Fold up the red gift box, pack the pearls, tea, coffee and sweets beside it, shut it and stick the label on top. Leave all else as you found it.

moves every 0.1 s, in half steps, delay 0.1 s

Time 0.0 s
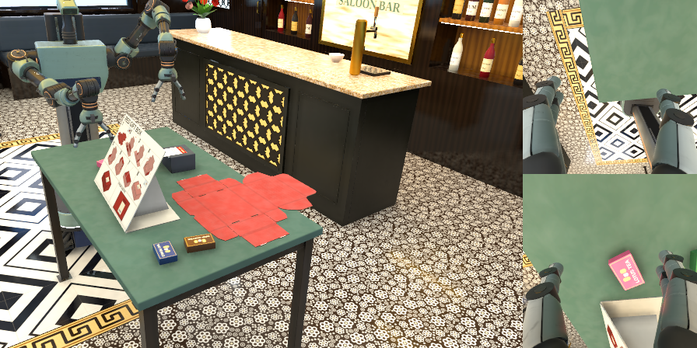C525 R333674688500600500588500548126t500425646i512574647m488574647e277639740 L395647776500600500412500452126t500575645i512426647m488426647e371553843

R498498502 L498498502
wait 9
R496494501 L498494502
R496488501e498488498 L498486502e499488494
R496476501e498474498 L498474500e499476494
R498464502e498462498 L496464499e501464494
R498456502e500456498 L496456501e499460496
R498446502e501450496 L498446502e496456497
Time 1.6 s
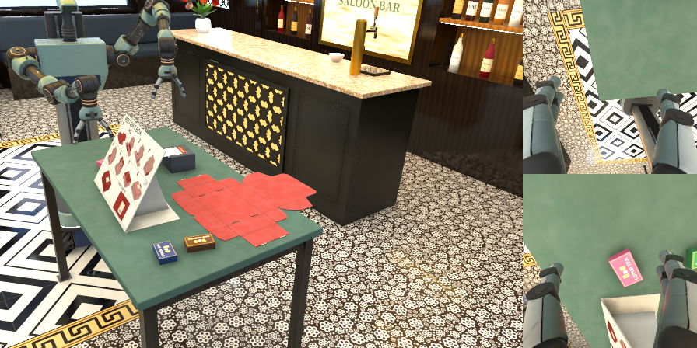C525 R333668688500600500588500548126t500425646i512574647m488574647e277633740 L395641775500600500412500452126t500575645i512426647m488426647e370547843

R498446502e501450496 L498446502e496456497
R496452501e501454496 L496452501e499458496
R496456501e498454498 L496456501e501458494
R496456499e498452498 L498456502e501456494
R498456500e498452498 L498456502e501456494
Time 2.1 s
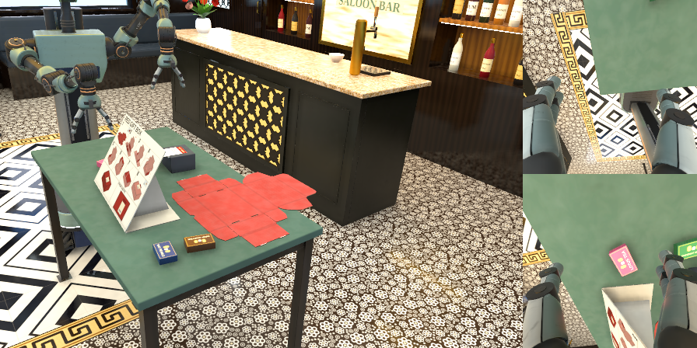C525 R333656688500600500588500548126t500425646i512574647m488574647e277622740 L395629775500600500412500452126t500575645i512426647m488426647e370535844

R498456502e500454498 L498456502e501456494
R498454502e500454498 L498454502e501456494
R496452501e500454498 L498452502e501456496
R496454501e500454498 L496456501e501458494
R496456501e500454498 L496456501e501456494
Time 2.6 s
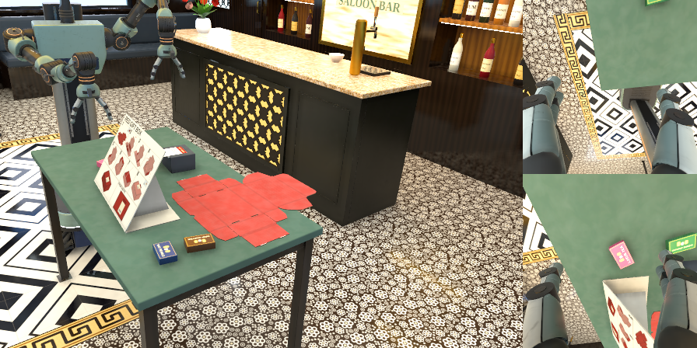C525 R333644688500600500588500548126t500425646i512574647m488574647e277610740 L396618775500600500412500452126t500575645i512426647m488426647e370524844

R498458502e500454498 L498456502e501456494
R498454502e500452498 L498454502e501456494
R498452502e500452498 L498452502e499456494
R496456501e500454498 L496456501e501458494
R496456501e498454498 L498454502e499458494
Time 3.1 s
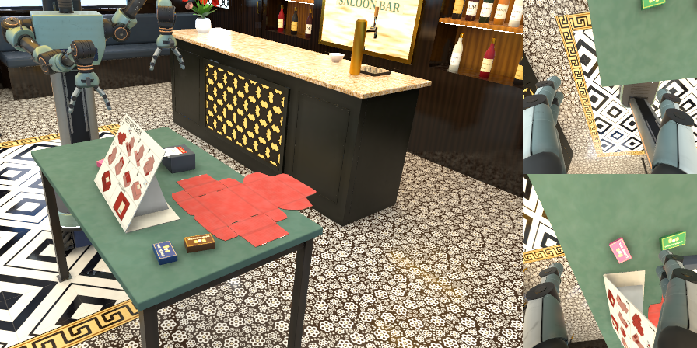C525 R333633688500600500588500548126t500425646i512574647m488574647e277599740 L396606775500600500412500452126t500575645i512426647m488426647e370513844

R496456501e498456498 L498456502e501458494
R498454502e500454498 L498454500e501456494
R498460502e498456498 L496460501e503458492
R496470501e498462500 L496470501e506462491
R496482501e498476500 L496482501e505476493
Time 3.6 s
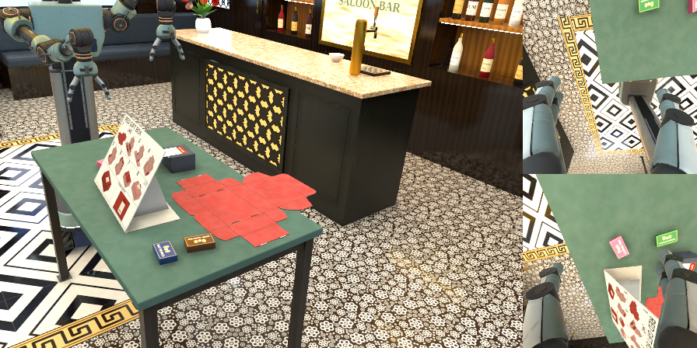C525 R333623688500600500588500548126t500425646i512574647m488574647e277589740 L395596775500600500412500452126t500575645i512426647m488426647e370502843

hold
hold
hold
hold
hold
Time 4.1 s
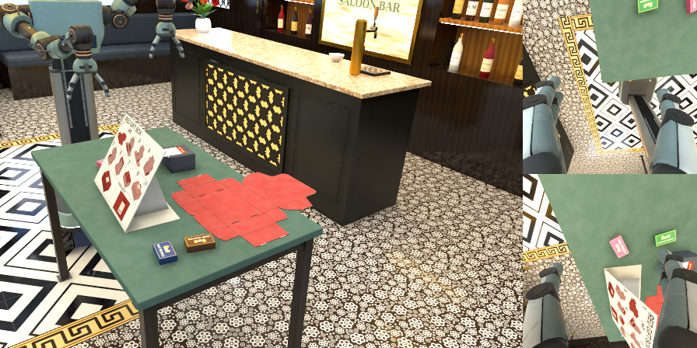C525 R333622688500600500588500548126t500425646i512574647m488574647e277588740 L395595775500600500412499452126t500575645i512426647m488426647e371501843

hold
L498498502
L499500504500502500500
L501502506500504502500
L500506510499506504500
L500508512499508506500
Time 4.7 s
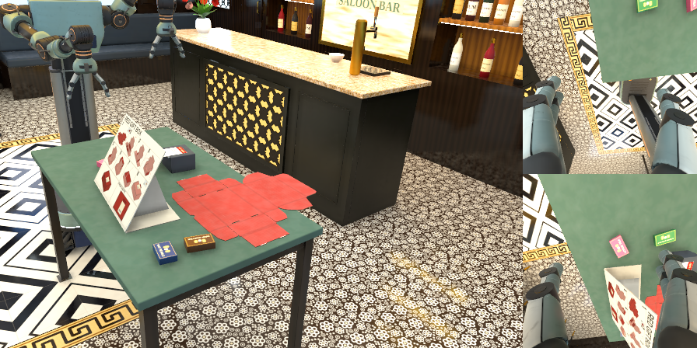C525 R333622688500600500588500548126t500425646i512574647m488574647e277588740 L396596776498600500411498455126t500575645i512426647m488426647e372503845

L500510514497508508500
L501514516497510508500
L501518518497512508500
L501522518498514510500
L501524520496516512500
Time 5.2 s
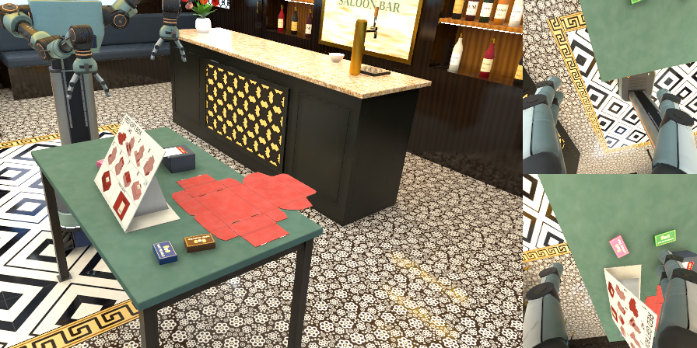C525 R333622688500600500588500548126t500425646i512574647m488574647e277588740 L397601780490600498407490464126t500575645i512426647m488426647e379510851

L501528522496516512500
L500530524494518511500
L498536526494520513500
L494538523492520515500
L492542523492522515500
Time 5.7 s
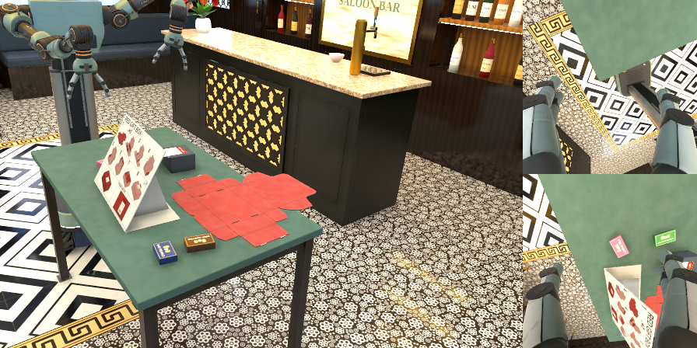C525 R333622688500600500588500548126t500425646i512574647m488574647e277588740 L397610786478597495405477480126t500575645i512426647m488426647e388525861

L488544522490524515500
L484548522488524514500
L480550521486524514500
L479552519486524514500
L475552516486524514500
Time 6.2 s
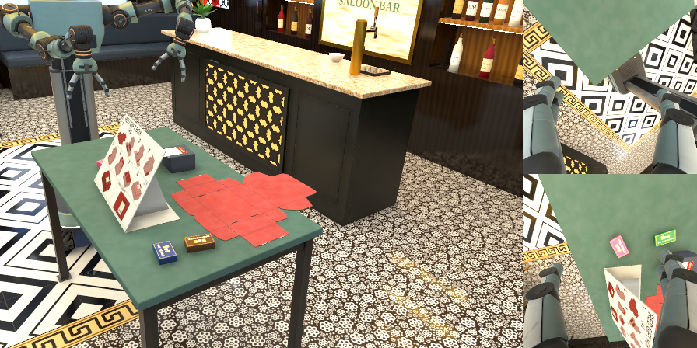C525 R333622688500600500588500548126t500425646i512574647m488574647e277588740 L394622790464593490407464504126t500575645i512426647m488426647e394547870

L469556515483524516500
L466554513484524514500
L462554510482524513500e492596523
L458554510482524513500e485602520
L455552505480522513500e481608515
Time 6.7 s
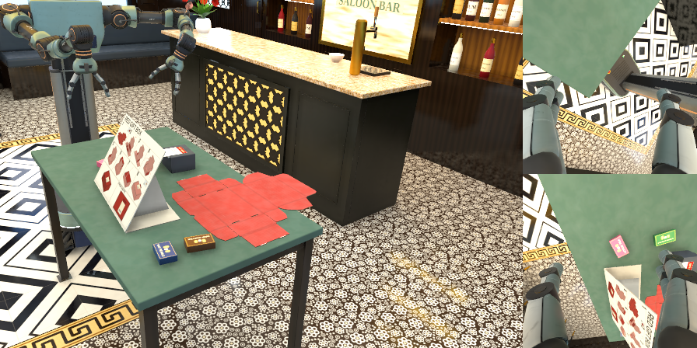C525 R333622688500600500588500548126t500425646i512574647m488574647e277588740 L385637792449585485416454530126t500575645i512426647m488426647e393572876

L453550503480522511500
L448550498478522513500
L446546496478520513500
L445542491478520511500
L443538489478520511500
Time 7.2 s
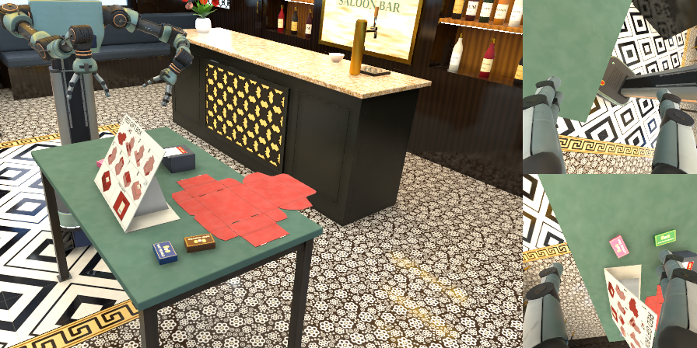C525 R333622688500600500588500548126t500425646i512574647m488574647e277588740 L372650791437575481429454553126t500575645i512426647m488426647e386596878

L444534485476518508500
L446530481472518508500
L451524476469518507500
L458520471465518507500
L465514468463516506500
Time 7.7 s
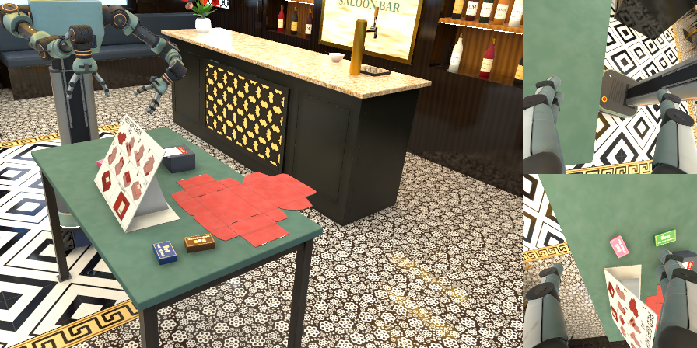C525 R333622688500600500588500548126t500425646i512574647m488574647e277588740 L359658785428564474443466574126t500575645i512426647m488426647e375614875

L475508468463512502500
L484504471465510501500
L490500474470508499500
L493498479474506500500
L495498481476504498500
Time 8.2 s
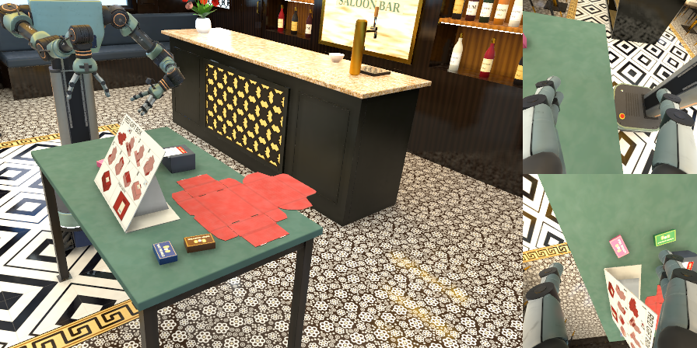C525 R333622688500600500588500548126t500425646i512574647m488574647e277588740 L356659777424554464451488586126t500575645i512426647m488426647e369621872

L497498483480502499500
L496498487486502498500
L497498491490502498500
hold
L498498500496500499500
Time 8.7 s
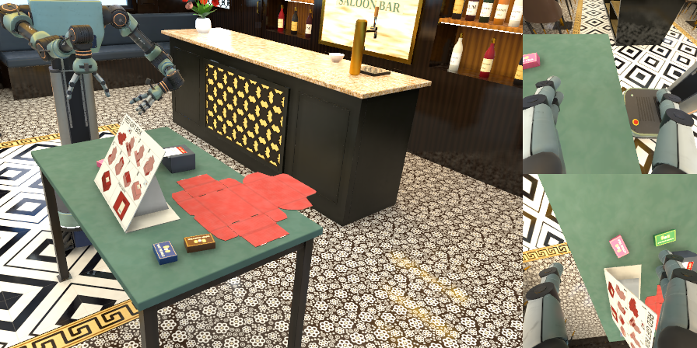C525 R333622688500600500588500548126t500425646i512574647m488574647e277588740 L355659774424550459452499588126t500575645i512426647m488426647e367623871

hold
hold
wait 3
L496496501
hold
hold
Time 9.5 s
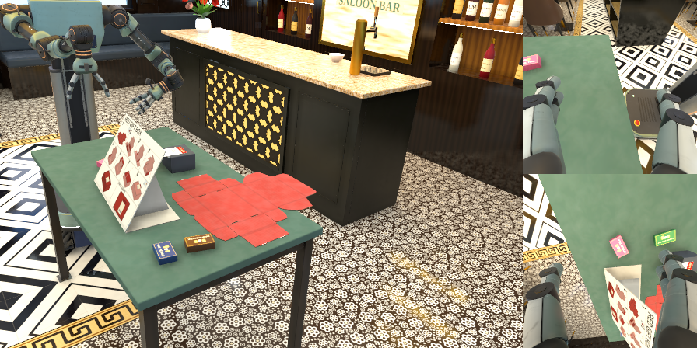C525 R333622688500600500588500548126t500425646i512574647m488574647e277588740 L355659774424550458452500588126t500575645i512426647m488426647e367623871

hold
R487516494505510493500t500506500i500494500m500494500 Lt500493500i500507500m500507500
R476538488512522488500t500512500i500488500m500488500 Lt500488500i500512500m500512500
R459564479519536481500 Lt500488500i500512500m500512500
R449578474524546475500t500510499i500490499m500490499 Lt500490500i500511500m500511500
R437584474526554476500t500507500i500489500m500489500 Lt500493500i500511500m500511500
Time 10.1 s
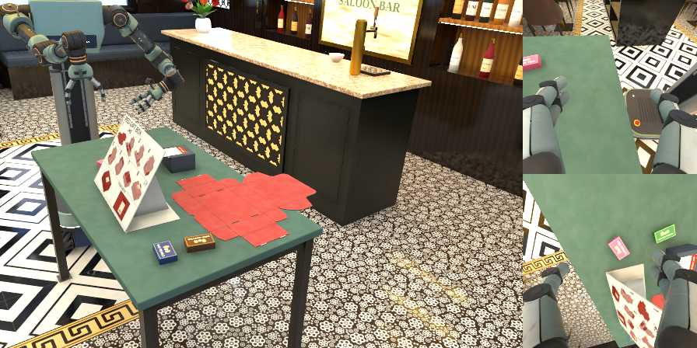C525 R328631685511599509594487530109t500436646i512562647m488562647e269598737 L355659774424550458452500588108t500563646i512438647m488438647e367623871

R432582479528556476500t500506500i500489500m500489500 Lt500495500i500511500m500511500
R427574489528554478500t500505500i500488500m500488500 Lt500495500i500511500m500511500
R418570493528554478500t500506500i500489499m500489499 L497498504t500494500i500511500m500511500
R409564500529554480500t500507500i500495500m500495500 Lt500493500i500511500m500511500
R402560507531556483500t500508500i500495499m500495499 Lt500492500i500511500m500511500
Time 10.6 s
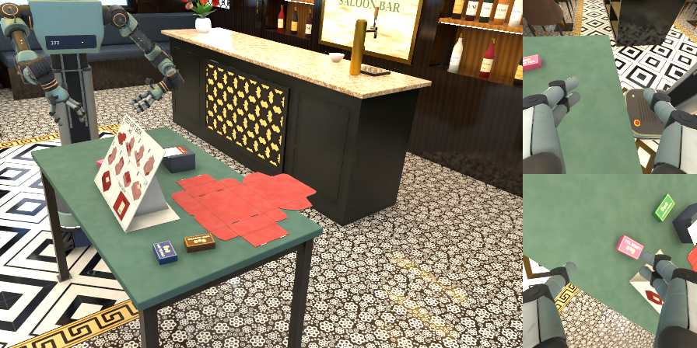C525 R310651682538590520592467477083t500446646i512546646m488546646e246619737 L355659774424550458452500588083t500554646i512454647m488454647e367623871

R398550518535554483500t500509499 Lt500491500i500512500m500512500
R396542532537552486500t500499500i500495499m500495499 Lt500491500i500512500m500512500
R393526548540548488500t500508500i500490499m500490499 Lt500491500i500505500m500505500
R392514566544544489500t500503499i500500499m500500499 Lt500491500i500505500m500505500
R400500581548538491500t500506500i500497500m500497500 Lt500489500
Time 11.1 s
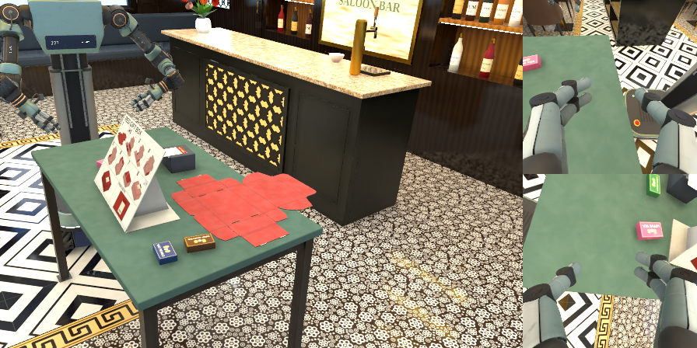C525 R284661690559577525565473429067t500454646i512538645m488539645e212634747 L355659774424550458452500588057t500542646i512468647m488468647e367623871

R411490591550530494500t500500498i500505500m500505500 Lt500498499i500503499m500503499
R432484583541520496500t500499499 Lt500490498i500510498m500510498
R454484564533512499500t500499499 Lt500498500i500501500m500501500
R480490535518506499500 Lt500489498i500506499m500506499
R494496513 Lt500499501i500496501m500496501
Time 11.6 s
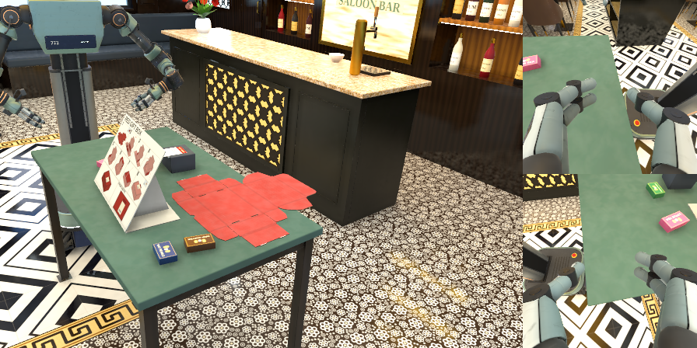C525 R267659709567565536548499412069t500456644i512542645m488542645e187633756 L355659774424550458452500588040t500532645i512474646m488474646e367623871

hold
Lt500502501
hold
hold
R498496502
hold
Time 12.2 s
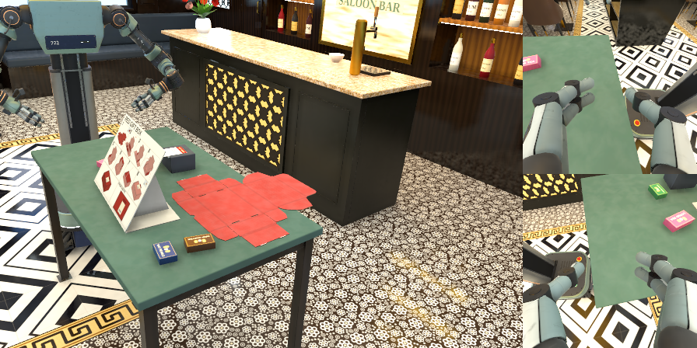C525 R267659710568564536548500412069t500456644i512542645m488542645e187633756 L355659774424550458452500588042t500530646i512471647m488471647e367623871

hold
hold
B499501499
B497505496
B495510492
B492516487
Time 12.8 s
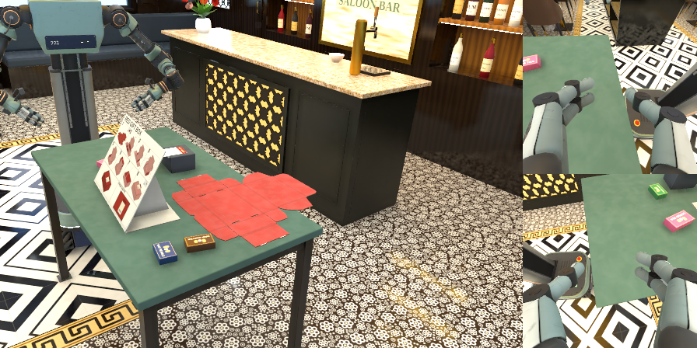C525 R266659710568564536547500412069t500456644i512542645m488542645e187632759 L355659774424550459453500588042t500530646i512471647m488471647e369623872

B489521483
B485527479
B483532475
R499498504 B481537471
B479541467
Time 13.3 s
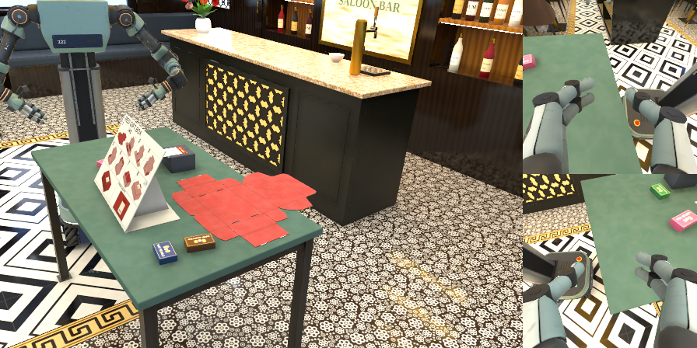C525 R266659723570564531541500409069t500456644i512542645m488542645e191632778 L359659780421550465459500591042t500530646i512471647m488471647e381623876

B476545464
B474549460
B473553457
B471558453
B470560453
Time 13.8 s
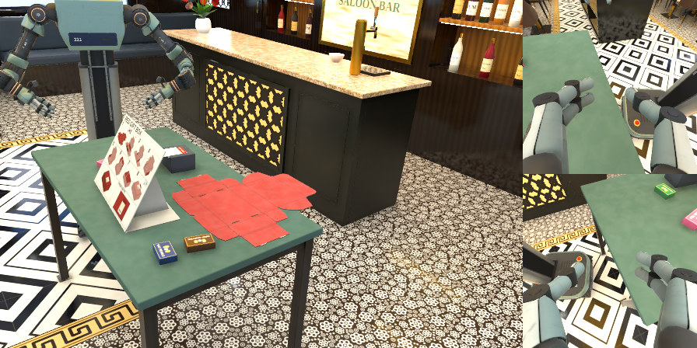C525 R267659746574564521527500404069t500456644i512542645m488542645e201632812 L367659789417550476473500596042t500530646i512471647m488471647e404623882

B469563450
B467567447
B467567446
B466568446
B465570444
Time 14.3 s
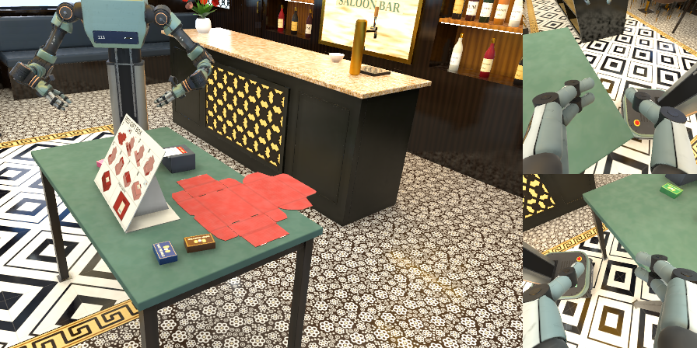C525 R274659775577564507509500400069t500456644i512542645m488542645e222632853 L381659800414550492491500600042t500530646i512471647m488471647e434623883

B466569445
L500498500 B465571444
B465571444
B466569445
B467568446
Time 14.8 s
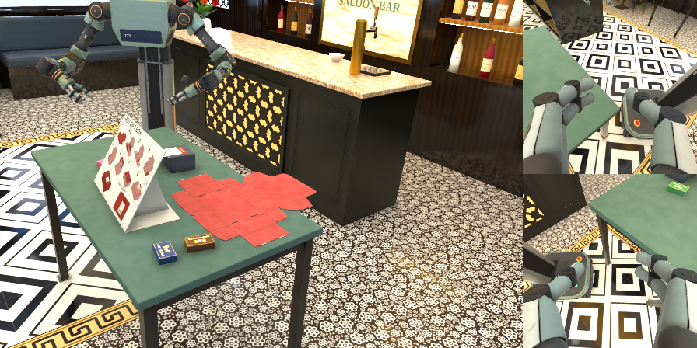C525 R288659804576564492489500401069t500456644i512542645m488542645e252632891 L397659808414550509511500599042t500530646i512471647m488471647e465623879

B467566447
B468563449
B470559452
B471558454
B473554457
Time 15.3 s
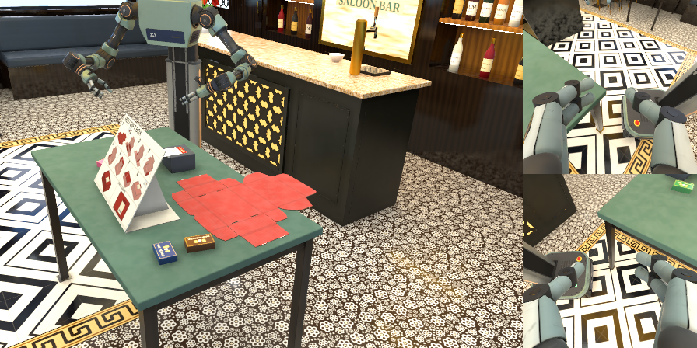C525 R305659829574564478471500404069t500456644i512542645m488542645e285632920 L413659812417550525528500596042t500530646i512471647m488471647e493623870

B475549461
B477545464
B479541467
B482535471
B483531475
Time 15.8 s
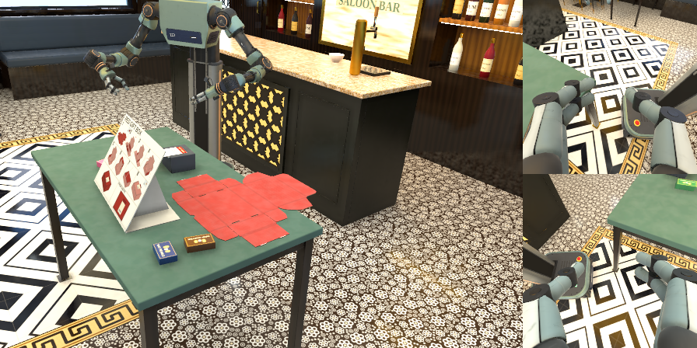C525 R320658844570564468459500409069t500456644i512542645m488542645e311632937 L425659813421550535541500591042t500530646i512471647m488471647e511623861

B486526479
B489520484
B492514488
B495509492
hold
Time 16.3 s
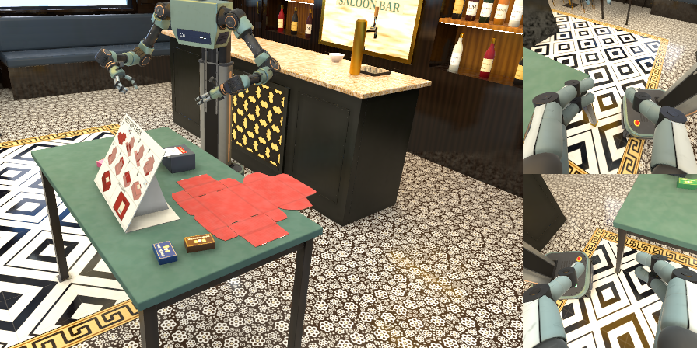C525 R328659851568564464453500412069t500456644i512542645m488542645e323632943 L431659813423550540547500589042t500530646i512471647m488471647e518623857

B500503499
B502505500
B504510499
B506514498
B507519497
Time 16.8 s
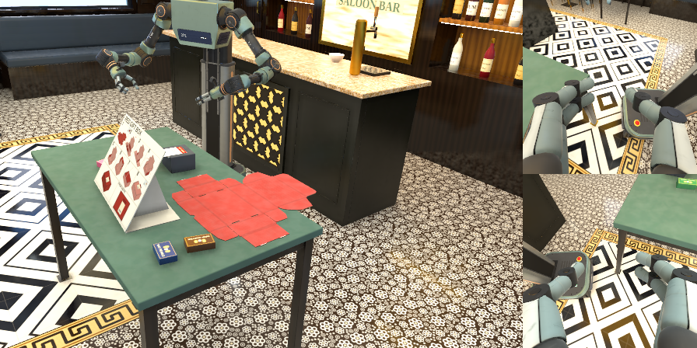C525 R329659849568564463453500412069t500456644i512542645m488542645e325632941 L432658811423550541547500588042t500530646i512471647m488471647e521623853

B509522497
B511526496
B513530495
B514533495
B515537495
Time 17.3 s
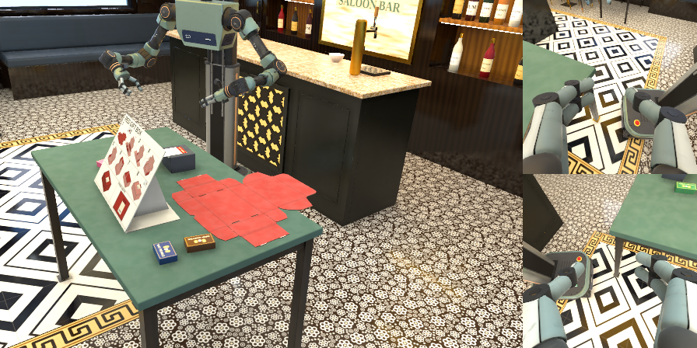C525 R337659840567564463452500412069t500456644i512542645m488542645e335632930 L440659800424550542548500588042t500530646i512471647m488471647e529623840

B516541494
B518545493
B520548493
B521550493
B523553492
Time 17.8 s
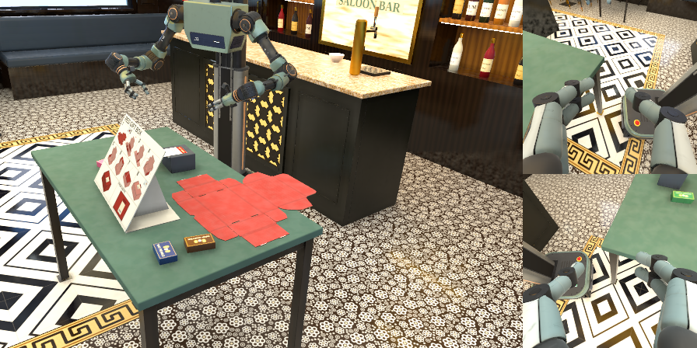C525 R351659823566564461450500414069t500456644i512542645m488542645e351632913 L452659781425550543550500586042t500530646i512471647m488471647e543623819

B524557491
B525559491
B525561491
B526564491
B527566490
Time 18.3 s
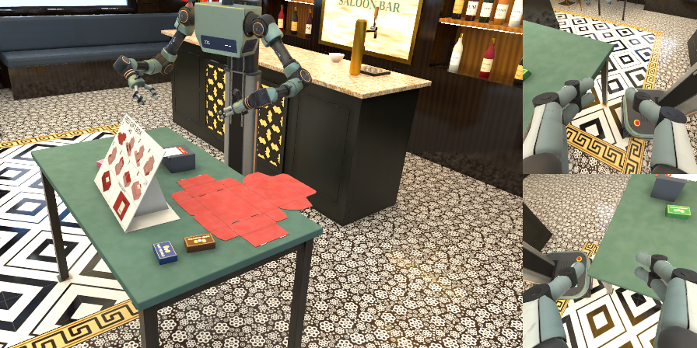C525 R368659800565564459447500415069t500456644i512542645m488542645e372632890 L468659755426550546553500585042t500530646i512471647m488471647e560623789

B528567490
B530570489
B530572489
B529570489
B530572490
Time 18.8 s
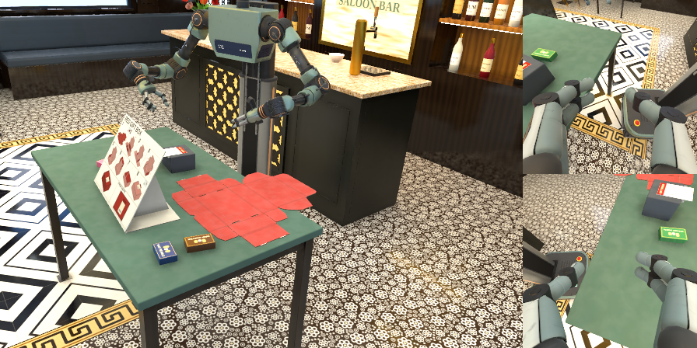C525 R388659772563564457444500417069t500456644i512542645m488542645e395632862 L486659724428550549556500583042t500530646i512471647m488471647e579623754

R499498504500500500500 B531574489
B531574489
R502498498 B531574489
B532575489
B531573489
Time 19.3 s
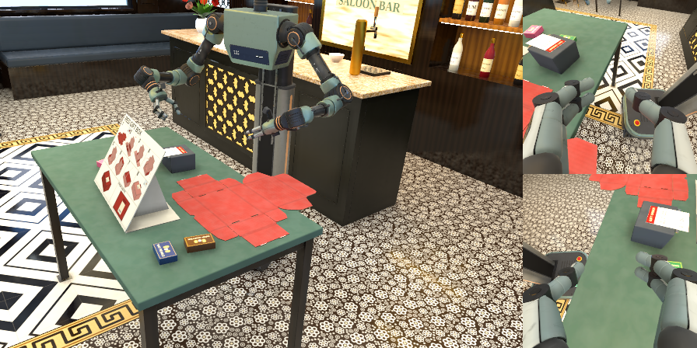C525 R408659742562564454441500419069t500456644i512542645m488542645e418632831 L504659689430550551559500581042t500530646i512471647m488471647e598623716

B531574489
B530574489
B530573489
B530572489
B529568490
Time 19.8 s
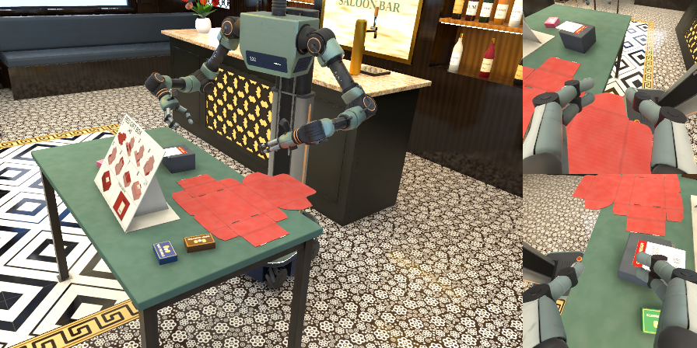C525 R426658711560564452438500422069t500456644i512542645m488542645e440632799 L520659655432550554562500578042t500530646i512471647m488471647e616623677

B528566490
B527565490
B526563490
B526561491
B525559492
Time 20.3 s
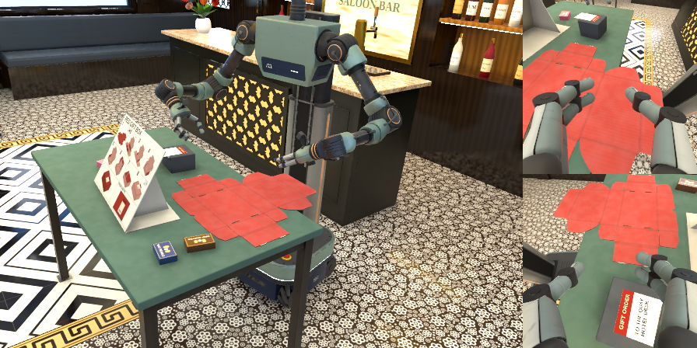C525 R442658682558564450435500424069t500456644i512542645m488542645e458632770 L533659623434550556565500576042t500530646i512471647m488471647e629623642

B523556492
B523555491
B522552492
B520549493
B518544494
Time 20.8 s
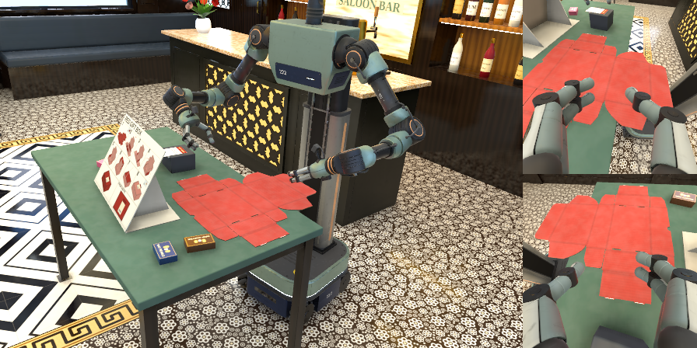C525 R454659658557564448433500426069t500456644i512542645m488542645e473632746 L544659596436550558567500574042t500530646i512471647m488471647e640623613

B517540494
B516538494
B514535494
B512531495
B511526496
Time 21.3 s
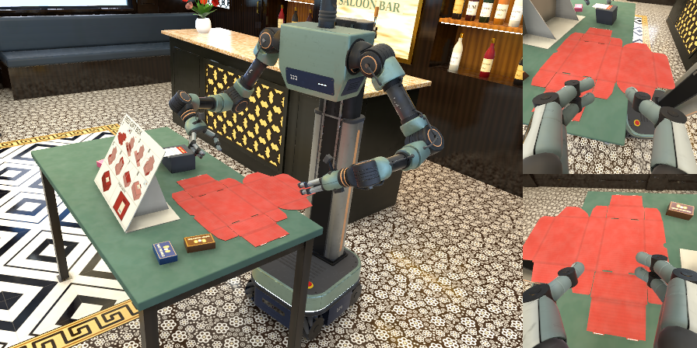C525 R462659641556564447431500428069t500456644i512542645m488542645e482632730 L550659576437550560569500572042t500530646i512471647m488471647e647623593

B509522497
B508519497
B506514498
B505511499
B502507499
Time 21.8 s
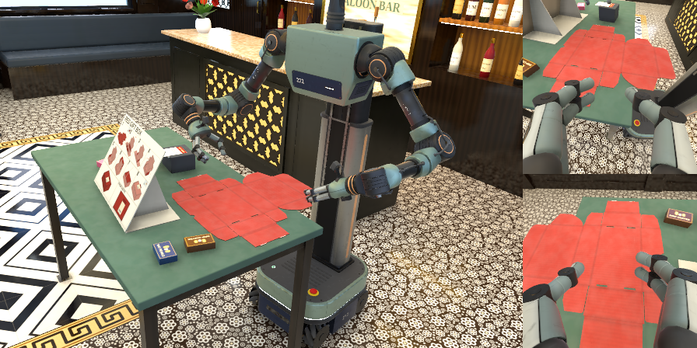C525 R466658632555564447430500428069t500456644i512542645m488542645e486632721 L554659567438550560570500572042t500530646i512471647m488471647e650623583

hold
hold
hold
hold
hold
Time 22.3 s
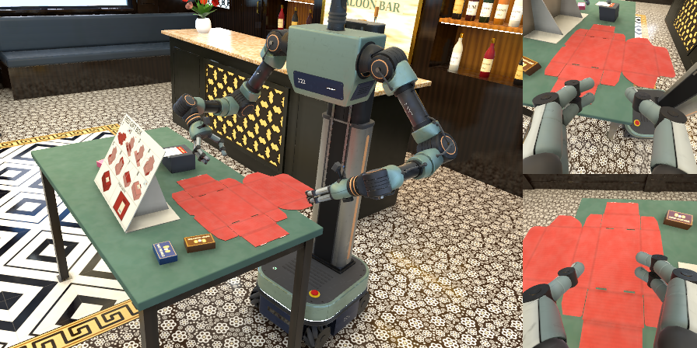C525 R466659631555564446430500428069t500456644i512542645m488542645e487632721 L554659566438550560570500572042t500530646i512471647m488471647e650623583

hold
hold
hold
R465530515506504503500 L459518493495504495500
R429562527511508508500 L415536485490508488500
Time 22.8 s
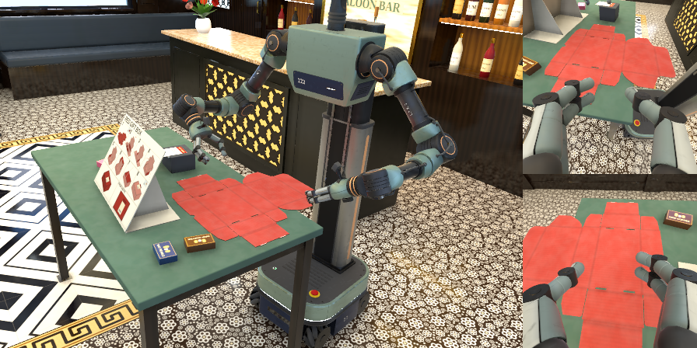C525 R466659631555564446430500428069t500456644i512542645m488542645e486632721 L554659566438550560570500571042t500530646i512471647m488471647e647626584

R406582534515512508500 L385544482486508486500
R403582535515512510500 L385544482484508483500
R409578536515510510500 L391544483484510485500
R420570532513510510500 L397542484484510485500
R450544521 L397544484484508485500
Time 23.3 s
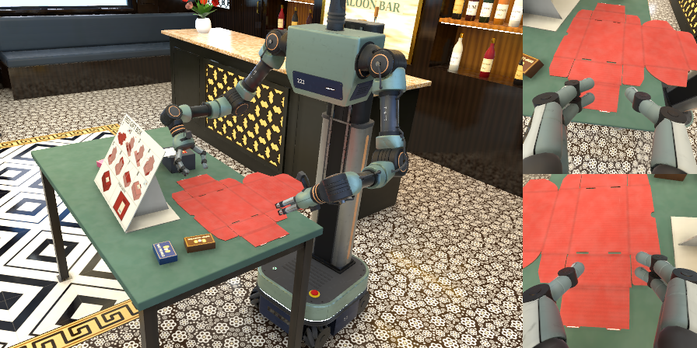C525 R442679640545574450424503435069t500456644i512543645m488543645e480629715 L526671561450564559576499565042t500530646i512471647m488471647e605637586

R483516507503504505500 L395544484484508485500
L400542482486508486500
R504496501 L403540483486508488500
L435528490489504490500
L476510496493502495500
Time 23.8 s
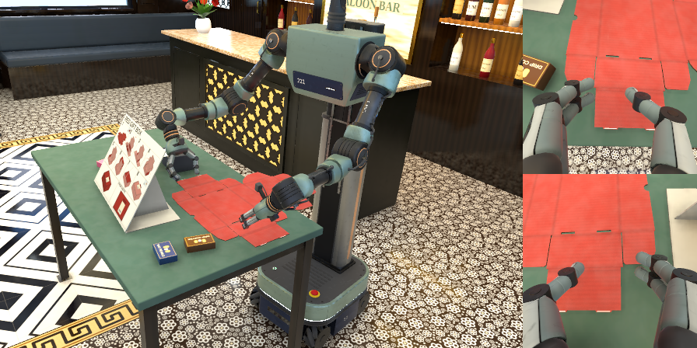C525 R438684641542576451422503437069t500456644i512543645m488543645e479629714 L500683557463575554580497559042t500530646i512471647m488471647e575626582

hold
hold
L504498501500498502500
hold
hold
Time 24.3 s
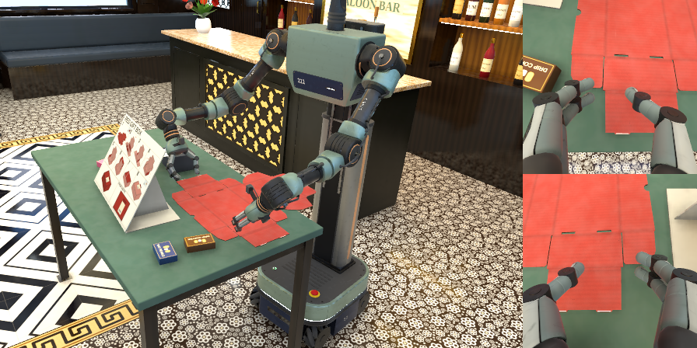C525 R438683642542576451422503437069t500456644i512543645m488543645e479629714 L499683556463577553580498559042t500530646i512471647m488471647e575626582

R502498498
hold
hold
hold
R502514500 L501516504
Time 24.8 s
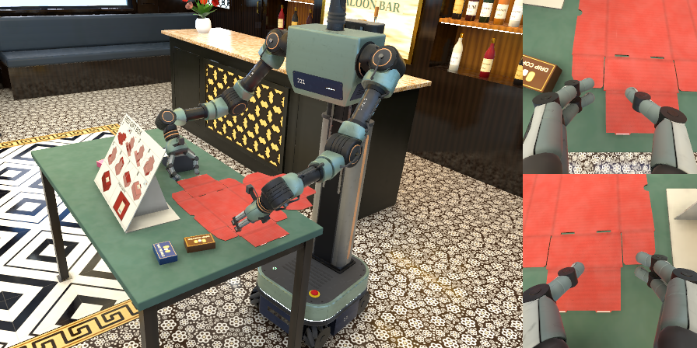C525 R438684641542576451422503437069t500456644i512543645m488543645e479629714 L499683556463577553580498560042t500530646i512471647m488471647e575626582

R504530501 L501532504
R506540503 L501540506
R504538503 L499538504
R506530501 L501530506
R510520500 L503520509
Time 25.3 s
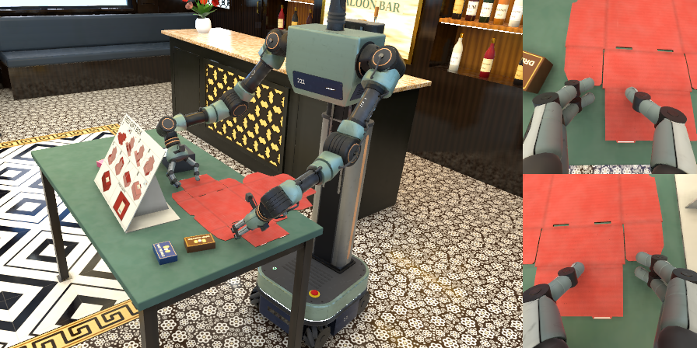C525 R438692641542576451422503437069t500456644i512543645m488543645e480630711 L499692557463576553580497559042t500530646i512471647m488471647e574625581

R516510501 L503510517
R526508500 L508508526
R533508495502498498500m500499501 L518508529
R537508494502496498500 L529508523502498498500
R542508492503494496500 L544508515503496496500
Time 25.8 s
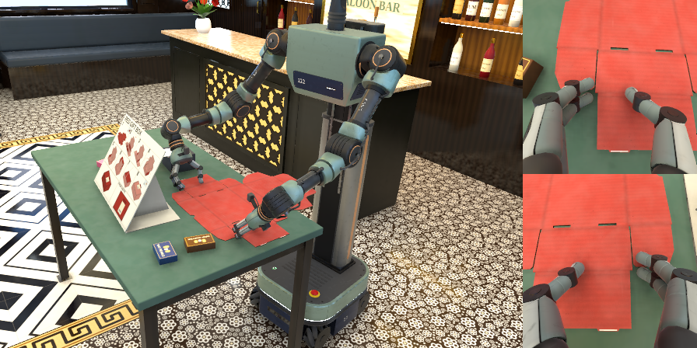C525 R443693640541577451423501437071t500456644i512543645m488546644e484632713 L501693561462576552580500560044t500530646i512471647m488467647e578630586

R544506491503494496500m500496501 L557510509503494496500m500505500
R547506487503494496500m500494502 L566510506503492496500
R547506487503492496500m500493502 L568510505503494496500m500507500
R546506489503492494500m500493502 L564508504503494496500
R546508489503492494500m500493501 L564508504503492494500m500507500
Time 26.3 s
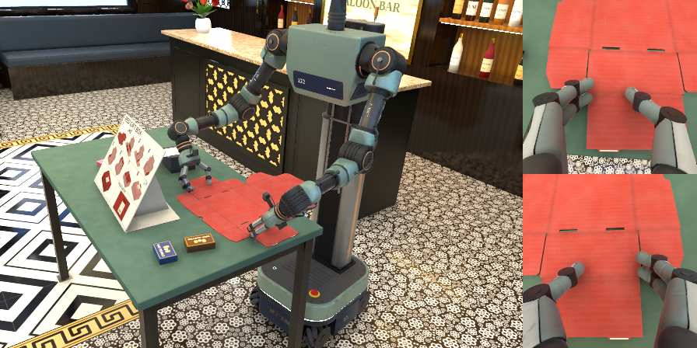C525 R453693637544577453426500432071t500456644i512543645m488545645e489635713 L514693563459576549577500564043t500530646i512471647m488469647e592637592

R544508491503492496500m500493501 L562508506503492494500m500506500
R546508489503492496500m500493501 L564510506503494496500
R546508489505492495500 L564510506503494496500m500505500
R546508489505492495500 L562508506503494496500
R540508492m500494501 L554508506503494496500
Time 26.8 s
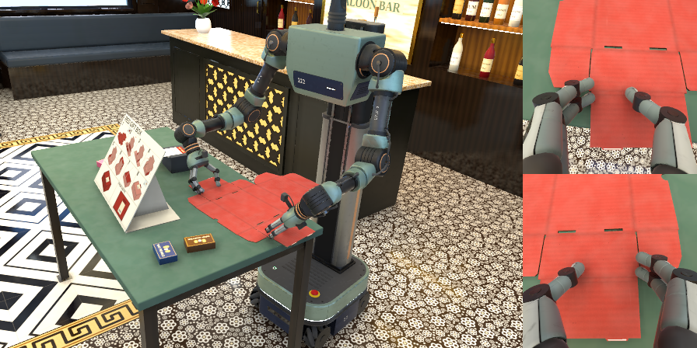C525 R462693634546577456430500428070t500456644i512543645m488543645e495638712 L528693563456577547573500569041t500530646i512471647m488472647e607640595

R529508494503494496500 L540508504505496497500
R514506498 L525506496m500503500
R500500500 L514500488503498496500
R492482501m500495500 L508484485
R491466503 L506466489m500500499
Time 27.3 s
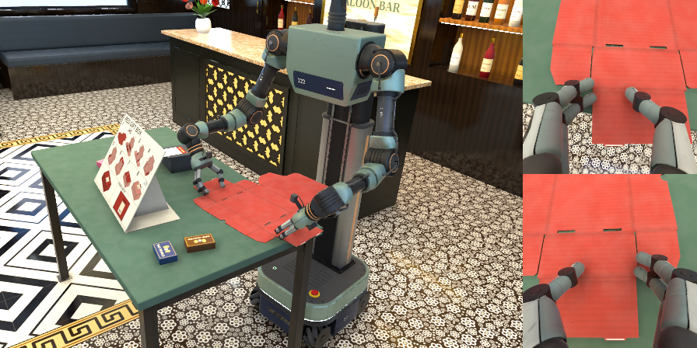C525 R464692633548577457432502427068t500456644i512543645m488540646e496638711 L534692561456576547571498570040t500530646i512471647m488474647e612640594

R496468501m500500499 L503468496m500498500
Rm500504499 L502484500m500497500
Rm500505500 L502496502
Lm500498500
Rm500502500
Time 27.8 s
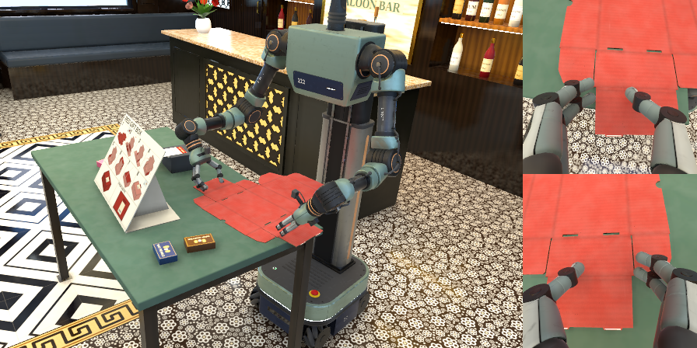C525 R464688633549577458432502426069t500456644i512543645m488542645e494638711 L534688561456576547571498570041t500530646i512471647m488472646e613640593

hold
L502500500
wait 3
R497498455517498511500t500505494i500492489m500492489 L519496548505502505500
R494498410531496521500t500510488i500489485m500488485 L537494597511504510500
R493492379538496526500t500512489i500495495m500494495 L551494625512506512500
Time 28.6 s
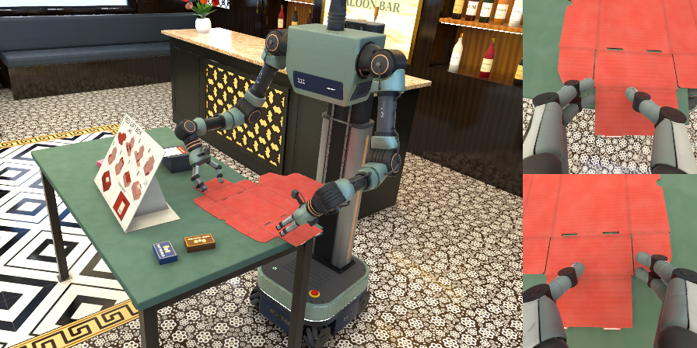C525 R463689628546581463433504426062t500459642i512537640m488538641e495639699 L536688567455575549572497570042t500530646i512471647m488471646e619641598

R496494384540496527500t500511497i500497502m500497502 L549492623512506514500
R494494386540496527500t500498501i500498497m500499497 L548492623514506514500
R494496396538496526500t500496500i500497494 L546494621514506512500
R497494431525496518500t500497496 L544494618514506512500
R498496471t500501494 L546492623514506512500
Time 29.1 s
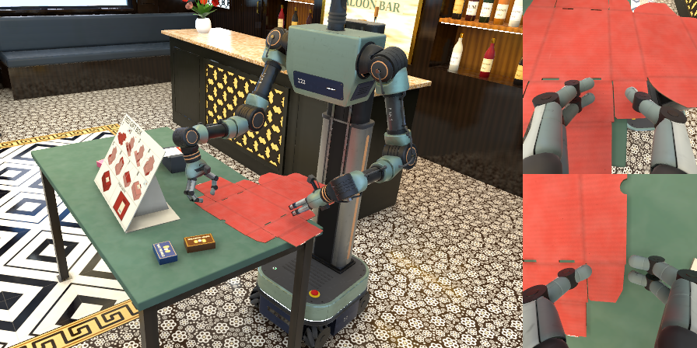C525 R461688600528596495433515427048t500466634i512531632m488531632e497627662 L548686598450564559575498566042t500530646i512471647m488471646e637640619

Rt500506498i500497499m500497499 L546492623514506512500
Rt500500499i500500499m500500499 L545492625514506514500
Rt500501501i500497499m500497499 L547494625514506514500
Rt500499499i500501500m500501500 L545494614512504512500
L530496578509504507500
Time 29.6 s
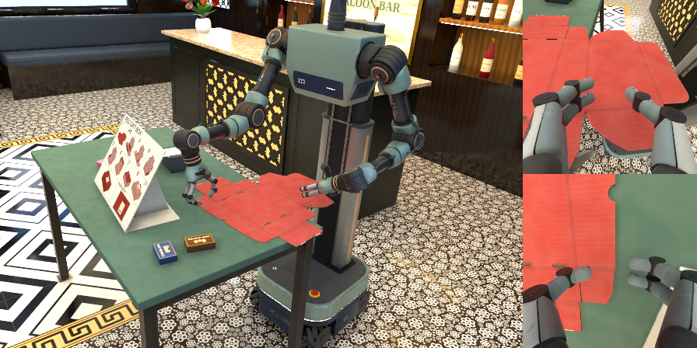C525 R460688599526597497433515427044t500468631i512529630m488529630e497627661 L560684629446550568578500562042t500530646i512471647m488471646e648631643

L511496532
L501498504
Ri500501500m500501500
R502500500502500500500 L502502500
R504512503510498502500 L502512502
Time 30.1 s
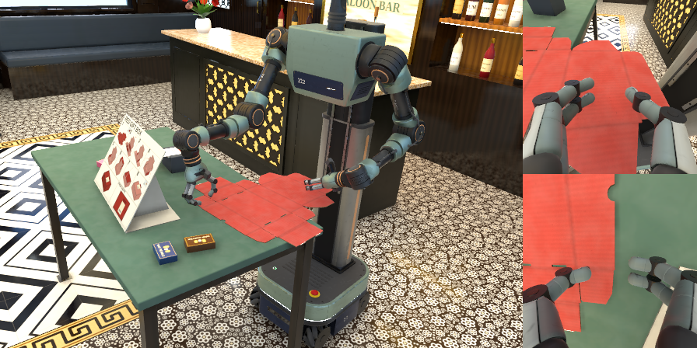C525 R460688599526597497433516427045t500468630i512531630m488531631e497627661 L562684636446547570579500561042t500530646i512471647m488471646e648629646

R504524503522498501500 L500526502
R504530503528498500500 L498532500
R504530503528498500500 L498532500
R503522505520498501500 L502528500
R501508504 L502524502
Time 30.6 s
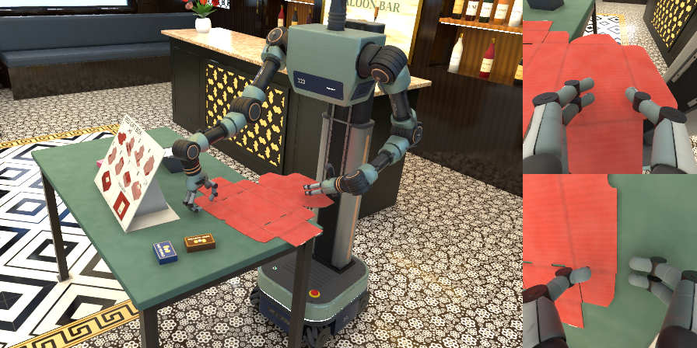C525 R461695600526595517435530430046t500468630i512531630m488531631e491615651 L562691636446547570579500561042t500530646i512471647m488471646e645631646

L502520502
R502498502500500500500 L500516502
L502514502
R504498503 L502510500
R509500507 L502508500
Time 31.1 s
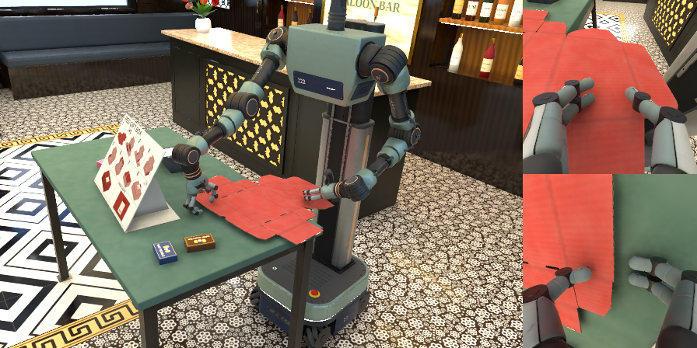C525 R461696600525595519435531431046t500468630i512531630m488531631e491615650 L562695636446547570579500561042t500530646i512471647m488471646e644632645

R514500514
R519498521 L500500502
R521498523 Lm500499501
R521498522
R517498519
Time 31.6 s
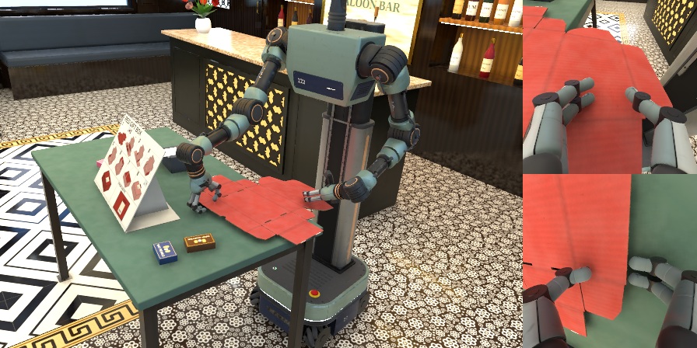C525 R465696604525595518435531431046t500468630i512531630m488531631e498623656 L562696636446547570579500561042t500530646i512471647m488471647e644632645

R514498514 L500490500
L498474498
L491466493500498500500
L478468484500496502500m500501499
R500498502 L460476469497492504500
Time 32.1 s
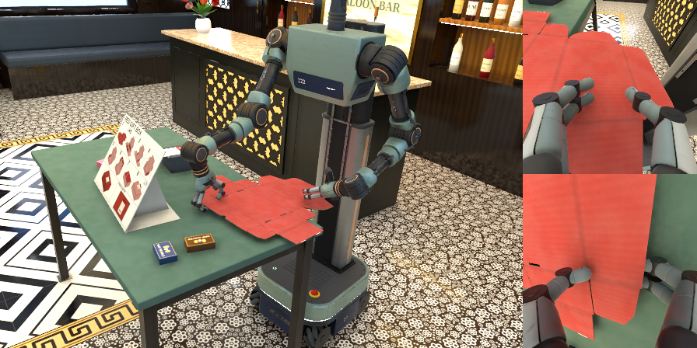C525 R467696606525595519435531431046t500468630i512531630m488531631e500626657 L561692635445547569579500562042t500530646i512471647m488470647e644632645

L439486452495488505500
L424494442495486507500
L419496439495486507500
L417496438495484507500
L419496439495484505500
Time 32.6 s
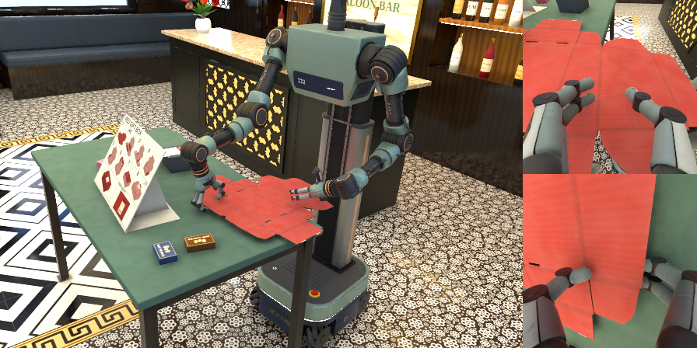C525 R467696606525595519435531431046t500468630i512531630m488531631e500626657 L543689621436546561572506570042t500530646i512471647m488471646e633639638

L419496437495484505500
L421496439495484507500
L424498442493484507500
L433504449495488505500
L453514464495490503500
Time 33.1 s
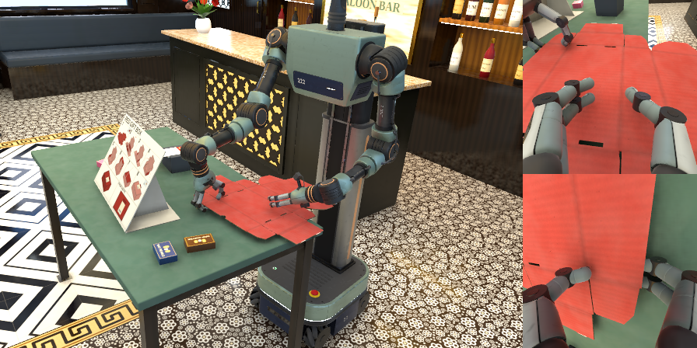C525 R467696606525595519435531431046t500468630i512531630m488531631e500626658 L522689605426545550561513578042t500530646i512471647m488471646e618643630

L478524484
L496528497
L502524500
L502524502
L502524502m500499501
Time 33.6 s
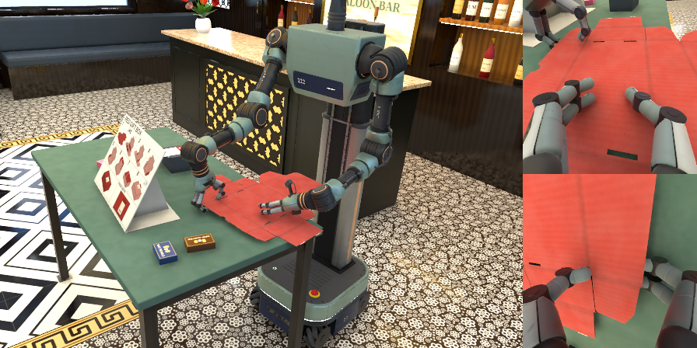C525 R467696606525595519435531431047t500468630i512533631m488531631e500626657 L517694601424544547558515580042t500530646i512471647m488472646e615644628

Ri500498499 L504524503
Ri500497499m500499500 L504524503
hold
Ri500496499 Lm500498502
hold
Rm500499500
R500496500498500502500
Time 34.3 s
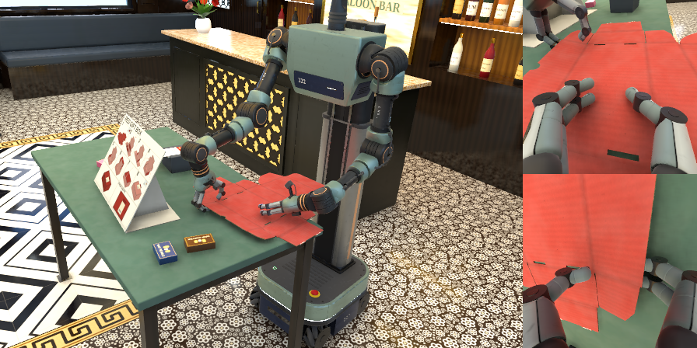C525 R467696606525595519435531431047t500468630i512532631m488532631e499625657 L517694601423543547558516580042t500530645i512471647m488472646e615644627

R502490502495500503500i500496498m500498499 Lm500497502
R505480505493500505500m500498499
R507472507491500505500i500495498 Lm500496502
R510468512486500502500
R514468514482502499500
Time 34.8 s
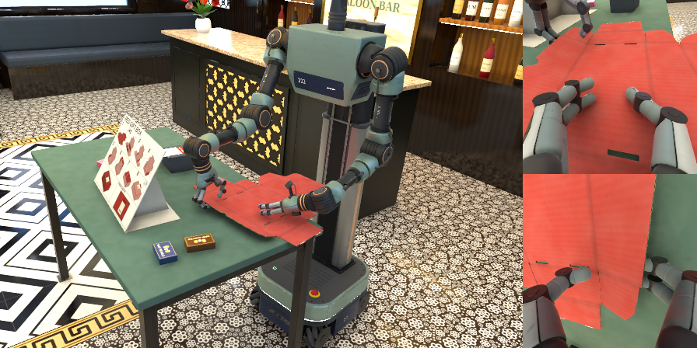C525 R468692607523596514434526429047t500468630i512532631m488532631e505631662 L517694601423543547558516580042t500531645i512471647m488472646e615644627

R515472519478502499500i500495497m500498499 Lm500495502
R519476521474502498500
R521478523472502498500i500494497m500498499
R523482524474504498500
R524488526474504498500 Lm500494503
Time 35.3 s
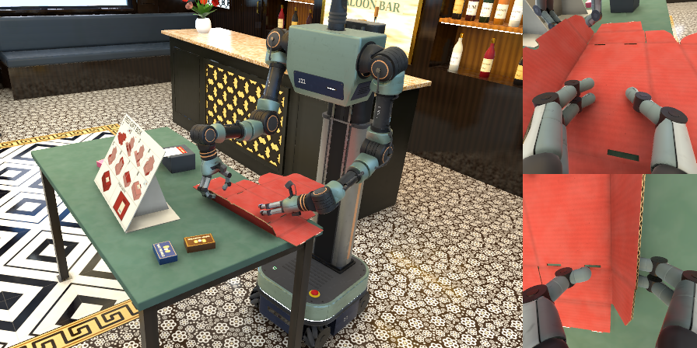C525 R473686612524597493433511427046t500468630i512532631m488531630e513639675 L517694601423543547558516580042t500530645i512471647m488472646e615644627

R526496528474506498500
R528500527474506498500
R528506527476506498500
R528510527474506498500m500498500 Lm500493503
R526516526476508496500 Lm500493502
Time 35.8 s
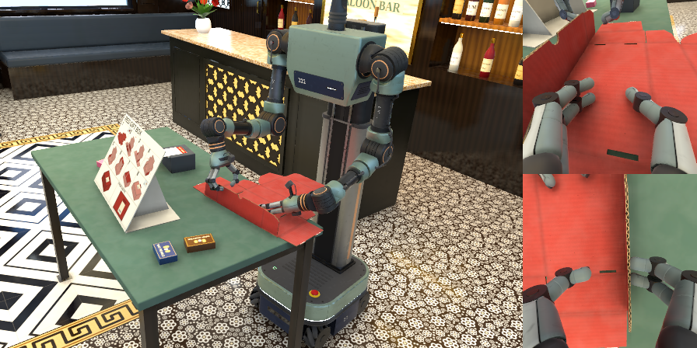C525 R480685618524592470429495429045t500468630i512530630m488532630e522644693 L517694601423543547557516580042t500530645i512471647m488472647e615644627

R525518524478508497500
R519520519482506497500i500498500
R516520515486506498500i500500501m500495499 Lm500493502
R502512500500502498500i500503502m500493499 Lm500493502
R484500485520494499500i500503501m500491498
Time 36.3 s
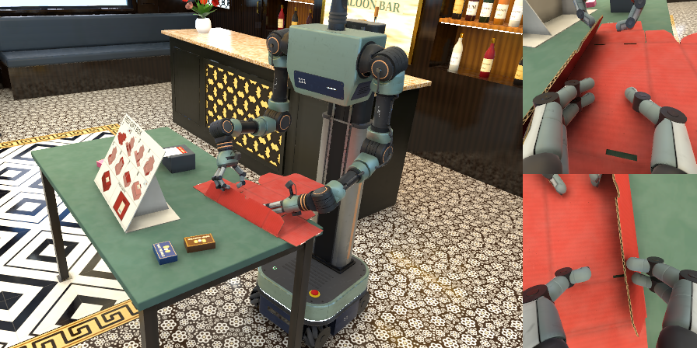C525 R485688622522586453426484435047t500468630i512528629m488537631e526644705 L518694602423543547557516580040t500529645i512472647m488471647e615644628

R466490468535490499500m500490498 Lt500501501
R458486461538490500500 Lt500502501
R460494461536492500500m500495499
R460498461536492502500m500497500
R454500471525494498500
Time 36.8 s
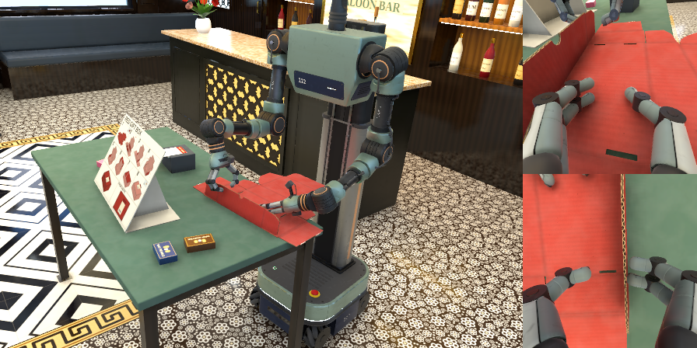C525 R477686615525595481431503428044t500468630i512531630m488527629e515641680 L517694601423543547558516580041t500529646i512471647m488471647e615644627

R444496483504496488500m500500501 Lt500502501
R438494498485500481500m500503501
R433490504473502476500m500504501
R436492510470502475500m500504500 Lt500502500
R440496519468504475500
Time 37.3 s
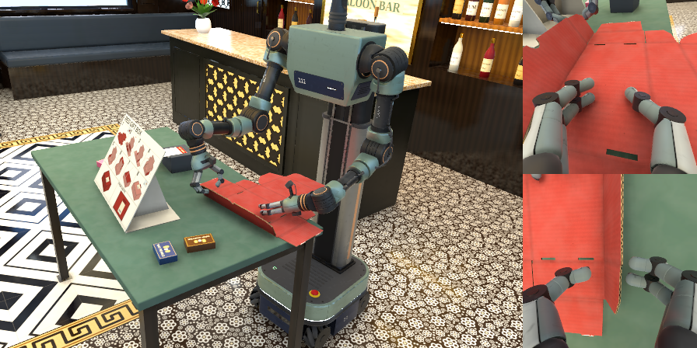C525 R462684613538590477434509426045t500468630i512531630m488529631e494636683 L517694601423543547558516580041t500529646i512471647m488471647e615644627

R448504532468504475500
R456512546467506477500 Lm500492502
R461518555467508477500
R465520557467508477500
R469514542475506482500 Lt500502501
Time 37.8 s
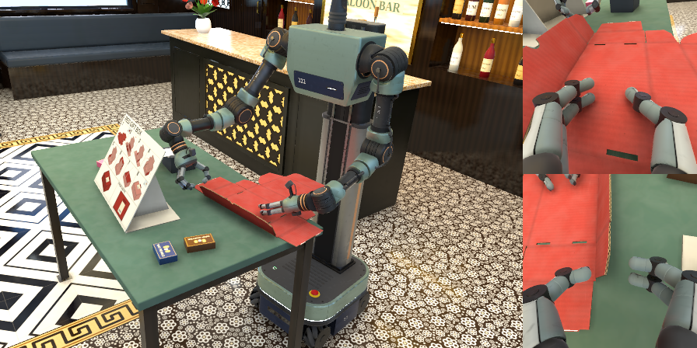C525 R451686623553570452432502427046t500468630i512531630m488531630e482632698 L517694601423543547558516580042t500530645i512471647m488471646e615644627

R482508522
R496500501496500497500 Lm500492502
Lt500503501
R500500498500500500500
hold
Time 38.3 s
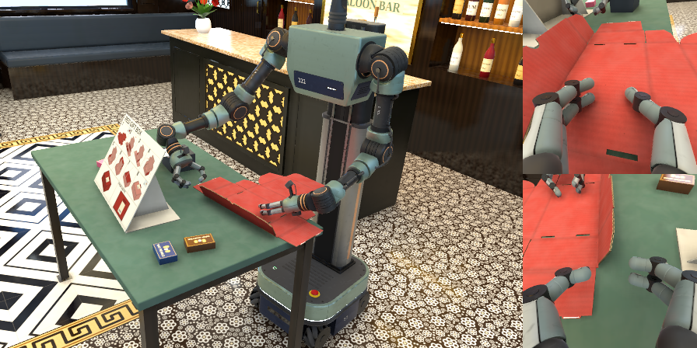C525 R448687627557561445430500428046t500468630i512531630m488531630e480631699 L517694601423543547558516580042t500530646i512471647m488471646e615644627

hold
Lm500491502
R498502498
R498504498
hold
R498502498
Lt500504501
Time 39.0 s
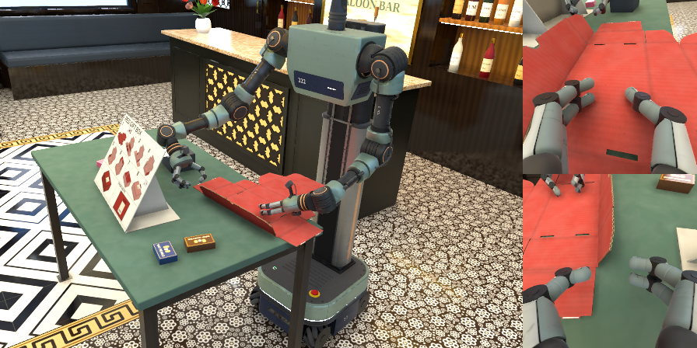C525 R448687627557561445430500428046t500468630i512531630m488531630e480630699 L517694601423543547558516580042t500530646i512471647m488471646e615644627

hold
R500502498498500498500
R502514498491500491500
R509526495484500483500
R523528483486500484500
R533518471491500491500
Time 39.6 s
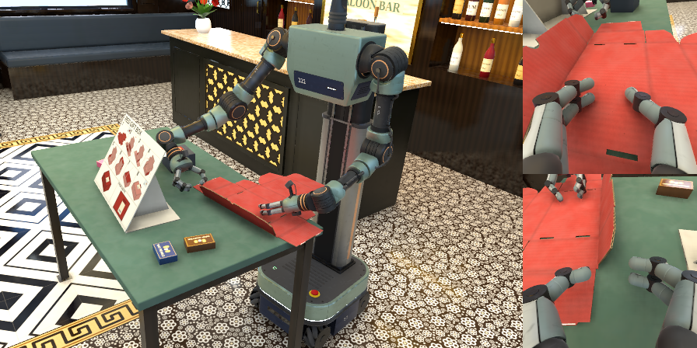C525 R450691626562551440430500428046t500468630i512531630m488531630e478629695 L517694601423543547558516580042t500530646i512471647m488471646e615644627

R542510466 Lt500504500m500490502
R545508473
R546506493
R546504515 Lt500504501
R544502529
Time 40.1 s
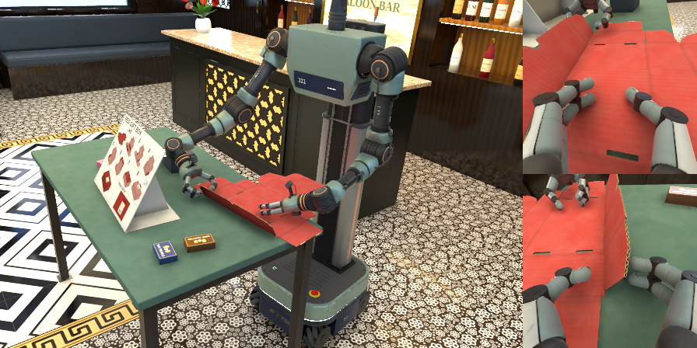C525 R462693622562550440430500428046t500468630i512531630m488531630e487635698 L517694601423543547558516580042t500530645i512471647m488472646e615644627

R544500531 Lm500489502
R544500527
R547500524
R550500518i500498500
R551502510
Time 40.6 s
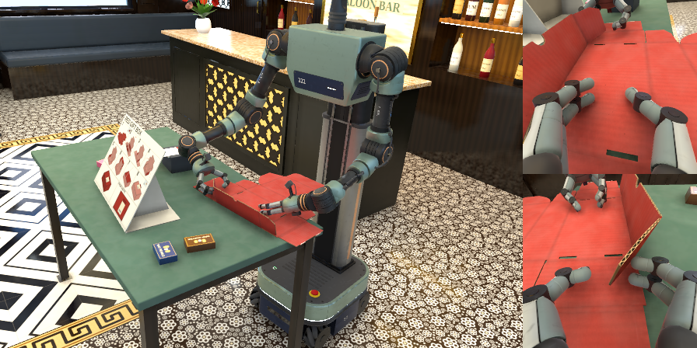C525 R474692629562550440430500428047t500468630i512533631m488531630e497639710 L517694601423543547558516580042t500530645i512471647m488471646e615644627

R552502494i500497500
R548502479
R545500469 Lt500505502m500489503
R540500464
R542500462
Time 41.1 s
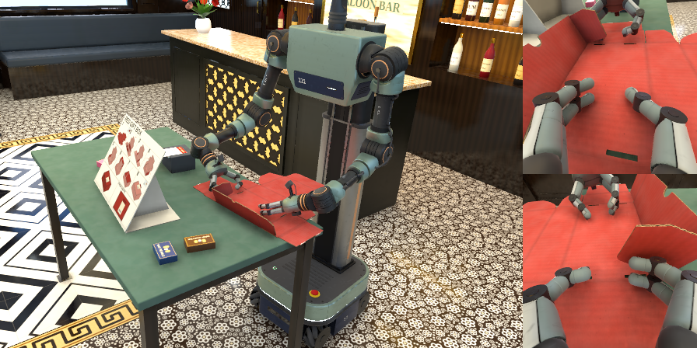C525 R486692624562550439430500428045t500468630i512530630m488531630e506642710 L517694601423543547558516580042t500530645i512471647m488471647e615644627

R540502464
R524500475i500500501 Lt500506501
hold
Ri500501500
hold
Rm500501501 Lt500506501
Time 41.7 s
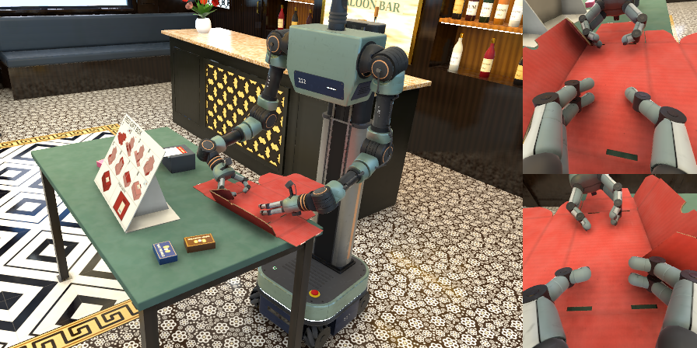C525 R492692620562550439430500428046t500468630i512531631m488531630e511643707 L517694601423543547558516580042t500530646i512471647m488471647e615644627

Lm500490502
R496502497
hold
Lt500507501
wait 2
R460496534t500510500i500492500m500492500 L502510500
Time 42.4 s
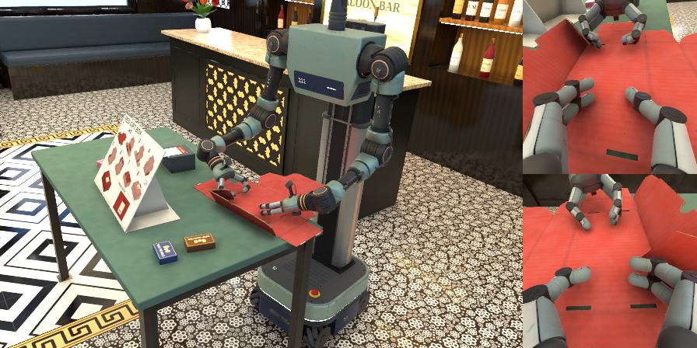C525 R491692620562550439430500428046t500468630i512531631m488531631e511643707 L517694601423543547558516580042t500530645i512471647m488471647e615644627

R426490569500500500500t500514500i500488500m500488500 L501496494m500490501
R417488590497498504500i500488500m500488500 L497492467500494498500
R441488594491496509500t500508500i500488500m500488500 L496492437503490505500m500503499
R488490601479494519500t500505500i500495500m500494500 L497496417503486507500t500497500m500508499
R536492603465490529500t500504500i500495500m500494500 L497500417503486507500t500495499
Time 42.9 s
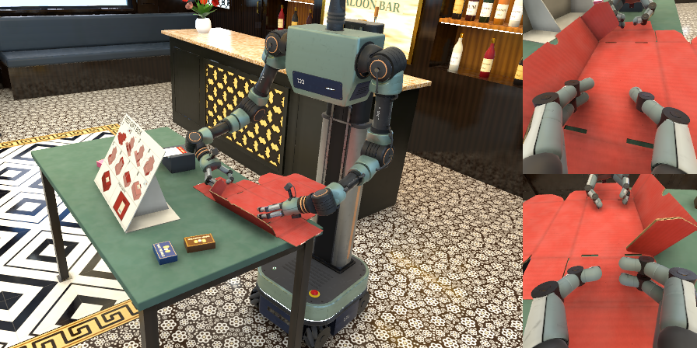C525 R476690641560550438432490427017t500483630i512516631m488516631e500637726 L516693590420542543553515584051t500536647i512471647m488465648e616644619

R564494605458486538500t500496499i500498499m500497499 L499506443501490504500t500495499m500506499
R569494604455484540500t500502496i500492497m500493497 L500514474
R570496606453484539500t500499499i500499499m500499499 L501520494t500498500
R570498606453486539500t500506497i500496498m500496498 L502524500t500499500
R569500602455486540500t500502502i500502502m500502502 L502526500t500499500
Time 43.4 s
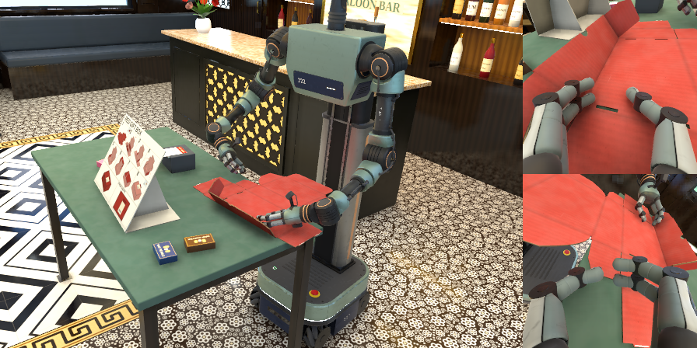C525 R493689668553543427453443433011t500484628i512512629m488511629e509620758 L515694582417538540549516586043t500531646i512471647m488471646e614644613

R562510595457484542500t500502500i500498500m500499500 Lt500499500
R540540569461480544500t500500502i500502501m500502501
R518574543466480547500i500501501
R501600518470480548500
R500608502472482546500
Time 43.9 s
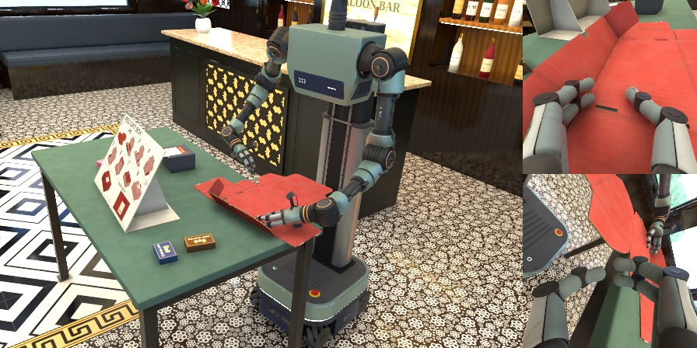C525 R502702684549538421492412453010t500486629i512513630m488512630e517620760 L515694582417538540549516586043t500531645i512471647m488471646e614644613

R518594473467490539500 L502524500m500499501
R545574448461500530500
R561550431458508522500
R566540425457510516500
R567526423464510513500 Lt500498500
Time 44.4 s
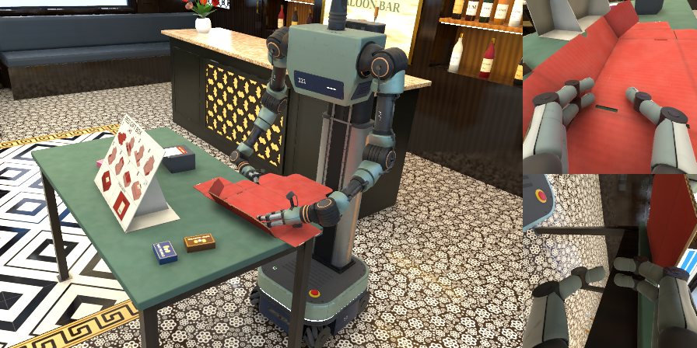C525 R513719672539519410516402486010t500486629i512513631m488513630e524637736 L515694582417538540549516586042t500531645i512471647m488471646e614644613

R567514423472508508500
R566502429485504504500
R563494435
R560488441 Lm500499502
R560486441
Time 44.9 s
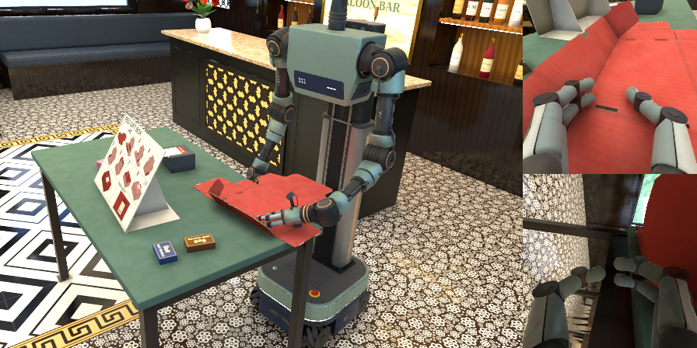C525 R530719654536508407519402498010t500486629i512513631m488513630e534641725 L515694582417538540549516586042t500531645i512471647m488471646e614644613

R544488452500500500500
R520494477
Lm500498501
hold
Lt500497500
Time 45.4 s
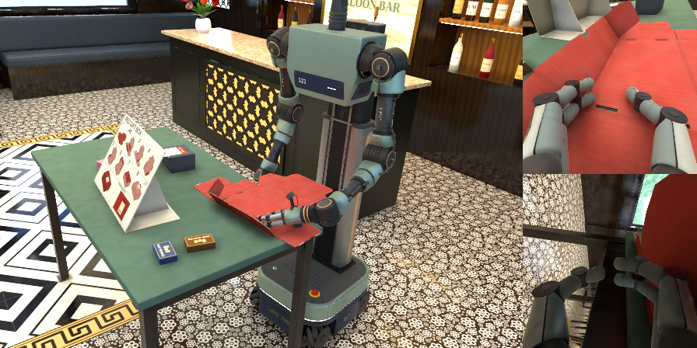C525 R536717649535508407519402499010t500486629i512513631m488513630e539640724 L515694582416538540548516586043t500531646i512471647m488472647e614644613

R499492496502502500500
R499476492 Lm500497501
R501462492502504502500
R499458496503506505500
R498454498503506505500m500501501
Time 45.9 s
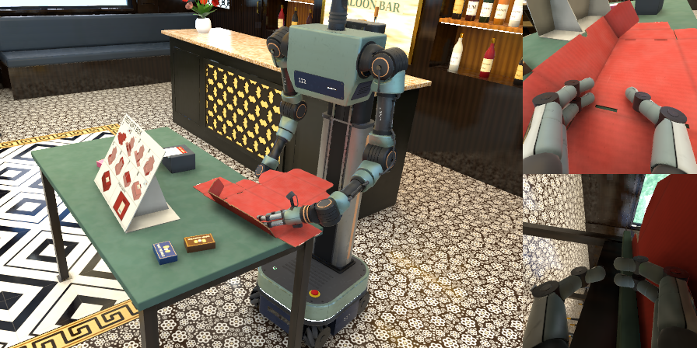C525 R536711648533510406521402496010t500486629i512513631m488512630e546637730 L516694582417538540549516586042t500530646i512471647m488471647e614644613

R495450495503506505500
R489442490505506507500
R484438485507508507500
R479436478507508509500m500502500
R474438474507508507500
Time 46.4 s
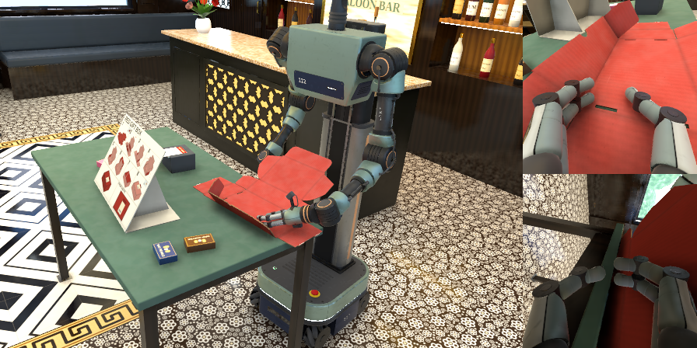C525 R533697646527517405527404491010t500486629i512513631m488512631e555629739 L516694582417538540549516586042t500530646i512471647m488471647e614644613

R467444466512506504500
R463452464517502497500
R461466462524498492500 Lm500498501
R461478462530496487500
R461488462533496485500
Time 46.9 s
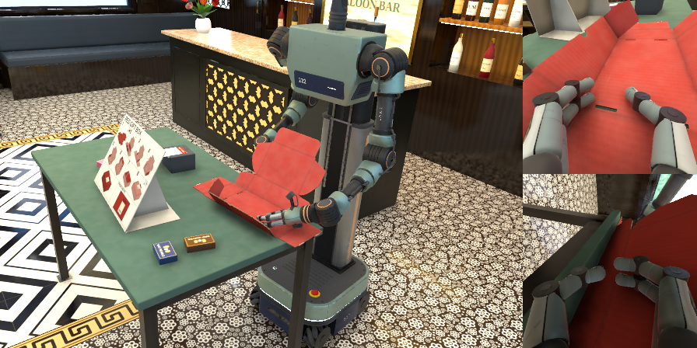C525 R525686638527531409524406475011t500486629i512513631m488514631e556628740 L516694582417538540548516586042t500530646i512471647m488471647e614644613

R461496464533496483500
R463502466533498485500
R466508468534500487500
R468510469535500483500m500499500 Lt500499499
R472506471532500477500 Lm500499501
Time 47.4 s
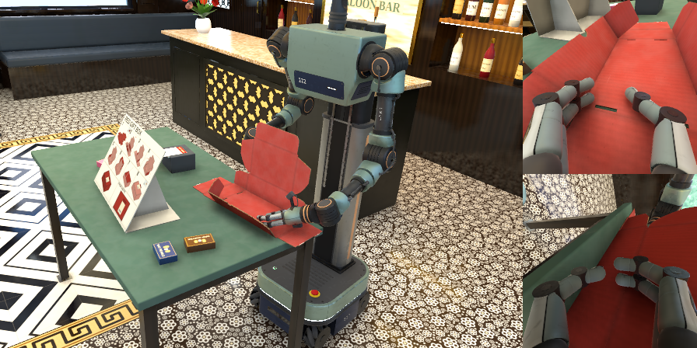C525 R517686631533551421513414450011t500486629i512513631m488514631e550634731 L516694582417538540548516586042t500530646i512471647m488471647e614644613

R474504474531500470500
R475508476531500470500
R477510476533500473500 Lt500498500
R479512477532500475500m500498500
R483514481530502478500
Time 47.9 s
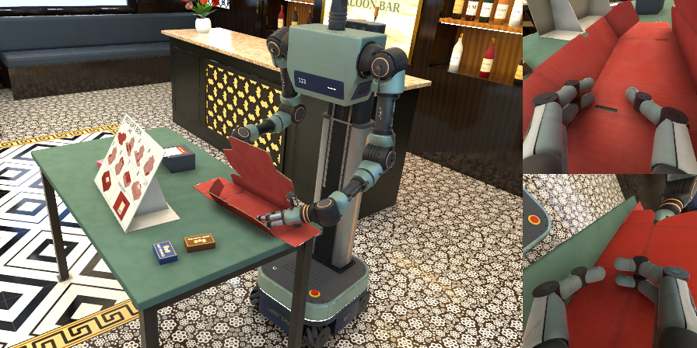C525 R512687625545561435494429429011t500486629i512513631m488514631e540641719 L515694582416538540548516586043t500531645i512471647m488471646e614644613

R484516483529502480500 Lm500498502
R488516486525502484500m500498499
R490514488520502487500
R494508499507500495500
R496502512491498505500 Lm500497502
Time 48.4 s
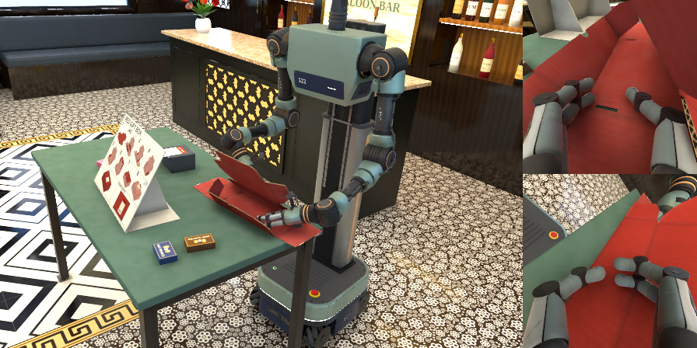C525 R510689623551566444485443419010t500486629i512513631m488513630e535643712 L515694582416537540548516586042t500531645i512471647m488472647e614644613

R497498520482496511500 Lt500497500
R497496522480496513500 Lm500496501
R497496522482496511500
R497496520482498511500
R497498522482498513500m500500501
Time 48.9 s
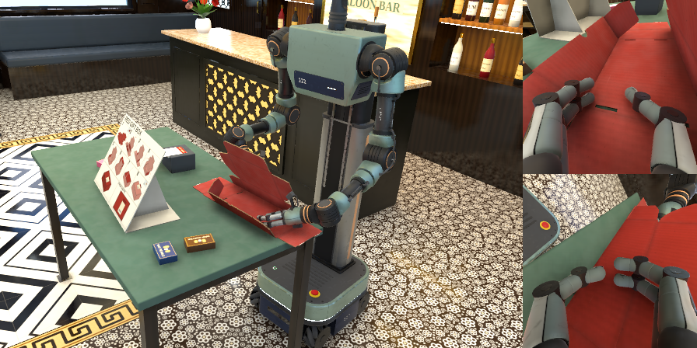C525 R509687629545561435495429430010t500486629i512513631m488512630e536641724 L516694582416538540549516586042t500529645i512471647m488471647e614644613

R494498523482500513500m500501501 Lm500497501
R492498525484500514500
R492500527483500516500
R491500533481500519500m500501500
R489500543476500523500 Lt500499500
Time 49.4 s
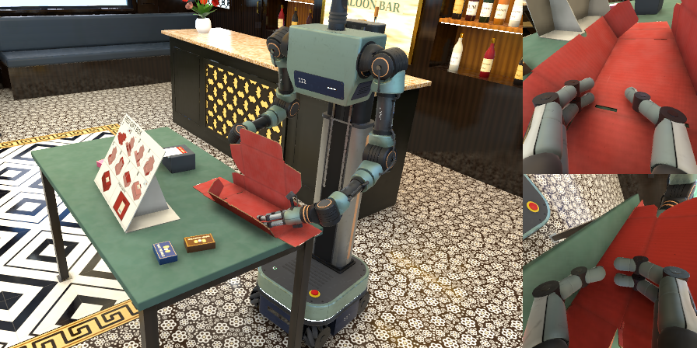C525 R508686636537556426507419442010t500486630i512513631m488513631e536635737 L516694582417538540549516586041t500529645i512471647m488471647e614644613

R486500550473500520500m500501500
R485498554472500514500 Lt500500501
R480496562472500510500
R473498571474502510500
R475500557480502509500
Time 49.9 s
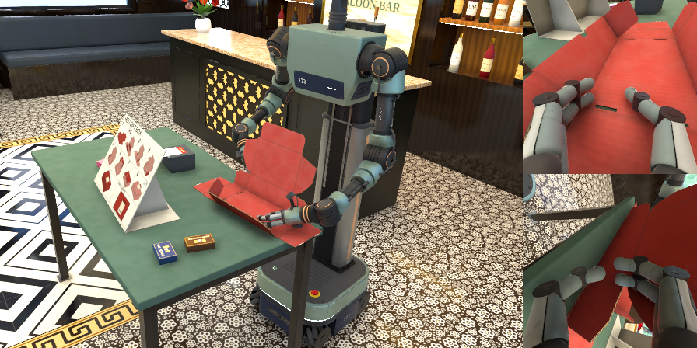C525 R504685652531541414518409463010t500486630i512513631m488514631e528623756 L516694582417538540549516586041t500529646i512471647m488470647e614644613

R485502528 Lt500501500
R496500501
L500524500501498496500
R499500496 Lt500501500
Lt500501500
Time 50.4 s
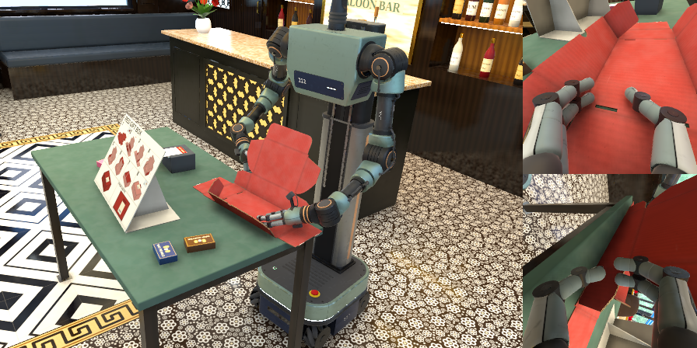C525 R502685656529538412520408467010t500486630i512513631m488514631e526621759 L515694582416537540549516586042t500530645i512471647m488471647e614644613

Rt500499500i500501500
R472498508510502487500t500491501i500509500m500509500
R435492524527504470500t500487500i500513500m500513500 L502524500t500501501
R407488536539506456500t500488500i500512500m500513500
R403490537544508452500 Lt500502501
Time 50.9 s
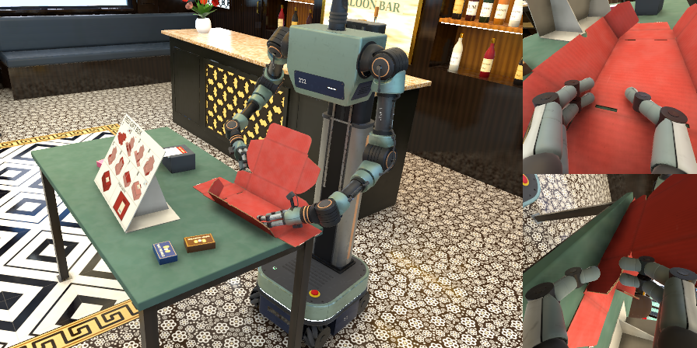C525 R492684661535545418503412452031t500475630i512523631m488524631e511616762 L515694582416537540548516586042t500530645i512471647m488471647e614644613

R417492525542514454500m500503500
R438492510541524456500
R460494498541530458500
R469494491543534458500
R474494486543536458500
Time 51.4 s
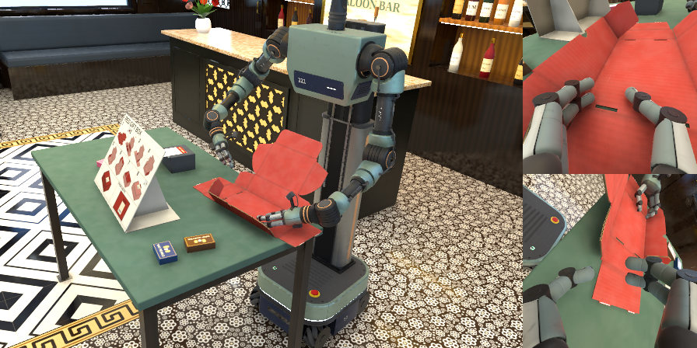C525 R477682664540558429460442429038t500472630i512526631m488527631e496612761 L515694582416537540549516586042t500530645i512471647m488471647e614644613

R474494484541536460500 Lt500502501
R474496486541536460500
R474498486543538460500
R474496486543538460500
R474496486543536460500
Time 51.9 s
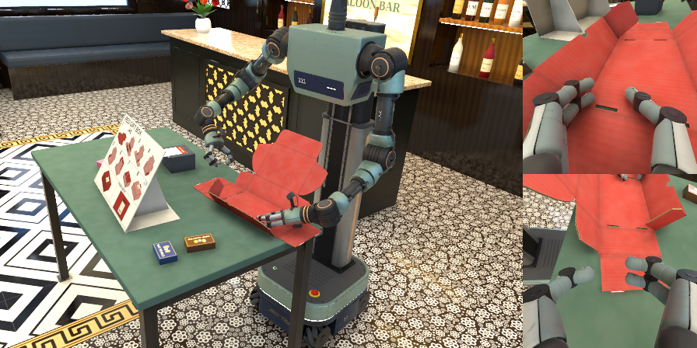C525 R471681662541568439425488435038t500472630i512526631m488527631e493615755 L515694582416537540549516586042t500530645i512471647m488471647e614644613

R474498486543538460500 Lt500503501
R474500484542540462500
R478502484539542470500
R480508487540548478500
R482512487539552486500
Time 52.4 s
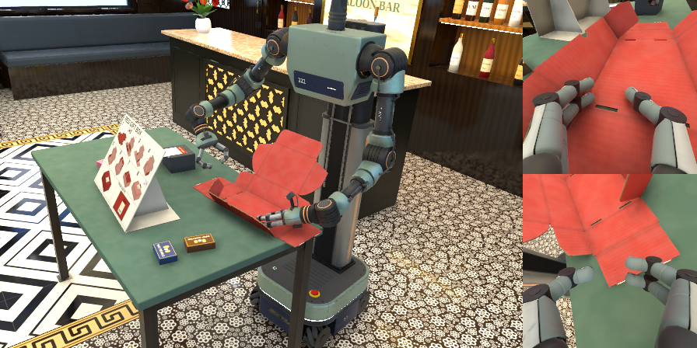C525 R465682659542575450410531470038t500472630i512526631m488527631e491622747 L515694582416537540549516586042t500530646i512471647m488471647e614644613

R482512485538554488500
R482512483538554488500 Lm500496501
R482514485540554488500
R480516485540554488500
R480514485540554490500
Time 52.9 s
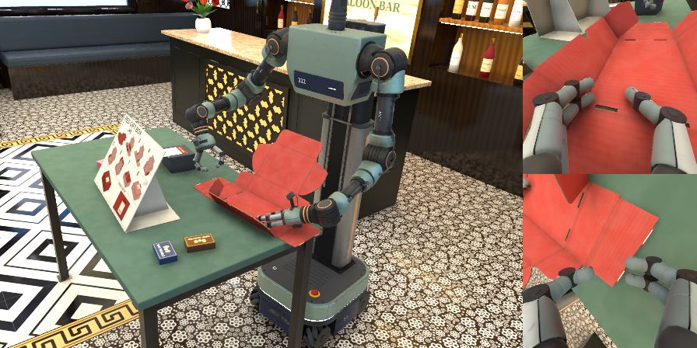C525 R460686656529587461413541526038t500472630i512526631m488527631e493628739 L515694582416537540549516586042t500530646i512471647m488471647e614644613

R480514483540556490500
R482514483540554488500
R486512488530540491500
R493506493515520496500
R498502498
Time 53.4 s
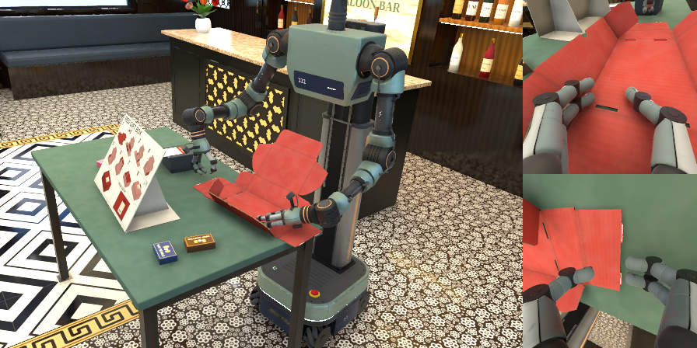C525 R456689654524594475434535566038t500472630i512526631m488527631e495635727 L515694582416537541549516586042t500530646i512471647m488471646e614644613

Lm500495501
hold
hold
R501520494509500507500
R506540491516500515500
R508548487519500519500
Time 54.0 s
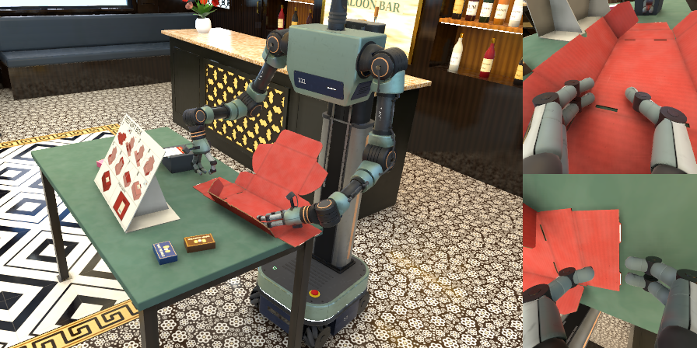C525 R456691654521595479432530567038t500472630i512527631m488527631e499637723 L515694582417537541549516586042t500530646i512471647m488471646e614644613

R508544489518500517500
R510528485512500512500
R513512484 Lt500504501
R515506482
R515506484
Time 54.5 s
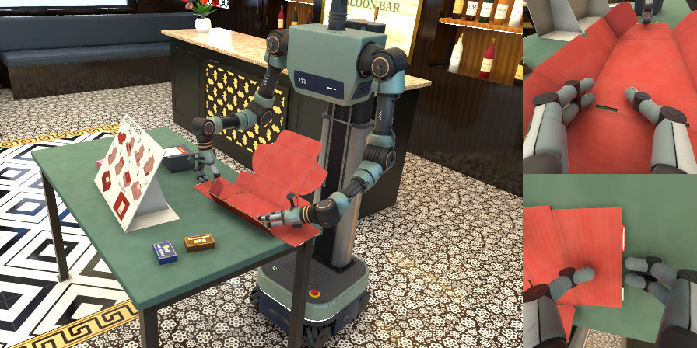C525 R459698651510599489430515570037t500472630i512526630m488527630e507641714 L515694582416537541549516586042t500530646i512471647m488471646e614644613

R510500489495500493500
R507492491490500488500 Lm500495502
R505486493486500484500i500497500m500497500
R505478493482500483500m500495500
R506470491481500481500i500494499m500494499
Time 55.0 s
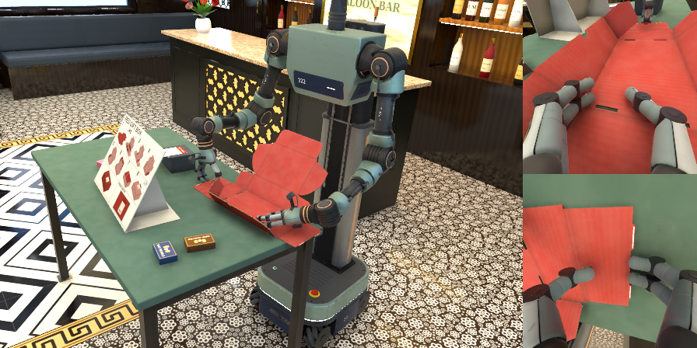C525 R460696650517597483431524569042t500472630i512531632m488531632e503640718 L515694582417537540549516586042t500530646i512471647m488471647e614644613

R510464487483500481500i500493498m500492498 Lt500504500
R515462480486500484500i500491498 Lm500494501
R522460475488500488500i500490497m500490497
R527462468i500489497m500489497 Lt500504501
R532466465i500489497m500489497
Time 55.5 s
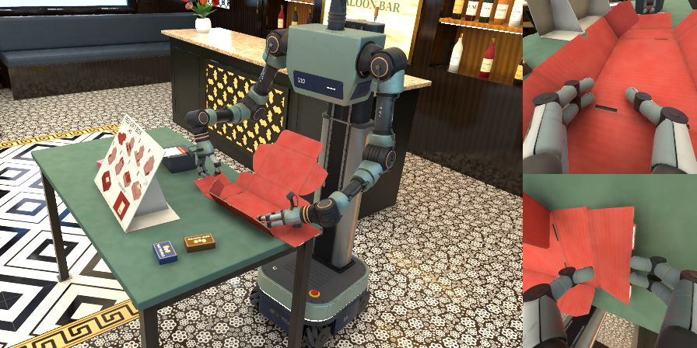C525 R462686648527592473435539565041t500472630i512531631m488530631e499637722 L516694582416538540548516586042t500529644i512471647m488470646e614644613

R534474461i500490498m500490498
R532484463i500493500m500493500
R520494475i500497502m500497502 Lt500506502m500496502
R508500489i500501503m500501503 Lm500497502
R484504510500500498500i500503504m500503504 Lt500506502
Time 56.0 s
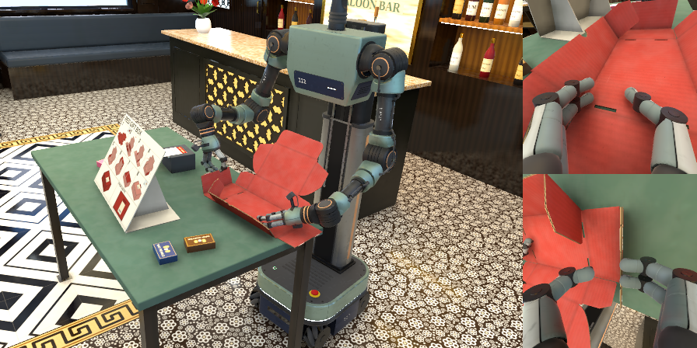C525 R468680642528592472435540565029t500472630i512519627m488519627e502639718 L516694582416537540548516586042t500529645i512471647m488470647e614644613

R465508529502500500500i500505504m500505504
R453518541502500502500i500506504m500506504 Lt500506502
R455528543502500502500i500505501m500505501 Lt500506502m500496501
R462534539504500503500
R469532528504500503500i500502499m500502499
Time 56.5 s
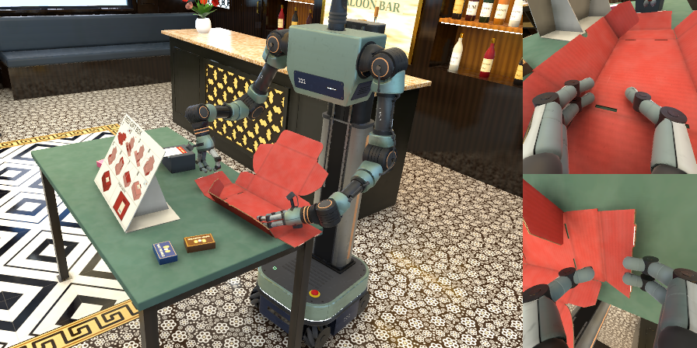C525 R460684650527593473435538566036t500472630i512525632m488525632e495635726 L516694582416537540548516586042t500530646i512471647m488471647e614644613

R481522515
hold
Lt500507501
hold
hold
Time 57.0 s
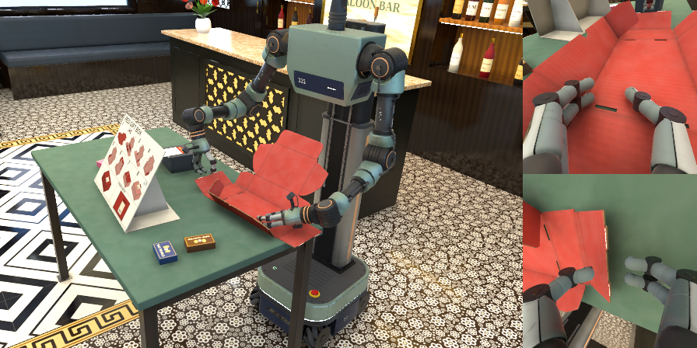C525 R457688653526593474434536566037t500472630i512526631m488526631e495634727 L515694582416537540548516586042t500530645i512471647m488471647e614644612

hold
R500500498
Lm500496501
R500500498
Lm500496500
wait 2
R510490512487480504500t500496500i500505500m500505500
R521478523473458506500 Lm500497501
R525472532465448507500 Lt500507502
R524472530463448504500
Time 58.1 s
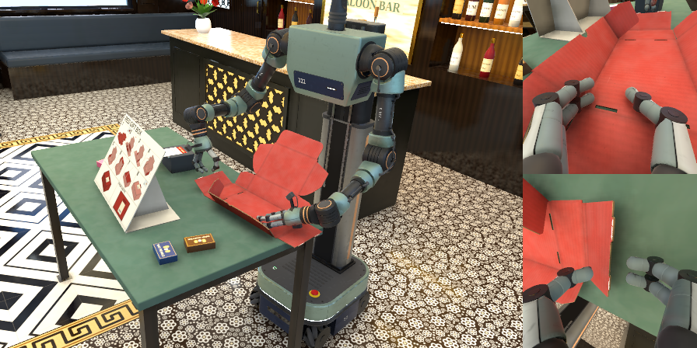C525 R460685657528591468422541548044t500469630i512530631m488530631e493629738 L515694582417537541549516586042t500530645i512471647m488470646e614644612

R524474528463448504500
R524474526463448504500
R526480526463448506500
R527488522460452510500 Lt500508502
R530502515458456512500 Lt500508501m500497502
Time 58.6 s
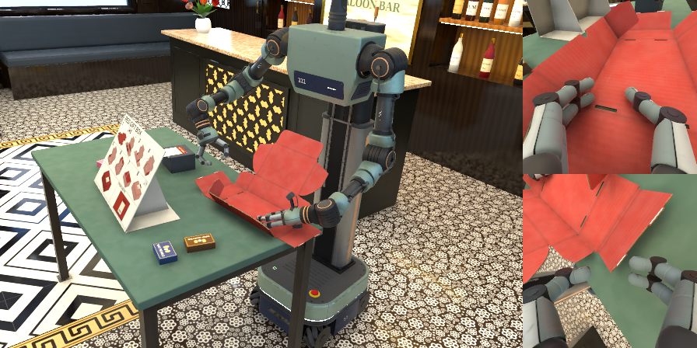C525 R467679664541580456410543494046t500468630i512531631m488531631e488615753 L515694582417537541549516586042t500530646i512471647m488470646e614644612

R531514509457458514500
R533520507455458515500 Lm500498502
R534520505455460517500 Lt500508501
R536522506453458517500
R536522506453458517500 Lm500496501
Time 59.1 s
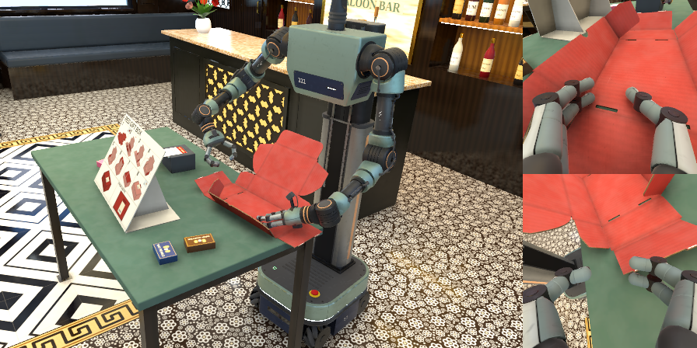C525 R476682666550566444416519449046t500468630i512531631m488531631e494615756 L515694582416537540548516586043t500531645i512471647m488472647e614644613

R536522506453458517500 Lt500507501
R534524501455462517500
R527532480461470516500
R521538459472478514500 Lt500507501
R527530445482486509500
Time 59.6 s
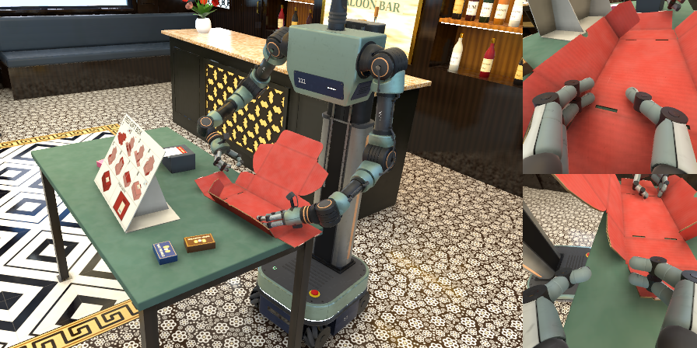C525 R484688665560551438437483424046t500468630i512531631m488531631e502626748 L515694582416537540548516586042t500530645i512471647m488471647e614644613

R533520444 Lt500506502
R531512446
R518506448504502499500
R496502449505504495500 Lm500496501
R476500450507506493500 Lt500506501
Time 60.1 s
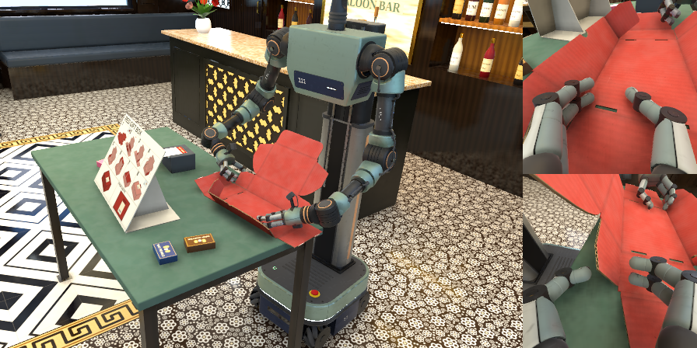C525 R491692652561550438440478423046t500468630i512531631m488531631e508635737 L515694582416537540548516586042t500530646i512471647m488471647e614644613

R464500448509506491500
R465502450511508492500
R470500449512510490500
R474500445512510488500
R483500443512510488500
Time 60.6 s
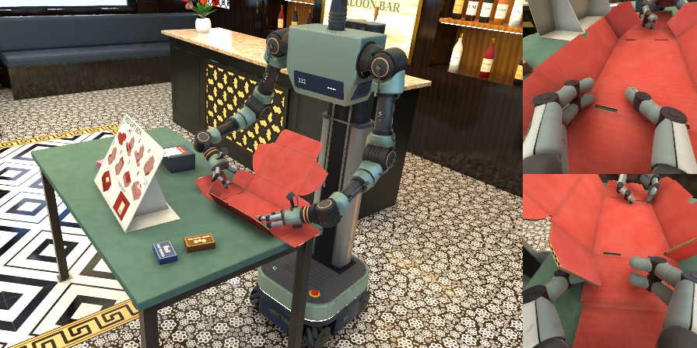C525 R483692639561550438434490426047t500467630i512531631m488531631e504639723 L515694582416537540548516586042t500530645i512471647m488471646e614644613

R495500441512510488500
R513500445509508491500
R526500447
R536500453 Lm500497502
R535500455500504502500
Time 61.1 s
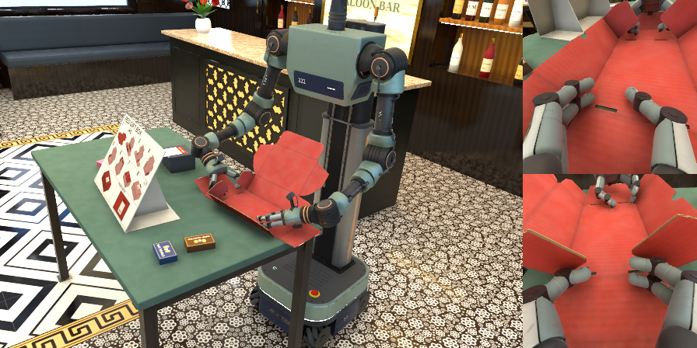C525 R485693626561550438429500430046t500468630i512531631m488531631e507642711 L515694582416537540548516586042t500530645i512471647m488471646e614644613

R528504462495514505500t500501500
R521510471491524509500t500501499 Lt500505501
R515512480488528512500
R511512483488528512500 Lm500496501
R506516489493520509500t500499500
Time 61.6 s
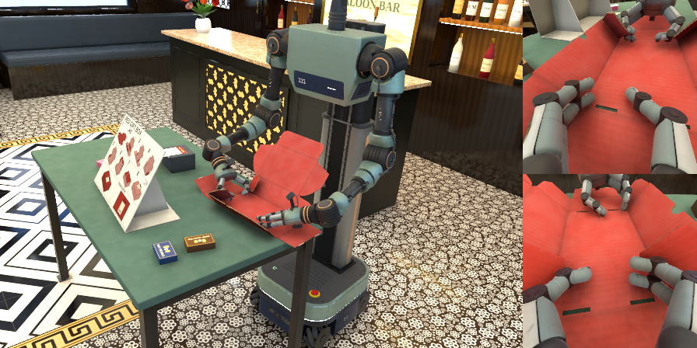C525 R491694618547549426419490442045t500469629i512531631m488531631e519643714 L515694582416537540548516586042t500530645i512471647m488471647e614644613

R503520492497510504500
R501522496
R500526500 Lt500505501
R500526502502500498500t500499501
hold
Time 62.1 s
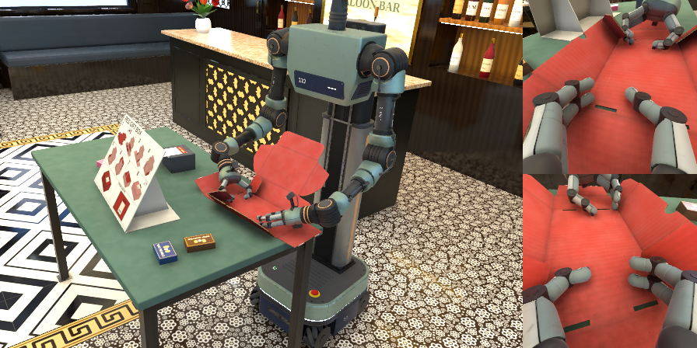C525 R491696616540547421416485448045t500468629i512531631m488530628e521643714 L516694582416537540548516586042t500529645i512471647m488470647e614644613

Rm500502503
hold
Rt500499502m500502504 L500522502t500508501i500498500m500496501
L500506500499502494500m500495501
Rm500503504 L501490494499504494500t500509501
L513480482501510492500
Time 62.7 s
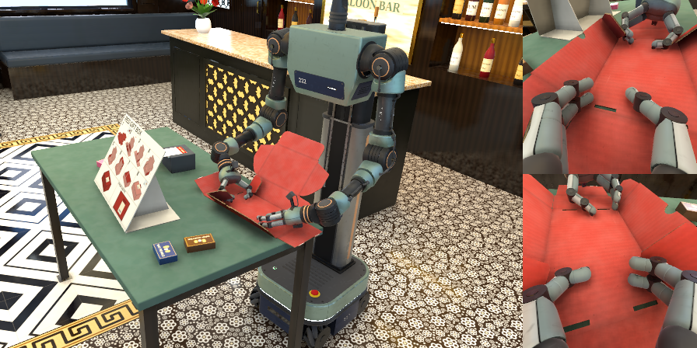C525 R491696616540547421416485448046t500468630i512531631m488529629e521643714 L516694582417539540549515586049t500534646i512469647m488467648e615644613

Rt500499502m500504505 L530474466504516490500t500502500m500501499
L556486452504522485500t500496500m500503499
Rm500505505 L574496441505528479500
Ri500500499 L578500431505528479500
Rm500506505 L562500425505524483500
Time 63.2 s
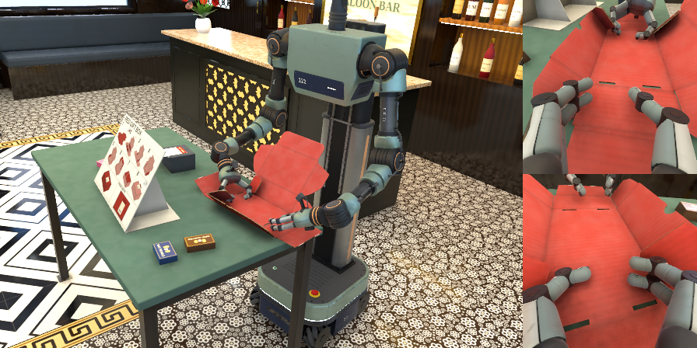C525 R491695616539548421416485449045t500468630i512531631m488529630e521643714 L531690570433548556566505575048t500534646i512469647m488468647e618640596

L530500414504516488500t500499499
Rm500507505 L490502407
Ri500500501 L452504420
Rm500508505 L432506443
L431506487
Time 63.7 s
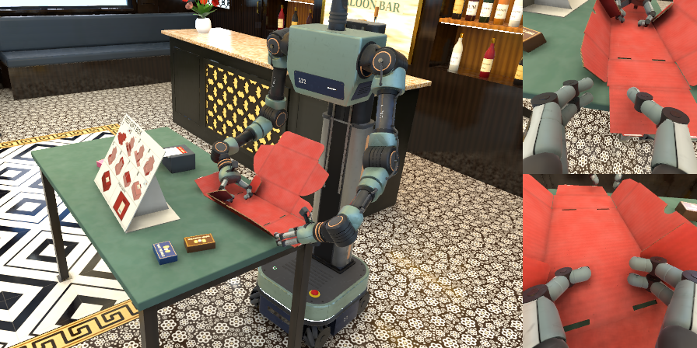C525 R491695616539548421416485449045t500468630i512531630m488529630e521643715 L528690550439549562571500570047t500533645i512469647m488468647e600631576

L444510524
Rm500509506 L465510545
L482506548
Rm500510506 L507502546
Rt500499501 L523498544
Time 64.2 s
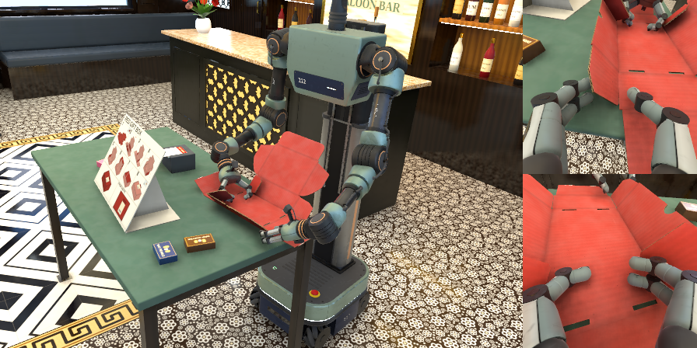C525 R491695616539548421416485449045t500468630i512531631m488529630e522643715 L520692559439550562571500570047t500533645i512469647m488468647e599635583

Rm500511506 L531494545
L531490547
L527488549
Rm500512506 L524488550i500503499
L516490551
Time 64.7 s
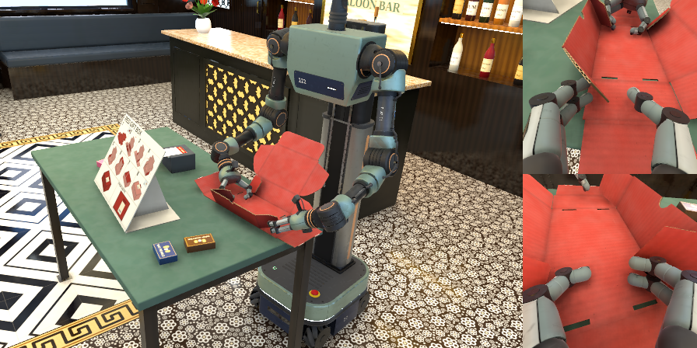C525 R491695616539548421415485449045t500468630i512531631m488530630e522643715 L528689572439550561571500571048t500533645i512466647m488468647e612640595

Rm500513506 L504494551i500504499
Ri500501500 L488496553i500504500
L477498545
Rm500513506 L486500524
Rt500498501m500514506 L510504498
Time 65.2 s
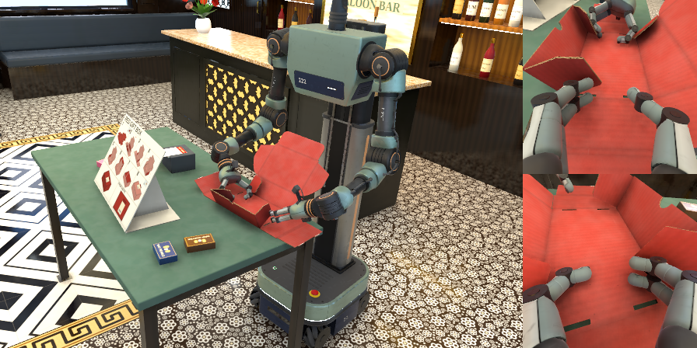C525 R491695616539548421415485449045t500468630i512531631m488530630e522643715 L527688583439550561571500570046t500533645i512471646m488468647e615643605

L544508466
L570508444
L587508447495504503500i500499500
Rm500515506 L594508468491508509500i500498500
Rt500497501m500515507 L595506501485512516500
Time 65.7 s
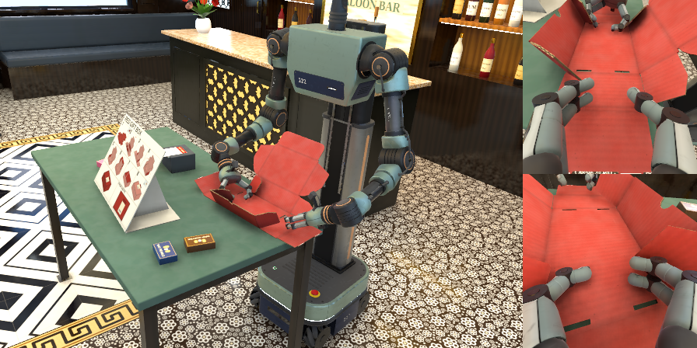C525 R491695616539548421415485449045t500468630i512531631m488530630e522643715 L545689574439550561573505568046t500533645i512470647m488468647e629639597

L593506527480516521500
Rm500516507 L571508554481516519500
L544510568483514516500
L500510565490508511500
L468508550497504504500
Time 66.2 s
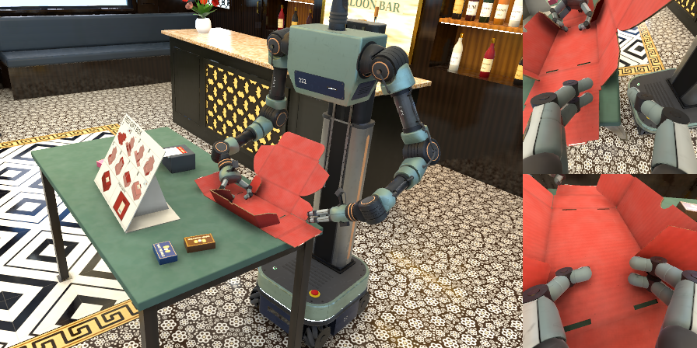C525 R491695616539548421415485449045t500468630i512531631m488530630e522643715 L561691587439550561578526557047t500533645i512469647m488468647e646634605

L447506526502500498500
Rm500516506 L444504505505498495500
Rt500496501m500517506 L448500486507496493500
L450496470507494493500
L451492464509494491500
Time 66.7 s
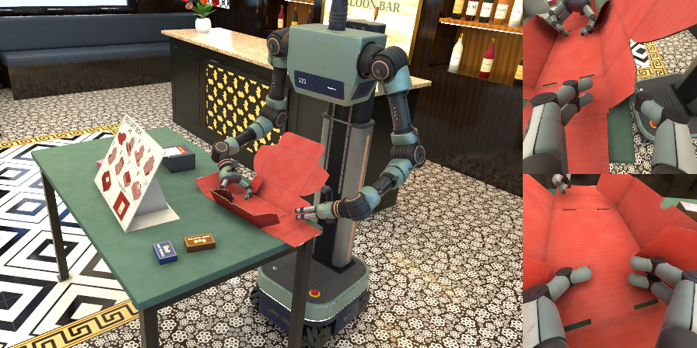C525 R491695616539548421415485449046t500468630i512531631m488530630e522643715 L548691588439550561577521560047t500533645i512469647m488468647e635639607

L447488463510492489500
L446486469512490488500
Rm500518506 L443488475512488486500t500498500
L444492485514488486500
Rt500496501 L442494495512490486500t500497500
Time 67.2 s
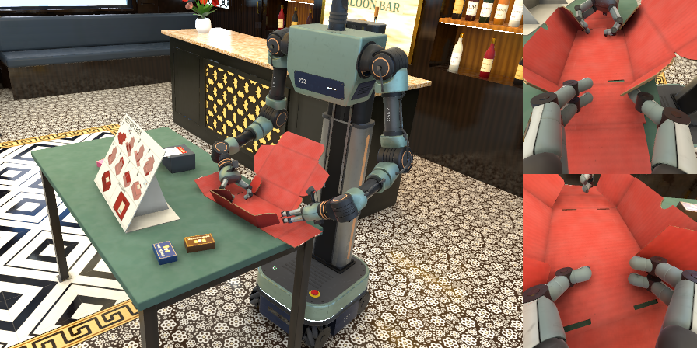C525 R491695616539548421415485449046t500468630i512531631m488531630e522643715 L535688581439550562573506568047t500533645i512469647m488469647e622642603

L446496510507494491500
L452500523505496497500
Rm500510505 L480508513504494503500m500493501
Rm500507505 L516516486505490509500m500490502
Rt500495501m500504504 L555522458506486513500t500501501m500489502
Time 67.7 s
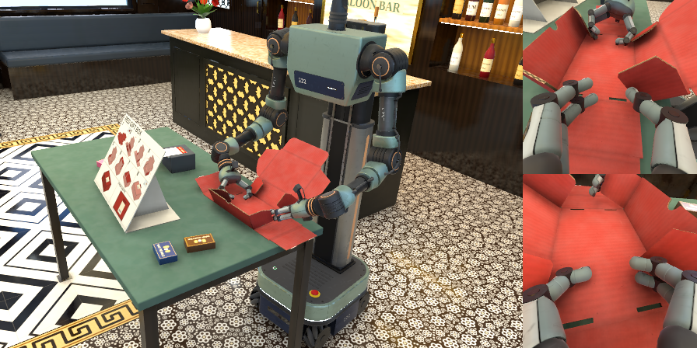C525 R491695616538547421415485450050t500469630i512531631m488539633e522643714 L529688582435547559568502573043t500530645i512469647m488471646e619642605

Rm500503504 L573520447506484515500m500495501
Rt500499501i500498500m500496502 L557512460502488510500t500501500m500500499
Rt500504500i500495499m500491500 L521504483m500502499
Rt500507498i500493497m500488498
Ri500494498m500487498 Lm500501500
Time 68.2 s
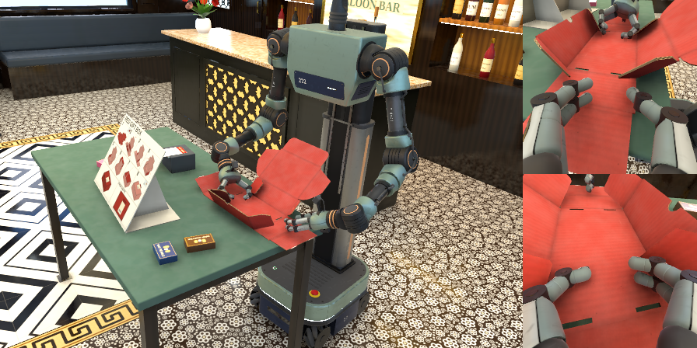C525 R491696615538547421415484450046t500469630i512528630m488538632e522643715 L540691575427541555562505578046t500532645i512469647m488468646e629640600

Rt500506497i500497499m500486496
Rt500502499i500501501m500489498
Rt500499500i500503501m500491498 L498500502
Rt500498501i500504501
Rt500497501m500492499
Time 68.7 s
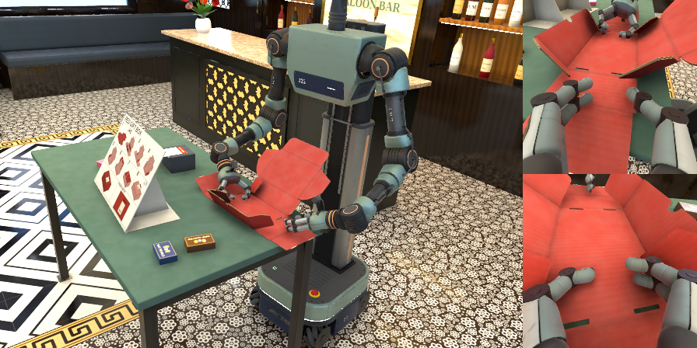C525 R490696615539548421416484449042t500472628i512527630m488537631e521643714 L539691575427541555562505578046t500532645i512469647m488469647e628640601

Rm500493500 L498502500
Ri500502501
Rt500497502m500494500
Lt500504501i500496501m500497501
Lt500522502i500478502m500479502
Rt500497501 Lt500547496i500452496m500453496
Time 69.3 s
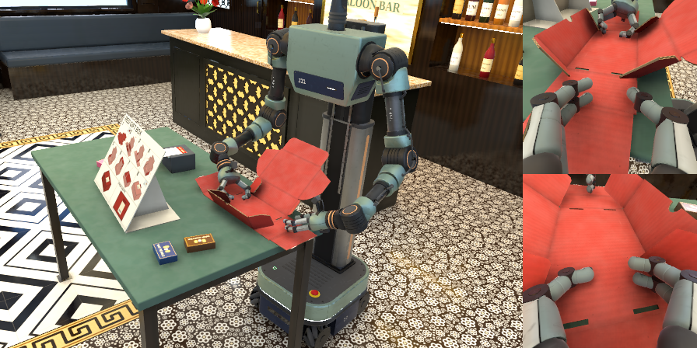C525 R490696615539548421416484448044t500472628i512530631m488536630e521643714 L539691575427541555562505578056t500537647i512464648m488464648e628640601

Lt500559485i500444488m500444488
Lt500550478i500454484m500454484
Li500470484m500470484
Lt500511491i500483488m500483488
Lt500508493i500491493
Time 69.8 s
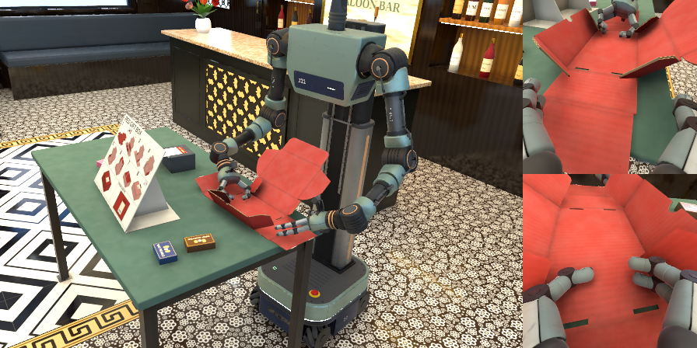C525 R490696615539548421416484448044t500471628i512530631m488536630e521643714 L539691575427541555562505578126t500595632i512402632m488402632e628640601

Lt500505496
Lt500504497m500497498
R506522511 Lt500502498
R506510513i500501500
R499498518505502497500
R485494534505504497500
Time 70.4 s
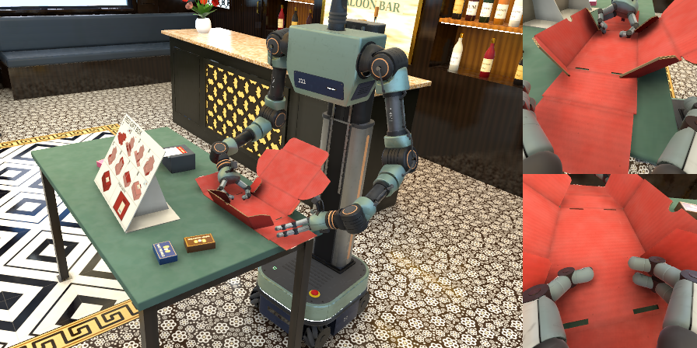C525 R490696616539548422416485448045t500470629i512530631m488536631e521643715 L539691575427541555562505578126t500602626i512399629m488398629e628640600

R466492547504506499500 L495498505502500500500
R457492552504506501500 L473500520502498502500
R460496546502506500500 L450504533503496505500
R471504532502504500500 L439504539503494505500
R487514518t500499500 L444504534
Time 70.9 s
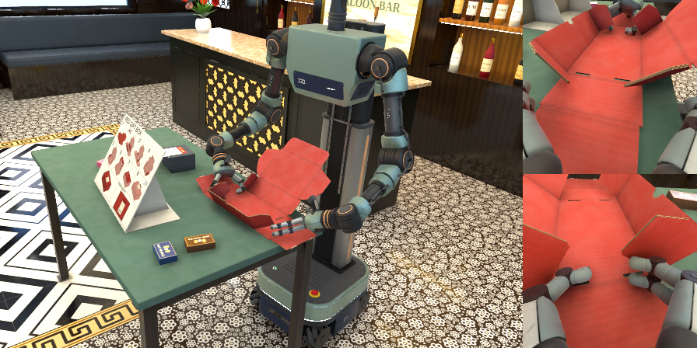C525 R482694626536551422413487452045t500469629i512530631m488531630e515640725 L532692579426538555561505579126t500602626i512399629m488398628e622642605

R497518506 L456500521500498502500
R501520504m500501500 L462500508
R501520504m500501501 L465498492500504500500
R501520506m500501502 L464498484500506500500
L466498485500510498500
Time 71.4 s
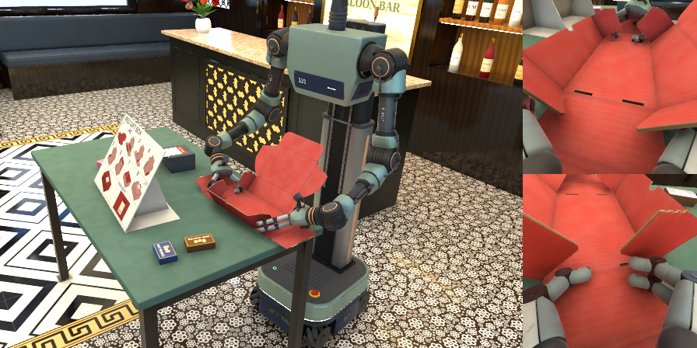C525 R481696627535551421413485452045t500468629i512531631m488531629e514640725 L522692582426537555561505579126t500602625i512399629m488398629e613643605

Rt500499501m500501503 L473500494502512498500
Rm500501504 L480498501502516498500
Rm500502504 L485498508502518498500
Rm500502504 L486498510501520496500
Rm500502504 L488498510501520496500
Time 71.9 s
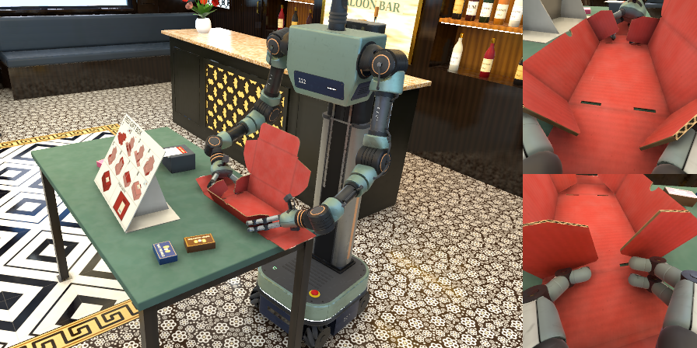C525 R481696627535551421413485453045t500468629i512531631m488530629e514640725 L517692582434537565571503570126t500602625i512399629m488398629e602641599

L493500507500512498500
Rm500503505 Lt500499500
hold
hold
R503520507503500496500m500504505 Li500499499
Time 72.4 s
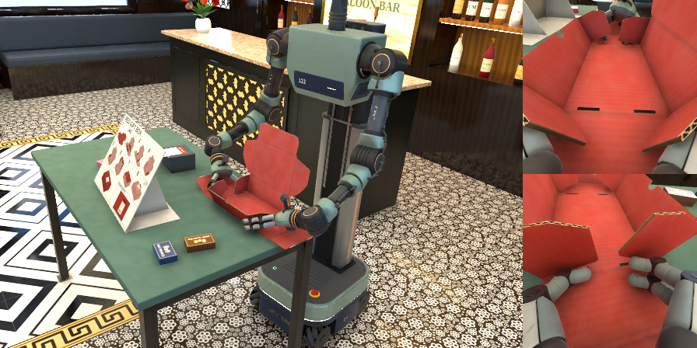C525 R481696627534551421413485453045t500468630i512531631m488530630e515640725 L516692583439537570576502565126t500601626i512398629m488398629e600641598

Rt500499500 Lt500500501i500499500m500507504
L499500504i500500501m500513508
R501520504m500505505 L501500504i500501501m500513509
L503500507500500498500t500499500m500512508
L505500507m500510507
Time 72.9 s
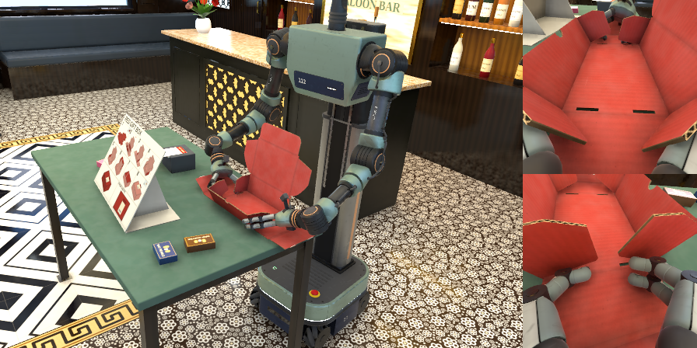C525 R480696627534551421413485453045t500468630i512531631m488530630e515640725 L516692583439537570576502565126t500602626i512396627m488409636e601641598

Rm500506505 L505500507502500498500
L505502507t500495504i500505504m500506503
L505502509t500488509i500510508m500514506
R503520505m500507505 L505502509t500480513i500515511m500522509
Lt500481512m500522509
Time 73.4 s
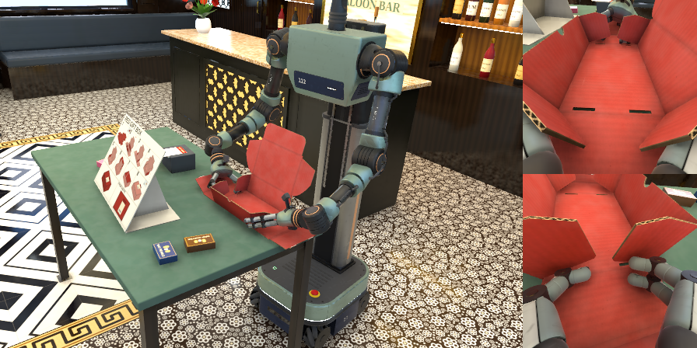C525 R480696627534551421413485453045t500468629i512531631m488530630e515640725 L518692584439537570576501565126t500597629i512402632m488414639e602641599

Rm500507505 Lt500482510i500510506m500522509
Rm500507505 Lt500487507i500512505m500522508
Lt500483509i500517506m500528510
L497506506
Rm500508505 L497510506t500484508i500510503m500528509
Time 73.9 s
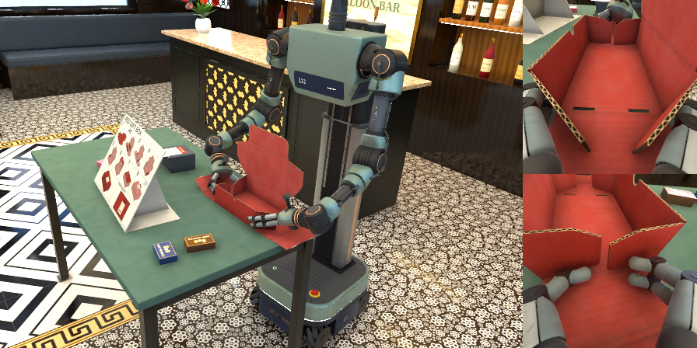C525 R480696627534551421413485453046t500468629i512531631m488531630e515640725 L518692584439537570576501565126t500588636i512419641m488420642e602641599

L499512506i500507502
R501514504 L499514508
R497494508505498495500t500498501
R485470518507492493500m500507505
R462446539512480488500t500500501m500504502 Lt500478510i500508504m500524508
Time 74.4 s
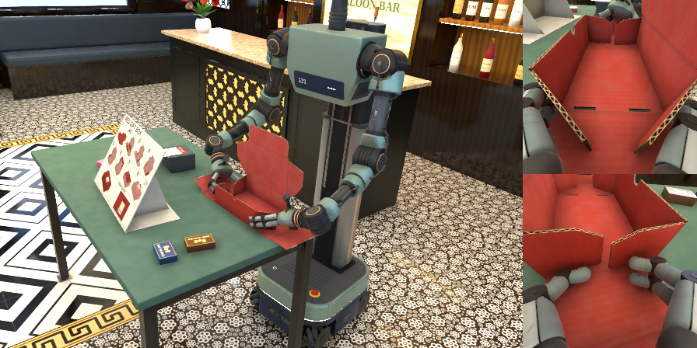C525 R480695629535552422414487452049t500467630i512531631m488536634e513640727 L518692584439537570576501565126t500589635i512421641m488421643e602641599

R446436558519474483500t500501500m500496497
R446440562528486478500m500494496
R455446554535504473500t500501499m500494496
R467454539539522472500
R473456532541534472500
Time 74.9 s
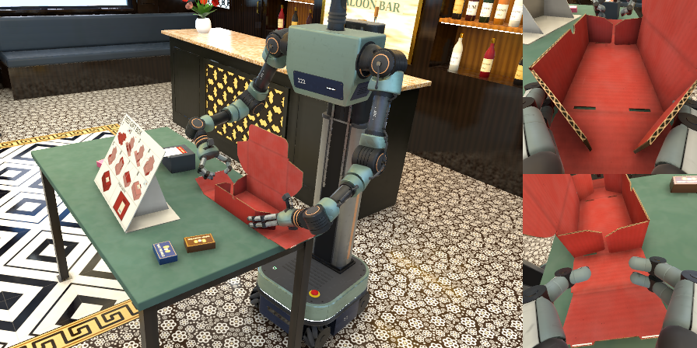C525 R469680642551559438418514445046t500468630i512531631m488532631e494631734 L518692584439537570576501565126t500589636i512420641m488421643e602641599

R477462529543540472500
R478470527543542474500 L501512506500500498500
R482488522544546481500
R487506516543548486500
R490516513542550490500
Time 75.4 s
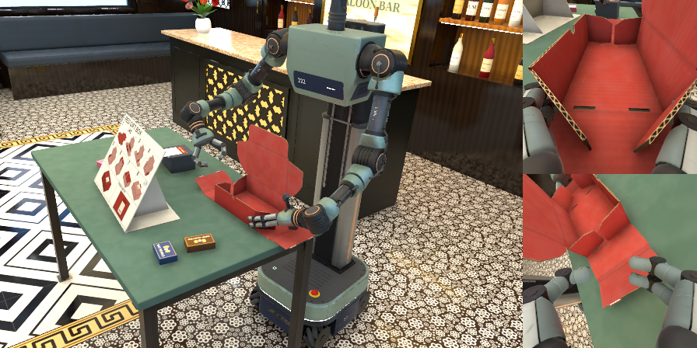C525 R463674649543572445411545490046t500468630i512531631m488531631e489624742 L518692584440538570576501565126t500589636i512420641m488420643e602641599

R490518513542550492500
R492520511544550493500
R490520511544550493500
R490520511544550493500
R490526511541546494500
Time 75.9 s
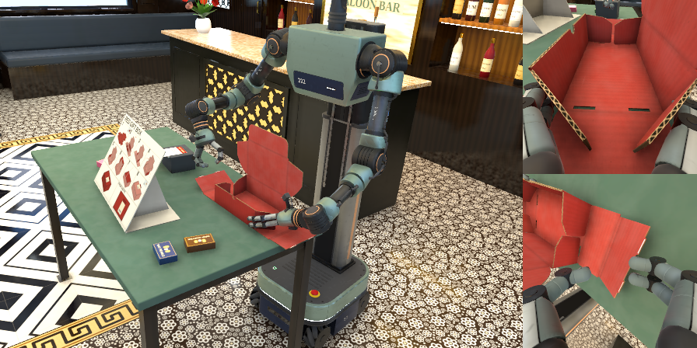C525 R460679653527588460423545545046t500468630i512531631m488531631e493628738 L518692584440538570576501565126t500589636i512420641m488420643e602641599

R493544507533538495500
R495552505523528496500
R500534502512514498500
hold
R500500500
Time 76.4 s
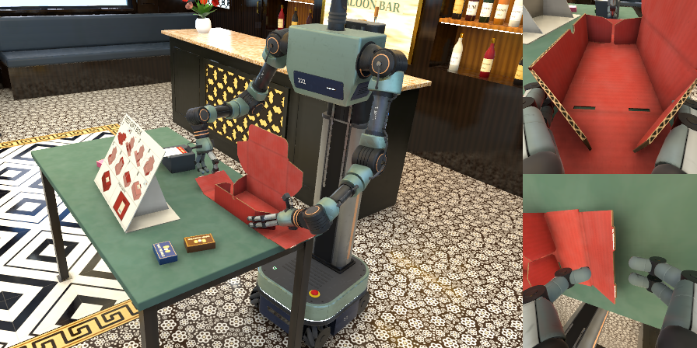C525 R459689654522594474439534572046t500468630i512531631m488531631e497634730 L518692584440538570576501565126t500589636i512420641m488420643e602641599

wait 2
R500500500
R500500502
R500498502
R500498502
hold
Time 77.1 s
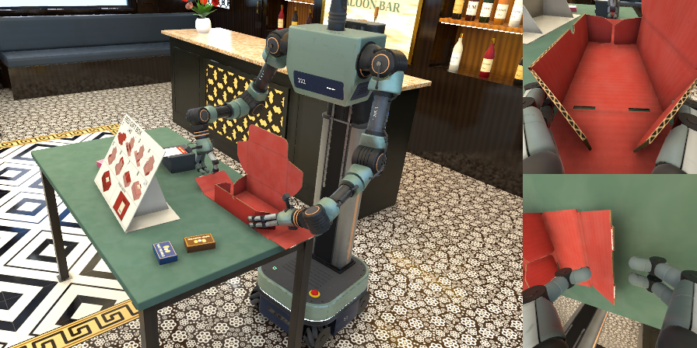C525 R459688654522594474439534571046t500468630i512531631m488531631e497634730 L518692584440538570576501565126t500589636i512420641m488420643e602641599

hold
R502522500498500498500t500503500i500496500m500495500
R507542497
R514542486
R520524477498500500500t500503500i500499500m500500499
R527508470494500497500t500505499i500498499m500499499
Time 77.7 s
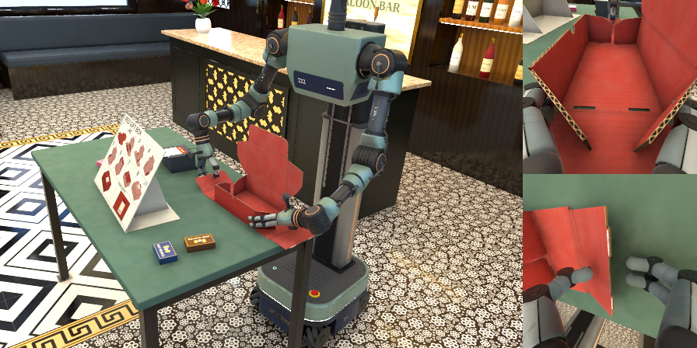C525 R461695653523593473439536571039t500471629i512527631m488527631e501637726 L518692584440538570576501565126t500589636i512420641m488420643e602641599

R529500468493500495500t500501500i500499500m500499500
R530492466491500493500t500502499i500497499m500497500
R527486468488500488500t500499501i500500501m500500501
R525476471480500483500
R520468477476500482500
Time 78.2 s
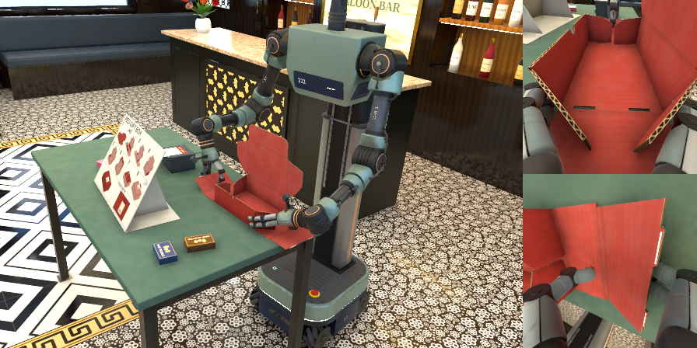C525 R468694644530589465442546568035t500473629i512526630m488526630e504639723 L518692584440538570576501565126t500589636i512420641m488420643e602641599

R515458482480500483500t500499500
R515450482484500485500
R517448480488500488500i500499499
R522450475489500492500i500499499
R527452470493500495500m500498499
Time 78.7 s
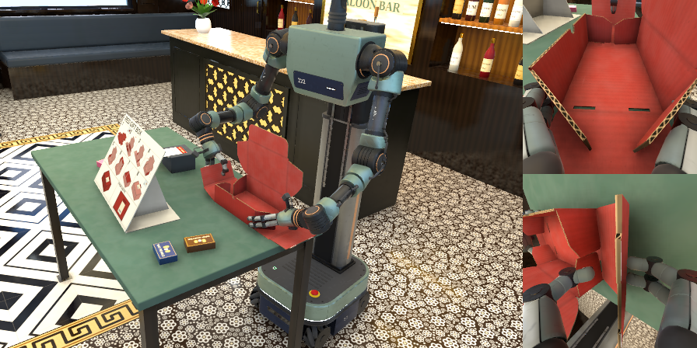C525 R473682639541578453449562559038t500472630i512527631m488528631e501637726 L518692584440538570576501565126t500589636i512420641m488420643e602641599

R530456464
R535460459
R530468464i500498500
R500478500
R463488543
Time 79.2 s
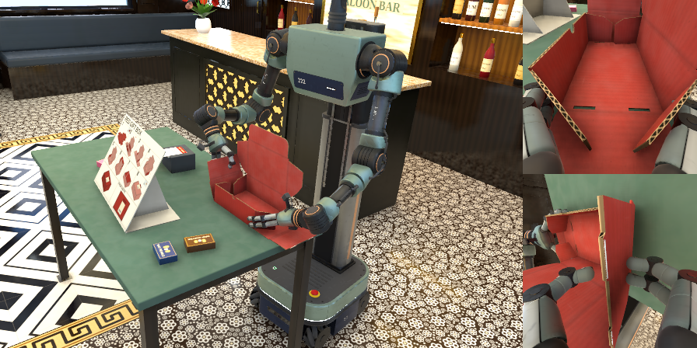C525 R480672631542577451450564558038t500472630i512528631m488528631e504639721 L518692584439538570576501565126t500589636i512420641m488420643e602641599

R440492570m500497500
R436496575m500499500
R438496575i500500499
R438498573i500501500m500501500
R448516563i500501500
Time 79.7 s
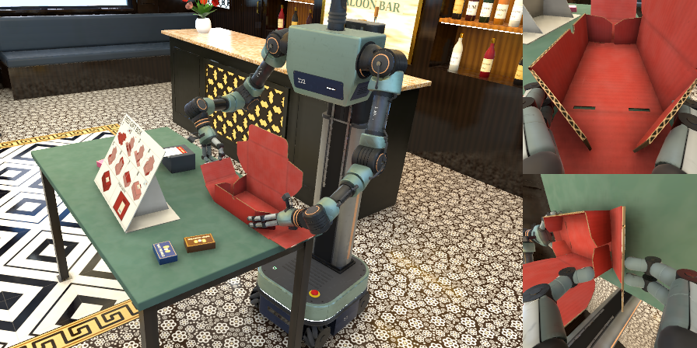C525 R465671648542577451450564558036t500472630i512526630m488526630e488624741 L518692584439538570576501565126t500589636i512420641m488420643e602641599

R455538552
R470560536
R482574522
R502578498
R517572482
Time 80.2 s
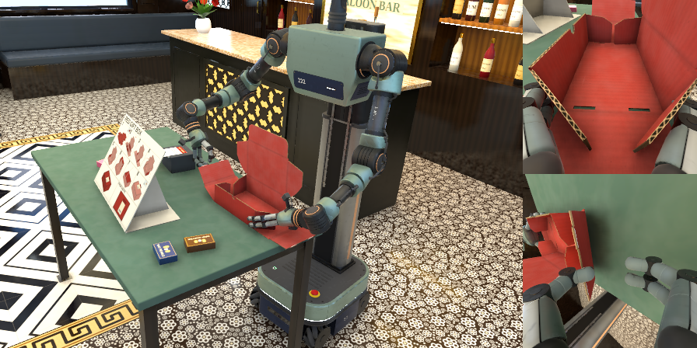C525 R456684658542576451450565558037t500472630i512526630m488526630e489626740 L518692584439538570576501565126t500589636i512420641m488420643e602641599

R517546482
hold
R500502500
hold
R503500496
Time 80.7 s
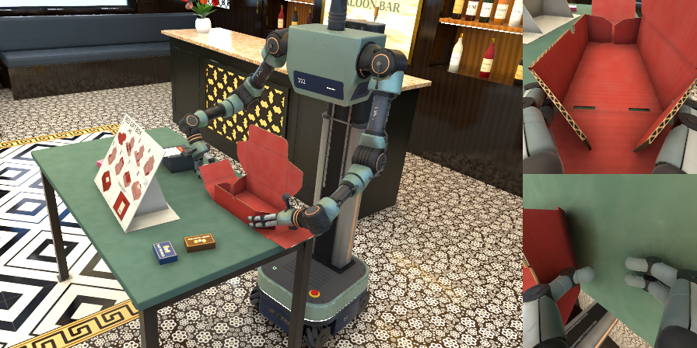C525 R458692655542576451450564558037t500472630i512526630m488526630e492629735 L518692584439538570576501565126t500589636i512420641m488420643e602641599

R518496478498500498500
R533496457497500495500
R543494446493500495500
R545494446491500493500
R545492448491500493500
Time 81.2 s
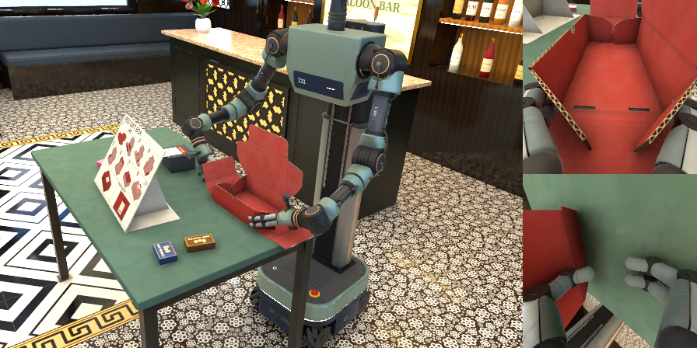C525 R466691646545572448453569555037t500472630i512526630m488526630e497634730 L518692584439538570576501565126t500589636i512420641m488420643e602641599

R542488450489500490500
R542480452487500490500
R542472454487500490500
R539462456489500490500
R537456457493500495500
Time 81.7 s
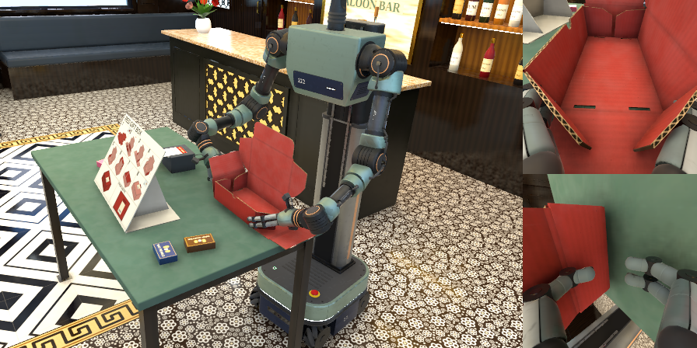C525 R476685634551562440460578547036t500473629i512526630m488526630e502638724 L518692584439538570576501565126t500591634i512417639m488419643e602641599

R537456455 L499512508
R533468461501500506500 Li500509503m500526508
R521488471501500518500t500498501
R509506479501502533500t500497502
R502514484500504538500
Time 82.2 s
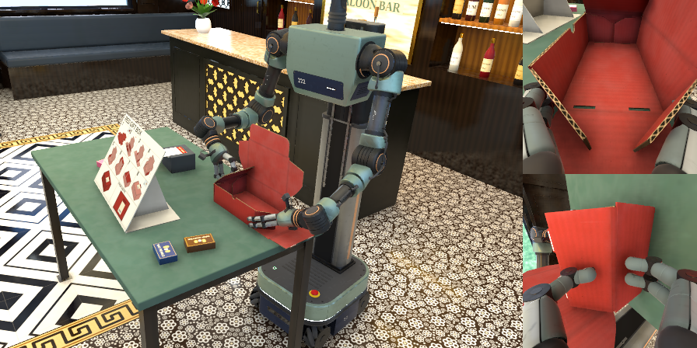C525 R482679626544566439452575546035t500474628i512526630m488526630e509641720 L518692584439538570576501565126t500589636i512421641m488420643e602641599

R498518488496504540500t500496503
R496520487492504539500 Li500507503m500527509
R494522489488504539500t500497503
R493522491484504538500
R493522493482504536500t500500502
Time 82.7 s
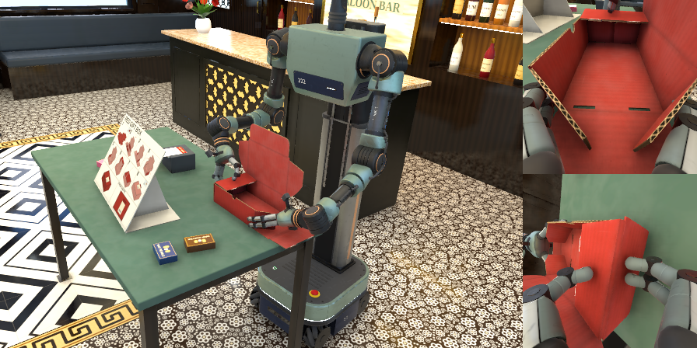C525 R480683622519571432431559542040t500469630i512526630m488527630e522642722 L518692584439538570576501565126t500589636i512420641m488420643e602641599

R491520491479502533500t500502501
R491520491477500533500t500499501i500499500m500499500
R491524491475500532500t500502499i500497500m500497500
R493524493475502529500i500497499
R495518495485502518500t500503498i500497500
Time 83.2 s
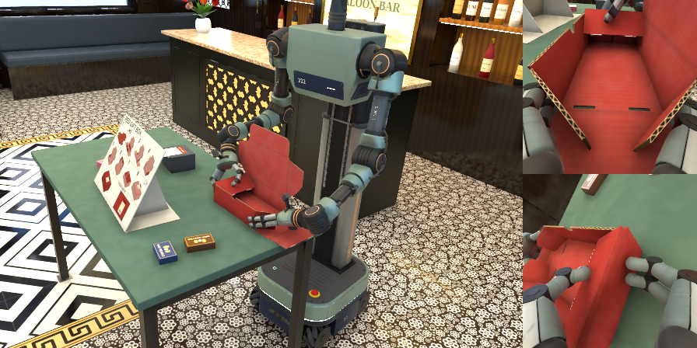C525 R478687620500557418417546532042t500468631i512526630m488526630e531641725 L518692584439538570576501565126t500589636i512420641m488420643e602641599

R496510497495500507500i500498500
hold
Lm500529509
hold
R496504497
R494504497
R492504497
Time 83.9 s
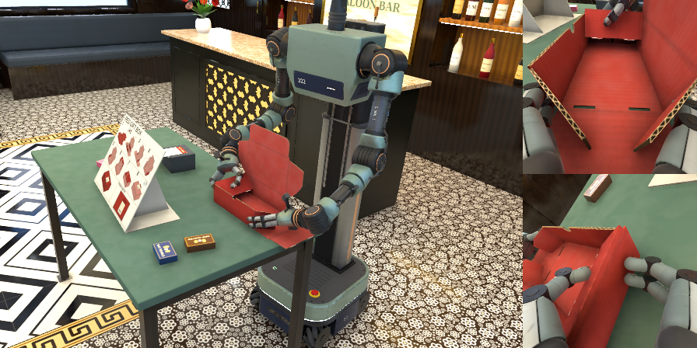C525 R477687620498555417416544531040t500468630i512525630m488526630e531641725 L518692584439538570576501565126t500589636i512420641m488420643e602641599

R490504496t500504499m500498500
R490504496
R490504498t500505498i500498500m500497499
R490502498t500505498i500497499
R488502498t500506497i500496499m500497499
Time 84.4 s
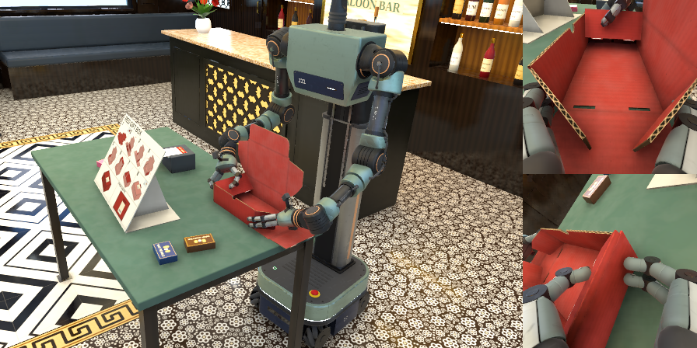C525 R476687619498555417416544531038t500469630i512524630m488524630e530641724 L518692584439538570576501566126t500589636i512420641m488420643e602641599

R490502500t500508498i500494499m500495500
R490502500t500508497m500494499
R492504501t500508498i500495499m500494499
R496506501t500509498i500495499m500494499
R498514502t500509498i500495499m500494499
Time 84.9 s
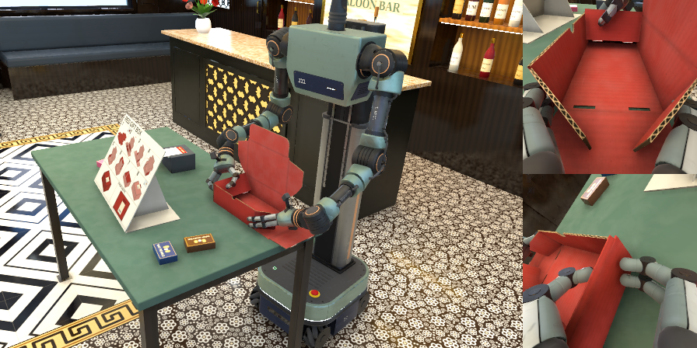C525 R474688618498556417416544531029t500473628i512519629m488519629e528641724 L518692584439538570575501566126t500589636i512420641m488420643e602641599

R500522502t500509498i500494499m500493499
R500528500t500508498i500494499m500493498 Lt500479510i500507503m500530509
R502534500t500509497m500493499
R504536501t500510496i500494500
R504536501t500511495i500495500
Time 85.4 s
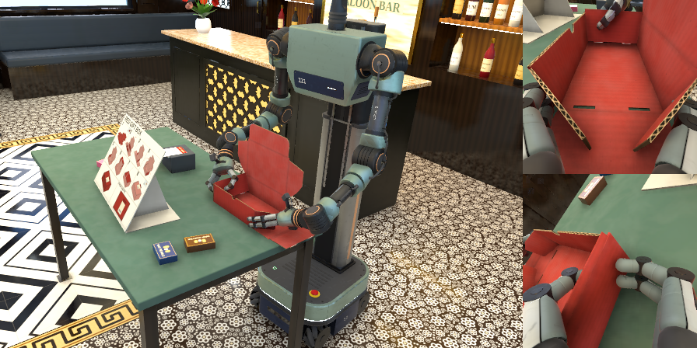C525 R473690618497555416415543531022t500475629i512514627m488514626e528641723 L518692584439538570576501566126t500589636i512420641m488420643e602641599

R506536501
R506536501t500513494i500495500m500495500
hold
hold
Rt500514494i500494500m500494500 Lt500480509m500531509
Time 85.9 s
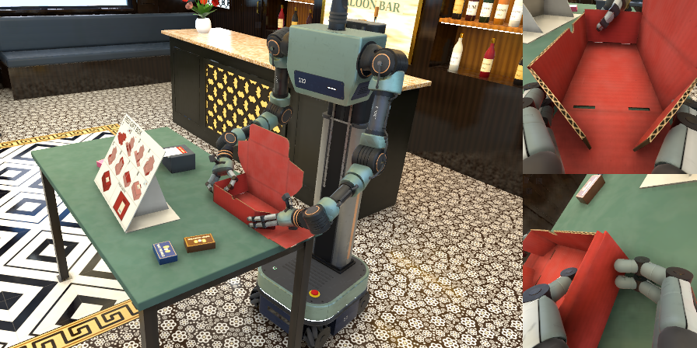C525 R473691618497556417416544532021t500475629i512513626m488513626e528642723 L518692584439538570576501565126t500589636i512420641m488420643e601641599

Rt500511496i500496500m500495500 Lt500485507i500505502m500523508
R508526501t500504499i500498500m500498500 L501508504t500495503i500502501m500508504
R508518501t500499500i500501500m500501500 L501504504t500501500i500499500m500499500
R506508501t500498500i500502500m500502500 Lt500502498i500498499m500498499
R506500501t500497500i500503501m500503501 Lt500503497i500497498m500498498
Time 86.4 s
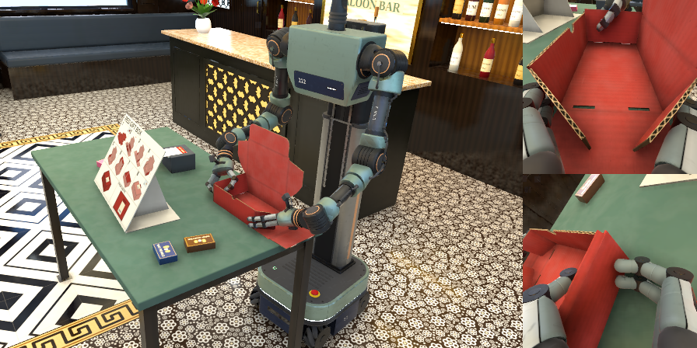C525 R473691618498557418416544532024t500473629i512514626m488514626e528642723 L518692585439538570576500565126t500590635i512418640m488417642e602642599

R506494501t500497500i500504501m500504501 Lt500503497i500496498m500498498
R504490501t500495501i500512503m500511503 Li500497498
R504492503i500514504m500513504 Lt500502499m500499499
R502496502t500499501i500514504m500510503 Lt500501499
Rt500501501i500506502m500505502
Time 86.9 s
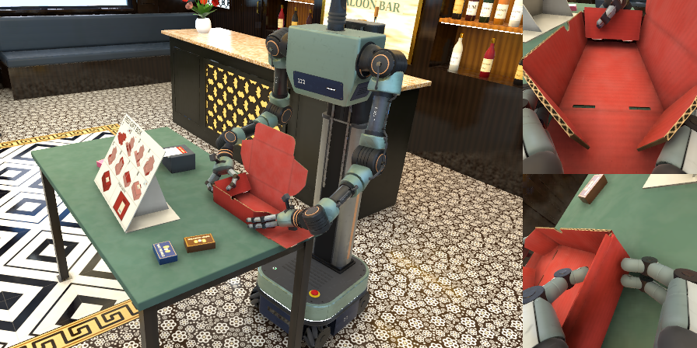C525 R474689618498556417416544531042t500466630i512526629m488525629e528641724 L518693585440538570576500565126t500595632i512413637m488415640e602642600

Rt500502501i500500501m500501501
Rt500503500 Lt500498502
Rt500504498i500498500 Lt500496503
Rt500504498
Rt500504498 Lt500497502
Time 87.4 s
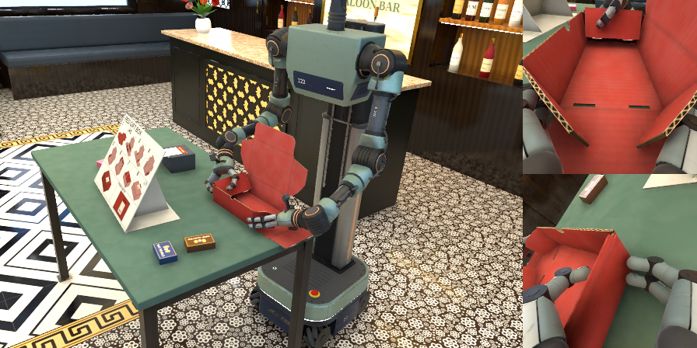C525 R474689618498556417416544531043t500468630i512528631m488528631e528641724 L518693585440538570576500565126t500593633i512413637m488415640e602641600

Lt500498502i500501501
hold
L502498502
Lt500498501i500502501
hold
hold
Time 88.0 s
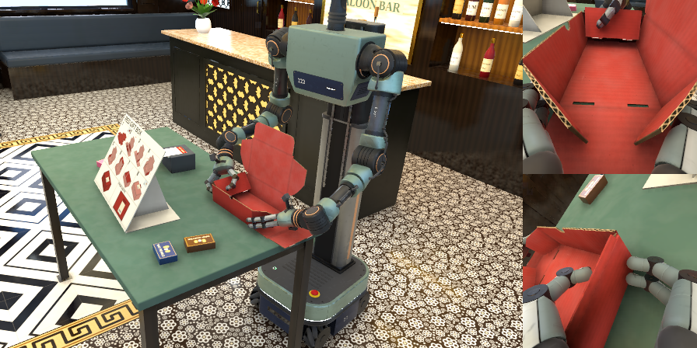C525 R474689618498556417416544531041t500470629i512528631m488528631e528641724 L518693585440538570576500565126t500591634i512413637m488415640e602641600

R497498506t500501500m500495500 Li500502501
R495496507
R495496507m500499500 Li500503502
R497496504t500507498i500495498m500496498
Rt500513495i500490496m500492496 L502498500
Rt500517493i500487495m500487494
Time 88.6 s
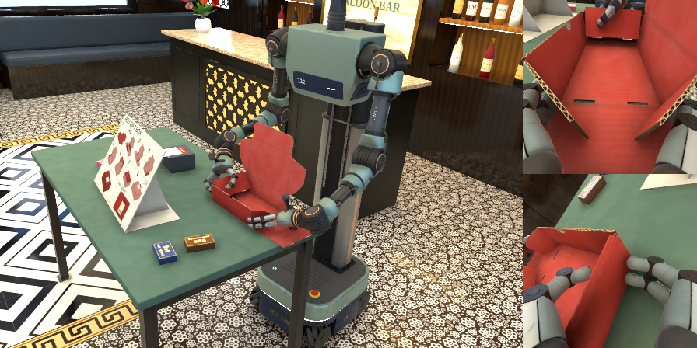C525 R473689619498556417416544531038t500471629i512526630m488526631e527641725 L518693585440538570576500565126t500591635i512414638m488415640e602641600

Li500501500
Rt500509497i500492498m500490497 Li500500499
R502504500t500509497i500492499m500490498 Li500499499
R502514500t500510496
R502520500t500513494i500490498m500489497
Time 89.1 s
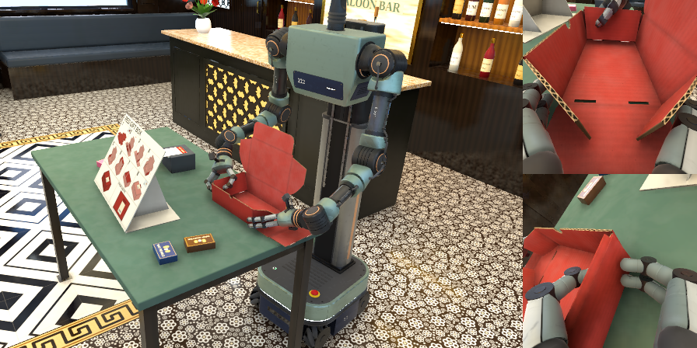C525 R472689619498556417416543531024t500479629i512519628m488520628e527641725 L518692585440538570576500565126t500591634i512415638m488415640e602641600

R504526501t500513493m500489497 Li500499500
R504532501t500513493m500490498
R506536501i500492498m500491498
R508538501 Li500501500
R508540501 Li500502501
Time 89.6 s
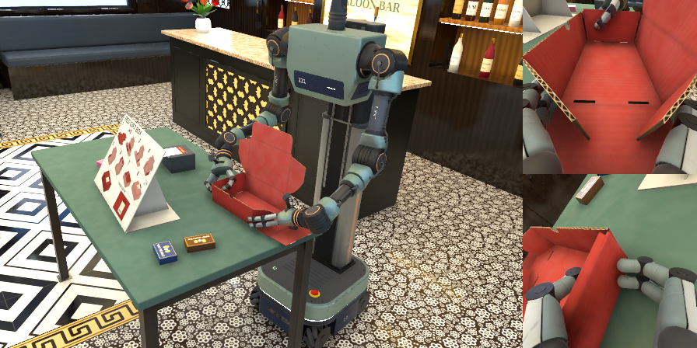C525 R472691619496556417416543532018t500481626i512516626m488516626e527641724 L518692585440538570576500565126t500591635i512413638m488415640e602641600

Lt500501500
hold
Rt500507498
Li500501500
R510532498
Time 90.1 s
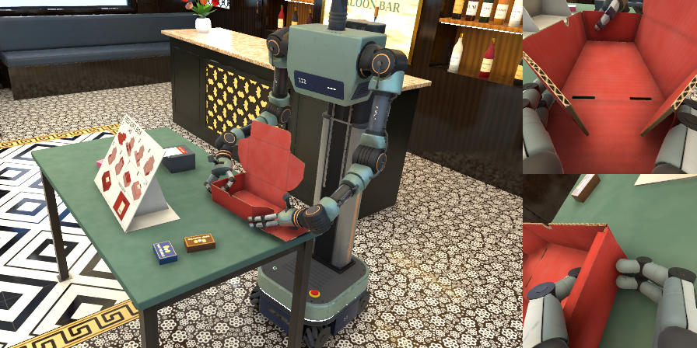C525 R471692620496557418417543534014t500484625i512515626m488515626e527641724 L518692585439538570576501565126t500591635i512415638m488414640e602641600

hold
hold
Rt500507498i500495500 Lt500499500
R509532497t500503499i500498500m500497500
R507532495496496501500t500499500i500499500m500500501
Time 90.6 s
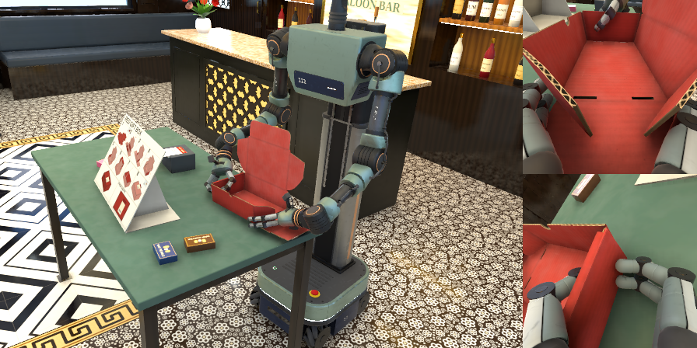C525 R472692620496557418417544534013t500484625i512515626m488514626e527641723 L519692585440538570576500565126t500592634i512416638m488414640e602641600

Rt500498500i500502500m500502500
Rt500498500i500503501m500503501
Rt500498500i500504501m500504501
R504528499i500504501m500503501
Ri500502500m500503501
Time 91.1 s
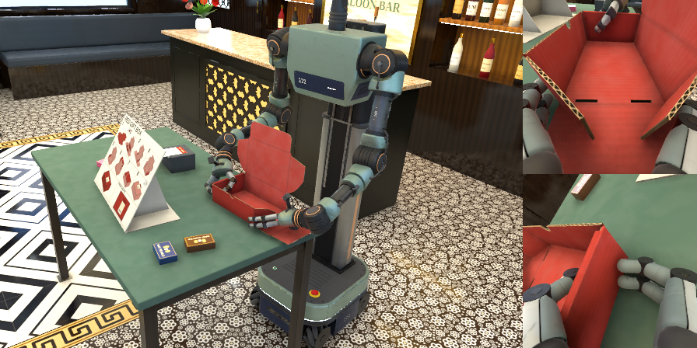C525 R472693619497558418417544534023t500478626i512518626m488517626e527642722 L519692585440538570576501565126t500592634i512416638m488414640e602641600

Rm500504501
Lt500498501
Rt500503499i500499500m500504502
Rt500504499m500505502 Lt500502498i500497499m500502501
R502520500493492503500m500505503 L494502499t500503498i500497500
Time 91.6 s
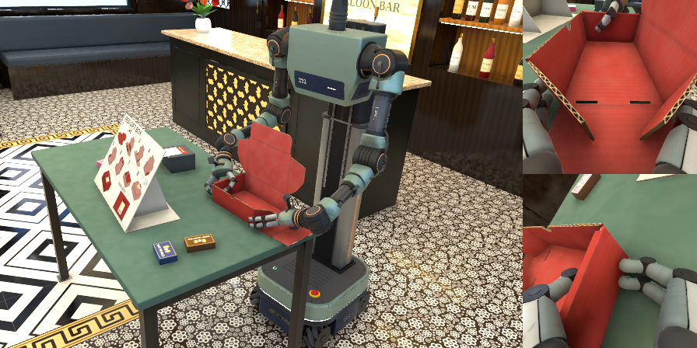C525 R472693619498558418417544534025t500476626i512519626m488518625e527642722 L519692585440538570576501565126t500591634i512416638m488415640e602641600

R502514502493490503500t500504499 L492502501502500498500t500504498
R500510502t500504499m500505503 L494502501t500503498i500501502
R500508502 Li500504503
R502508502495496503500t500504500 Lt500495503i500504502m500504502
R502508502495496503500t500503500 Lt500487508i500510504m500512505
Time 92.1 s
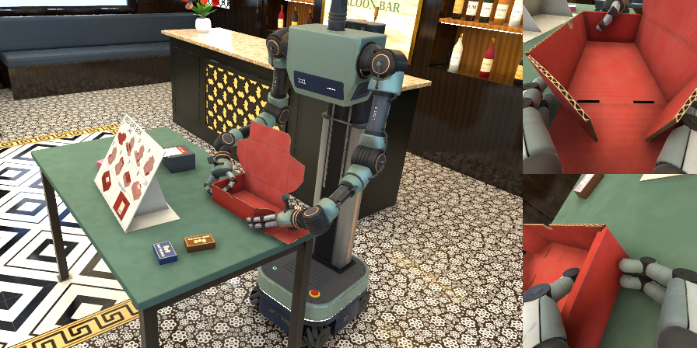C525 R472692619500557418416544531024t500479625i512519626m488520627e526642723 L518693585440537571576499565126t500595631i512415640m488416640e601641599

Lt500478511i500516506m500519507
Lt500484509i500510504m500512505
Rt500501500m500501500 Lt500483509i500510504m500512505
Rm500500499 Lt500483510i500509505m500513506 B500497500
Ri500497499 Lt500488508i500505504m500509505 B499486500
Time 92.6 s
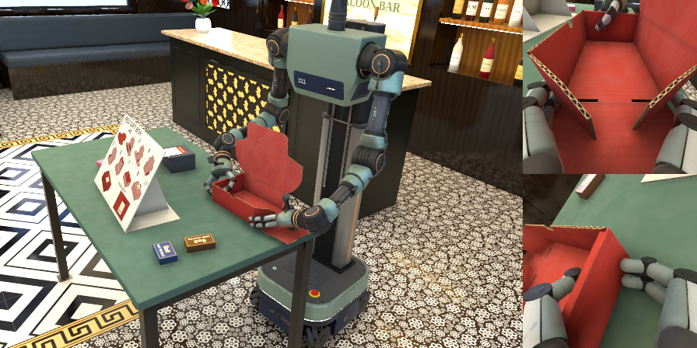C525 R472692619500557418415544530024t500480625i512520626m488522628e525642723 L518693585440537571576499564126t500589636i512423643m488424644e601641599

Rm500499500 Lt500491506i500502502m500506503 B498472500
Rt500501500m500497499 Lt500493504i500501501m500504502 B498464500
Rt500500501i500496499 Lt500495503i500499500m500502501 B499469499
Lt500492504i500502501m500504501 B499483499
Lt500493504m500504501
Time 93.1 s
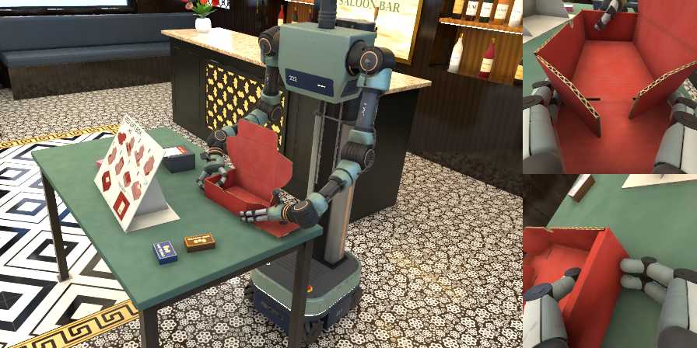C525 R462692630501556417416545529023t500479626i512519626m488520627e515642733 L508692596441538571577499564126t500589637i512423645m488426646e592641609

Rt500500499 Li500502501m500503501
Rm500498500 Lt500493504m500503500
Lt500498502i500491495m500488494
R497500504500500500500i500497499 L497498504500500500500t500498501
R499500504500500500500i500497499m500498500
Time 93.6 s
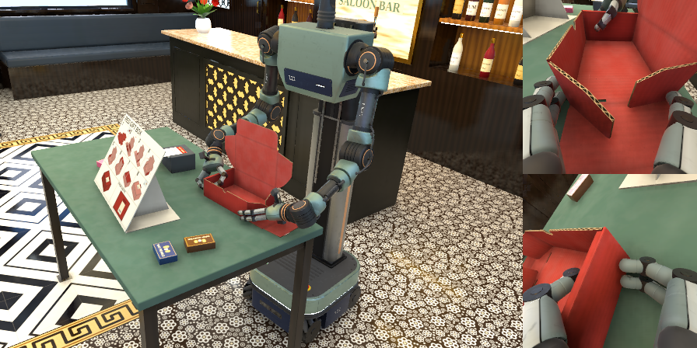C525 R463692629501557418415544530023t500478625i512518626m488519626e516642733 L509693595441537571577499564126t500586639i512422644m488425645e592641609

Ri500499500
R504500501 Lm500498499
Ri500501500
hold
Lt500497502
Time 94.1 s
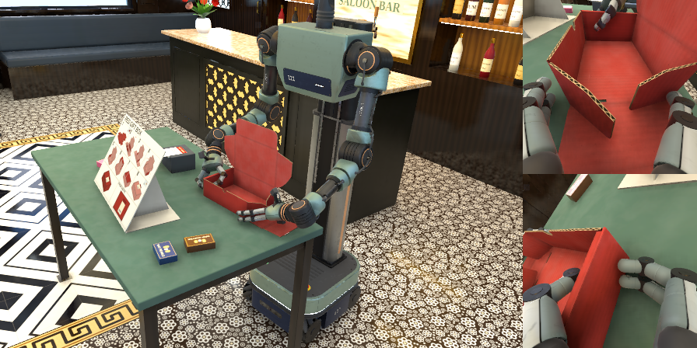C525 R462692629501557418415544530022t500479625i512518626m488519627e516642733 L509693595441537572577499564126t500586639i512417641m488417641e592641609

hold
Lt500496502
Rm500499500
R502498500500500500500t500500501 L502498500500500500500
hold
hold
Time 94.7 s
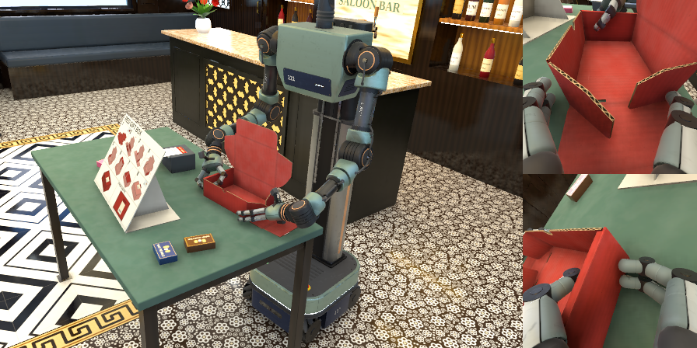C525 R462692629501558418415544530023t500479625i512518626m488519627e516642733 L509693595441537572577499564126t500584640i512417641m488417641e592641609

hold
hold
R502502500m500499499 L500500502t500499500i500499499m500498499
R502512500498492502500 Lt500509493i500490493m500490493
R502520498495488503500t500501499 Lt500519484i500481488m500481488
R502520500495490503500m500499500 Lt500521482m500483489
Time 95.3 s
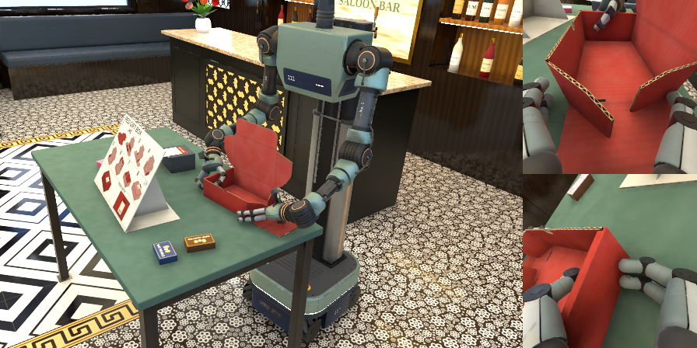C525 R463692629504556417414544526024t500477626i512518625m488519625e514642733 L509693595441537572577499564126t500592634i512408636m488409636e592641609

Ri500500501 L505500497t500513489
R502520502498496502500 L526498474t500503497
Rm500499501 L550494451t500501499
Rt500503500i500500502 L563484449495496495500
L563474459491490493500
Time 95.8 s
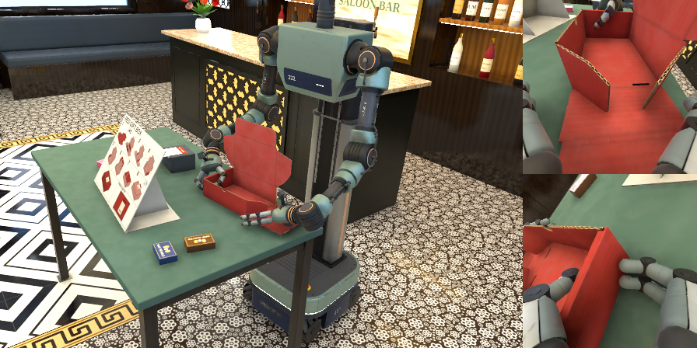C525 R463692629505557418414544525025t500477625i512519626m488519626e513642732 L518691587440539570576499565126t500601626i512398629m488398629e598640604

Rt500504500m500499501 L563462475486486488500
Ri500499501 L557454487484484487500
L535466495489488490500
Rt500504500m500499501
R502518500i500498500m500499501
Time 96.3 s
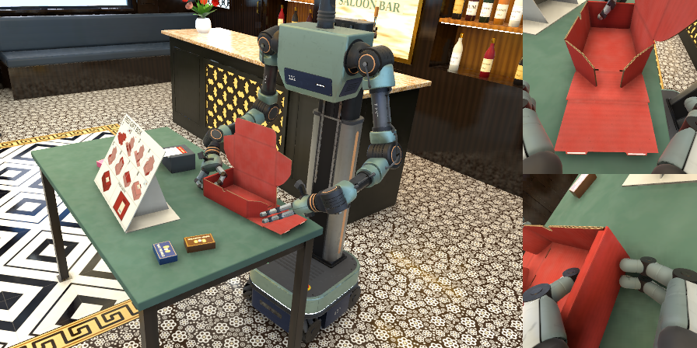C525 R463692629505557418414544526024t500478626i512520627m488519626e513642732 L529684584437550560569500572126t500602626i512398629m488398629e617639607

L496500499
hold
Lt500500501i500501500m500501500
Ri500498499 Lt500495506i500506505m500506505
Lt500485513i500516511m500515511
Ri500497499 Lt500477517i500523515m500523515
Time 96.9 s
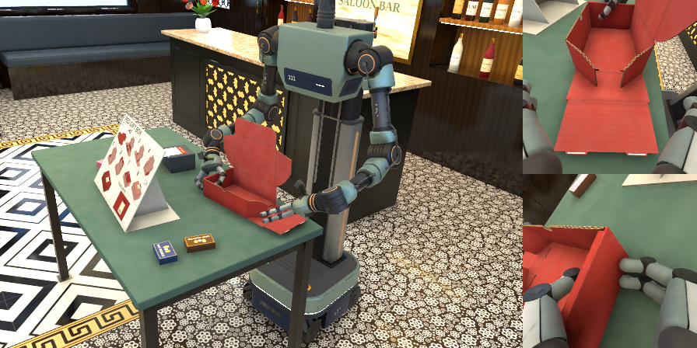C525 R463692629505557418414544526023t500479626i512519627m488519626e513642732 L529684583437550560569500572126t500597631i512403633m488403633e617639607

Lt500478514i500523513m500523513
Lt500485509
Li500508504m500508504
Ri500497498
hold
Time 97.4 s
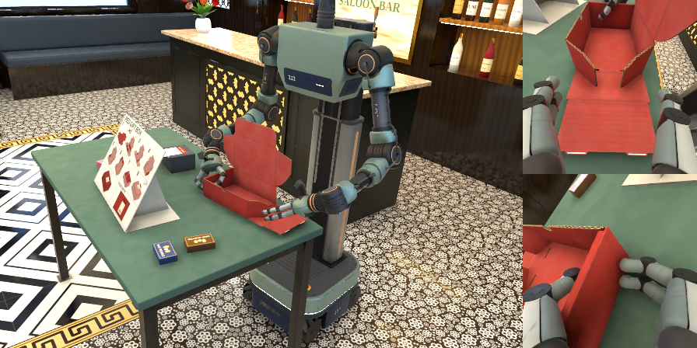C525 R463692629505557418414544526023t500479626i512519627m488519626e513642732 L529684583437550560569500572126t500575645i512425646m488425646e617639607

Ri500496498 L496500501t500493500i500508500m500508500
Rm500500501 L493500503t500488500i500512500m500512500
L491502505i500512500m500511500
L491502507t500491500i500511500m500511500
L491502507t500493500i500512500m500511500
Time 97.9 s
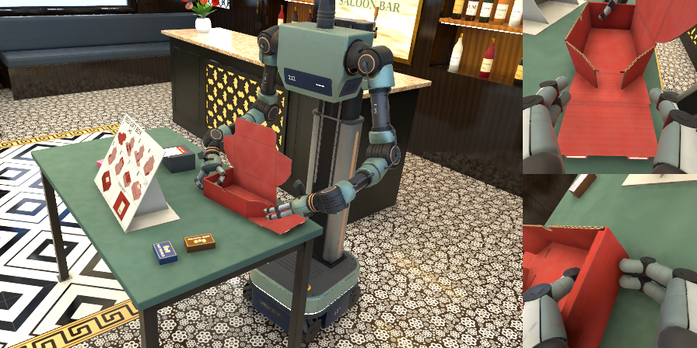C525 R463692629505557418414544526023t500479626i512519626m488519626e513642732 L528684584437550560569500572107t500563646i512439647m488439647e615640608

L489502506t500494500i500512500m500511500
L489502506t500494500i500511500m500511500
L489502506t500494499i500512496m500511498
L491500507t500493500i500505500m500510496
L491500507t500492499i500506496m500505498
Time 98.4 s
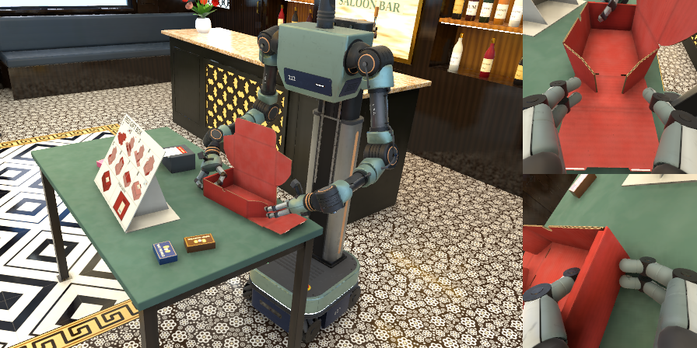C525 R463692629505557418414544526023t500479626i512519626m488519626e513642732 L526684586437550560569500572080t500553646i512457645m488456645e614641609

Ri500496499 L491502507500502500500t500491499m500503498
L489502506t500493497i500502499
L489502506t500498500i500504499m500506498
Lt500502500i500500499m500500499
Lt500495500i500503499m500503500
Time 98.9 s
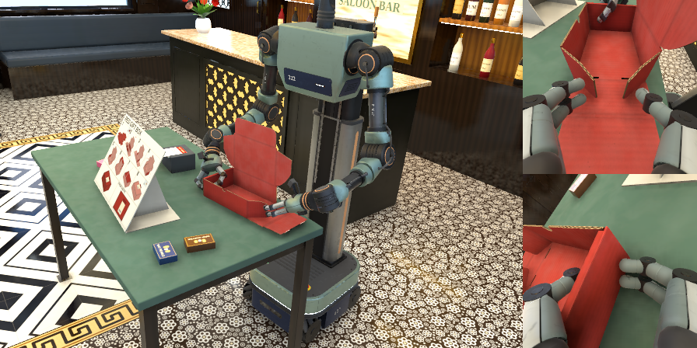C525 R463692629505557418414544526023t500479626i512519626m488519627e513642732 L524685588438550561570500572068t500546645i512461643m488461643e612641610

Lt500486498i500507499m500506500
Ri500495498 Lt500482497i500510499m500510499
Lt500501498i500497501m500497500
Li500493501
Lt500510499
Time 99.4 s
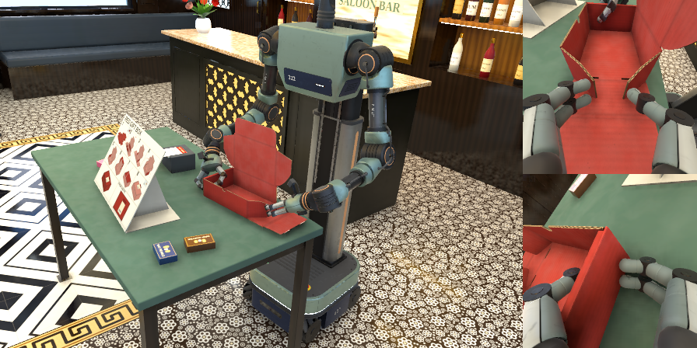C525 R463692629505557418414544526023t500479626i512519626m488519627e513642732 L524685588438550561570500572058t500537642i512463643m488463643e612641610

L496500497
hold
hold
hold
L477508521
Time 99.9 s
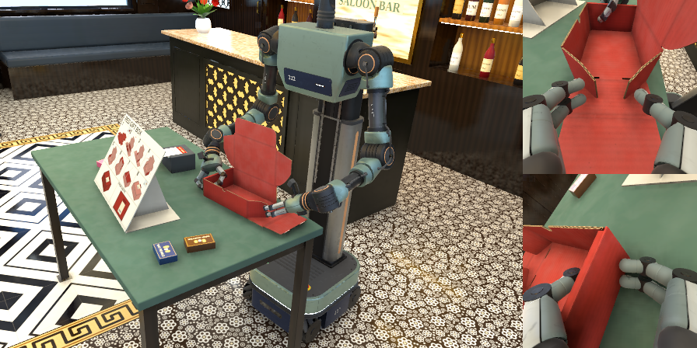C525 R463692629505557418414544526023t500479626i512519626m488519627e513642732 L523685587438550561570500572066t500542641i512459643m488460643e611641610

L455518543
Rm500499501 L443520556
L443518554
L446514550
L448508548
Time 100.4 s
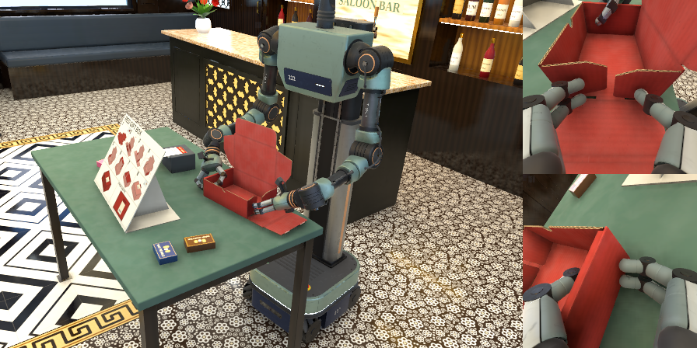C525 R463692629505557418414544526023t500479626i512519626m488519627e513642732 L511689599438550561570500572066t500542641i512459643m488460643e601644620

L448502547
L453500543
Ri500495498 L470500526
L488500510t500501501
hold
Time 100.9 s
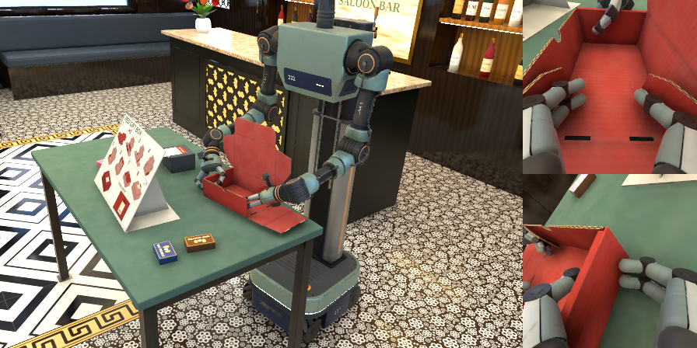C525 R462692629505557418414544526023t500479626i512518626m488519627e513642732 L503689608438550561570500571065t500542641i512459643m488460643e594644627

hold
hold
Rm500500499
hold
Rt500503500
hold
Lt500500499i500499499
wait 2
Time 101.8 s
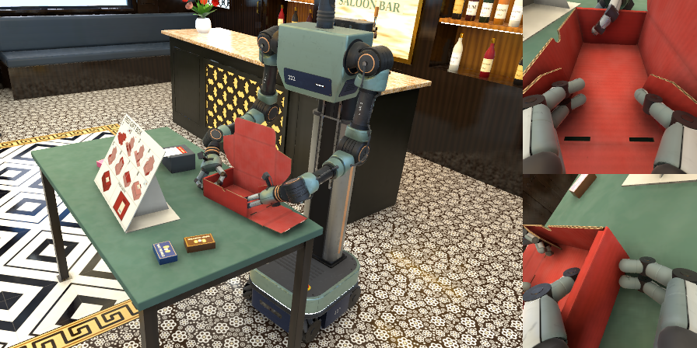C525 R462692629505557418414544525023t500478626i512519626m488518626e513642732 L503689608438550561570500571065t500542642i512460642m488460643e594644627

hold
Li500498500
Ri500495499
L503500492
L532498466
L565496437i500498501
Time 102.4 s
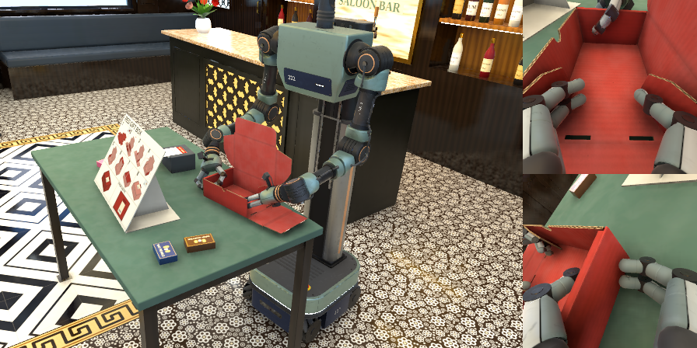C525 R462692629505557418414544526023t500478626i512518626m488518626e513642732 L505689606438550561570500572065t500542641i512459642m488460643e595644625

L584486418
L584476416500500500500
L577468423i500501500
Rm500500501 L569466432
L541478460
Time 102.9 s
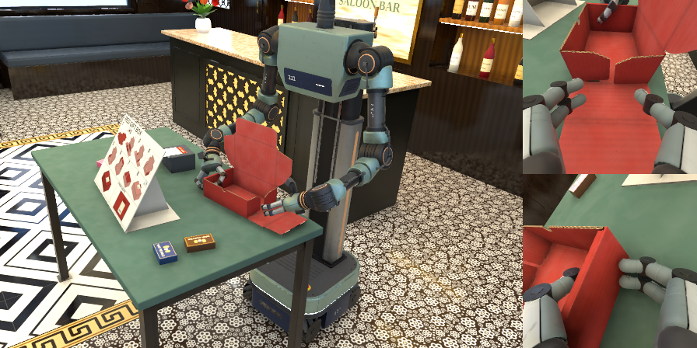C525 R463692629505557418414544526023t500478626i512519626m488519626e513642732 L525683586438550560570500572066t500542641i512458643m488460643e613640609

Rt500504499 L515490484
hold
hold
hold
L505504493505480483500t500497497i500505494m500504494
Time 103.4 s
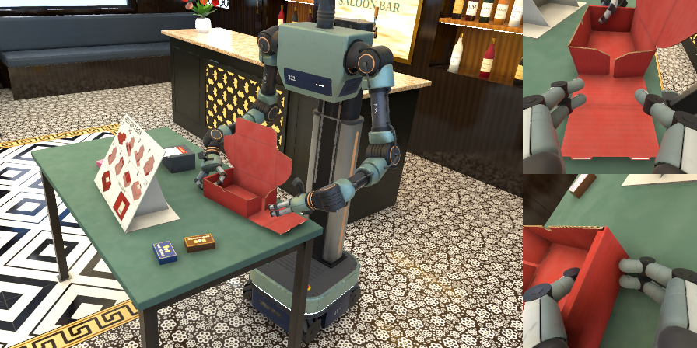C525 R463692629505557418414544526023t500479626i512518626m488519627e513642732 L527682584438550560570500572066t500542641i512458643m488460643e615640607

L512506488512460465500t500492493i500513488m500511488
L516508486515452456500t500488489m500511489
L514508486515452456500i500509493m500509493
L513508484513452455500t500494494i500502497m500502497
Rt500503500m500500499 L512506486513450455500i500502499m500502499
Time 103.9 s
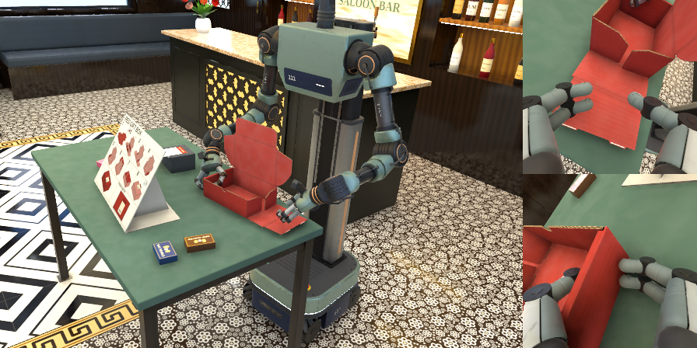C525 R463692629505557418414544526023t500479626i512519626m488519627e513642732 L531684580439566542532472590040t500529630i512472631m488472631e623639610

L512506486515450456500t500499501
L512506486515450456500t500504506i500505499m500505499
L511508483515450456500t500500501i500501500m500501500
Rm500500501 L511508483515452456500t500498498
L511508483515452454500
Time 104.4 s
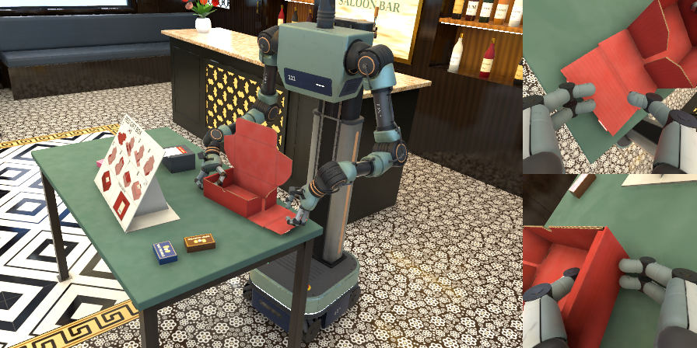C525 R463692629505557418414544526023t500479626i512519626m488519626e513642732 L535686575453584528478458588038t500529631i512474630m488474630e621640612

L511506483513452455500
Ri500496498 L511508483513452455500
L511508483513454457500
L504504488509470471500
L501502496
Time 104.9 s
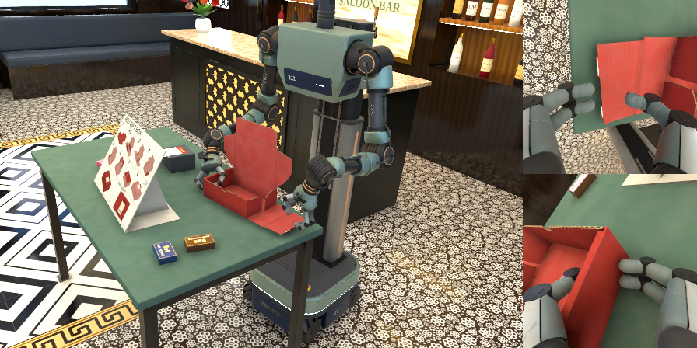C525 R463692629505557418414544526023t500479626i512519626m488519627e513642732 L539688571475594524434465566037t500527629i512474630m488474630e610642612

L498500500500498498500
hold
hold
R504518499
R507518497
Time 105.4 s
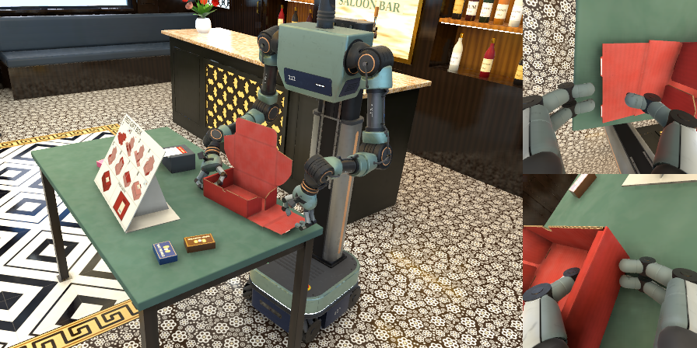C525 R463692629505557418414544526023t500479626i512519626m488519626e513642732 L538688571475594523433466566037t500527629i512474630m488474630e610642612

hold
Ri500495499m500499500 L500500500
hold
hold
R507518497 L499520506493498491500
L500538514486496484500
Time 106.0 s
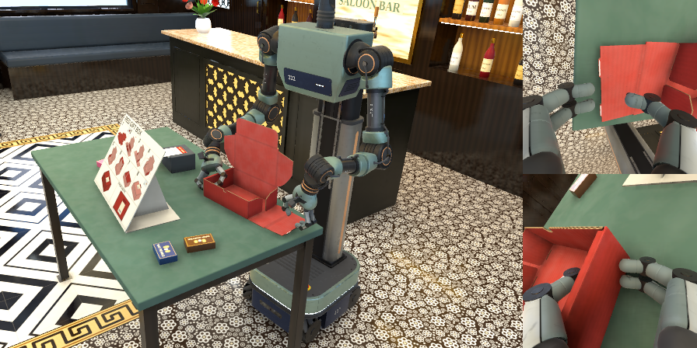C525 R463692628505557418414544526023t500479626i512519626m488519626e514642732 L539690572477595522432468566037t500527629i512474630m488474630e609642614

R507518497 L499548520483496481500
L499544520483496481500
Rt500502499 L493528517488498488500
Rm500498500 L485510516
L483502516
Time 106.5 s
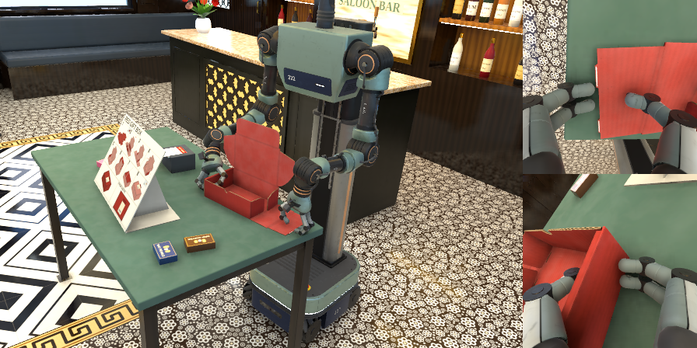C525 R463692628505557418414544525023t500479626i512518626m488519626e514642731 L538698576488599510427484567037t500527629i512473630m488474630e600644626

Rt500502500i500496498 L484502514
L488496510505500505500
L491490507511500510500i500505500
L493484505514500514500i500508499
Ri500497498 L493476505518500517500i500510498m500504499
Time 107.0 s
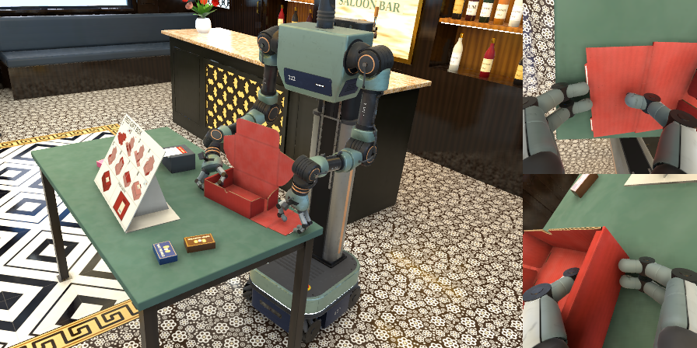C525 R463692628505557418414544525023t500479626i512518626m488519626e514642731 L537696577483598514428478566042t500527629i512467632m488470632e602644625

L491470507519500519500i500511498m500505499
L486464510519502519500i500513497m500506498
L479460515514502516500i500514497
Ri500497499m500497500 L475458520510502512500i500516496
L468460525507500509500i500519495m500499500
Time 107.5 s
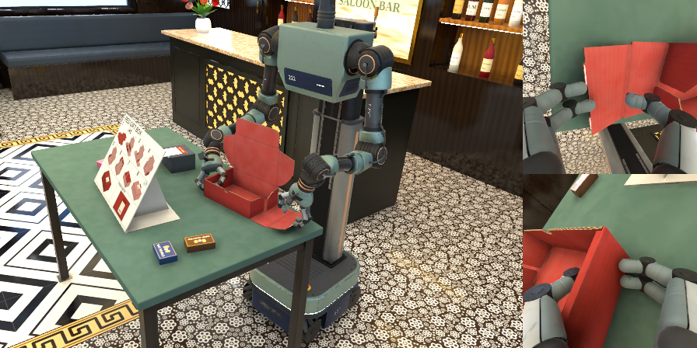C525 R463692628505557418413543525023t500478626i512518626m488520626e513642731 L535687579472593525431463562041t500527629i512464632m488475630e608643619

L463466531i500521495
Rm500496500 L460474534i500521496m500498501
L464484533i500517499
L476494523i500507502
L493498507i500501503
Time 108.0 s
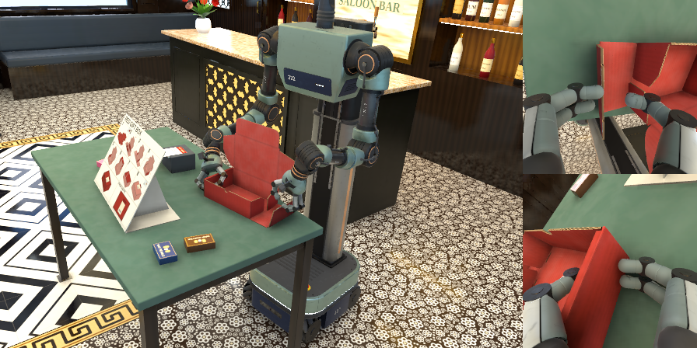C525 R463692628506557418414544525023t500479626i512517626m488519627e514642731 L528680585470592526432460562030t500527629i512487625m488474631e600644624

L516502486502502498500i500496504
Ri500498500 L536504467500502498500i500492505
L547516457499502496500i500490505
Ri500499500 L545526457497500495500i500490504
L540532462i500493501
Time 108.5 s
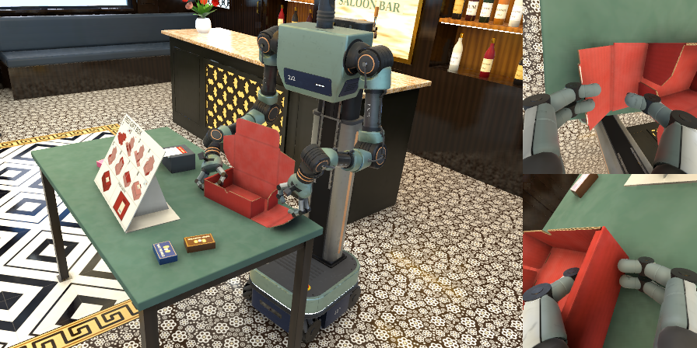C525 R463692628506557418414544525022t500479626i512517626m488519627e514642731 L536683578472593525432463563034t500527629i512478631m488474631e609643616

L529530472496500497500i500495500
L517520484
Ri500501500
hold
L498500500
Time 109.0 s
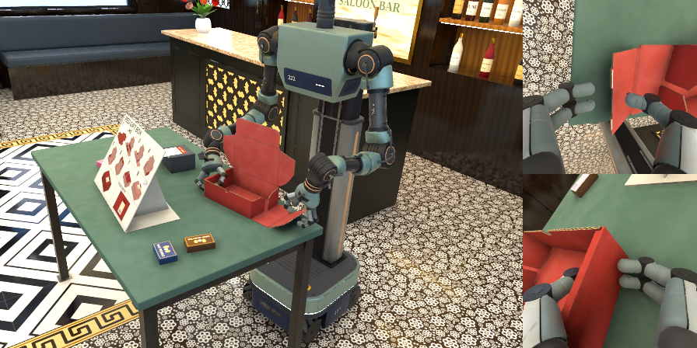C525 R463692628506557418414544525022t500479626i512518626m488519627e514642731 L540688574473593524431464563037t500527629i512474631m488474631e613642613

L500504502
L502518510500496500500
Rm500497499 L507534521500494500500
L504538527500492500500
L498534526500494500500
L484520526502496500500
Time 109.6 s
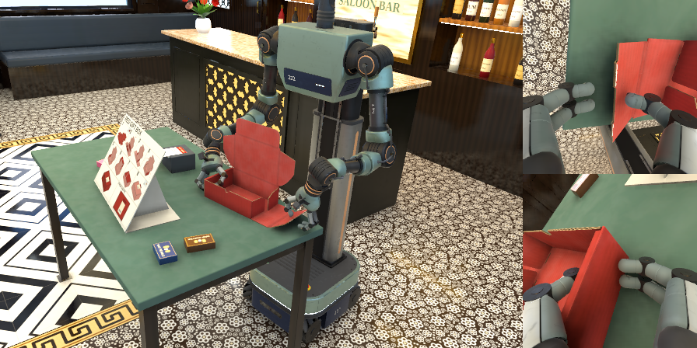C525 R463692628506557418413544525023t500479626i512518626m488519627e514642731 L541694578472593523429464560037t500527629i512474631m488474631e614642620

L472508526502498502500
L465500527503500505500
L465496527505500507500
L468490523510500512500
L470482524515500519500
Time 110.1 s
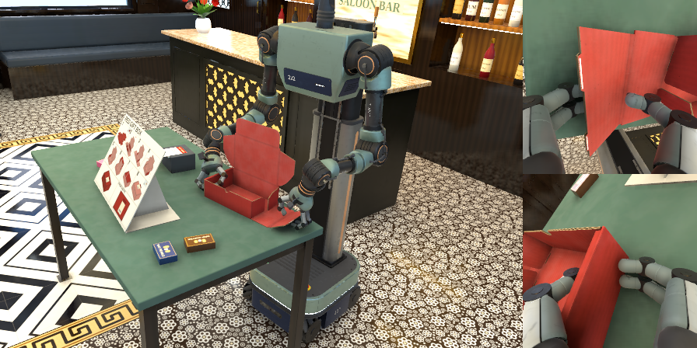C525 R463692628506557418414544525023t500479626i512518626m488519627e514642731 L534695585469591526430459558037t500527629i512474631m488474631e609644626

Rm500497498 L475472518517500521500
L479464515517500521500
L482456513516500517500
Rt500502500 L481452515512500514500i500501499
Rm500496499 L477450517508500511500
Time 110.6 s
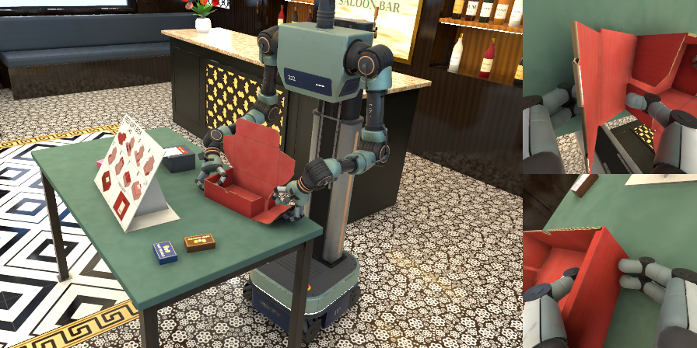C525 R463692628506557418414544524023t500479626i512518626m488519626e514642731 L528686590454581537438441551038t500527629i512473631m488473631e612643623

L475454520507500509500m500502499
L468456525505500505500
L463460529
L458464534i500502500
L463472529m500502500
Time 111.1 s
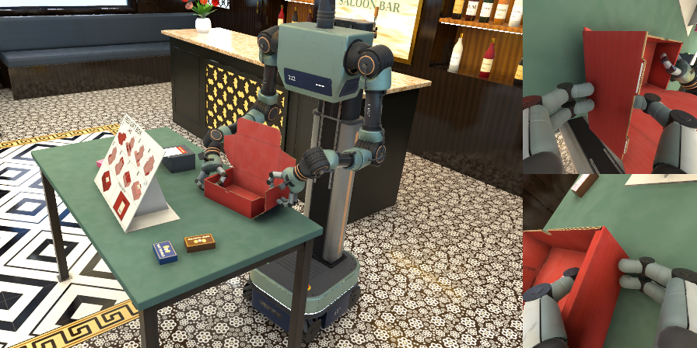C525 R463692628506557418414544524023t500478626i512518626m488519626e514642731 L521675596450577541441436549037t500527629i512473630m488473630e604644628

L503482496
L547490461
R506518501t500502499 L572494440
L575494437i500499500
Rm500497499 L575494437m500499500
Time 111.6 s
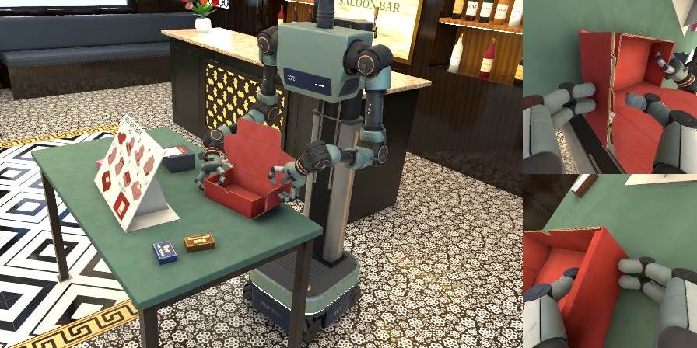C525 R463692628506557418414544525023t500479626i512518626m488519626e514642731 L528671590450577540441436549036t500527629i512474630m488475630e618641615

L572498440
L563516447
L551538457
Rt500502500 L535560471
L521574481
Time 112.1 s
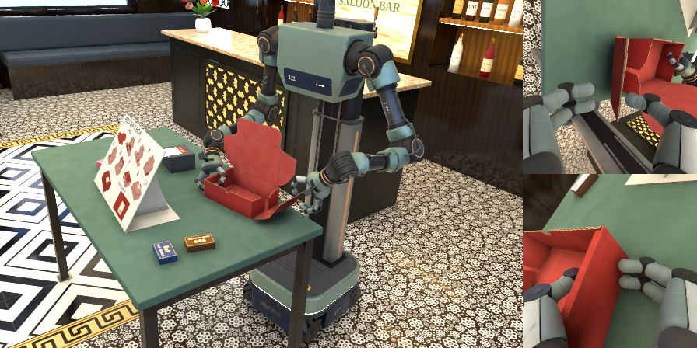C525 R463692628506557418414544524023t500478626i512518626m488518626e514642731 L544676577450577541441436549037t500527629i512473630m488474630e635631602

L498578500
L481572515
Rm500498500 L481546515
Rt500502500 L491518507
hold
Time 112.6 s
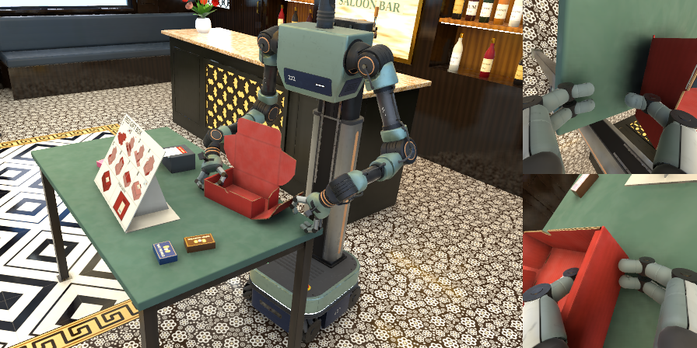C525 R463692628506557418414544524023t500478626i512518626m488518626e514642731 L543692577450577541441436549037t500527629i512473630m488474630e628636609

hold
hold
hold
L479498519502500502500
L458498536503500505500
L446496546505500507500
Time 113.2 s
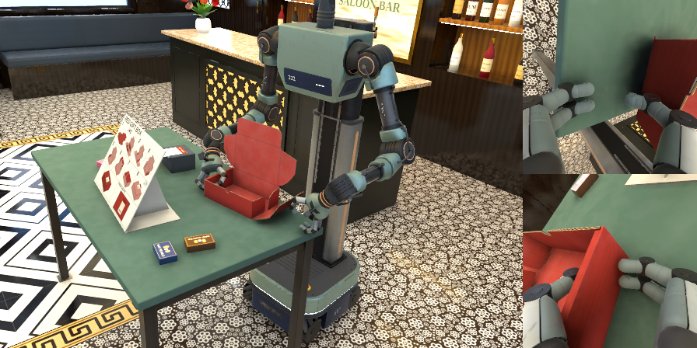C525 R463692628506557418414544525023t500478626i512518626m488518626e514642731 L541691580449576541442435548037t500527629i512473630m488474630e625638612

L446494544507500507500
Rm500499500 L446492544509500509500
L447490542508500511500t500501501
L449482541510500512500
L451474539510500512500
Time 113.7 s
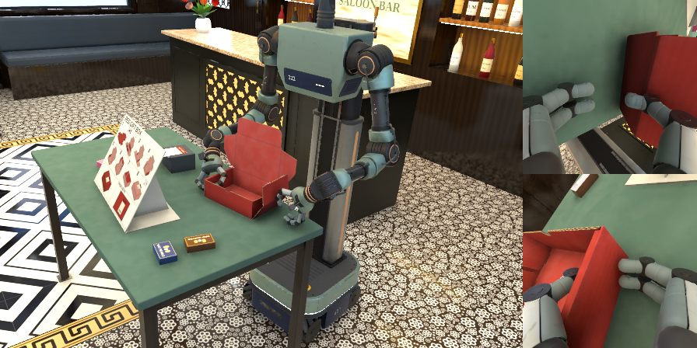C525 R463692627506557418414544524023t500478626i512518626m488518626e514642731 L527689591443568546448427544037t500527629i512473630m488474630e616642620

Rt500503500 L456462536508500511500
L459456532507500509500
L461460530
L461470528496498501500
L469488519482498499500
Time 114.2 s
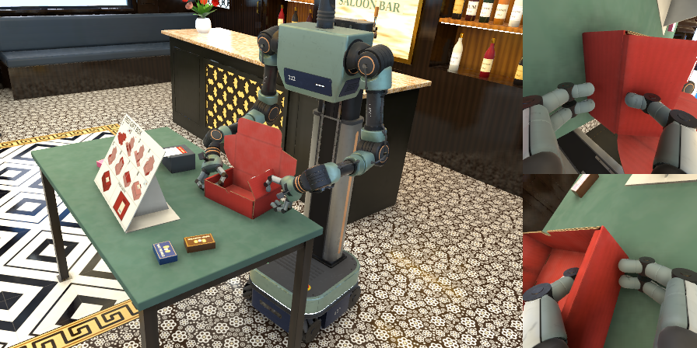C525 R464692627506557418414544525022t500479626i512518626m488518626e514642731 L517680600438561550453421539037t500527629i512473630m488474630e608644628

Rt500502500 L478506509470498497500
L484514499464498500500
L486516496461496504500
Rm500499500 L489518494461496506500
L489520492460496510500
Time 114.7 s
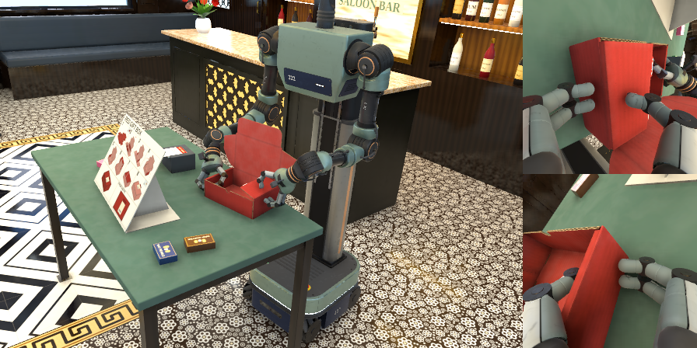C525 R464692627506557418414544525022t500479626i512518626m488518626e514642731 L512681600436571530453433558038t500528629i512473630m488474630e603643642

Rm500499500 L489522490461496514500
Rm500500499 L489522490463496516500t500499501
Rm500500499 L489522490466498521500
Rm500500499 L489522490468500523500
Rm500500501 L491522491468500523500t500498500
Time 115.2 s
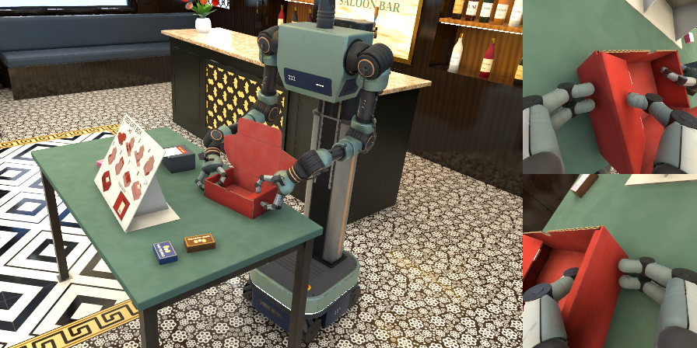C525 R464692627506557418414544525022t500479627i512518626m488518626e514642731 L509685598425566506461448576039t500529630i512473630m488474630e606640653

L491520491470498524500t500497500
L495514495479498515500
Lt500497499
L500506498i500501500
Rm500501500
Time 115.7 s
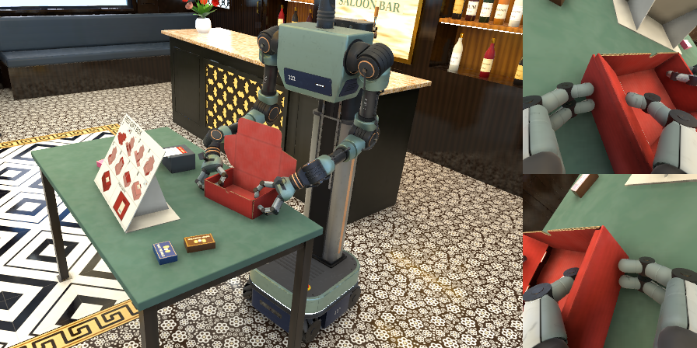C525 R464692628506557418414544525022t500479627i512518626m488518626e514642731 L507687596417556495466457583037t500528630i512473630m488473630e608639656

hold
hold
Rt500501499 L499502496t500500499m500505500
L497502493
Rm500500501 L497502491
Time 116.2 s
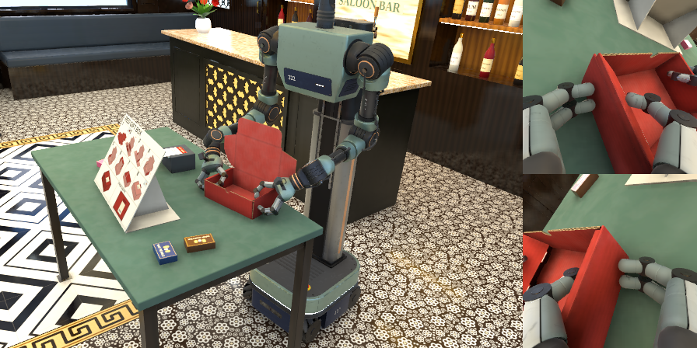C525 R464692627506557418414544525023t500478626i512518626m488519626e514642731 L507688596417556495466457584037t500529630i512474630m488475631e608640656

Rt500502500 L497502491t500496498i500502499m500501499
L497502491t500489496i500507497m500505497
L498500490t500483493i500512495m500509495
Rm500501501 L498500488t500483493i500511496m500510496
L498500488t500485494i500509498m500510497
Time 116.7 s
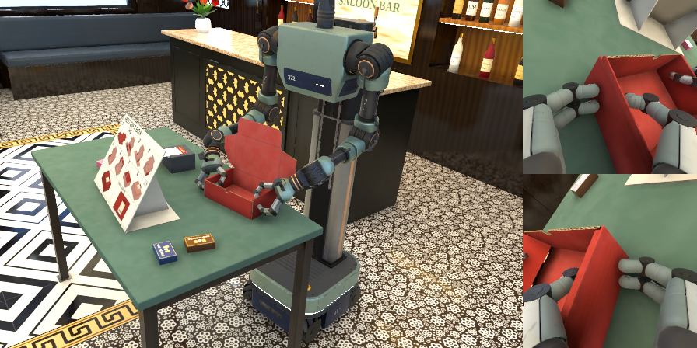C525 R463692628506557418414544525023t500478626i512518626m488518626e514642731 L507688594417556495466457583023t500522628i512482627m488482627e608640654

L498500488t500488495
L498500488t500487494i500506499m500508498
Rt500503500 L500502490t500485493i500507498m500509498
L499506494t500484492i500508498m500509498
L501514496m500509498
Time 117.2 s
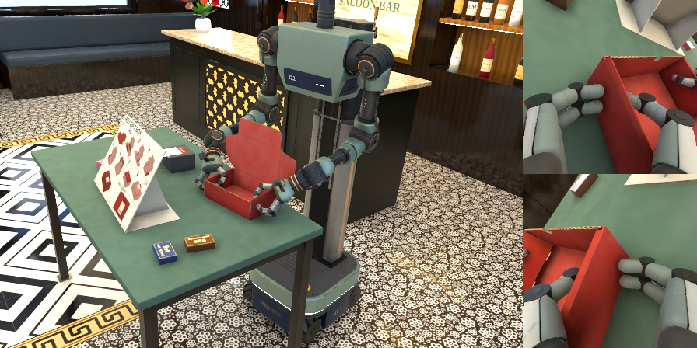C525 R464692627505557418414544526023t500478626i512518626m488519627e514642731 L507688593417556495466457584020t500522630i512486627m488484628e608641652

L501524496
Rt500503499 L500532498t500483490
L500538498t500484491m500508498
L500540500
Rm500499500 L500538502
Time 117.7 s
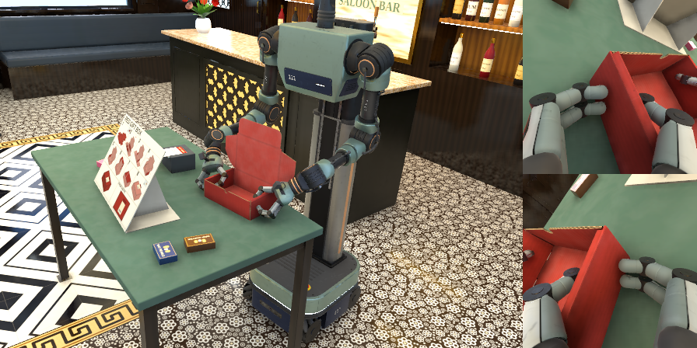C525 R464692627505557418414544526023t500479626i512518626m488520627e514642731 L507691592417555494465457583013t500520628i512490625m488489625e608641651

L500538502
Ri500500501 L500540502
hold
Rt500502500 L499538504
hold
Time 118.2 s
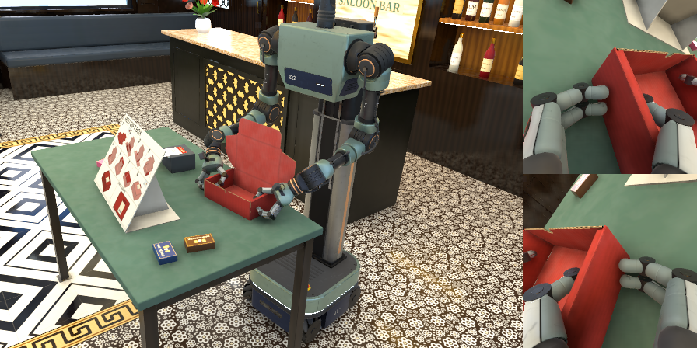C525 R464692627505557418414544526023t500479626i512518627m488519627e514642730 L507692592418557493463457582011t500518627i512491624m488489625e607641651

Ri500500499m500498499
L498534502499508504500t500490496i500501501m500502501
L490534498499512504500t500497499m500501501
Rt500502500 L485534494499514504500t500501500i500499500m500499500
L485534494499512506500t500502500i500498501m500498501
Lt500501500i500496501m500496501
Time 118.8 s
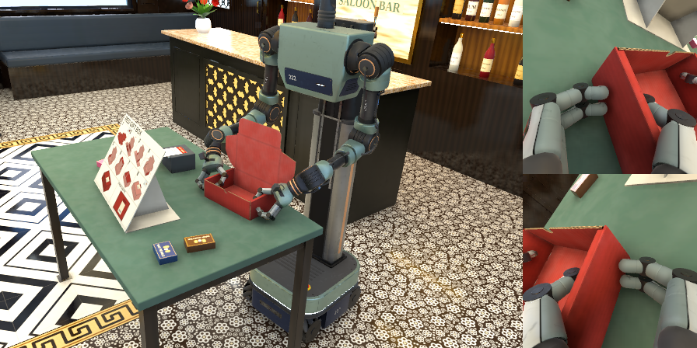C525 R464692628505557418414544526023t500479626i512518626m488520627e514642730 L506692591419558497466456583016t500523627i512490624m488489624e606642648

Ri500500501 Lt500501500i500496501m500496501
Lt500500502i500490504m500490504
Rm500497499 Li500490505m500491504
Lm500492505
Lt500495502i500495503m500491505
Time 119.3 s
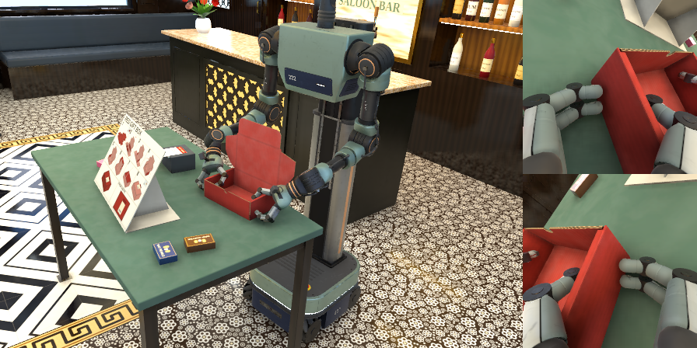C525 R464692628505557418414544526023t500479626i512519626m488519626e514642730 L505693591418557499468455583031t500530629i512480628m488483626e606642647

Rt500502500 Lt500493501m500490505
Lt500492500m500489505
Lt500492499m500488504
Li500499501m500488504
R500518502493494503500t500492502i500509502m500506502 L497526495495504503500t500500501i500493501m500481503
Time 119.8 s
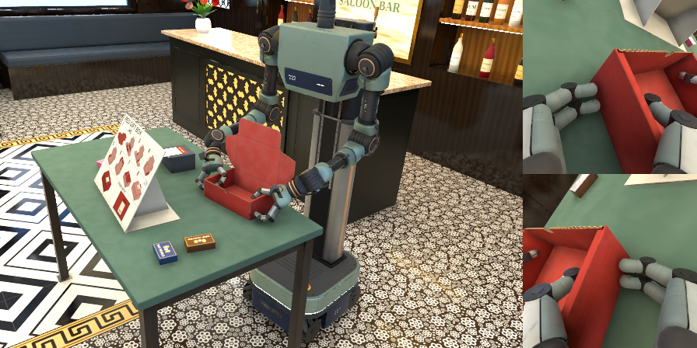C525 R464692628505557418414544526023t500479626i512519626m488519626e514642730 L505692591418557499468455584032t500527630i512477630m488480630e606642647

R495516503493490503500t500489504i500513504m500509503 L497518493t500502500m500479502
R495510505496490501500t500488504m500512504 L497512491t500503501i500494500m500479502
R497502506t500493503i500506502m500514504 L499504494t500502500m500481501
R500494502t500497502m500515504 L500498498t500502501m500483501
R500488502t500500501m500514503 L500492500m500487501
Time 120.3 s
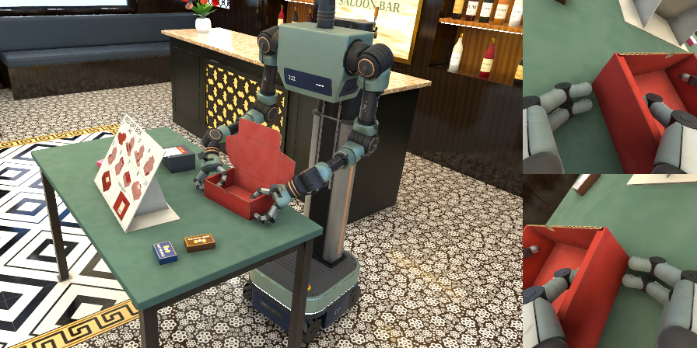C525 R463692628508557418413543522046t500465631i512531630m488526629e513642732 L505692590418557498469458585046t500531631i512470631m488466631e607642647

R500474500t500502500m500510503 L502478500m500492501
R500458500t500503499m500502501 L502460500502502502500t500500499m500499501
R497440506t500503498m500495499 L507440497t500500498m500510499
R492426511m500493498 L509426493m500513499
R481420519 L523420483
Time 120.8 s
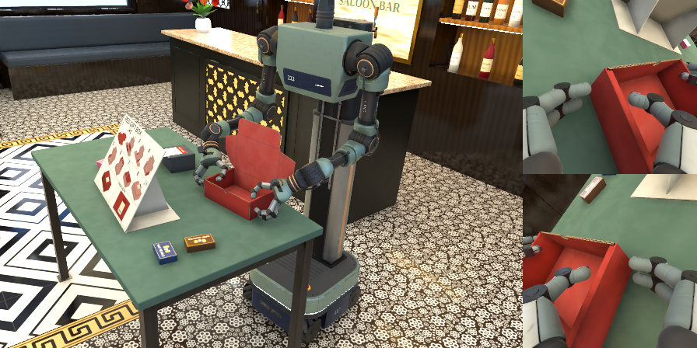C525 R462682629508556417412544521047t500468630i512531630m488535632e510640737 L505682590417556500470457585049t500532630i512470631m488461632e608642647

R469422530 L535422471m500506499
R472444526m500499500 L530444474
R488474512 L514476488
L505496497
hold
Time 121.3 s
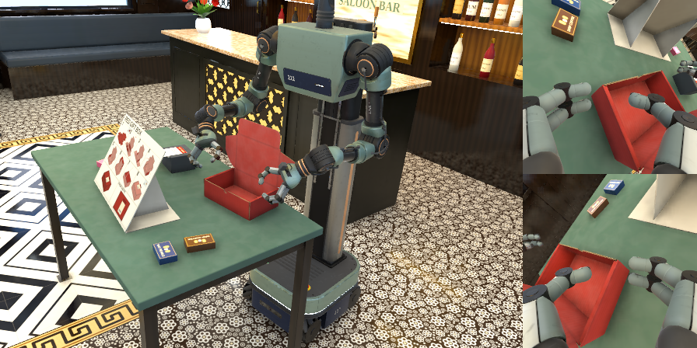C525 R457668633508556417412544520045t500469629i512531630m488531630e500636745 L511669585417556500470456585045t500532629i512470631m488469631e615642641

hold
hold
R502500502
R502502502 L504500503
hold
hold
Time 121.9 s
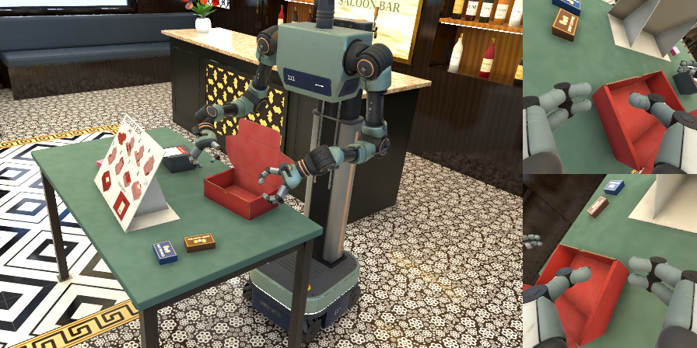C525 R457669634508556417412544520045t500469629i512531630m488531630e501636745 L511669585417556500470456585045t500532630i512470631m488469631e616642641

hold
L530498474
L557498446
L574500431
L569500434
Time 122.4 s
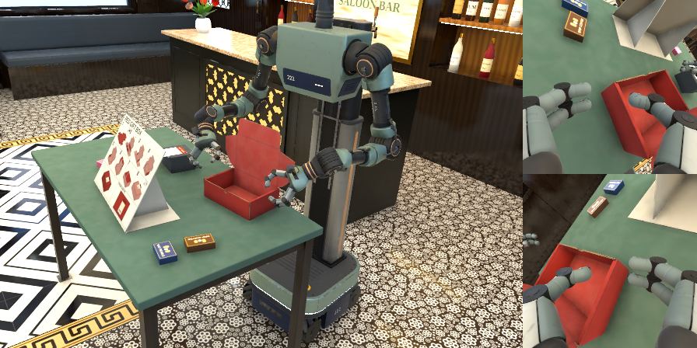C525 R457669634508555417412544520045t500469629i512531630m488531630e501636745 L520669576417556500471457585045t500532630i512470631m488469631e630639627

L545500458
L516498486
hold
hold
R502498502
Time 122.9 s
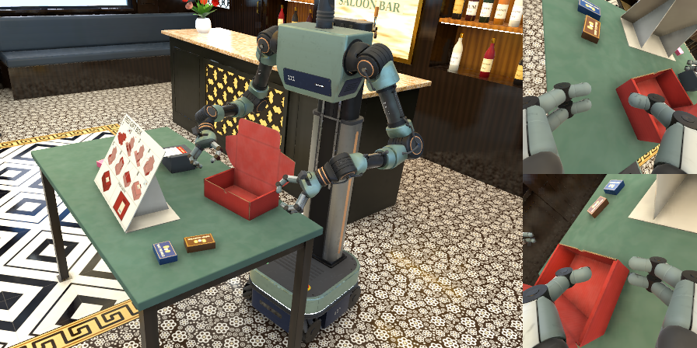C525 R457669634508555417412544520045t500469629i512531630m488531630e501636745 L525669571417556500470456585045t500532630i512470631m488469631e638634619

hold
R502494500 L502494500
R502482502e502482500 L502482502e500482502
R500464502e502464500 L502464502e500464502
R502448502e500452502 L500448502e500452500
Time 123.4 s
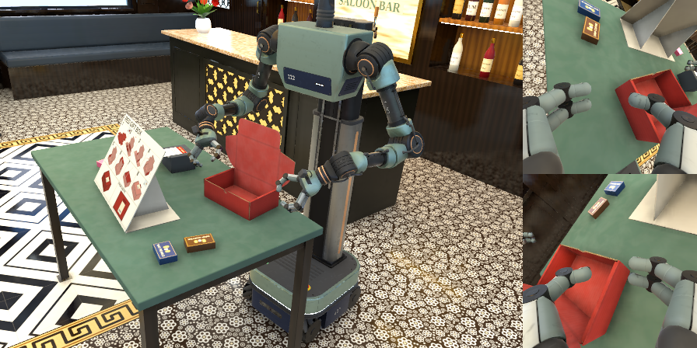C525 R457665634508556417412544520045t500469629i512531630m488531630e500632745 L525665571417556500470456585045t500532630i512470631m488469631e638631618

R502446500e498454502 L502446502e503454496
R502446500e497454504 L502446500e503454496
R500454500e500456500 L502456500e500456500
R502470502e507462497 L500470500e495462507
hold
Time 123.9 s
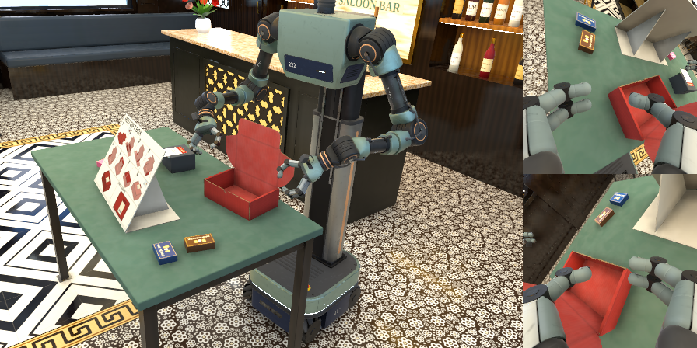C525 R457653634508556417412544520045t500469629i512531630m488531630e500621745 L525653571417556500470456585045t500532630i512470631m488469631e638620618

hold
L502500502
hold
hold
B497498496
B489492482
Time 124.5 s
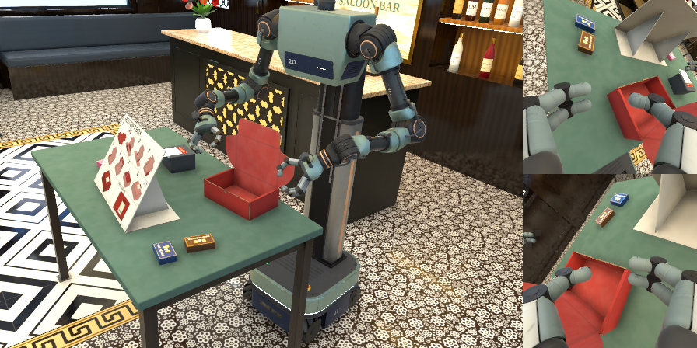C525 R457653634508556417412544520045t500469629i512531630m488531630e501620746 L525653571417556500470456585045t500532630i512470631m488469631e637619619

B477484465
B469478453
B468478454
B477484466
B490494484
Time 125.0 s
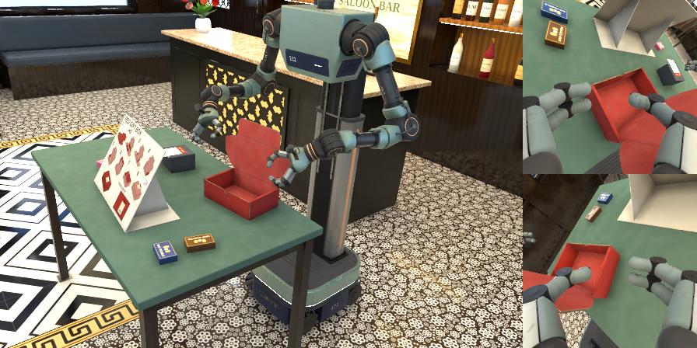C525 R455653665498555417416544531045t500469629i512531630m488531630e513620771 L514653594418556510482457588045t500532630i512470631m488469631e631619626

B500502490
R497502481502500500500 B505508484
B506511471
B506514460
B506515450
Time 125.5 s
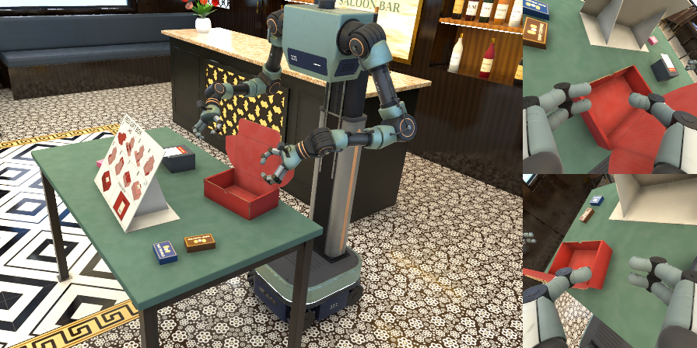C525 R453653670491556417418543538045t500469629i512531630m488531630e520620771 L507654595419556517488456589045t500532630i512470631m488469631e626619618

B508518440
B510521432
B511524426
B512526420
B513527418
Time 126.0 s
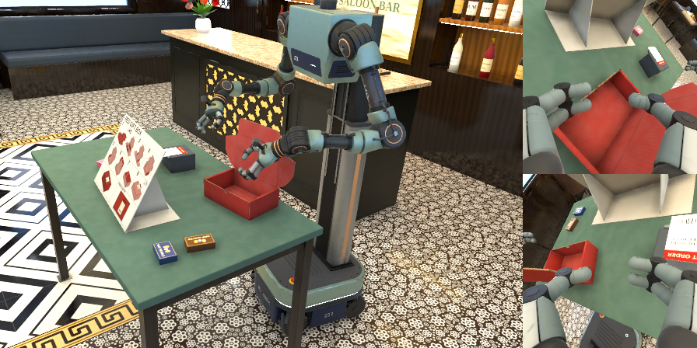C525 R452653688473555421429544555045t500469629i512531630m488531630e541620770 L488653602425556535509456590045t500532630i512470631m488469631e607619596

B513527415
B513526417
B512526417
B512525420
B511523427
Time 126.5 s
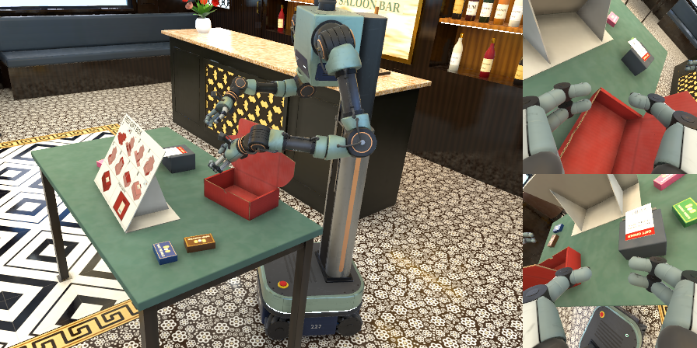C525 R456653709451555433448544574045t500469629i512531630m488531630e565620762 L465653617438556555535456583045t500532630i512470631m488469631e577619576

R502498500 B510521432
B509519441
B507516451
B506513460
B504509470
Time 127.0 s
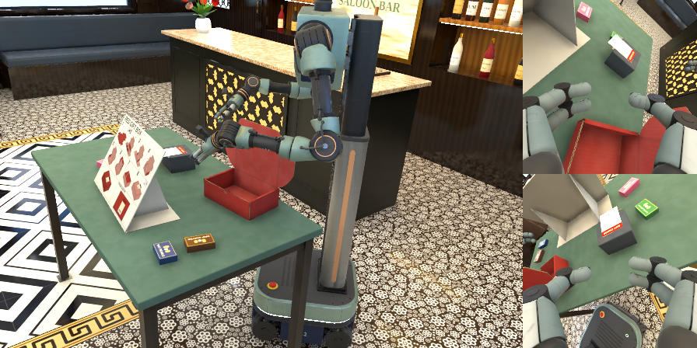C525 R462653723438555445465544583045t500469629i512531630m488531630e579620752 L451653631451556567552456574045t500532630i512470631m488469631e554619568

B502506482
hold
hold
hold
hold
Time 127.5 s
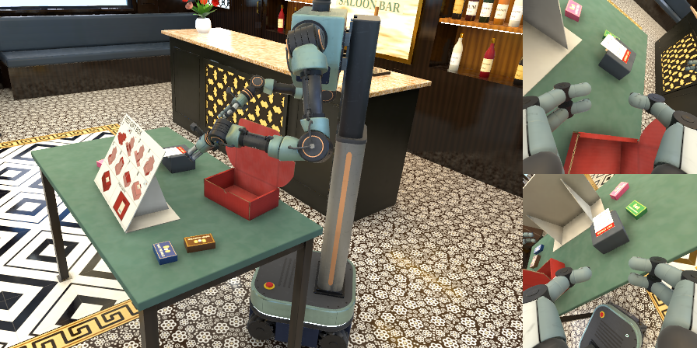C525 R464653726435555448469543585045t500469629i512531630m488531630e582620751 L449653635454556569555456571045t500532630i512470631m488469631e550619567

hold
hold
hold
hold
Lt500500501i500499501m500500501
Lt500506507i500493507m500493507
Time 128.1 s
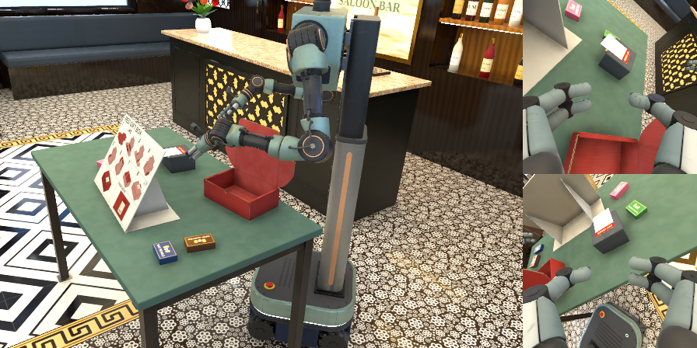C525 R464653726435555448469544585045t500469629i512531630m488531630e581620751 L449653635454556569555456571046t500532630i512470631m488469631e550619567

Lt500516514i500478515m500479515
Lt500530516i500467515m500468515
Lt500536510i500465509m500465509
hold
Lt500515498i500489499
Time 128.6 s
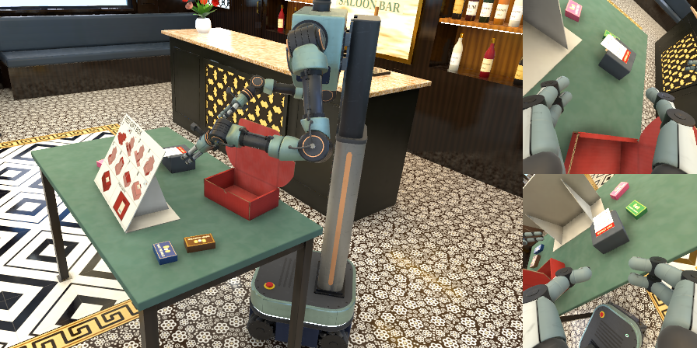C525 R464653726435555448469544585045t500469629i512531630m488531630e581620751 L449653635454556569555456571124t500570647i512429647m488429647e550619567

hold
Lt500502499m500499500
L501502496493504503500t500494500i500506500m500506500
L498512488475512514500t500487500i500512500m500512500
L495522479458522524500i500512500
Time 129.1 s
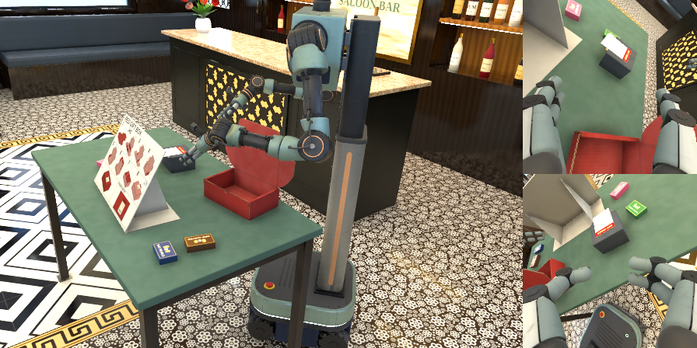C525 R464653726435555448469544585045t500469629i512531630m488531630e581620751 L449655634455559567559464572119t500569646i512432647m488432647e550619567

L496526475449526526500t500490499i500511499m500510499
L494526475447526526500t500494500i500504500m500504500
L496526475447526528500t500495500i500505500m500504500
L496524475449528528500t500500501i500502500m500501500
L494520475452530525500t500498502i500509501m500507501
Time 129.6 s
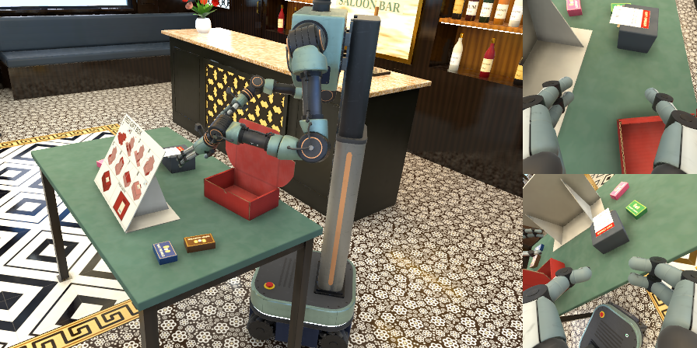C525 R464653726435555448469544585045t500469629i512531630m488531630e581620751 L447662627452574548579512561098t500558646i512443647m488442647e550622573

L492510474456534521500t500500499i500501500m500503500
L488484476467542515500t500494500i500505500m500505500
L484460475478550509500t500502499i500498500m500498500
L477442476486558502500t500500499i500498500m500499500
L475436476488562498500
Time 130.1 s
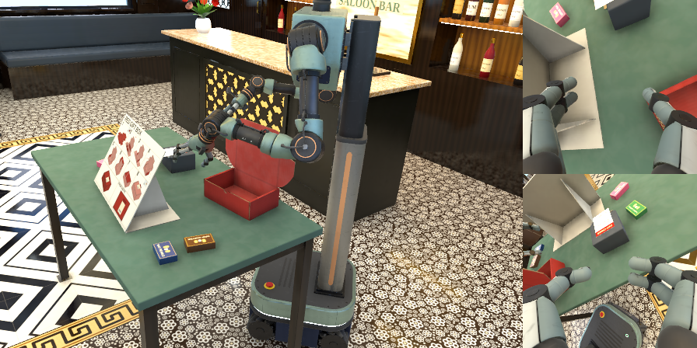C525 R464653726435555448469544584045t500469629i512531630m488531630e581620751 L443657621460580545592535519094t500557646i512446647m488445647e540619566

L475432476488562496500t500499500
L478436474488562498500m500500499
L480446471484560499500
L484466461477554504500
L487496441468546513500
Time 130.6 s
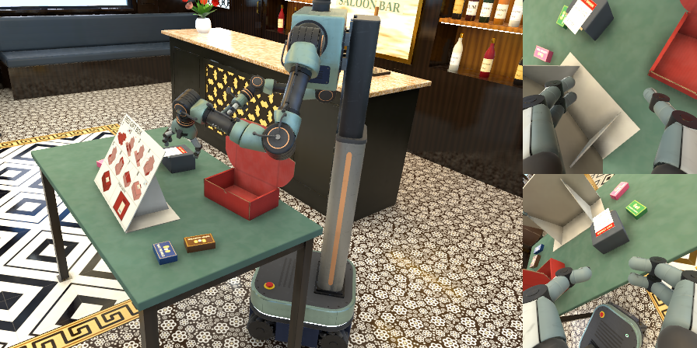C525 R464653726435555448469544585045t500469629i512531630m488531630e582620751 L438644613486587547588533465094t500556646i512445647m488445647e519612559

L491526426460538522500
L497544415455536527500
L499544415455534527500
L502532421455536527500
L506512434456540523500
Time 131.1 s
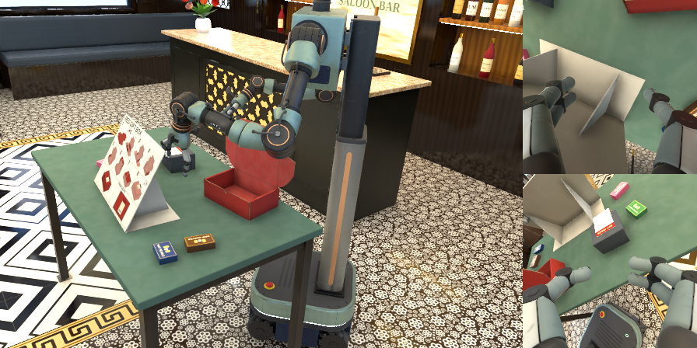C525 R464653726435555448469543585045t500469629i512531630m488531630e582620751 L436653592477595519563529428094t500556646i512445647m488445646e523609554

L514488448457544518500
L520470461457544514500
L524462463456546511500
L526464464458548508500
L525470459459550506500
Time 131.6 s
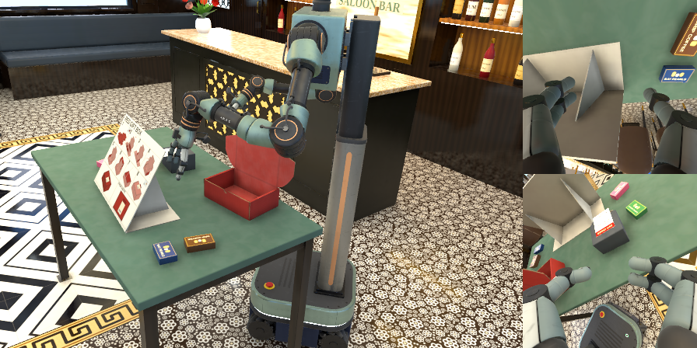C525 R464653726435555448469544584045t500469629i512531630m488531630e582620751 L440647580468594494525502403094t500556646i512445647m488445646e528602545

L519484454463550502500
L513510441471550493500
L507534430478552484500
L502552421483554477500
L500558421484554473500
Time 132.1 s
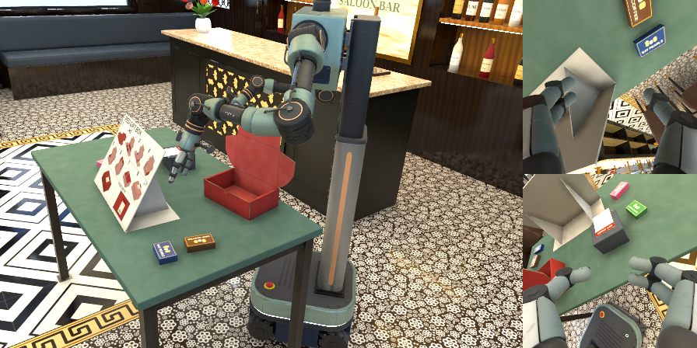C525 R464653726435555448469544585045t500469629i512531630m488531630e581620751 L443651564470594486478479405094t500556646i512445647m488445646e529587534

L496558422485552469500
L493554428485550467500
L489552431484548461500
L488552437482546459500
L487552443482544459500
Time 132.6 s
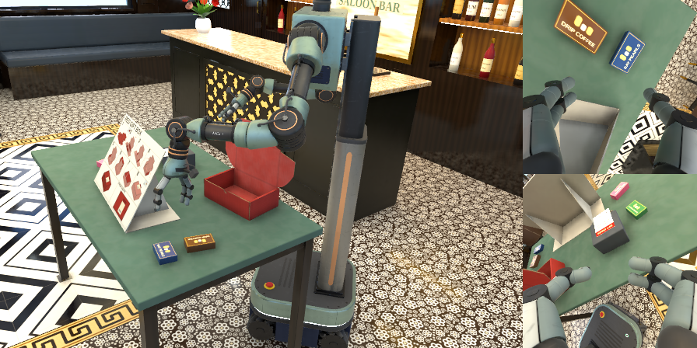C525 R464653726435555448469543585045t500469629i512531630m488531630e581620751 L441666545494598482434482427094t500556646i512445647m488445646e523601545

L487550443480544458500
L485550441481544456500
L488544449482538463500
L494524473489522478500
L499504492495508493500
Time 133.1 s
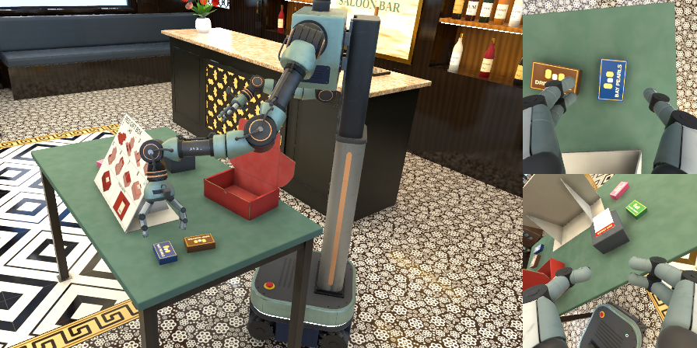C525 R464653726435555448469544585045t500469629i512531630m488531630e582620751 L438678532517593468411501454094t500556646i512445647m488445646e506608562

hold
hold
L502498500
hold
hold
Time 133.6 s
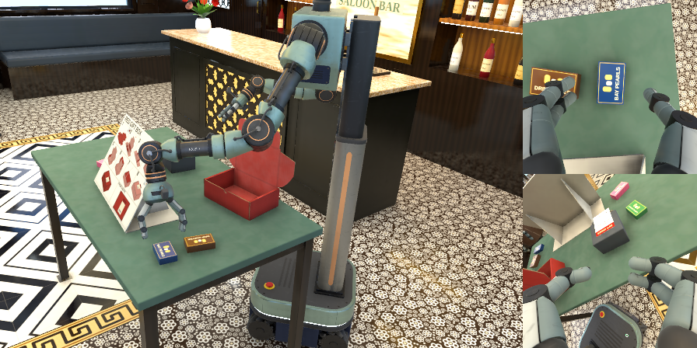C525 R464653726435555448469543585045t500469629i512531630m488531630e582620751 L438678532517593467411500455094t500556646i512445647m488445646e506608562

L502496502
hold
hold
hold
L503514496t500495500i500504500m500506501
L503532494m500506501
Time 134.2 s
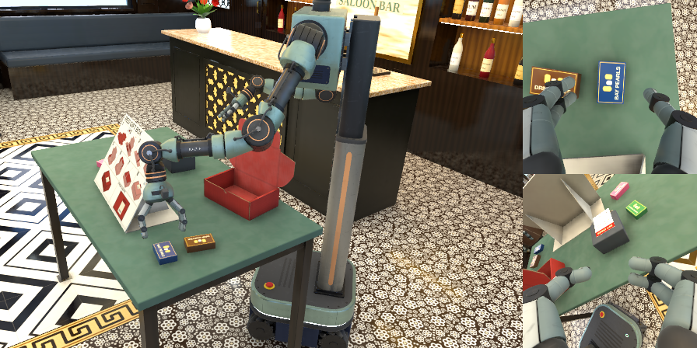C525 R464653726435555448469544585045t500469629i512531630m488531630e582620751 L438678532517593467411500455094t500556646i512445647m488445646e505608562

L503542494i500504500m500505500
L503542494i500504500m500504500
L505538493t500499500i500504500m500504500
L505536495t500498500i500504500m500504500
L505530495t500497500i500504500m500504500
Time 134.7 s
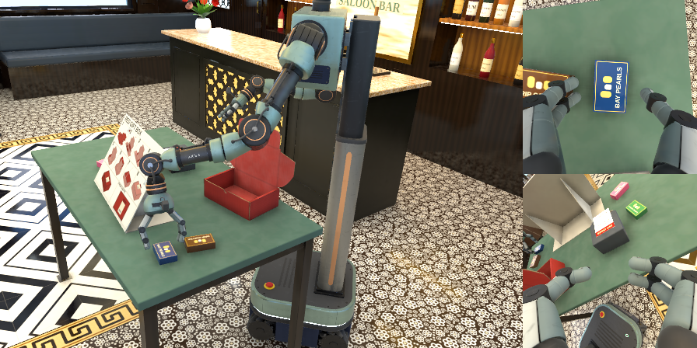C525 R464653726435555448469544585045t500469629i512531630m488531630e582620751 L438689530517593467411500455083t500551646i512451647m488452647e502609566

L503524496t500496500i500504500m500504500
L502514498i500505500m500504500
Lt500497500i500505500m500505500
Lt500497500i500505500m500505500
L502498500t500497500i500505500m500505500
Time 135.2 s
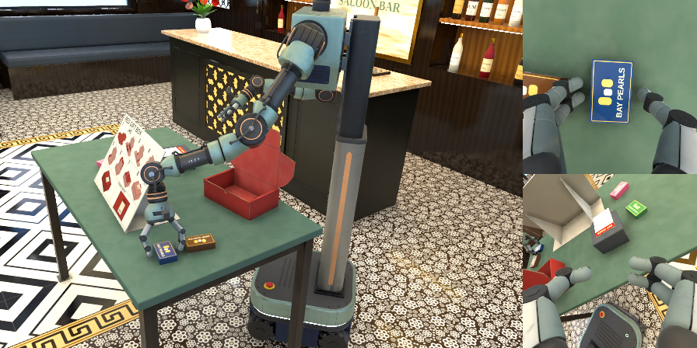C525 R464653726435555448469544585045t500469629i512531630m488531630e582620751 L439693530517593467411500455072t500547646i512457647m488458647e500609568

Lt500497500i500505500m500505500
Lt500496500i500505500m500505500
Lt500496500i500505500m500505500
Lt500495500i500505500m500505500
Lt500495500i500505500m500505500
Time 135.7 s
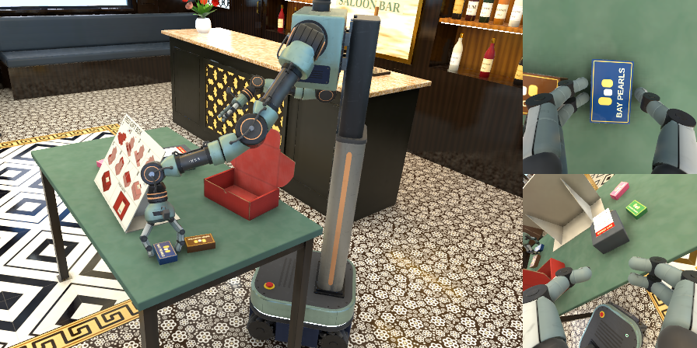C525 R464653726435555448469544585045t500469629i512531630m488531630e582620751 L439693530517593467411500455061t500542646i512464647m488464647e500609568

Lt500495500i500505500m500505500
Lt500495500i500505500m500506500
Lt500495500i500505500m500506500
Lt500497499i500502499m500503499
Lt500492498i500506498m500506498
Lt500487497i500510497m500510497
Lt500486497
Lt500486497i500510498m500511498
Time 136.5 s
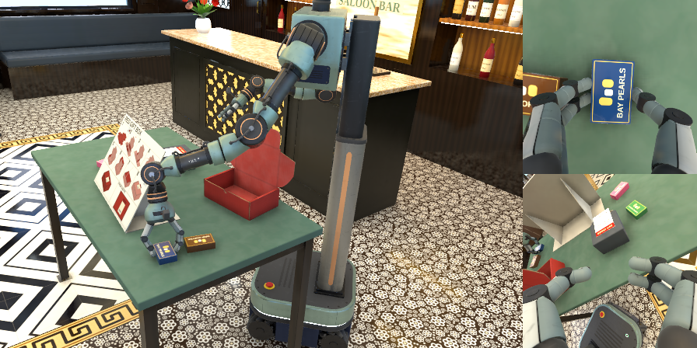C525 R464653726435555448469544585045t500469629i512531630m488531630e582620751 L439693530517593467411500455050t500536645i512469646m488469646e500609568

hold
hold
L504496501
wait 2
L502490500
L504456503497494504500
L507424509496486510500
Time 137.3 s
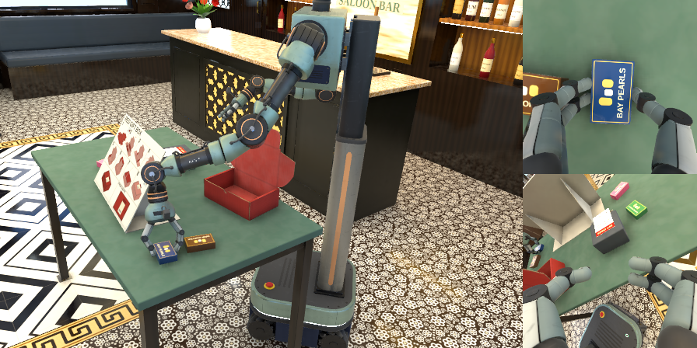C525 R464653726435555448469544585045t500469629i512531630m488531630e582620751 L439692530517593467411500455050t500536645i512469646m488469646e503609566

L513420518495470517500
L520434525496456526500
L521446532495448532500
L523450534495444534500
L525456536497444532500
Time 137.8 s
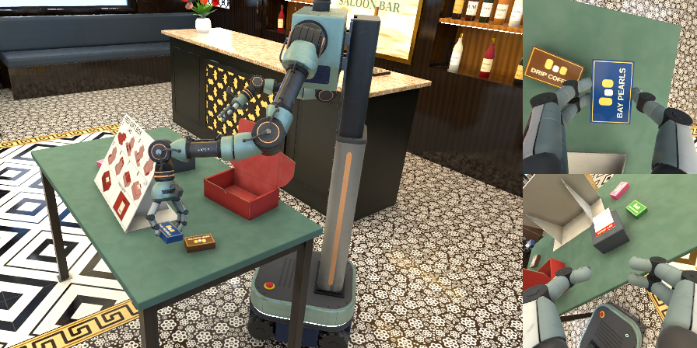C525 R464653726435555448469543585045t500469629i512531630m488531630e582620751 L442675535508594466432481429050t500536645i512469646m488469646e518608554

L528460539501444533500
L532462543503442531500
L534464544505442531500
L533466546508442530500
L535468546510444528500
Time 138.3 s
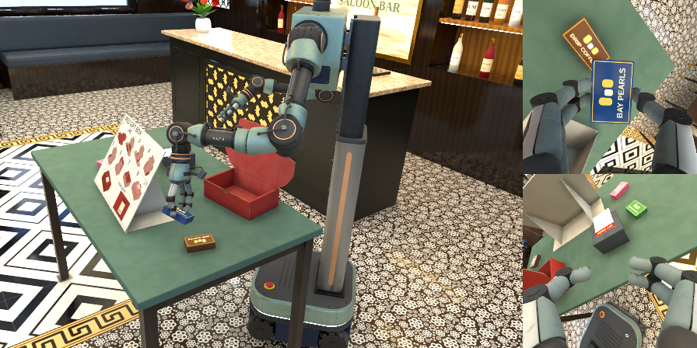C525 R464653726435555448469544585045t500469629i512531630m488531630e582620751 L449666546497595469482469407050t500536645i512469646m488469646e528601544

L537474550514442528500
L539478551516442527500
L540482553516442525500
L542484553517442523500
L542490553519442521500
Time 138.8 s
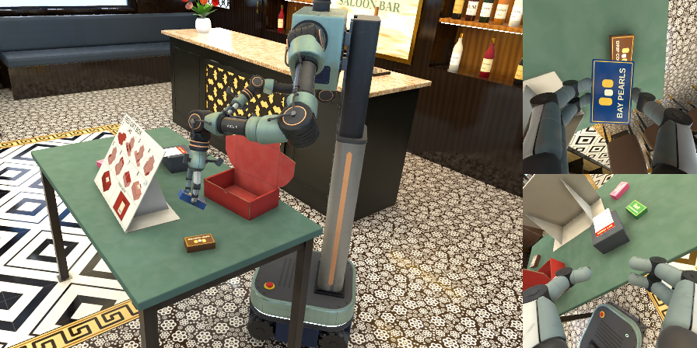C525 R464653726435555448469544585045t500469629i512531630m488531630e582620751 L458660559488597477536482408050t500536645i512469646m488469646e534588534

L544492554521442520500
L545498552524444516500
L545500552524444514500
L546502554526442514500
L548504556526442512500
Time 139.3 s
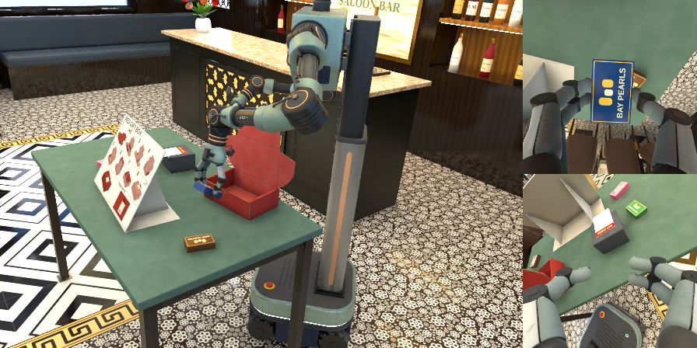C525 R464653726435555448469544585045t500469629i512531630m488531630e581620751 L469659573482598488577506437050t500536645i512469646m488469646e536577528

L548506556527442510500
L548510554527442506500
L547512552528442504500
L547514552528442504500
L547512552528444502500
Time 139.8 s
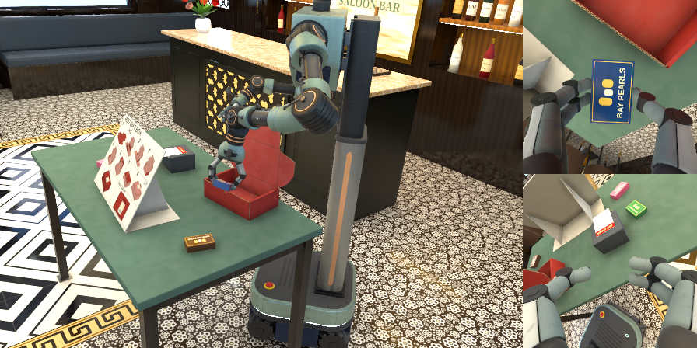C525 R464653726435555448469544585045t500469629i512531630m488531630e581620751 L481662587478598501597522486050t500536645i512469646m488469646e547583531

L548512554530444501500
L545512552531444499500
L543512549531444497500
L543512549531444495500
L543512547530446492500
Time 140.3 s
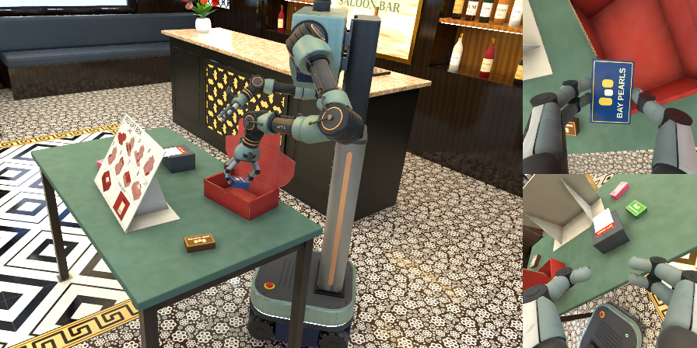C525 R464653726435555448469544585045t500469629i512531630m488531630e581620751 L492666600475596515590517540050t500536645i512469646m488469646e568592542

L541510549531446493500
L540510545530448492500
L526506528519466495500
L510502512
hold
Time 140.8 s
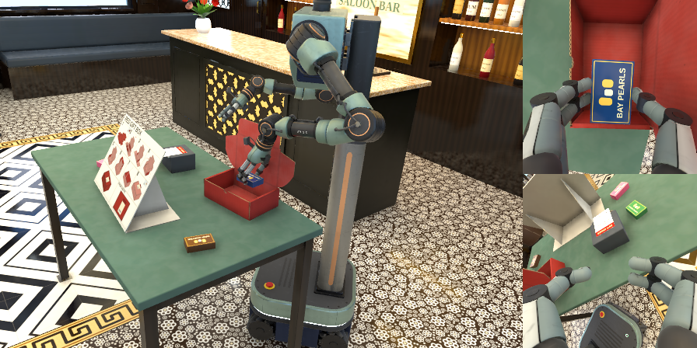C525 R465653726435555448469544584045t500469629i512531630m488531630e581620751 L501668610472593525567500574050t500536645i512469646m488469646e583595555

hold
L500498498
hold
L502514498
L503542494
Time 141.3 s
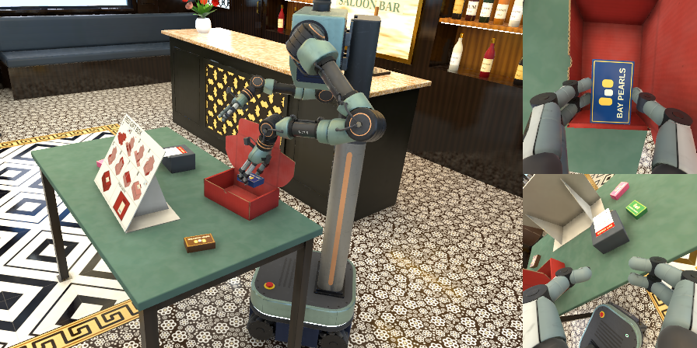C525 R464653726435555448469544585045t500469629i512531630m488531630e581620751 L501668610472593525568500574050t500536645i512469646m488469646e583596556

L503566494
L503574496
L500570498
L500560500
L500550500
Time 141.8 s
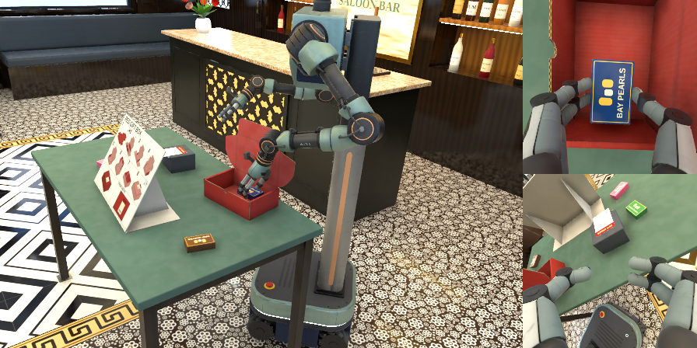C525 R464653726435555448469544585045t500469629i512531630m488531630e581620751 L501685609473593525568500574050t500536645i512469646m488469646e586603568

L502538500
L502524498
L502510498
hold
L500498500
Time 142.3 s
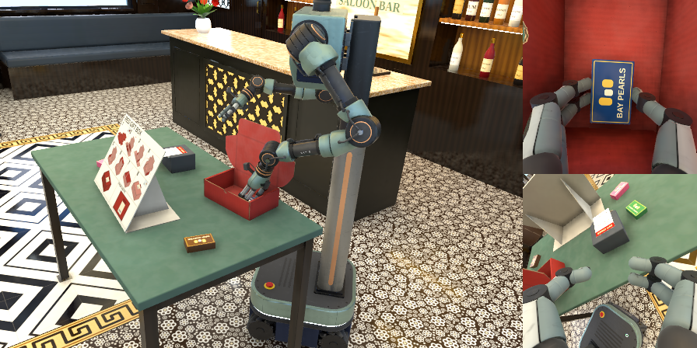C525 R464653726435555448469544585045t500469629i512531630m488531630e581620751 L501692609472593525568500574050t500536645i512469646m488469646e586605571

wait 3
L500500500
hold
L500500498
hold
hold
L500500500t500490499i500508499m500508499
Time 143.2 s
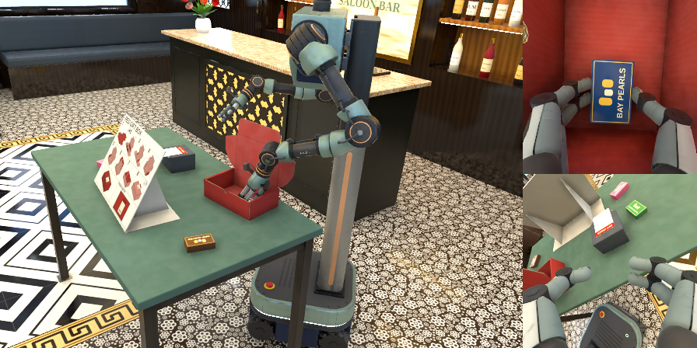C525 R464653726435555448469544585045t500469629i512531630m488531630e581620751 L501693609473593525568500574050t500536645i512469646m488469646e586605571

Lt500497500i500503500m500503500
Lt500501500i500499500m500499500
Lt500502500i500498500m500498500
Lt500503500i500496500m500496500
Lt500504500i500496500m500495500
Lt500511500i500487500m500484500
Lt500508500m500483500
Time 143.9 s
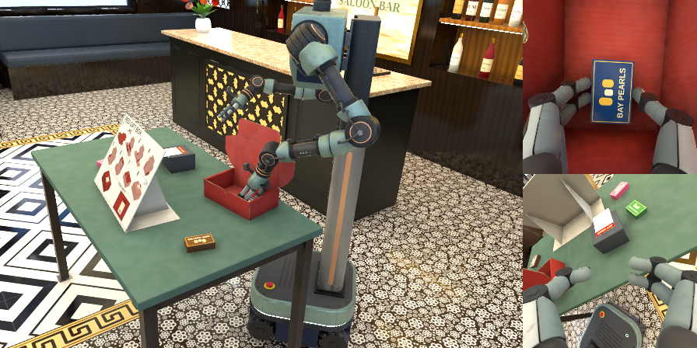C525 R464653726435555448469544585045t500469629i512531630m488531630e581620751 L501693609472593525568500574058t500541645i512465647m488466646e586605571

Lt500505500m500483499
Lm500489499
L500496500m500498500
L500478500m500504500
L500456500m500506501
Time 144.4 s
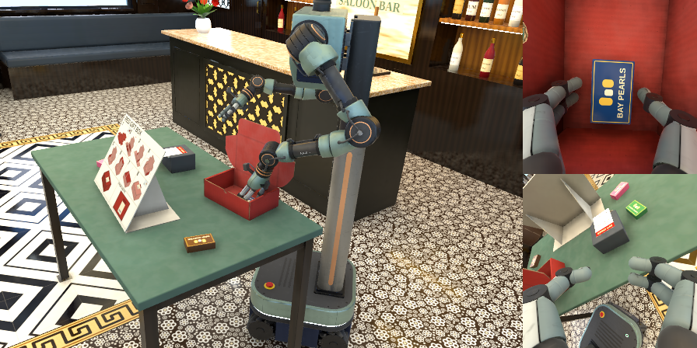C525 R464653726435555448469544585045t500469629i512531630m488531630e581620751 L501692609472593525568500574079t500547645i512455647m488448646e586605570

L500434502
L497420504
L497412504m500501500
L495416503
L498444502
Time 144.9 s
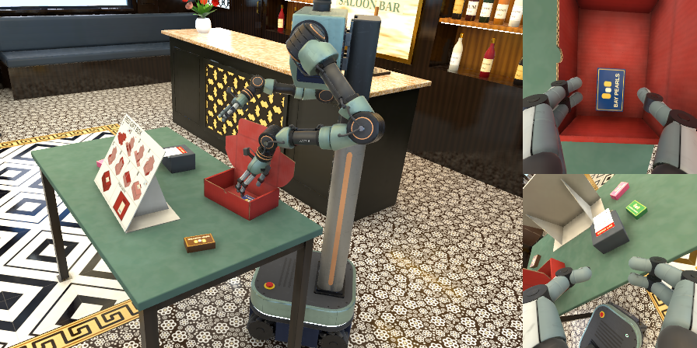C525 R464653726435555448469544584045t500469629i512531630m488531630e581620751 L501674610472593525568500574076t500547646i512454647m488454647e583597557

hold
hold
hold
L501492484495520493500
L499484469490538486500
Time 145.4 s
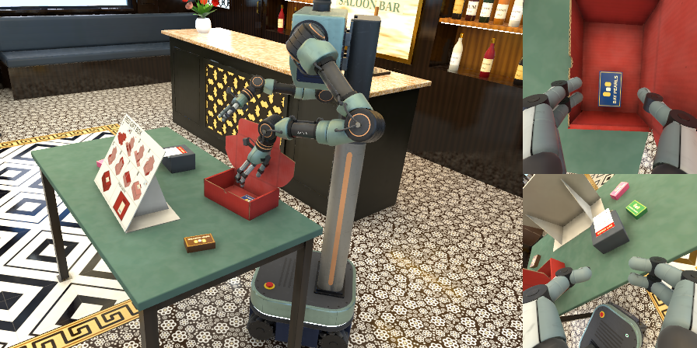C525 R464653726435555448469544584045t500469629i512531630m488531630e581620751 L500669610473593525568500573076t500548646i512454647m488454647e579595551

L492486462489550480500
L487494470490552476500
L480500475490552474500
L472504483492546472500
L461494476500538476500
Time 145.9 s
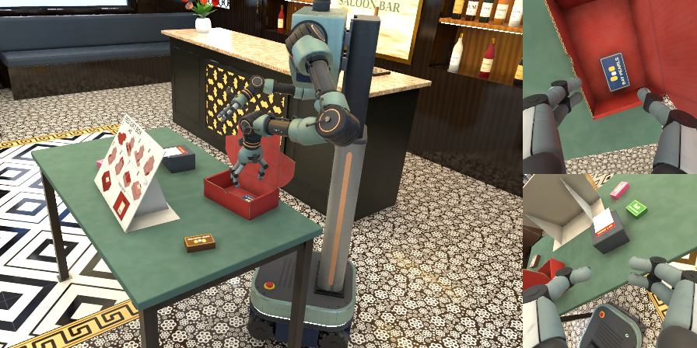C525 R464653726435555448469543585045t500469629i512531630m488531630e581620751 L498667601502598522592490538076t500547646i512454647m488454647e556597542

L451480462507528483500
L439486440511518494500
L434510431514508502500
L433534427513504508500
L434548429513504510500
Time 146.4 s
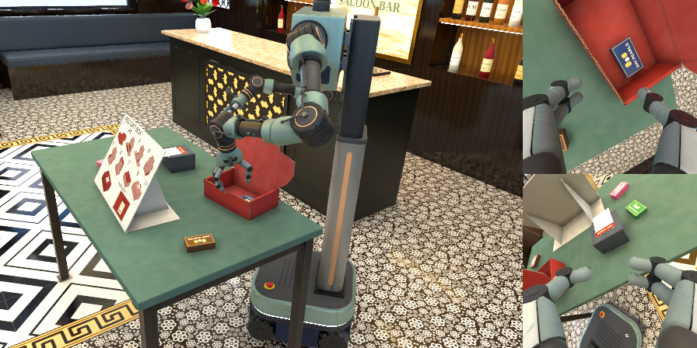C525 R464653726435555448469543585045t500469629i512531630m488531630e581620751 L483667589515595527596480519076t500547646i512454647m488454647e540589534

L443530436506510503500
L452496444499518494500
L455462450499526492500
L455444454507530493500
L450448458521526505500
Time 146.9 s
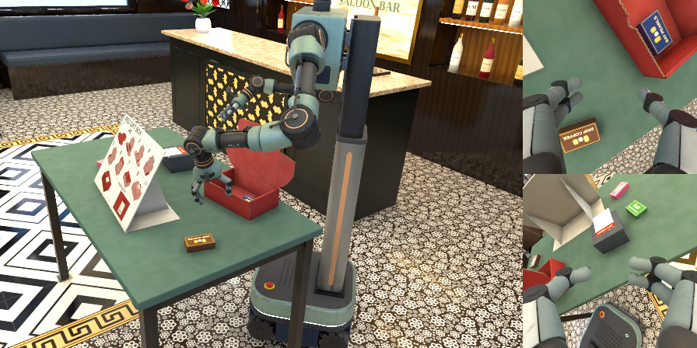C525 R464653726435555448469543585045t500469629i512531630m488531630e582620751 L469668574521593529597477503076t500547646i512454647m488454647e530593537

L440458456538522518500
L434470455547518526500
L430474455550516528500
L450484470539510520500
L480492489517504511500
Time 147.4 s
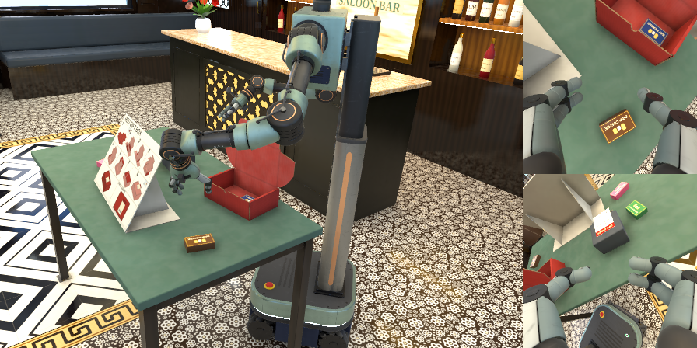C525 R464653726435555448469543585045t500469629i512531630m488531630e582620751 L453659563514581557598497481076t500547646i512454647m488454647e521592539

hold
hold
L502498500500500500500
L502498500
B500500501
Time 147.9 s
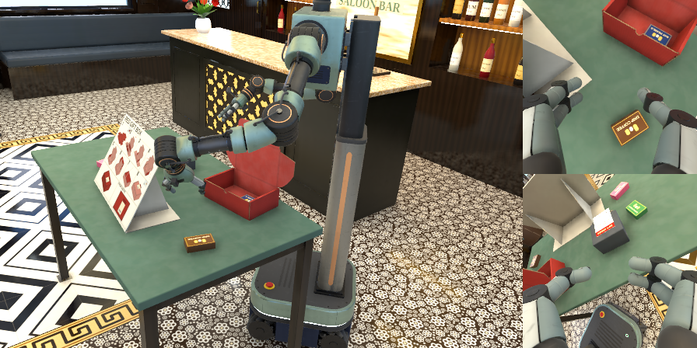C525 R464653726435555448469543585045t500469629i512531630m488531630e582620751 L451658562512579561598500480076t500547646i512454647m488454647e520592539

B501498505
B502494512
B503490520
L501496504 B504486528
B506482536
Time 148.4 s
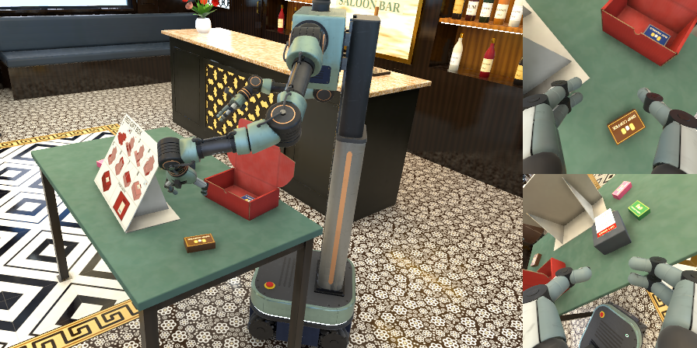C525 R461653724437555445466543583045t500469629i512531630m488531630e576620755 L455658560510579561599500484076t500547646i512454647m488454647e526592540

B507479544
B509476551
B510473556
B511469564
B512467569
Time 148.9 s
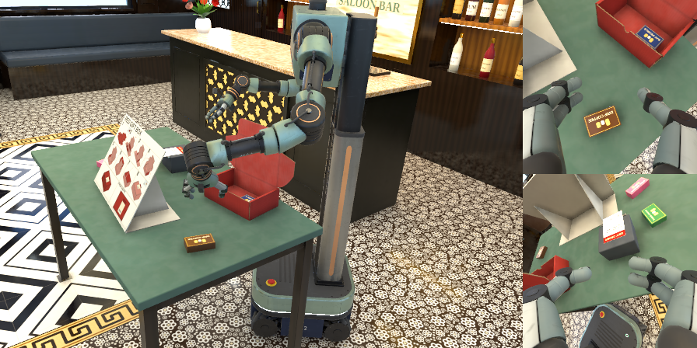C525 R449653717448555435452543576045t500469629i512531630m488531630e555620768 L471658555499579562600500502076t500547646i512454647m488454647e546592548

B513465573
B514463578
B515461583
B516461584
B516459587
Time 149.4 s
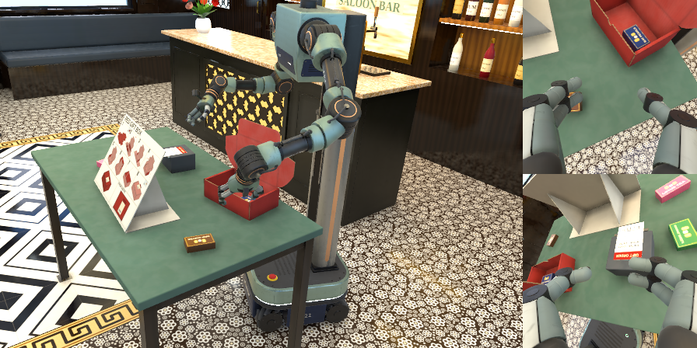C525 R433653702468555423433543560045t500469629i512531630m488531630e520620780 L499658552482579559596500529076t500547646i512454647m488454647e573592566

B516459587
B516458588
B516459587
B516459588
B516459587
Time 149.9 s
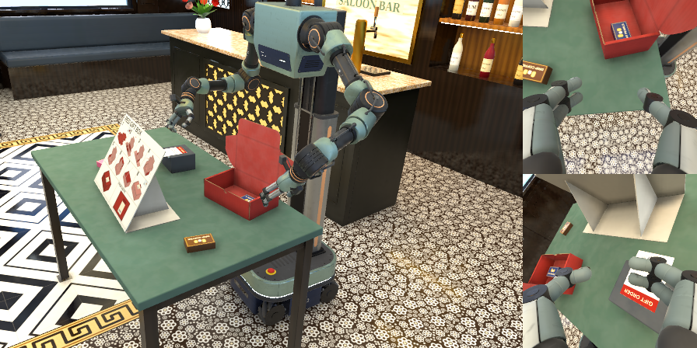C525 R421653681493555417418544536045t500469629i512531630m488531630e480620782 L529658558465579551582500557076t500547646i512454647m488454647e596592594

B516460585
B514463579
B514464575
B513465573
B512468568
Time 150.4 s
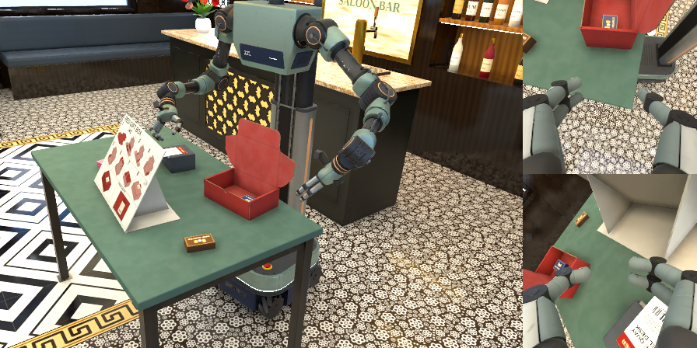C525 R415653658517555418411543511045t500469629i512531630m488531630e443620772 L554658571452579538562500578076t500547646i512454647m488454647e608592625

B510471561
B509474554
B508478547
B507480542
B505484534
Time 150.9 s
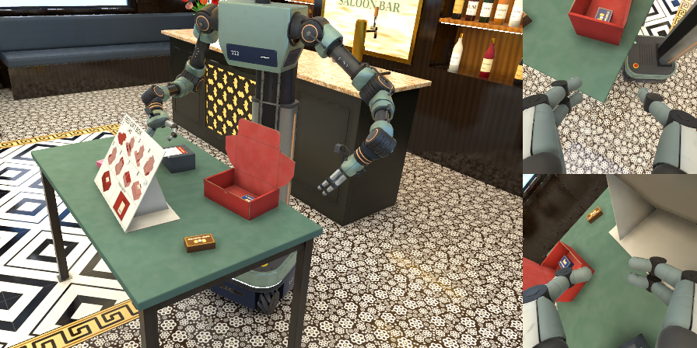C525 R416653641533555424410544493045t500469629i512531630m488531630e422620760 L569658585445579528545500589076t500547646i512454647m488454647e611592647

B504488526
B503492518
B502495509
hold
hold
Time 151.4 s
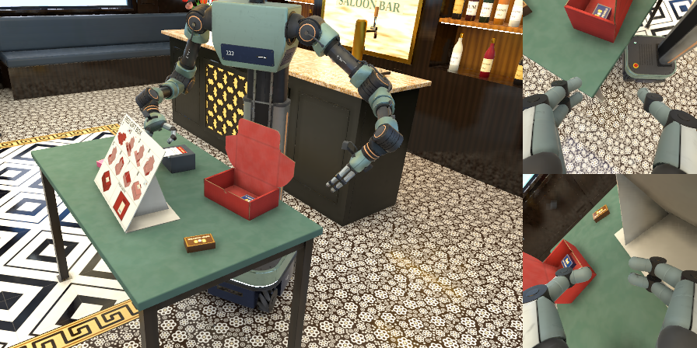C525 R417653636538555426411544486045t500469629i512531630m488531630e415620755 L574658590443579524539500592076t500547646i512454647m488454647e611592653

hold
hold
Rt500498502i500502502m500502502
Rt500492509i500511510m500511510
Rt500474517i500526516m500526516
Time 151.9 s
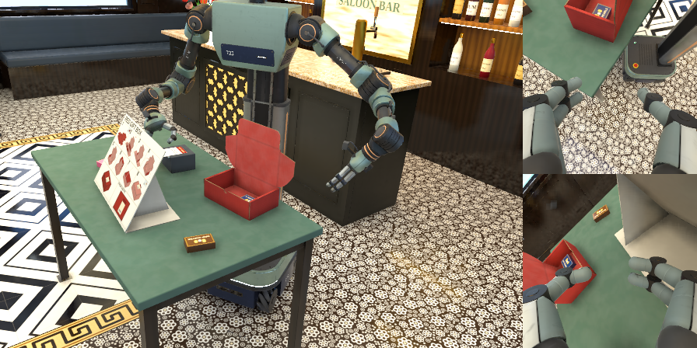C525 R417653636538555426411543487047t500468630i512532631m488532632e416620756 L574658590443579524539500592076t500547646i512454647m488454647e611592653

Rt500466515i500532515m500532514
Rt500468508i500528508m500528508
hold
Rt500489498i500510499m500510499
hold
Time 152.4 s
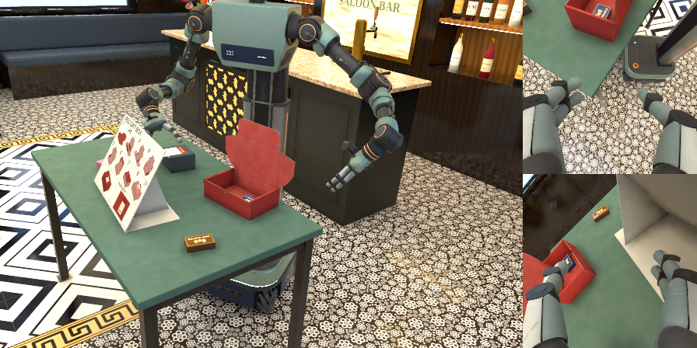C525 R417653636538555426411543487124t500428647i512569648m488570648e416620756 L574658590443579524539500592076t500547646i512454647m488454647e611592653

hold
R518520527491484517500t500508500i500492500m500493500
R532540554482468536500t500513500i500488500m500488500
R528548569482462540500i500489500m500488500
R503542569485466534500t500509499i500490499m500490499
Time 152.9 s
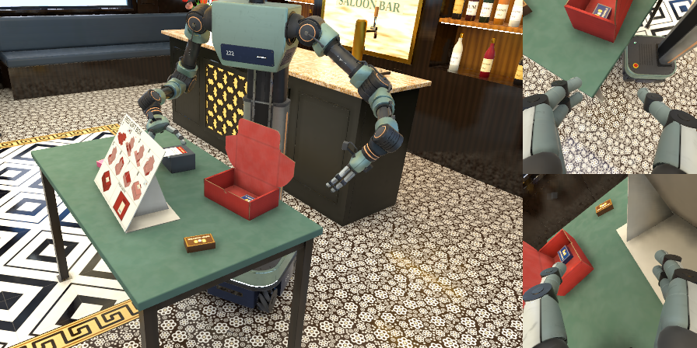C525 R421659642540556427408528471112t500435646i512564647m488564647e419619762 L574658590443579524539500592076t500547646i512454647m488454647e611592653

R459536570490470523500t500506500i500497500m500496500
R418528572494476511500t500505500i500496500m500496500
R389524574497480506500t500497501
R383524575500482502500t500506502i500490501m500490501
R383520573500484502500t500502500i500498500m500499500
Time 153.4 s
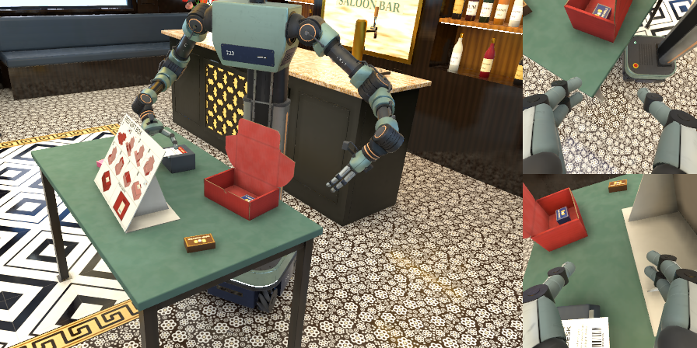C525 R405667660547558434415512450099t500440646i512557647m488556647e397603770 L574658590443579524539500592076t500547646i512454647m488454647e611592653

R383518575500482502500t500510500i500494500m500493500
R385518573499482504500t500499498i500503499m500503499
R388520569499482504500t500498499
R387520565503482507500
R394518554506482511500
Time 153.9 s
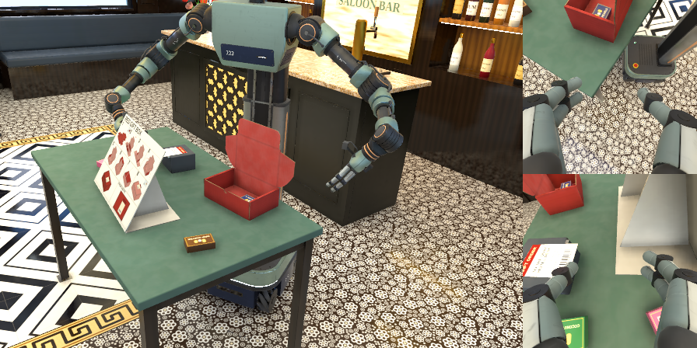C525 R375673679556559442423510437092t500444646i512554647m488554647e386597763 L574658590443579524539500592076t500547646i512454647m488454647e611592653

R400516531512478524500
R410514506521474536500
R415514485525472546500
R423512478527474547500
R452506484517482533500
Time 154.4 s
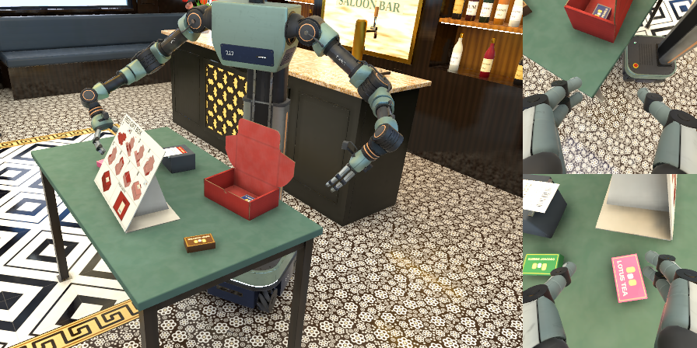C525 R350677683547580463437502423094t500444646i512555647m488555646e381599747 L574658590443579524539500592076t500547646i512454647m488454647e611592653

R483500493
hold
hold
hold
hold
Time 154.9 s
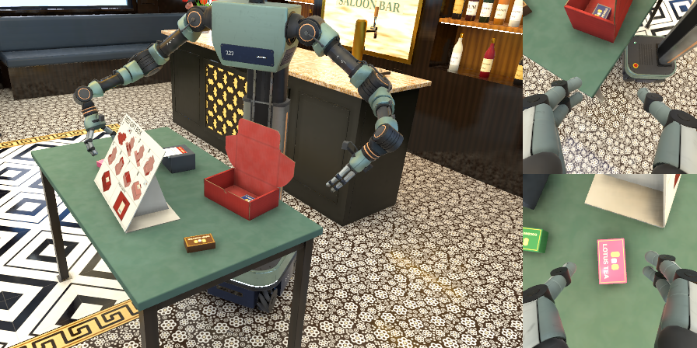C525 R346678682540586470441500419094t500444646i512555647m488555646e381599745 L574658590443579524539500592076t500547646i512454647m488454647e611592653

R500498498
R502498498
hold
hold
hold
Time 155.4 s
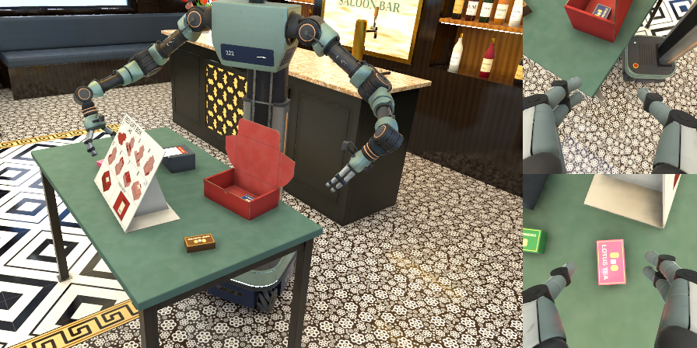C525 R346678682540586470441500419094t500444646i512555647m488555646e381599745 L574658590443579524539500592076t500547646i512454647m488454647e611592653

R500522498t500507500i500495500m500494500
R503546494
R507556493500498500500i500495500
R509552493t500502500i500495500m500494500
R509544495i500495500m500494500
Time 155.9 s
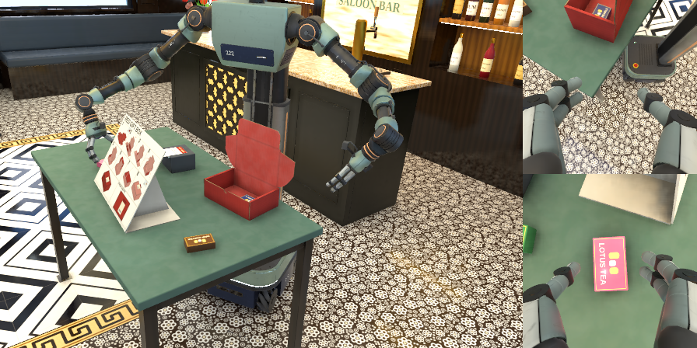C525 R347688680541586470442500419082t500450646i512550646m488549646e384604737 L574658590443579524539500592076t500547646i512454647m488454647e611592653

R509536497i500495500
R506520499t500502500i500495500m500495500
R502506500t500504500i500495500m500495500
Rt500504500i500495500m500495500
Rt500504500i500495500m500495500
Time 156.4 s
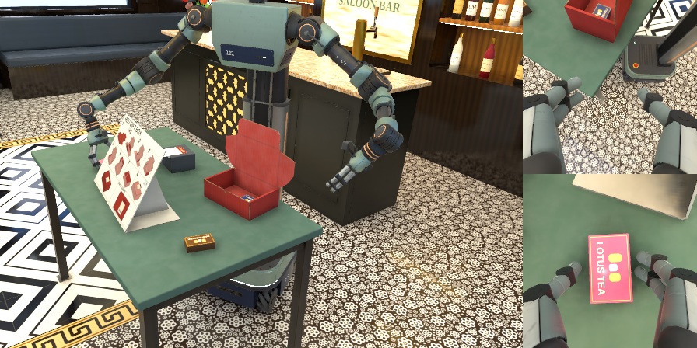C525 R348693679541587470442500419072t500453646i512543646m488541646e385605733 L574658590443579524539500592076t500547646i512454647m488454647e611592653

Rt500504500i500495500m500495500
Ri500495500m500495500
Rt500504500i500495500m500495500
Rt500505500i500495500m500495500
Rt500505500i500495500m500495500
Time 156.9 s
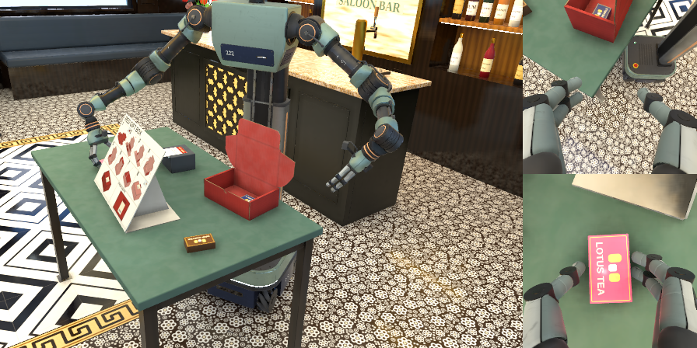C525 R348693679540587470442500419060t500458646i512536646m488534646e385605733 L574658590443579524539500592076t500547646i512454647m488454647e611592653

Rt500505500i500495500m500495500
Rt500505500i500495500m500495500
Rt500505500i500495500m500500501
R499498504t500500499i500499500m500501500
Rt500505499i500497499m500496499
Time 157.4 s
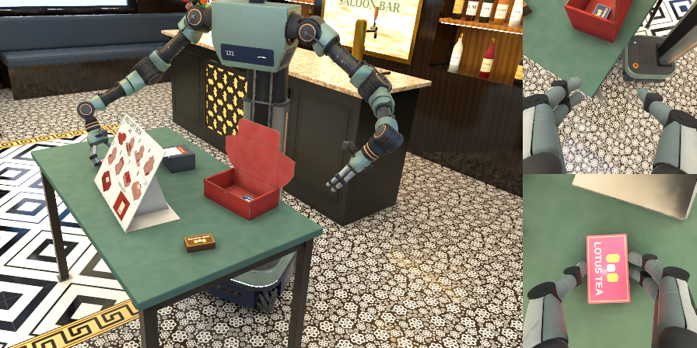C525 R348693679540587470442500419053t500462646i512532647m488532647e385605733 L574658590443579524539500592076t500547646i512454647m488454647e611592653

R499498504t500510498i500493498m500491498
Rt500515498i500490498m500488498
hold
Ri500490498
R500480502i500489498m500489497
R500450502
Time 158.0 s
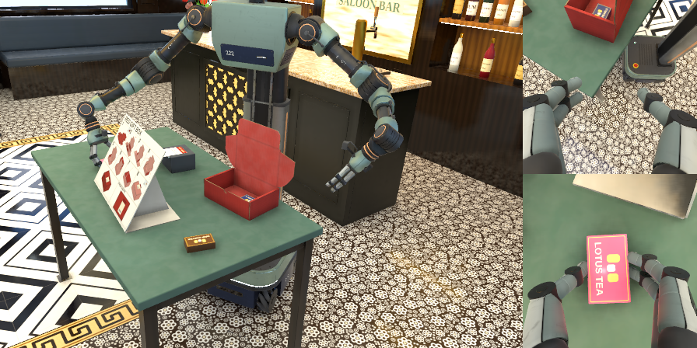C525 R348693680541587470442500419050t500464645i512531646m488531647e385605734 L574658590443579524539500592076t500547646i512454647m488454647e611592653

R500428502
R500420502
R500418502
R502418502
R502436500
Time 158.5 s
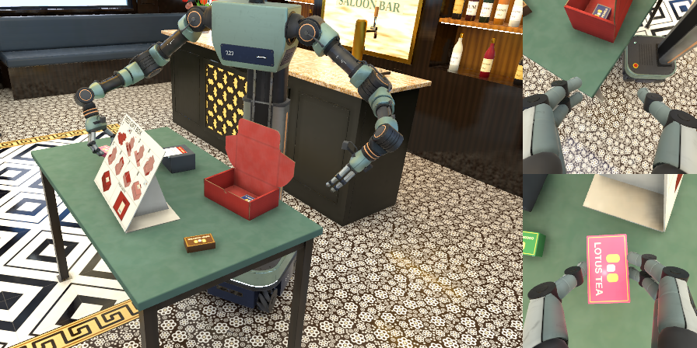C525 R348674680540587471442499419049t500464646i512530646m488530646e380597748 L574658590443579524539500592076t500548646i512454647m488454647e611592653

R502466500
hold
hold
hold
R514498537
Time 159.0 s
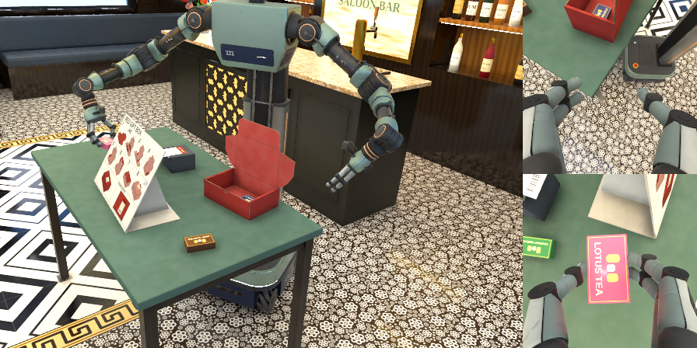C525 R348668680540587470442500419049t500464646i512530646m488530646e379595750 L574658590443579524539500592076t500548646i512454647m488454647e611592653

R527498571
R531498576
R518496541
hold
R500498498
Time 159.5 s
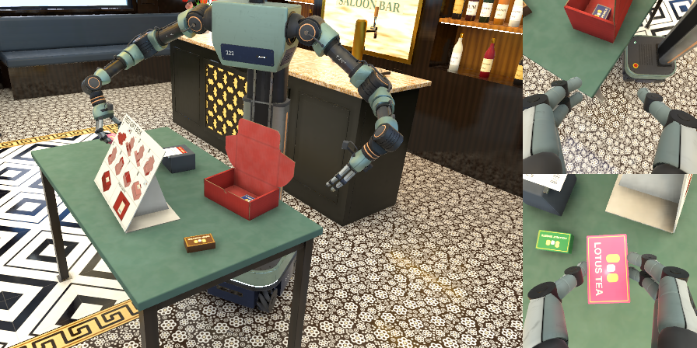C525 R353668692540587470442499419049t500464646i512530646m488530646e376583762 L574658591443579524539500592076t500547646i512454647m488454647e611592653

hold
R502496502 L502496502
R501484504e500486500 L501484504e500486500
R501468504e500472498 L502468502e498470500
R500452502e500456500 L502454502e500456500
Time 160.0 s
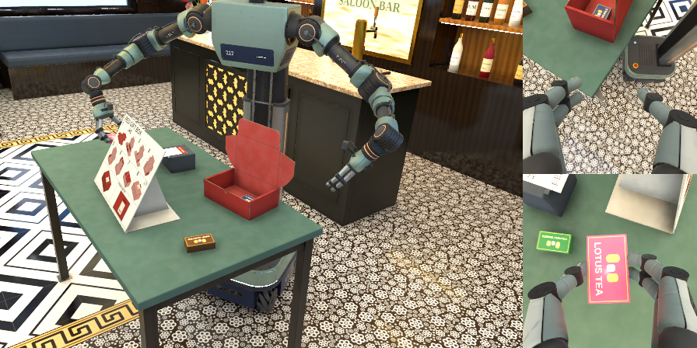C525 R353667691541586470442500419049t500464646i512530646m488530646e376580762 L574656590443579524539500592076t500547646i512454647m488454647e611589653

R500444500e496444501 L500444502e504448501
R502444500e496444501 L500444502e504450501
R502450502e498450502 L502450502e500454500
R502454502e500456500 L502456502e500458500
R500456502e500458500 L502456502e500458500
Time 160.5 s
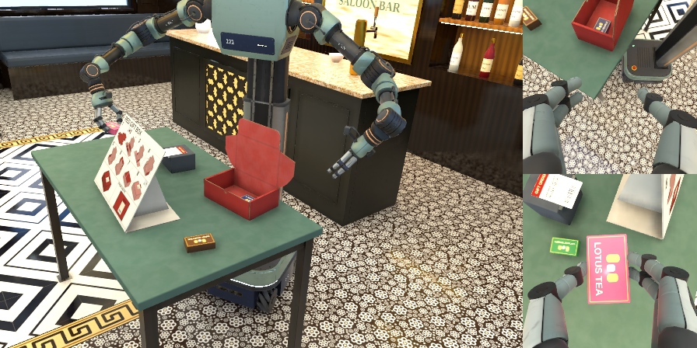C525 R353654691541587470442500419049t500464646i512530646m488530646e375567763 L574643590443579524539500592076t500547646i512454647m488454647e612577653

R502456502e500458500 L502456502e500458500
R502458502e502460498 L502458502e498460500
R502464502e507472497 L502466502e492466499
R500478502e509488495 L502480502e490480498
hold
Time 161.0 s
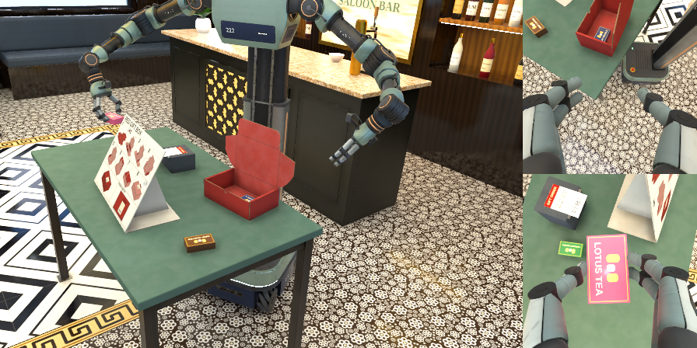C525 R353644691541586470442500419049t500464646i512530646m488530646e376558762 L574633590443579524539500592076t500547646i512454647m488454647e611567653

hold
hold
hold
hold
B500504499
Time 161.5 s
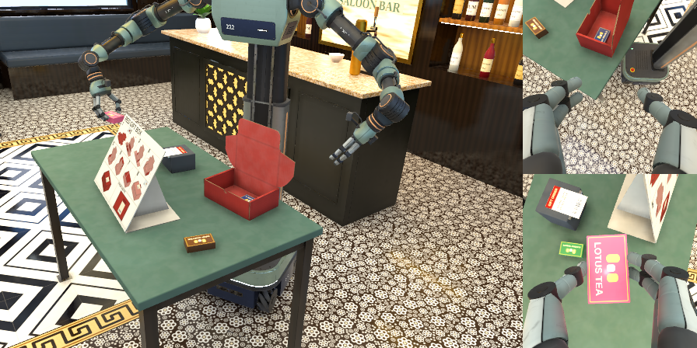C525 R353644691541586470442500419049t500464646i512530646m488530646e377558762 L574633590443579524539500592076t500547646i512454647m488454647e611567653

B501514495
L502498500 B502528489
B503541484
B504551481
R510492498 B505559478
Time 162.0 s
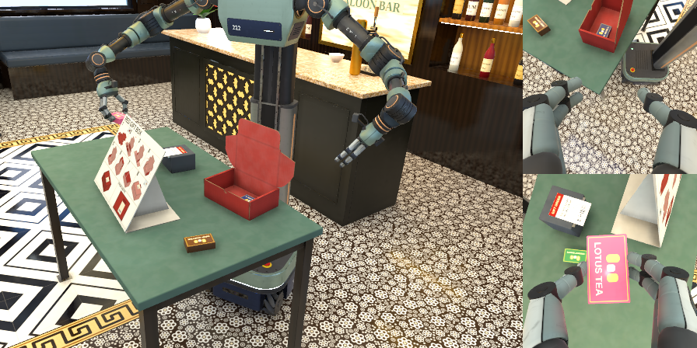C525 R365644691540586469438500421049t500464646i512530646m488530646e392558760 L581633581444579526543500590076t500547646i512454647m488454647e621567641

B506564475
B506566474
B505566474
B505561476
B505556478
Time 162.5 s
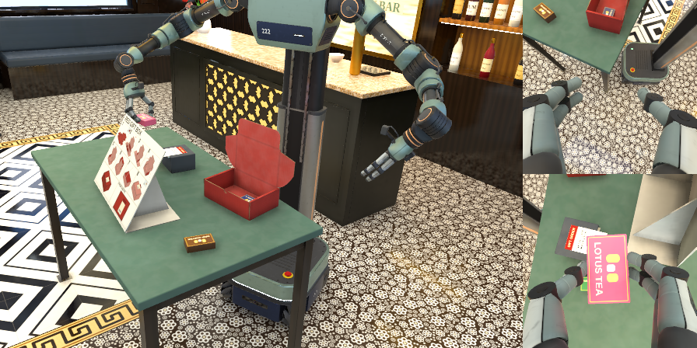C525 R392644687536587465431500427049t500464646i512530646m488530646e425558754 L598633558447579531551500586076t500547646i512454647m488454647e643567615

B504546482
B502535487
B501522491
B501509496
hold
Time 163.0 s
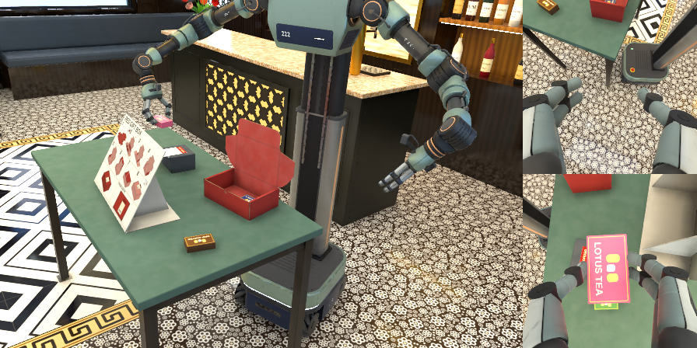C525 R405643684534587464428500430049t500464646i512530646m488530646e440558750 L605634546448578534555500584076t500547646i512454647m488454647e652567602

hold
hold
hold
hold
R548510467
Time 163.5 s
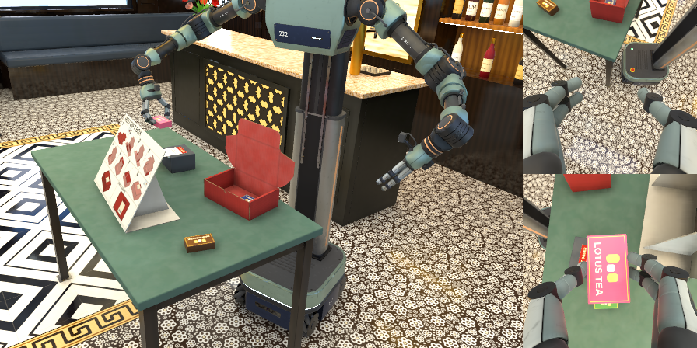C525 R404644684535586464428500430049t500464646i512530646m488530646e440558750 L604633547448579534554500584076t500547646i512454647m488454647e652567602

R589526437500498500500
R612534420
R609532422500498500500
R612532420500498500500
R612532420
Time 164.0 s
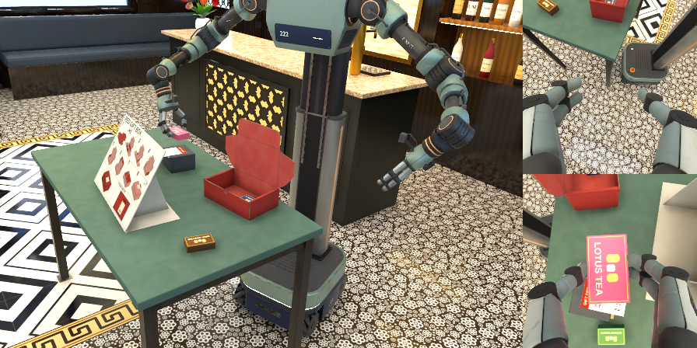C525 R430652666536587465430500429049t500464646i512530646m488530646e452575748 L604633547448579534554500584076t500547646i512454647m488454647e652567602

R612532420500498500500
R610532420
R607532422500498500500
R610532420
R612534420500496500500
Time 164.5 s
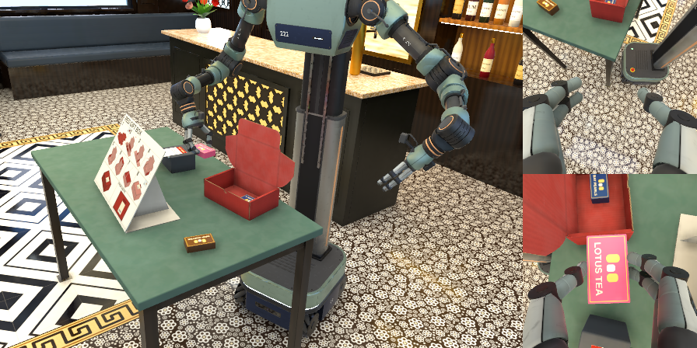C525 R457661645536587465430500428049t500464646i512530646m488530646e477597732 L605633546448579534554500584076t500547646i512454647m488454647e652567602

R612534420
R609534422
R600530429500498500500
R566518454
R527504484
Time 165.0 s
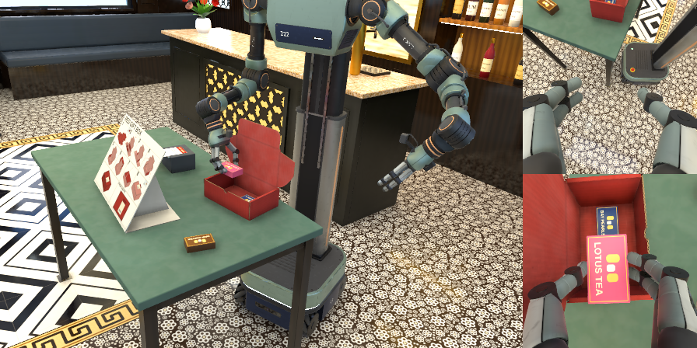C525 R483669626537587466432500427049t500464646i512530646m488530646e503603712 L605633546448579534554500584076t500547646i512454647m488454647e652567602

hold
R497498506
hold
hold
R500500502
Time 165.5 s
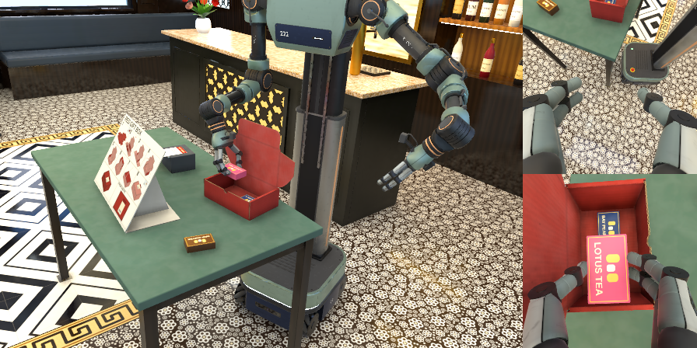C525 R483669626537587466432500427049t500464646i512530646m488530646e504603712 L605633546448579534554500584076t500547646i512454647m488454647e652567602

R498500502
hold
R497498504
hold
hold
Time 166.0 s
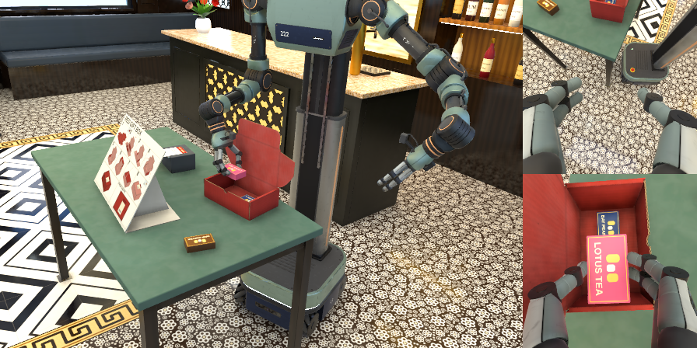C525 R483669626537587466432500427049t500464646i512530646m488530646e503603712 L605633546448579534554500584076t500547646i512454647m488454647e652567602

R497528504
R497560506
R497576506
R497574504
R497562504
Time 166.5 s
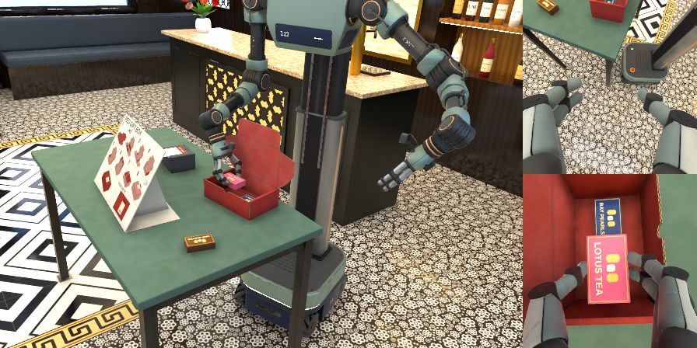C525 R482683626537587466432500426049t500464646i512530646m488530646e501604709 L605633546448579534554500584076t500547646i512454647m488454647e652567602

R499550504
R500538502
R500526502
R500514502
hold
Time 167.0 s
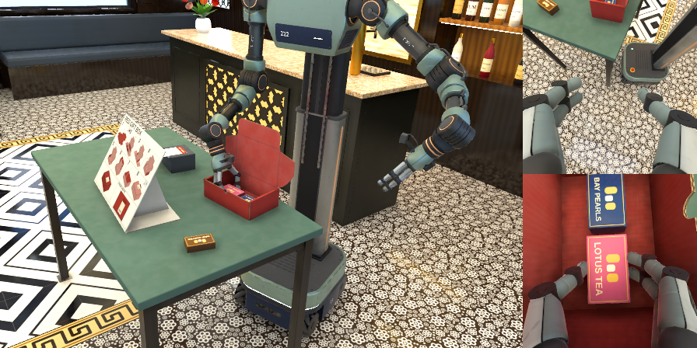C525 R482692627537587466432500427049t500464646i512530646m488530646e498604706 L605633546448579534554500584076t500547646i512454647m488454647e652567602

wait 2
Rt500507499i500495499m500495499
Rt500499500i500499500m500499500
Rt500498500i500502500m500501500
Rt500497500i500503500m500503500
Rt500497500i500504500m500504500
Rt500493500i500510500m500511500
Rt500491500i500513500m500513500
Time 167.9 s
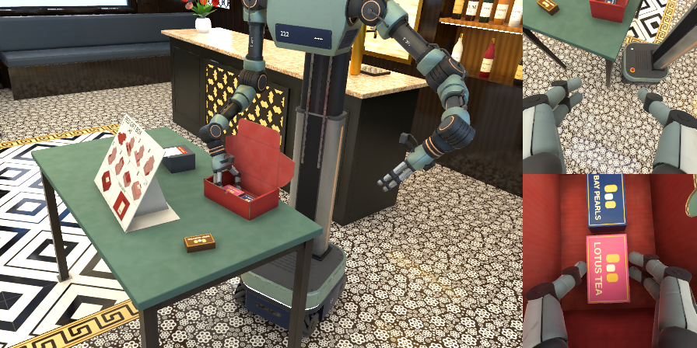C525 R482692627537587466432500427059t500458646i512535646m488535646e498604706 L605633546448579534554500584076t500547646i512454647m488454647e652567602

Rt500494500
Rm500507500
hold
R500488502
R500468502
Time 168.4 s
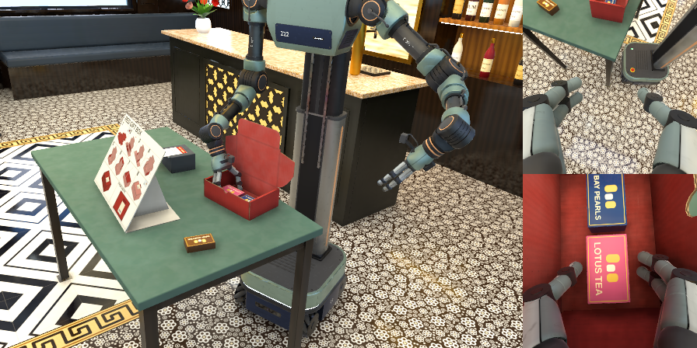C525 R482692627537587466432500427076t500453646i512545646m488546646e498604706 L605633546448579534554500584076t500547646i512454647m488454647e652567602

R502444500
R502428500
R504418499
R504412499
R502428498
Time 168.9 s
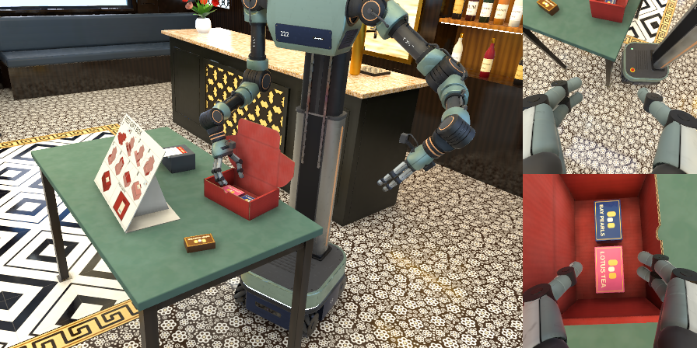C525 R483673626536587466432500427076t500453646i512546646m488546646e503604711 L605633546448579534554500584076t500547646i512454647m488454647e652567602

R502462500
hold
hold
hold
R466480523
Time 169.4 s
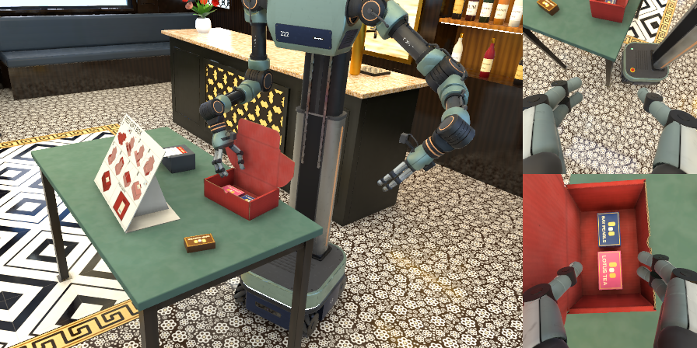C525 R483669626537587466432500427076t500453646i512546646m488546646e504603712 L605633546448579534554500584076t500548646i512454647m488454647e652567602

R434460544
R416450556
R421454552
R448468534
R482488513
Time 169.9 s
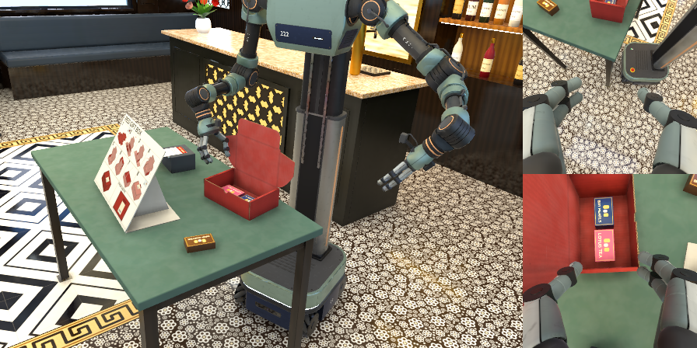C525 R466659637537587466432500427076t500453646i512546646m488546646e486601724 L604633547448579534554500584076t500547646i512454647m488454647e652567602

hold
hold
hold
hold
B502496495
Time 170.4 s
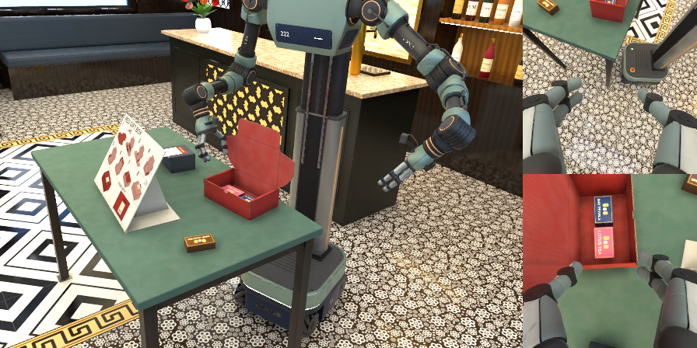C525 R467659636537587466432500427076t500453646i512546646m488546646e486601724 L605633546448579534554500584076t500548646i512454647m488454647e652567602

B506488481
B510477463
B513470450
B514468448
B512475459
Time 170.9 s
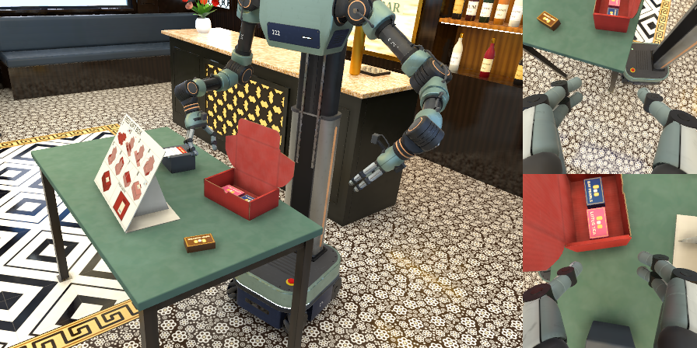C525 R448659650532587462423500436076t500453646i512546646m488546646e479601735 L574633544453579540565500576076t500547646i512454647m488454647e628567593

B507487477
R514492500 B506501485
B512515476
B522525459
B529530448
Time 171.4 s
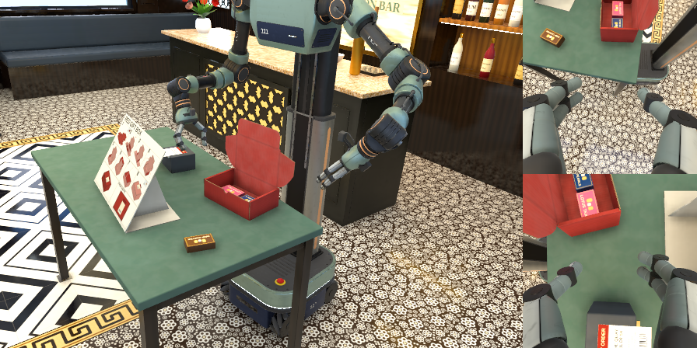C525 R443658656528587458417499444076t500453646i512546646m488546646e481601736 L558632537457579544572501569076t500548646i512454647m488454647e615567579

B530528448
B524522459
B513512477
hold
hold
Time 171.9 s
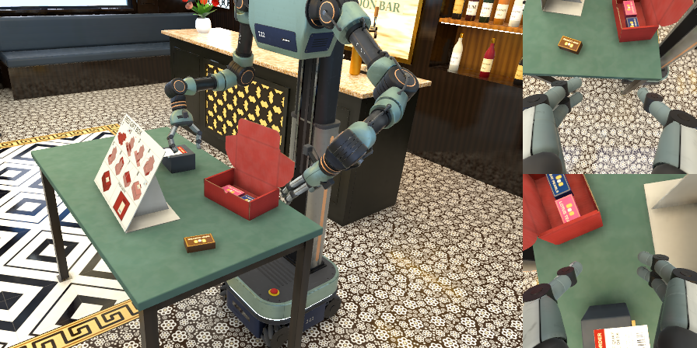C525 R437659653523587456411501454076t500453646i512546646m488546646e486601730 L536634521463579550580500560076t500547646i512454647m488454647e601567558

hold
hold
hold
hold
hold
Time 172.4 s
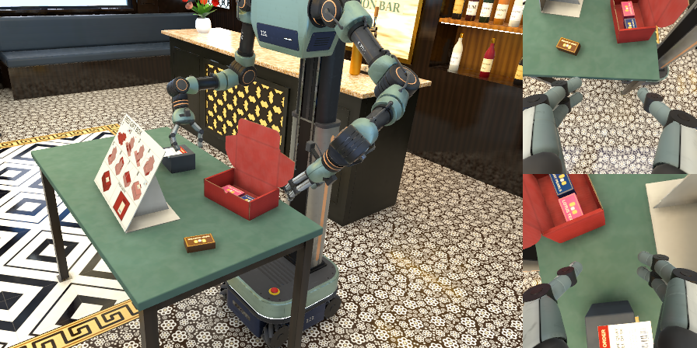C525 R438659653523587456411500454076t500453646i512546646m488546646e486601730 L537634522463579549580500560076t500547646i512454647m488454647e601567559

hold
hold
hold
L455528517498476498500t500506500i500493500m500494500
L410556532499452494500t500508500i500491500m500491500
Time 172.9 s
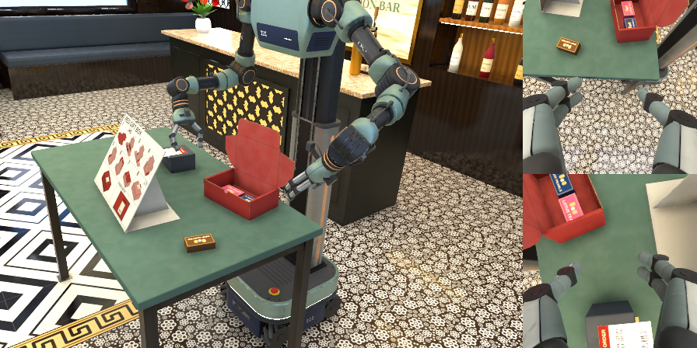C525 R438659654523587456411500454076t500453646i512546646m488546646e486601730 L535635523461579547576500565078t500548646i512453647m488453647e601568559

L388572545499440494500m500492500
L390568545497440493500t500504500
L388568545497438493500
L386568545497438493500
L388568543497440493500
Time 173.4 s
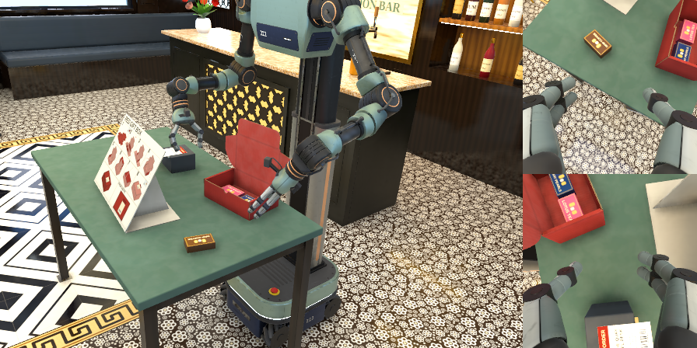C525 R438659654523587456411500454076t500453646i512546646m488546646e486601730 L506654533448583521533497594093t500555646i512446647m488445647e592587575

L386570543497440493500
L388570541497438493500
L388570543495438493500
L388570543495438493500
L397564538497444493500
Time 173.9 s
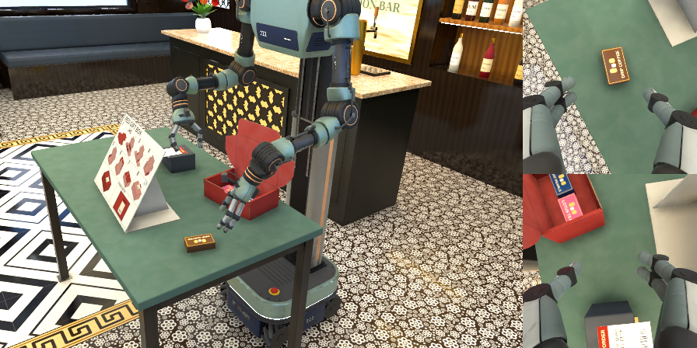C525 R438659654523587456411500454076t500453646i512546646m488546646e486601730 L476672543449586490479499598093t500556646i512446647m488445647e565602598

L433540526499464496500
L476514512
hold
hold
hold
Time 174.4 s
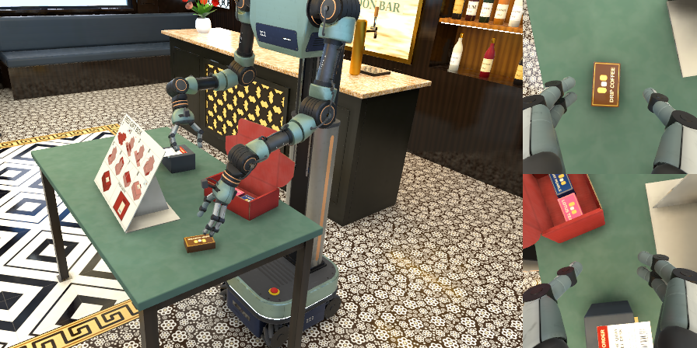C525 R438659654523587456411500454076t500453646i512546646m488546646e486601730 L468678546453586482464500593093t500556646i512446647m488445647e554602604

hold
L497516493498500498500t500492500i500505500m500505500
L494534487
L492542487i500505500
L494540489t500499500i500505500m500505500
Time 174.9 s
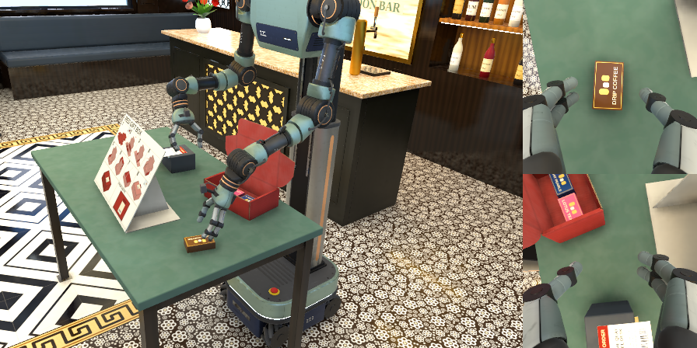C525 R438659654523587456411500454076t500453646i512546646m488546646e486601730 L466684544454587482464501593082t500549646i512450647m488449647e551601601

L495538493i500505500m500505500
L494534497i500505500m500505500
L494532499t500498500i500505500m500505500
L494526499t500497500i500505500m500505500
L498514500t500496500i500505500m500505500
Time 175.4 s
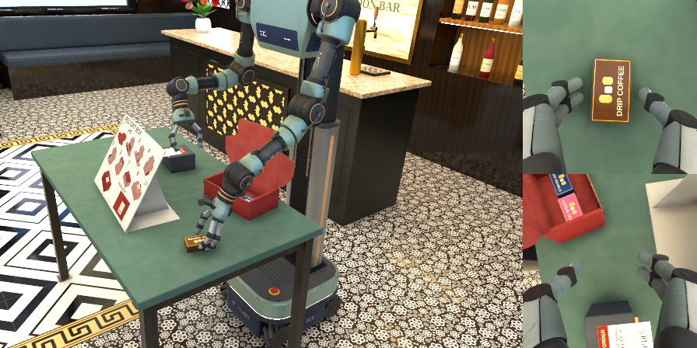C525 R438659654523587456411500454076t500453646i512546646m488546646e486601730 L465693543454587482464501593074t500548646i512457646m488456647e543598596

Lt500497500i500505500m500505500
Lt500497500i500505500m500505500
Lt500497500i500505500m500505500
Lt500496500i500505500m500505500
Lt500495500i500505500m500505500
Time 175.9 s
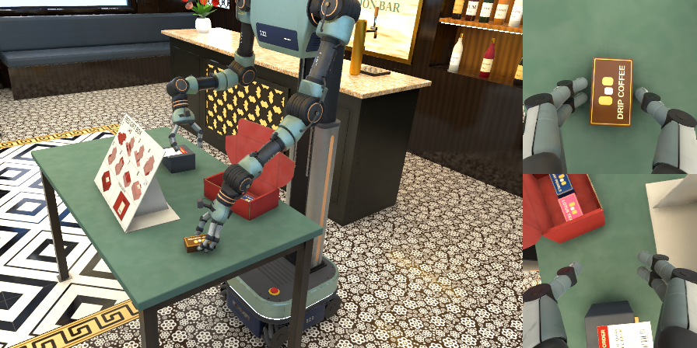C525 R438659654523587456411500454076t500453646i512546646m488546646e486601730 L464693543454587481464501593064t500543646i512463647m488461647e543598595

Lt500495500i500505500m500505500
Lt500495500i500505500m500505500
Lt500495500i500505500m500505500
Lt500495500i500505500m500505500
Lt500500499i500499500m500505500
Lt500501500m500505500
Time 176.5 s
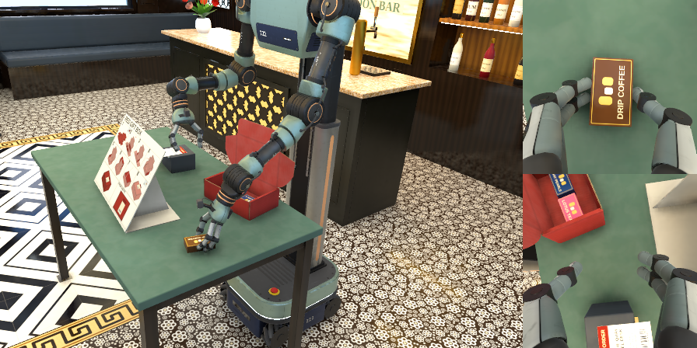C525 R438659654523587456411500454076t500453646i512546646m488546646e486601730 L464693543454587481464501593053t500537646i512468647m488467647e543598595

L500498502m500505500
Li500501500m500505500
Lt500495499i500503499m500503499
L502498500t500489499i500507499m500506499
Lt500485497i500510498m500509498
Li500510498m500510498
Lt500486497i500512498m500512498
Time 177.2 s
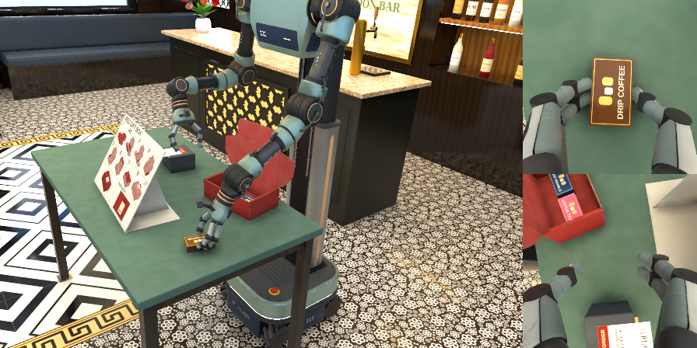C525 R438659654523587456411500454076t500453646i512546646m488546646e486601730 L464693543454587482464501593050t500536645i512469646m488469647e543598595

hold
hold
L505466507500504500500
L508434513500508500500
L514414525500512500500
L527414547502520500500
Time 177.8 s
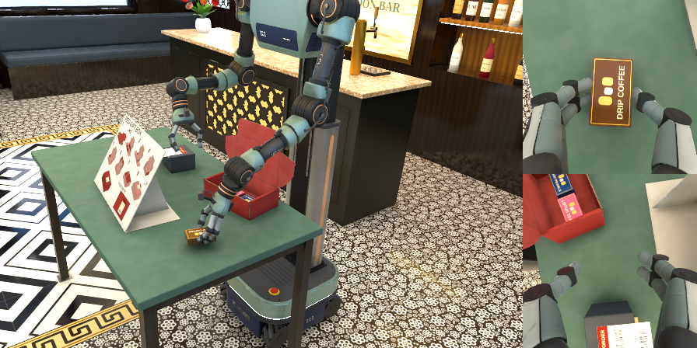C525 R438659654523587456411500454076t500453646i512546646m488546646e486601730 L466683545453587484469501595049t500536645i512469646m488469647e551601601

L540418569502532500500
L549436587500542502500
L554458597500548502500
L558480606500552500500
L558494608502554500500
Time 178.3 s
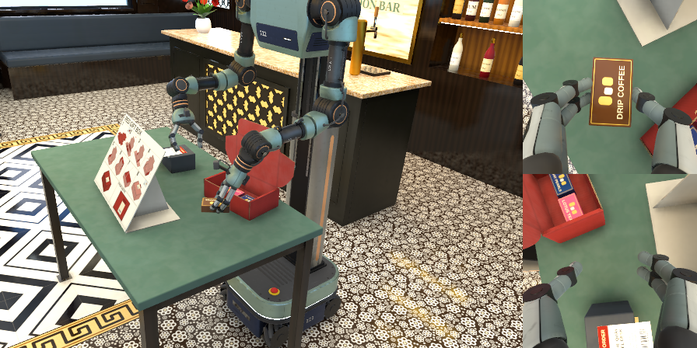C525 R438659654523587456411500454076t500453646i512546646m488546646e486601730 L478669568450587501504501600049t500536645i512469646m488469647e569604615

L561500613502554500500
L560500611502554500500
L561500613502554500500
L560500611502554500500
L558500608500552500500
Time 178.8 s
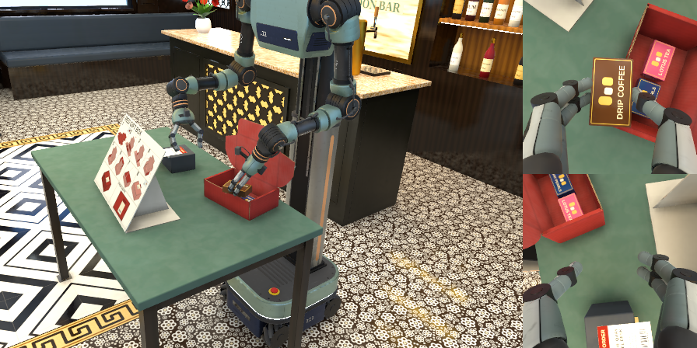C525 R438659654523587456411500454076t500453646i512546646m488546646e486601730 L494669597457587524550500587049t500536645i512469646m488469647e580601630

L552498595500546500500
L531498558502528498500
hold
L502500500500502500500
hold
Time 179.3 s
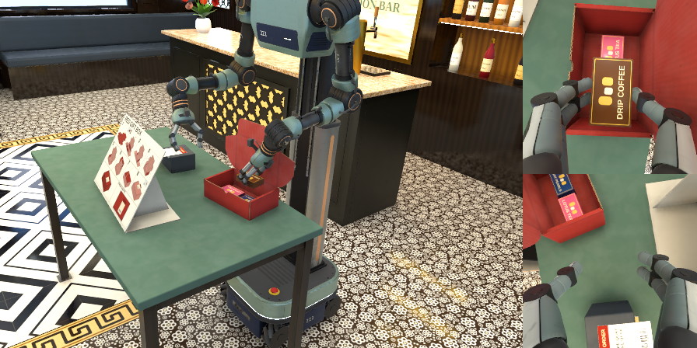C525 R438659654523587456411500454076t500453646i512546646m488546646e486601729 L501669610464587533567500574049t500536645i512469646m488469647e582598638

hold
L505502497
L507512493
L505538495
L505562497
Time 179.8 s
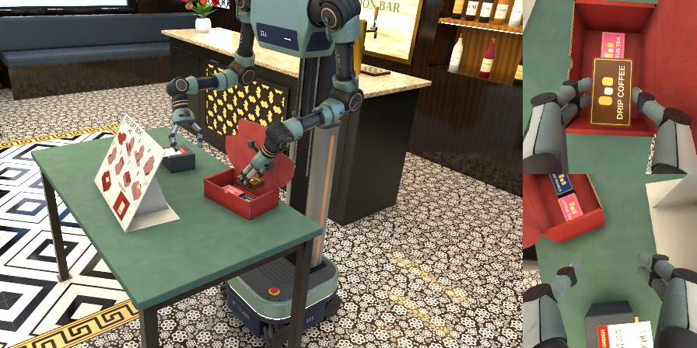C525 R438659654523587456411500454076t500453646i512546646m488546646e486601730 L501673609463587533567500574049t500536645i512469646m488469647e583599636

L502566498
L502554500
L502542500
L504530501
L502514500
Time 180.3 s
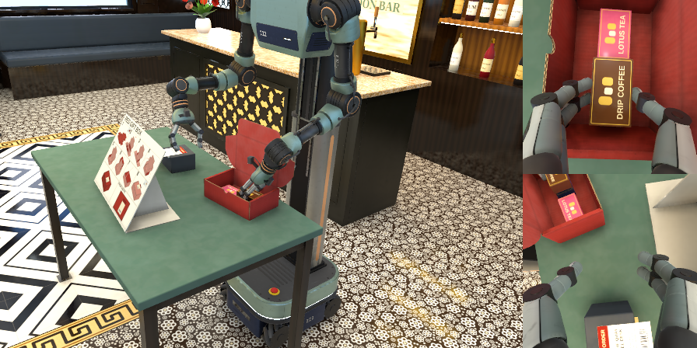C525 R438659654523587456411500454076t500453646i512546646m488546646e486601730 L501686609463587533567500574049t500536645i512469646m488469647e580600632

L502504500
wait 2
Lt500493499i500506499m500506499
Lt500501500i500501500m500501500
Lt500501500i500498500m500498500
Lt500502500i500497500m500497500
Lt500503500i500496500m500496500
Lt500507500i500490500m500490500
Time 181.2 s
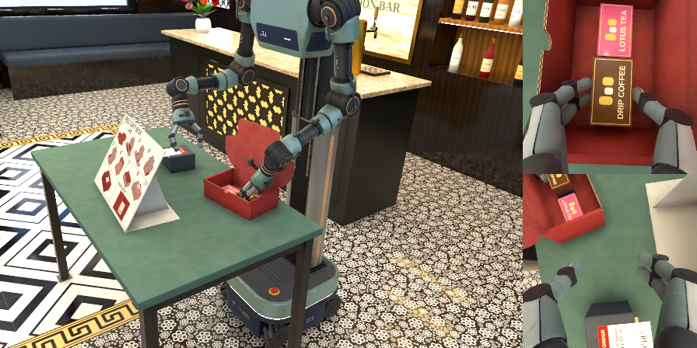C525 R438659654523587456411500454076t500453646i512546646m488546646e486601730 L502687609463587533567500574054t500539645i512467647m488467647e580600632

Lt500510500i500488500m500487500
Lt500506500
Li500494500m500494500
hold
L500486502
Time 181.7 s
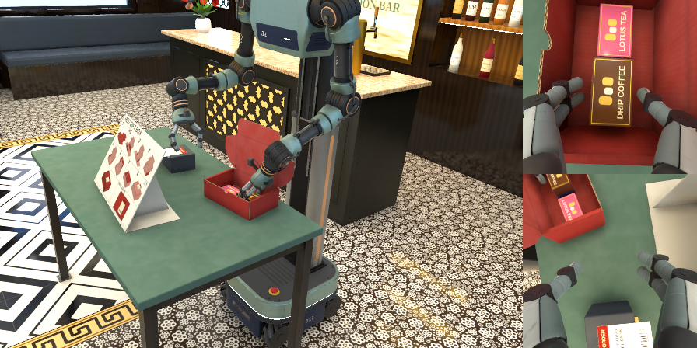C525 R438659654523587456411500454076t500453646i512546646m488546646e486601730 L501687609463587533567500574075t500547646i512455647m488455647e580600632

L500460502
L499430504
L497408506
L497420508
L497456504
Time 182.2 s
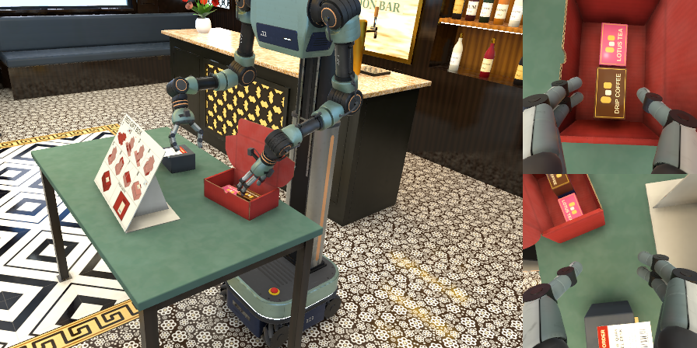C525 R438659654523587456411500454076t500453646i512546646m488546646e486601729 L501672609463587533567501574075t500547646i512454647m488454647e582598638

hold
hold
hold
hold
R474478536500522500500t500496500i500504500m500504500
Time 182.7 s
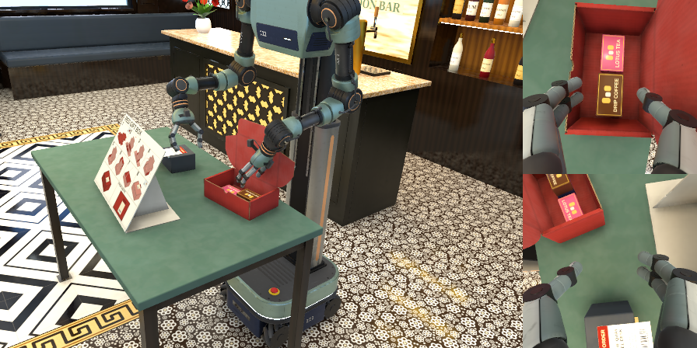C525 R438659654523587456411500454076t500453646i512546646m488546646e486601730 L500669610463587533567500574075t500547646i512454647m488454647e582598638

R446460571500544500500t500494500i500507500m500506500
R431458592500556500500
R431472592498558500500
R429484594500562502500
R427494594500562502500m500501500
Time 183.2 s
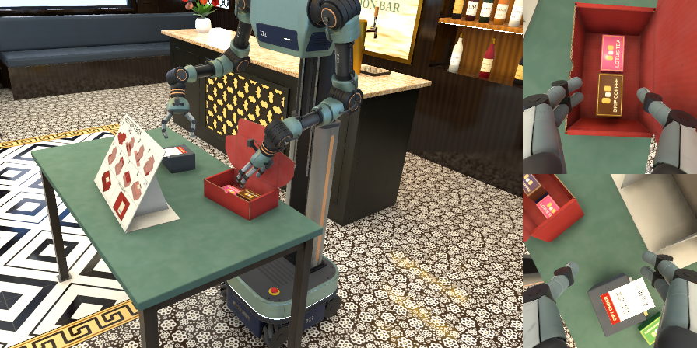C525 R423652673504587450400501493088t500447646i512552646m488552646e475584759 L500669610463587533567500574075t500547646i512454647m488454647e582598638

R427498594500562502500
R429502592500562500500
R432512586500560500500
R437530579500554502500
R447562569500546502500
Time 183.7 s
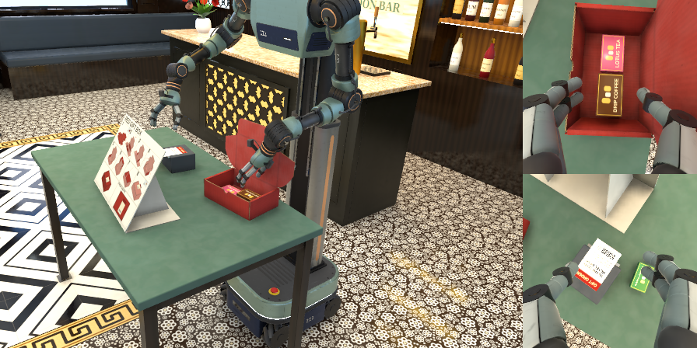C525 R403653696478587455411501546088t500447646i512552646m488552646e467567772 L500669610463587533567500574075t500547646i512454647m488454647e582598638

R455590558500540502500
R460606550500534502500
R467606543502530500500
R482572527502520500500
hold
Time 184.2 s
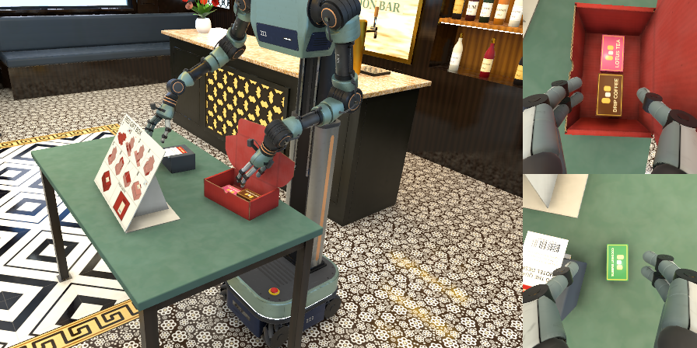C525 R392677711465587464430501571088t500447646i512552646m488552646e473583759 L500669610463587533567500574075t500547646i512454647m488454647e582598638

R502502500
hold
R502502498t500504500i500495500m500495500
R497520495t500505500i500494500
R495542493m500495500
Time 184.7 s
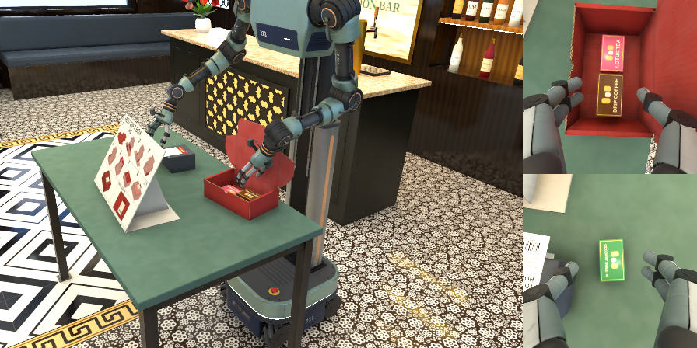C525 R392679711464587465431500572085t500448646i512551646m488550646e473585758 L500669610463587533567500574075t500547646i512454647m488454647e582598638

R493552491i500494500m500495500
R493550491t500502500i500494500m500495500
R493544491m500495500
R497536493t500503500i500495500m500495500
R499520496t500503500i500495500m500495500
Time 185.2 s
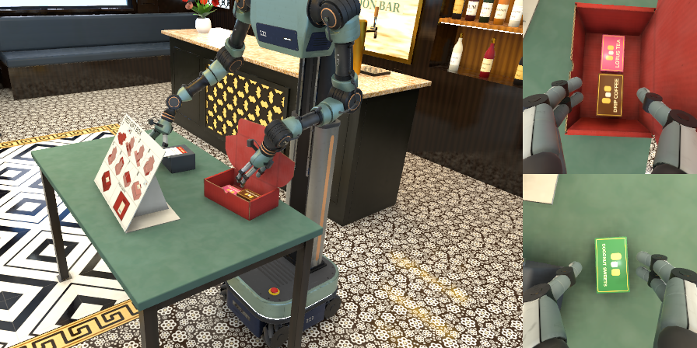C525 R389691709464587465431500572073t500452646i512542646m488543646e471592745 L500669610463587533567500574075t500547646i512454647m488454647e582598638

Rt500504500i500495500m500495500
Ri500495500m500495500
Rt500504500i500495500m500495500
Rt500505500i500495500m500495500
Ri500495500m500495500
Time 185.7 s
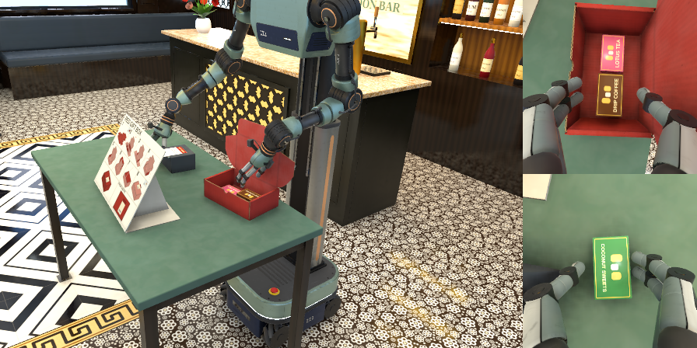C525 R389693709464587465431500572062t500457646i512536646m488538646e470592744 L500669610463587533567500574075t500547646i512454647m488454647e582598638

Rt500505500i500495500m500495500
Rt500505500i500495500m500495500
Rt500505500i500495500m500495500
Rt500505500i500495500m500495500
Rt500505500i500495500m500495500
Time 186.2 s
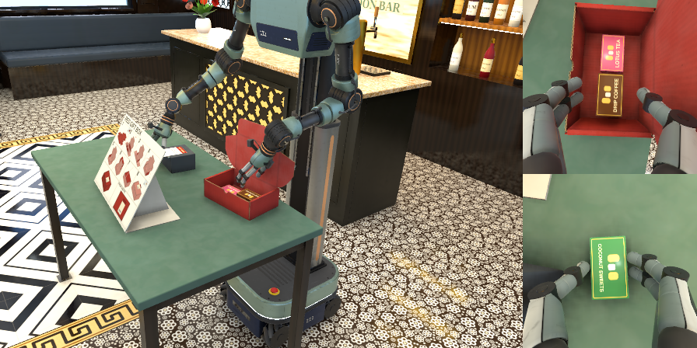C525 R389693709464587466431500572050t500464646i512530647m488533646e470592744 L500669610463587533567500574075t500547646i512454647m488454647e582598638

Rt500500499i500501500m500495500
Ri500501500m500495500
Rm500495500
Rt500505500i500496500m500498500
Rt500510499i500492499m500495499
Rt500515498i500489498m500491498
Rt500514497m500490497
R502488500t500514497i500488497m500489498
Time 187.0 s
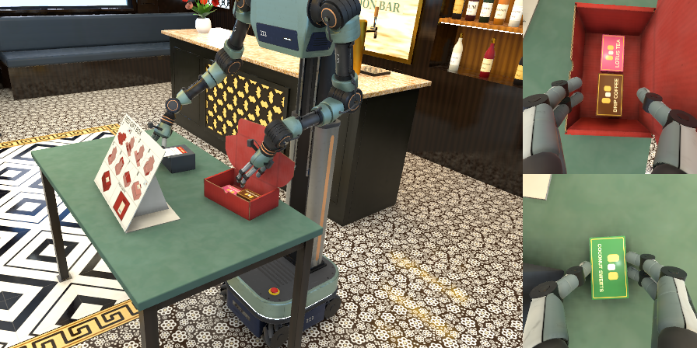C525 R389693709464587465431500572045t500467645i512529647m488529646e470592744 L500669610463587533567500574075t500547646i512454647m488454647e582598638

R500458500
R498430500
R500418500
R502416500
R502414500
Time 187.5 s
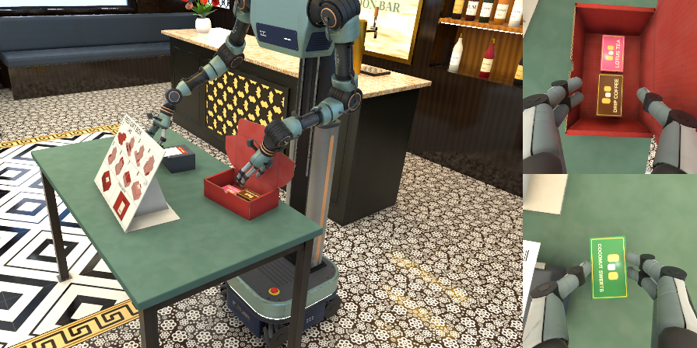C525 R389678709464587466431500572045t500467645i512529647m488529647e472585757 L500669610463587533567500574075t500547646i512454647m488454647e582598638

R502430498
R503462496
R502486498
hold
hold
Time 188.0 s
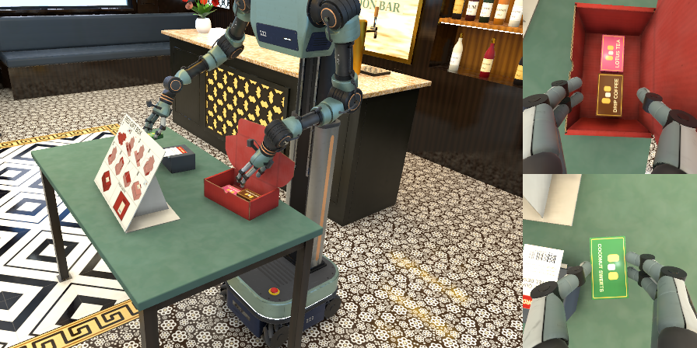C525 R389669709464587465431500572045t500467645i512529647m488529647e471579764 L500669610463587533567500574075t500547646i512454647m488454647e582598638

hold
R502498498
R503496496
R503496494
hold
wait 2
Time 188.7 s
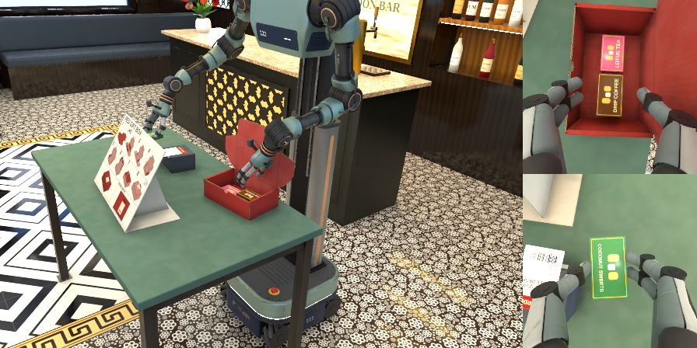C525 R389669708464587465431500572045t500467645i512529647m488529647e471579763 L500669610463587533567500574075t500547646i512454647m488454647e582598638

R501458504 L504486448506506503500
R501426506 L506472396509514507500
R502438502 L509464364509516509500
L511464364511516510500
L509464368511516510500
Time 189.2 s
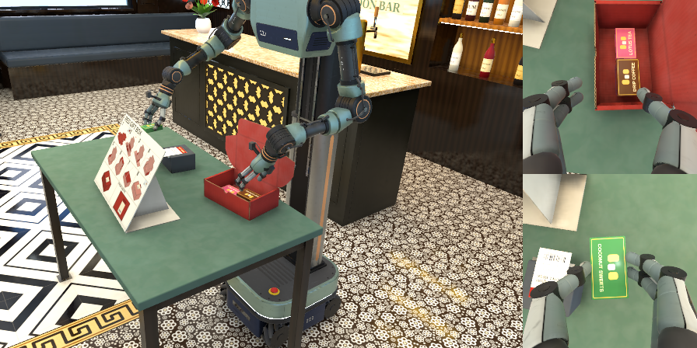C525 R389659709464587466431500572045t500467645i512529647m488529647e467569770 L501663587463583542574500567075t500547646i512454647m488454647e587600608

L507464376509516507500
L504478424505510505500
L503490470
hold
hold
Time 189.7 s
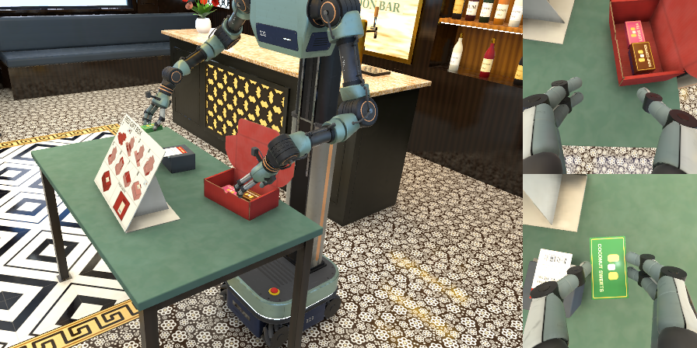C525 R389659709464587465431500572045t500467645i512529647m488529647e467570770 L502658570463579549579500561075t500547646i512454647m488454647e585597591

hold
R502496498
L502500500
hold
L504500503
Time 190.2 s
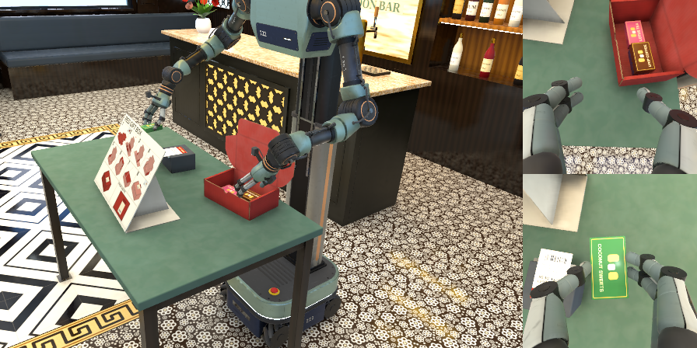C525 R389659709464587465431500572045t500467645i512529647m488529647e467570770 L502658570463579549579500561075t500547646i512454647m488454647e584597591

hold
hold
B499500500
B491498504
B477496509
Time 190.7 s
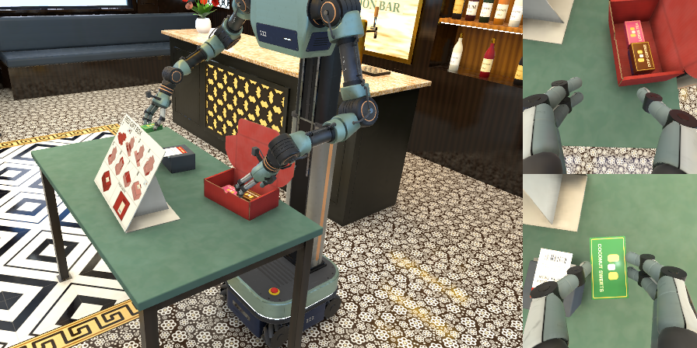C525 R389659709464587465431500572045t500467645i512529647m488529647e467569771 L503659570463579549579499561075t500547646i512454647m488454647e586597592

B466494513
R511494510500500502500 B467495512
B478496508
B487499509
B482500521
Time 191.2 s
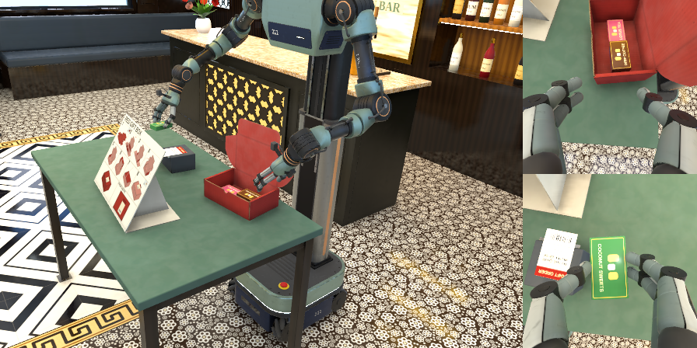C525 R399658715465586464428500569045t500467645i512529647m488529647e473570778 L518657581460579546577501564075t500547646i512454647m488454647e598597603

B468501538
B458500548
B458500547
B468500535
B484500517
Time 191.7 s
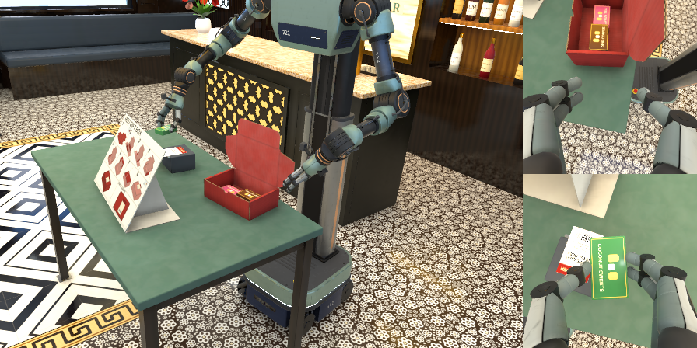C525 R410657704470586459419499558045t500467645i512529647m488529647e473569778 L547658588454579541567501574075t500547646i512454647m488454647e623597623

hold
hold
hold
hold
hold
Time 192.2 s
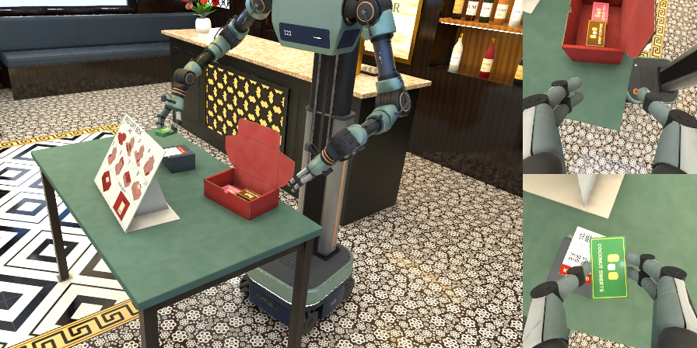C525 R407659701471587460418500558045t500467645i512529647m488529647e473570777 L544659586455579541566499575075t500547646i512454647m488454647e623597623

hold
hold
hold
hold
R507500493500496500500
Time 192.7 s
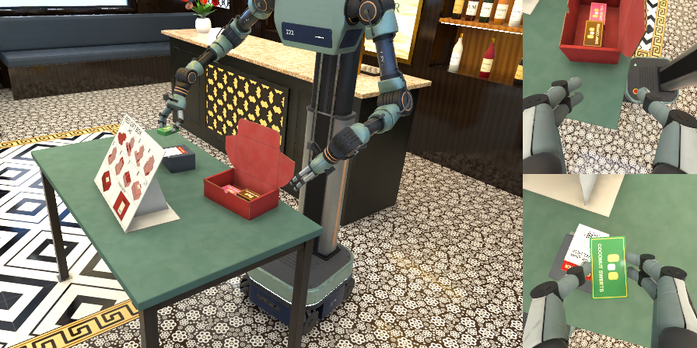C525 R408659702471587460418500558045t500467645i512529647m488529647e473570777 L546659587455579541566500575075t500547646i512454647m488454647e623597623

R540502466500480500500
R571504432500462500500
R589508411500452500500
R590510405500448500500
R587510408500448500500
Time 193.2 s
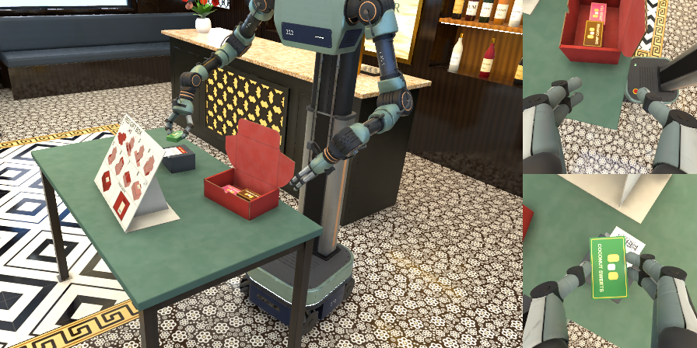C525 R425661686485587453405499530045t500467645i512529647m488529647e482582770 L546658587455579541566500575075t500547646i512454647m488454647e623597623

R589508409500448500500
R589510409500450498500
R589510409500450498500
R589510409498450500500
R590510407498448500500
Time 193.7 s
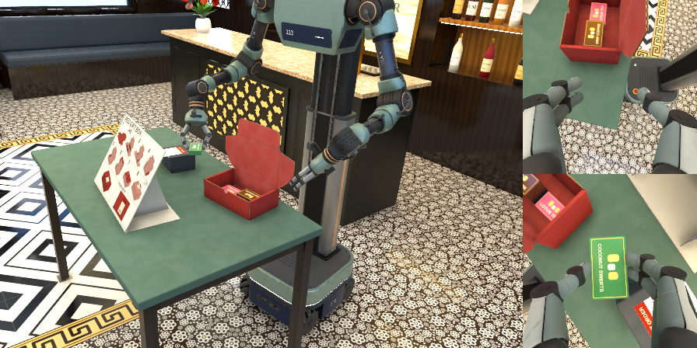C525 R448664662507587451401499485045t500467645i512529647m488529647e495598749 L546658587455579541566500575075t500547646i512454647m488454647e623597623

R587508408500450498500m500489497
R587508408500450498500
R587510410500450500500
R587510408500450500500
R590510407500448500500
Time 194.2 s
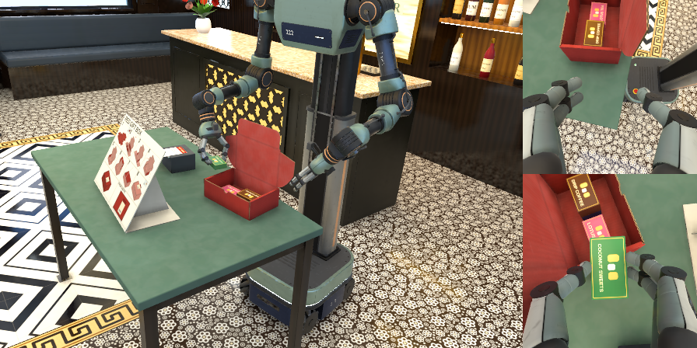C525 R471667638528587459417500444045t500467645i512529647m488529647e507604720 L546658587455579541566500575075t500547646i512454647m488454647e623597623

R583508412500452500500
R553504444500470500500
R521498481500488500500
R501498504
hold
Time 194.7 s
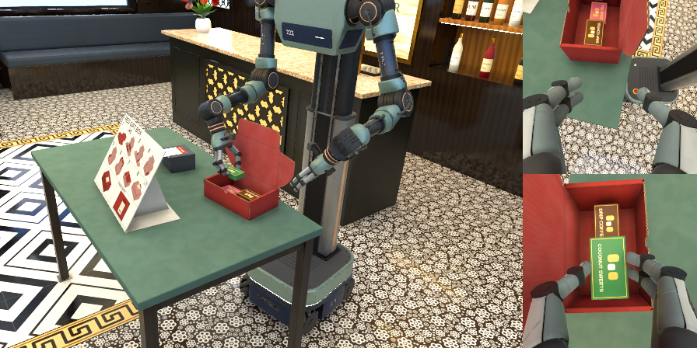C525 R482669625537587467433500426045t500467645i512529647m488529647e510602705 L546659587454579541566500575075t500547646i512454647m488454647e623597623

hold
R497500508
R494506513
R494534511
R497562508
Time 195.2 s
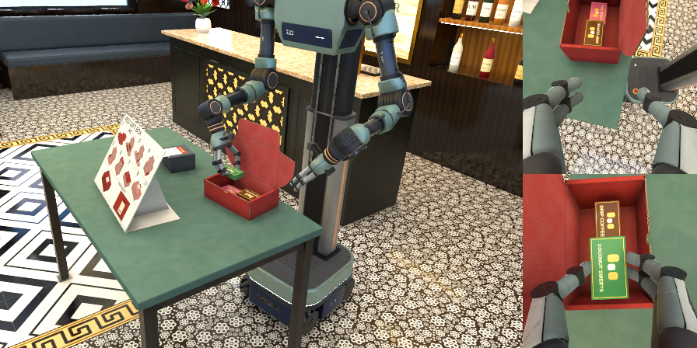C525 R481672627537587466433500426045t500467645i512529647m488529646e509602707 L546659587454579541566500575075t500547646i512454647m488454647e623597623

R499568504
R500556502
R500542502
R500530502
R500516502
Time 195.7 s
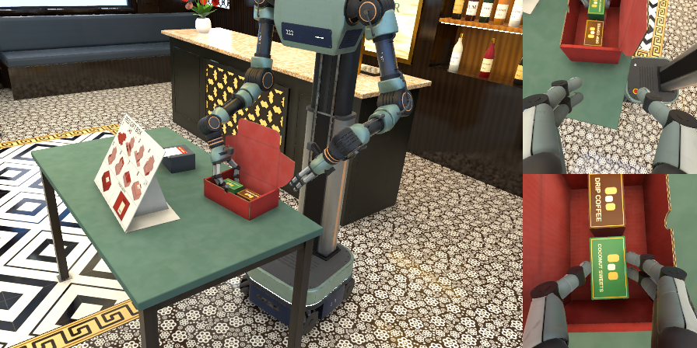C525 R481686627537587466433500426045t500467645i512529647m488529646e504601704 L546659587454579541566500575075t500547646i512454647m488454647e623597623

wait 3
R502500502
R502500500t500507499i500494499m500494499
Rt500501500i500499500m500500501
R502486498t500498500i500502500m500502500
R504460499t500497500i500503500m500503500
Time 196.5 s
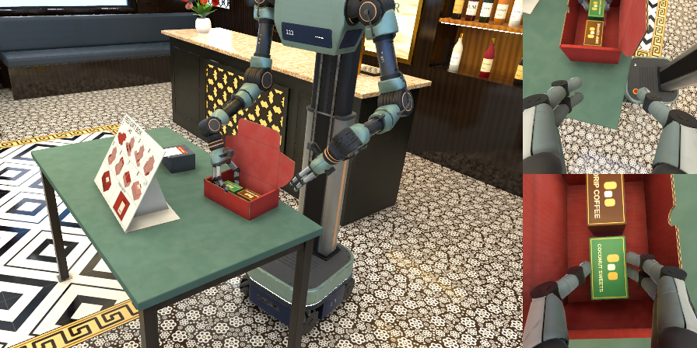C525 R481686627537587466433500426047t500466646i512529647m488530647e504601703 L546658587455579541566500575075t500547646i512454647m488454647e623597623

R505430497t500496500i500504500m500504500
R507410497t500493500i500510500m500509500
R507420497t500491500i500512500m500512500
R504456499t500493500
R500488502500500498500t500496500
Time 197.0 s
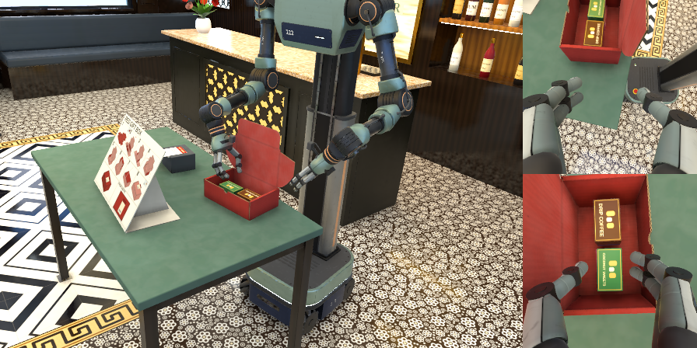C525 R483669626536587466432500426065t500458646i512539647m488540647e511602706 L546658587454579541566500575075t500547646i512454647m488454647e623597623

hold
hold
R491452519495500495500t500508500i500491500m500491500 L494444511507500507500t500492500i500508500m500508500
R481406533489500490500t500512500i500488500m500488500 L488392522514500516500t500488500i500512500m500511500
R475382543486500486500t500512500i500488500m500488500 L487374528517500521500t500488500i500512500m500511500
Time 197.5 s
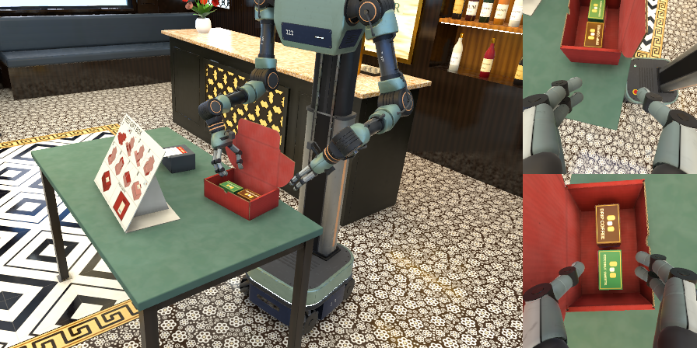C525 R481663628539585464432500426064t500459646i512539647m488540647e509603710 L545652588452576543566500575069t500543646i512457647m488457647e627595621

R475382545486500484500t500512500i500488500m500488500 L483388532522500526500t500488500i500512500m500512500
R475388543486500484500t500503499i500497499m500497499 L476424539529502533500i500507500m500508500
R475398545485500481500t500507499i500494499m500494499 L467460545538502542500t500496499i500504499m500504499
R480428550478498474500t500501500i500499500m500499500 L464488551543500547500t500497500i500503500m500504500
R485456556469498465500t500506499i500495499m500495499 L463500555545500550500t500497499i500503499m500503499
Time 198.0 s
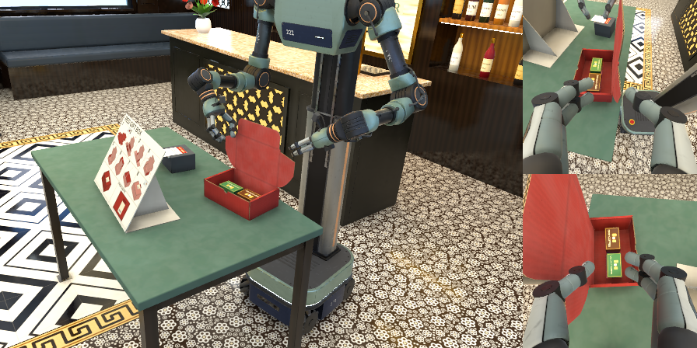C525 R475635638549574454432500427039t500471645i512527646m488528646e496602728 L539631598435547559567500574042t500530645i512471646m488470647e630594622

R490482563462500458500t500501500i500498500m500498500 L462504559547502552500t500492499i500506499m500506499
R492496566459500453500t500504499i500497499m500497499 L461504557543502549500t500499500i500501500m500501500
R497504560459502453500t500500501i500500501m500500501 L474502536527500533500t500495499i500504499m500504499
R506506552457502453500t500503500i500498500m500498500 Lt500501501i500500501m500501501
R527506535457502455500t500499501i500501501m500500501 Lt500497500i500502500m500503500
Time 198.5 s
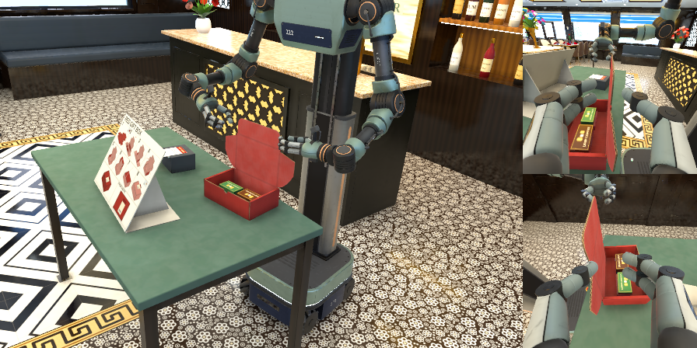C525 R474631653570532436433500426033t500475645i512525646m488525646e487596747 L530631610426500567567500574033t500525645i512475646m488475646e617600629

R542502515460502457500 Lt500502501i500500501m500500501
R534500503476500474500
R516500501490500488500 Lm500499500
hold
hold
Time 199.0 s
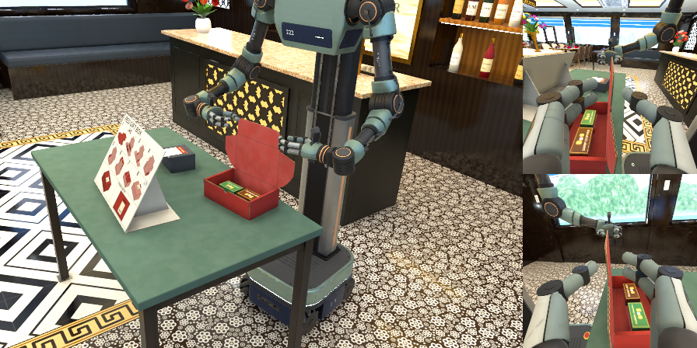C525 R480631656573499432432500427033t500474646i512525647m488525647e491599744 L530631609426500567567500574034t500526645i512475647m488475647e617600629

R502498502
hold
L504498501
hold
hold
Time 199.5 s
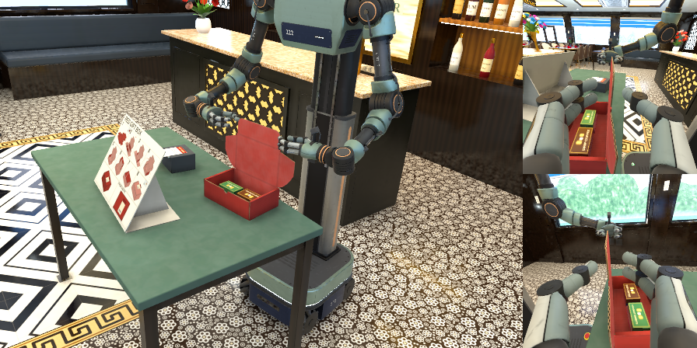C525 R480631656573500432432500427033t500474646i512525647m488525647e491599744 L530631609426500567567500574034t500526645i512475647m488475647e617600629

L502498502
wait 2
R516498490t500505500i500495500m500495500 L487498516t500495500i500505500m500505500
R532498479 L475498529
R537498473t500505500i500495500m500495500 L468498534t500495500i500505500
R532498477t500505500i500495500m500494500 L473498528t500495500i500505500m500505500
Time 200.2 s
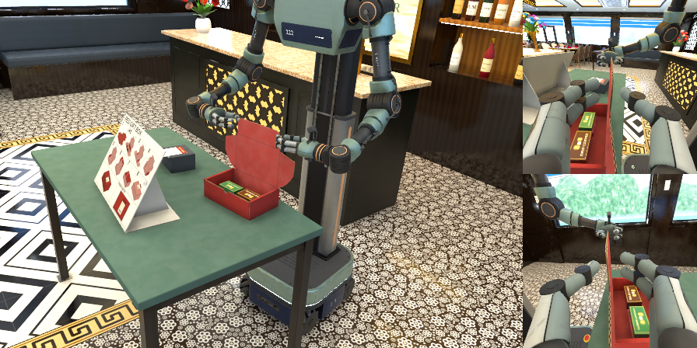C525 R485631652573500432432500427025t500479646i512521647m488521647e495600742 L526631614426500567567500574025t500521645i512479647m488479647e615601633

R523498483t500505500i500495500m500495500 L480498521t500495500i500505500m500505500
R514500490t500505500i500495500m500495500 L490498513t500495500i500505500m500505500
Rt500505500i500494500m500494500 Lt500495500i500505500m500505500
Rt500505500i500495500m500494500 L500498502t500495500i500505500m500505500
Rt500505500i500494500m500494500 Lt500495500i500505500m500505500
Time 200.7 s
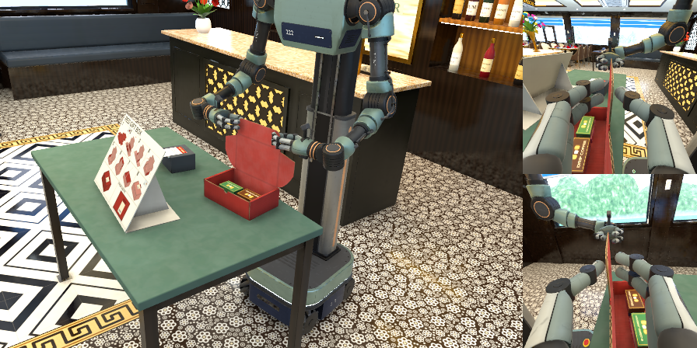C525 R488631649573500432432500427010t500486646i512514647m488513647e497601740 L523631617426500567567500574011t500514645i512486647m488486647e613602635

Rt500505500i500494500m500494500 L500498500500500498500t500495500i500505500m500505500
R498498500507500493500t500505500i500494500m500494500 L498500498507498493500t500495500i500505500m500505500
R495500495516502486500t500505500i500494500m500494500 L497500495514498486500t500495500i500505500m500505500
R493500493526504478500t500504498i500497498m500496498 L493500493524496477500t500501500i500506500m500505500
R493500491533508471500t500513493i500491495m500489494 L491500491531494470500t500496498i500503498m500504498
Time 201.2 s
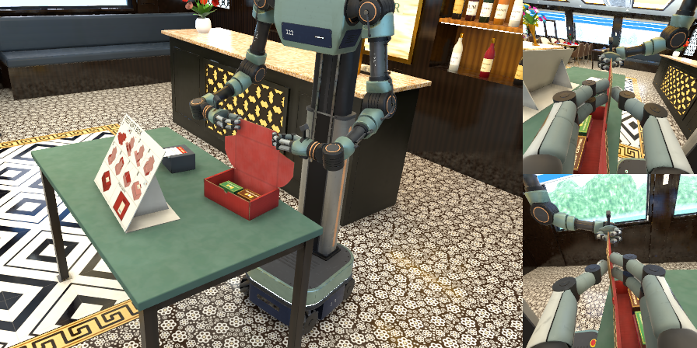C525 R486631648572500431432513428000t500490646i512507647m488508648e497601740 L522631615425501566566487574001t500509646i512492647m488491647e613602634

R492500489542508466500t500522487i500485492m500482490 L490500488538490461500t500486493i500509495m500510495
R488500486546508463500t500524485i500485492m500480489 L488500488543490458500t500477487i500514492m500516491
R484502485551510459500m500478489 L486500486546490453500t500475485i500516492m500519490
R484504483553510458500 L484502483546492451500t500477486m500521489
R482506483555508458500t500523487i500487494m500477488 L485506481547492449500m500522489
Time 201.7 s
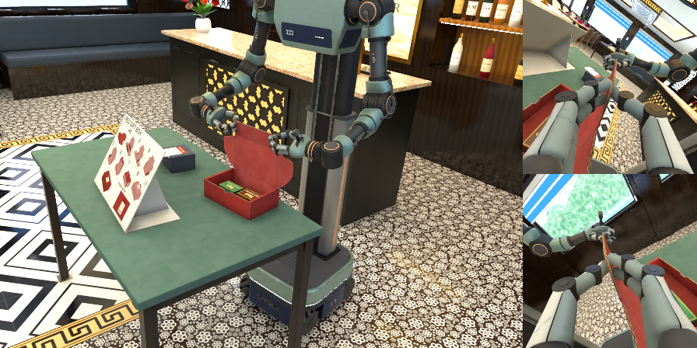C525 R483632644568506427439561449000t500492644i512504645m488509647e496601740 L518632612421507561545439565000t500507645i512496645m488490647e612602634

R482510483557506458500 L485510479547492447500i500514493
R484518483561506457500 L487518482547492443500
R486524486566506456500 L488524484550494441500
R491528493566506456500 L493528491550496439500
R496530497566504456500 L499528496550498439500
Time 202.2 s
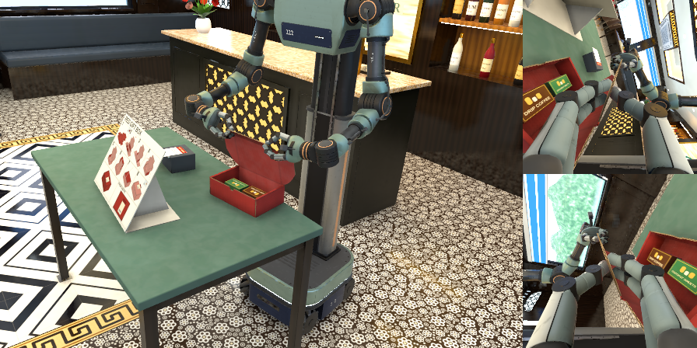C525 R479638640569519430469595496000t500492645i512504645m488509647e493601734 L515638607425519563502405531000t500507644i512495645m488490647e606602630

R502532502568500456500 L504530503550498437500
R505532507568498456500 L507530505550500437500t500478488m500523488
R507534509568496456500 L507532505548504437500
R507534507566496456500 L507532505548506439500
R507528507559494461500 L507526505545506444500
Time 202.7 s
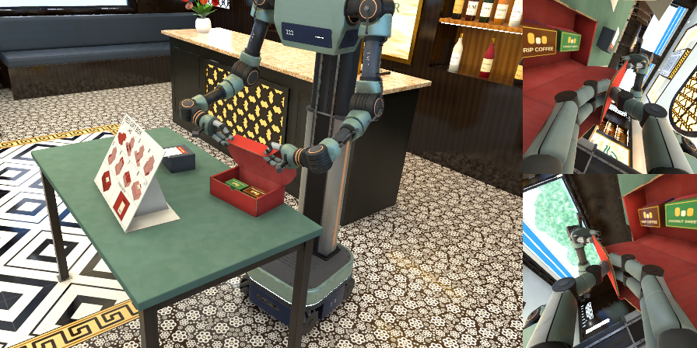C525 R480646641579526445507586550000t500492645i512505646m488508647e488601723 L516646609439527574450414490000t500506644i512494646m488491647e597601624

R507524509552494466500 L509520507540506452500
R509518509543494472500 L509514507533506461500t500479488i500517491
R507512509532494479500 L509510507525506471500
R505506507518496489500 L505502505513504484500
hold
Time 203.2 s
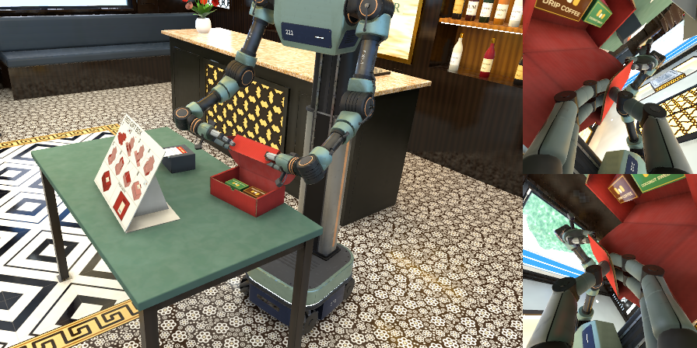C525 R482650642587523456521562576000t500493644i512505646m488508647e484599714 L517651610449524583426439473000t500506644i512493646m488491647e589599618

hold
R498488500473502520500t500517491i500489494m500483491 L499484496478498525500t500484492i500513494m500518491
R493476495445506540500t500506497i500496498m500494497 L495474491457494552500t500495497i500505498m500506497
R495466495425508553500t500499500i500501500m500501500 L497464491442494572500t500501500i500499500m500499500
R496462499418506556500t500498500i500502500m500502500 L499460496437496577500t500502500i500498500m500498500
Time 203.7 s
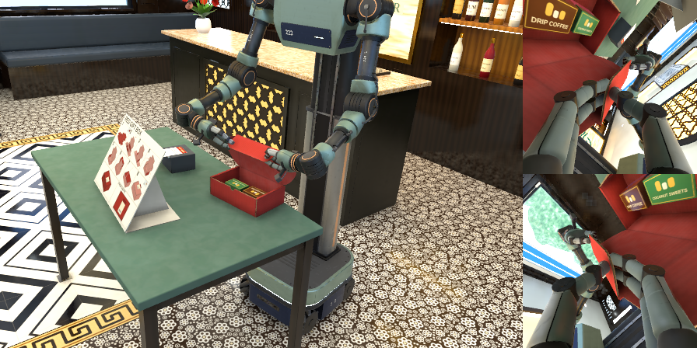C525 R480647641579527446507584553000t500491645i512506646m488509647e488601723 L516647609439527575448415489000t500507644i512492647m488490647e597601624

R498462502419504554500t500497500i500503500m500503500 L500460498438496575500t500503500i500497500m500497500
R500466502424502549500t500497500i500504500m500504500 L502466500445498568500t500504500i500496500m500496500
R499472504441500537500t500487500i500513501m500512500 L506474501459500552500t500513501i500488500m500488499
R496478510457500528500t500483500i500515501m500513500 L510480498472500538500t500514501i500487500
R489482519473500518500t500482499m500510499 L522484489482500524500t500512501i500489500
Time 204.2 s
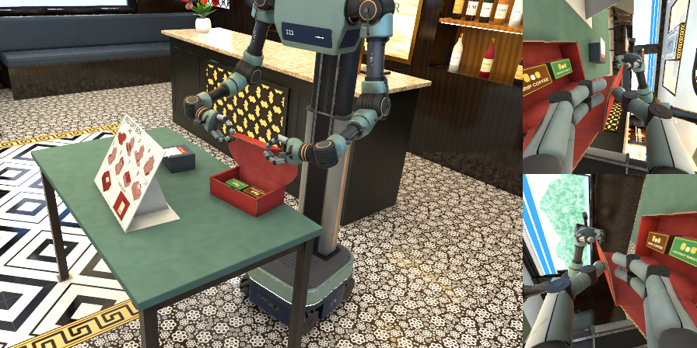C525 R479639642569520431471596500021t500479645i512517647m488519647e493601735 L517639608425521563498404529020t500518645i512482647m488480647e608602630

R479486529487500508500t500494500i500507500 L531486481492500511500
R467486541504506501500t500501500 L547490473499494494500
R464490551521514497500m500501500 L553490470505486479500
R479496545537522494500 L547494483512478463500
R495500534548528489500 L535500499515472454500
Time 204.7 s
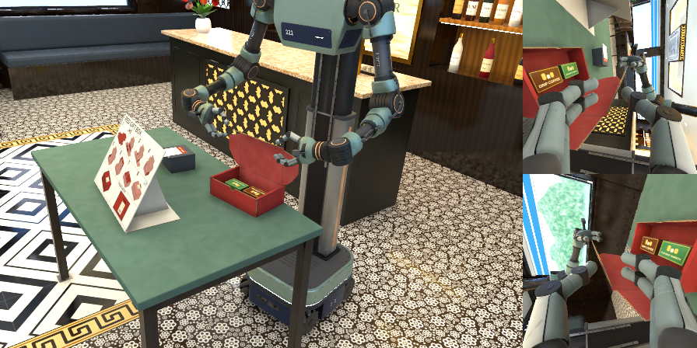C525 R472637651563528427470595511032t500474645i512524647m488524646e489597748 L527636601422529556486405529031t500524646i512476647m488476647e621599628

R504502525554532488500 L525504508516468448500
R505504521556532489500 L521504507515468446500
R505504519556532489500 L519506507515468444500
R503506519556532489500 L519506505517466444500
R503506519556532489500 L519506507517466446500
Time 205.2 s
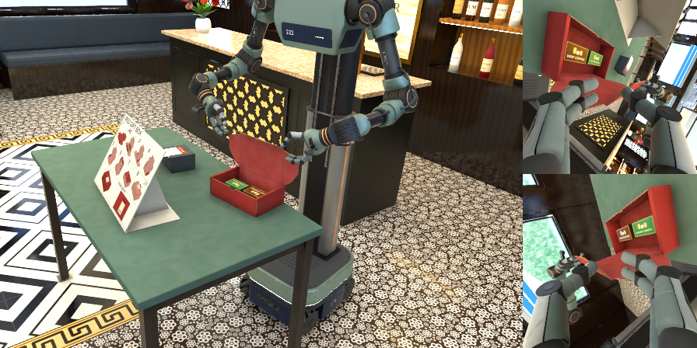C525 R473639657547558433490579561032t500475645i512524647m488524647e492593759 L533639603430558541438422506031t500525646i512476647m488476647e631596633

R503506519556532489500 L519504507517468446500
R505504519556534489500 L519504507517468446500
R503504519556534489500 L519506505517466444500
R503506517556532489500 L519508505517466444500
R503506517552530490500 L517506505514470448500
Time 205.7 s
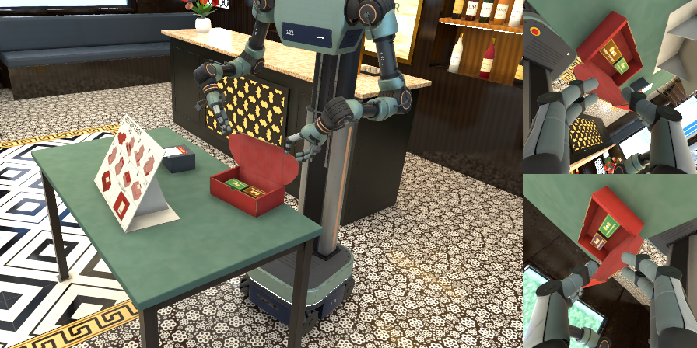C525 R473642662538581456518540590032t500475645i512524647m488524647e495596754 L538641604453582534412460474031t500525646i512476647m488476647e624600638

R502502510535520493500 L512502504510482465500
hold
hold
R504498503500500500500
hold
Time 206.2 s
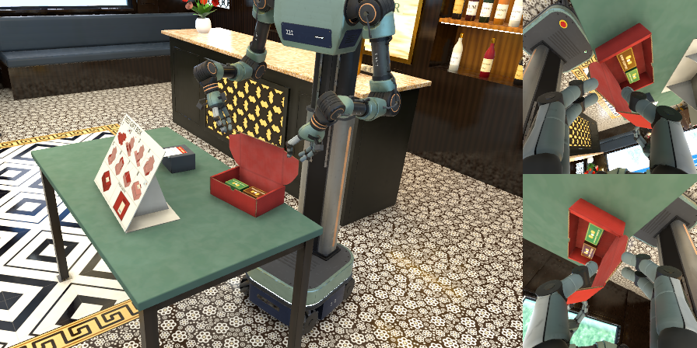C525 R473642664537586466527525593032t500475645i512524647m488524647e497598749 L540642604464587534409475466031t500525646i512476647m488476647e618601639

R504500503 L503500505500498500500
R514504512500498500500 L515502521
R525506522 L525504536500498500500
R523504520500498500500 L524504530
hold
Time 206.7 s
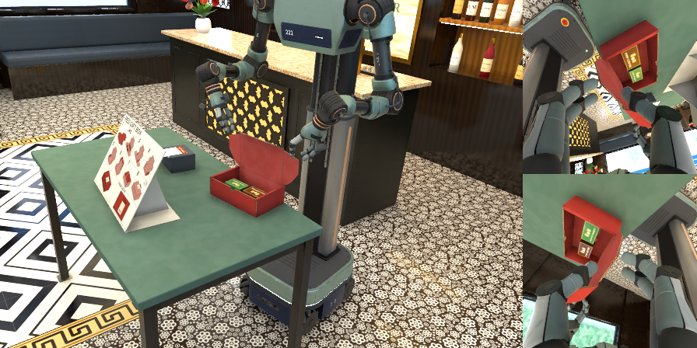C525 R477643667537587466526525593032t500475645i512524647m488524647e500597752 L543643609463587533410476464031t500525646i512476647m488476647e622600644

L502498502
hold
hold
hold
hold
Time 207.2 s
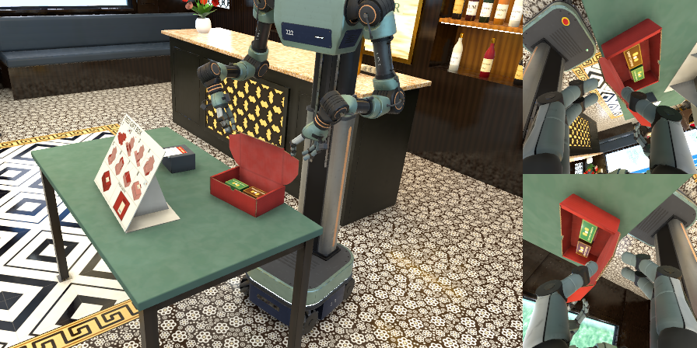C525 R477643667537586467526525593032t500475645i512524647m488524647e500598752 L543643609463587533410476465031t500525646i512476647m488476647e622600644

R501498504
hold
hold
hold
R507508495t500507501i500491500m500492500 L497510506t500491500i500509500m500508500
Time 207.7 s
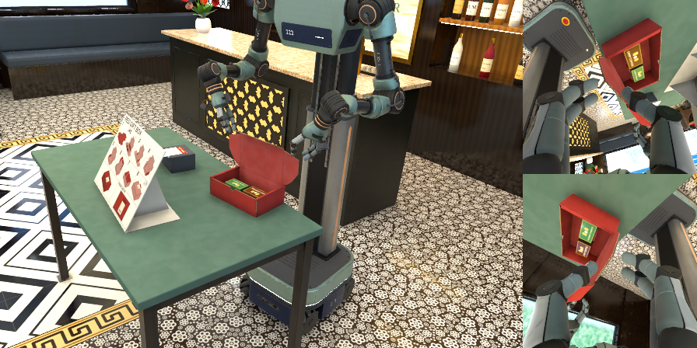C525 R476643667537586466526525593032t500475645i512524647m488524647e500597752 L543643609463587533410475465031t500525646i512476647m488476647e622600644

R512520490500498502500t500511501i500488500m500488500 L493522509t500488500i500512500m500512500
R514526486t500511500 L490528513m500512500
R514526488t500506500m500495500 L490528513t500493498i500505499m500505499
R514526490t500502499i500498499m500499499 L488526512t500498500i500501500m500503500
R511524492t500507497i500494497m500496498 L488524512t500495498i500505498m500503499
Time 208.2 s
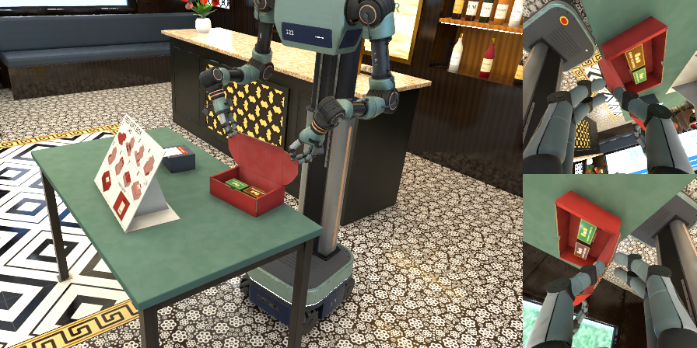C525 R480650664537587467525525593011t500485646i512513647m488513647e506600746 L541649612463587534410476465010t500513645i512485647m488487646e617601649

R507516495498498500500t500512494i500491495m500492496 L491516507t500491497i500510497m500507498
R501506496498494500500t500514493i500489495m500490496 L496506501t500485493i500515494m500511495
R497502495494488501500t500514493i500488495m500490496 L497502495500502502500t500487494i500513495m500508496
R493500493490480502500t500515493i500487495m500492497 L493502491499506504500t500490496i500512496m500504498
R490502488485470504500i500486495m500495498 L490502486496520512500t500492497i500510497m500500501
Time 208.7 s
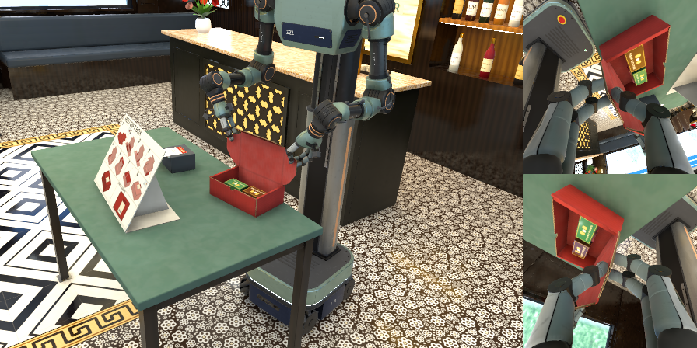C525 R480652662539585466518529594000t500490643i512511645m488503642e506601744 L538651612463586534410474466000t500509644i512488646m488496643e615602649

R487502482479460505500i500485495 L484502483493538517500t500493497m500499501
R487502478475454504500i500486495m500497499 L481504481492548523500t500494498i500507498m500498501
R488504476471450504500t500513494m500498499 L476504482492554527500t500495498i500506498m500498501
R492504474469450505500t500513494i500489496m500500501 L474504486491554531500t500496498i500505498m500497501
R496504475469452507500t500512495i500490497m500502501 L473504490491554533500t500496498i500504499m500497501
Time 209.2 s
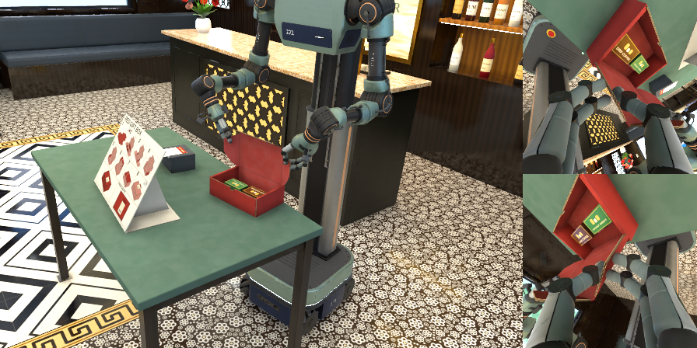C525 R477652656550580466481548586001t500488645i512511646m488501642e500602737 L533652608461581544411455504004t500512645i512487646m488494644e610603640

R500502476467452507500t500512495i500491497m500503502 L472504496488552535500m500497501
R502502476465450507500t500511495i500491497 L472502500488552537500t500493497i500505499m500499500
R504502474461450506500t500509496i500492498m500502501 L471502504488552539500t500490496i500508498m500502500
R508502475459452506500t500508496i500492497m500502500 L471502506490552541500t500488495i500510497m500503499
R510500477461458504500t500509496i500491497 L474500508490548539500t500486494i500512496m500504499
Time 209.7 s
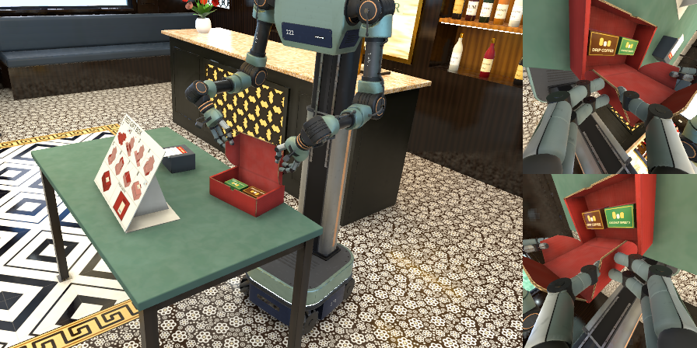C525 R478653650560573466448567553009t500484646i512514647m488506644e497602728 L526652608460573555440433544010t500516646i512484647m488493644e602603635

R513500482467464503500t500512495i500490497m500499500 L480500509490540535500
R512500488477476503500t500517492i500486495m500495498 L489500508494526523500m500501499
R509498491t500522490i500483494m500492497 L493500507498512514500
R507498495t500523489i500483493m500490496 L497500506
Rt500524489i500483493 Lt500482492i500515494m500504499
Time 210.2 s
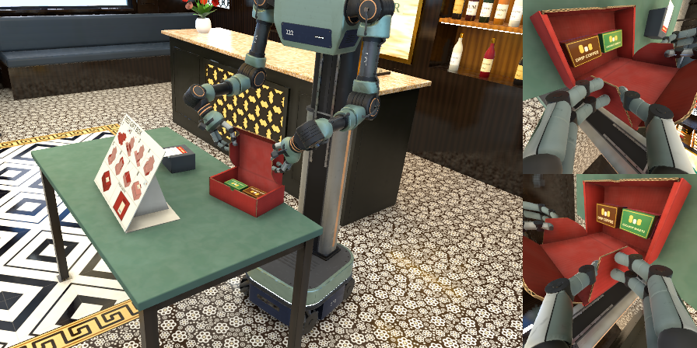C525 R480653647563570467438571533011t500483646i512514647m488508643e497603724 L522652610460570560460428557011t500517647i512483648m488493644e598603634

R502500498494500497500m500489496 Lt500481492i500516494m500505499
R502500498 Lt500480491i500517494m500506499
Rt500523489i500484494
R502498500496502497500t500518492i500488495m500492497 L502500500502498502500t500484494i500513496m500504499
R495498507507514495500t500506498i500496499m500497499 L511500496506486491500t500495499i500504499m500501500
R489498519519530493500t500499500i500501500m500501500 L522498491507472479500t500501500i500499500m500499500
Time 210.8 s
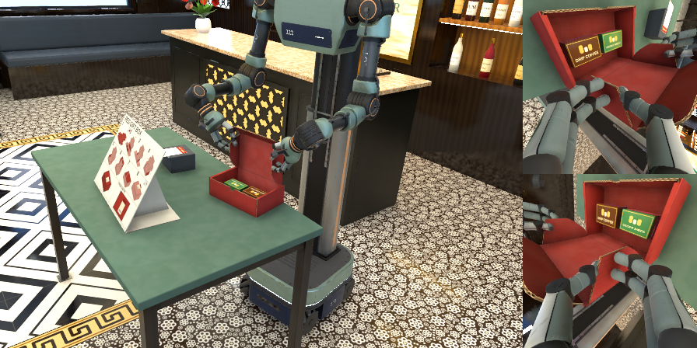C525 R480653647562571467440571537011t500483646i512514647m488508644e497603725 L523652609460570559456429555011t500517647i512484647m488493644e599603634

R486498526531542493500t500497500i500502500m500502500 L530498491511458469500t500502500i500497500m500497500
R489496533536546491500t500496500i500504500m500505501 L533496493512452465500t500504499i500496500m500495500
R493494531533546493500t500496500i500504500m500505501 L531494495511452467500t500504499i500495500m500495500
R493490529529542494500t500490500i500513500m500515502 L529490494509460471500t500511499i500488499m500486502
R488480522521528497500t500489499i500514499m500517502 L526482492507472481500t500512499i500487499m500482502
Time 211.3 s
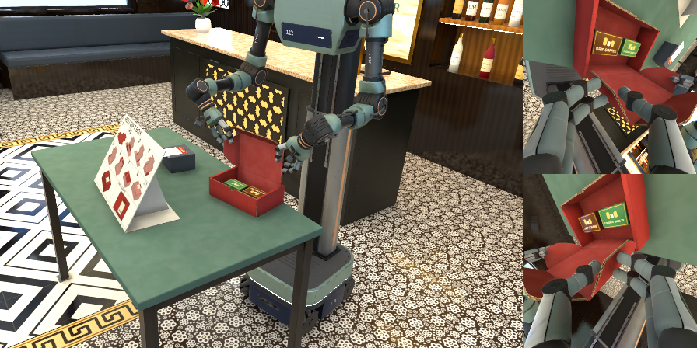C525 R477652654554577466465557574023t500477647i512520647m488514644e498602734 L530652607460577549422443526023t500522646i512478647m488487644e607603637

R480472521512516498500i500511500m500515502 L523472485504484488500i500491499m500483502
R477466519504508499500m500509501 L521464481501492494500i500496500
R479466517m500505501 L519464481
R488476510 L514476488
Li500501500
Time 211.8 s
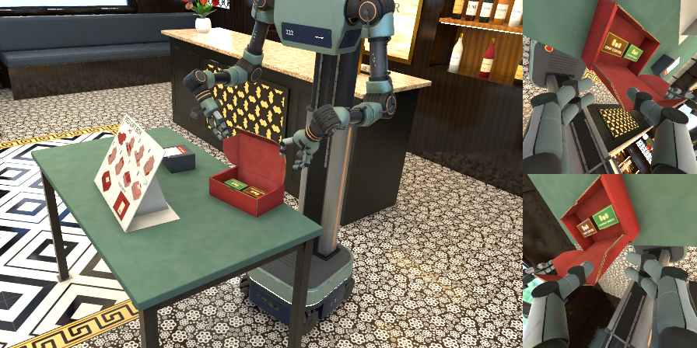C525 R472645658552579466472553580045t500468645i512530647m488529647e492600740 L535644602460579547417447519045t500532645i512469647m488471646e613602632

Lm500499501
hold
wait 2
R508486503493492503500t500492500i500508500m500509500 L500486510495508507500t500508500i500491500m500491500
R514474502485484508500t500484500i500516500m500517500 L501474518492514515500t500517500i500483500m500483500
R518468503480480509500t500482500i500519500m500519500 L503468523489516519500t500518500i500481500m500481500
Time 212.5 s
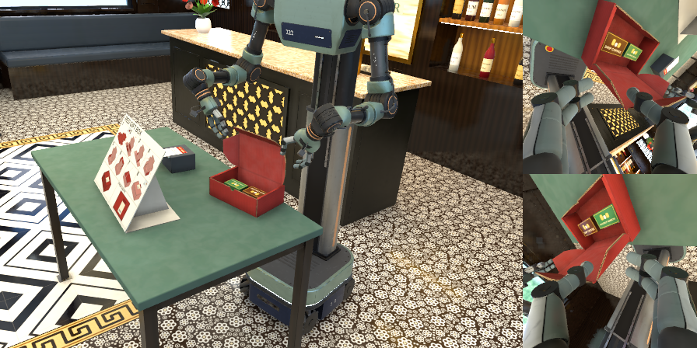C525 R473643658552578465468555577052t500465646i512534647m488533647e492599741 L535643603460578547420445523052t500535645i512466647m488466647e615601633

R520468503480480509500t500487500 L503468523487518518500
R520478503482480509500 L501478520487518516500
R520488503480480509500 L499488522489518519500
R520494503478480509500 L499494522489518519500
R518494503478480509500 L501496522487520518500
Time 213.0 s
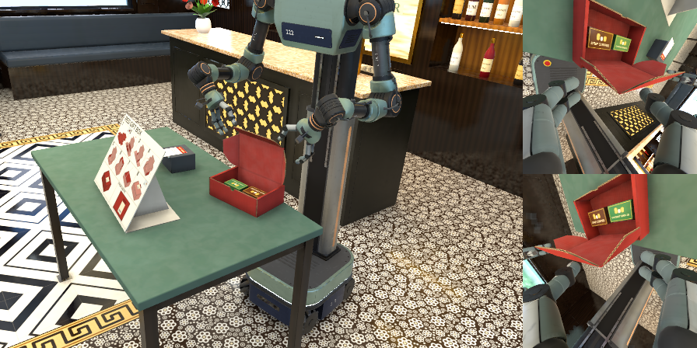C525 R477638659552576461451564560083t500449646i512550647m488549647e494599746 L535637609454576546434437540084t500551645i512450647m488450647e618601637

R520500503480480511500 L503498523487520518500
R520504501480480511500 L502506525487518518500
R520508501480480509500 L501508522489518519500
R518510503480480509500 L501510520489518519500
R518524503482482509500 L501522520489516517500
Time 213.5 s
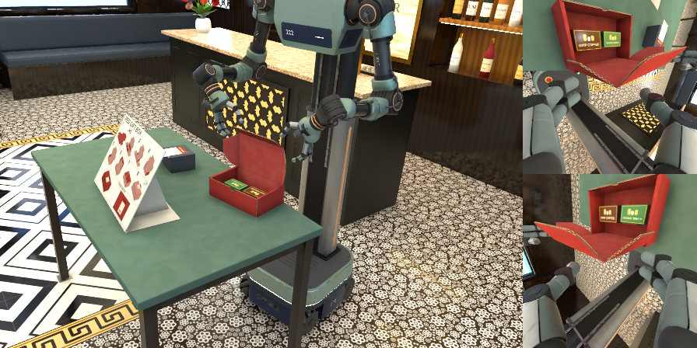C525 R482638659553573457436567537084t500449646i512550647m488550647e499599748 L534638614450574545453433557084t500551645i512450647m488450647e621601643

R518536503483482507500 L501536520489516517500
R518544503485482508500 L501544518489516517500
R514542502485484508500 L501542516490514515500
R510526502 L502526510493508507500
hold
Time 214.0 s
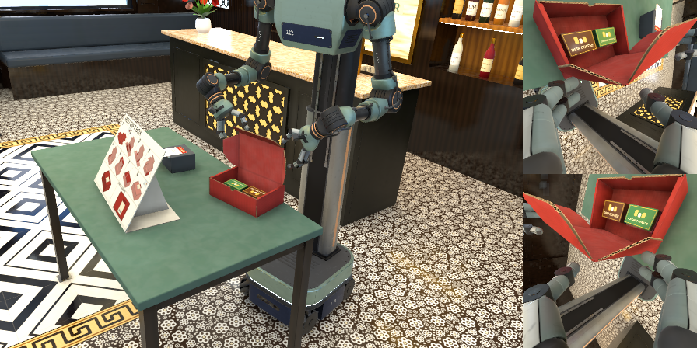C525 R486648659554571455428567517084t500449646i512550647m488550647e504600747 L534648618446571546471433569084t500551645i512450647m488450647e621600649

R502500502500500502500 L502500502
R500498502
R500498498 L498498502
R502498486 L488498500
R504500476 L476498498
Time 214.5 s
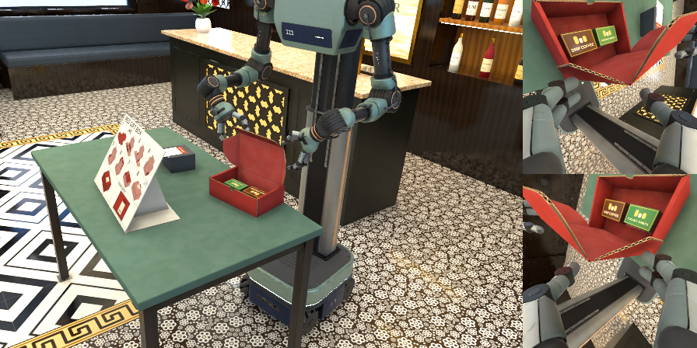C525 R486648659554571455427566517084t500449646i512550647m488550647e504600746 L534648619446571546471434569084t500551645i512450647m488450647e620601649

R504500472 L472500498500500502500
R504498474 L472500498
R504500474 L474502500
R504504472 L472504500i500501500
R503508466500500500500i500498500 L468508497502498498500
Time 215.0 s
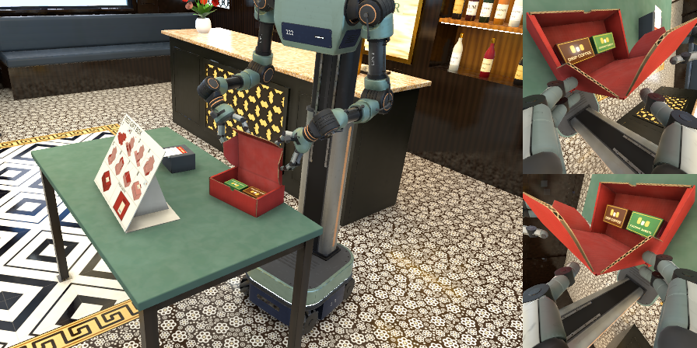C525 R487649652554571455427566517084t500449646i512552647m488550647e507602738 L527649618446571545471434569085t500551645i512448647m488450647e611602650

R502512464502502498500i500498499 L462512494i500502500
R500512462505506497500 L462514494505494497500
R499514465507510493500i500497500 L467514493507490495500i500502500
R495518469507512491500 L469518489509488491500
R491522470509514491500 L472522483509486491500
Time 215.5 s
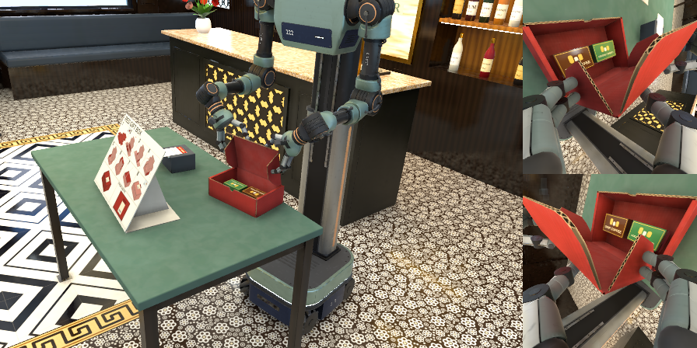C525 R486652643554571455430568523085t500449646i512551646m488551647e507603728 L518652616446571545465432565084t500551645i512449646m488450647e601604648

R488524474509514491500 L479524480509486491500i500502500
R485524477511512494500 L483524481509486491500
R477526476512510500500 L482526473502490488500
R470528473515508506500m500498500 L479528466494492485500m500502500
R470528473517508511500 L479528464491494482500i500502501
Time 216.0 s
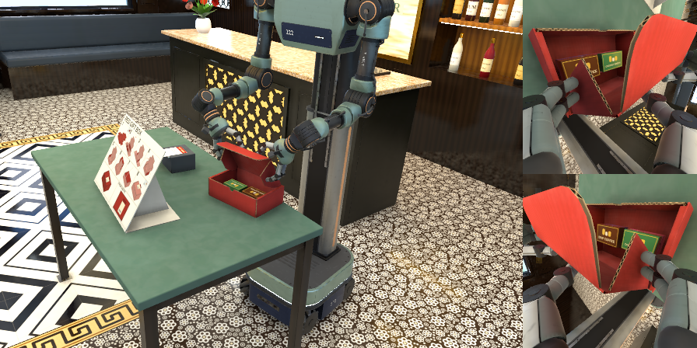C525 R481659636552573456436568537085t500448646i512550646m488551647e503603719 L512659610448574544452433557085t500552645i512450646m488449647e594604642

R473528476516506513500 L481526469491494480500m500501500
R477528480516506515500i500499500 L484526473491494480500
R478530482516506515500 L487528478491494482500
R482532487514506512500 L491532478490494484500i500499500
R481534491513506510500t500502500i500501500 L495534479492494489500
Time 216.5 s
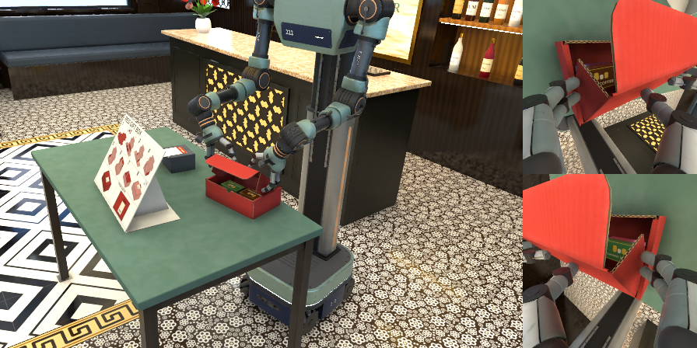C525 R474667630542584465432554549086t500447645i512549646m488550646e501602709 L508667602459584535439446558084t500552645i512451647m488450647e585602639

R481536495t500503500 L497534479495496493500
R482530497 L501530482t500499501
R498500502t500504500 L502500500
R519466505498500500500t500504500 L503466521500500502500
R532448513491496494500 L509448534504504511500t500499500
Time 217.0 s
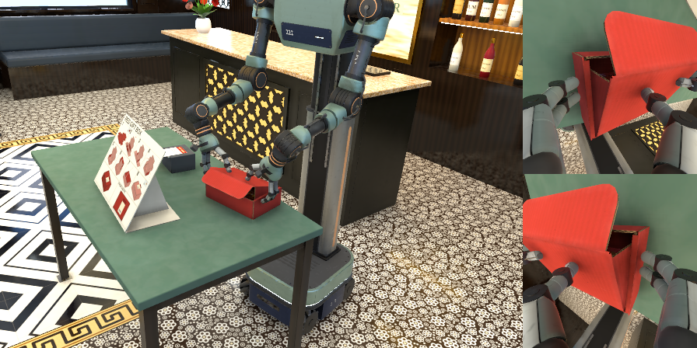C525 R471672629539586468432550553084t500449645i512550646m488550646e500602707 L507672599462587532436450558084t500552646i512450647m488450647e584602638

R533450523482492487500 L516450537511508520500
R532456527478492482500 L523458536512510524500
R530464529478492482500t500499500 L523464532512508524500
R523468536482492487500t500498500 L532468527511508520500
R514474541485494490500 L537472520508506515500
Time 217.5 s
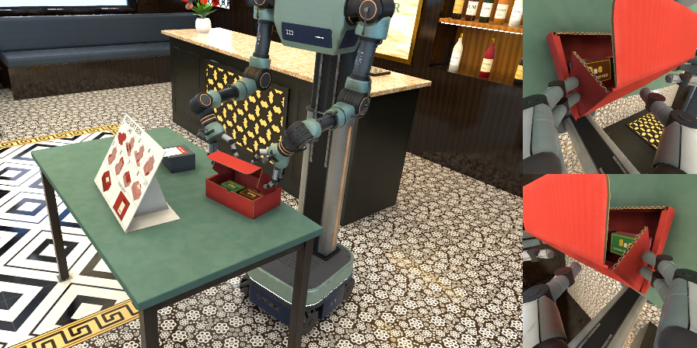C525 R479661635550576458435565540084t500450645i512552646m488550646e503603719 L512660608450576541449436557085t500551646i512449647m488450647e595604642

R508482530 L526482512505502509500
Ri500498500
Ri500499500 L502498502
hold
hold
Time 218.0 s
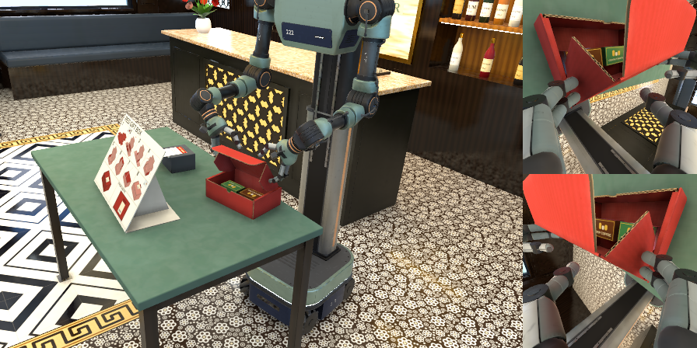C525 R480658640553572455437569536084t500449645i512550646m488550646e502603724 L516657610447572544454431556084t500551646i512449647m488450647e599604643

hold
R515498547495504495500t500503500i500497500m500498500 L519460497495508505500t500496500i500508500m500505500
R530502590487506490500t500509500i500493500m500493500 L531418493492514513500i500510500
R556524606477512480500t500504500i500497500m500497500 L517390495487522518500t500496500i500504500
R575544587466518472500t500510500i500492500m500492500 L491388503482528524500i500504500m500505500
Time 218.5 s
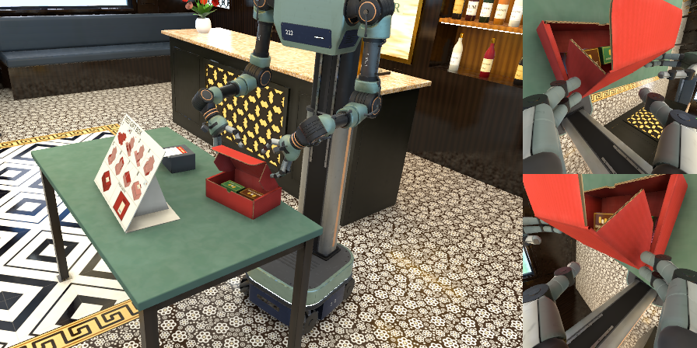C525 R484658650555567450441573533076t500453645i512547646m488547646e505601741 L519647608446571545461431562076t500548646i512456647m488454647e605603641

R587556554459522467500t500497500i500502500m500502500 L471410502477536529500t500498500m500505500
R584556519457524465500 L464444500477540531500
R576548478461522467500 L462474498477542531500t500497500
R570542452464520470500 L464492496477540533500t500497500
R564532429471514479500 L466500499477540533500t500496500
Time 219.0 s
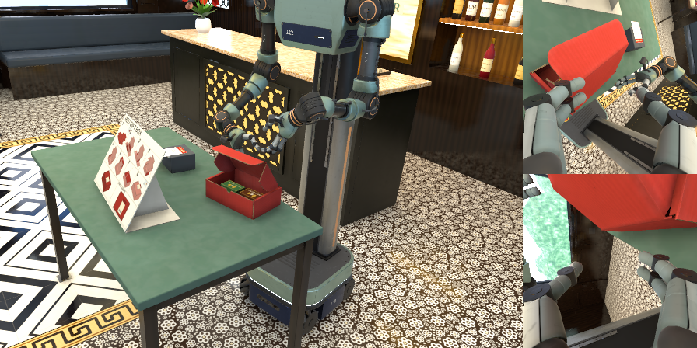C525 R505671656556527422470595512078t500452645i512547646m488547646e514602740 L512631609444567549502442581070t500545646i512458647m488459647e596604638

R560530414482508487500 L464500500472544534500t500496499i500505499m500504499
R546520424493504493500 L459502502470546536500t500500499i500501500m500501500
R522510463 L459512502472546538500t500500499
L459526504472546536500t500501500i500498500m500498500
L461538504472544536500m500499500
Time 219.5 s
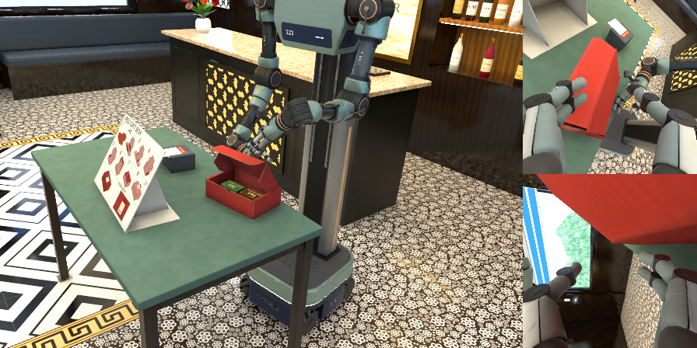C525 R515676640553513417480598502079t500452645i512547646m488547646e514604725 L501633609445561557550470581065t500542645i512460647m488460647e585602635

R501498504 L471534504478532527500
L488518502488516514500
hold
hold
R500498500 L502502500
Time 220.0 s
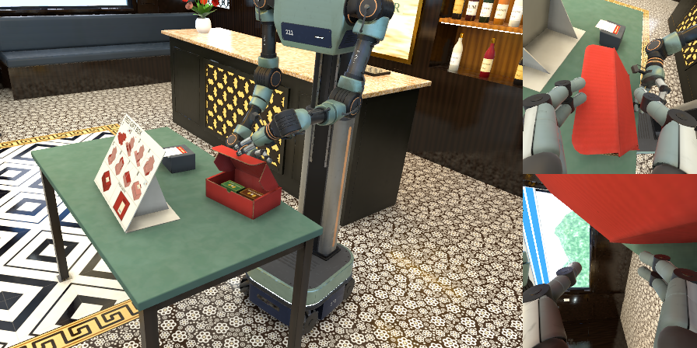C525 R515676641554514417479598503079t500452645i512547646m488547646e514604725 L496638609446560559567488573066t500543645i512459647m488459646e582601633

R495498495 L498520498
R490500488 L495540493
R490500488 L490556486
R493498491 L485564481
R499498496 L487568482
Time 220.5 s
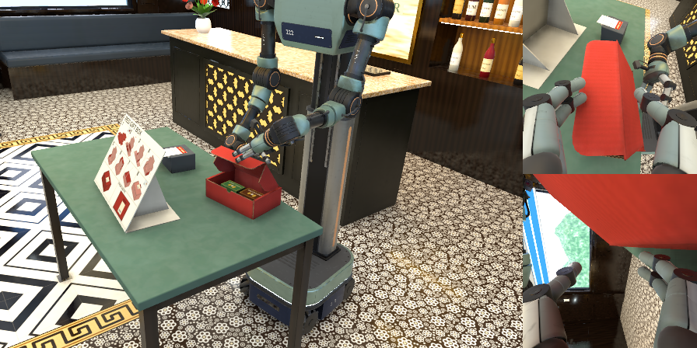C525 R513676639554514417479598503079t500452645i512547646m488547646e512604723 L495647607446560559567488573066t500543645i512459647m488459646e579600629

L492566489
L500558502496500497500m500499500
L508544511494498497500
L515534521496496499500
L518528525496494501500
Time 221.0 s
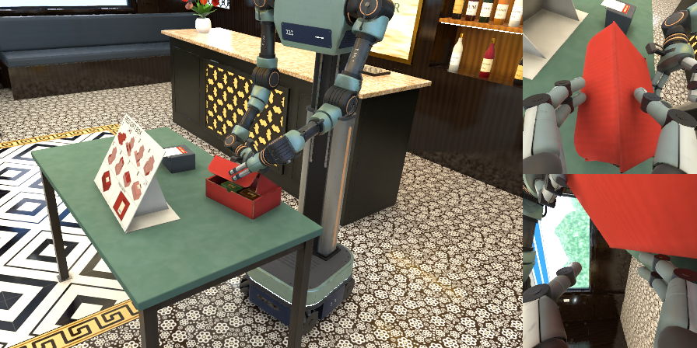C525 R513676638554514417479598503079t500452645i512547646m488547646e512604723 L494662606446561558567489574067t500543645i512459647m488457646e577599627

L516522527490492500500
L514518525484490499500m500503500
L509510518
L507504509494498499500m500505500
L502500502t500497500i500502500m500503500
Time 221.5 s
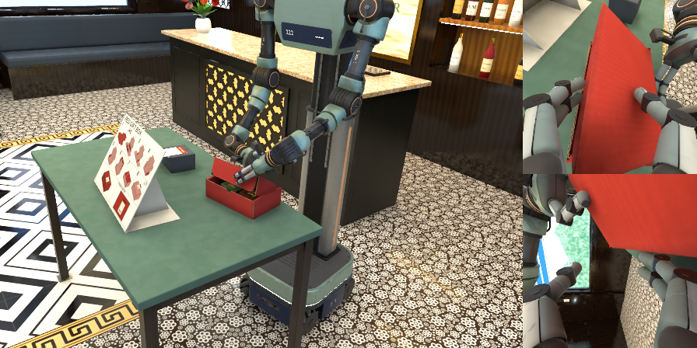C525 R513676638554514417479598503079t500452645i512547646m488547646e512604723 L497667611443565549562496578068t500543645i512459647m488455646e582602636

Lt500493500i500505500m500506500
L502502502500498498500t500490499i500507499m500508500
L496512501500496490500t500491499
L492522499499494484500t500493500i500505500m500506500
L492518497493492491500t500497500i500503500m500504500
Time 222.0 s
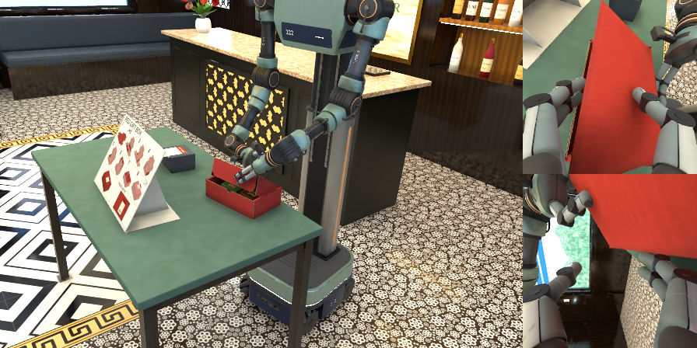C525 R513676638554514417479598503079t500452645i512547646m488547646e512604723 L496668611445568548561493579063t500539645i512461646m488457647e580601636

L496510497487490504500t500499500i500502500m500502500
L498508500484492512500t500499500i500502500m500501500
L498510500482496513500i500502500
L498512502482498513500t500498501i500502500m500502500
L498514502482498513500t500496501i500505500m500505500
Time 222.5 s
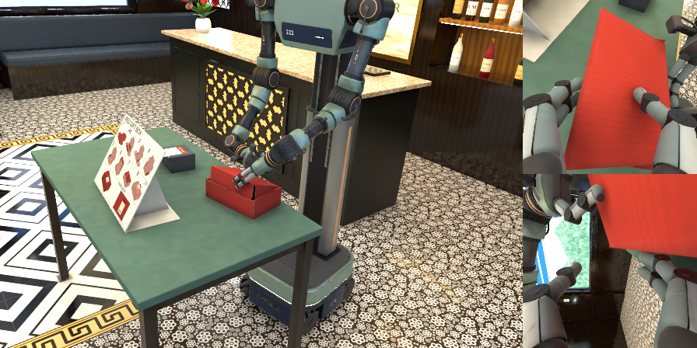C525 R513676638554514417479598503079t500452645i512547646m488547646e512604723 L495670609440571538557504582069t500542645i512458647m488455647e583602640

L498516502480498513500t500492500i500508499m500508500
L498514502480500513500t500488499i500510499m500511499
L497512504482500511500t500490499i500506499m500510499
L498508502484498510500t500497500i500501500
L500504500489498506500t500509501i500492501m500496501
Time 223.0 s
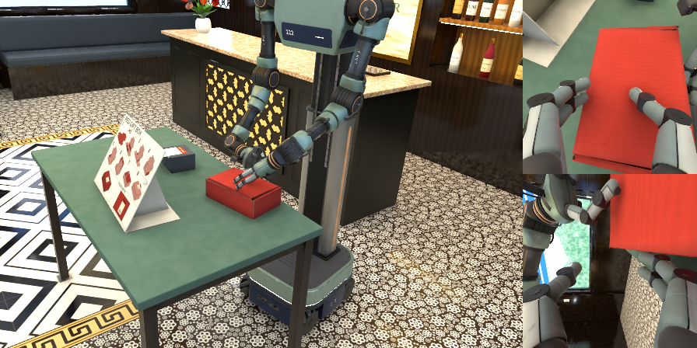C525 R513676638554514417479598503079t500452645i512547646m488547646e512604723 L495674609434569529556520580051t500533644i512467646m488464646e586603645

Lt500512501m500495501
Lt500513501
Lt500512501m500498500
L502498502t500510501
Lt500509500
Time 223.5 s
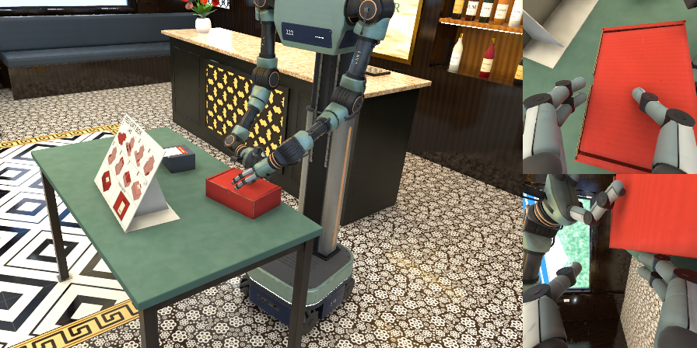C525 R513676638554514417479598503079t500452645i512547646m488547646e512604723 L494674609432569526555524580065t500542646i512459647m488459647e586603646

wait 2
Lt500503500
hold
L502502500t500502500
L504506501t500501500
hold
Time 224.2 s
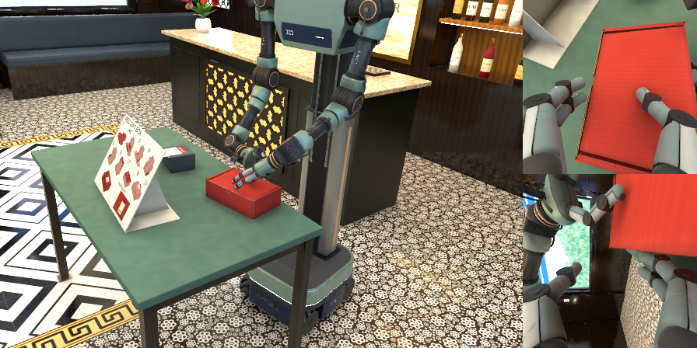C525 R513676638554514417479598503079t500452645i512548646m488547646e512604723 L494674609432569526555524580069t500545645i512459647m488459647e586603646

Lt500501500
Lt500500501
L502504498
hold
R492486525 L507486495t500499500
R481470556 L512460488
R466452574500498500500 L523434479
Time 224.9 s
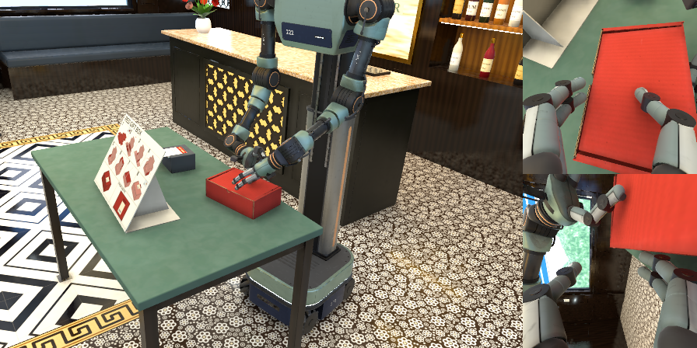C525 R512674641554514417479598503079t500452645i512548646m488547646e514603729 L495672608433569526555523580067t500544646i512459647m488459647e587603646

R453440566 L537424473t500499500
R442434558 L546420465
R437430553 L549422459
R440432549 L535446469
R440432549 L516474486
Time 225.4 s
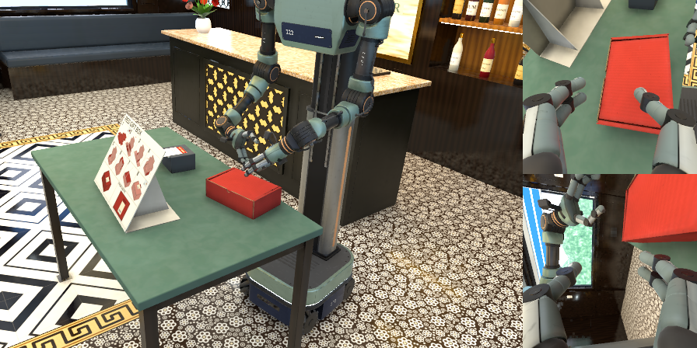C525 R498659657555514417479598503079t500452645i512548646m488547646e510599749 L505653600432569525555525580066t500542646i512459647m488459647e598604643

R458452536
R479476519
L502500502
hold
hold
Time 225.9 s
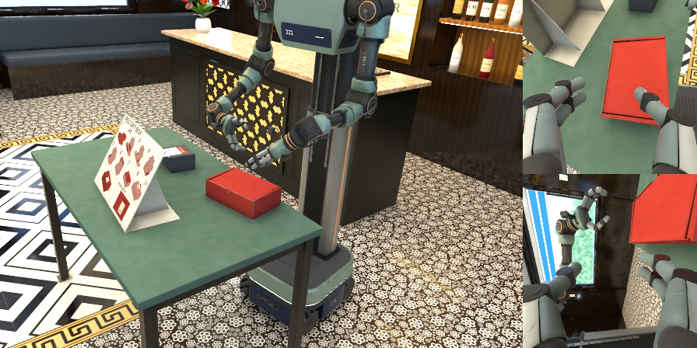C525 R491651663555514417479598503079t500452645i512548646m488547646e506597756 L506652599432569526555524580066t500542646i512459647m488459647e599604643

hold
R502460500 L502460500
R500422500 L500420500
R502400502 L500398500
R504406503 L502400502
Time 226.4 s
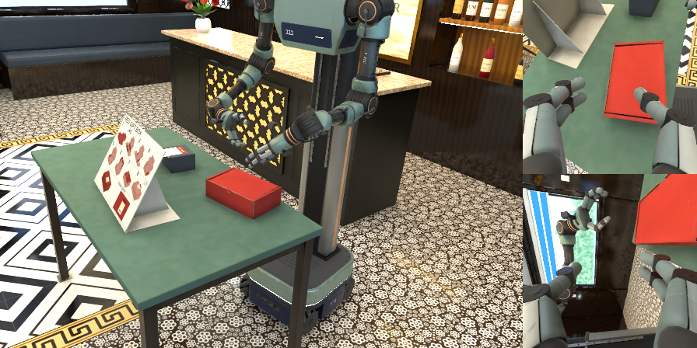C525 R491641663554514417479598503079t500452645i512548646m488547646e506593763 L506642599432569525555524580066t500542646i512459647m488459647e599604643

R504440501 L502402502
L500408500
L500440500
hold
R502498500
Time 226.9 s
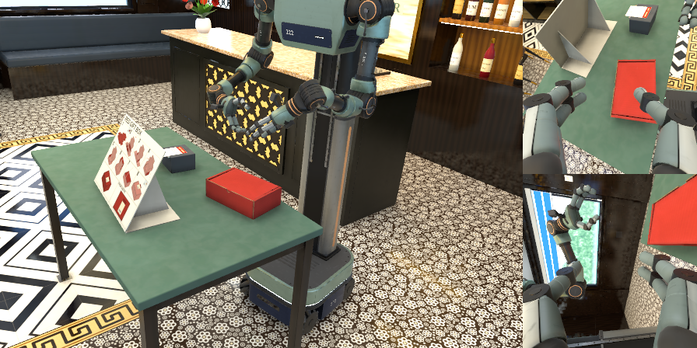C525 R491631663554514417479598503079t500452645i512548646m488547646e505590767 L506622599432569525555524580066t500542646i512459647m488459647e597604641

L504498501
L504498501 B500499500
B500492501
B499479503
B498464506
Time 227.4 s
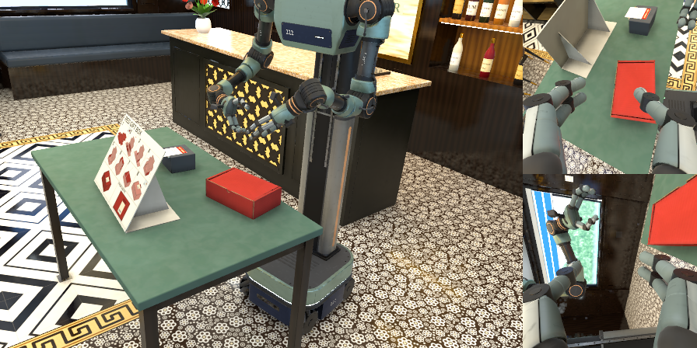C525 R490631663555514417479598503079t500452645i512548646m488547646e502590770 L506622599432569526555524580066t500542646i512459647m488459647e595604643

B497451508
B497441510
B497437511
B498438510
B498444509
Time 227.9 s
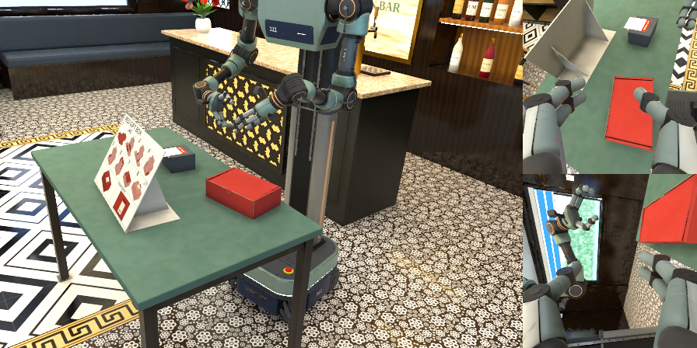C525 R471631681557513419480598502079t500452645i512548646m488547646e479590787 L488622618431569523552524582066t500542646i512459647m488459647e576604664

B498453508
B498467506
B499482503
hold
hold
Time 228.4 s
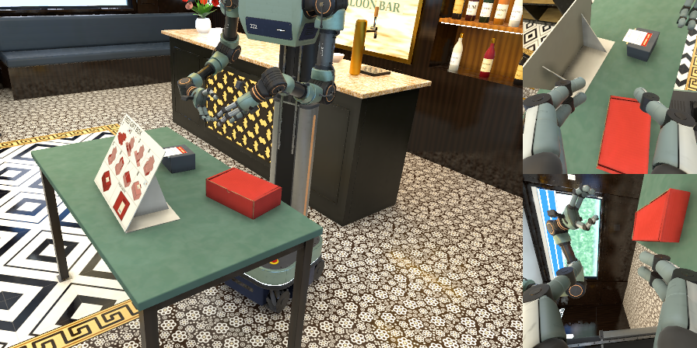C525 R458631692559513420480598501079t500452645i512548646m488547646e467590796 L476622629431569522550524583066t500542646i512459647m488459647e566604675

hold
hold
hold
hold
hold
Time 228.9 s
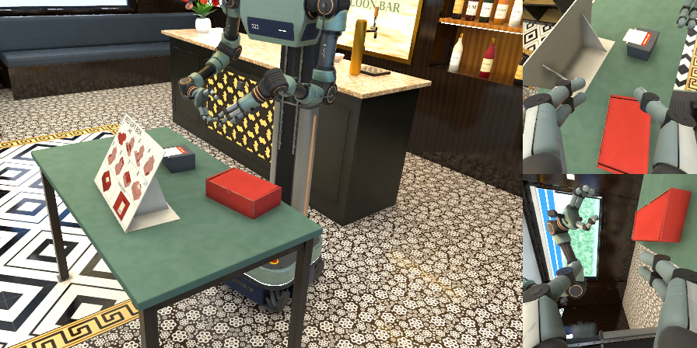C525 R459631691559514420479598501079t500452645i512548646m488547646e467590796 L477622628431569522550524583066t500542646i512459647m488459647e565604675

hold
hold
R502502500 L502502500
R502510502e500512500 L502510502e500512500
R502522502e500524500 L502522502e500524500
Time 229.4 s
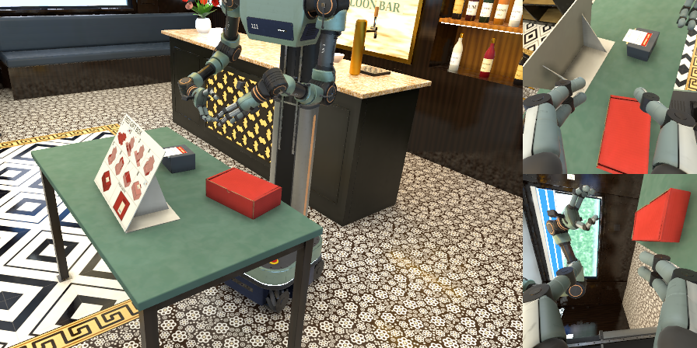C525 R459631691559514420479598501079t500452645i512548646m488547646e467591796 L477622628431569522550524583066t500542646i512459647m488459647e565604675

R502534500e500538500 L502534500e500538500
R502544500e500544498 L502544500e500542500
R502554500e503548494 L502554500e502544502
R502550500e503546496 L502550500e502544502
R502544500e500546498 L502544500e500544500
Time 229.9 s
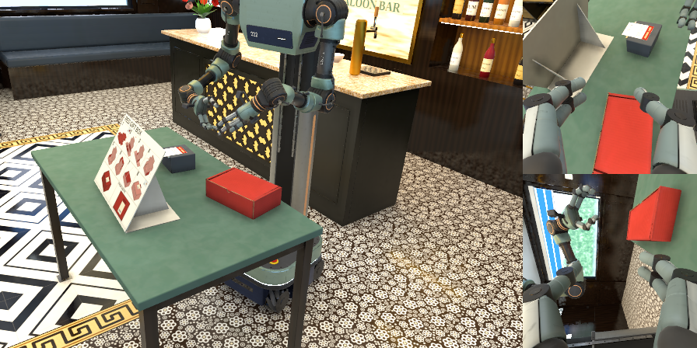C525 R459643691559513420479598501079t500452645i512548646m488547646e467602795 L477634628431569522550524583066t500542646i512459647m488459647e566615675

R502540500e498542502 L502540500e500544500
R502544502e500544500 L502542502e500544500
R502542502e500542500 L502542502e500542500
R502540500e500542502 L502540502e500544500
R502538500e500542502 L502538500e500544500
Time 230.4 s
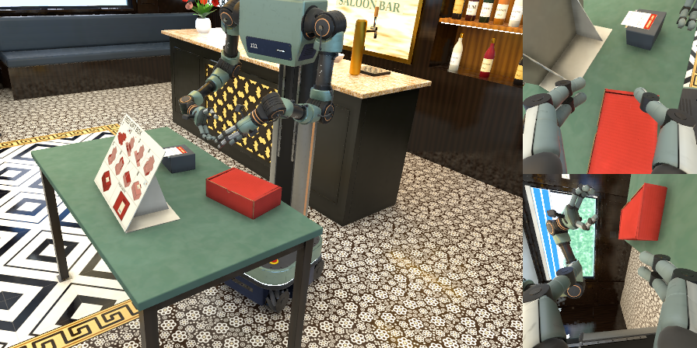C525 R459654691559513420479598501079t500452645i512548646m488547646e467613795 L477645628431569522550524583066t500542646i512459647m488459647e566626676

R502540500e498542502 L502538500e500544498
R502544502e500544500 L502542500e500544500
R502544500e500544500 L502544500e500544500
R502542500e500544500 L502544500e500544500
R502542500e500544500 L502544500e500544500
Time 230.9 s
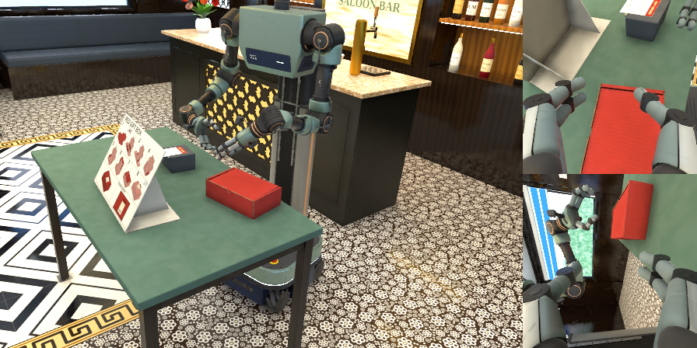C525 R459665691559513420479598501079t500452645i512548646m488547646e467624795 L477656628431569522550524583066t500542646i512459647m488459647e566637675

R500538500e498542502 L502540502e500544500
R500532502e497540506 L502532502e498544498
R502520502e497530508 L502520502e498534498
hold
R502500500 L502500500
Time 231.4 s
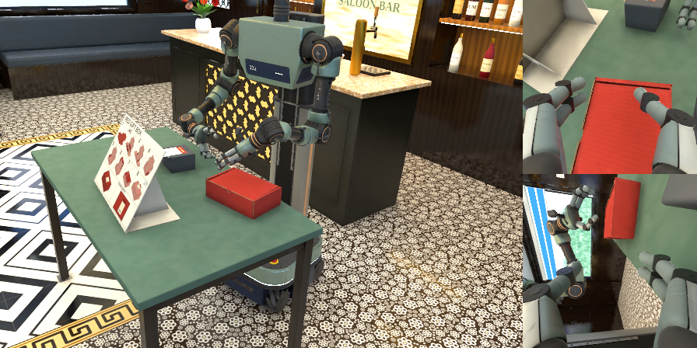C525 R459673691559513420479598501079t500452645i512548646m488547646e466633797 L477665628431569522550524583066t500542646i512459647m488459647e565646675

hold
hold
hold
R484482501487496520500t500506500i500494500m500495500
R465466503473492542500t500513500i500487500m500488500
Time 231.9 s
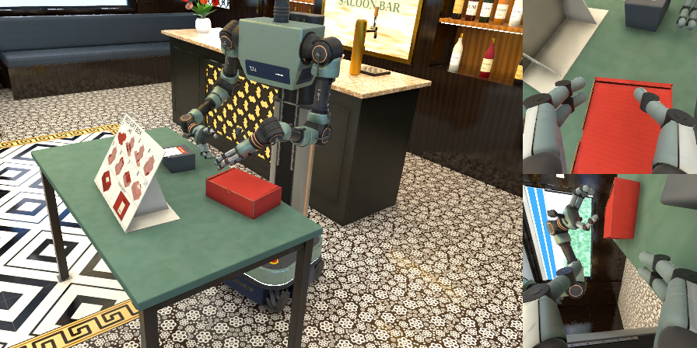C525 R458673691559514420478598501079t500452645i512547646m488547646e465632797 L477665628431569522550524583066t500542646i512459647m488459647e565646675

R455456503466490551500t500512500m500488500
R453458503466488551500t500511500i500488500m500488500
R453462503466488551500t500511500i500488500m500488500
R455470503464490551500t500511500i500488500m500488500
R455482505463490553500t500501500i500499500m500499500
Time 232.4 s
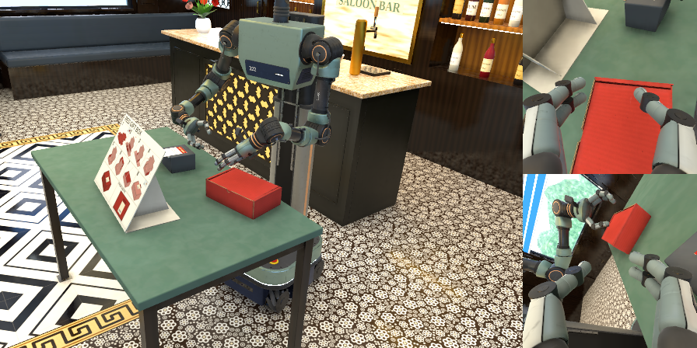C525 R446663692560517422440574470045t500469646i512530646m488531647e450625801 L477665628431569522550524583066t500542646i512459647m488459647e565646675

R457492505465490553500t500508498i500495499m500494499
R455496503465490553500t500504500i500497500m500497500
R455498503463490553500t500507498i500495499m500495499
R457498503464488551500t500514496i500488497m500488497
R455498503465488553500t500501500i500499500m500499500
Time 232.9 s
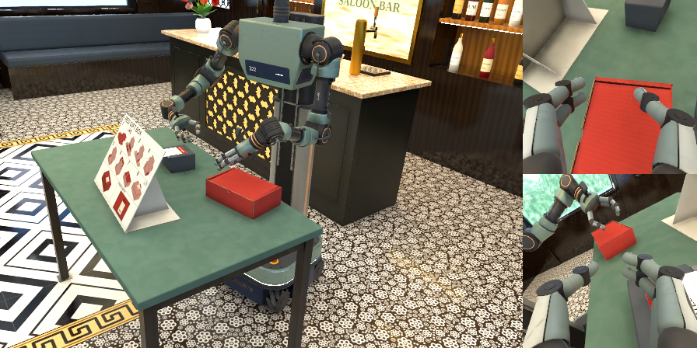C525 R434662693558520421419527447030t500477644i512524646m488524646e442622800 L477665628431569522550524583066t500542646i512459647m488459647e565646675

R455498503465490553500t500508498i500494499m500493499
R457498503465490553500t500493503i500504502m500503502
R455498503463490553500
R455498503465490553500
R455498503465490553500
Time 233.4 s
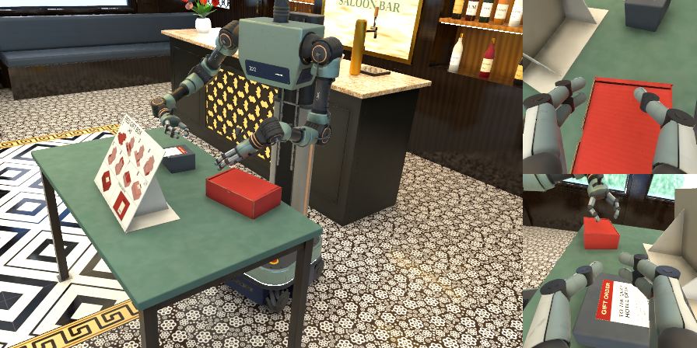C525 R422662693556522420426471440026t500478645i512522646m488521646e436620797 L477665628431569522550524583066t500542646i512459647m488459647e566646675

R457498503465488553500m500501500
R457498503466488551500
R455498505463490553500
R455498503463490553500
R457498503465490553500
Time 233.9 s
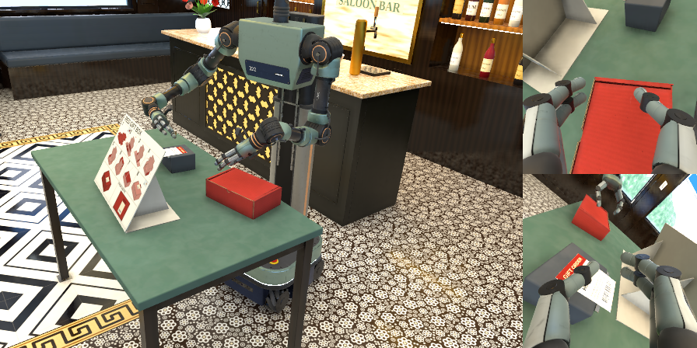C525 R410662694553522418456425451029t500477646i512522646m488522647e432620793 L477665628431569522550524583066t500542646i512459647m488459647e566646675

R455498503465490553500
R457498503465490553500
R455498503465490553500
R461498502468490548500
R475498502481494531500
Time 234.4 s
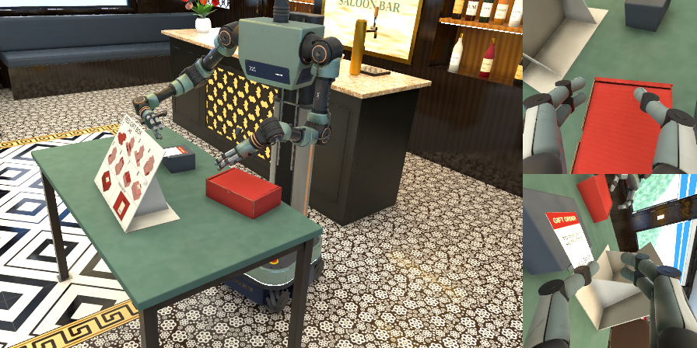C525 R398662695550521416501403476029t500477646i512522646m488522647e428622787 L477665628431569522550524583066t500542646i512459647m488459647e566646675

R494498501492498513500
hold
R504498501
hold
hold
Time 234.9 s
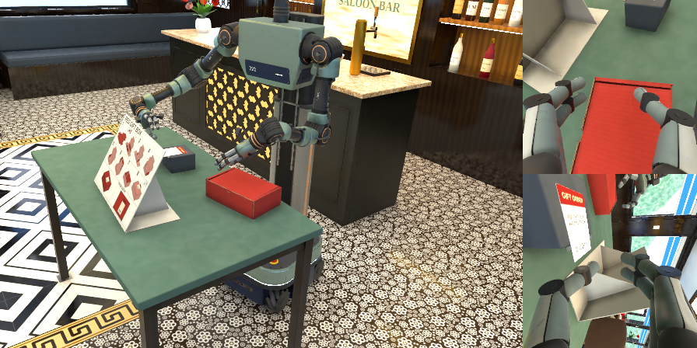C525 R395662695550520416511402483029t500477646i512522646m488522647e428622787 L477665628431569522550524583066t500542646i512459647m488459647e566646675

hold
R502498498
hold
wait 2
R503530505
R505562509
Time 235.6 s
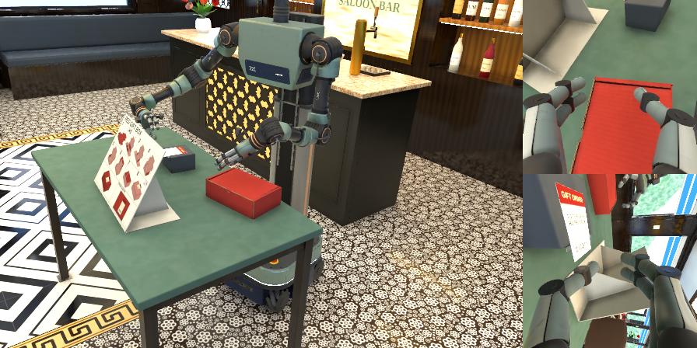C525 R395664695550520416511402483029t500477646i512522646m488522647e428623785 L477665628431569522550524583066t500542646i512459647m488459647e566646675

R510574502
R513562492
R522542475
R526524464
R529514458
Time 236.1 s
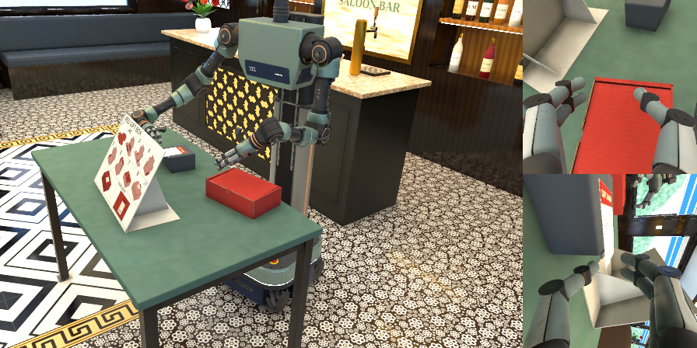C525 R399678691550520416511402483029t500477646i512522646m488522647e432630775 L477665628431569522550524583066t500542646i512459647m488459647e566646675

R524508463
R516504476
hold
hold
hold
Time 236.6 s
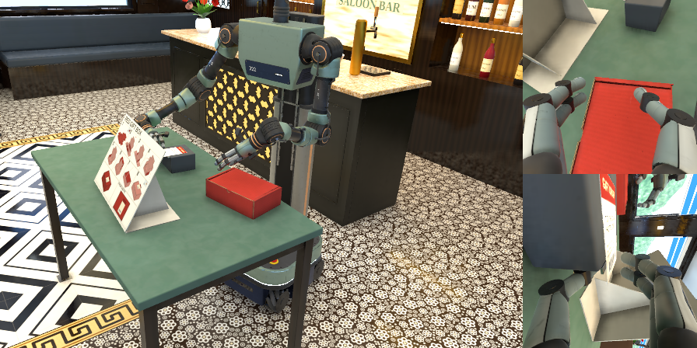C525 R402680686550520416511402483029t500477646i512522646m488522647e434632773 L477665628431569522550524583066t500542646i512459647m488459647e566646675

hold
Rt500504500i500496500m500496500
Rt500505500i500495500m500495500
Rt500505500
Rt500505500i500495500m500495500
Rt500505500i500495500m500495500
Rt500505500i500495500m500495500
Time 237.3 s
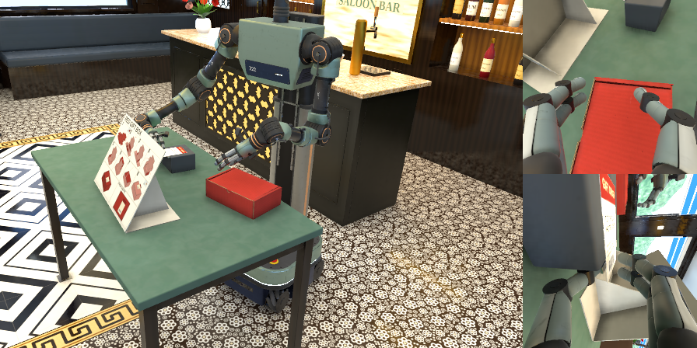C525 R402680686550520416511402483017t500483646i512517646m488517647e434632773 L477665628431569522550524583066t500542646i512459647m488459647e566646675

Rt500505500i500495500m500495500
Rt500505500i500495500m500495500
Rt500505500i500495500m500495500
Rt500505500i500495500m500495500
Rt500505500i500495500m500495500
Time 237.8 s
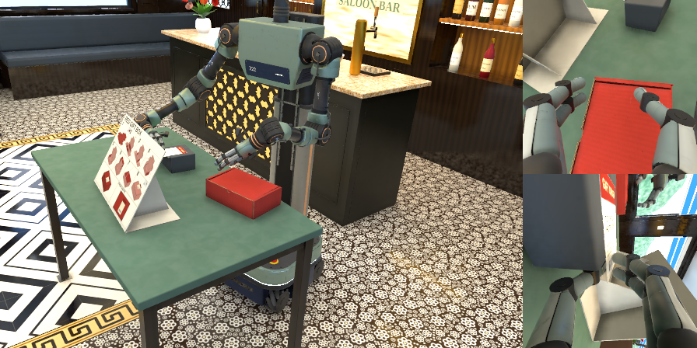C525 R402680686550520416511402483003t500490646i512510647m488510647e434632773 L477665628431569522550524583066t500542646i512459647m488459647e566646675

Rt500504500i500495500m500495500
Rt500503499i500498499m500498499
Rt500506496i500495497m500495497
Rt500510494i500492495m500492495
Ri500492496
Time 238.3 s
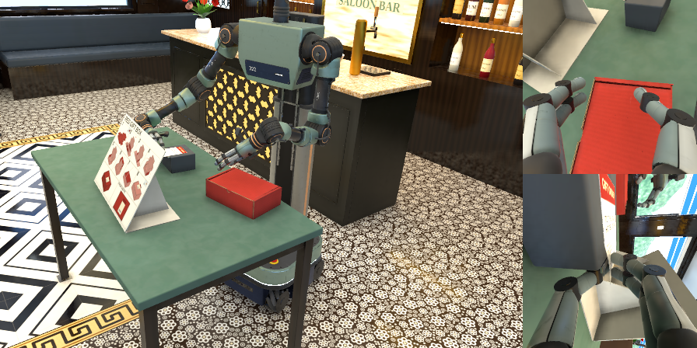C525 R402680686550520416511402483000t500493645i512508647m488507647e434632773 L477665628431569522550524583066t500542646i512459647m488459647e566646675

Ri500492497m500492497
hold
Rt500509496
hold
hold
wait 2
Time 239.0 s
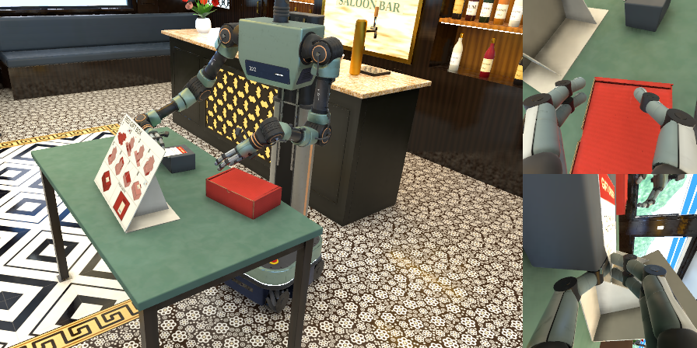C525 R402680686550520416511402483000t500494645i512507646m488507646e434632773 L477665628431569522550524583066t500542646i512459647m488459647e566646675

hold
R502486502
R502476502
R502466502
R500462502
R499450504
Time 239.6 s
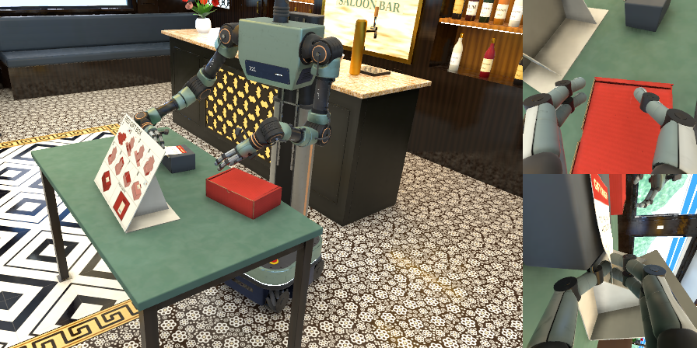C525 R402675686550521416511402482000t500494645i512507646m488507646e433631777 L477665628431569522550524583066t500542646i512459647m488459647e566646675

R499440508
R496432512
R496430512
R499454506
R502480502
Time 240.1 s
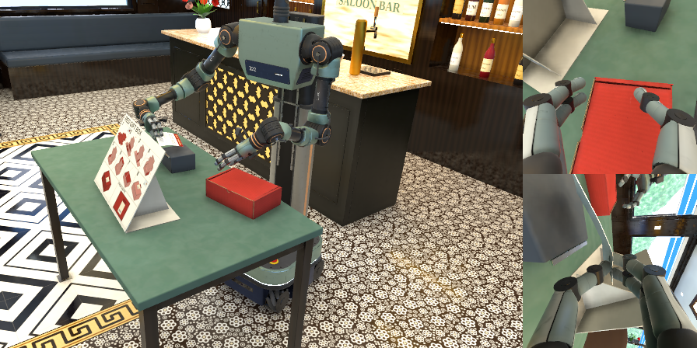C525 R401660688550521416511402482000t500494645i512507646m488507646e430623787 L477665629431569522550524583066t500542646i512459647m488459647e566646675

hold
hold
B500501500
B495508501
B488520503
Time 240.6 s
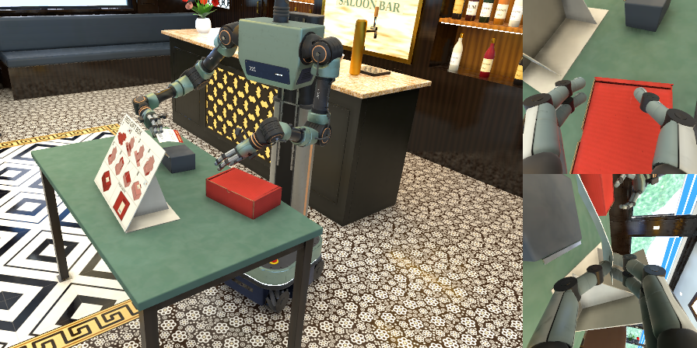C525 R401659688550520416511402483000t500494645i512507646m488507646e431623787 L477665628431569522550524583066t500542646i512459647m488459647e567646675

B479534504
B474544505
B472548506
B475543506
B480532504
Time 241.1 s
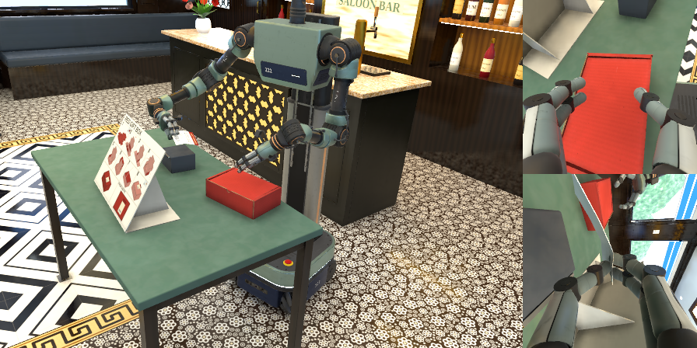C525 R425658683551521417512402483000t500494645i512507646m488507646e453623782 L502665624430569521549525584066t500542646i512459647m488459647e592646672

B488518502
hold
hold
hold
hold
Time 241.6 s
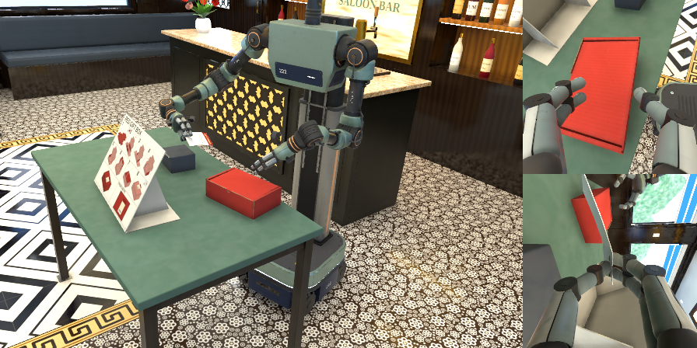C525 R432659682552520417511402483000t500494645i512507646m488507646e458623781 L509665624430569520549524584066t500542646i512459647m488459647e597646672

hold
hold
hold
hold
hold
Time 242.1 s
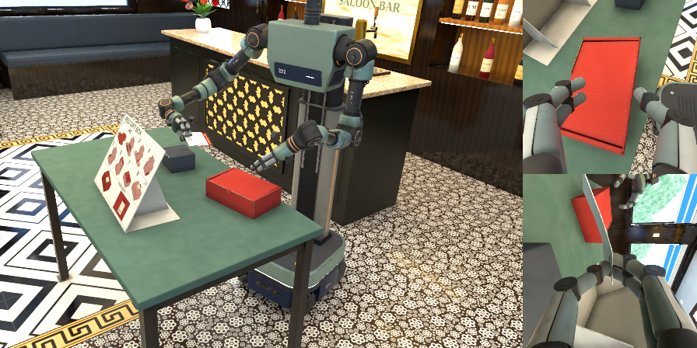C525 R432659682552520417511402483000t500494645i512507646m488507646e458623781 L510665623430569520549524584066t500542646i512459647m488459647e597646672

hold
R537496459501494504500 L500494498519490493500t500496500i500504500m500504500
R570496416501488506500 L498492498541480486500t500488500i500512500m500512500
R586494388503486509500 L497490493551474482500
R584496392503486507500 L497492491551474482500t500488500i500512500m500512500
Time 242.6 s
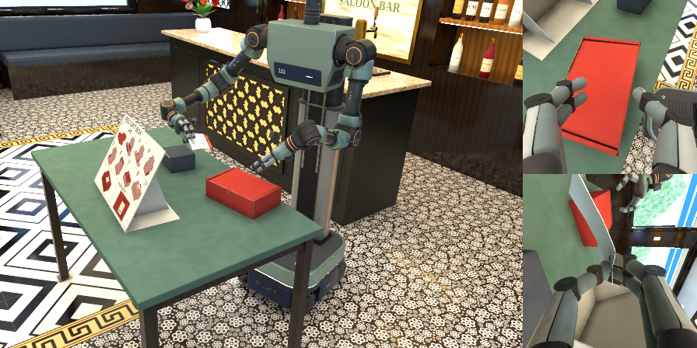C525 R441659671556522420514402483000t500494645i512507646m488507646e464631771 L509664623433569526542506591054t500536646i512465647m488465647e595646667

R585494394503486509500 L497490495551474482500t500487500i500513500m500513500
R585494396503486509500 L496488497551474482500t500487500i500513500m500513500
R585494396503486509500 L496488497551474482500i500509500m500509500
R585496396503486509500 L497490495551474482500t500492497i500507498m500506498
R585496394503486509500m500491496 L497492495553474482500t500496499i500504499m500504499
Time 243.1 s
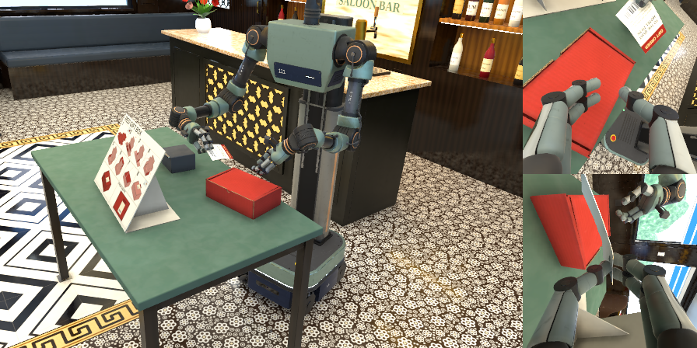C525 R462658644563528428523404483000t500494645i512507646m488507646e477642744 L508662622436564542517459589021t500519646i512481647m488481647e592644657

R585494394503486509500 L497492495551474482500t500492497i500506498m500506498
R583494396505486507500 L496492497551474482500t500486495i500512496m500512496
R578496403503486507500 L496490497551474482500t500500501i500501500m500501500
R552496439501490506500 L496490497551474482500t500495499i500505499m500505499
R522496479 L496490497549474481500t500508504i500495503m500495503
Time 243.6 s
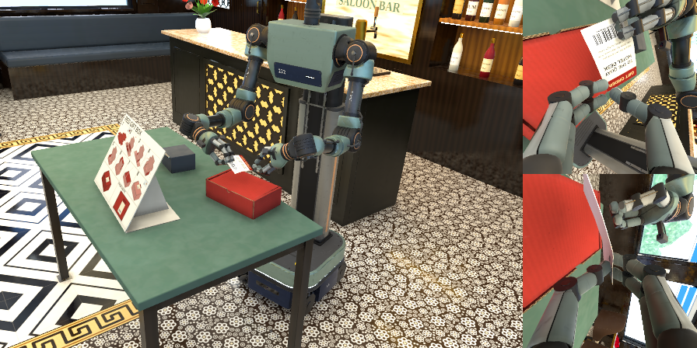C525 R483658617570533437531406485000t500494645i512507646m488507646e489639718 L506660621435552555489422561003t500509643i512490644m488489644e592643651

R502498502 L494492499551472482500i500496502
L494492501547474483500
L498494502530484489500
L500498500511494496500
L502498500
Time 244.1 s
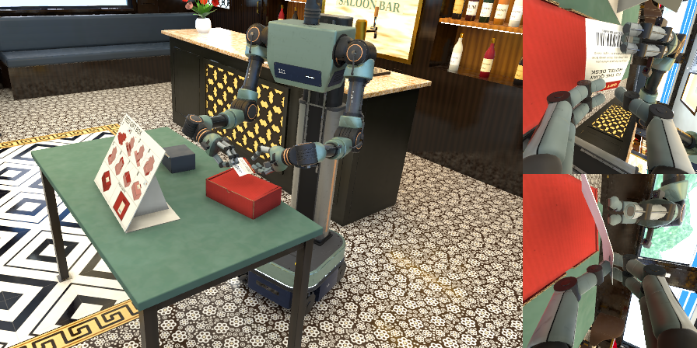C525 R484658616570534437532406485000t500494645i512507646m488506646e490639718 L505658621430541559469409526012t500515646i512486647m488486647e593642650

L502498502
hold
hold
R500498502 L500498502
R497498504 L498498502
hold
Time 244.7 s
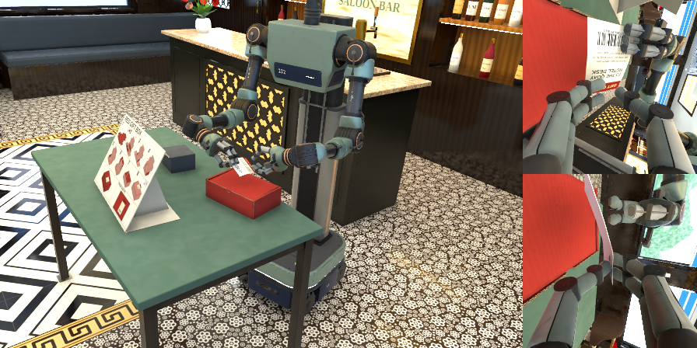C525 R484658616570534437532406485000t500494645i512507646m488506646e489639718 L505658621430541559469409526013t500515646i512486647m488486647e593642650

hold
hold
R502512500 L491500507
R502528500 L478502511
R502536500 L460510520
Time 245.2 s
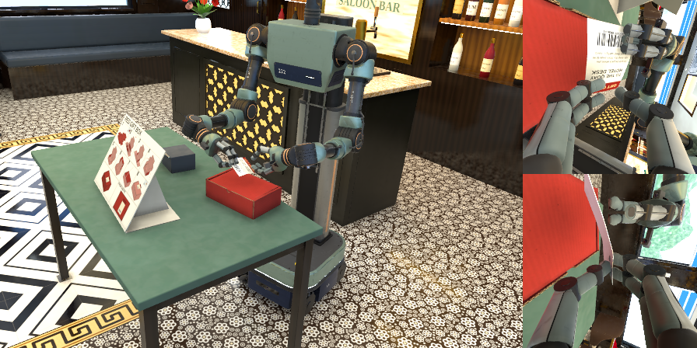C525 R484660616570534437532406485000t500494645i512507646m488506646e489639718 L504658621430541559469409526013t500515646i512486647m488486647e591642651

R500534502 L453520529500500500500
R500528502 L454528533
R500522502 L462532533
R502512502 L476536523
L488536512
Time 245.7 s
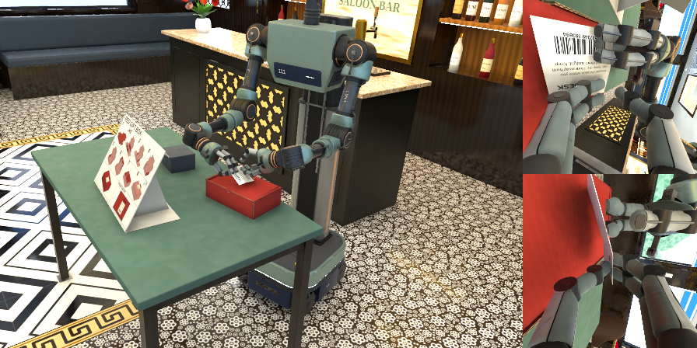C525 R483668616570534437532406485000t500494645i512507646m488506646e489639718 L493665628430540559469409526013t500515646i512486647m488486647e582643657

L497532506
L499530504
L502526502
L500524500
Li500494501
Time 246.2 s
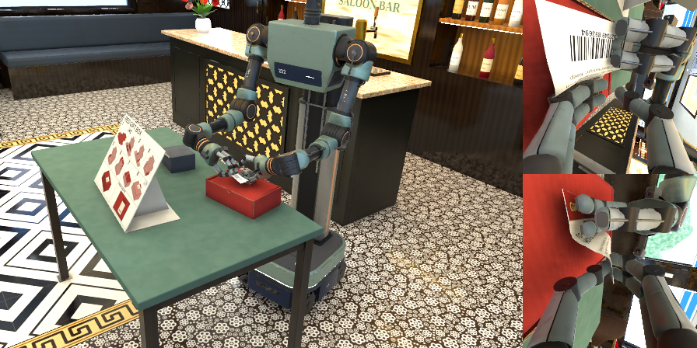C525 R483668617570534437532407485000t500493645i512506646m488507646e488639718 L492671629430541558469409527008t500515646i512491645m488489646e582643658

Li500491502m500494502
L500512502i500490502m500492502
Li500489502m500491502
R500500500500500500500 Li500488503m500490502
Li500487503
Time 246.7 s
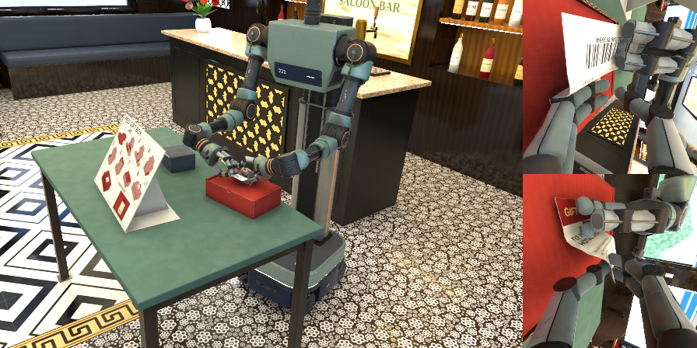C525 R483668617570534437532407485000t500493645i512505646m488507647e488639718 L492672629430542557468409527008t500515646i512491645m488490645e582643658

Li500487503m500490503
Li500487502m500489503
Rt500508497i500497499m500491496
Rt500503499i500499500m500496499 L502512500i500487502m500489502
Rt500500499i500501500m500501500 Lm500489502
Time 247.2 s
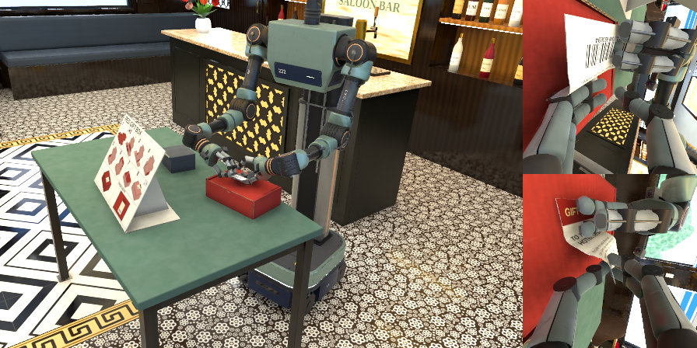C525 R483669617570535437533407484000t500493645i512504646m488507647e488639718 L492672629430542557468409527011t500515646i512487646m488488646e581643658

Rt500498500i500502500m500502500 Lm500489502
Rt500497500i500504500m500503500 Lm500489502
Rt500496500i500505500m500504499 Lm500489502
Rt500491500i500509500m500507499 Li500488501m500488502
Rt500490501i500508501m500506500
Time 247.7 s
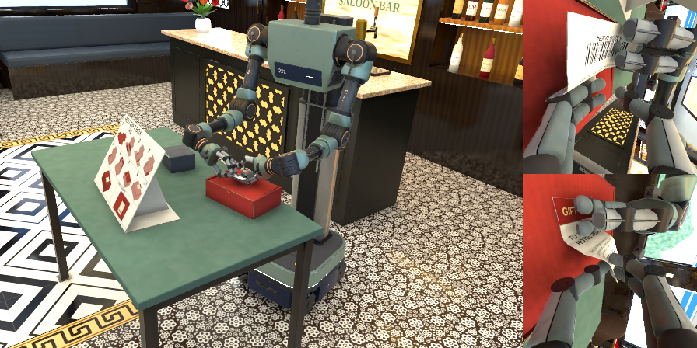C525 R483668617570534437532407485003t500490645i512508646m488511647e488639718 L492672629430542558468409527012t500515646i512486647m488487646e581643658

Rt500490501i500507501
Rt500493501 Li500488502
Lm500488503
Rt500498500
hold
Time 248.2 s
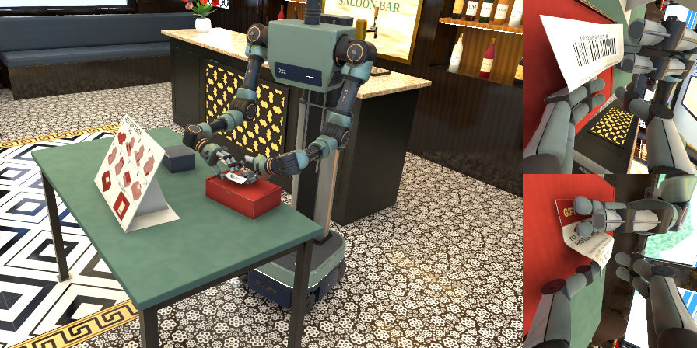C525 R483668617570534437532407485021t500478646i512516646m488516647e488639718 L491672629430542558468409527013t500515646i512485646m488486646e581643658

Rt500501500
Rt500502500
R497498493t500503500 Li500489503
R494496485t500503500
R487496478500500498500t500503500
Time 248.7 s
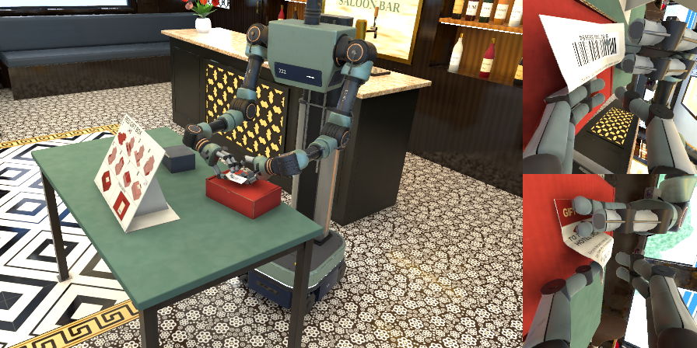C525 R483668616570534437532407485019t500480646i512516646m488516647e487638716 L491672629430542558468409527013t500515646i512485647m488486647e581643658

R484498475
R480498473t500502499 Li500490502
R475494468t500504499
R467492462t500506498 Lm500488502
R465492464t500507498
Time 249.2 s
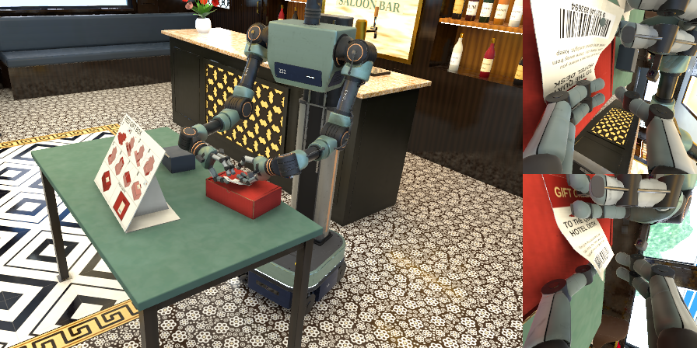C525 R479669610571534438531406484021t500478647i512516646m488516647e481633709 L491672628430541558469409528013t500515646i512485647m488486647e581642657

R475494476t500507498
Rt500506498 Li500492502m500488502
Rt500505498
hold
hold
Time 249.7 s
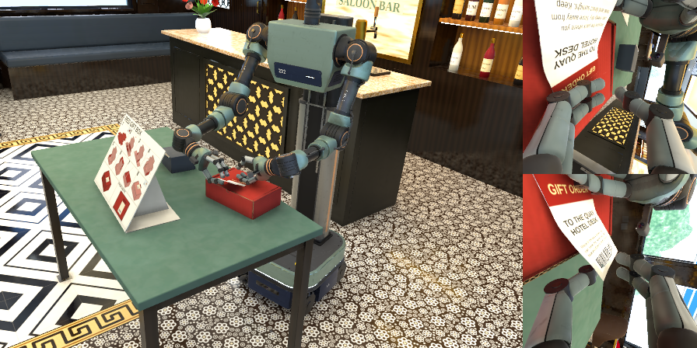C525 R475668606571534438531406484015t500484645i512516646m488516647e478630706 L491672628430541558470409528013t500515646i512485647m488485647e581642657

R501496504t500501500i500495500m500495500 L505510505
R505498509t500499501 L506504503
R508498513i500495500m500494500 L508490503
R510498514i500495500m500494500 L512474504i500493501m500489502
R510498512t500499500i500495500m500494500 L520462499i500496500m500493501
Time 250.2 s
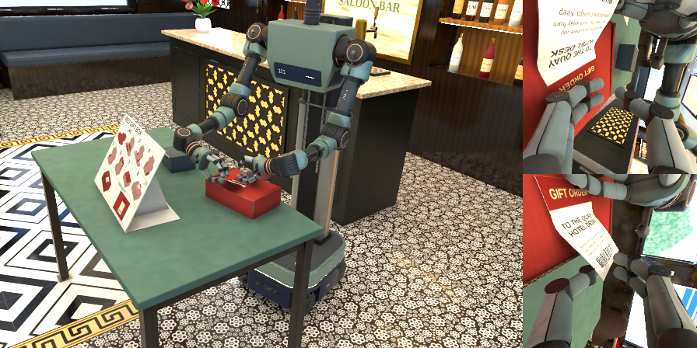C525 R476668607570534437531406484011t500484645i512511647m488511647e480633709 L491671629430541558469409527019t500515646i512480648m488479648e582643658

Rt500499500i500495500m500494500 L525454496i500504499m500503500
Ri500495500m500495500 L530460491i500507498m500509498
Rt500503499i500499499m500498499 L532464487m500509498
Rt500507498i500498498m500497498 L530476487m500507498
Rt500510496i500496497m500495496 L524484490
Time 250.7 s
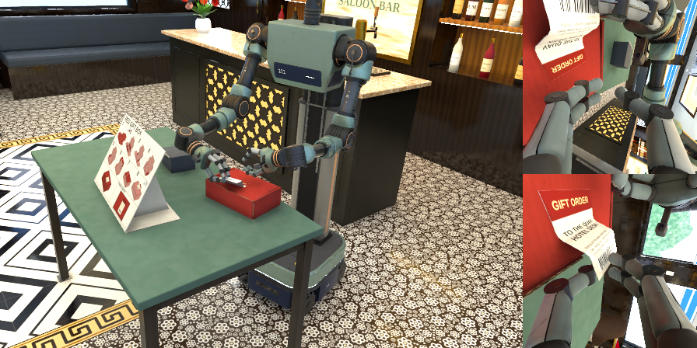C525 R477668608570534437531406484004t500484645i512506646m488505647e481633709 L498661626430541558469409526015t500516646i512484647m488483647e588643655

Rt500509497i500495498m500495497 L515492494i500501500
Rt500504499i500497499m500497499
Rt500500501i500501501m500499500
Rm500497499
R502498502t500502499i500500501m500496498
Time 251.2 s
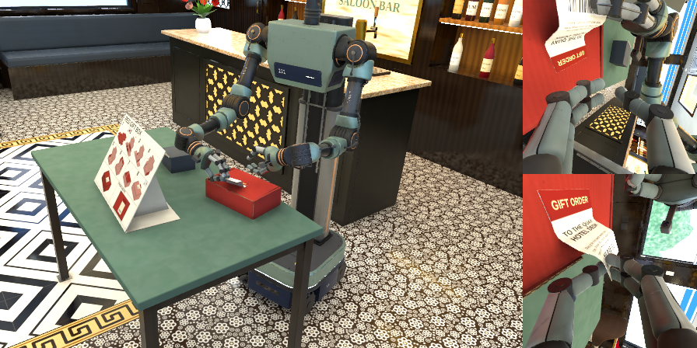C525 R477668608570534437531406484000t500489644i512503645m488504646e481633709 L501660625430541559469409526013t500516646i512485647m488485646e589643654

R505496507i500499500
R509496509t500504498i500498499
R509494509i500498499m500496499
R509492509i500498499
R509492509m500495498
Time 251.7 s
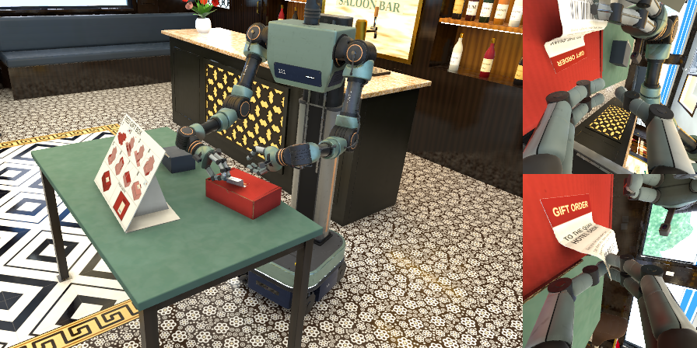C525 R478667610570534437531406484000t500490643i512502645m488503645e483635711 L501660625430541559469409526013t500516646i512485647m488485646e589643654

R511494510
R509494509t500504499
R509492509i500498499
R509492509
R511492510i500497499
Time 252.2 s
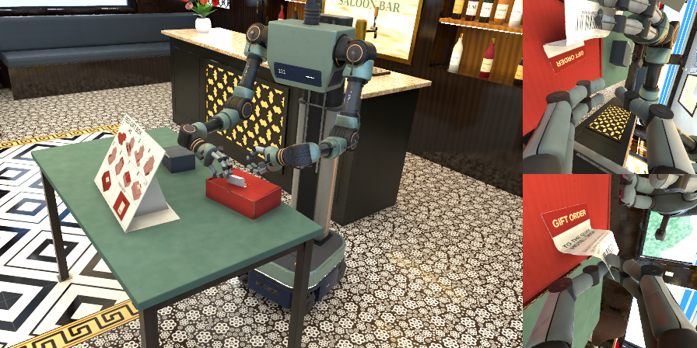C525 R480666612570534437531406484000t500491643i512502645m488502645e485637714 L501660625430541559469409526013t500516646i512485647m488485646e589643654

R509492509m500496499
R509490509t500502500m500498500
R509492509t500501500i500499500m500499500
R509492507t500500501
R507490507m500499500
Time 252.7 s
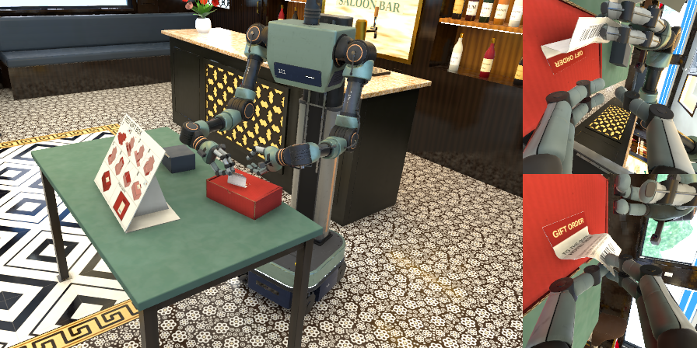C525 R481664614570534437531406484000t500491644i512501645m488501645e487638716 L501660625430541559469409526013t500516646i512485647m488485646e589643654

R507488507
R507490507t500501500
R507490507
R505488507t500502499m500498499
R505488507
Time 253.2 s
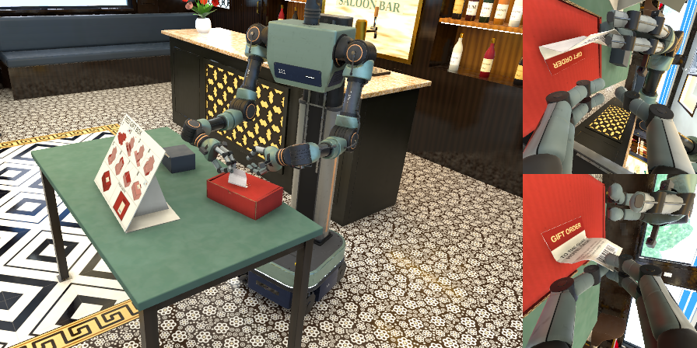C525 R483662616570534437531406484000t500491644i512501645m488501646e489639717 L501660625430541559469409526013t500516646i512485647m488485646e589643654

R503488507
R503488505
R503486505i500499500
R505488505
R503488505
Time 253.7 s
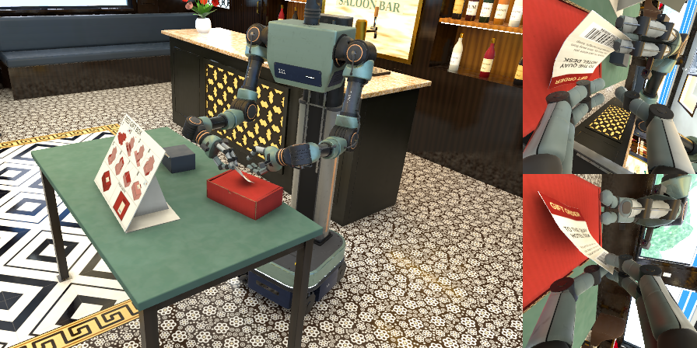C525 R484659617570534437531406484000t500491644i512501645m488501645e490640718 L501660625430541559469409526013t500516646i512485647m488485646e589643654

hold
hold
R504496503 L502498502
R512492504500498500500 L510496500500498500500
R523490508500494500500 L518494499500494500500
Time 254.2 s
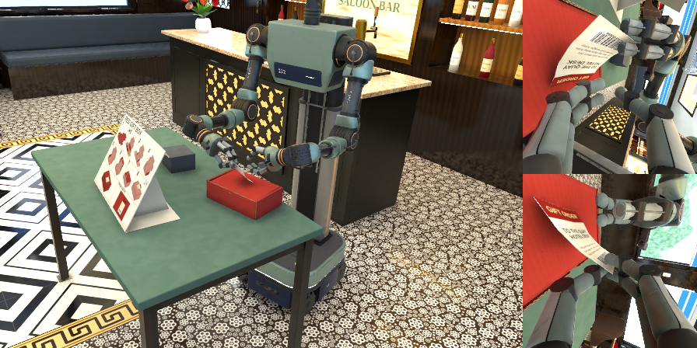C525 R484658617570534437531406484000t500491644i512501645m488501645e490640718 L501660625430541559469409526013t500516646i512485647m488485646e590643654

R524492514 L520496501
R520498517 L515498504
R512508514
R505516507
R500524500
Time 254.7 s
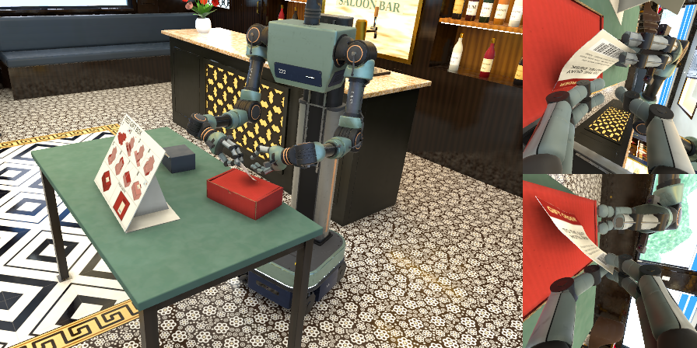C525 R489658620572534439532406485000t500491644i512501645m488501645e494641720 L504659625428541557468409525013t500516646i512485647m488485646e594644655

R496526497
R493526493t500501500 L502498502
R491526493 L501500504
R491526491 L497506506
R493526491i500498499 L491514507
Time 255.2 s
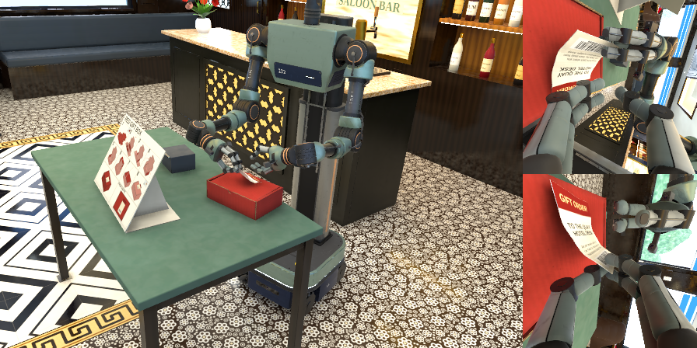C525 R487665618572534439532406485000t500491644i512501645m488501645e491640718 L504660625428541557468409525013t500516646i512485647m488485646e594644655

R493522493 L486518510
R495518495 L484522512
R496512497t500502499 L486520512
R500510500 L488516510
L495510507
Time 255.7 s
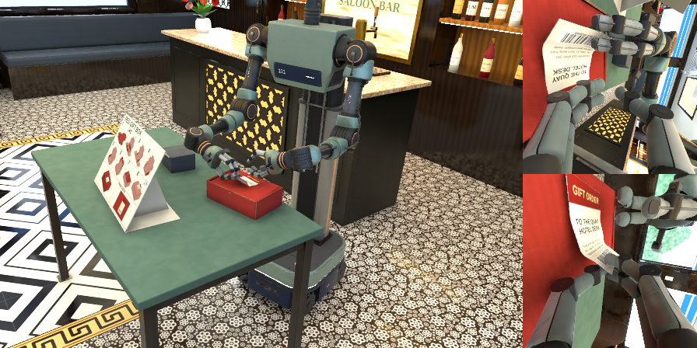C525 R486670616572534439532406485000t500491644i512501645m488501645e489639716 L500665627428540557468409525013t500516646i512485647m488485646e590644658

hold
hold
hold
hold
R502496502t500501500 L503510494
R504496503i500499500m500499500 L504524488
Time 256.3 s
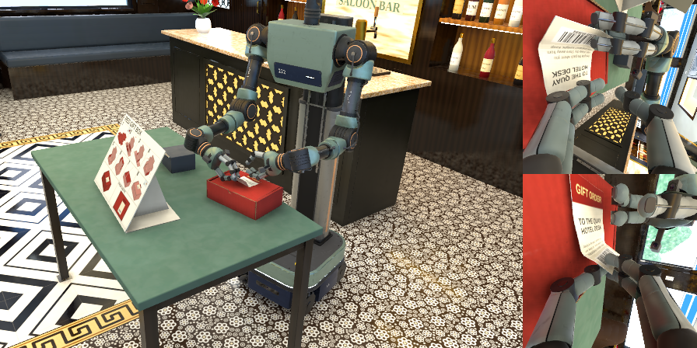C525 R486671616572534439532406485000t500491644i512501645m488501645e489639716 L500667627428541557468409525013t500516646i512485647m488485646e590644658

R503498505t500499500i500501500m500501500 L504530486
R503498505t500498500i500502500m500502500 L502526488
R503498505t500496500i500504500m500504500 L499522492
Rt500495500i500505500m500505500 L494516499
Rt500490500i500512501m500513501 L487514508
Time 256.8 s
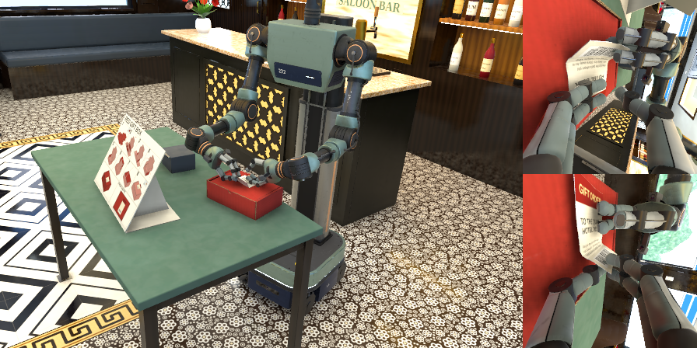C525 R487671617572534439532406485000t500487645i512504645m488504646e490639717 L500672625428541557468409526010t500516646i512488646m488489646e589643655

Rt500489501i500512501m500512501 L473512514i500497501m500496501
Rt500489501 L464512521i500496501m500494502
Rt500490501i500505501 L462512524i500495501m500493502
Rt500491501m500502500 L469512517i500494502m500492502
L474512508i500493502m500491502
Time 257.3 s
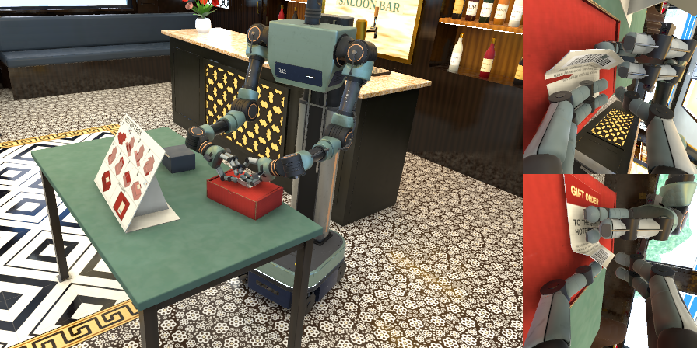C525 R487670617571534439532407485020t500479645i512516646m488516647e490639717 L493672627429542556467409527009t500515646i512489645m488490645e583643657

Ri500501500m500501500 L482514499i500492502m500490502
Rt500494501 L485514496i500492502m500489503
Rt500495501 L491514494i500491502m500488503
Li500491502m500488502
Rt500496501 Li500491502m500488502
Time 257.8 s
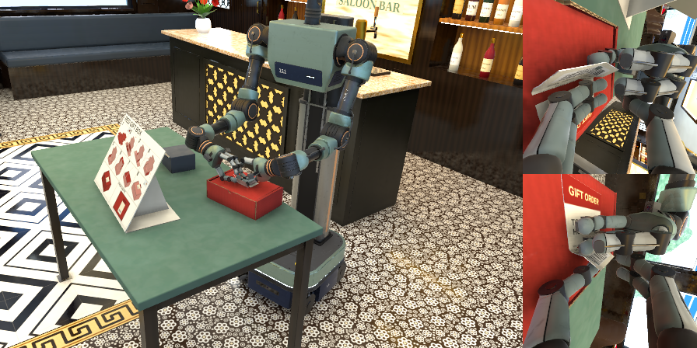C525 R487670617571535439533407485023t500477645i512516646m488516647e490639716 L491672627429542556467409526010t500515646i512488646m488489646e581642656

Rt500497501 Li500490502m500487502
hold
Rt500498501 Li500490502m500486502
R498500500 Li500490502
R496492497t500498501 Li500490502m500486502
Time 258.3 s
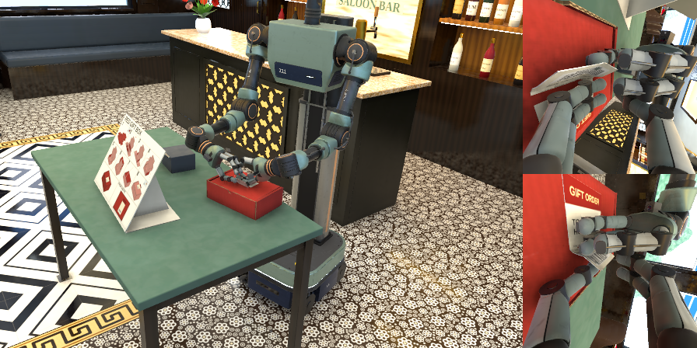C525 R487670617571535439533407485022t500477646i512517646m488517647e490639716 L491672627429542556467409526011t500515646i512487646m488488646e581642656

R495482495 Li500490502m500485502
R493474491t500501500
R490470488 Li500490502m500485502
R488466486t500509498 Li500490502
R486462484t500513497 Lm500485502
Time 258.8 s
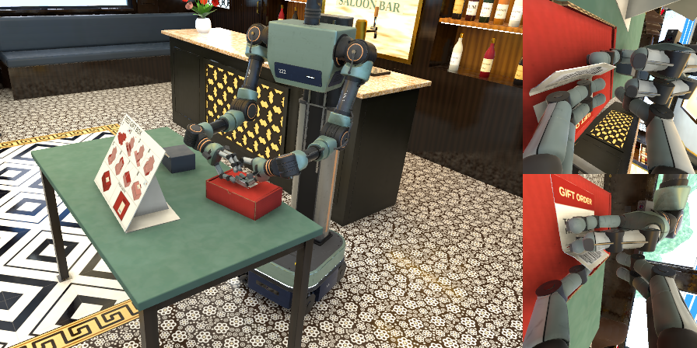C525 R485666615572535440531406484034t500466648i512517646m488517647e489638715 L490672626428542556468409526012t500515646i512486647m488487646e580642656

R485456481t500517496 Lm500484503
R485460481t500522495 L509518509
Rt500523494 Li500487503
Rt500525493 Li500485503m500488502
R491484494t500525492 Li500484503m500489502
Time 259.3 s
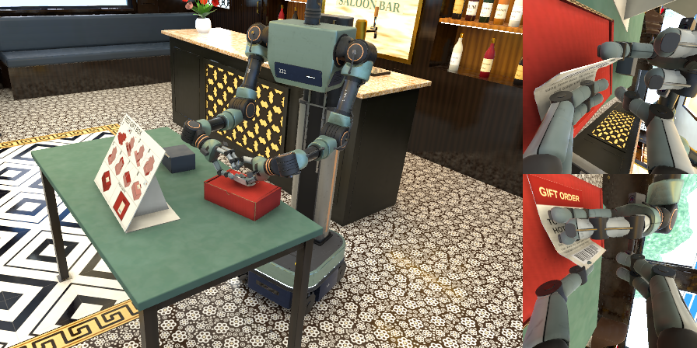C525 R484662613572534440531406484029t500471647i512517646m488517647e487637713 L490671625428542555468409528012t500515646i512490646m488483647e580642656

Rt500524492 Li500483503
Rt500523492 Li500482503m500490502
R495482495493498505500t500522491 Li500481503
R496482497482494513500t500521491 Li500480503m500491502
R498482500472490522500t500521491 Lm500492502
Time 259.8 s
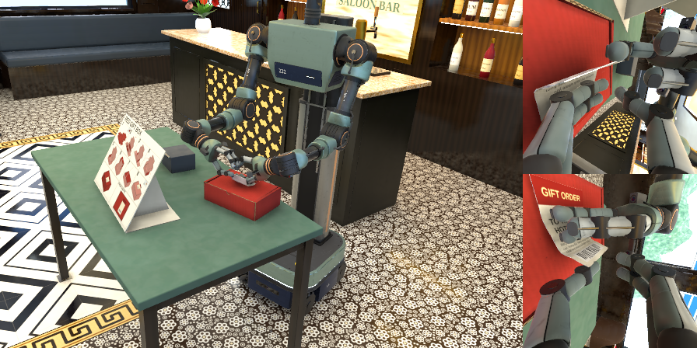C525 R484662614572534440535407488021t500478646i512517646m488517647e488637714 L490671625428542555468409528012t500515646i512490646m488483647e580642656

R500482502470488526500 Li500479503
R501492506472486526500t500502500 Li500485502m500489503
R505500509472486524500t500490506 Li500485501
R505500507472486522500t500487507 Li500486501
R505500507474486522500 Li500487501
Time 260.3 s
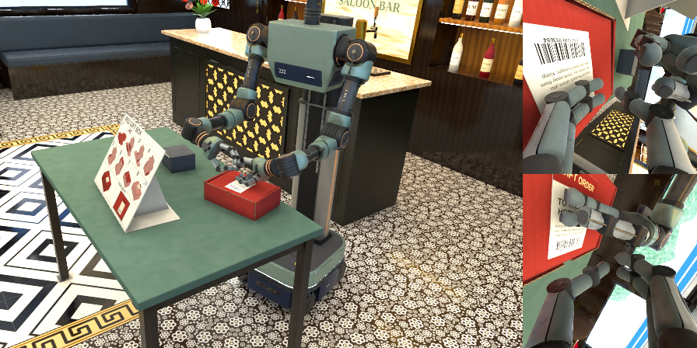C525 R484660615572534439554417517013t500487644i512517646m488517647e489638715 L490672626429542556468409527014t500515646i512483647m488486647e580642655

R503498507479490519500
R501498504488494510500 Li500488502m500489502
hold
Li500489502
hold
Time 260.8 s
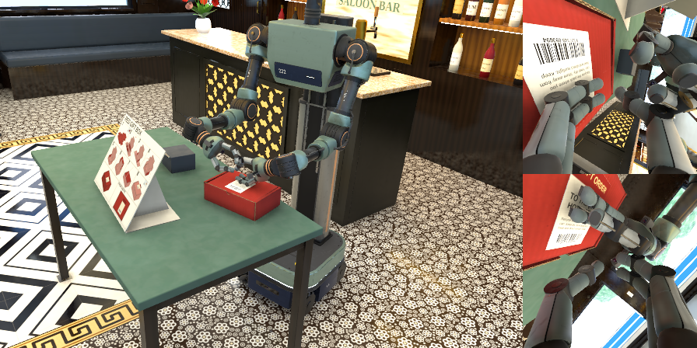C525 R485660615572534439559424527017t500483645i512517646m488517647e489638716 L490672626429542556468409528014t500515646i512483647m488486647e580642655

Li500490501
R500500500 Li500491501m500488502
hold
R500500498 Li500491502
Li500492502
hold
Li500493502m500487503
Rt500497500i500502500m500503500 L504518511
R492492501509504493500t500489500i500511500m500511500 L505516519506496501500i500494501
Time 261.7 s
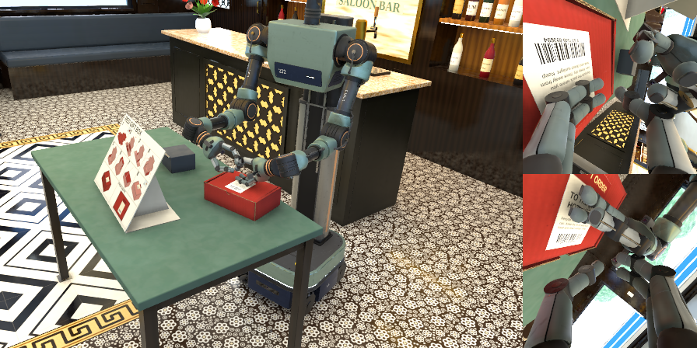C525 R485660615572534439559424527017t500482645i512517646m488517647e489638715 L490672626428542556468409527013t500515646i512483647m488487647e581642655

R480484501521508483500t500482500i500518500m500517500 L510512528506492501500m500486503
R473478502526510478500m500515500 L520512529506492501500i500494501
R471476502528510476500i500510500 L529512519i500494501m500486502
R474476500528510478500 L536514502
R474478498530510476500 L538514488
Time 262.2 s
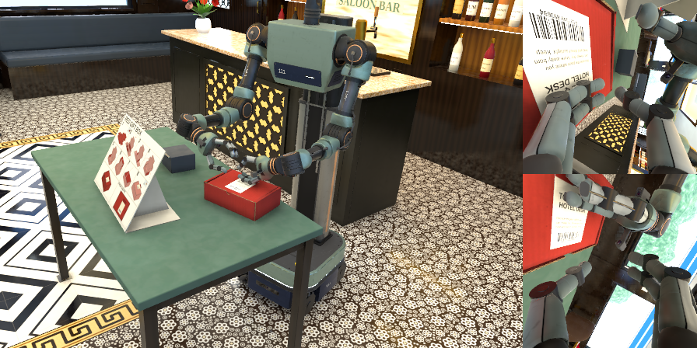C525 R479655615573534441546411505052t500465645i512534647m488534647e483636714 L494672628426541553468409525013t500515646i512485647m488486647e586644660

R471480504528510478500 L534514477
R462476508523508481500 L529514472i500494502
R446476524514506488500 L512514465i500493502
R425474537507502493500 L492514460
R412474547 L479516456m500485502
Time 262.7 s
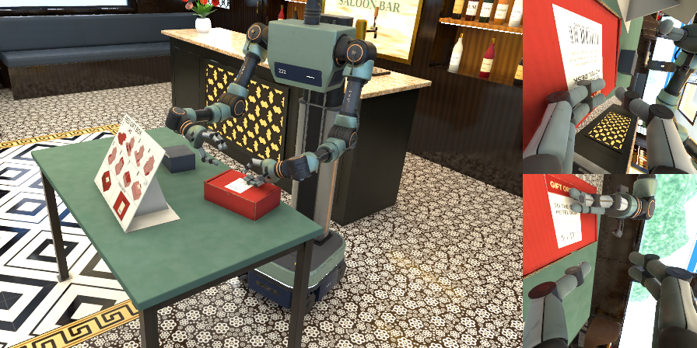C525 R466649620574534442533406487053t500465645i512534647m488534647e473633715 L497672621426540554467409524012t500515646i512486647m488486647e587643653

R411472549500500500500 L473516455
R436480534 L470516457
R473492514 L470516461
R498500500 L470516473
L470514487i500493501m500484503
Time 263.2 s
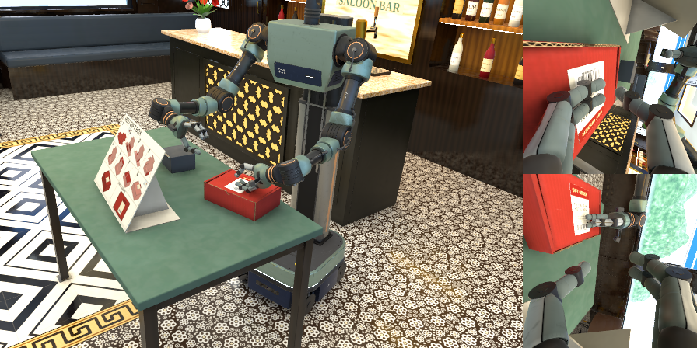C525 R454645627574534442533406487053t500465645i512534647m488534647e464630719 L489672611426541554467409524012t500515646i512486647m488486646e579637643

L467514505
R500500500 L464514521
L471514530
L478514537
L495514542
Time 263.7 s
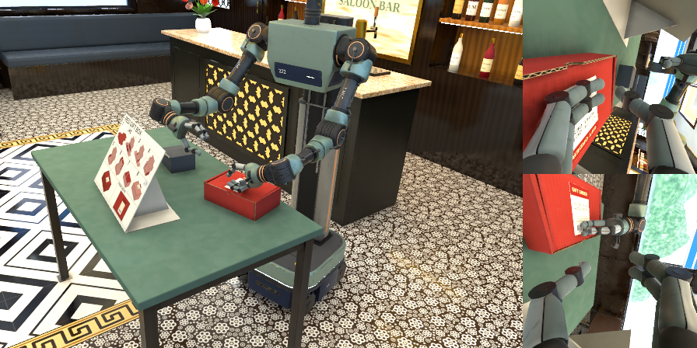C525 R454645627574534442533406487053t500465645i512534647m488534647e464630719 L482672614426542553467409525014t500515646i512484647m488485647e574636645

L509514544
L515514535
L511514522i500495502
hold
Li500496501m500486503
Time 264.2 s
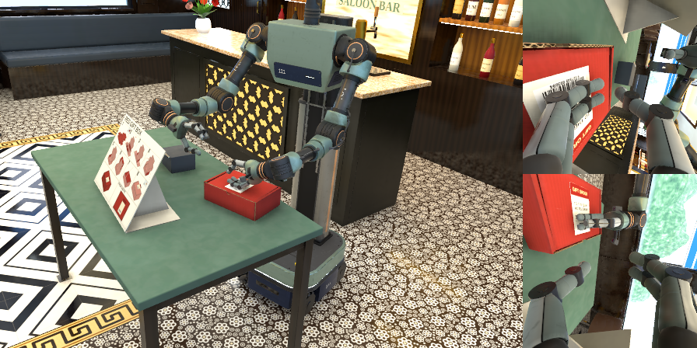C525 R454645627574534442533406487053t500465645i512534647m488534647e464630719 L483672619426541553468409525014t500515646i512484647m488485647e575639650

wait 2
Li500497501
R502498502
hold
Li500498500m500487502
R502498500
hold
L509508509t500507500i500491500m500480502
L517492509t500515500i500481500m500470500
L526476504t500519500i500474499m500464498
L535464497i500474498m500463496
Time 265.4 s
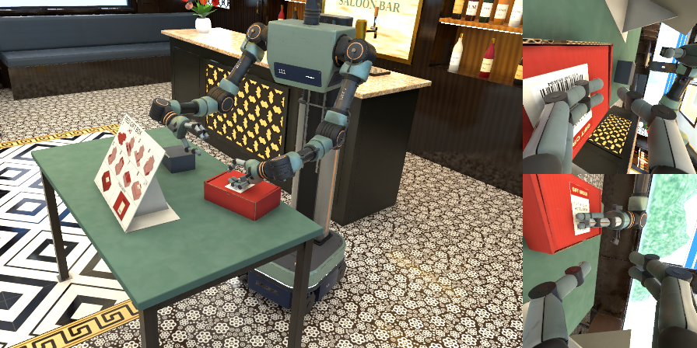C525 R454645627574534442533406487053t500465645i512534647m488534647e464630720 L484670620426541554467409525032t500524646i512476647m488476647e577640651

L543460486i500487499m500471496
L553456472i500501501
L562452463i500507501m500505501
L567450458i500507501m500518503
L569450458m500520503
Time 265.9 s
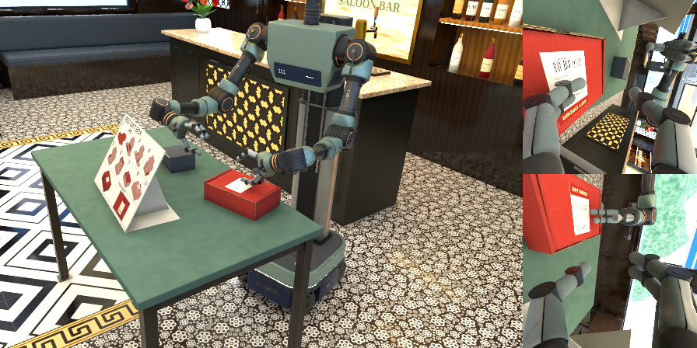C525 R454645627574534442533406487053t500465645i512534647m488534647e464630719 L497659613426541553467409524063t500535646i512463647m488447645e589640645

L570450456i500502500m500514501
L560460465
L536476479
Lm500502500
hold
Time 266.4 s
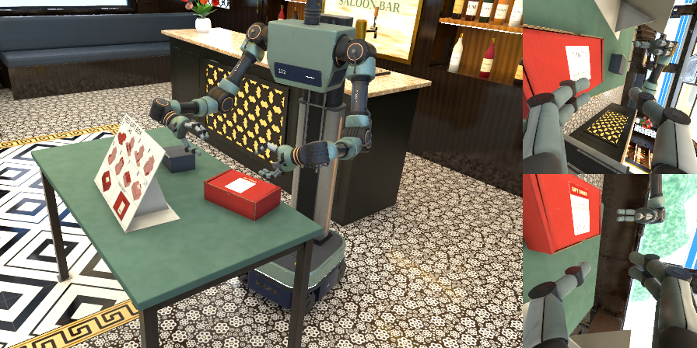C525 R454645627574534442533406487053t500465645i512534647m488534647e464630720 L510650604426540554467409524054t500535646i512465647m488465646e599637638

hold
hold
hold
hold
hold
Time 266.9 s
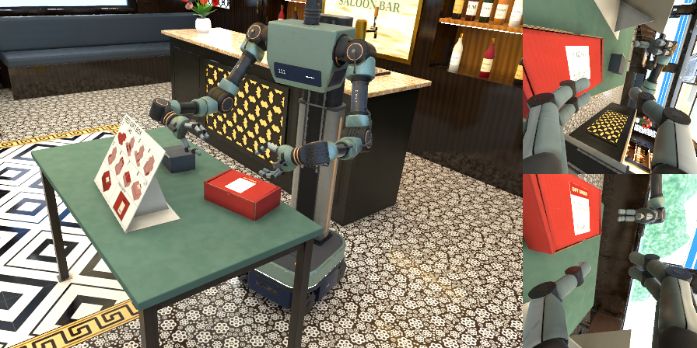C525 R454645627574534442533406487053t500465645i512534647m488534647e464630720 L510650605426540554467408524053t500535646i512465647m488466646e599637638

hold
hold
hold
hold
hold
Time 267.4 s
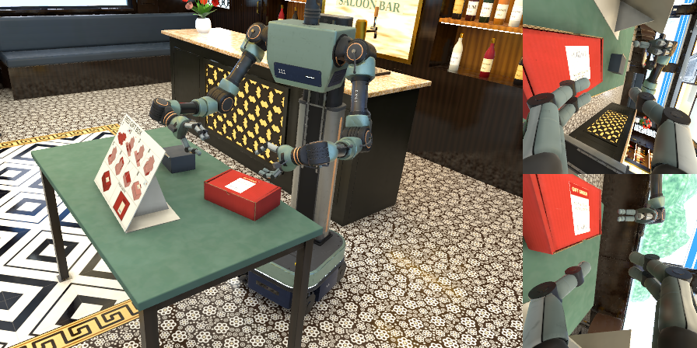C525 R454645627574534442533406487053t500465645i512534647m488534647e464630720 L510650605426540554467408524053t500535646i512465647m488466646e598637638

done
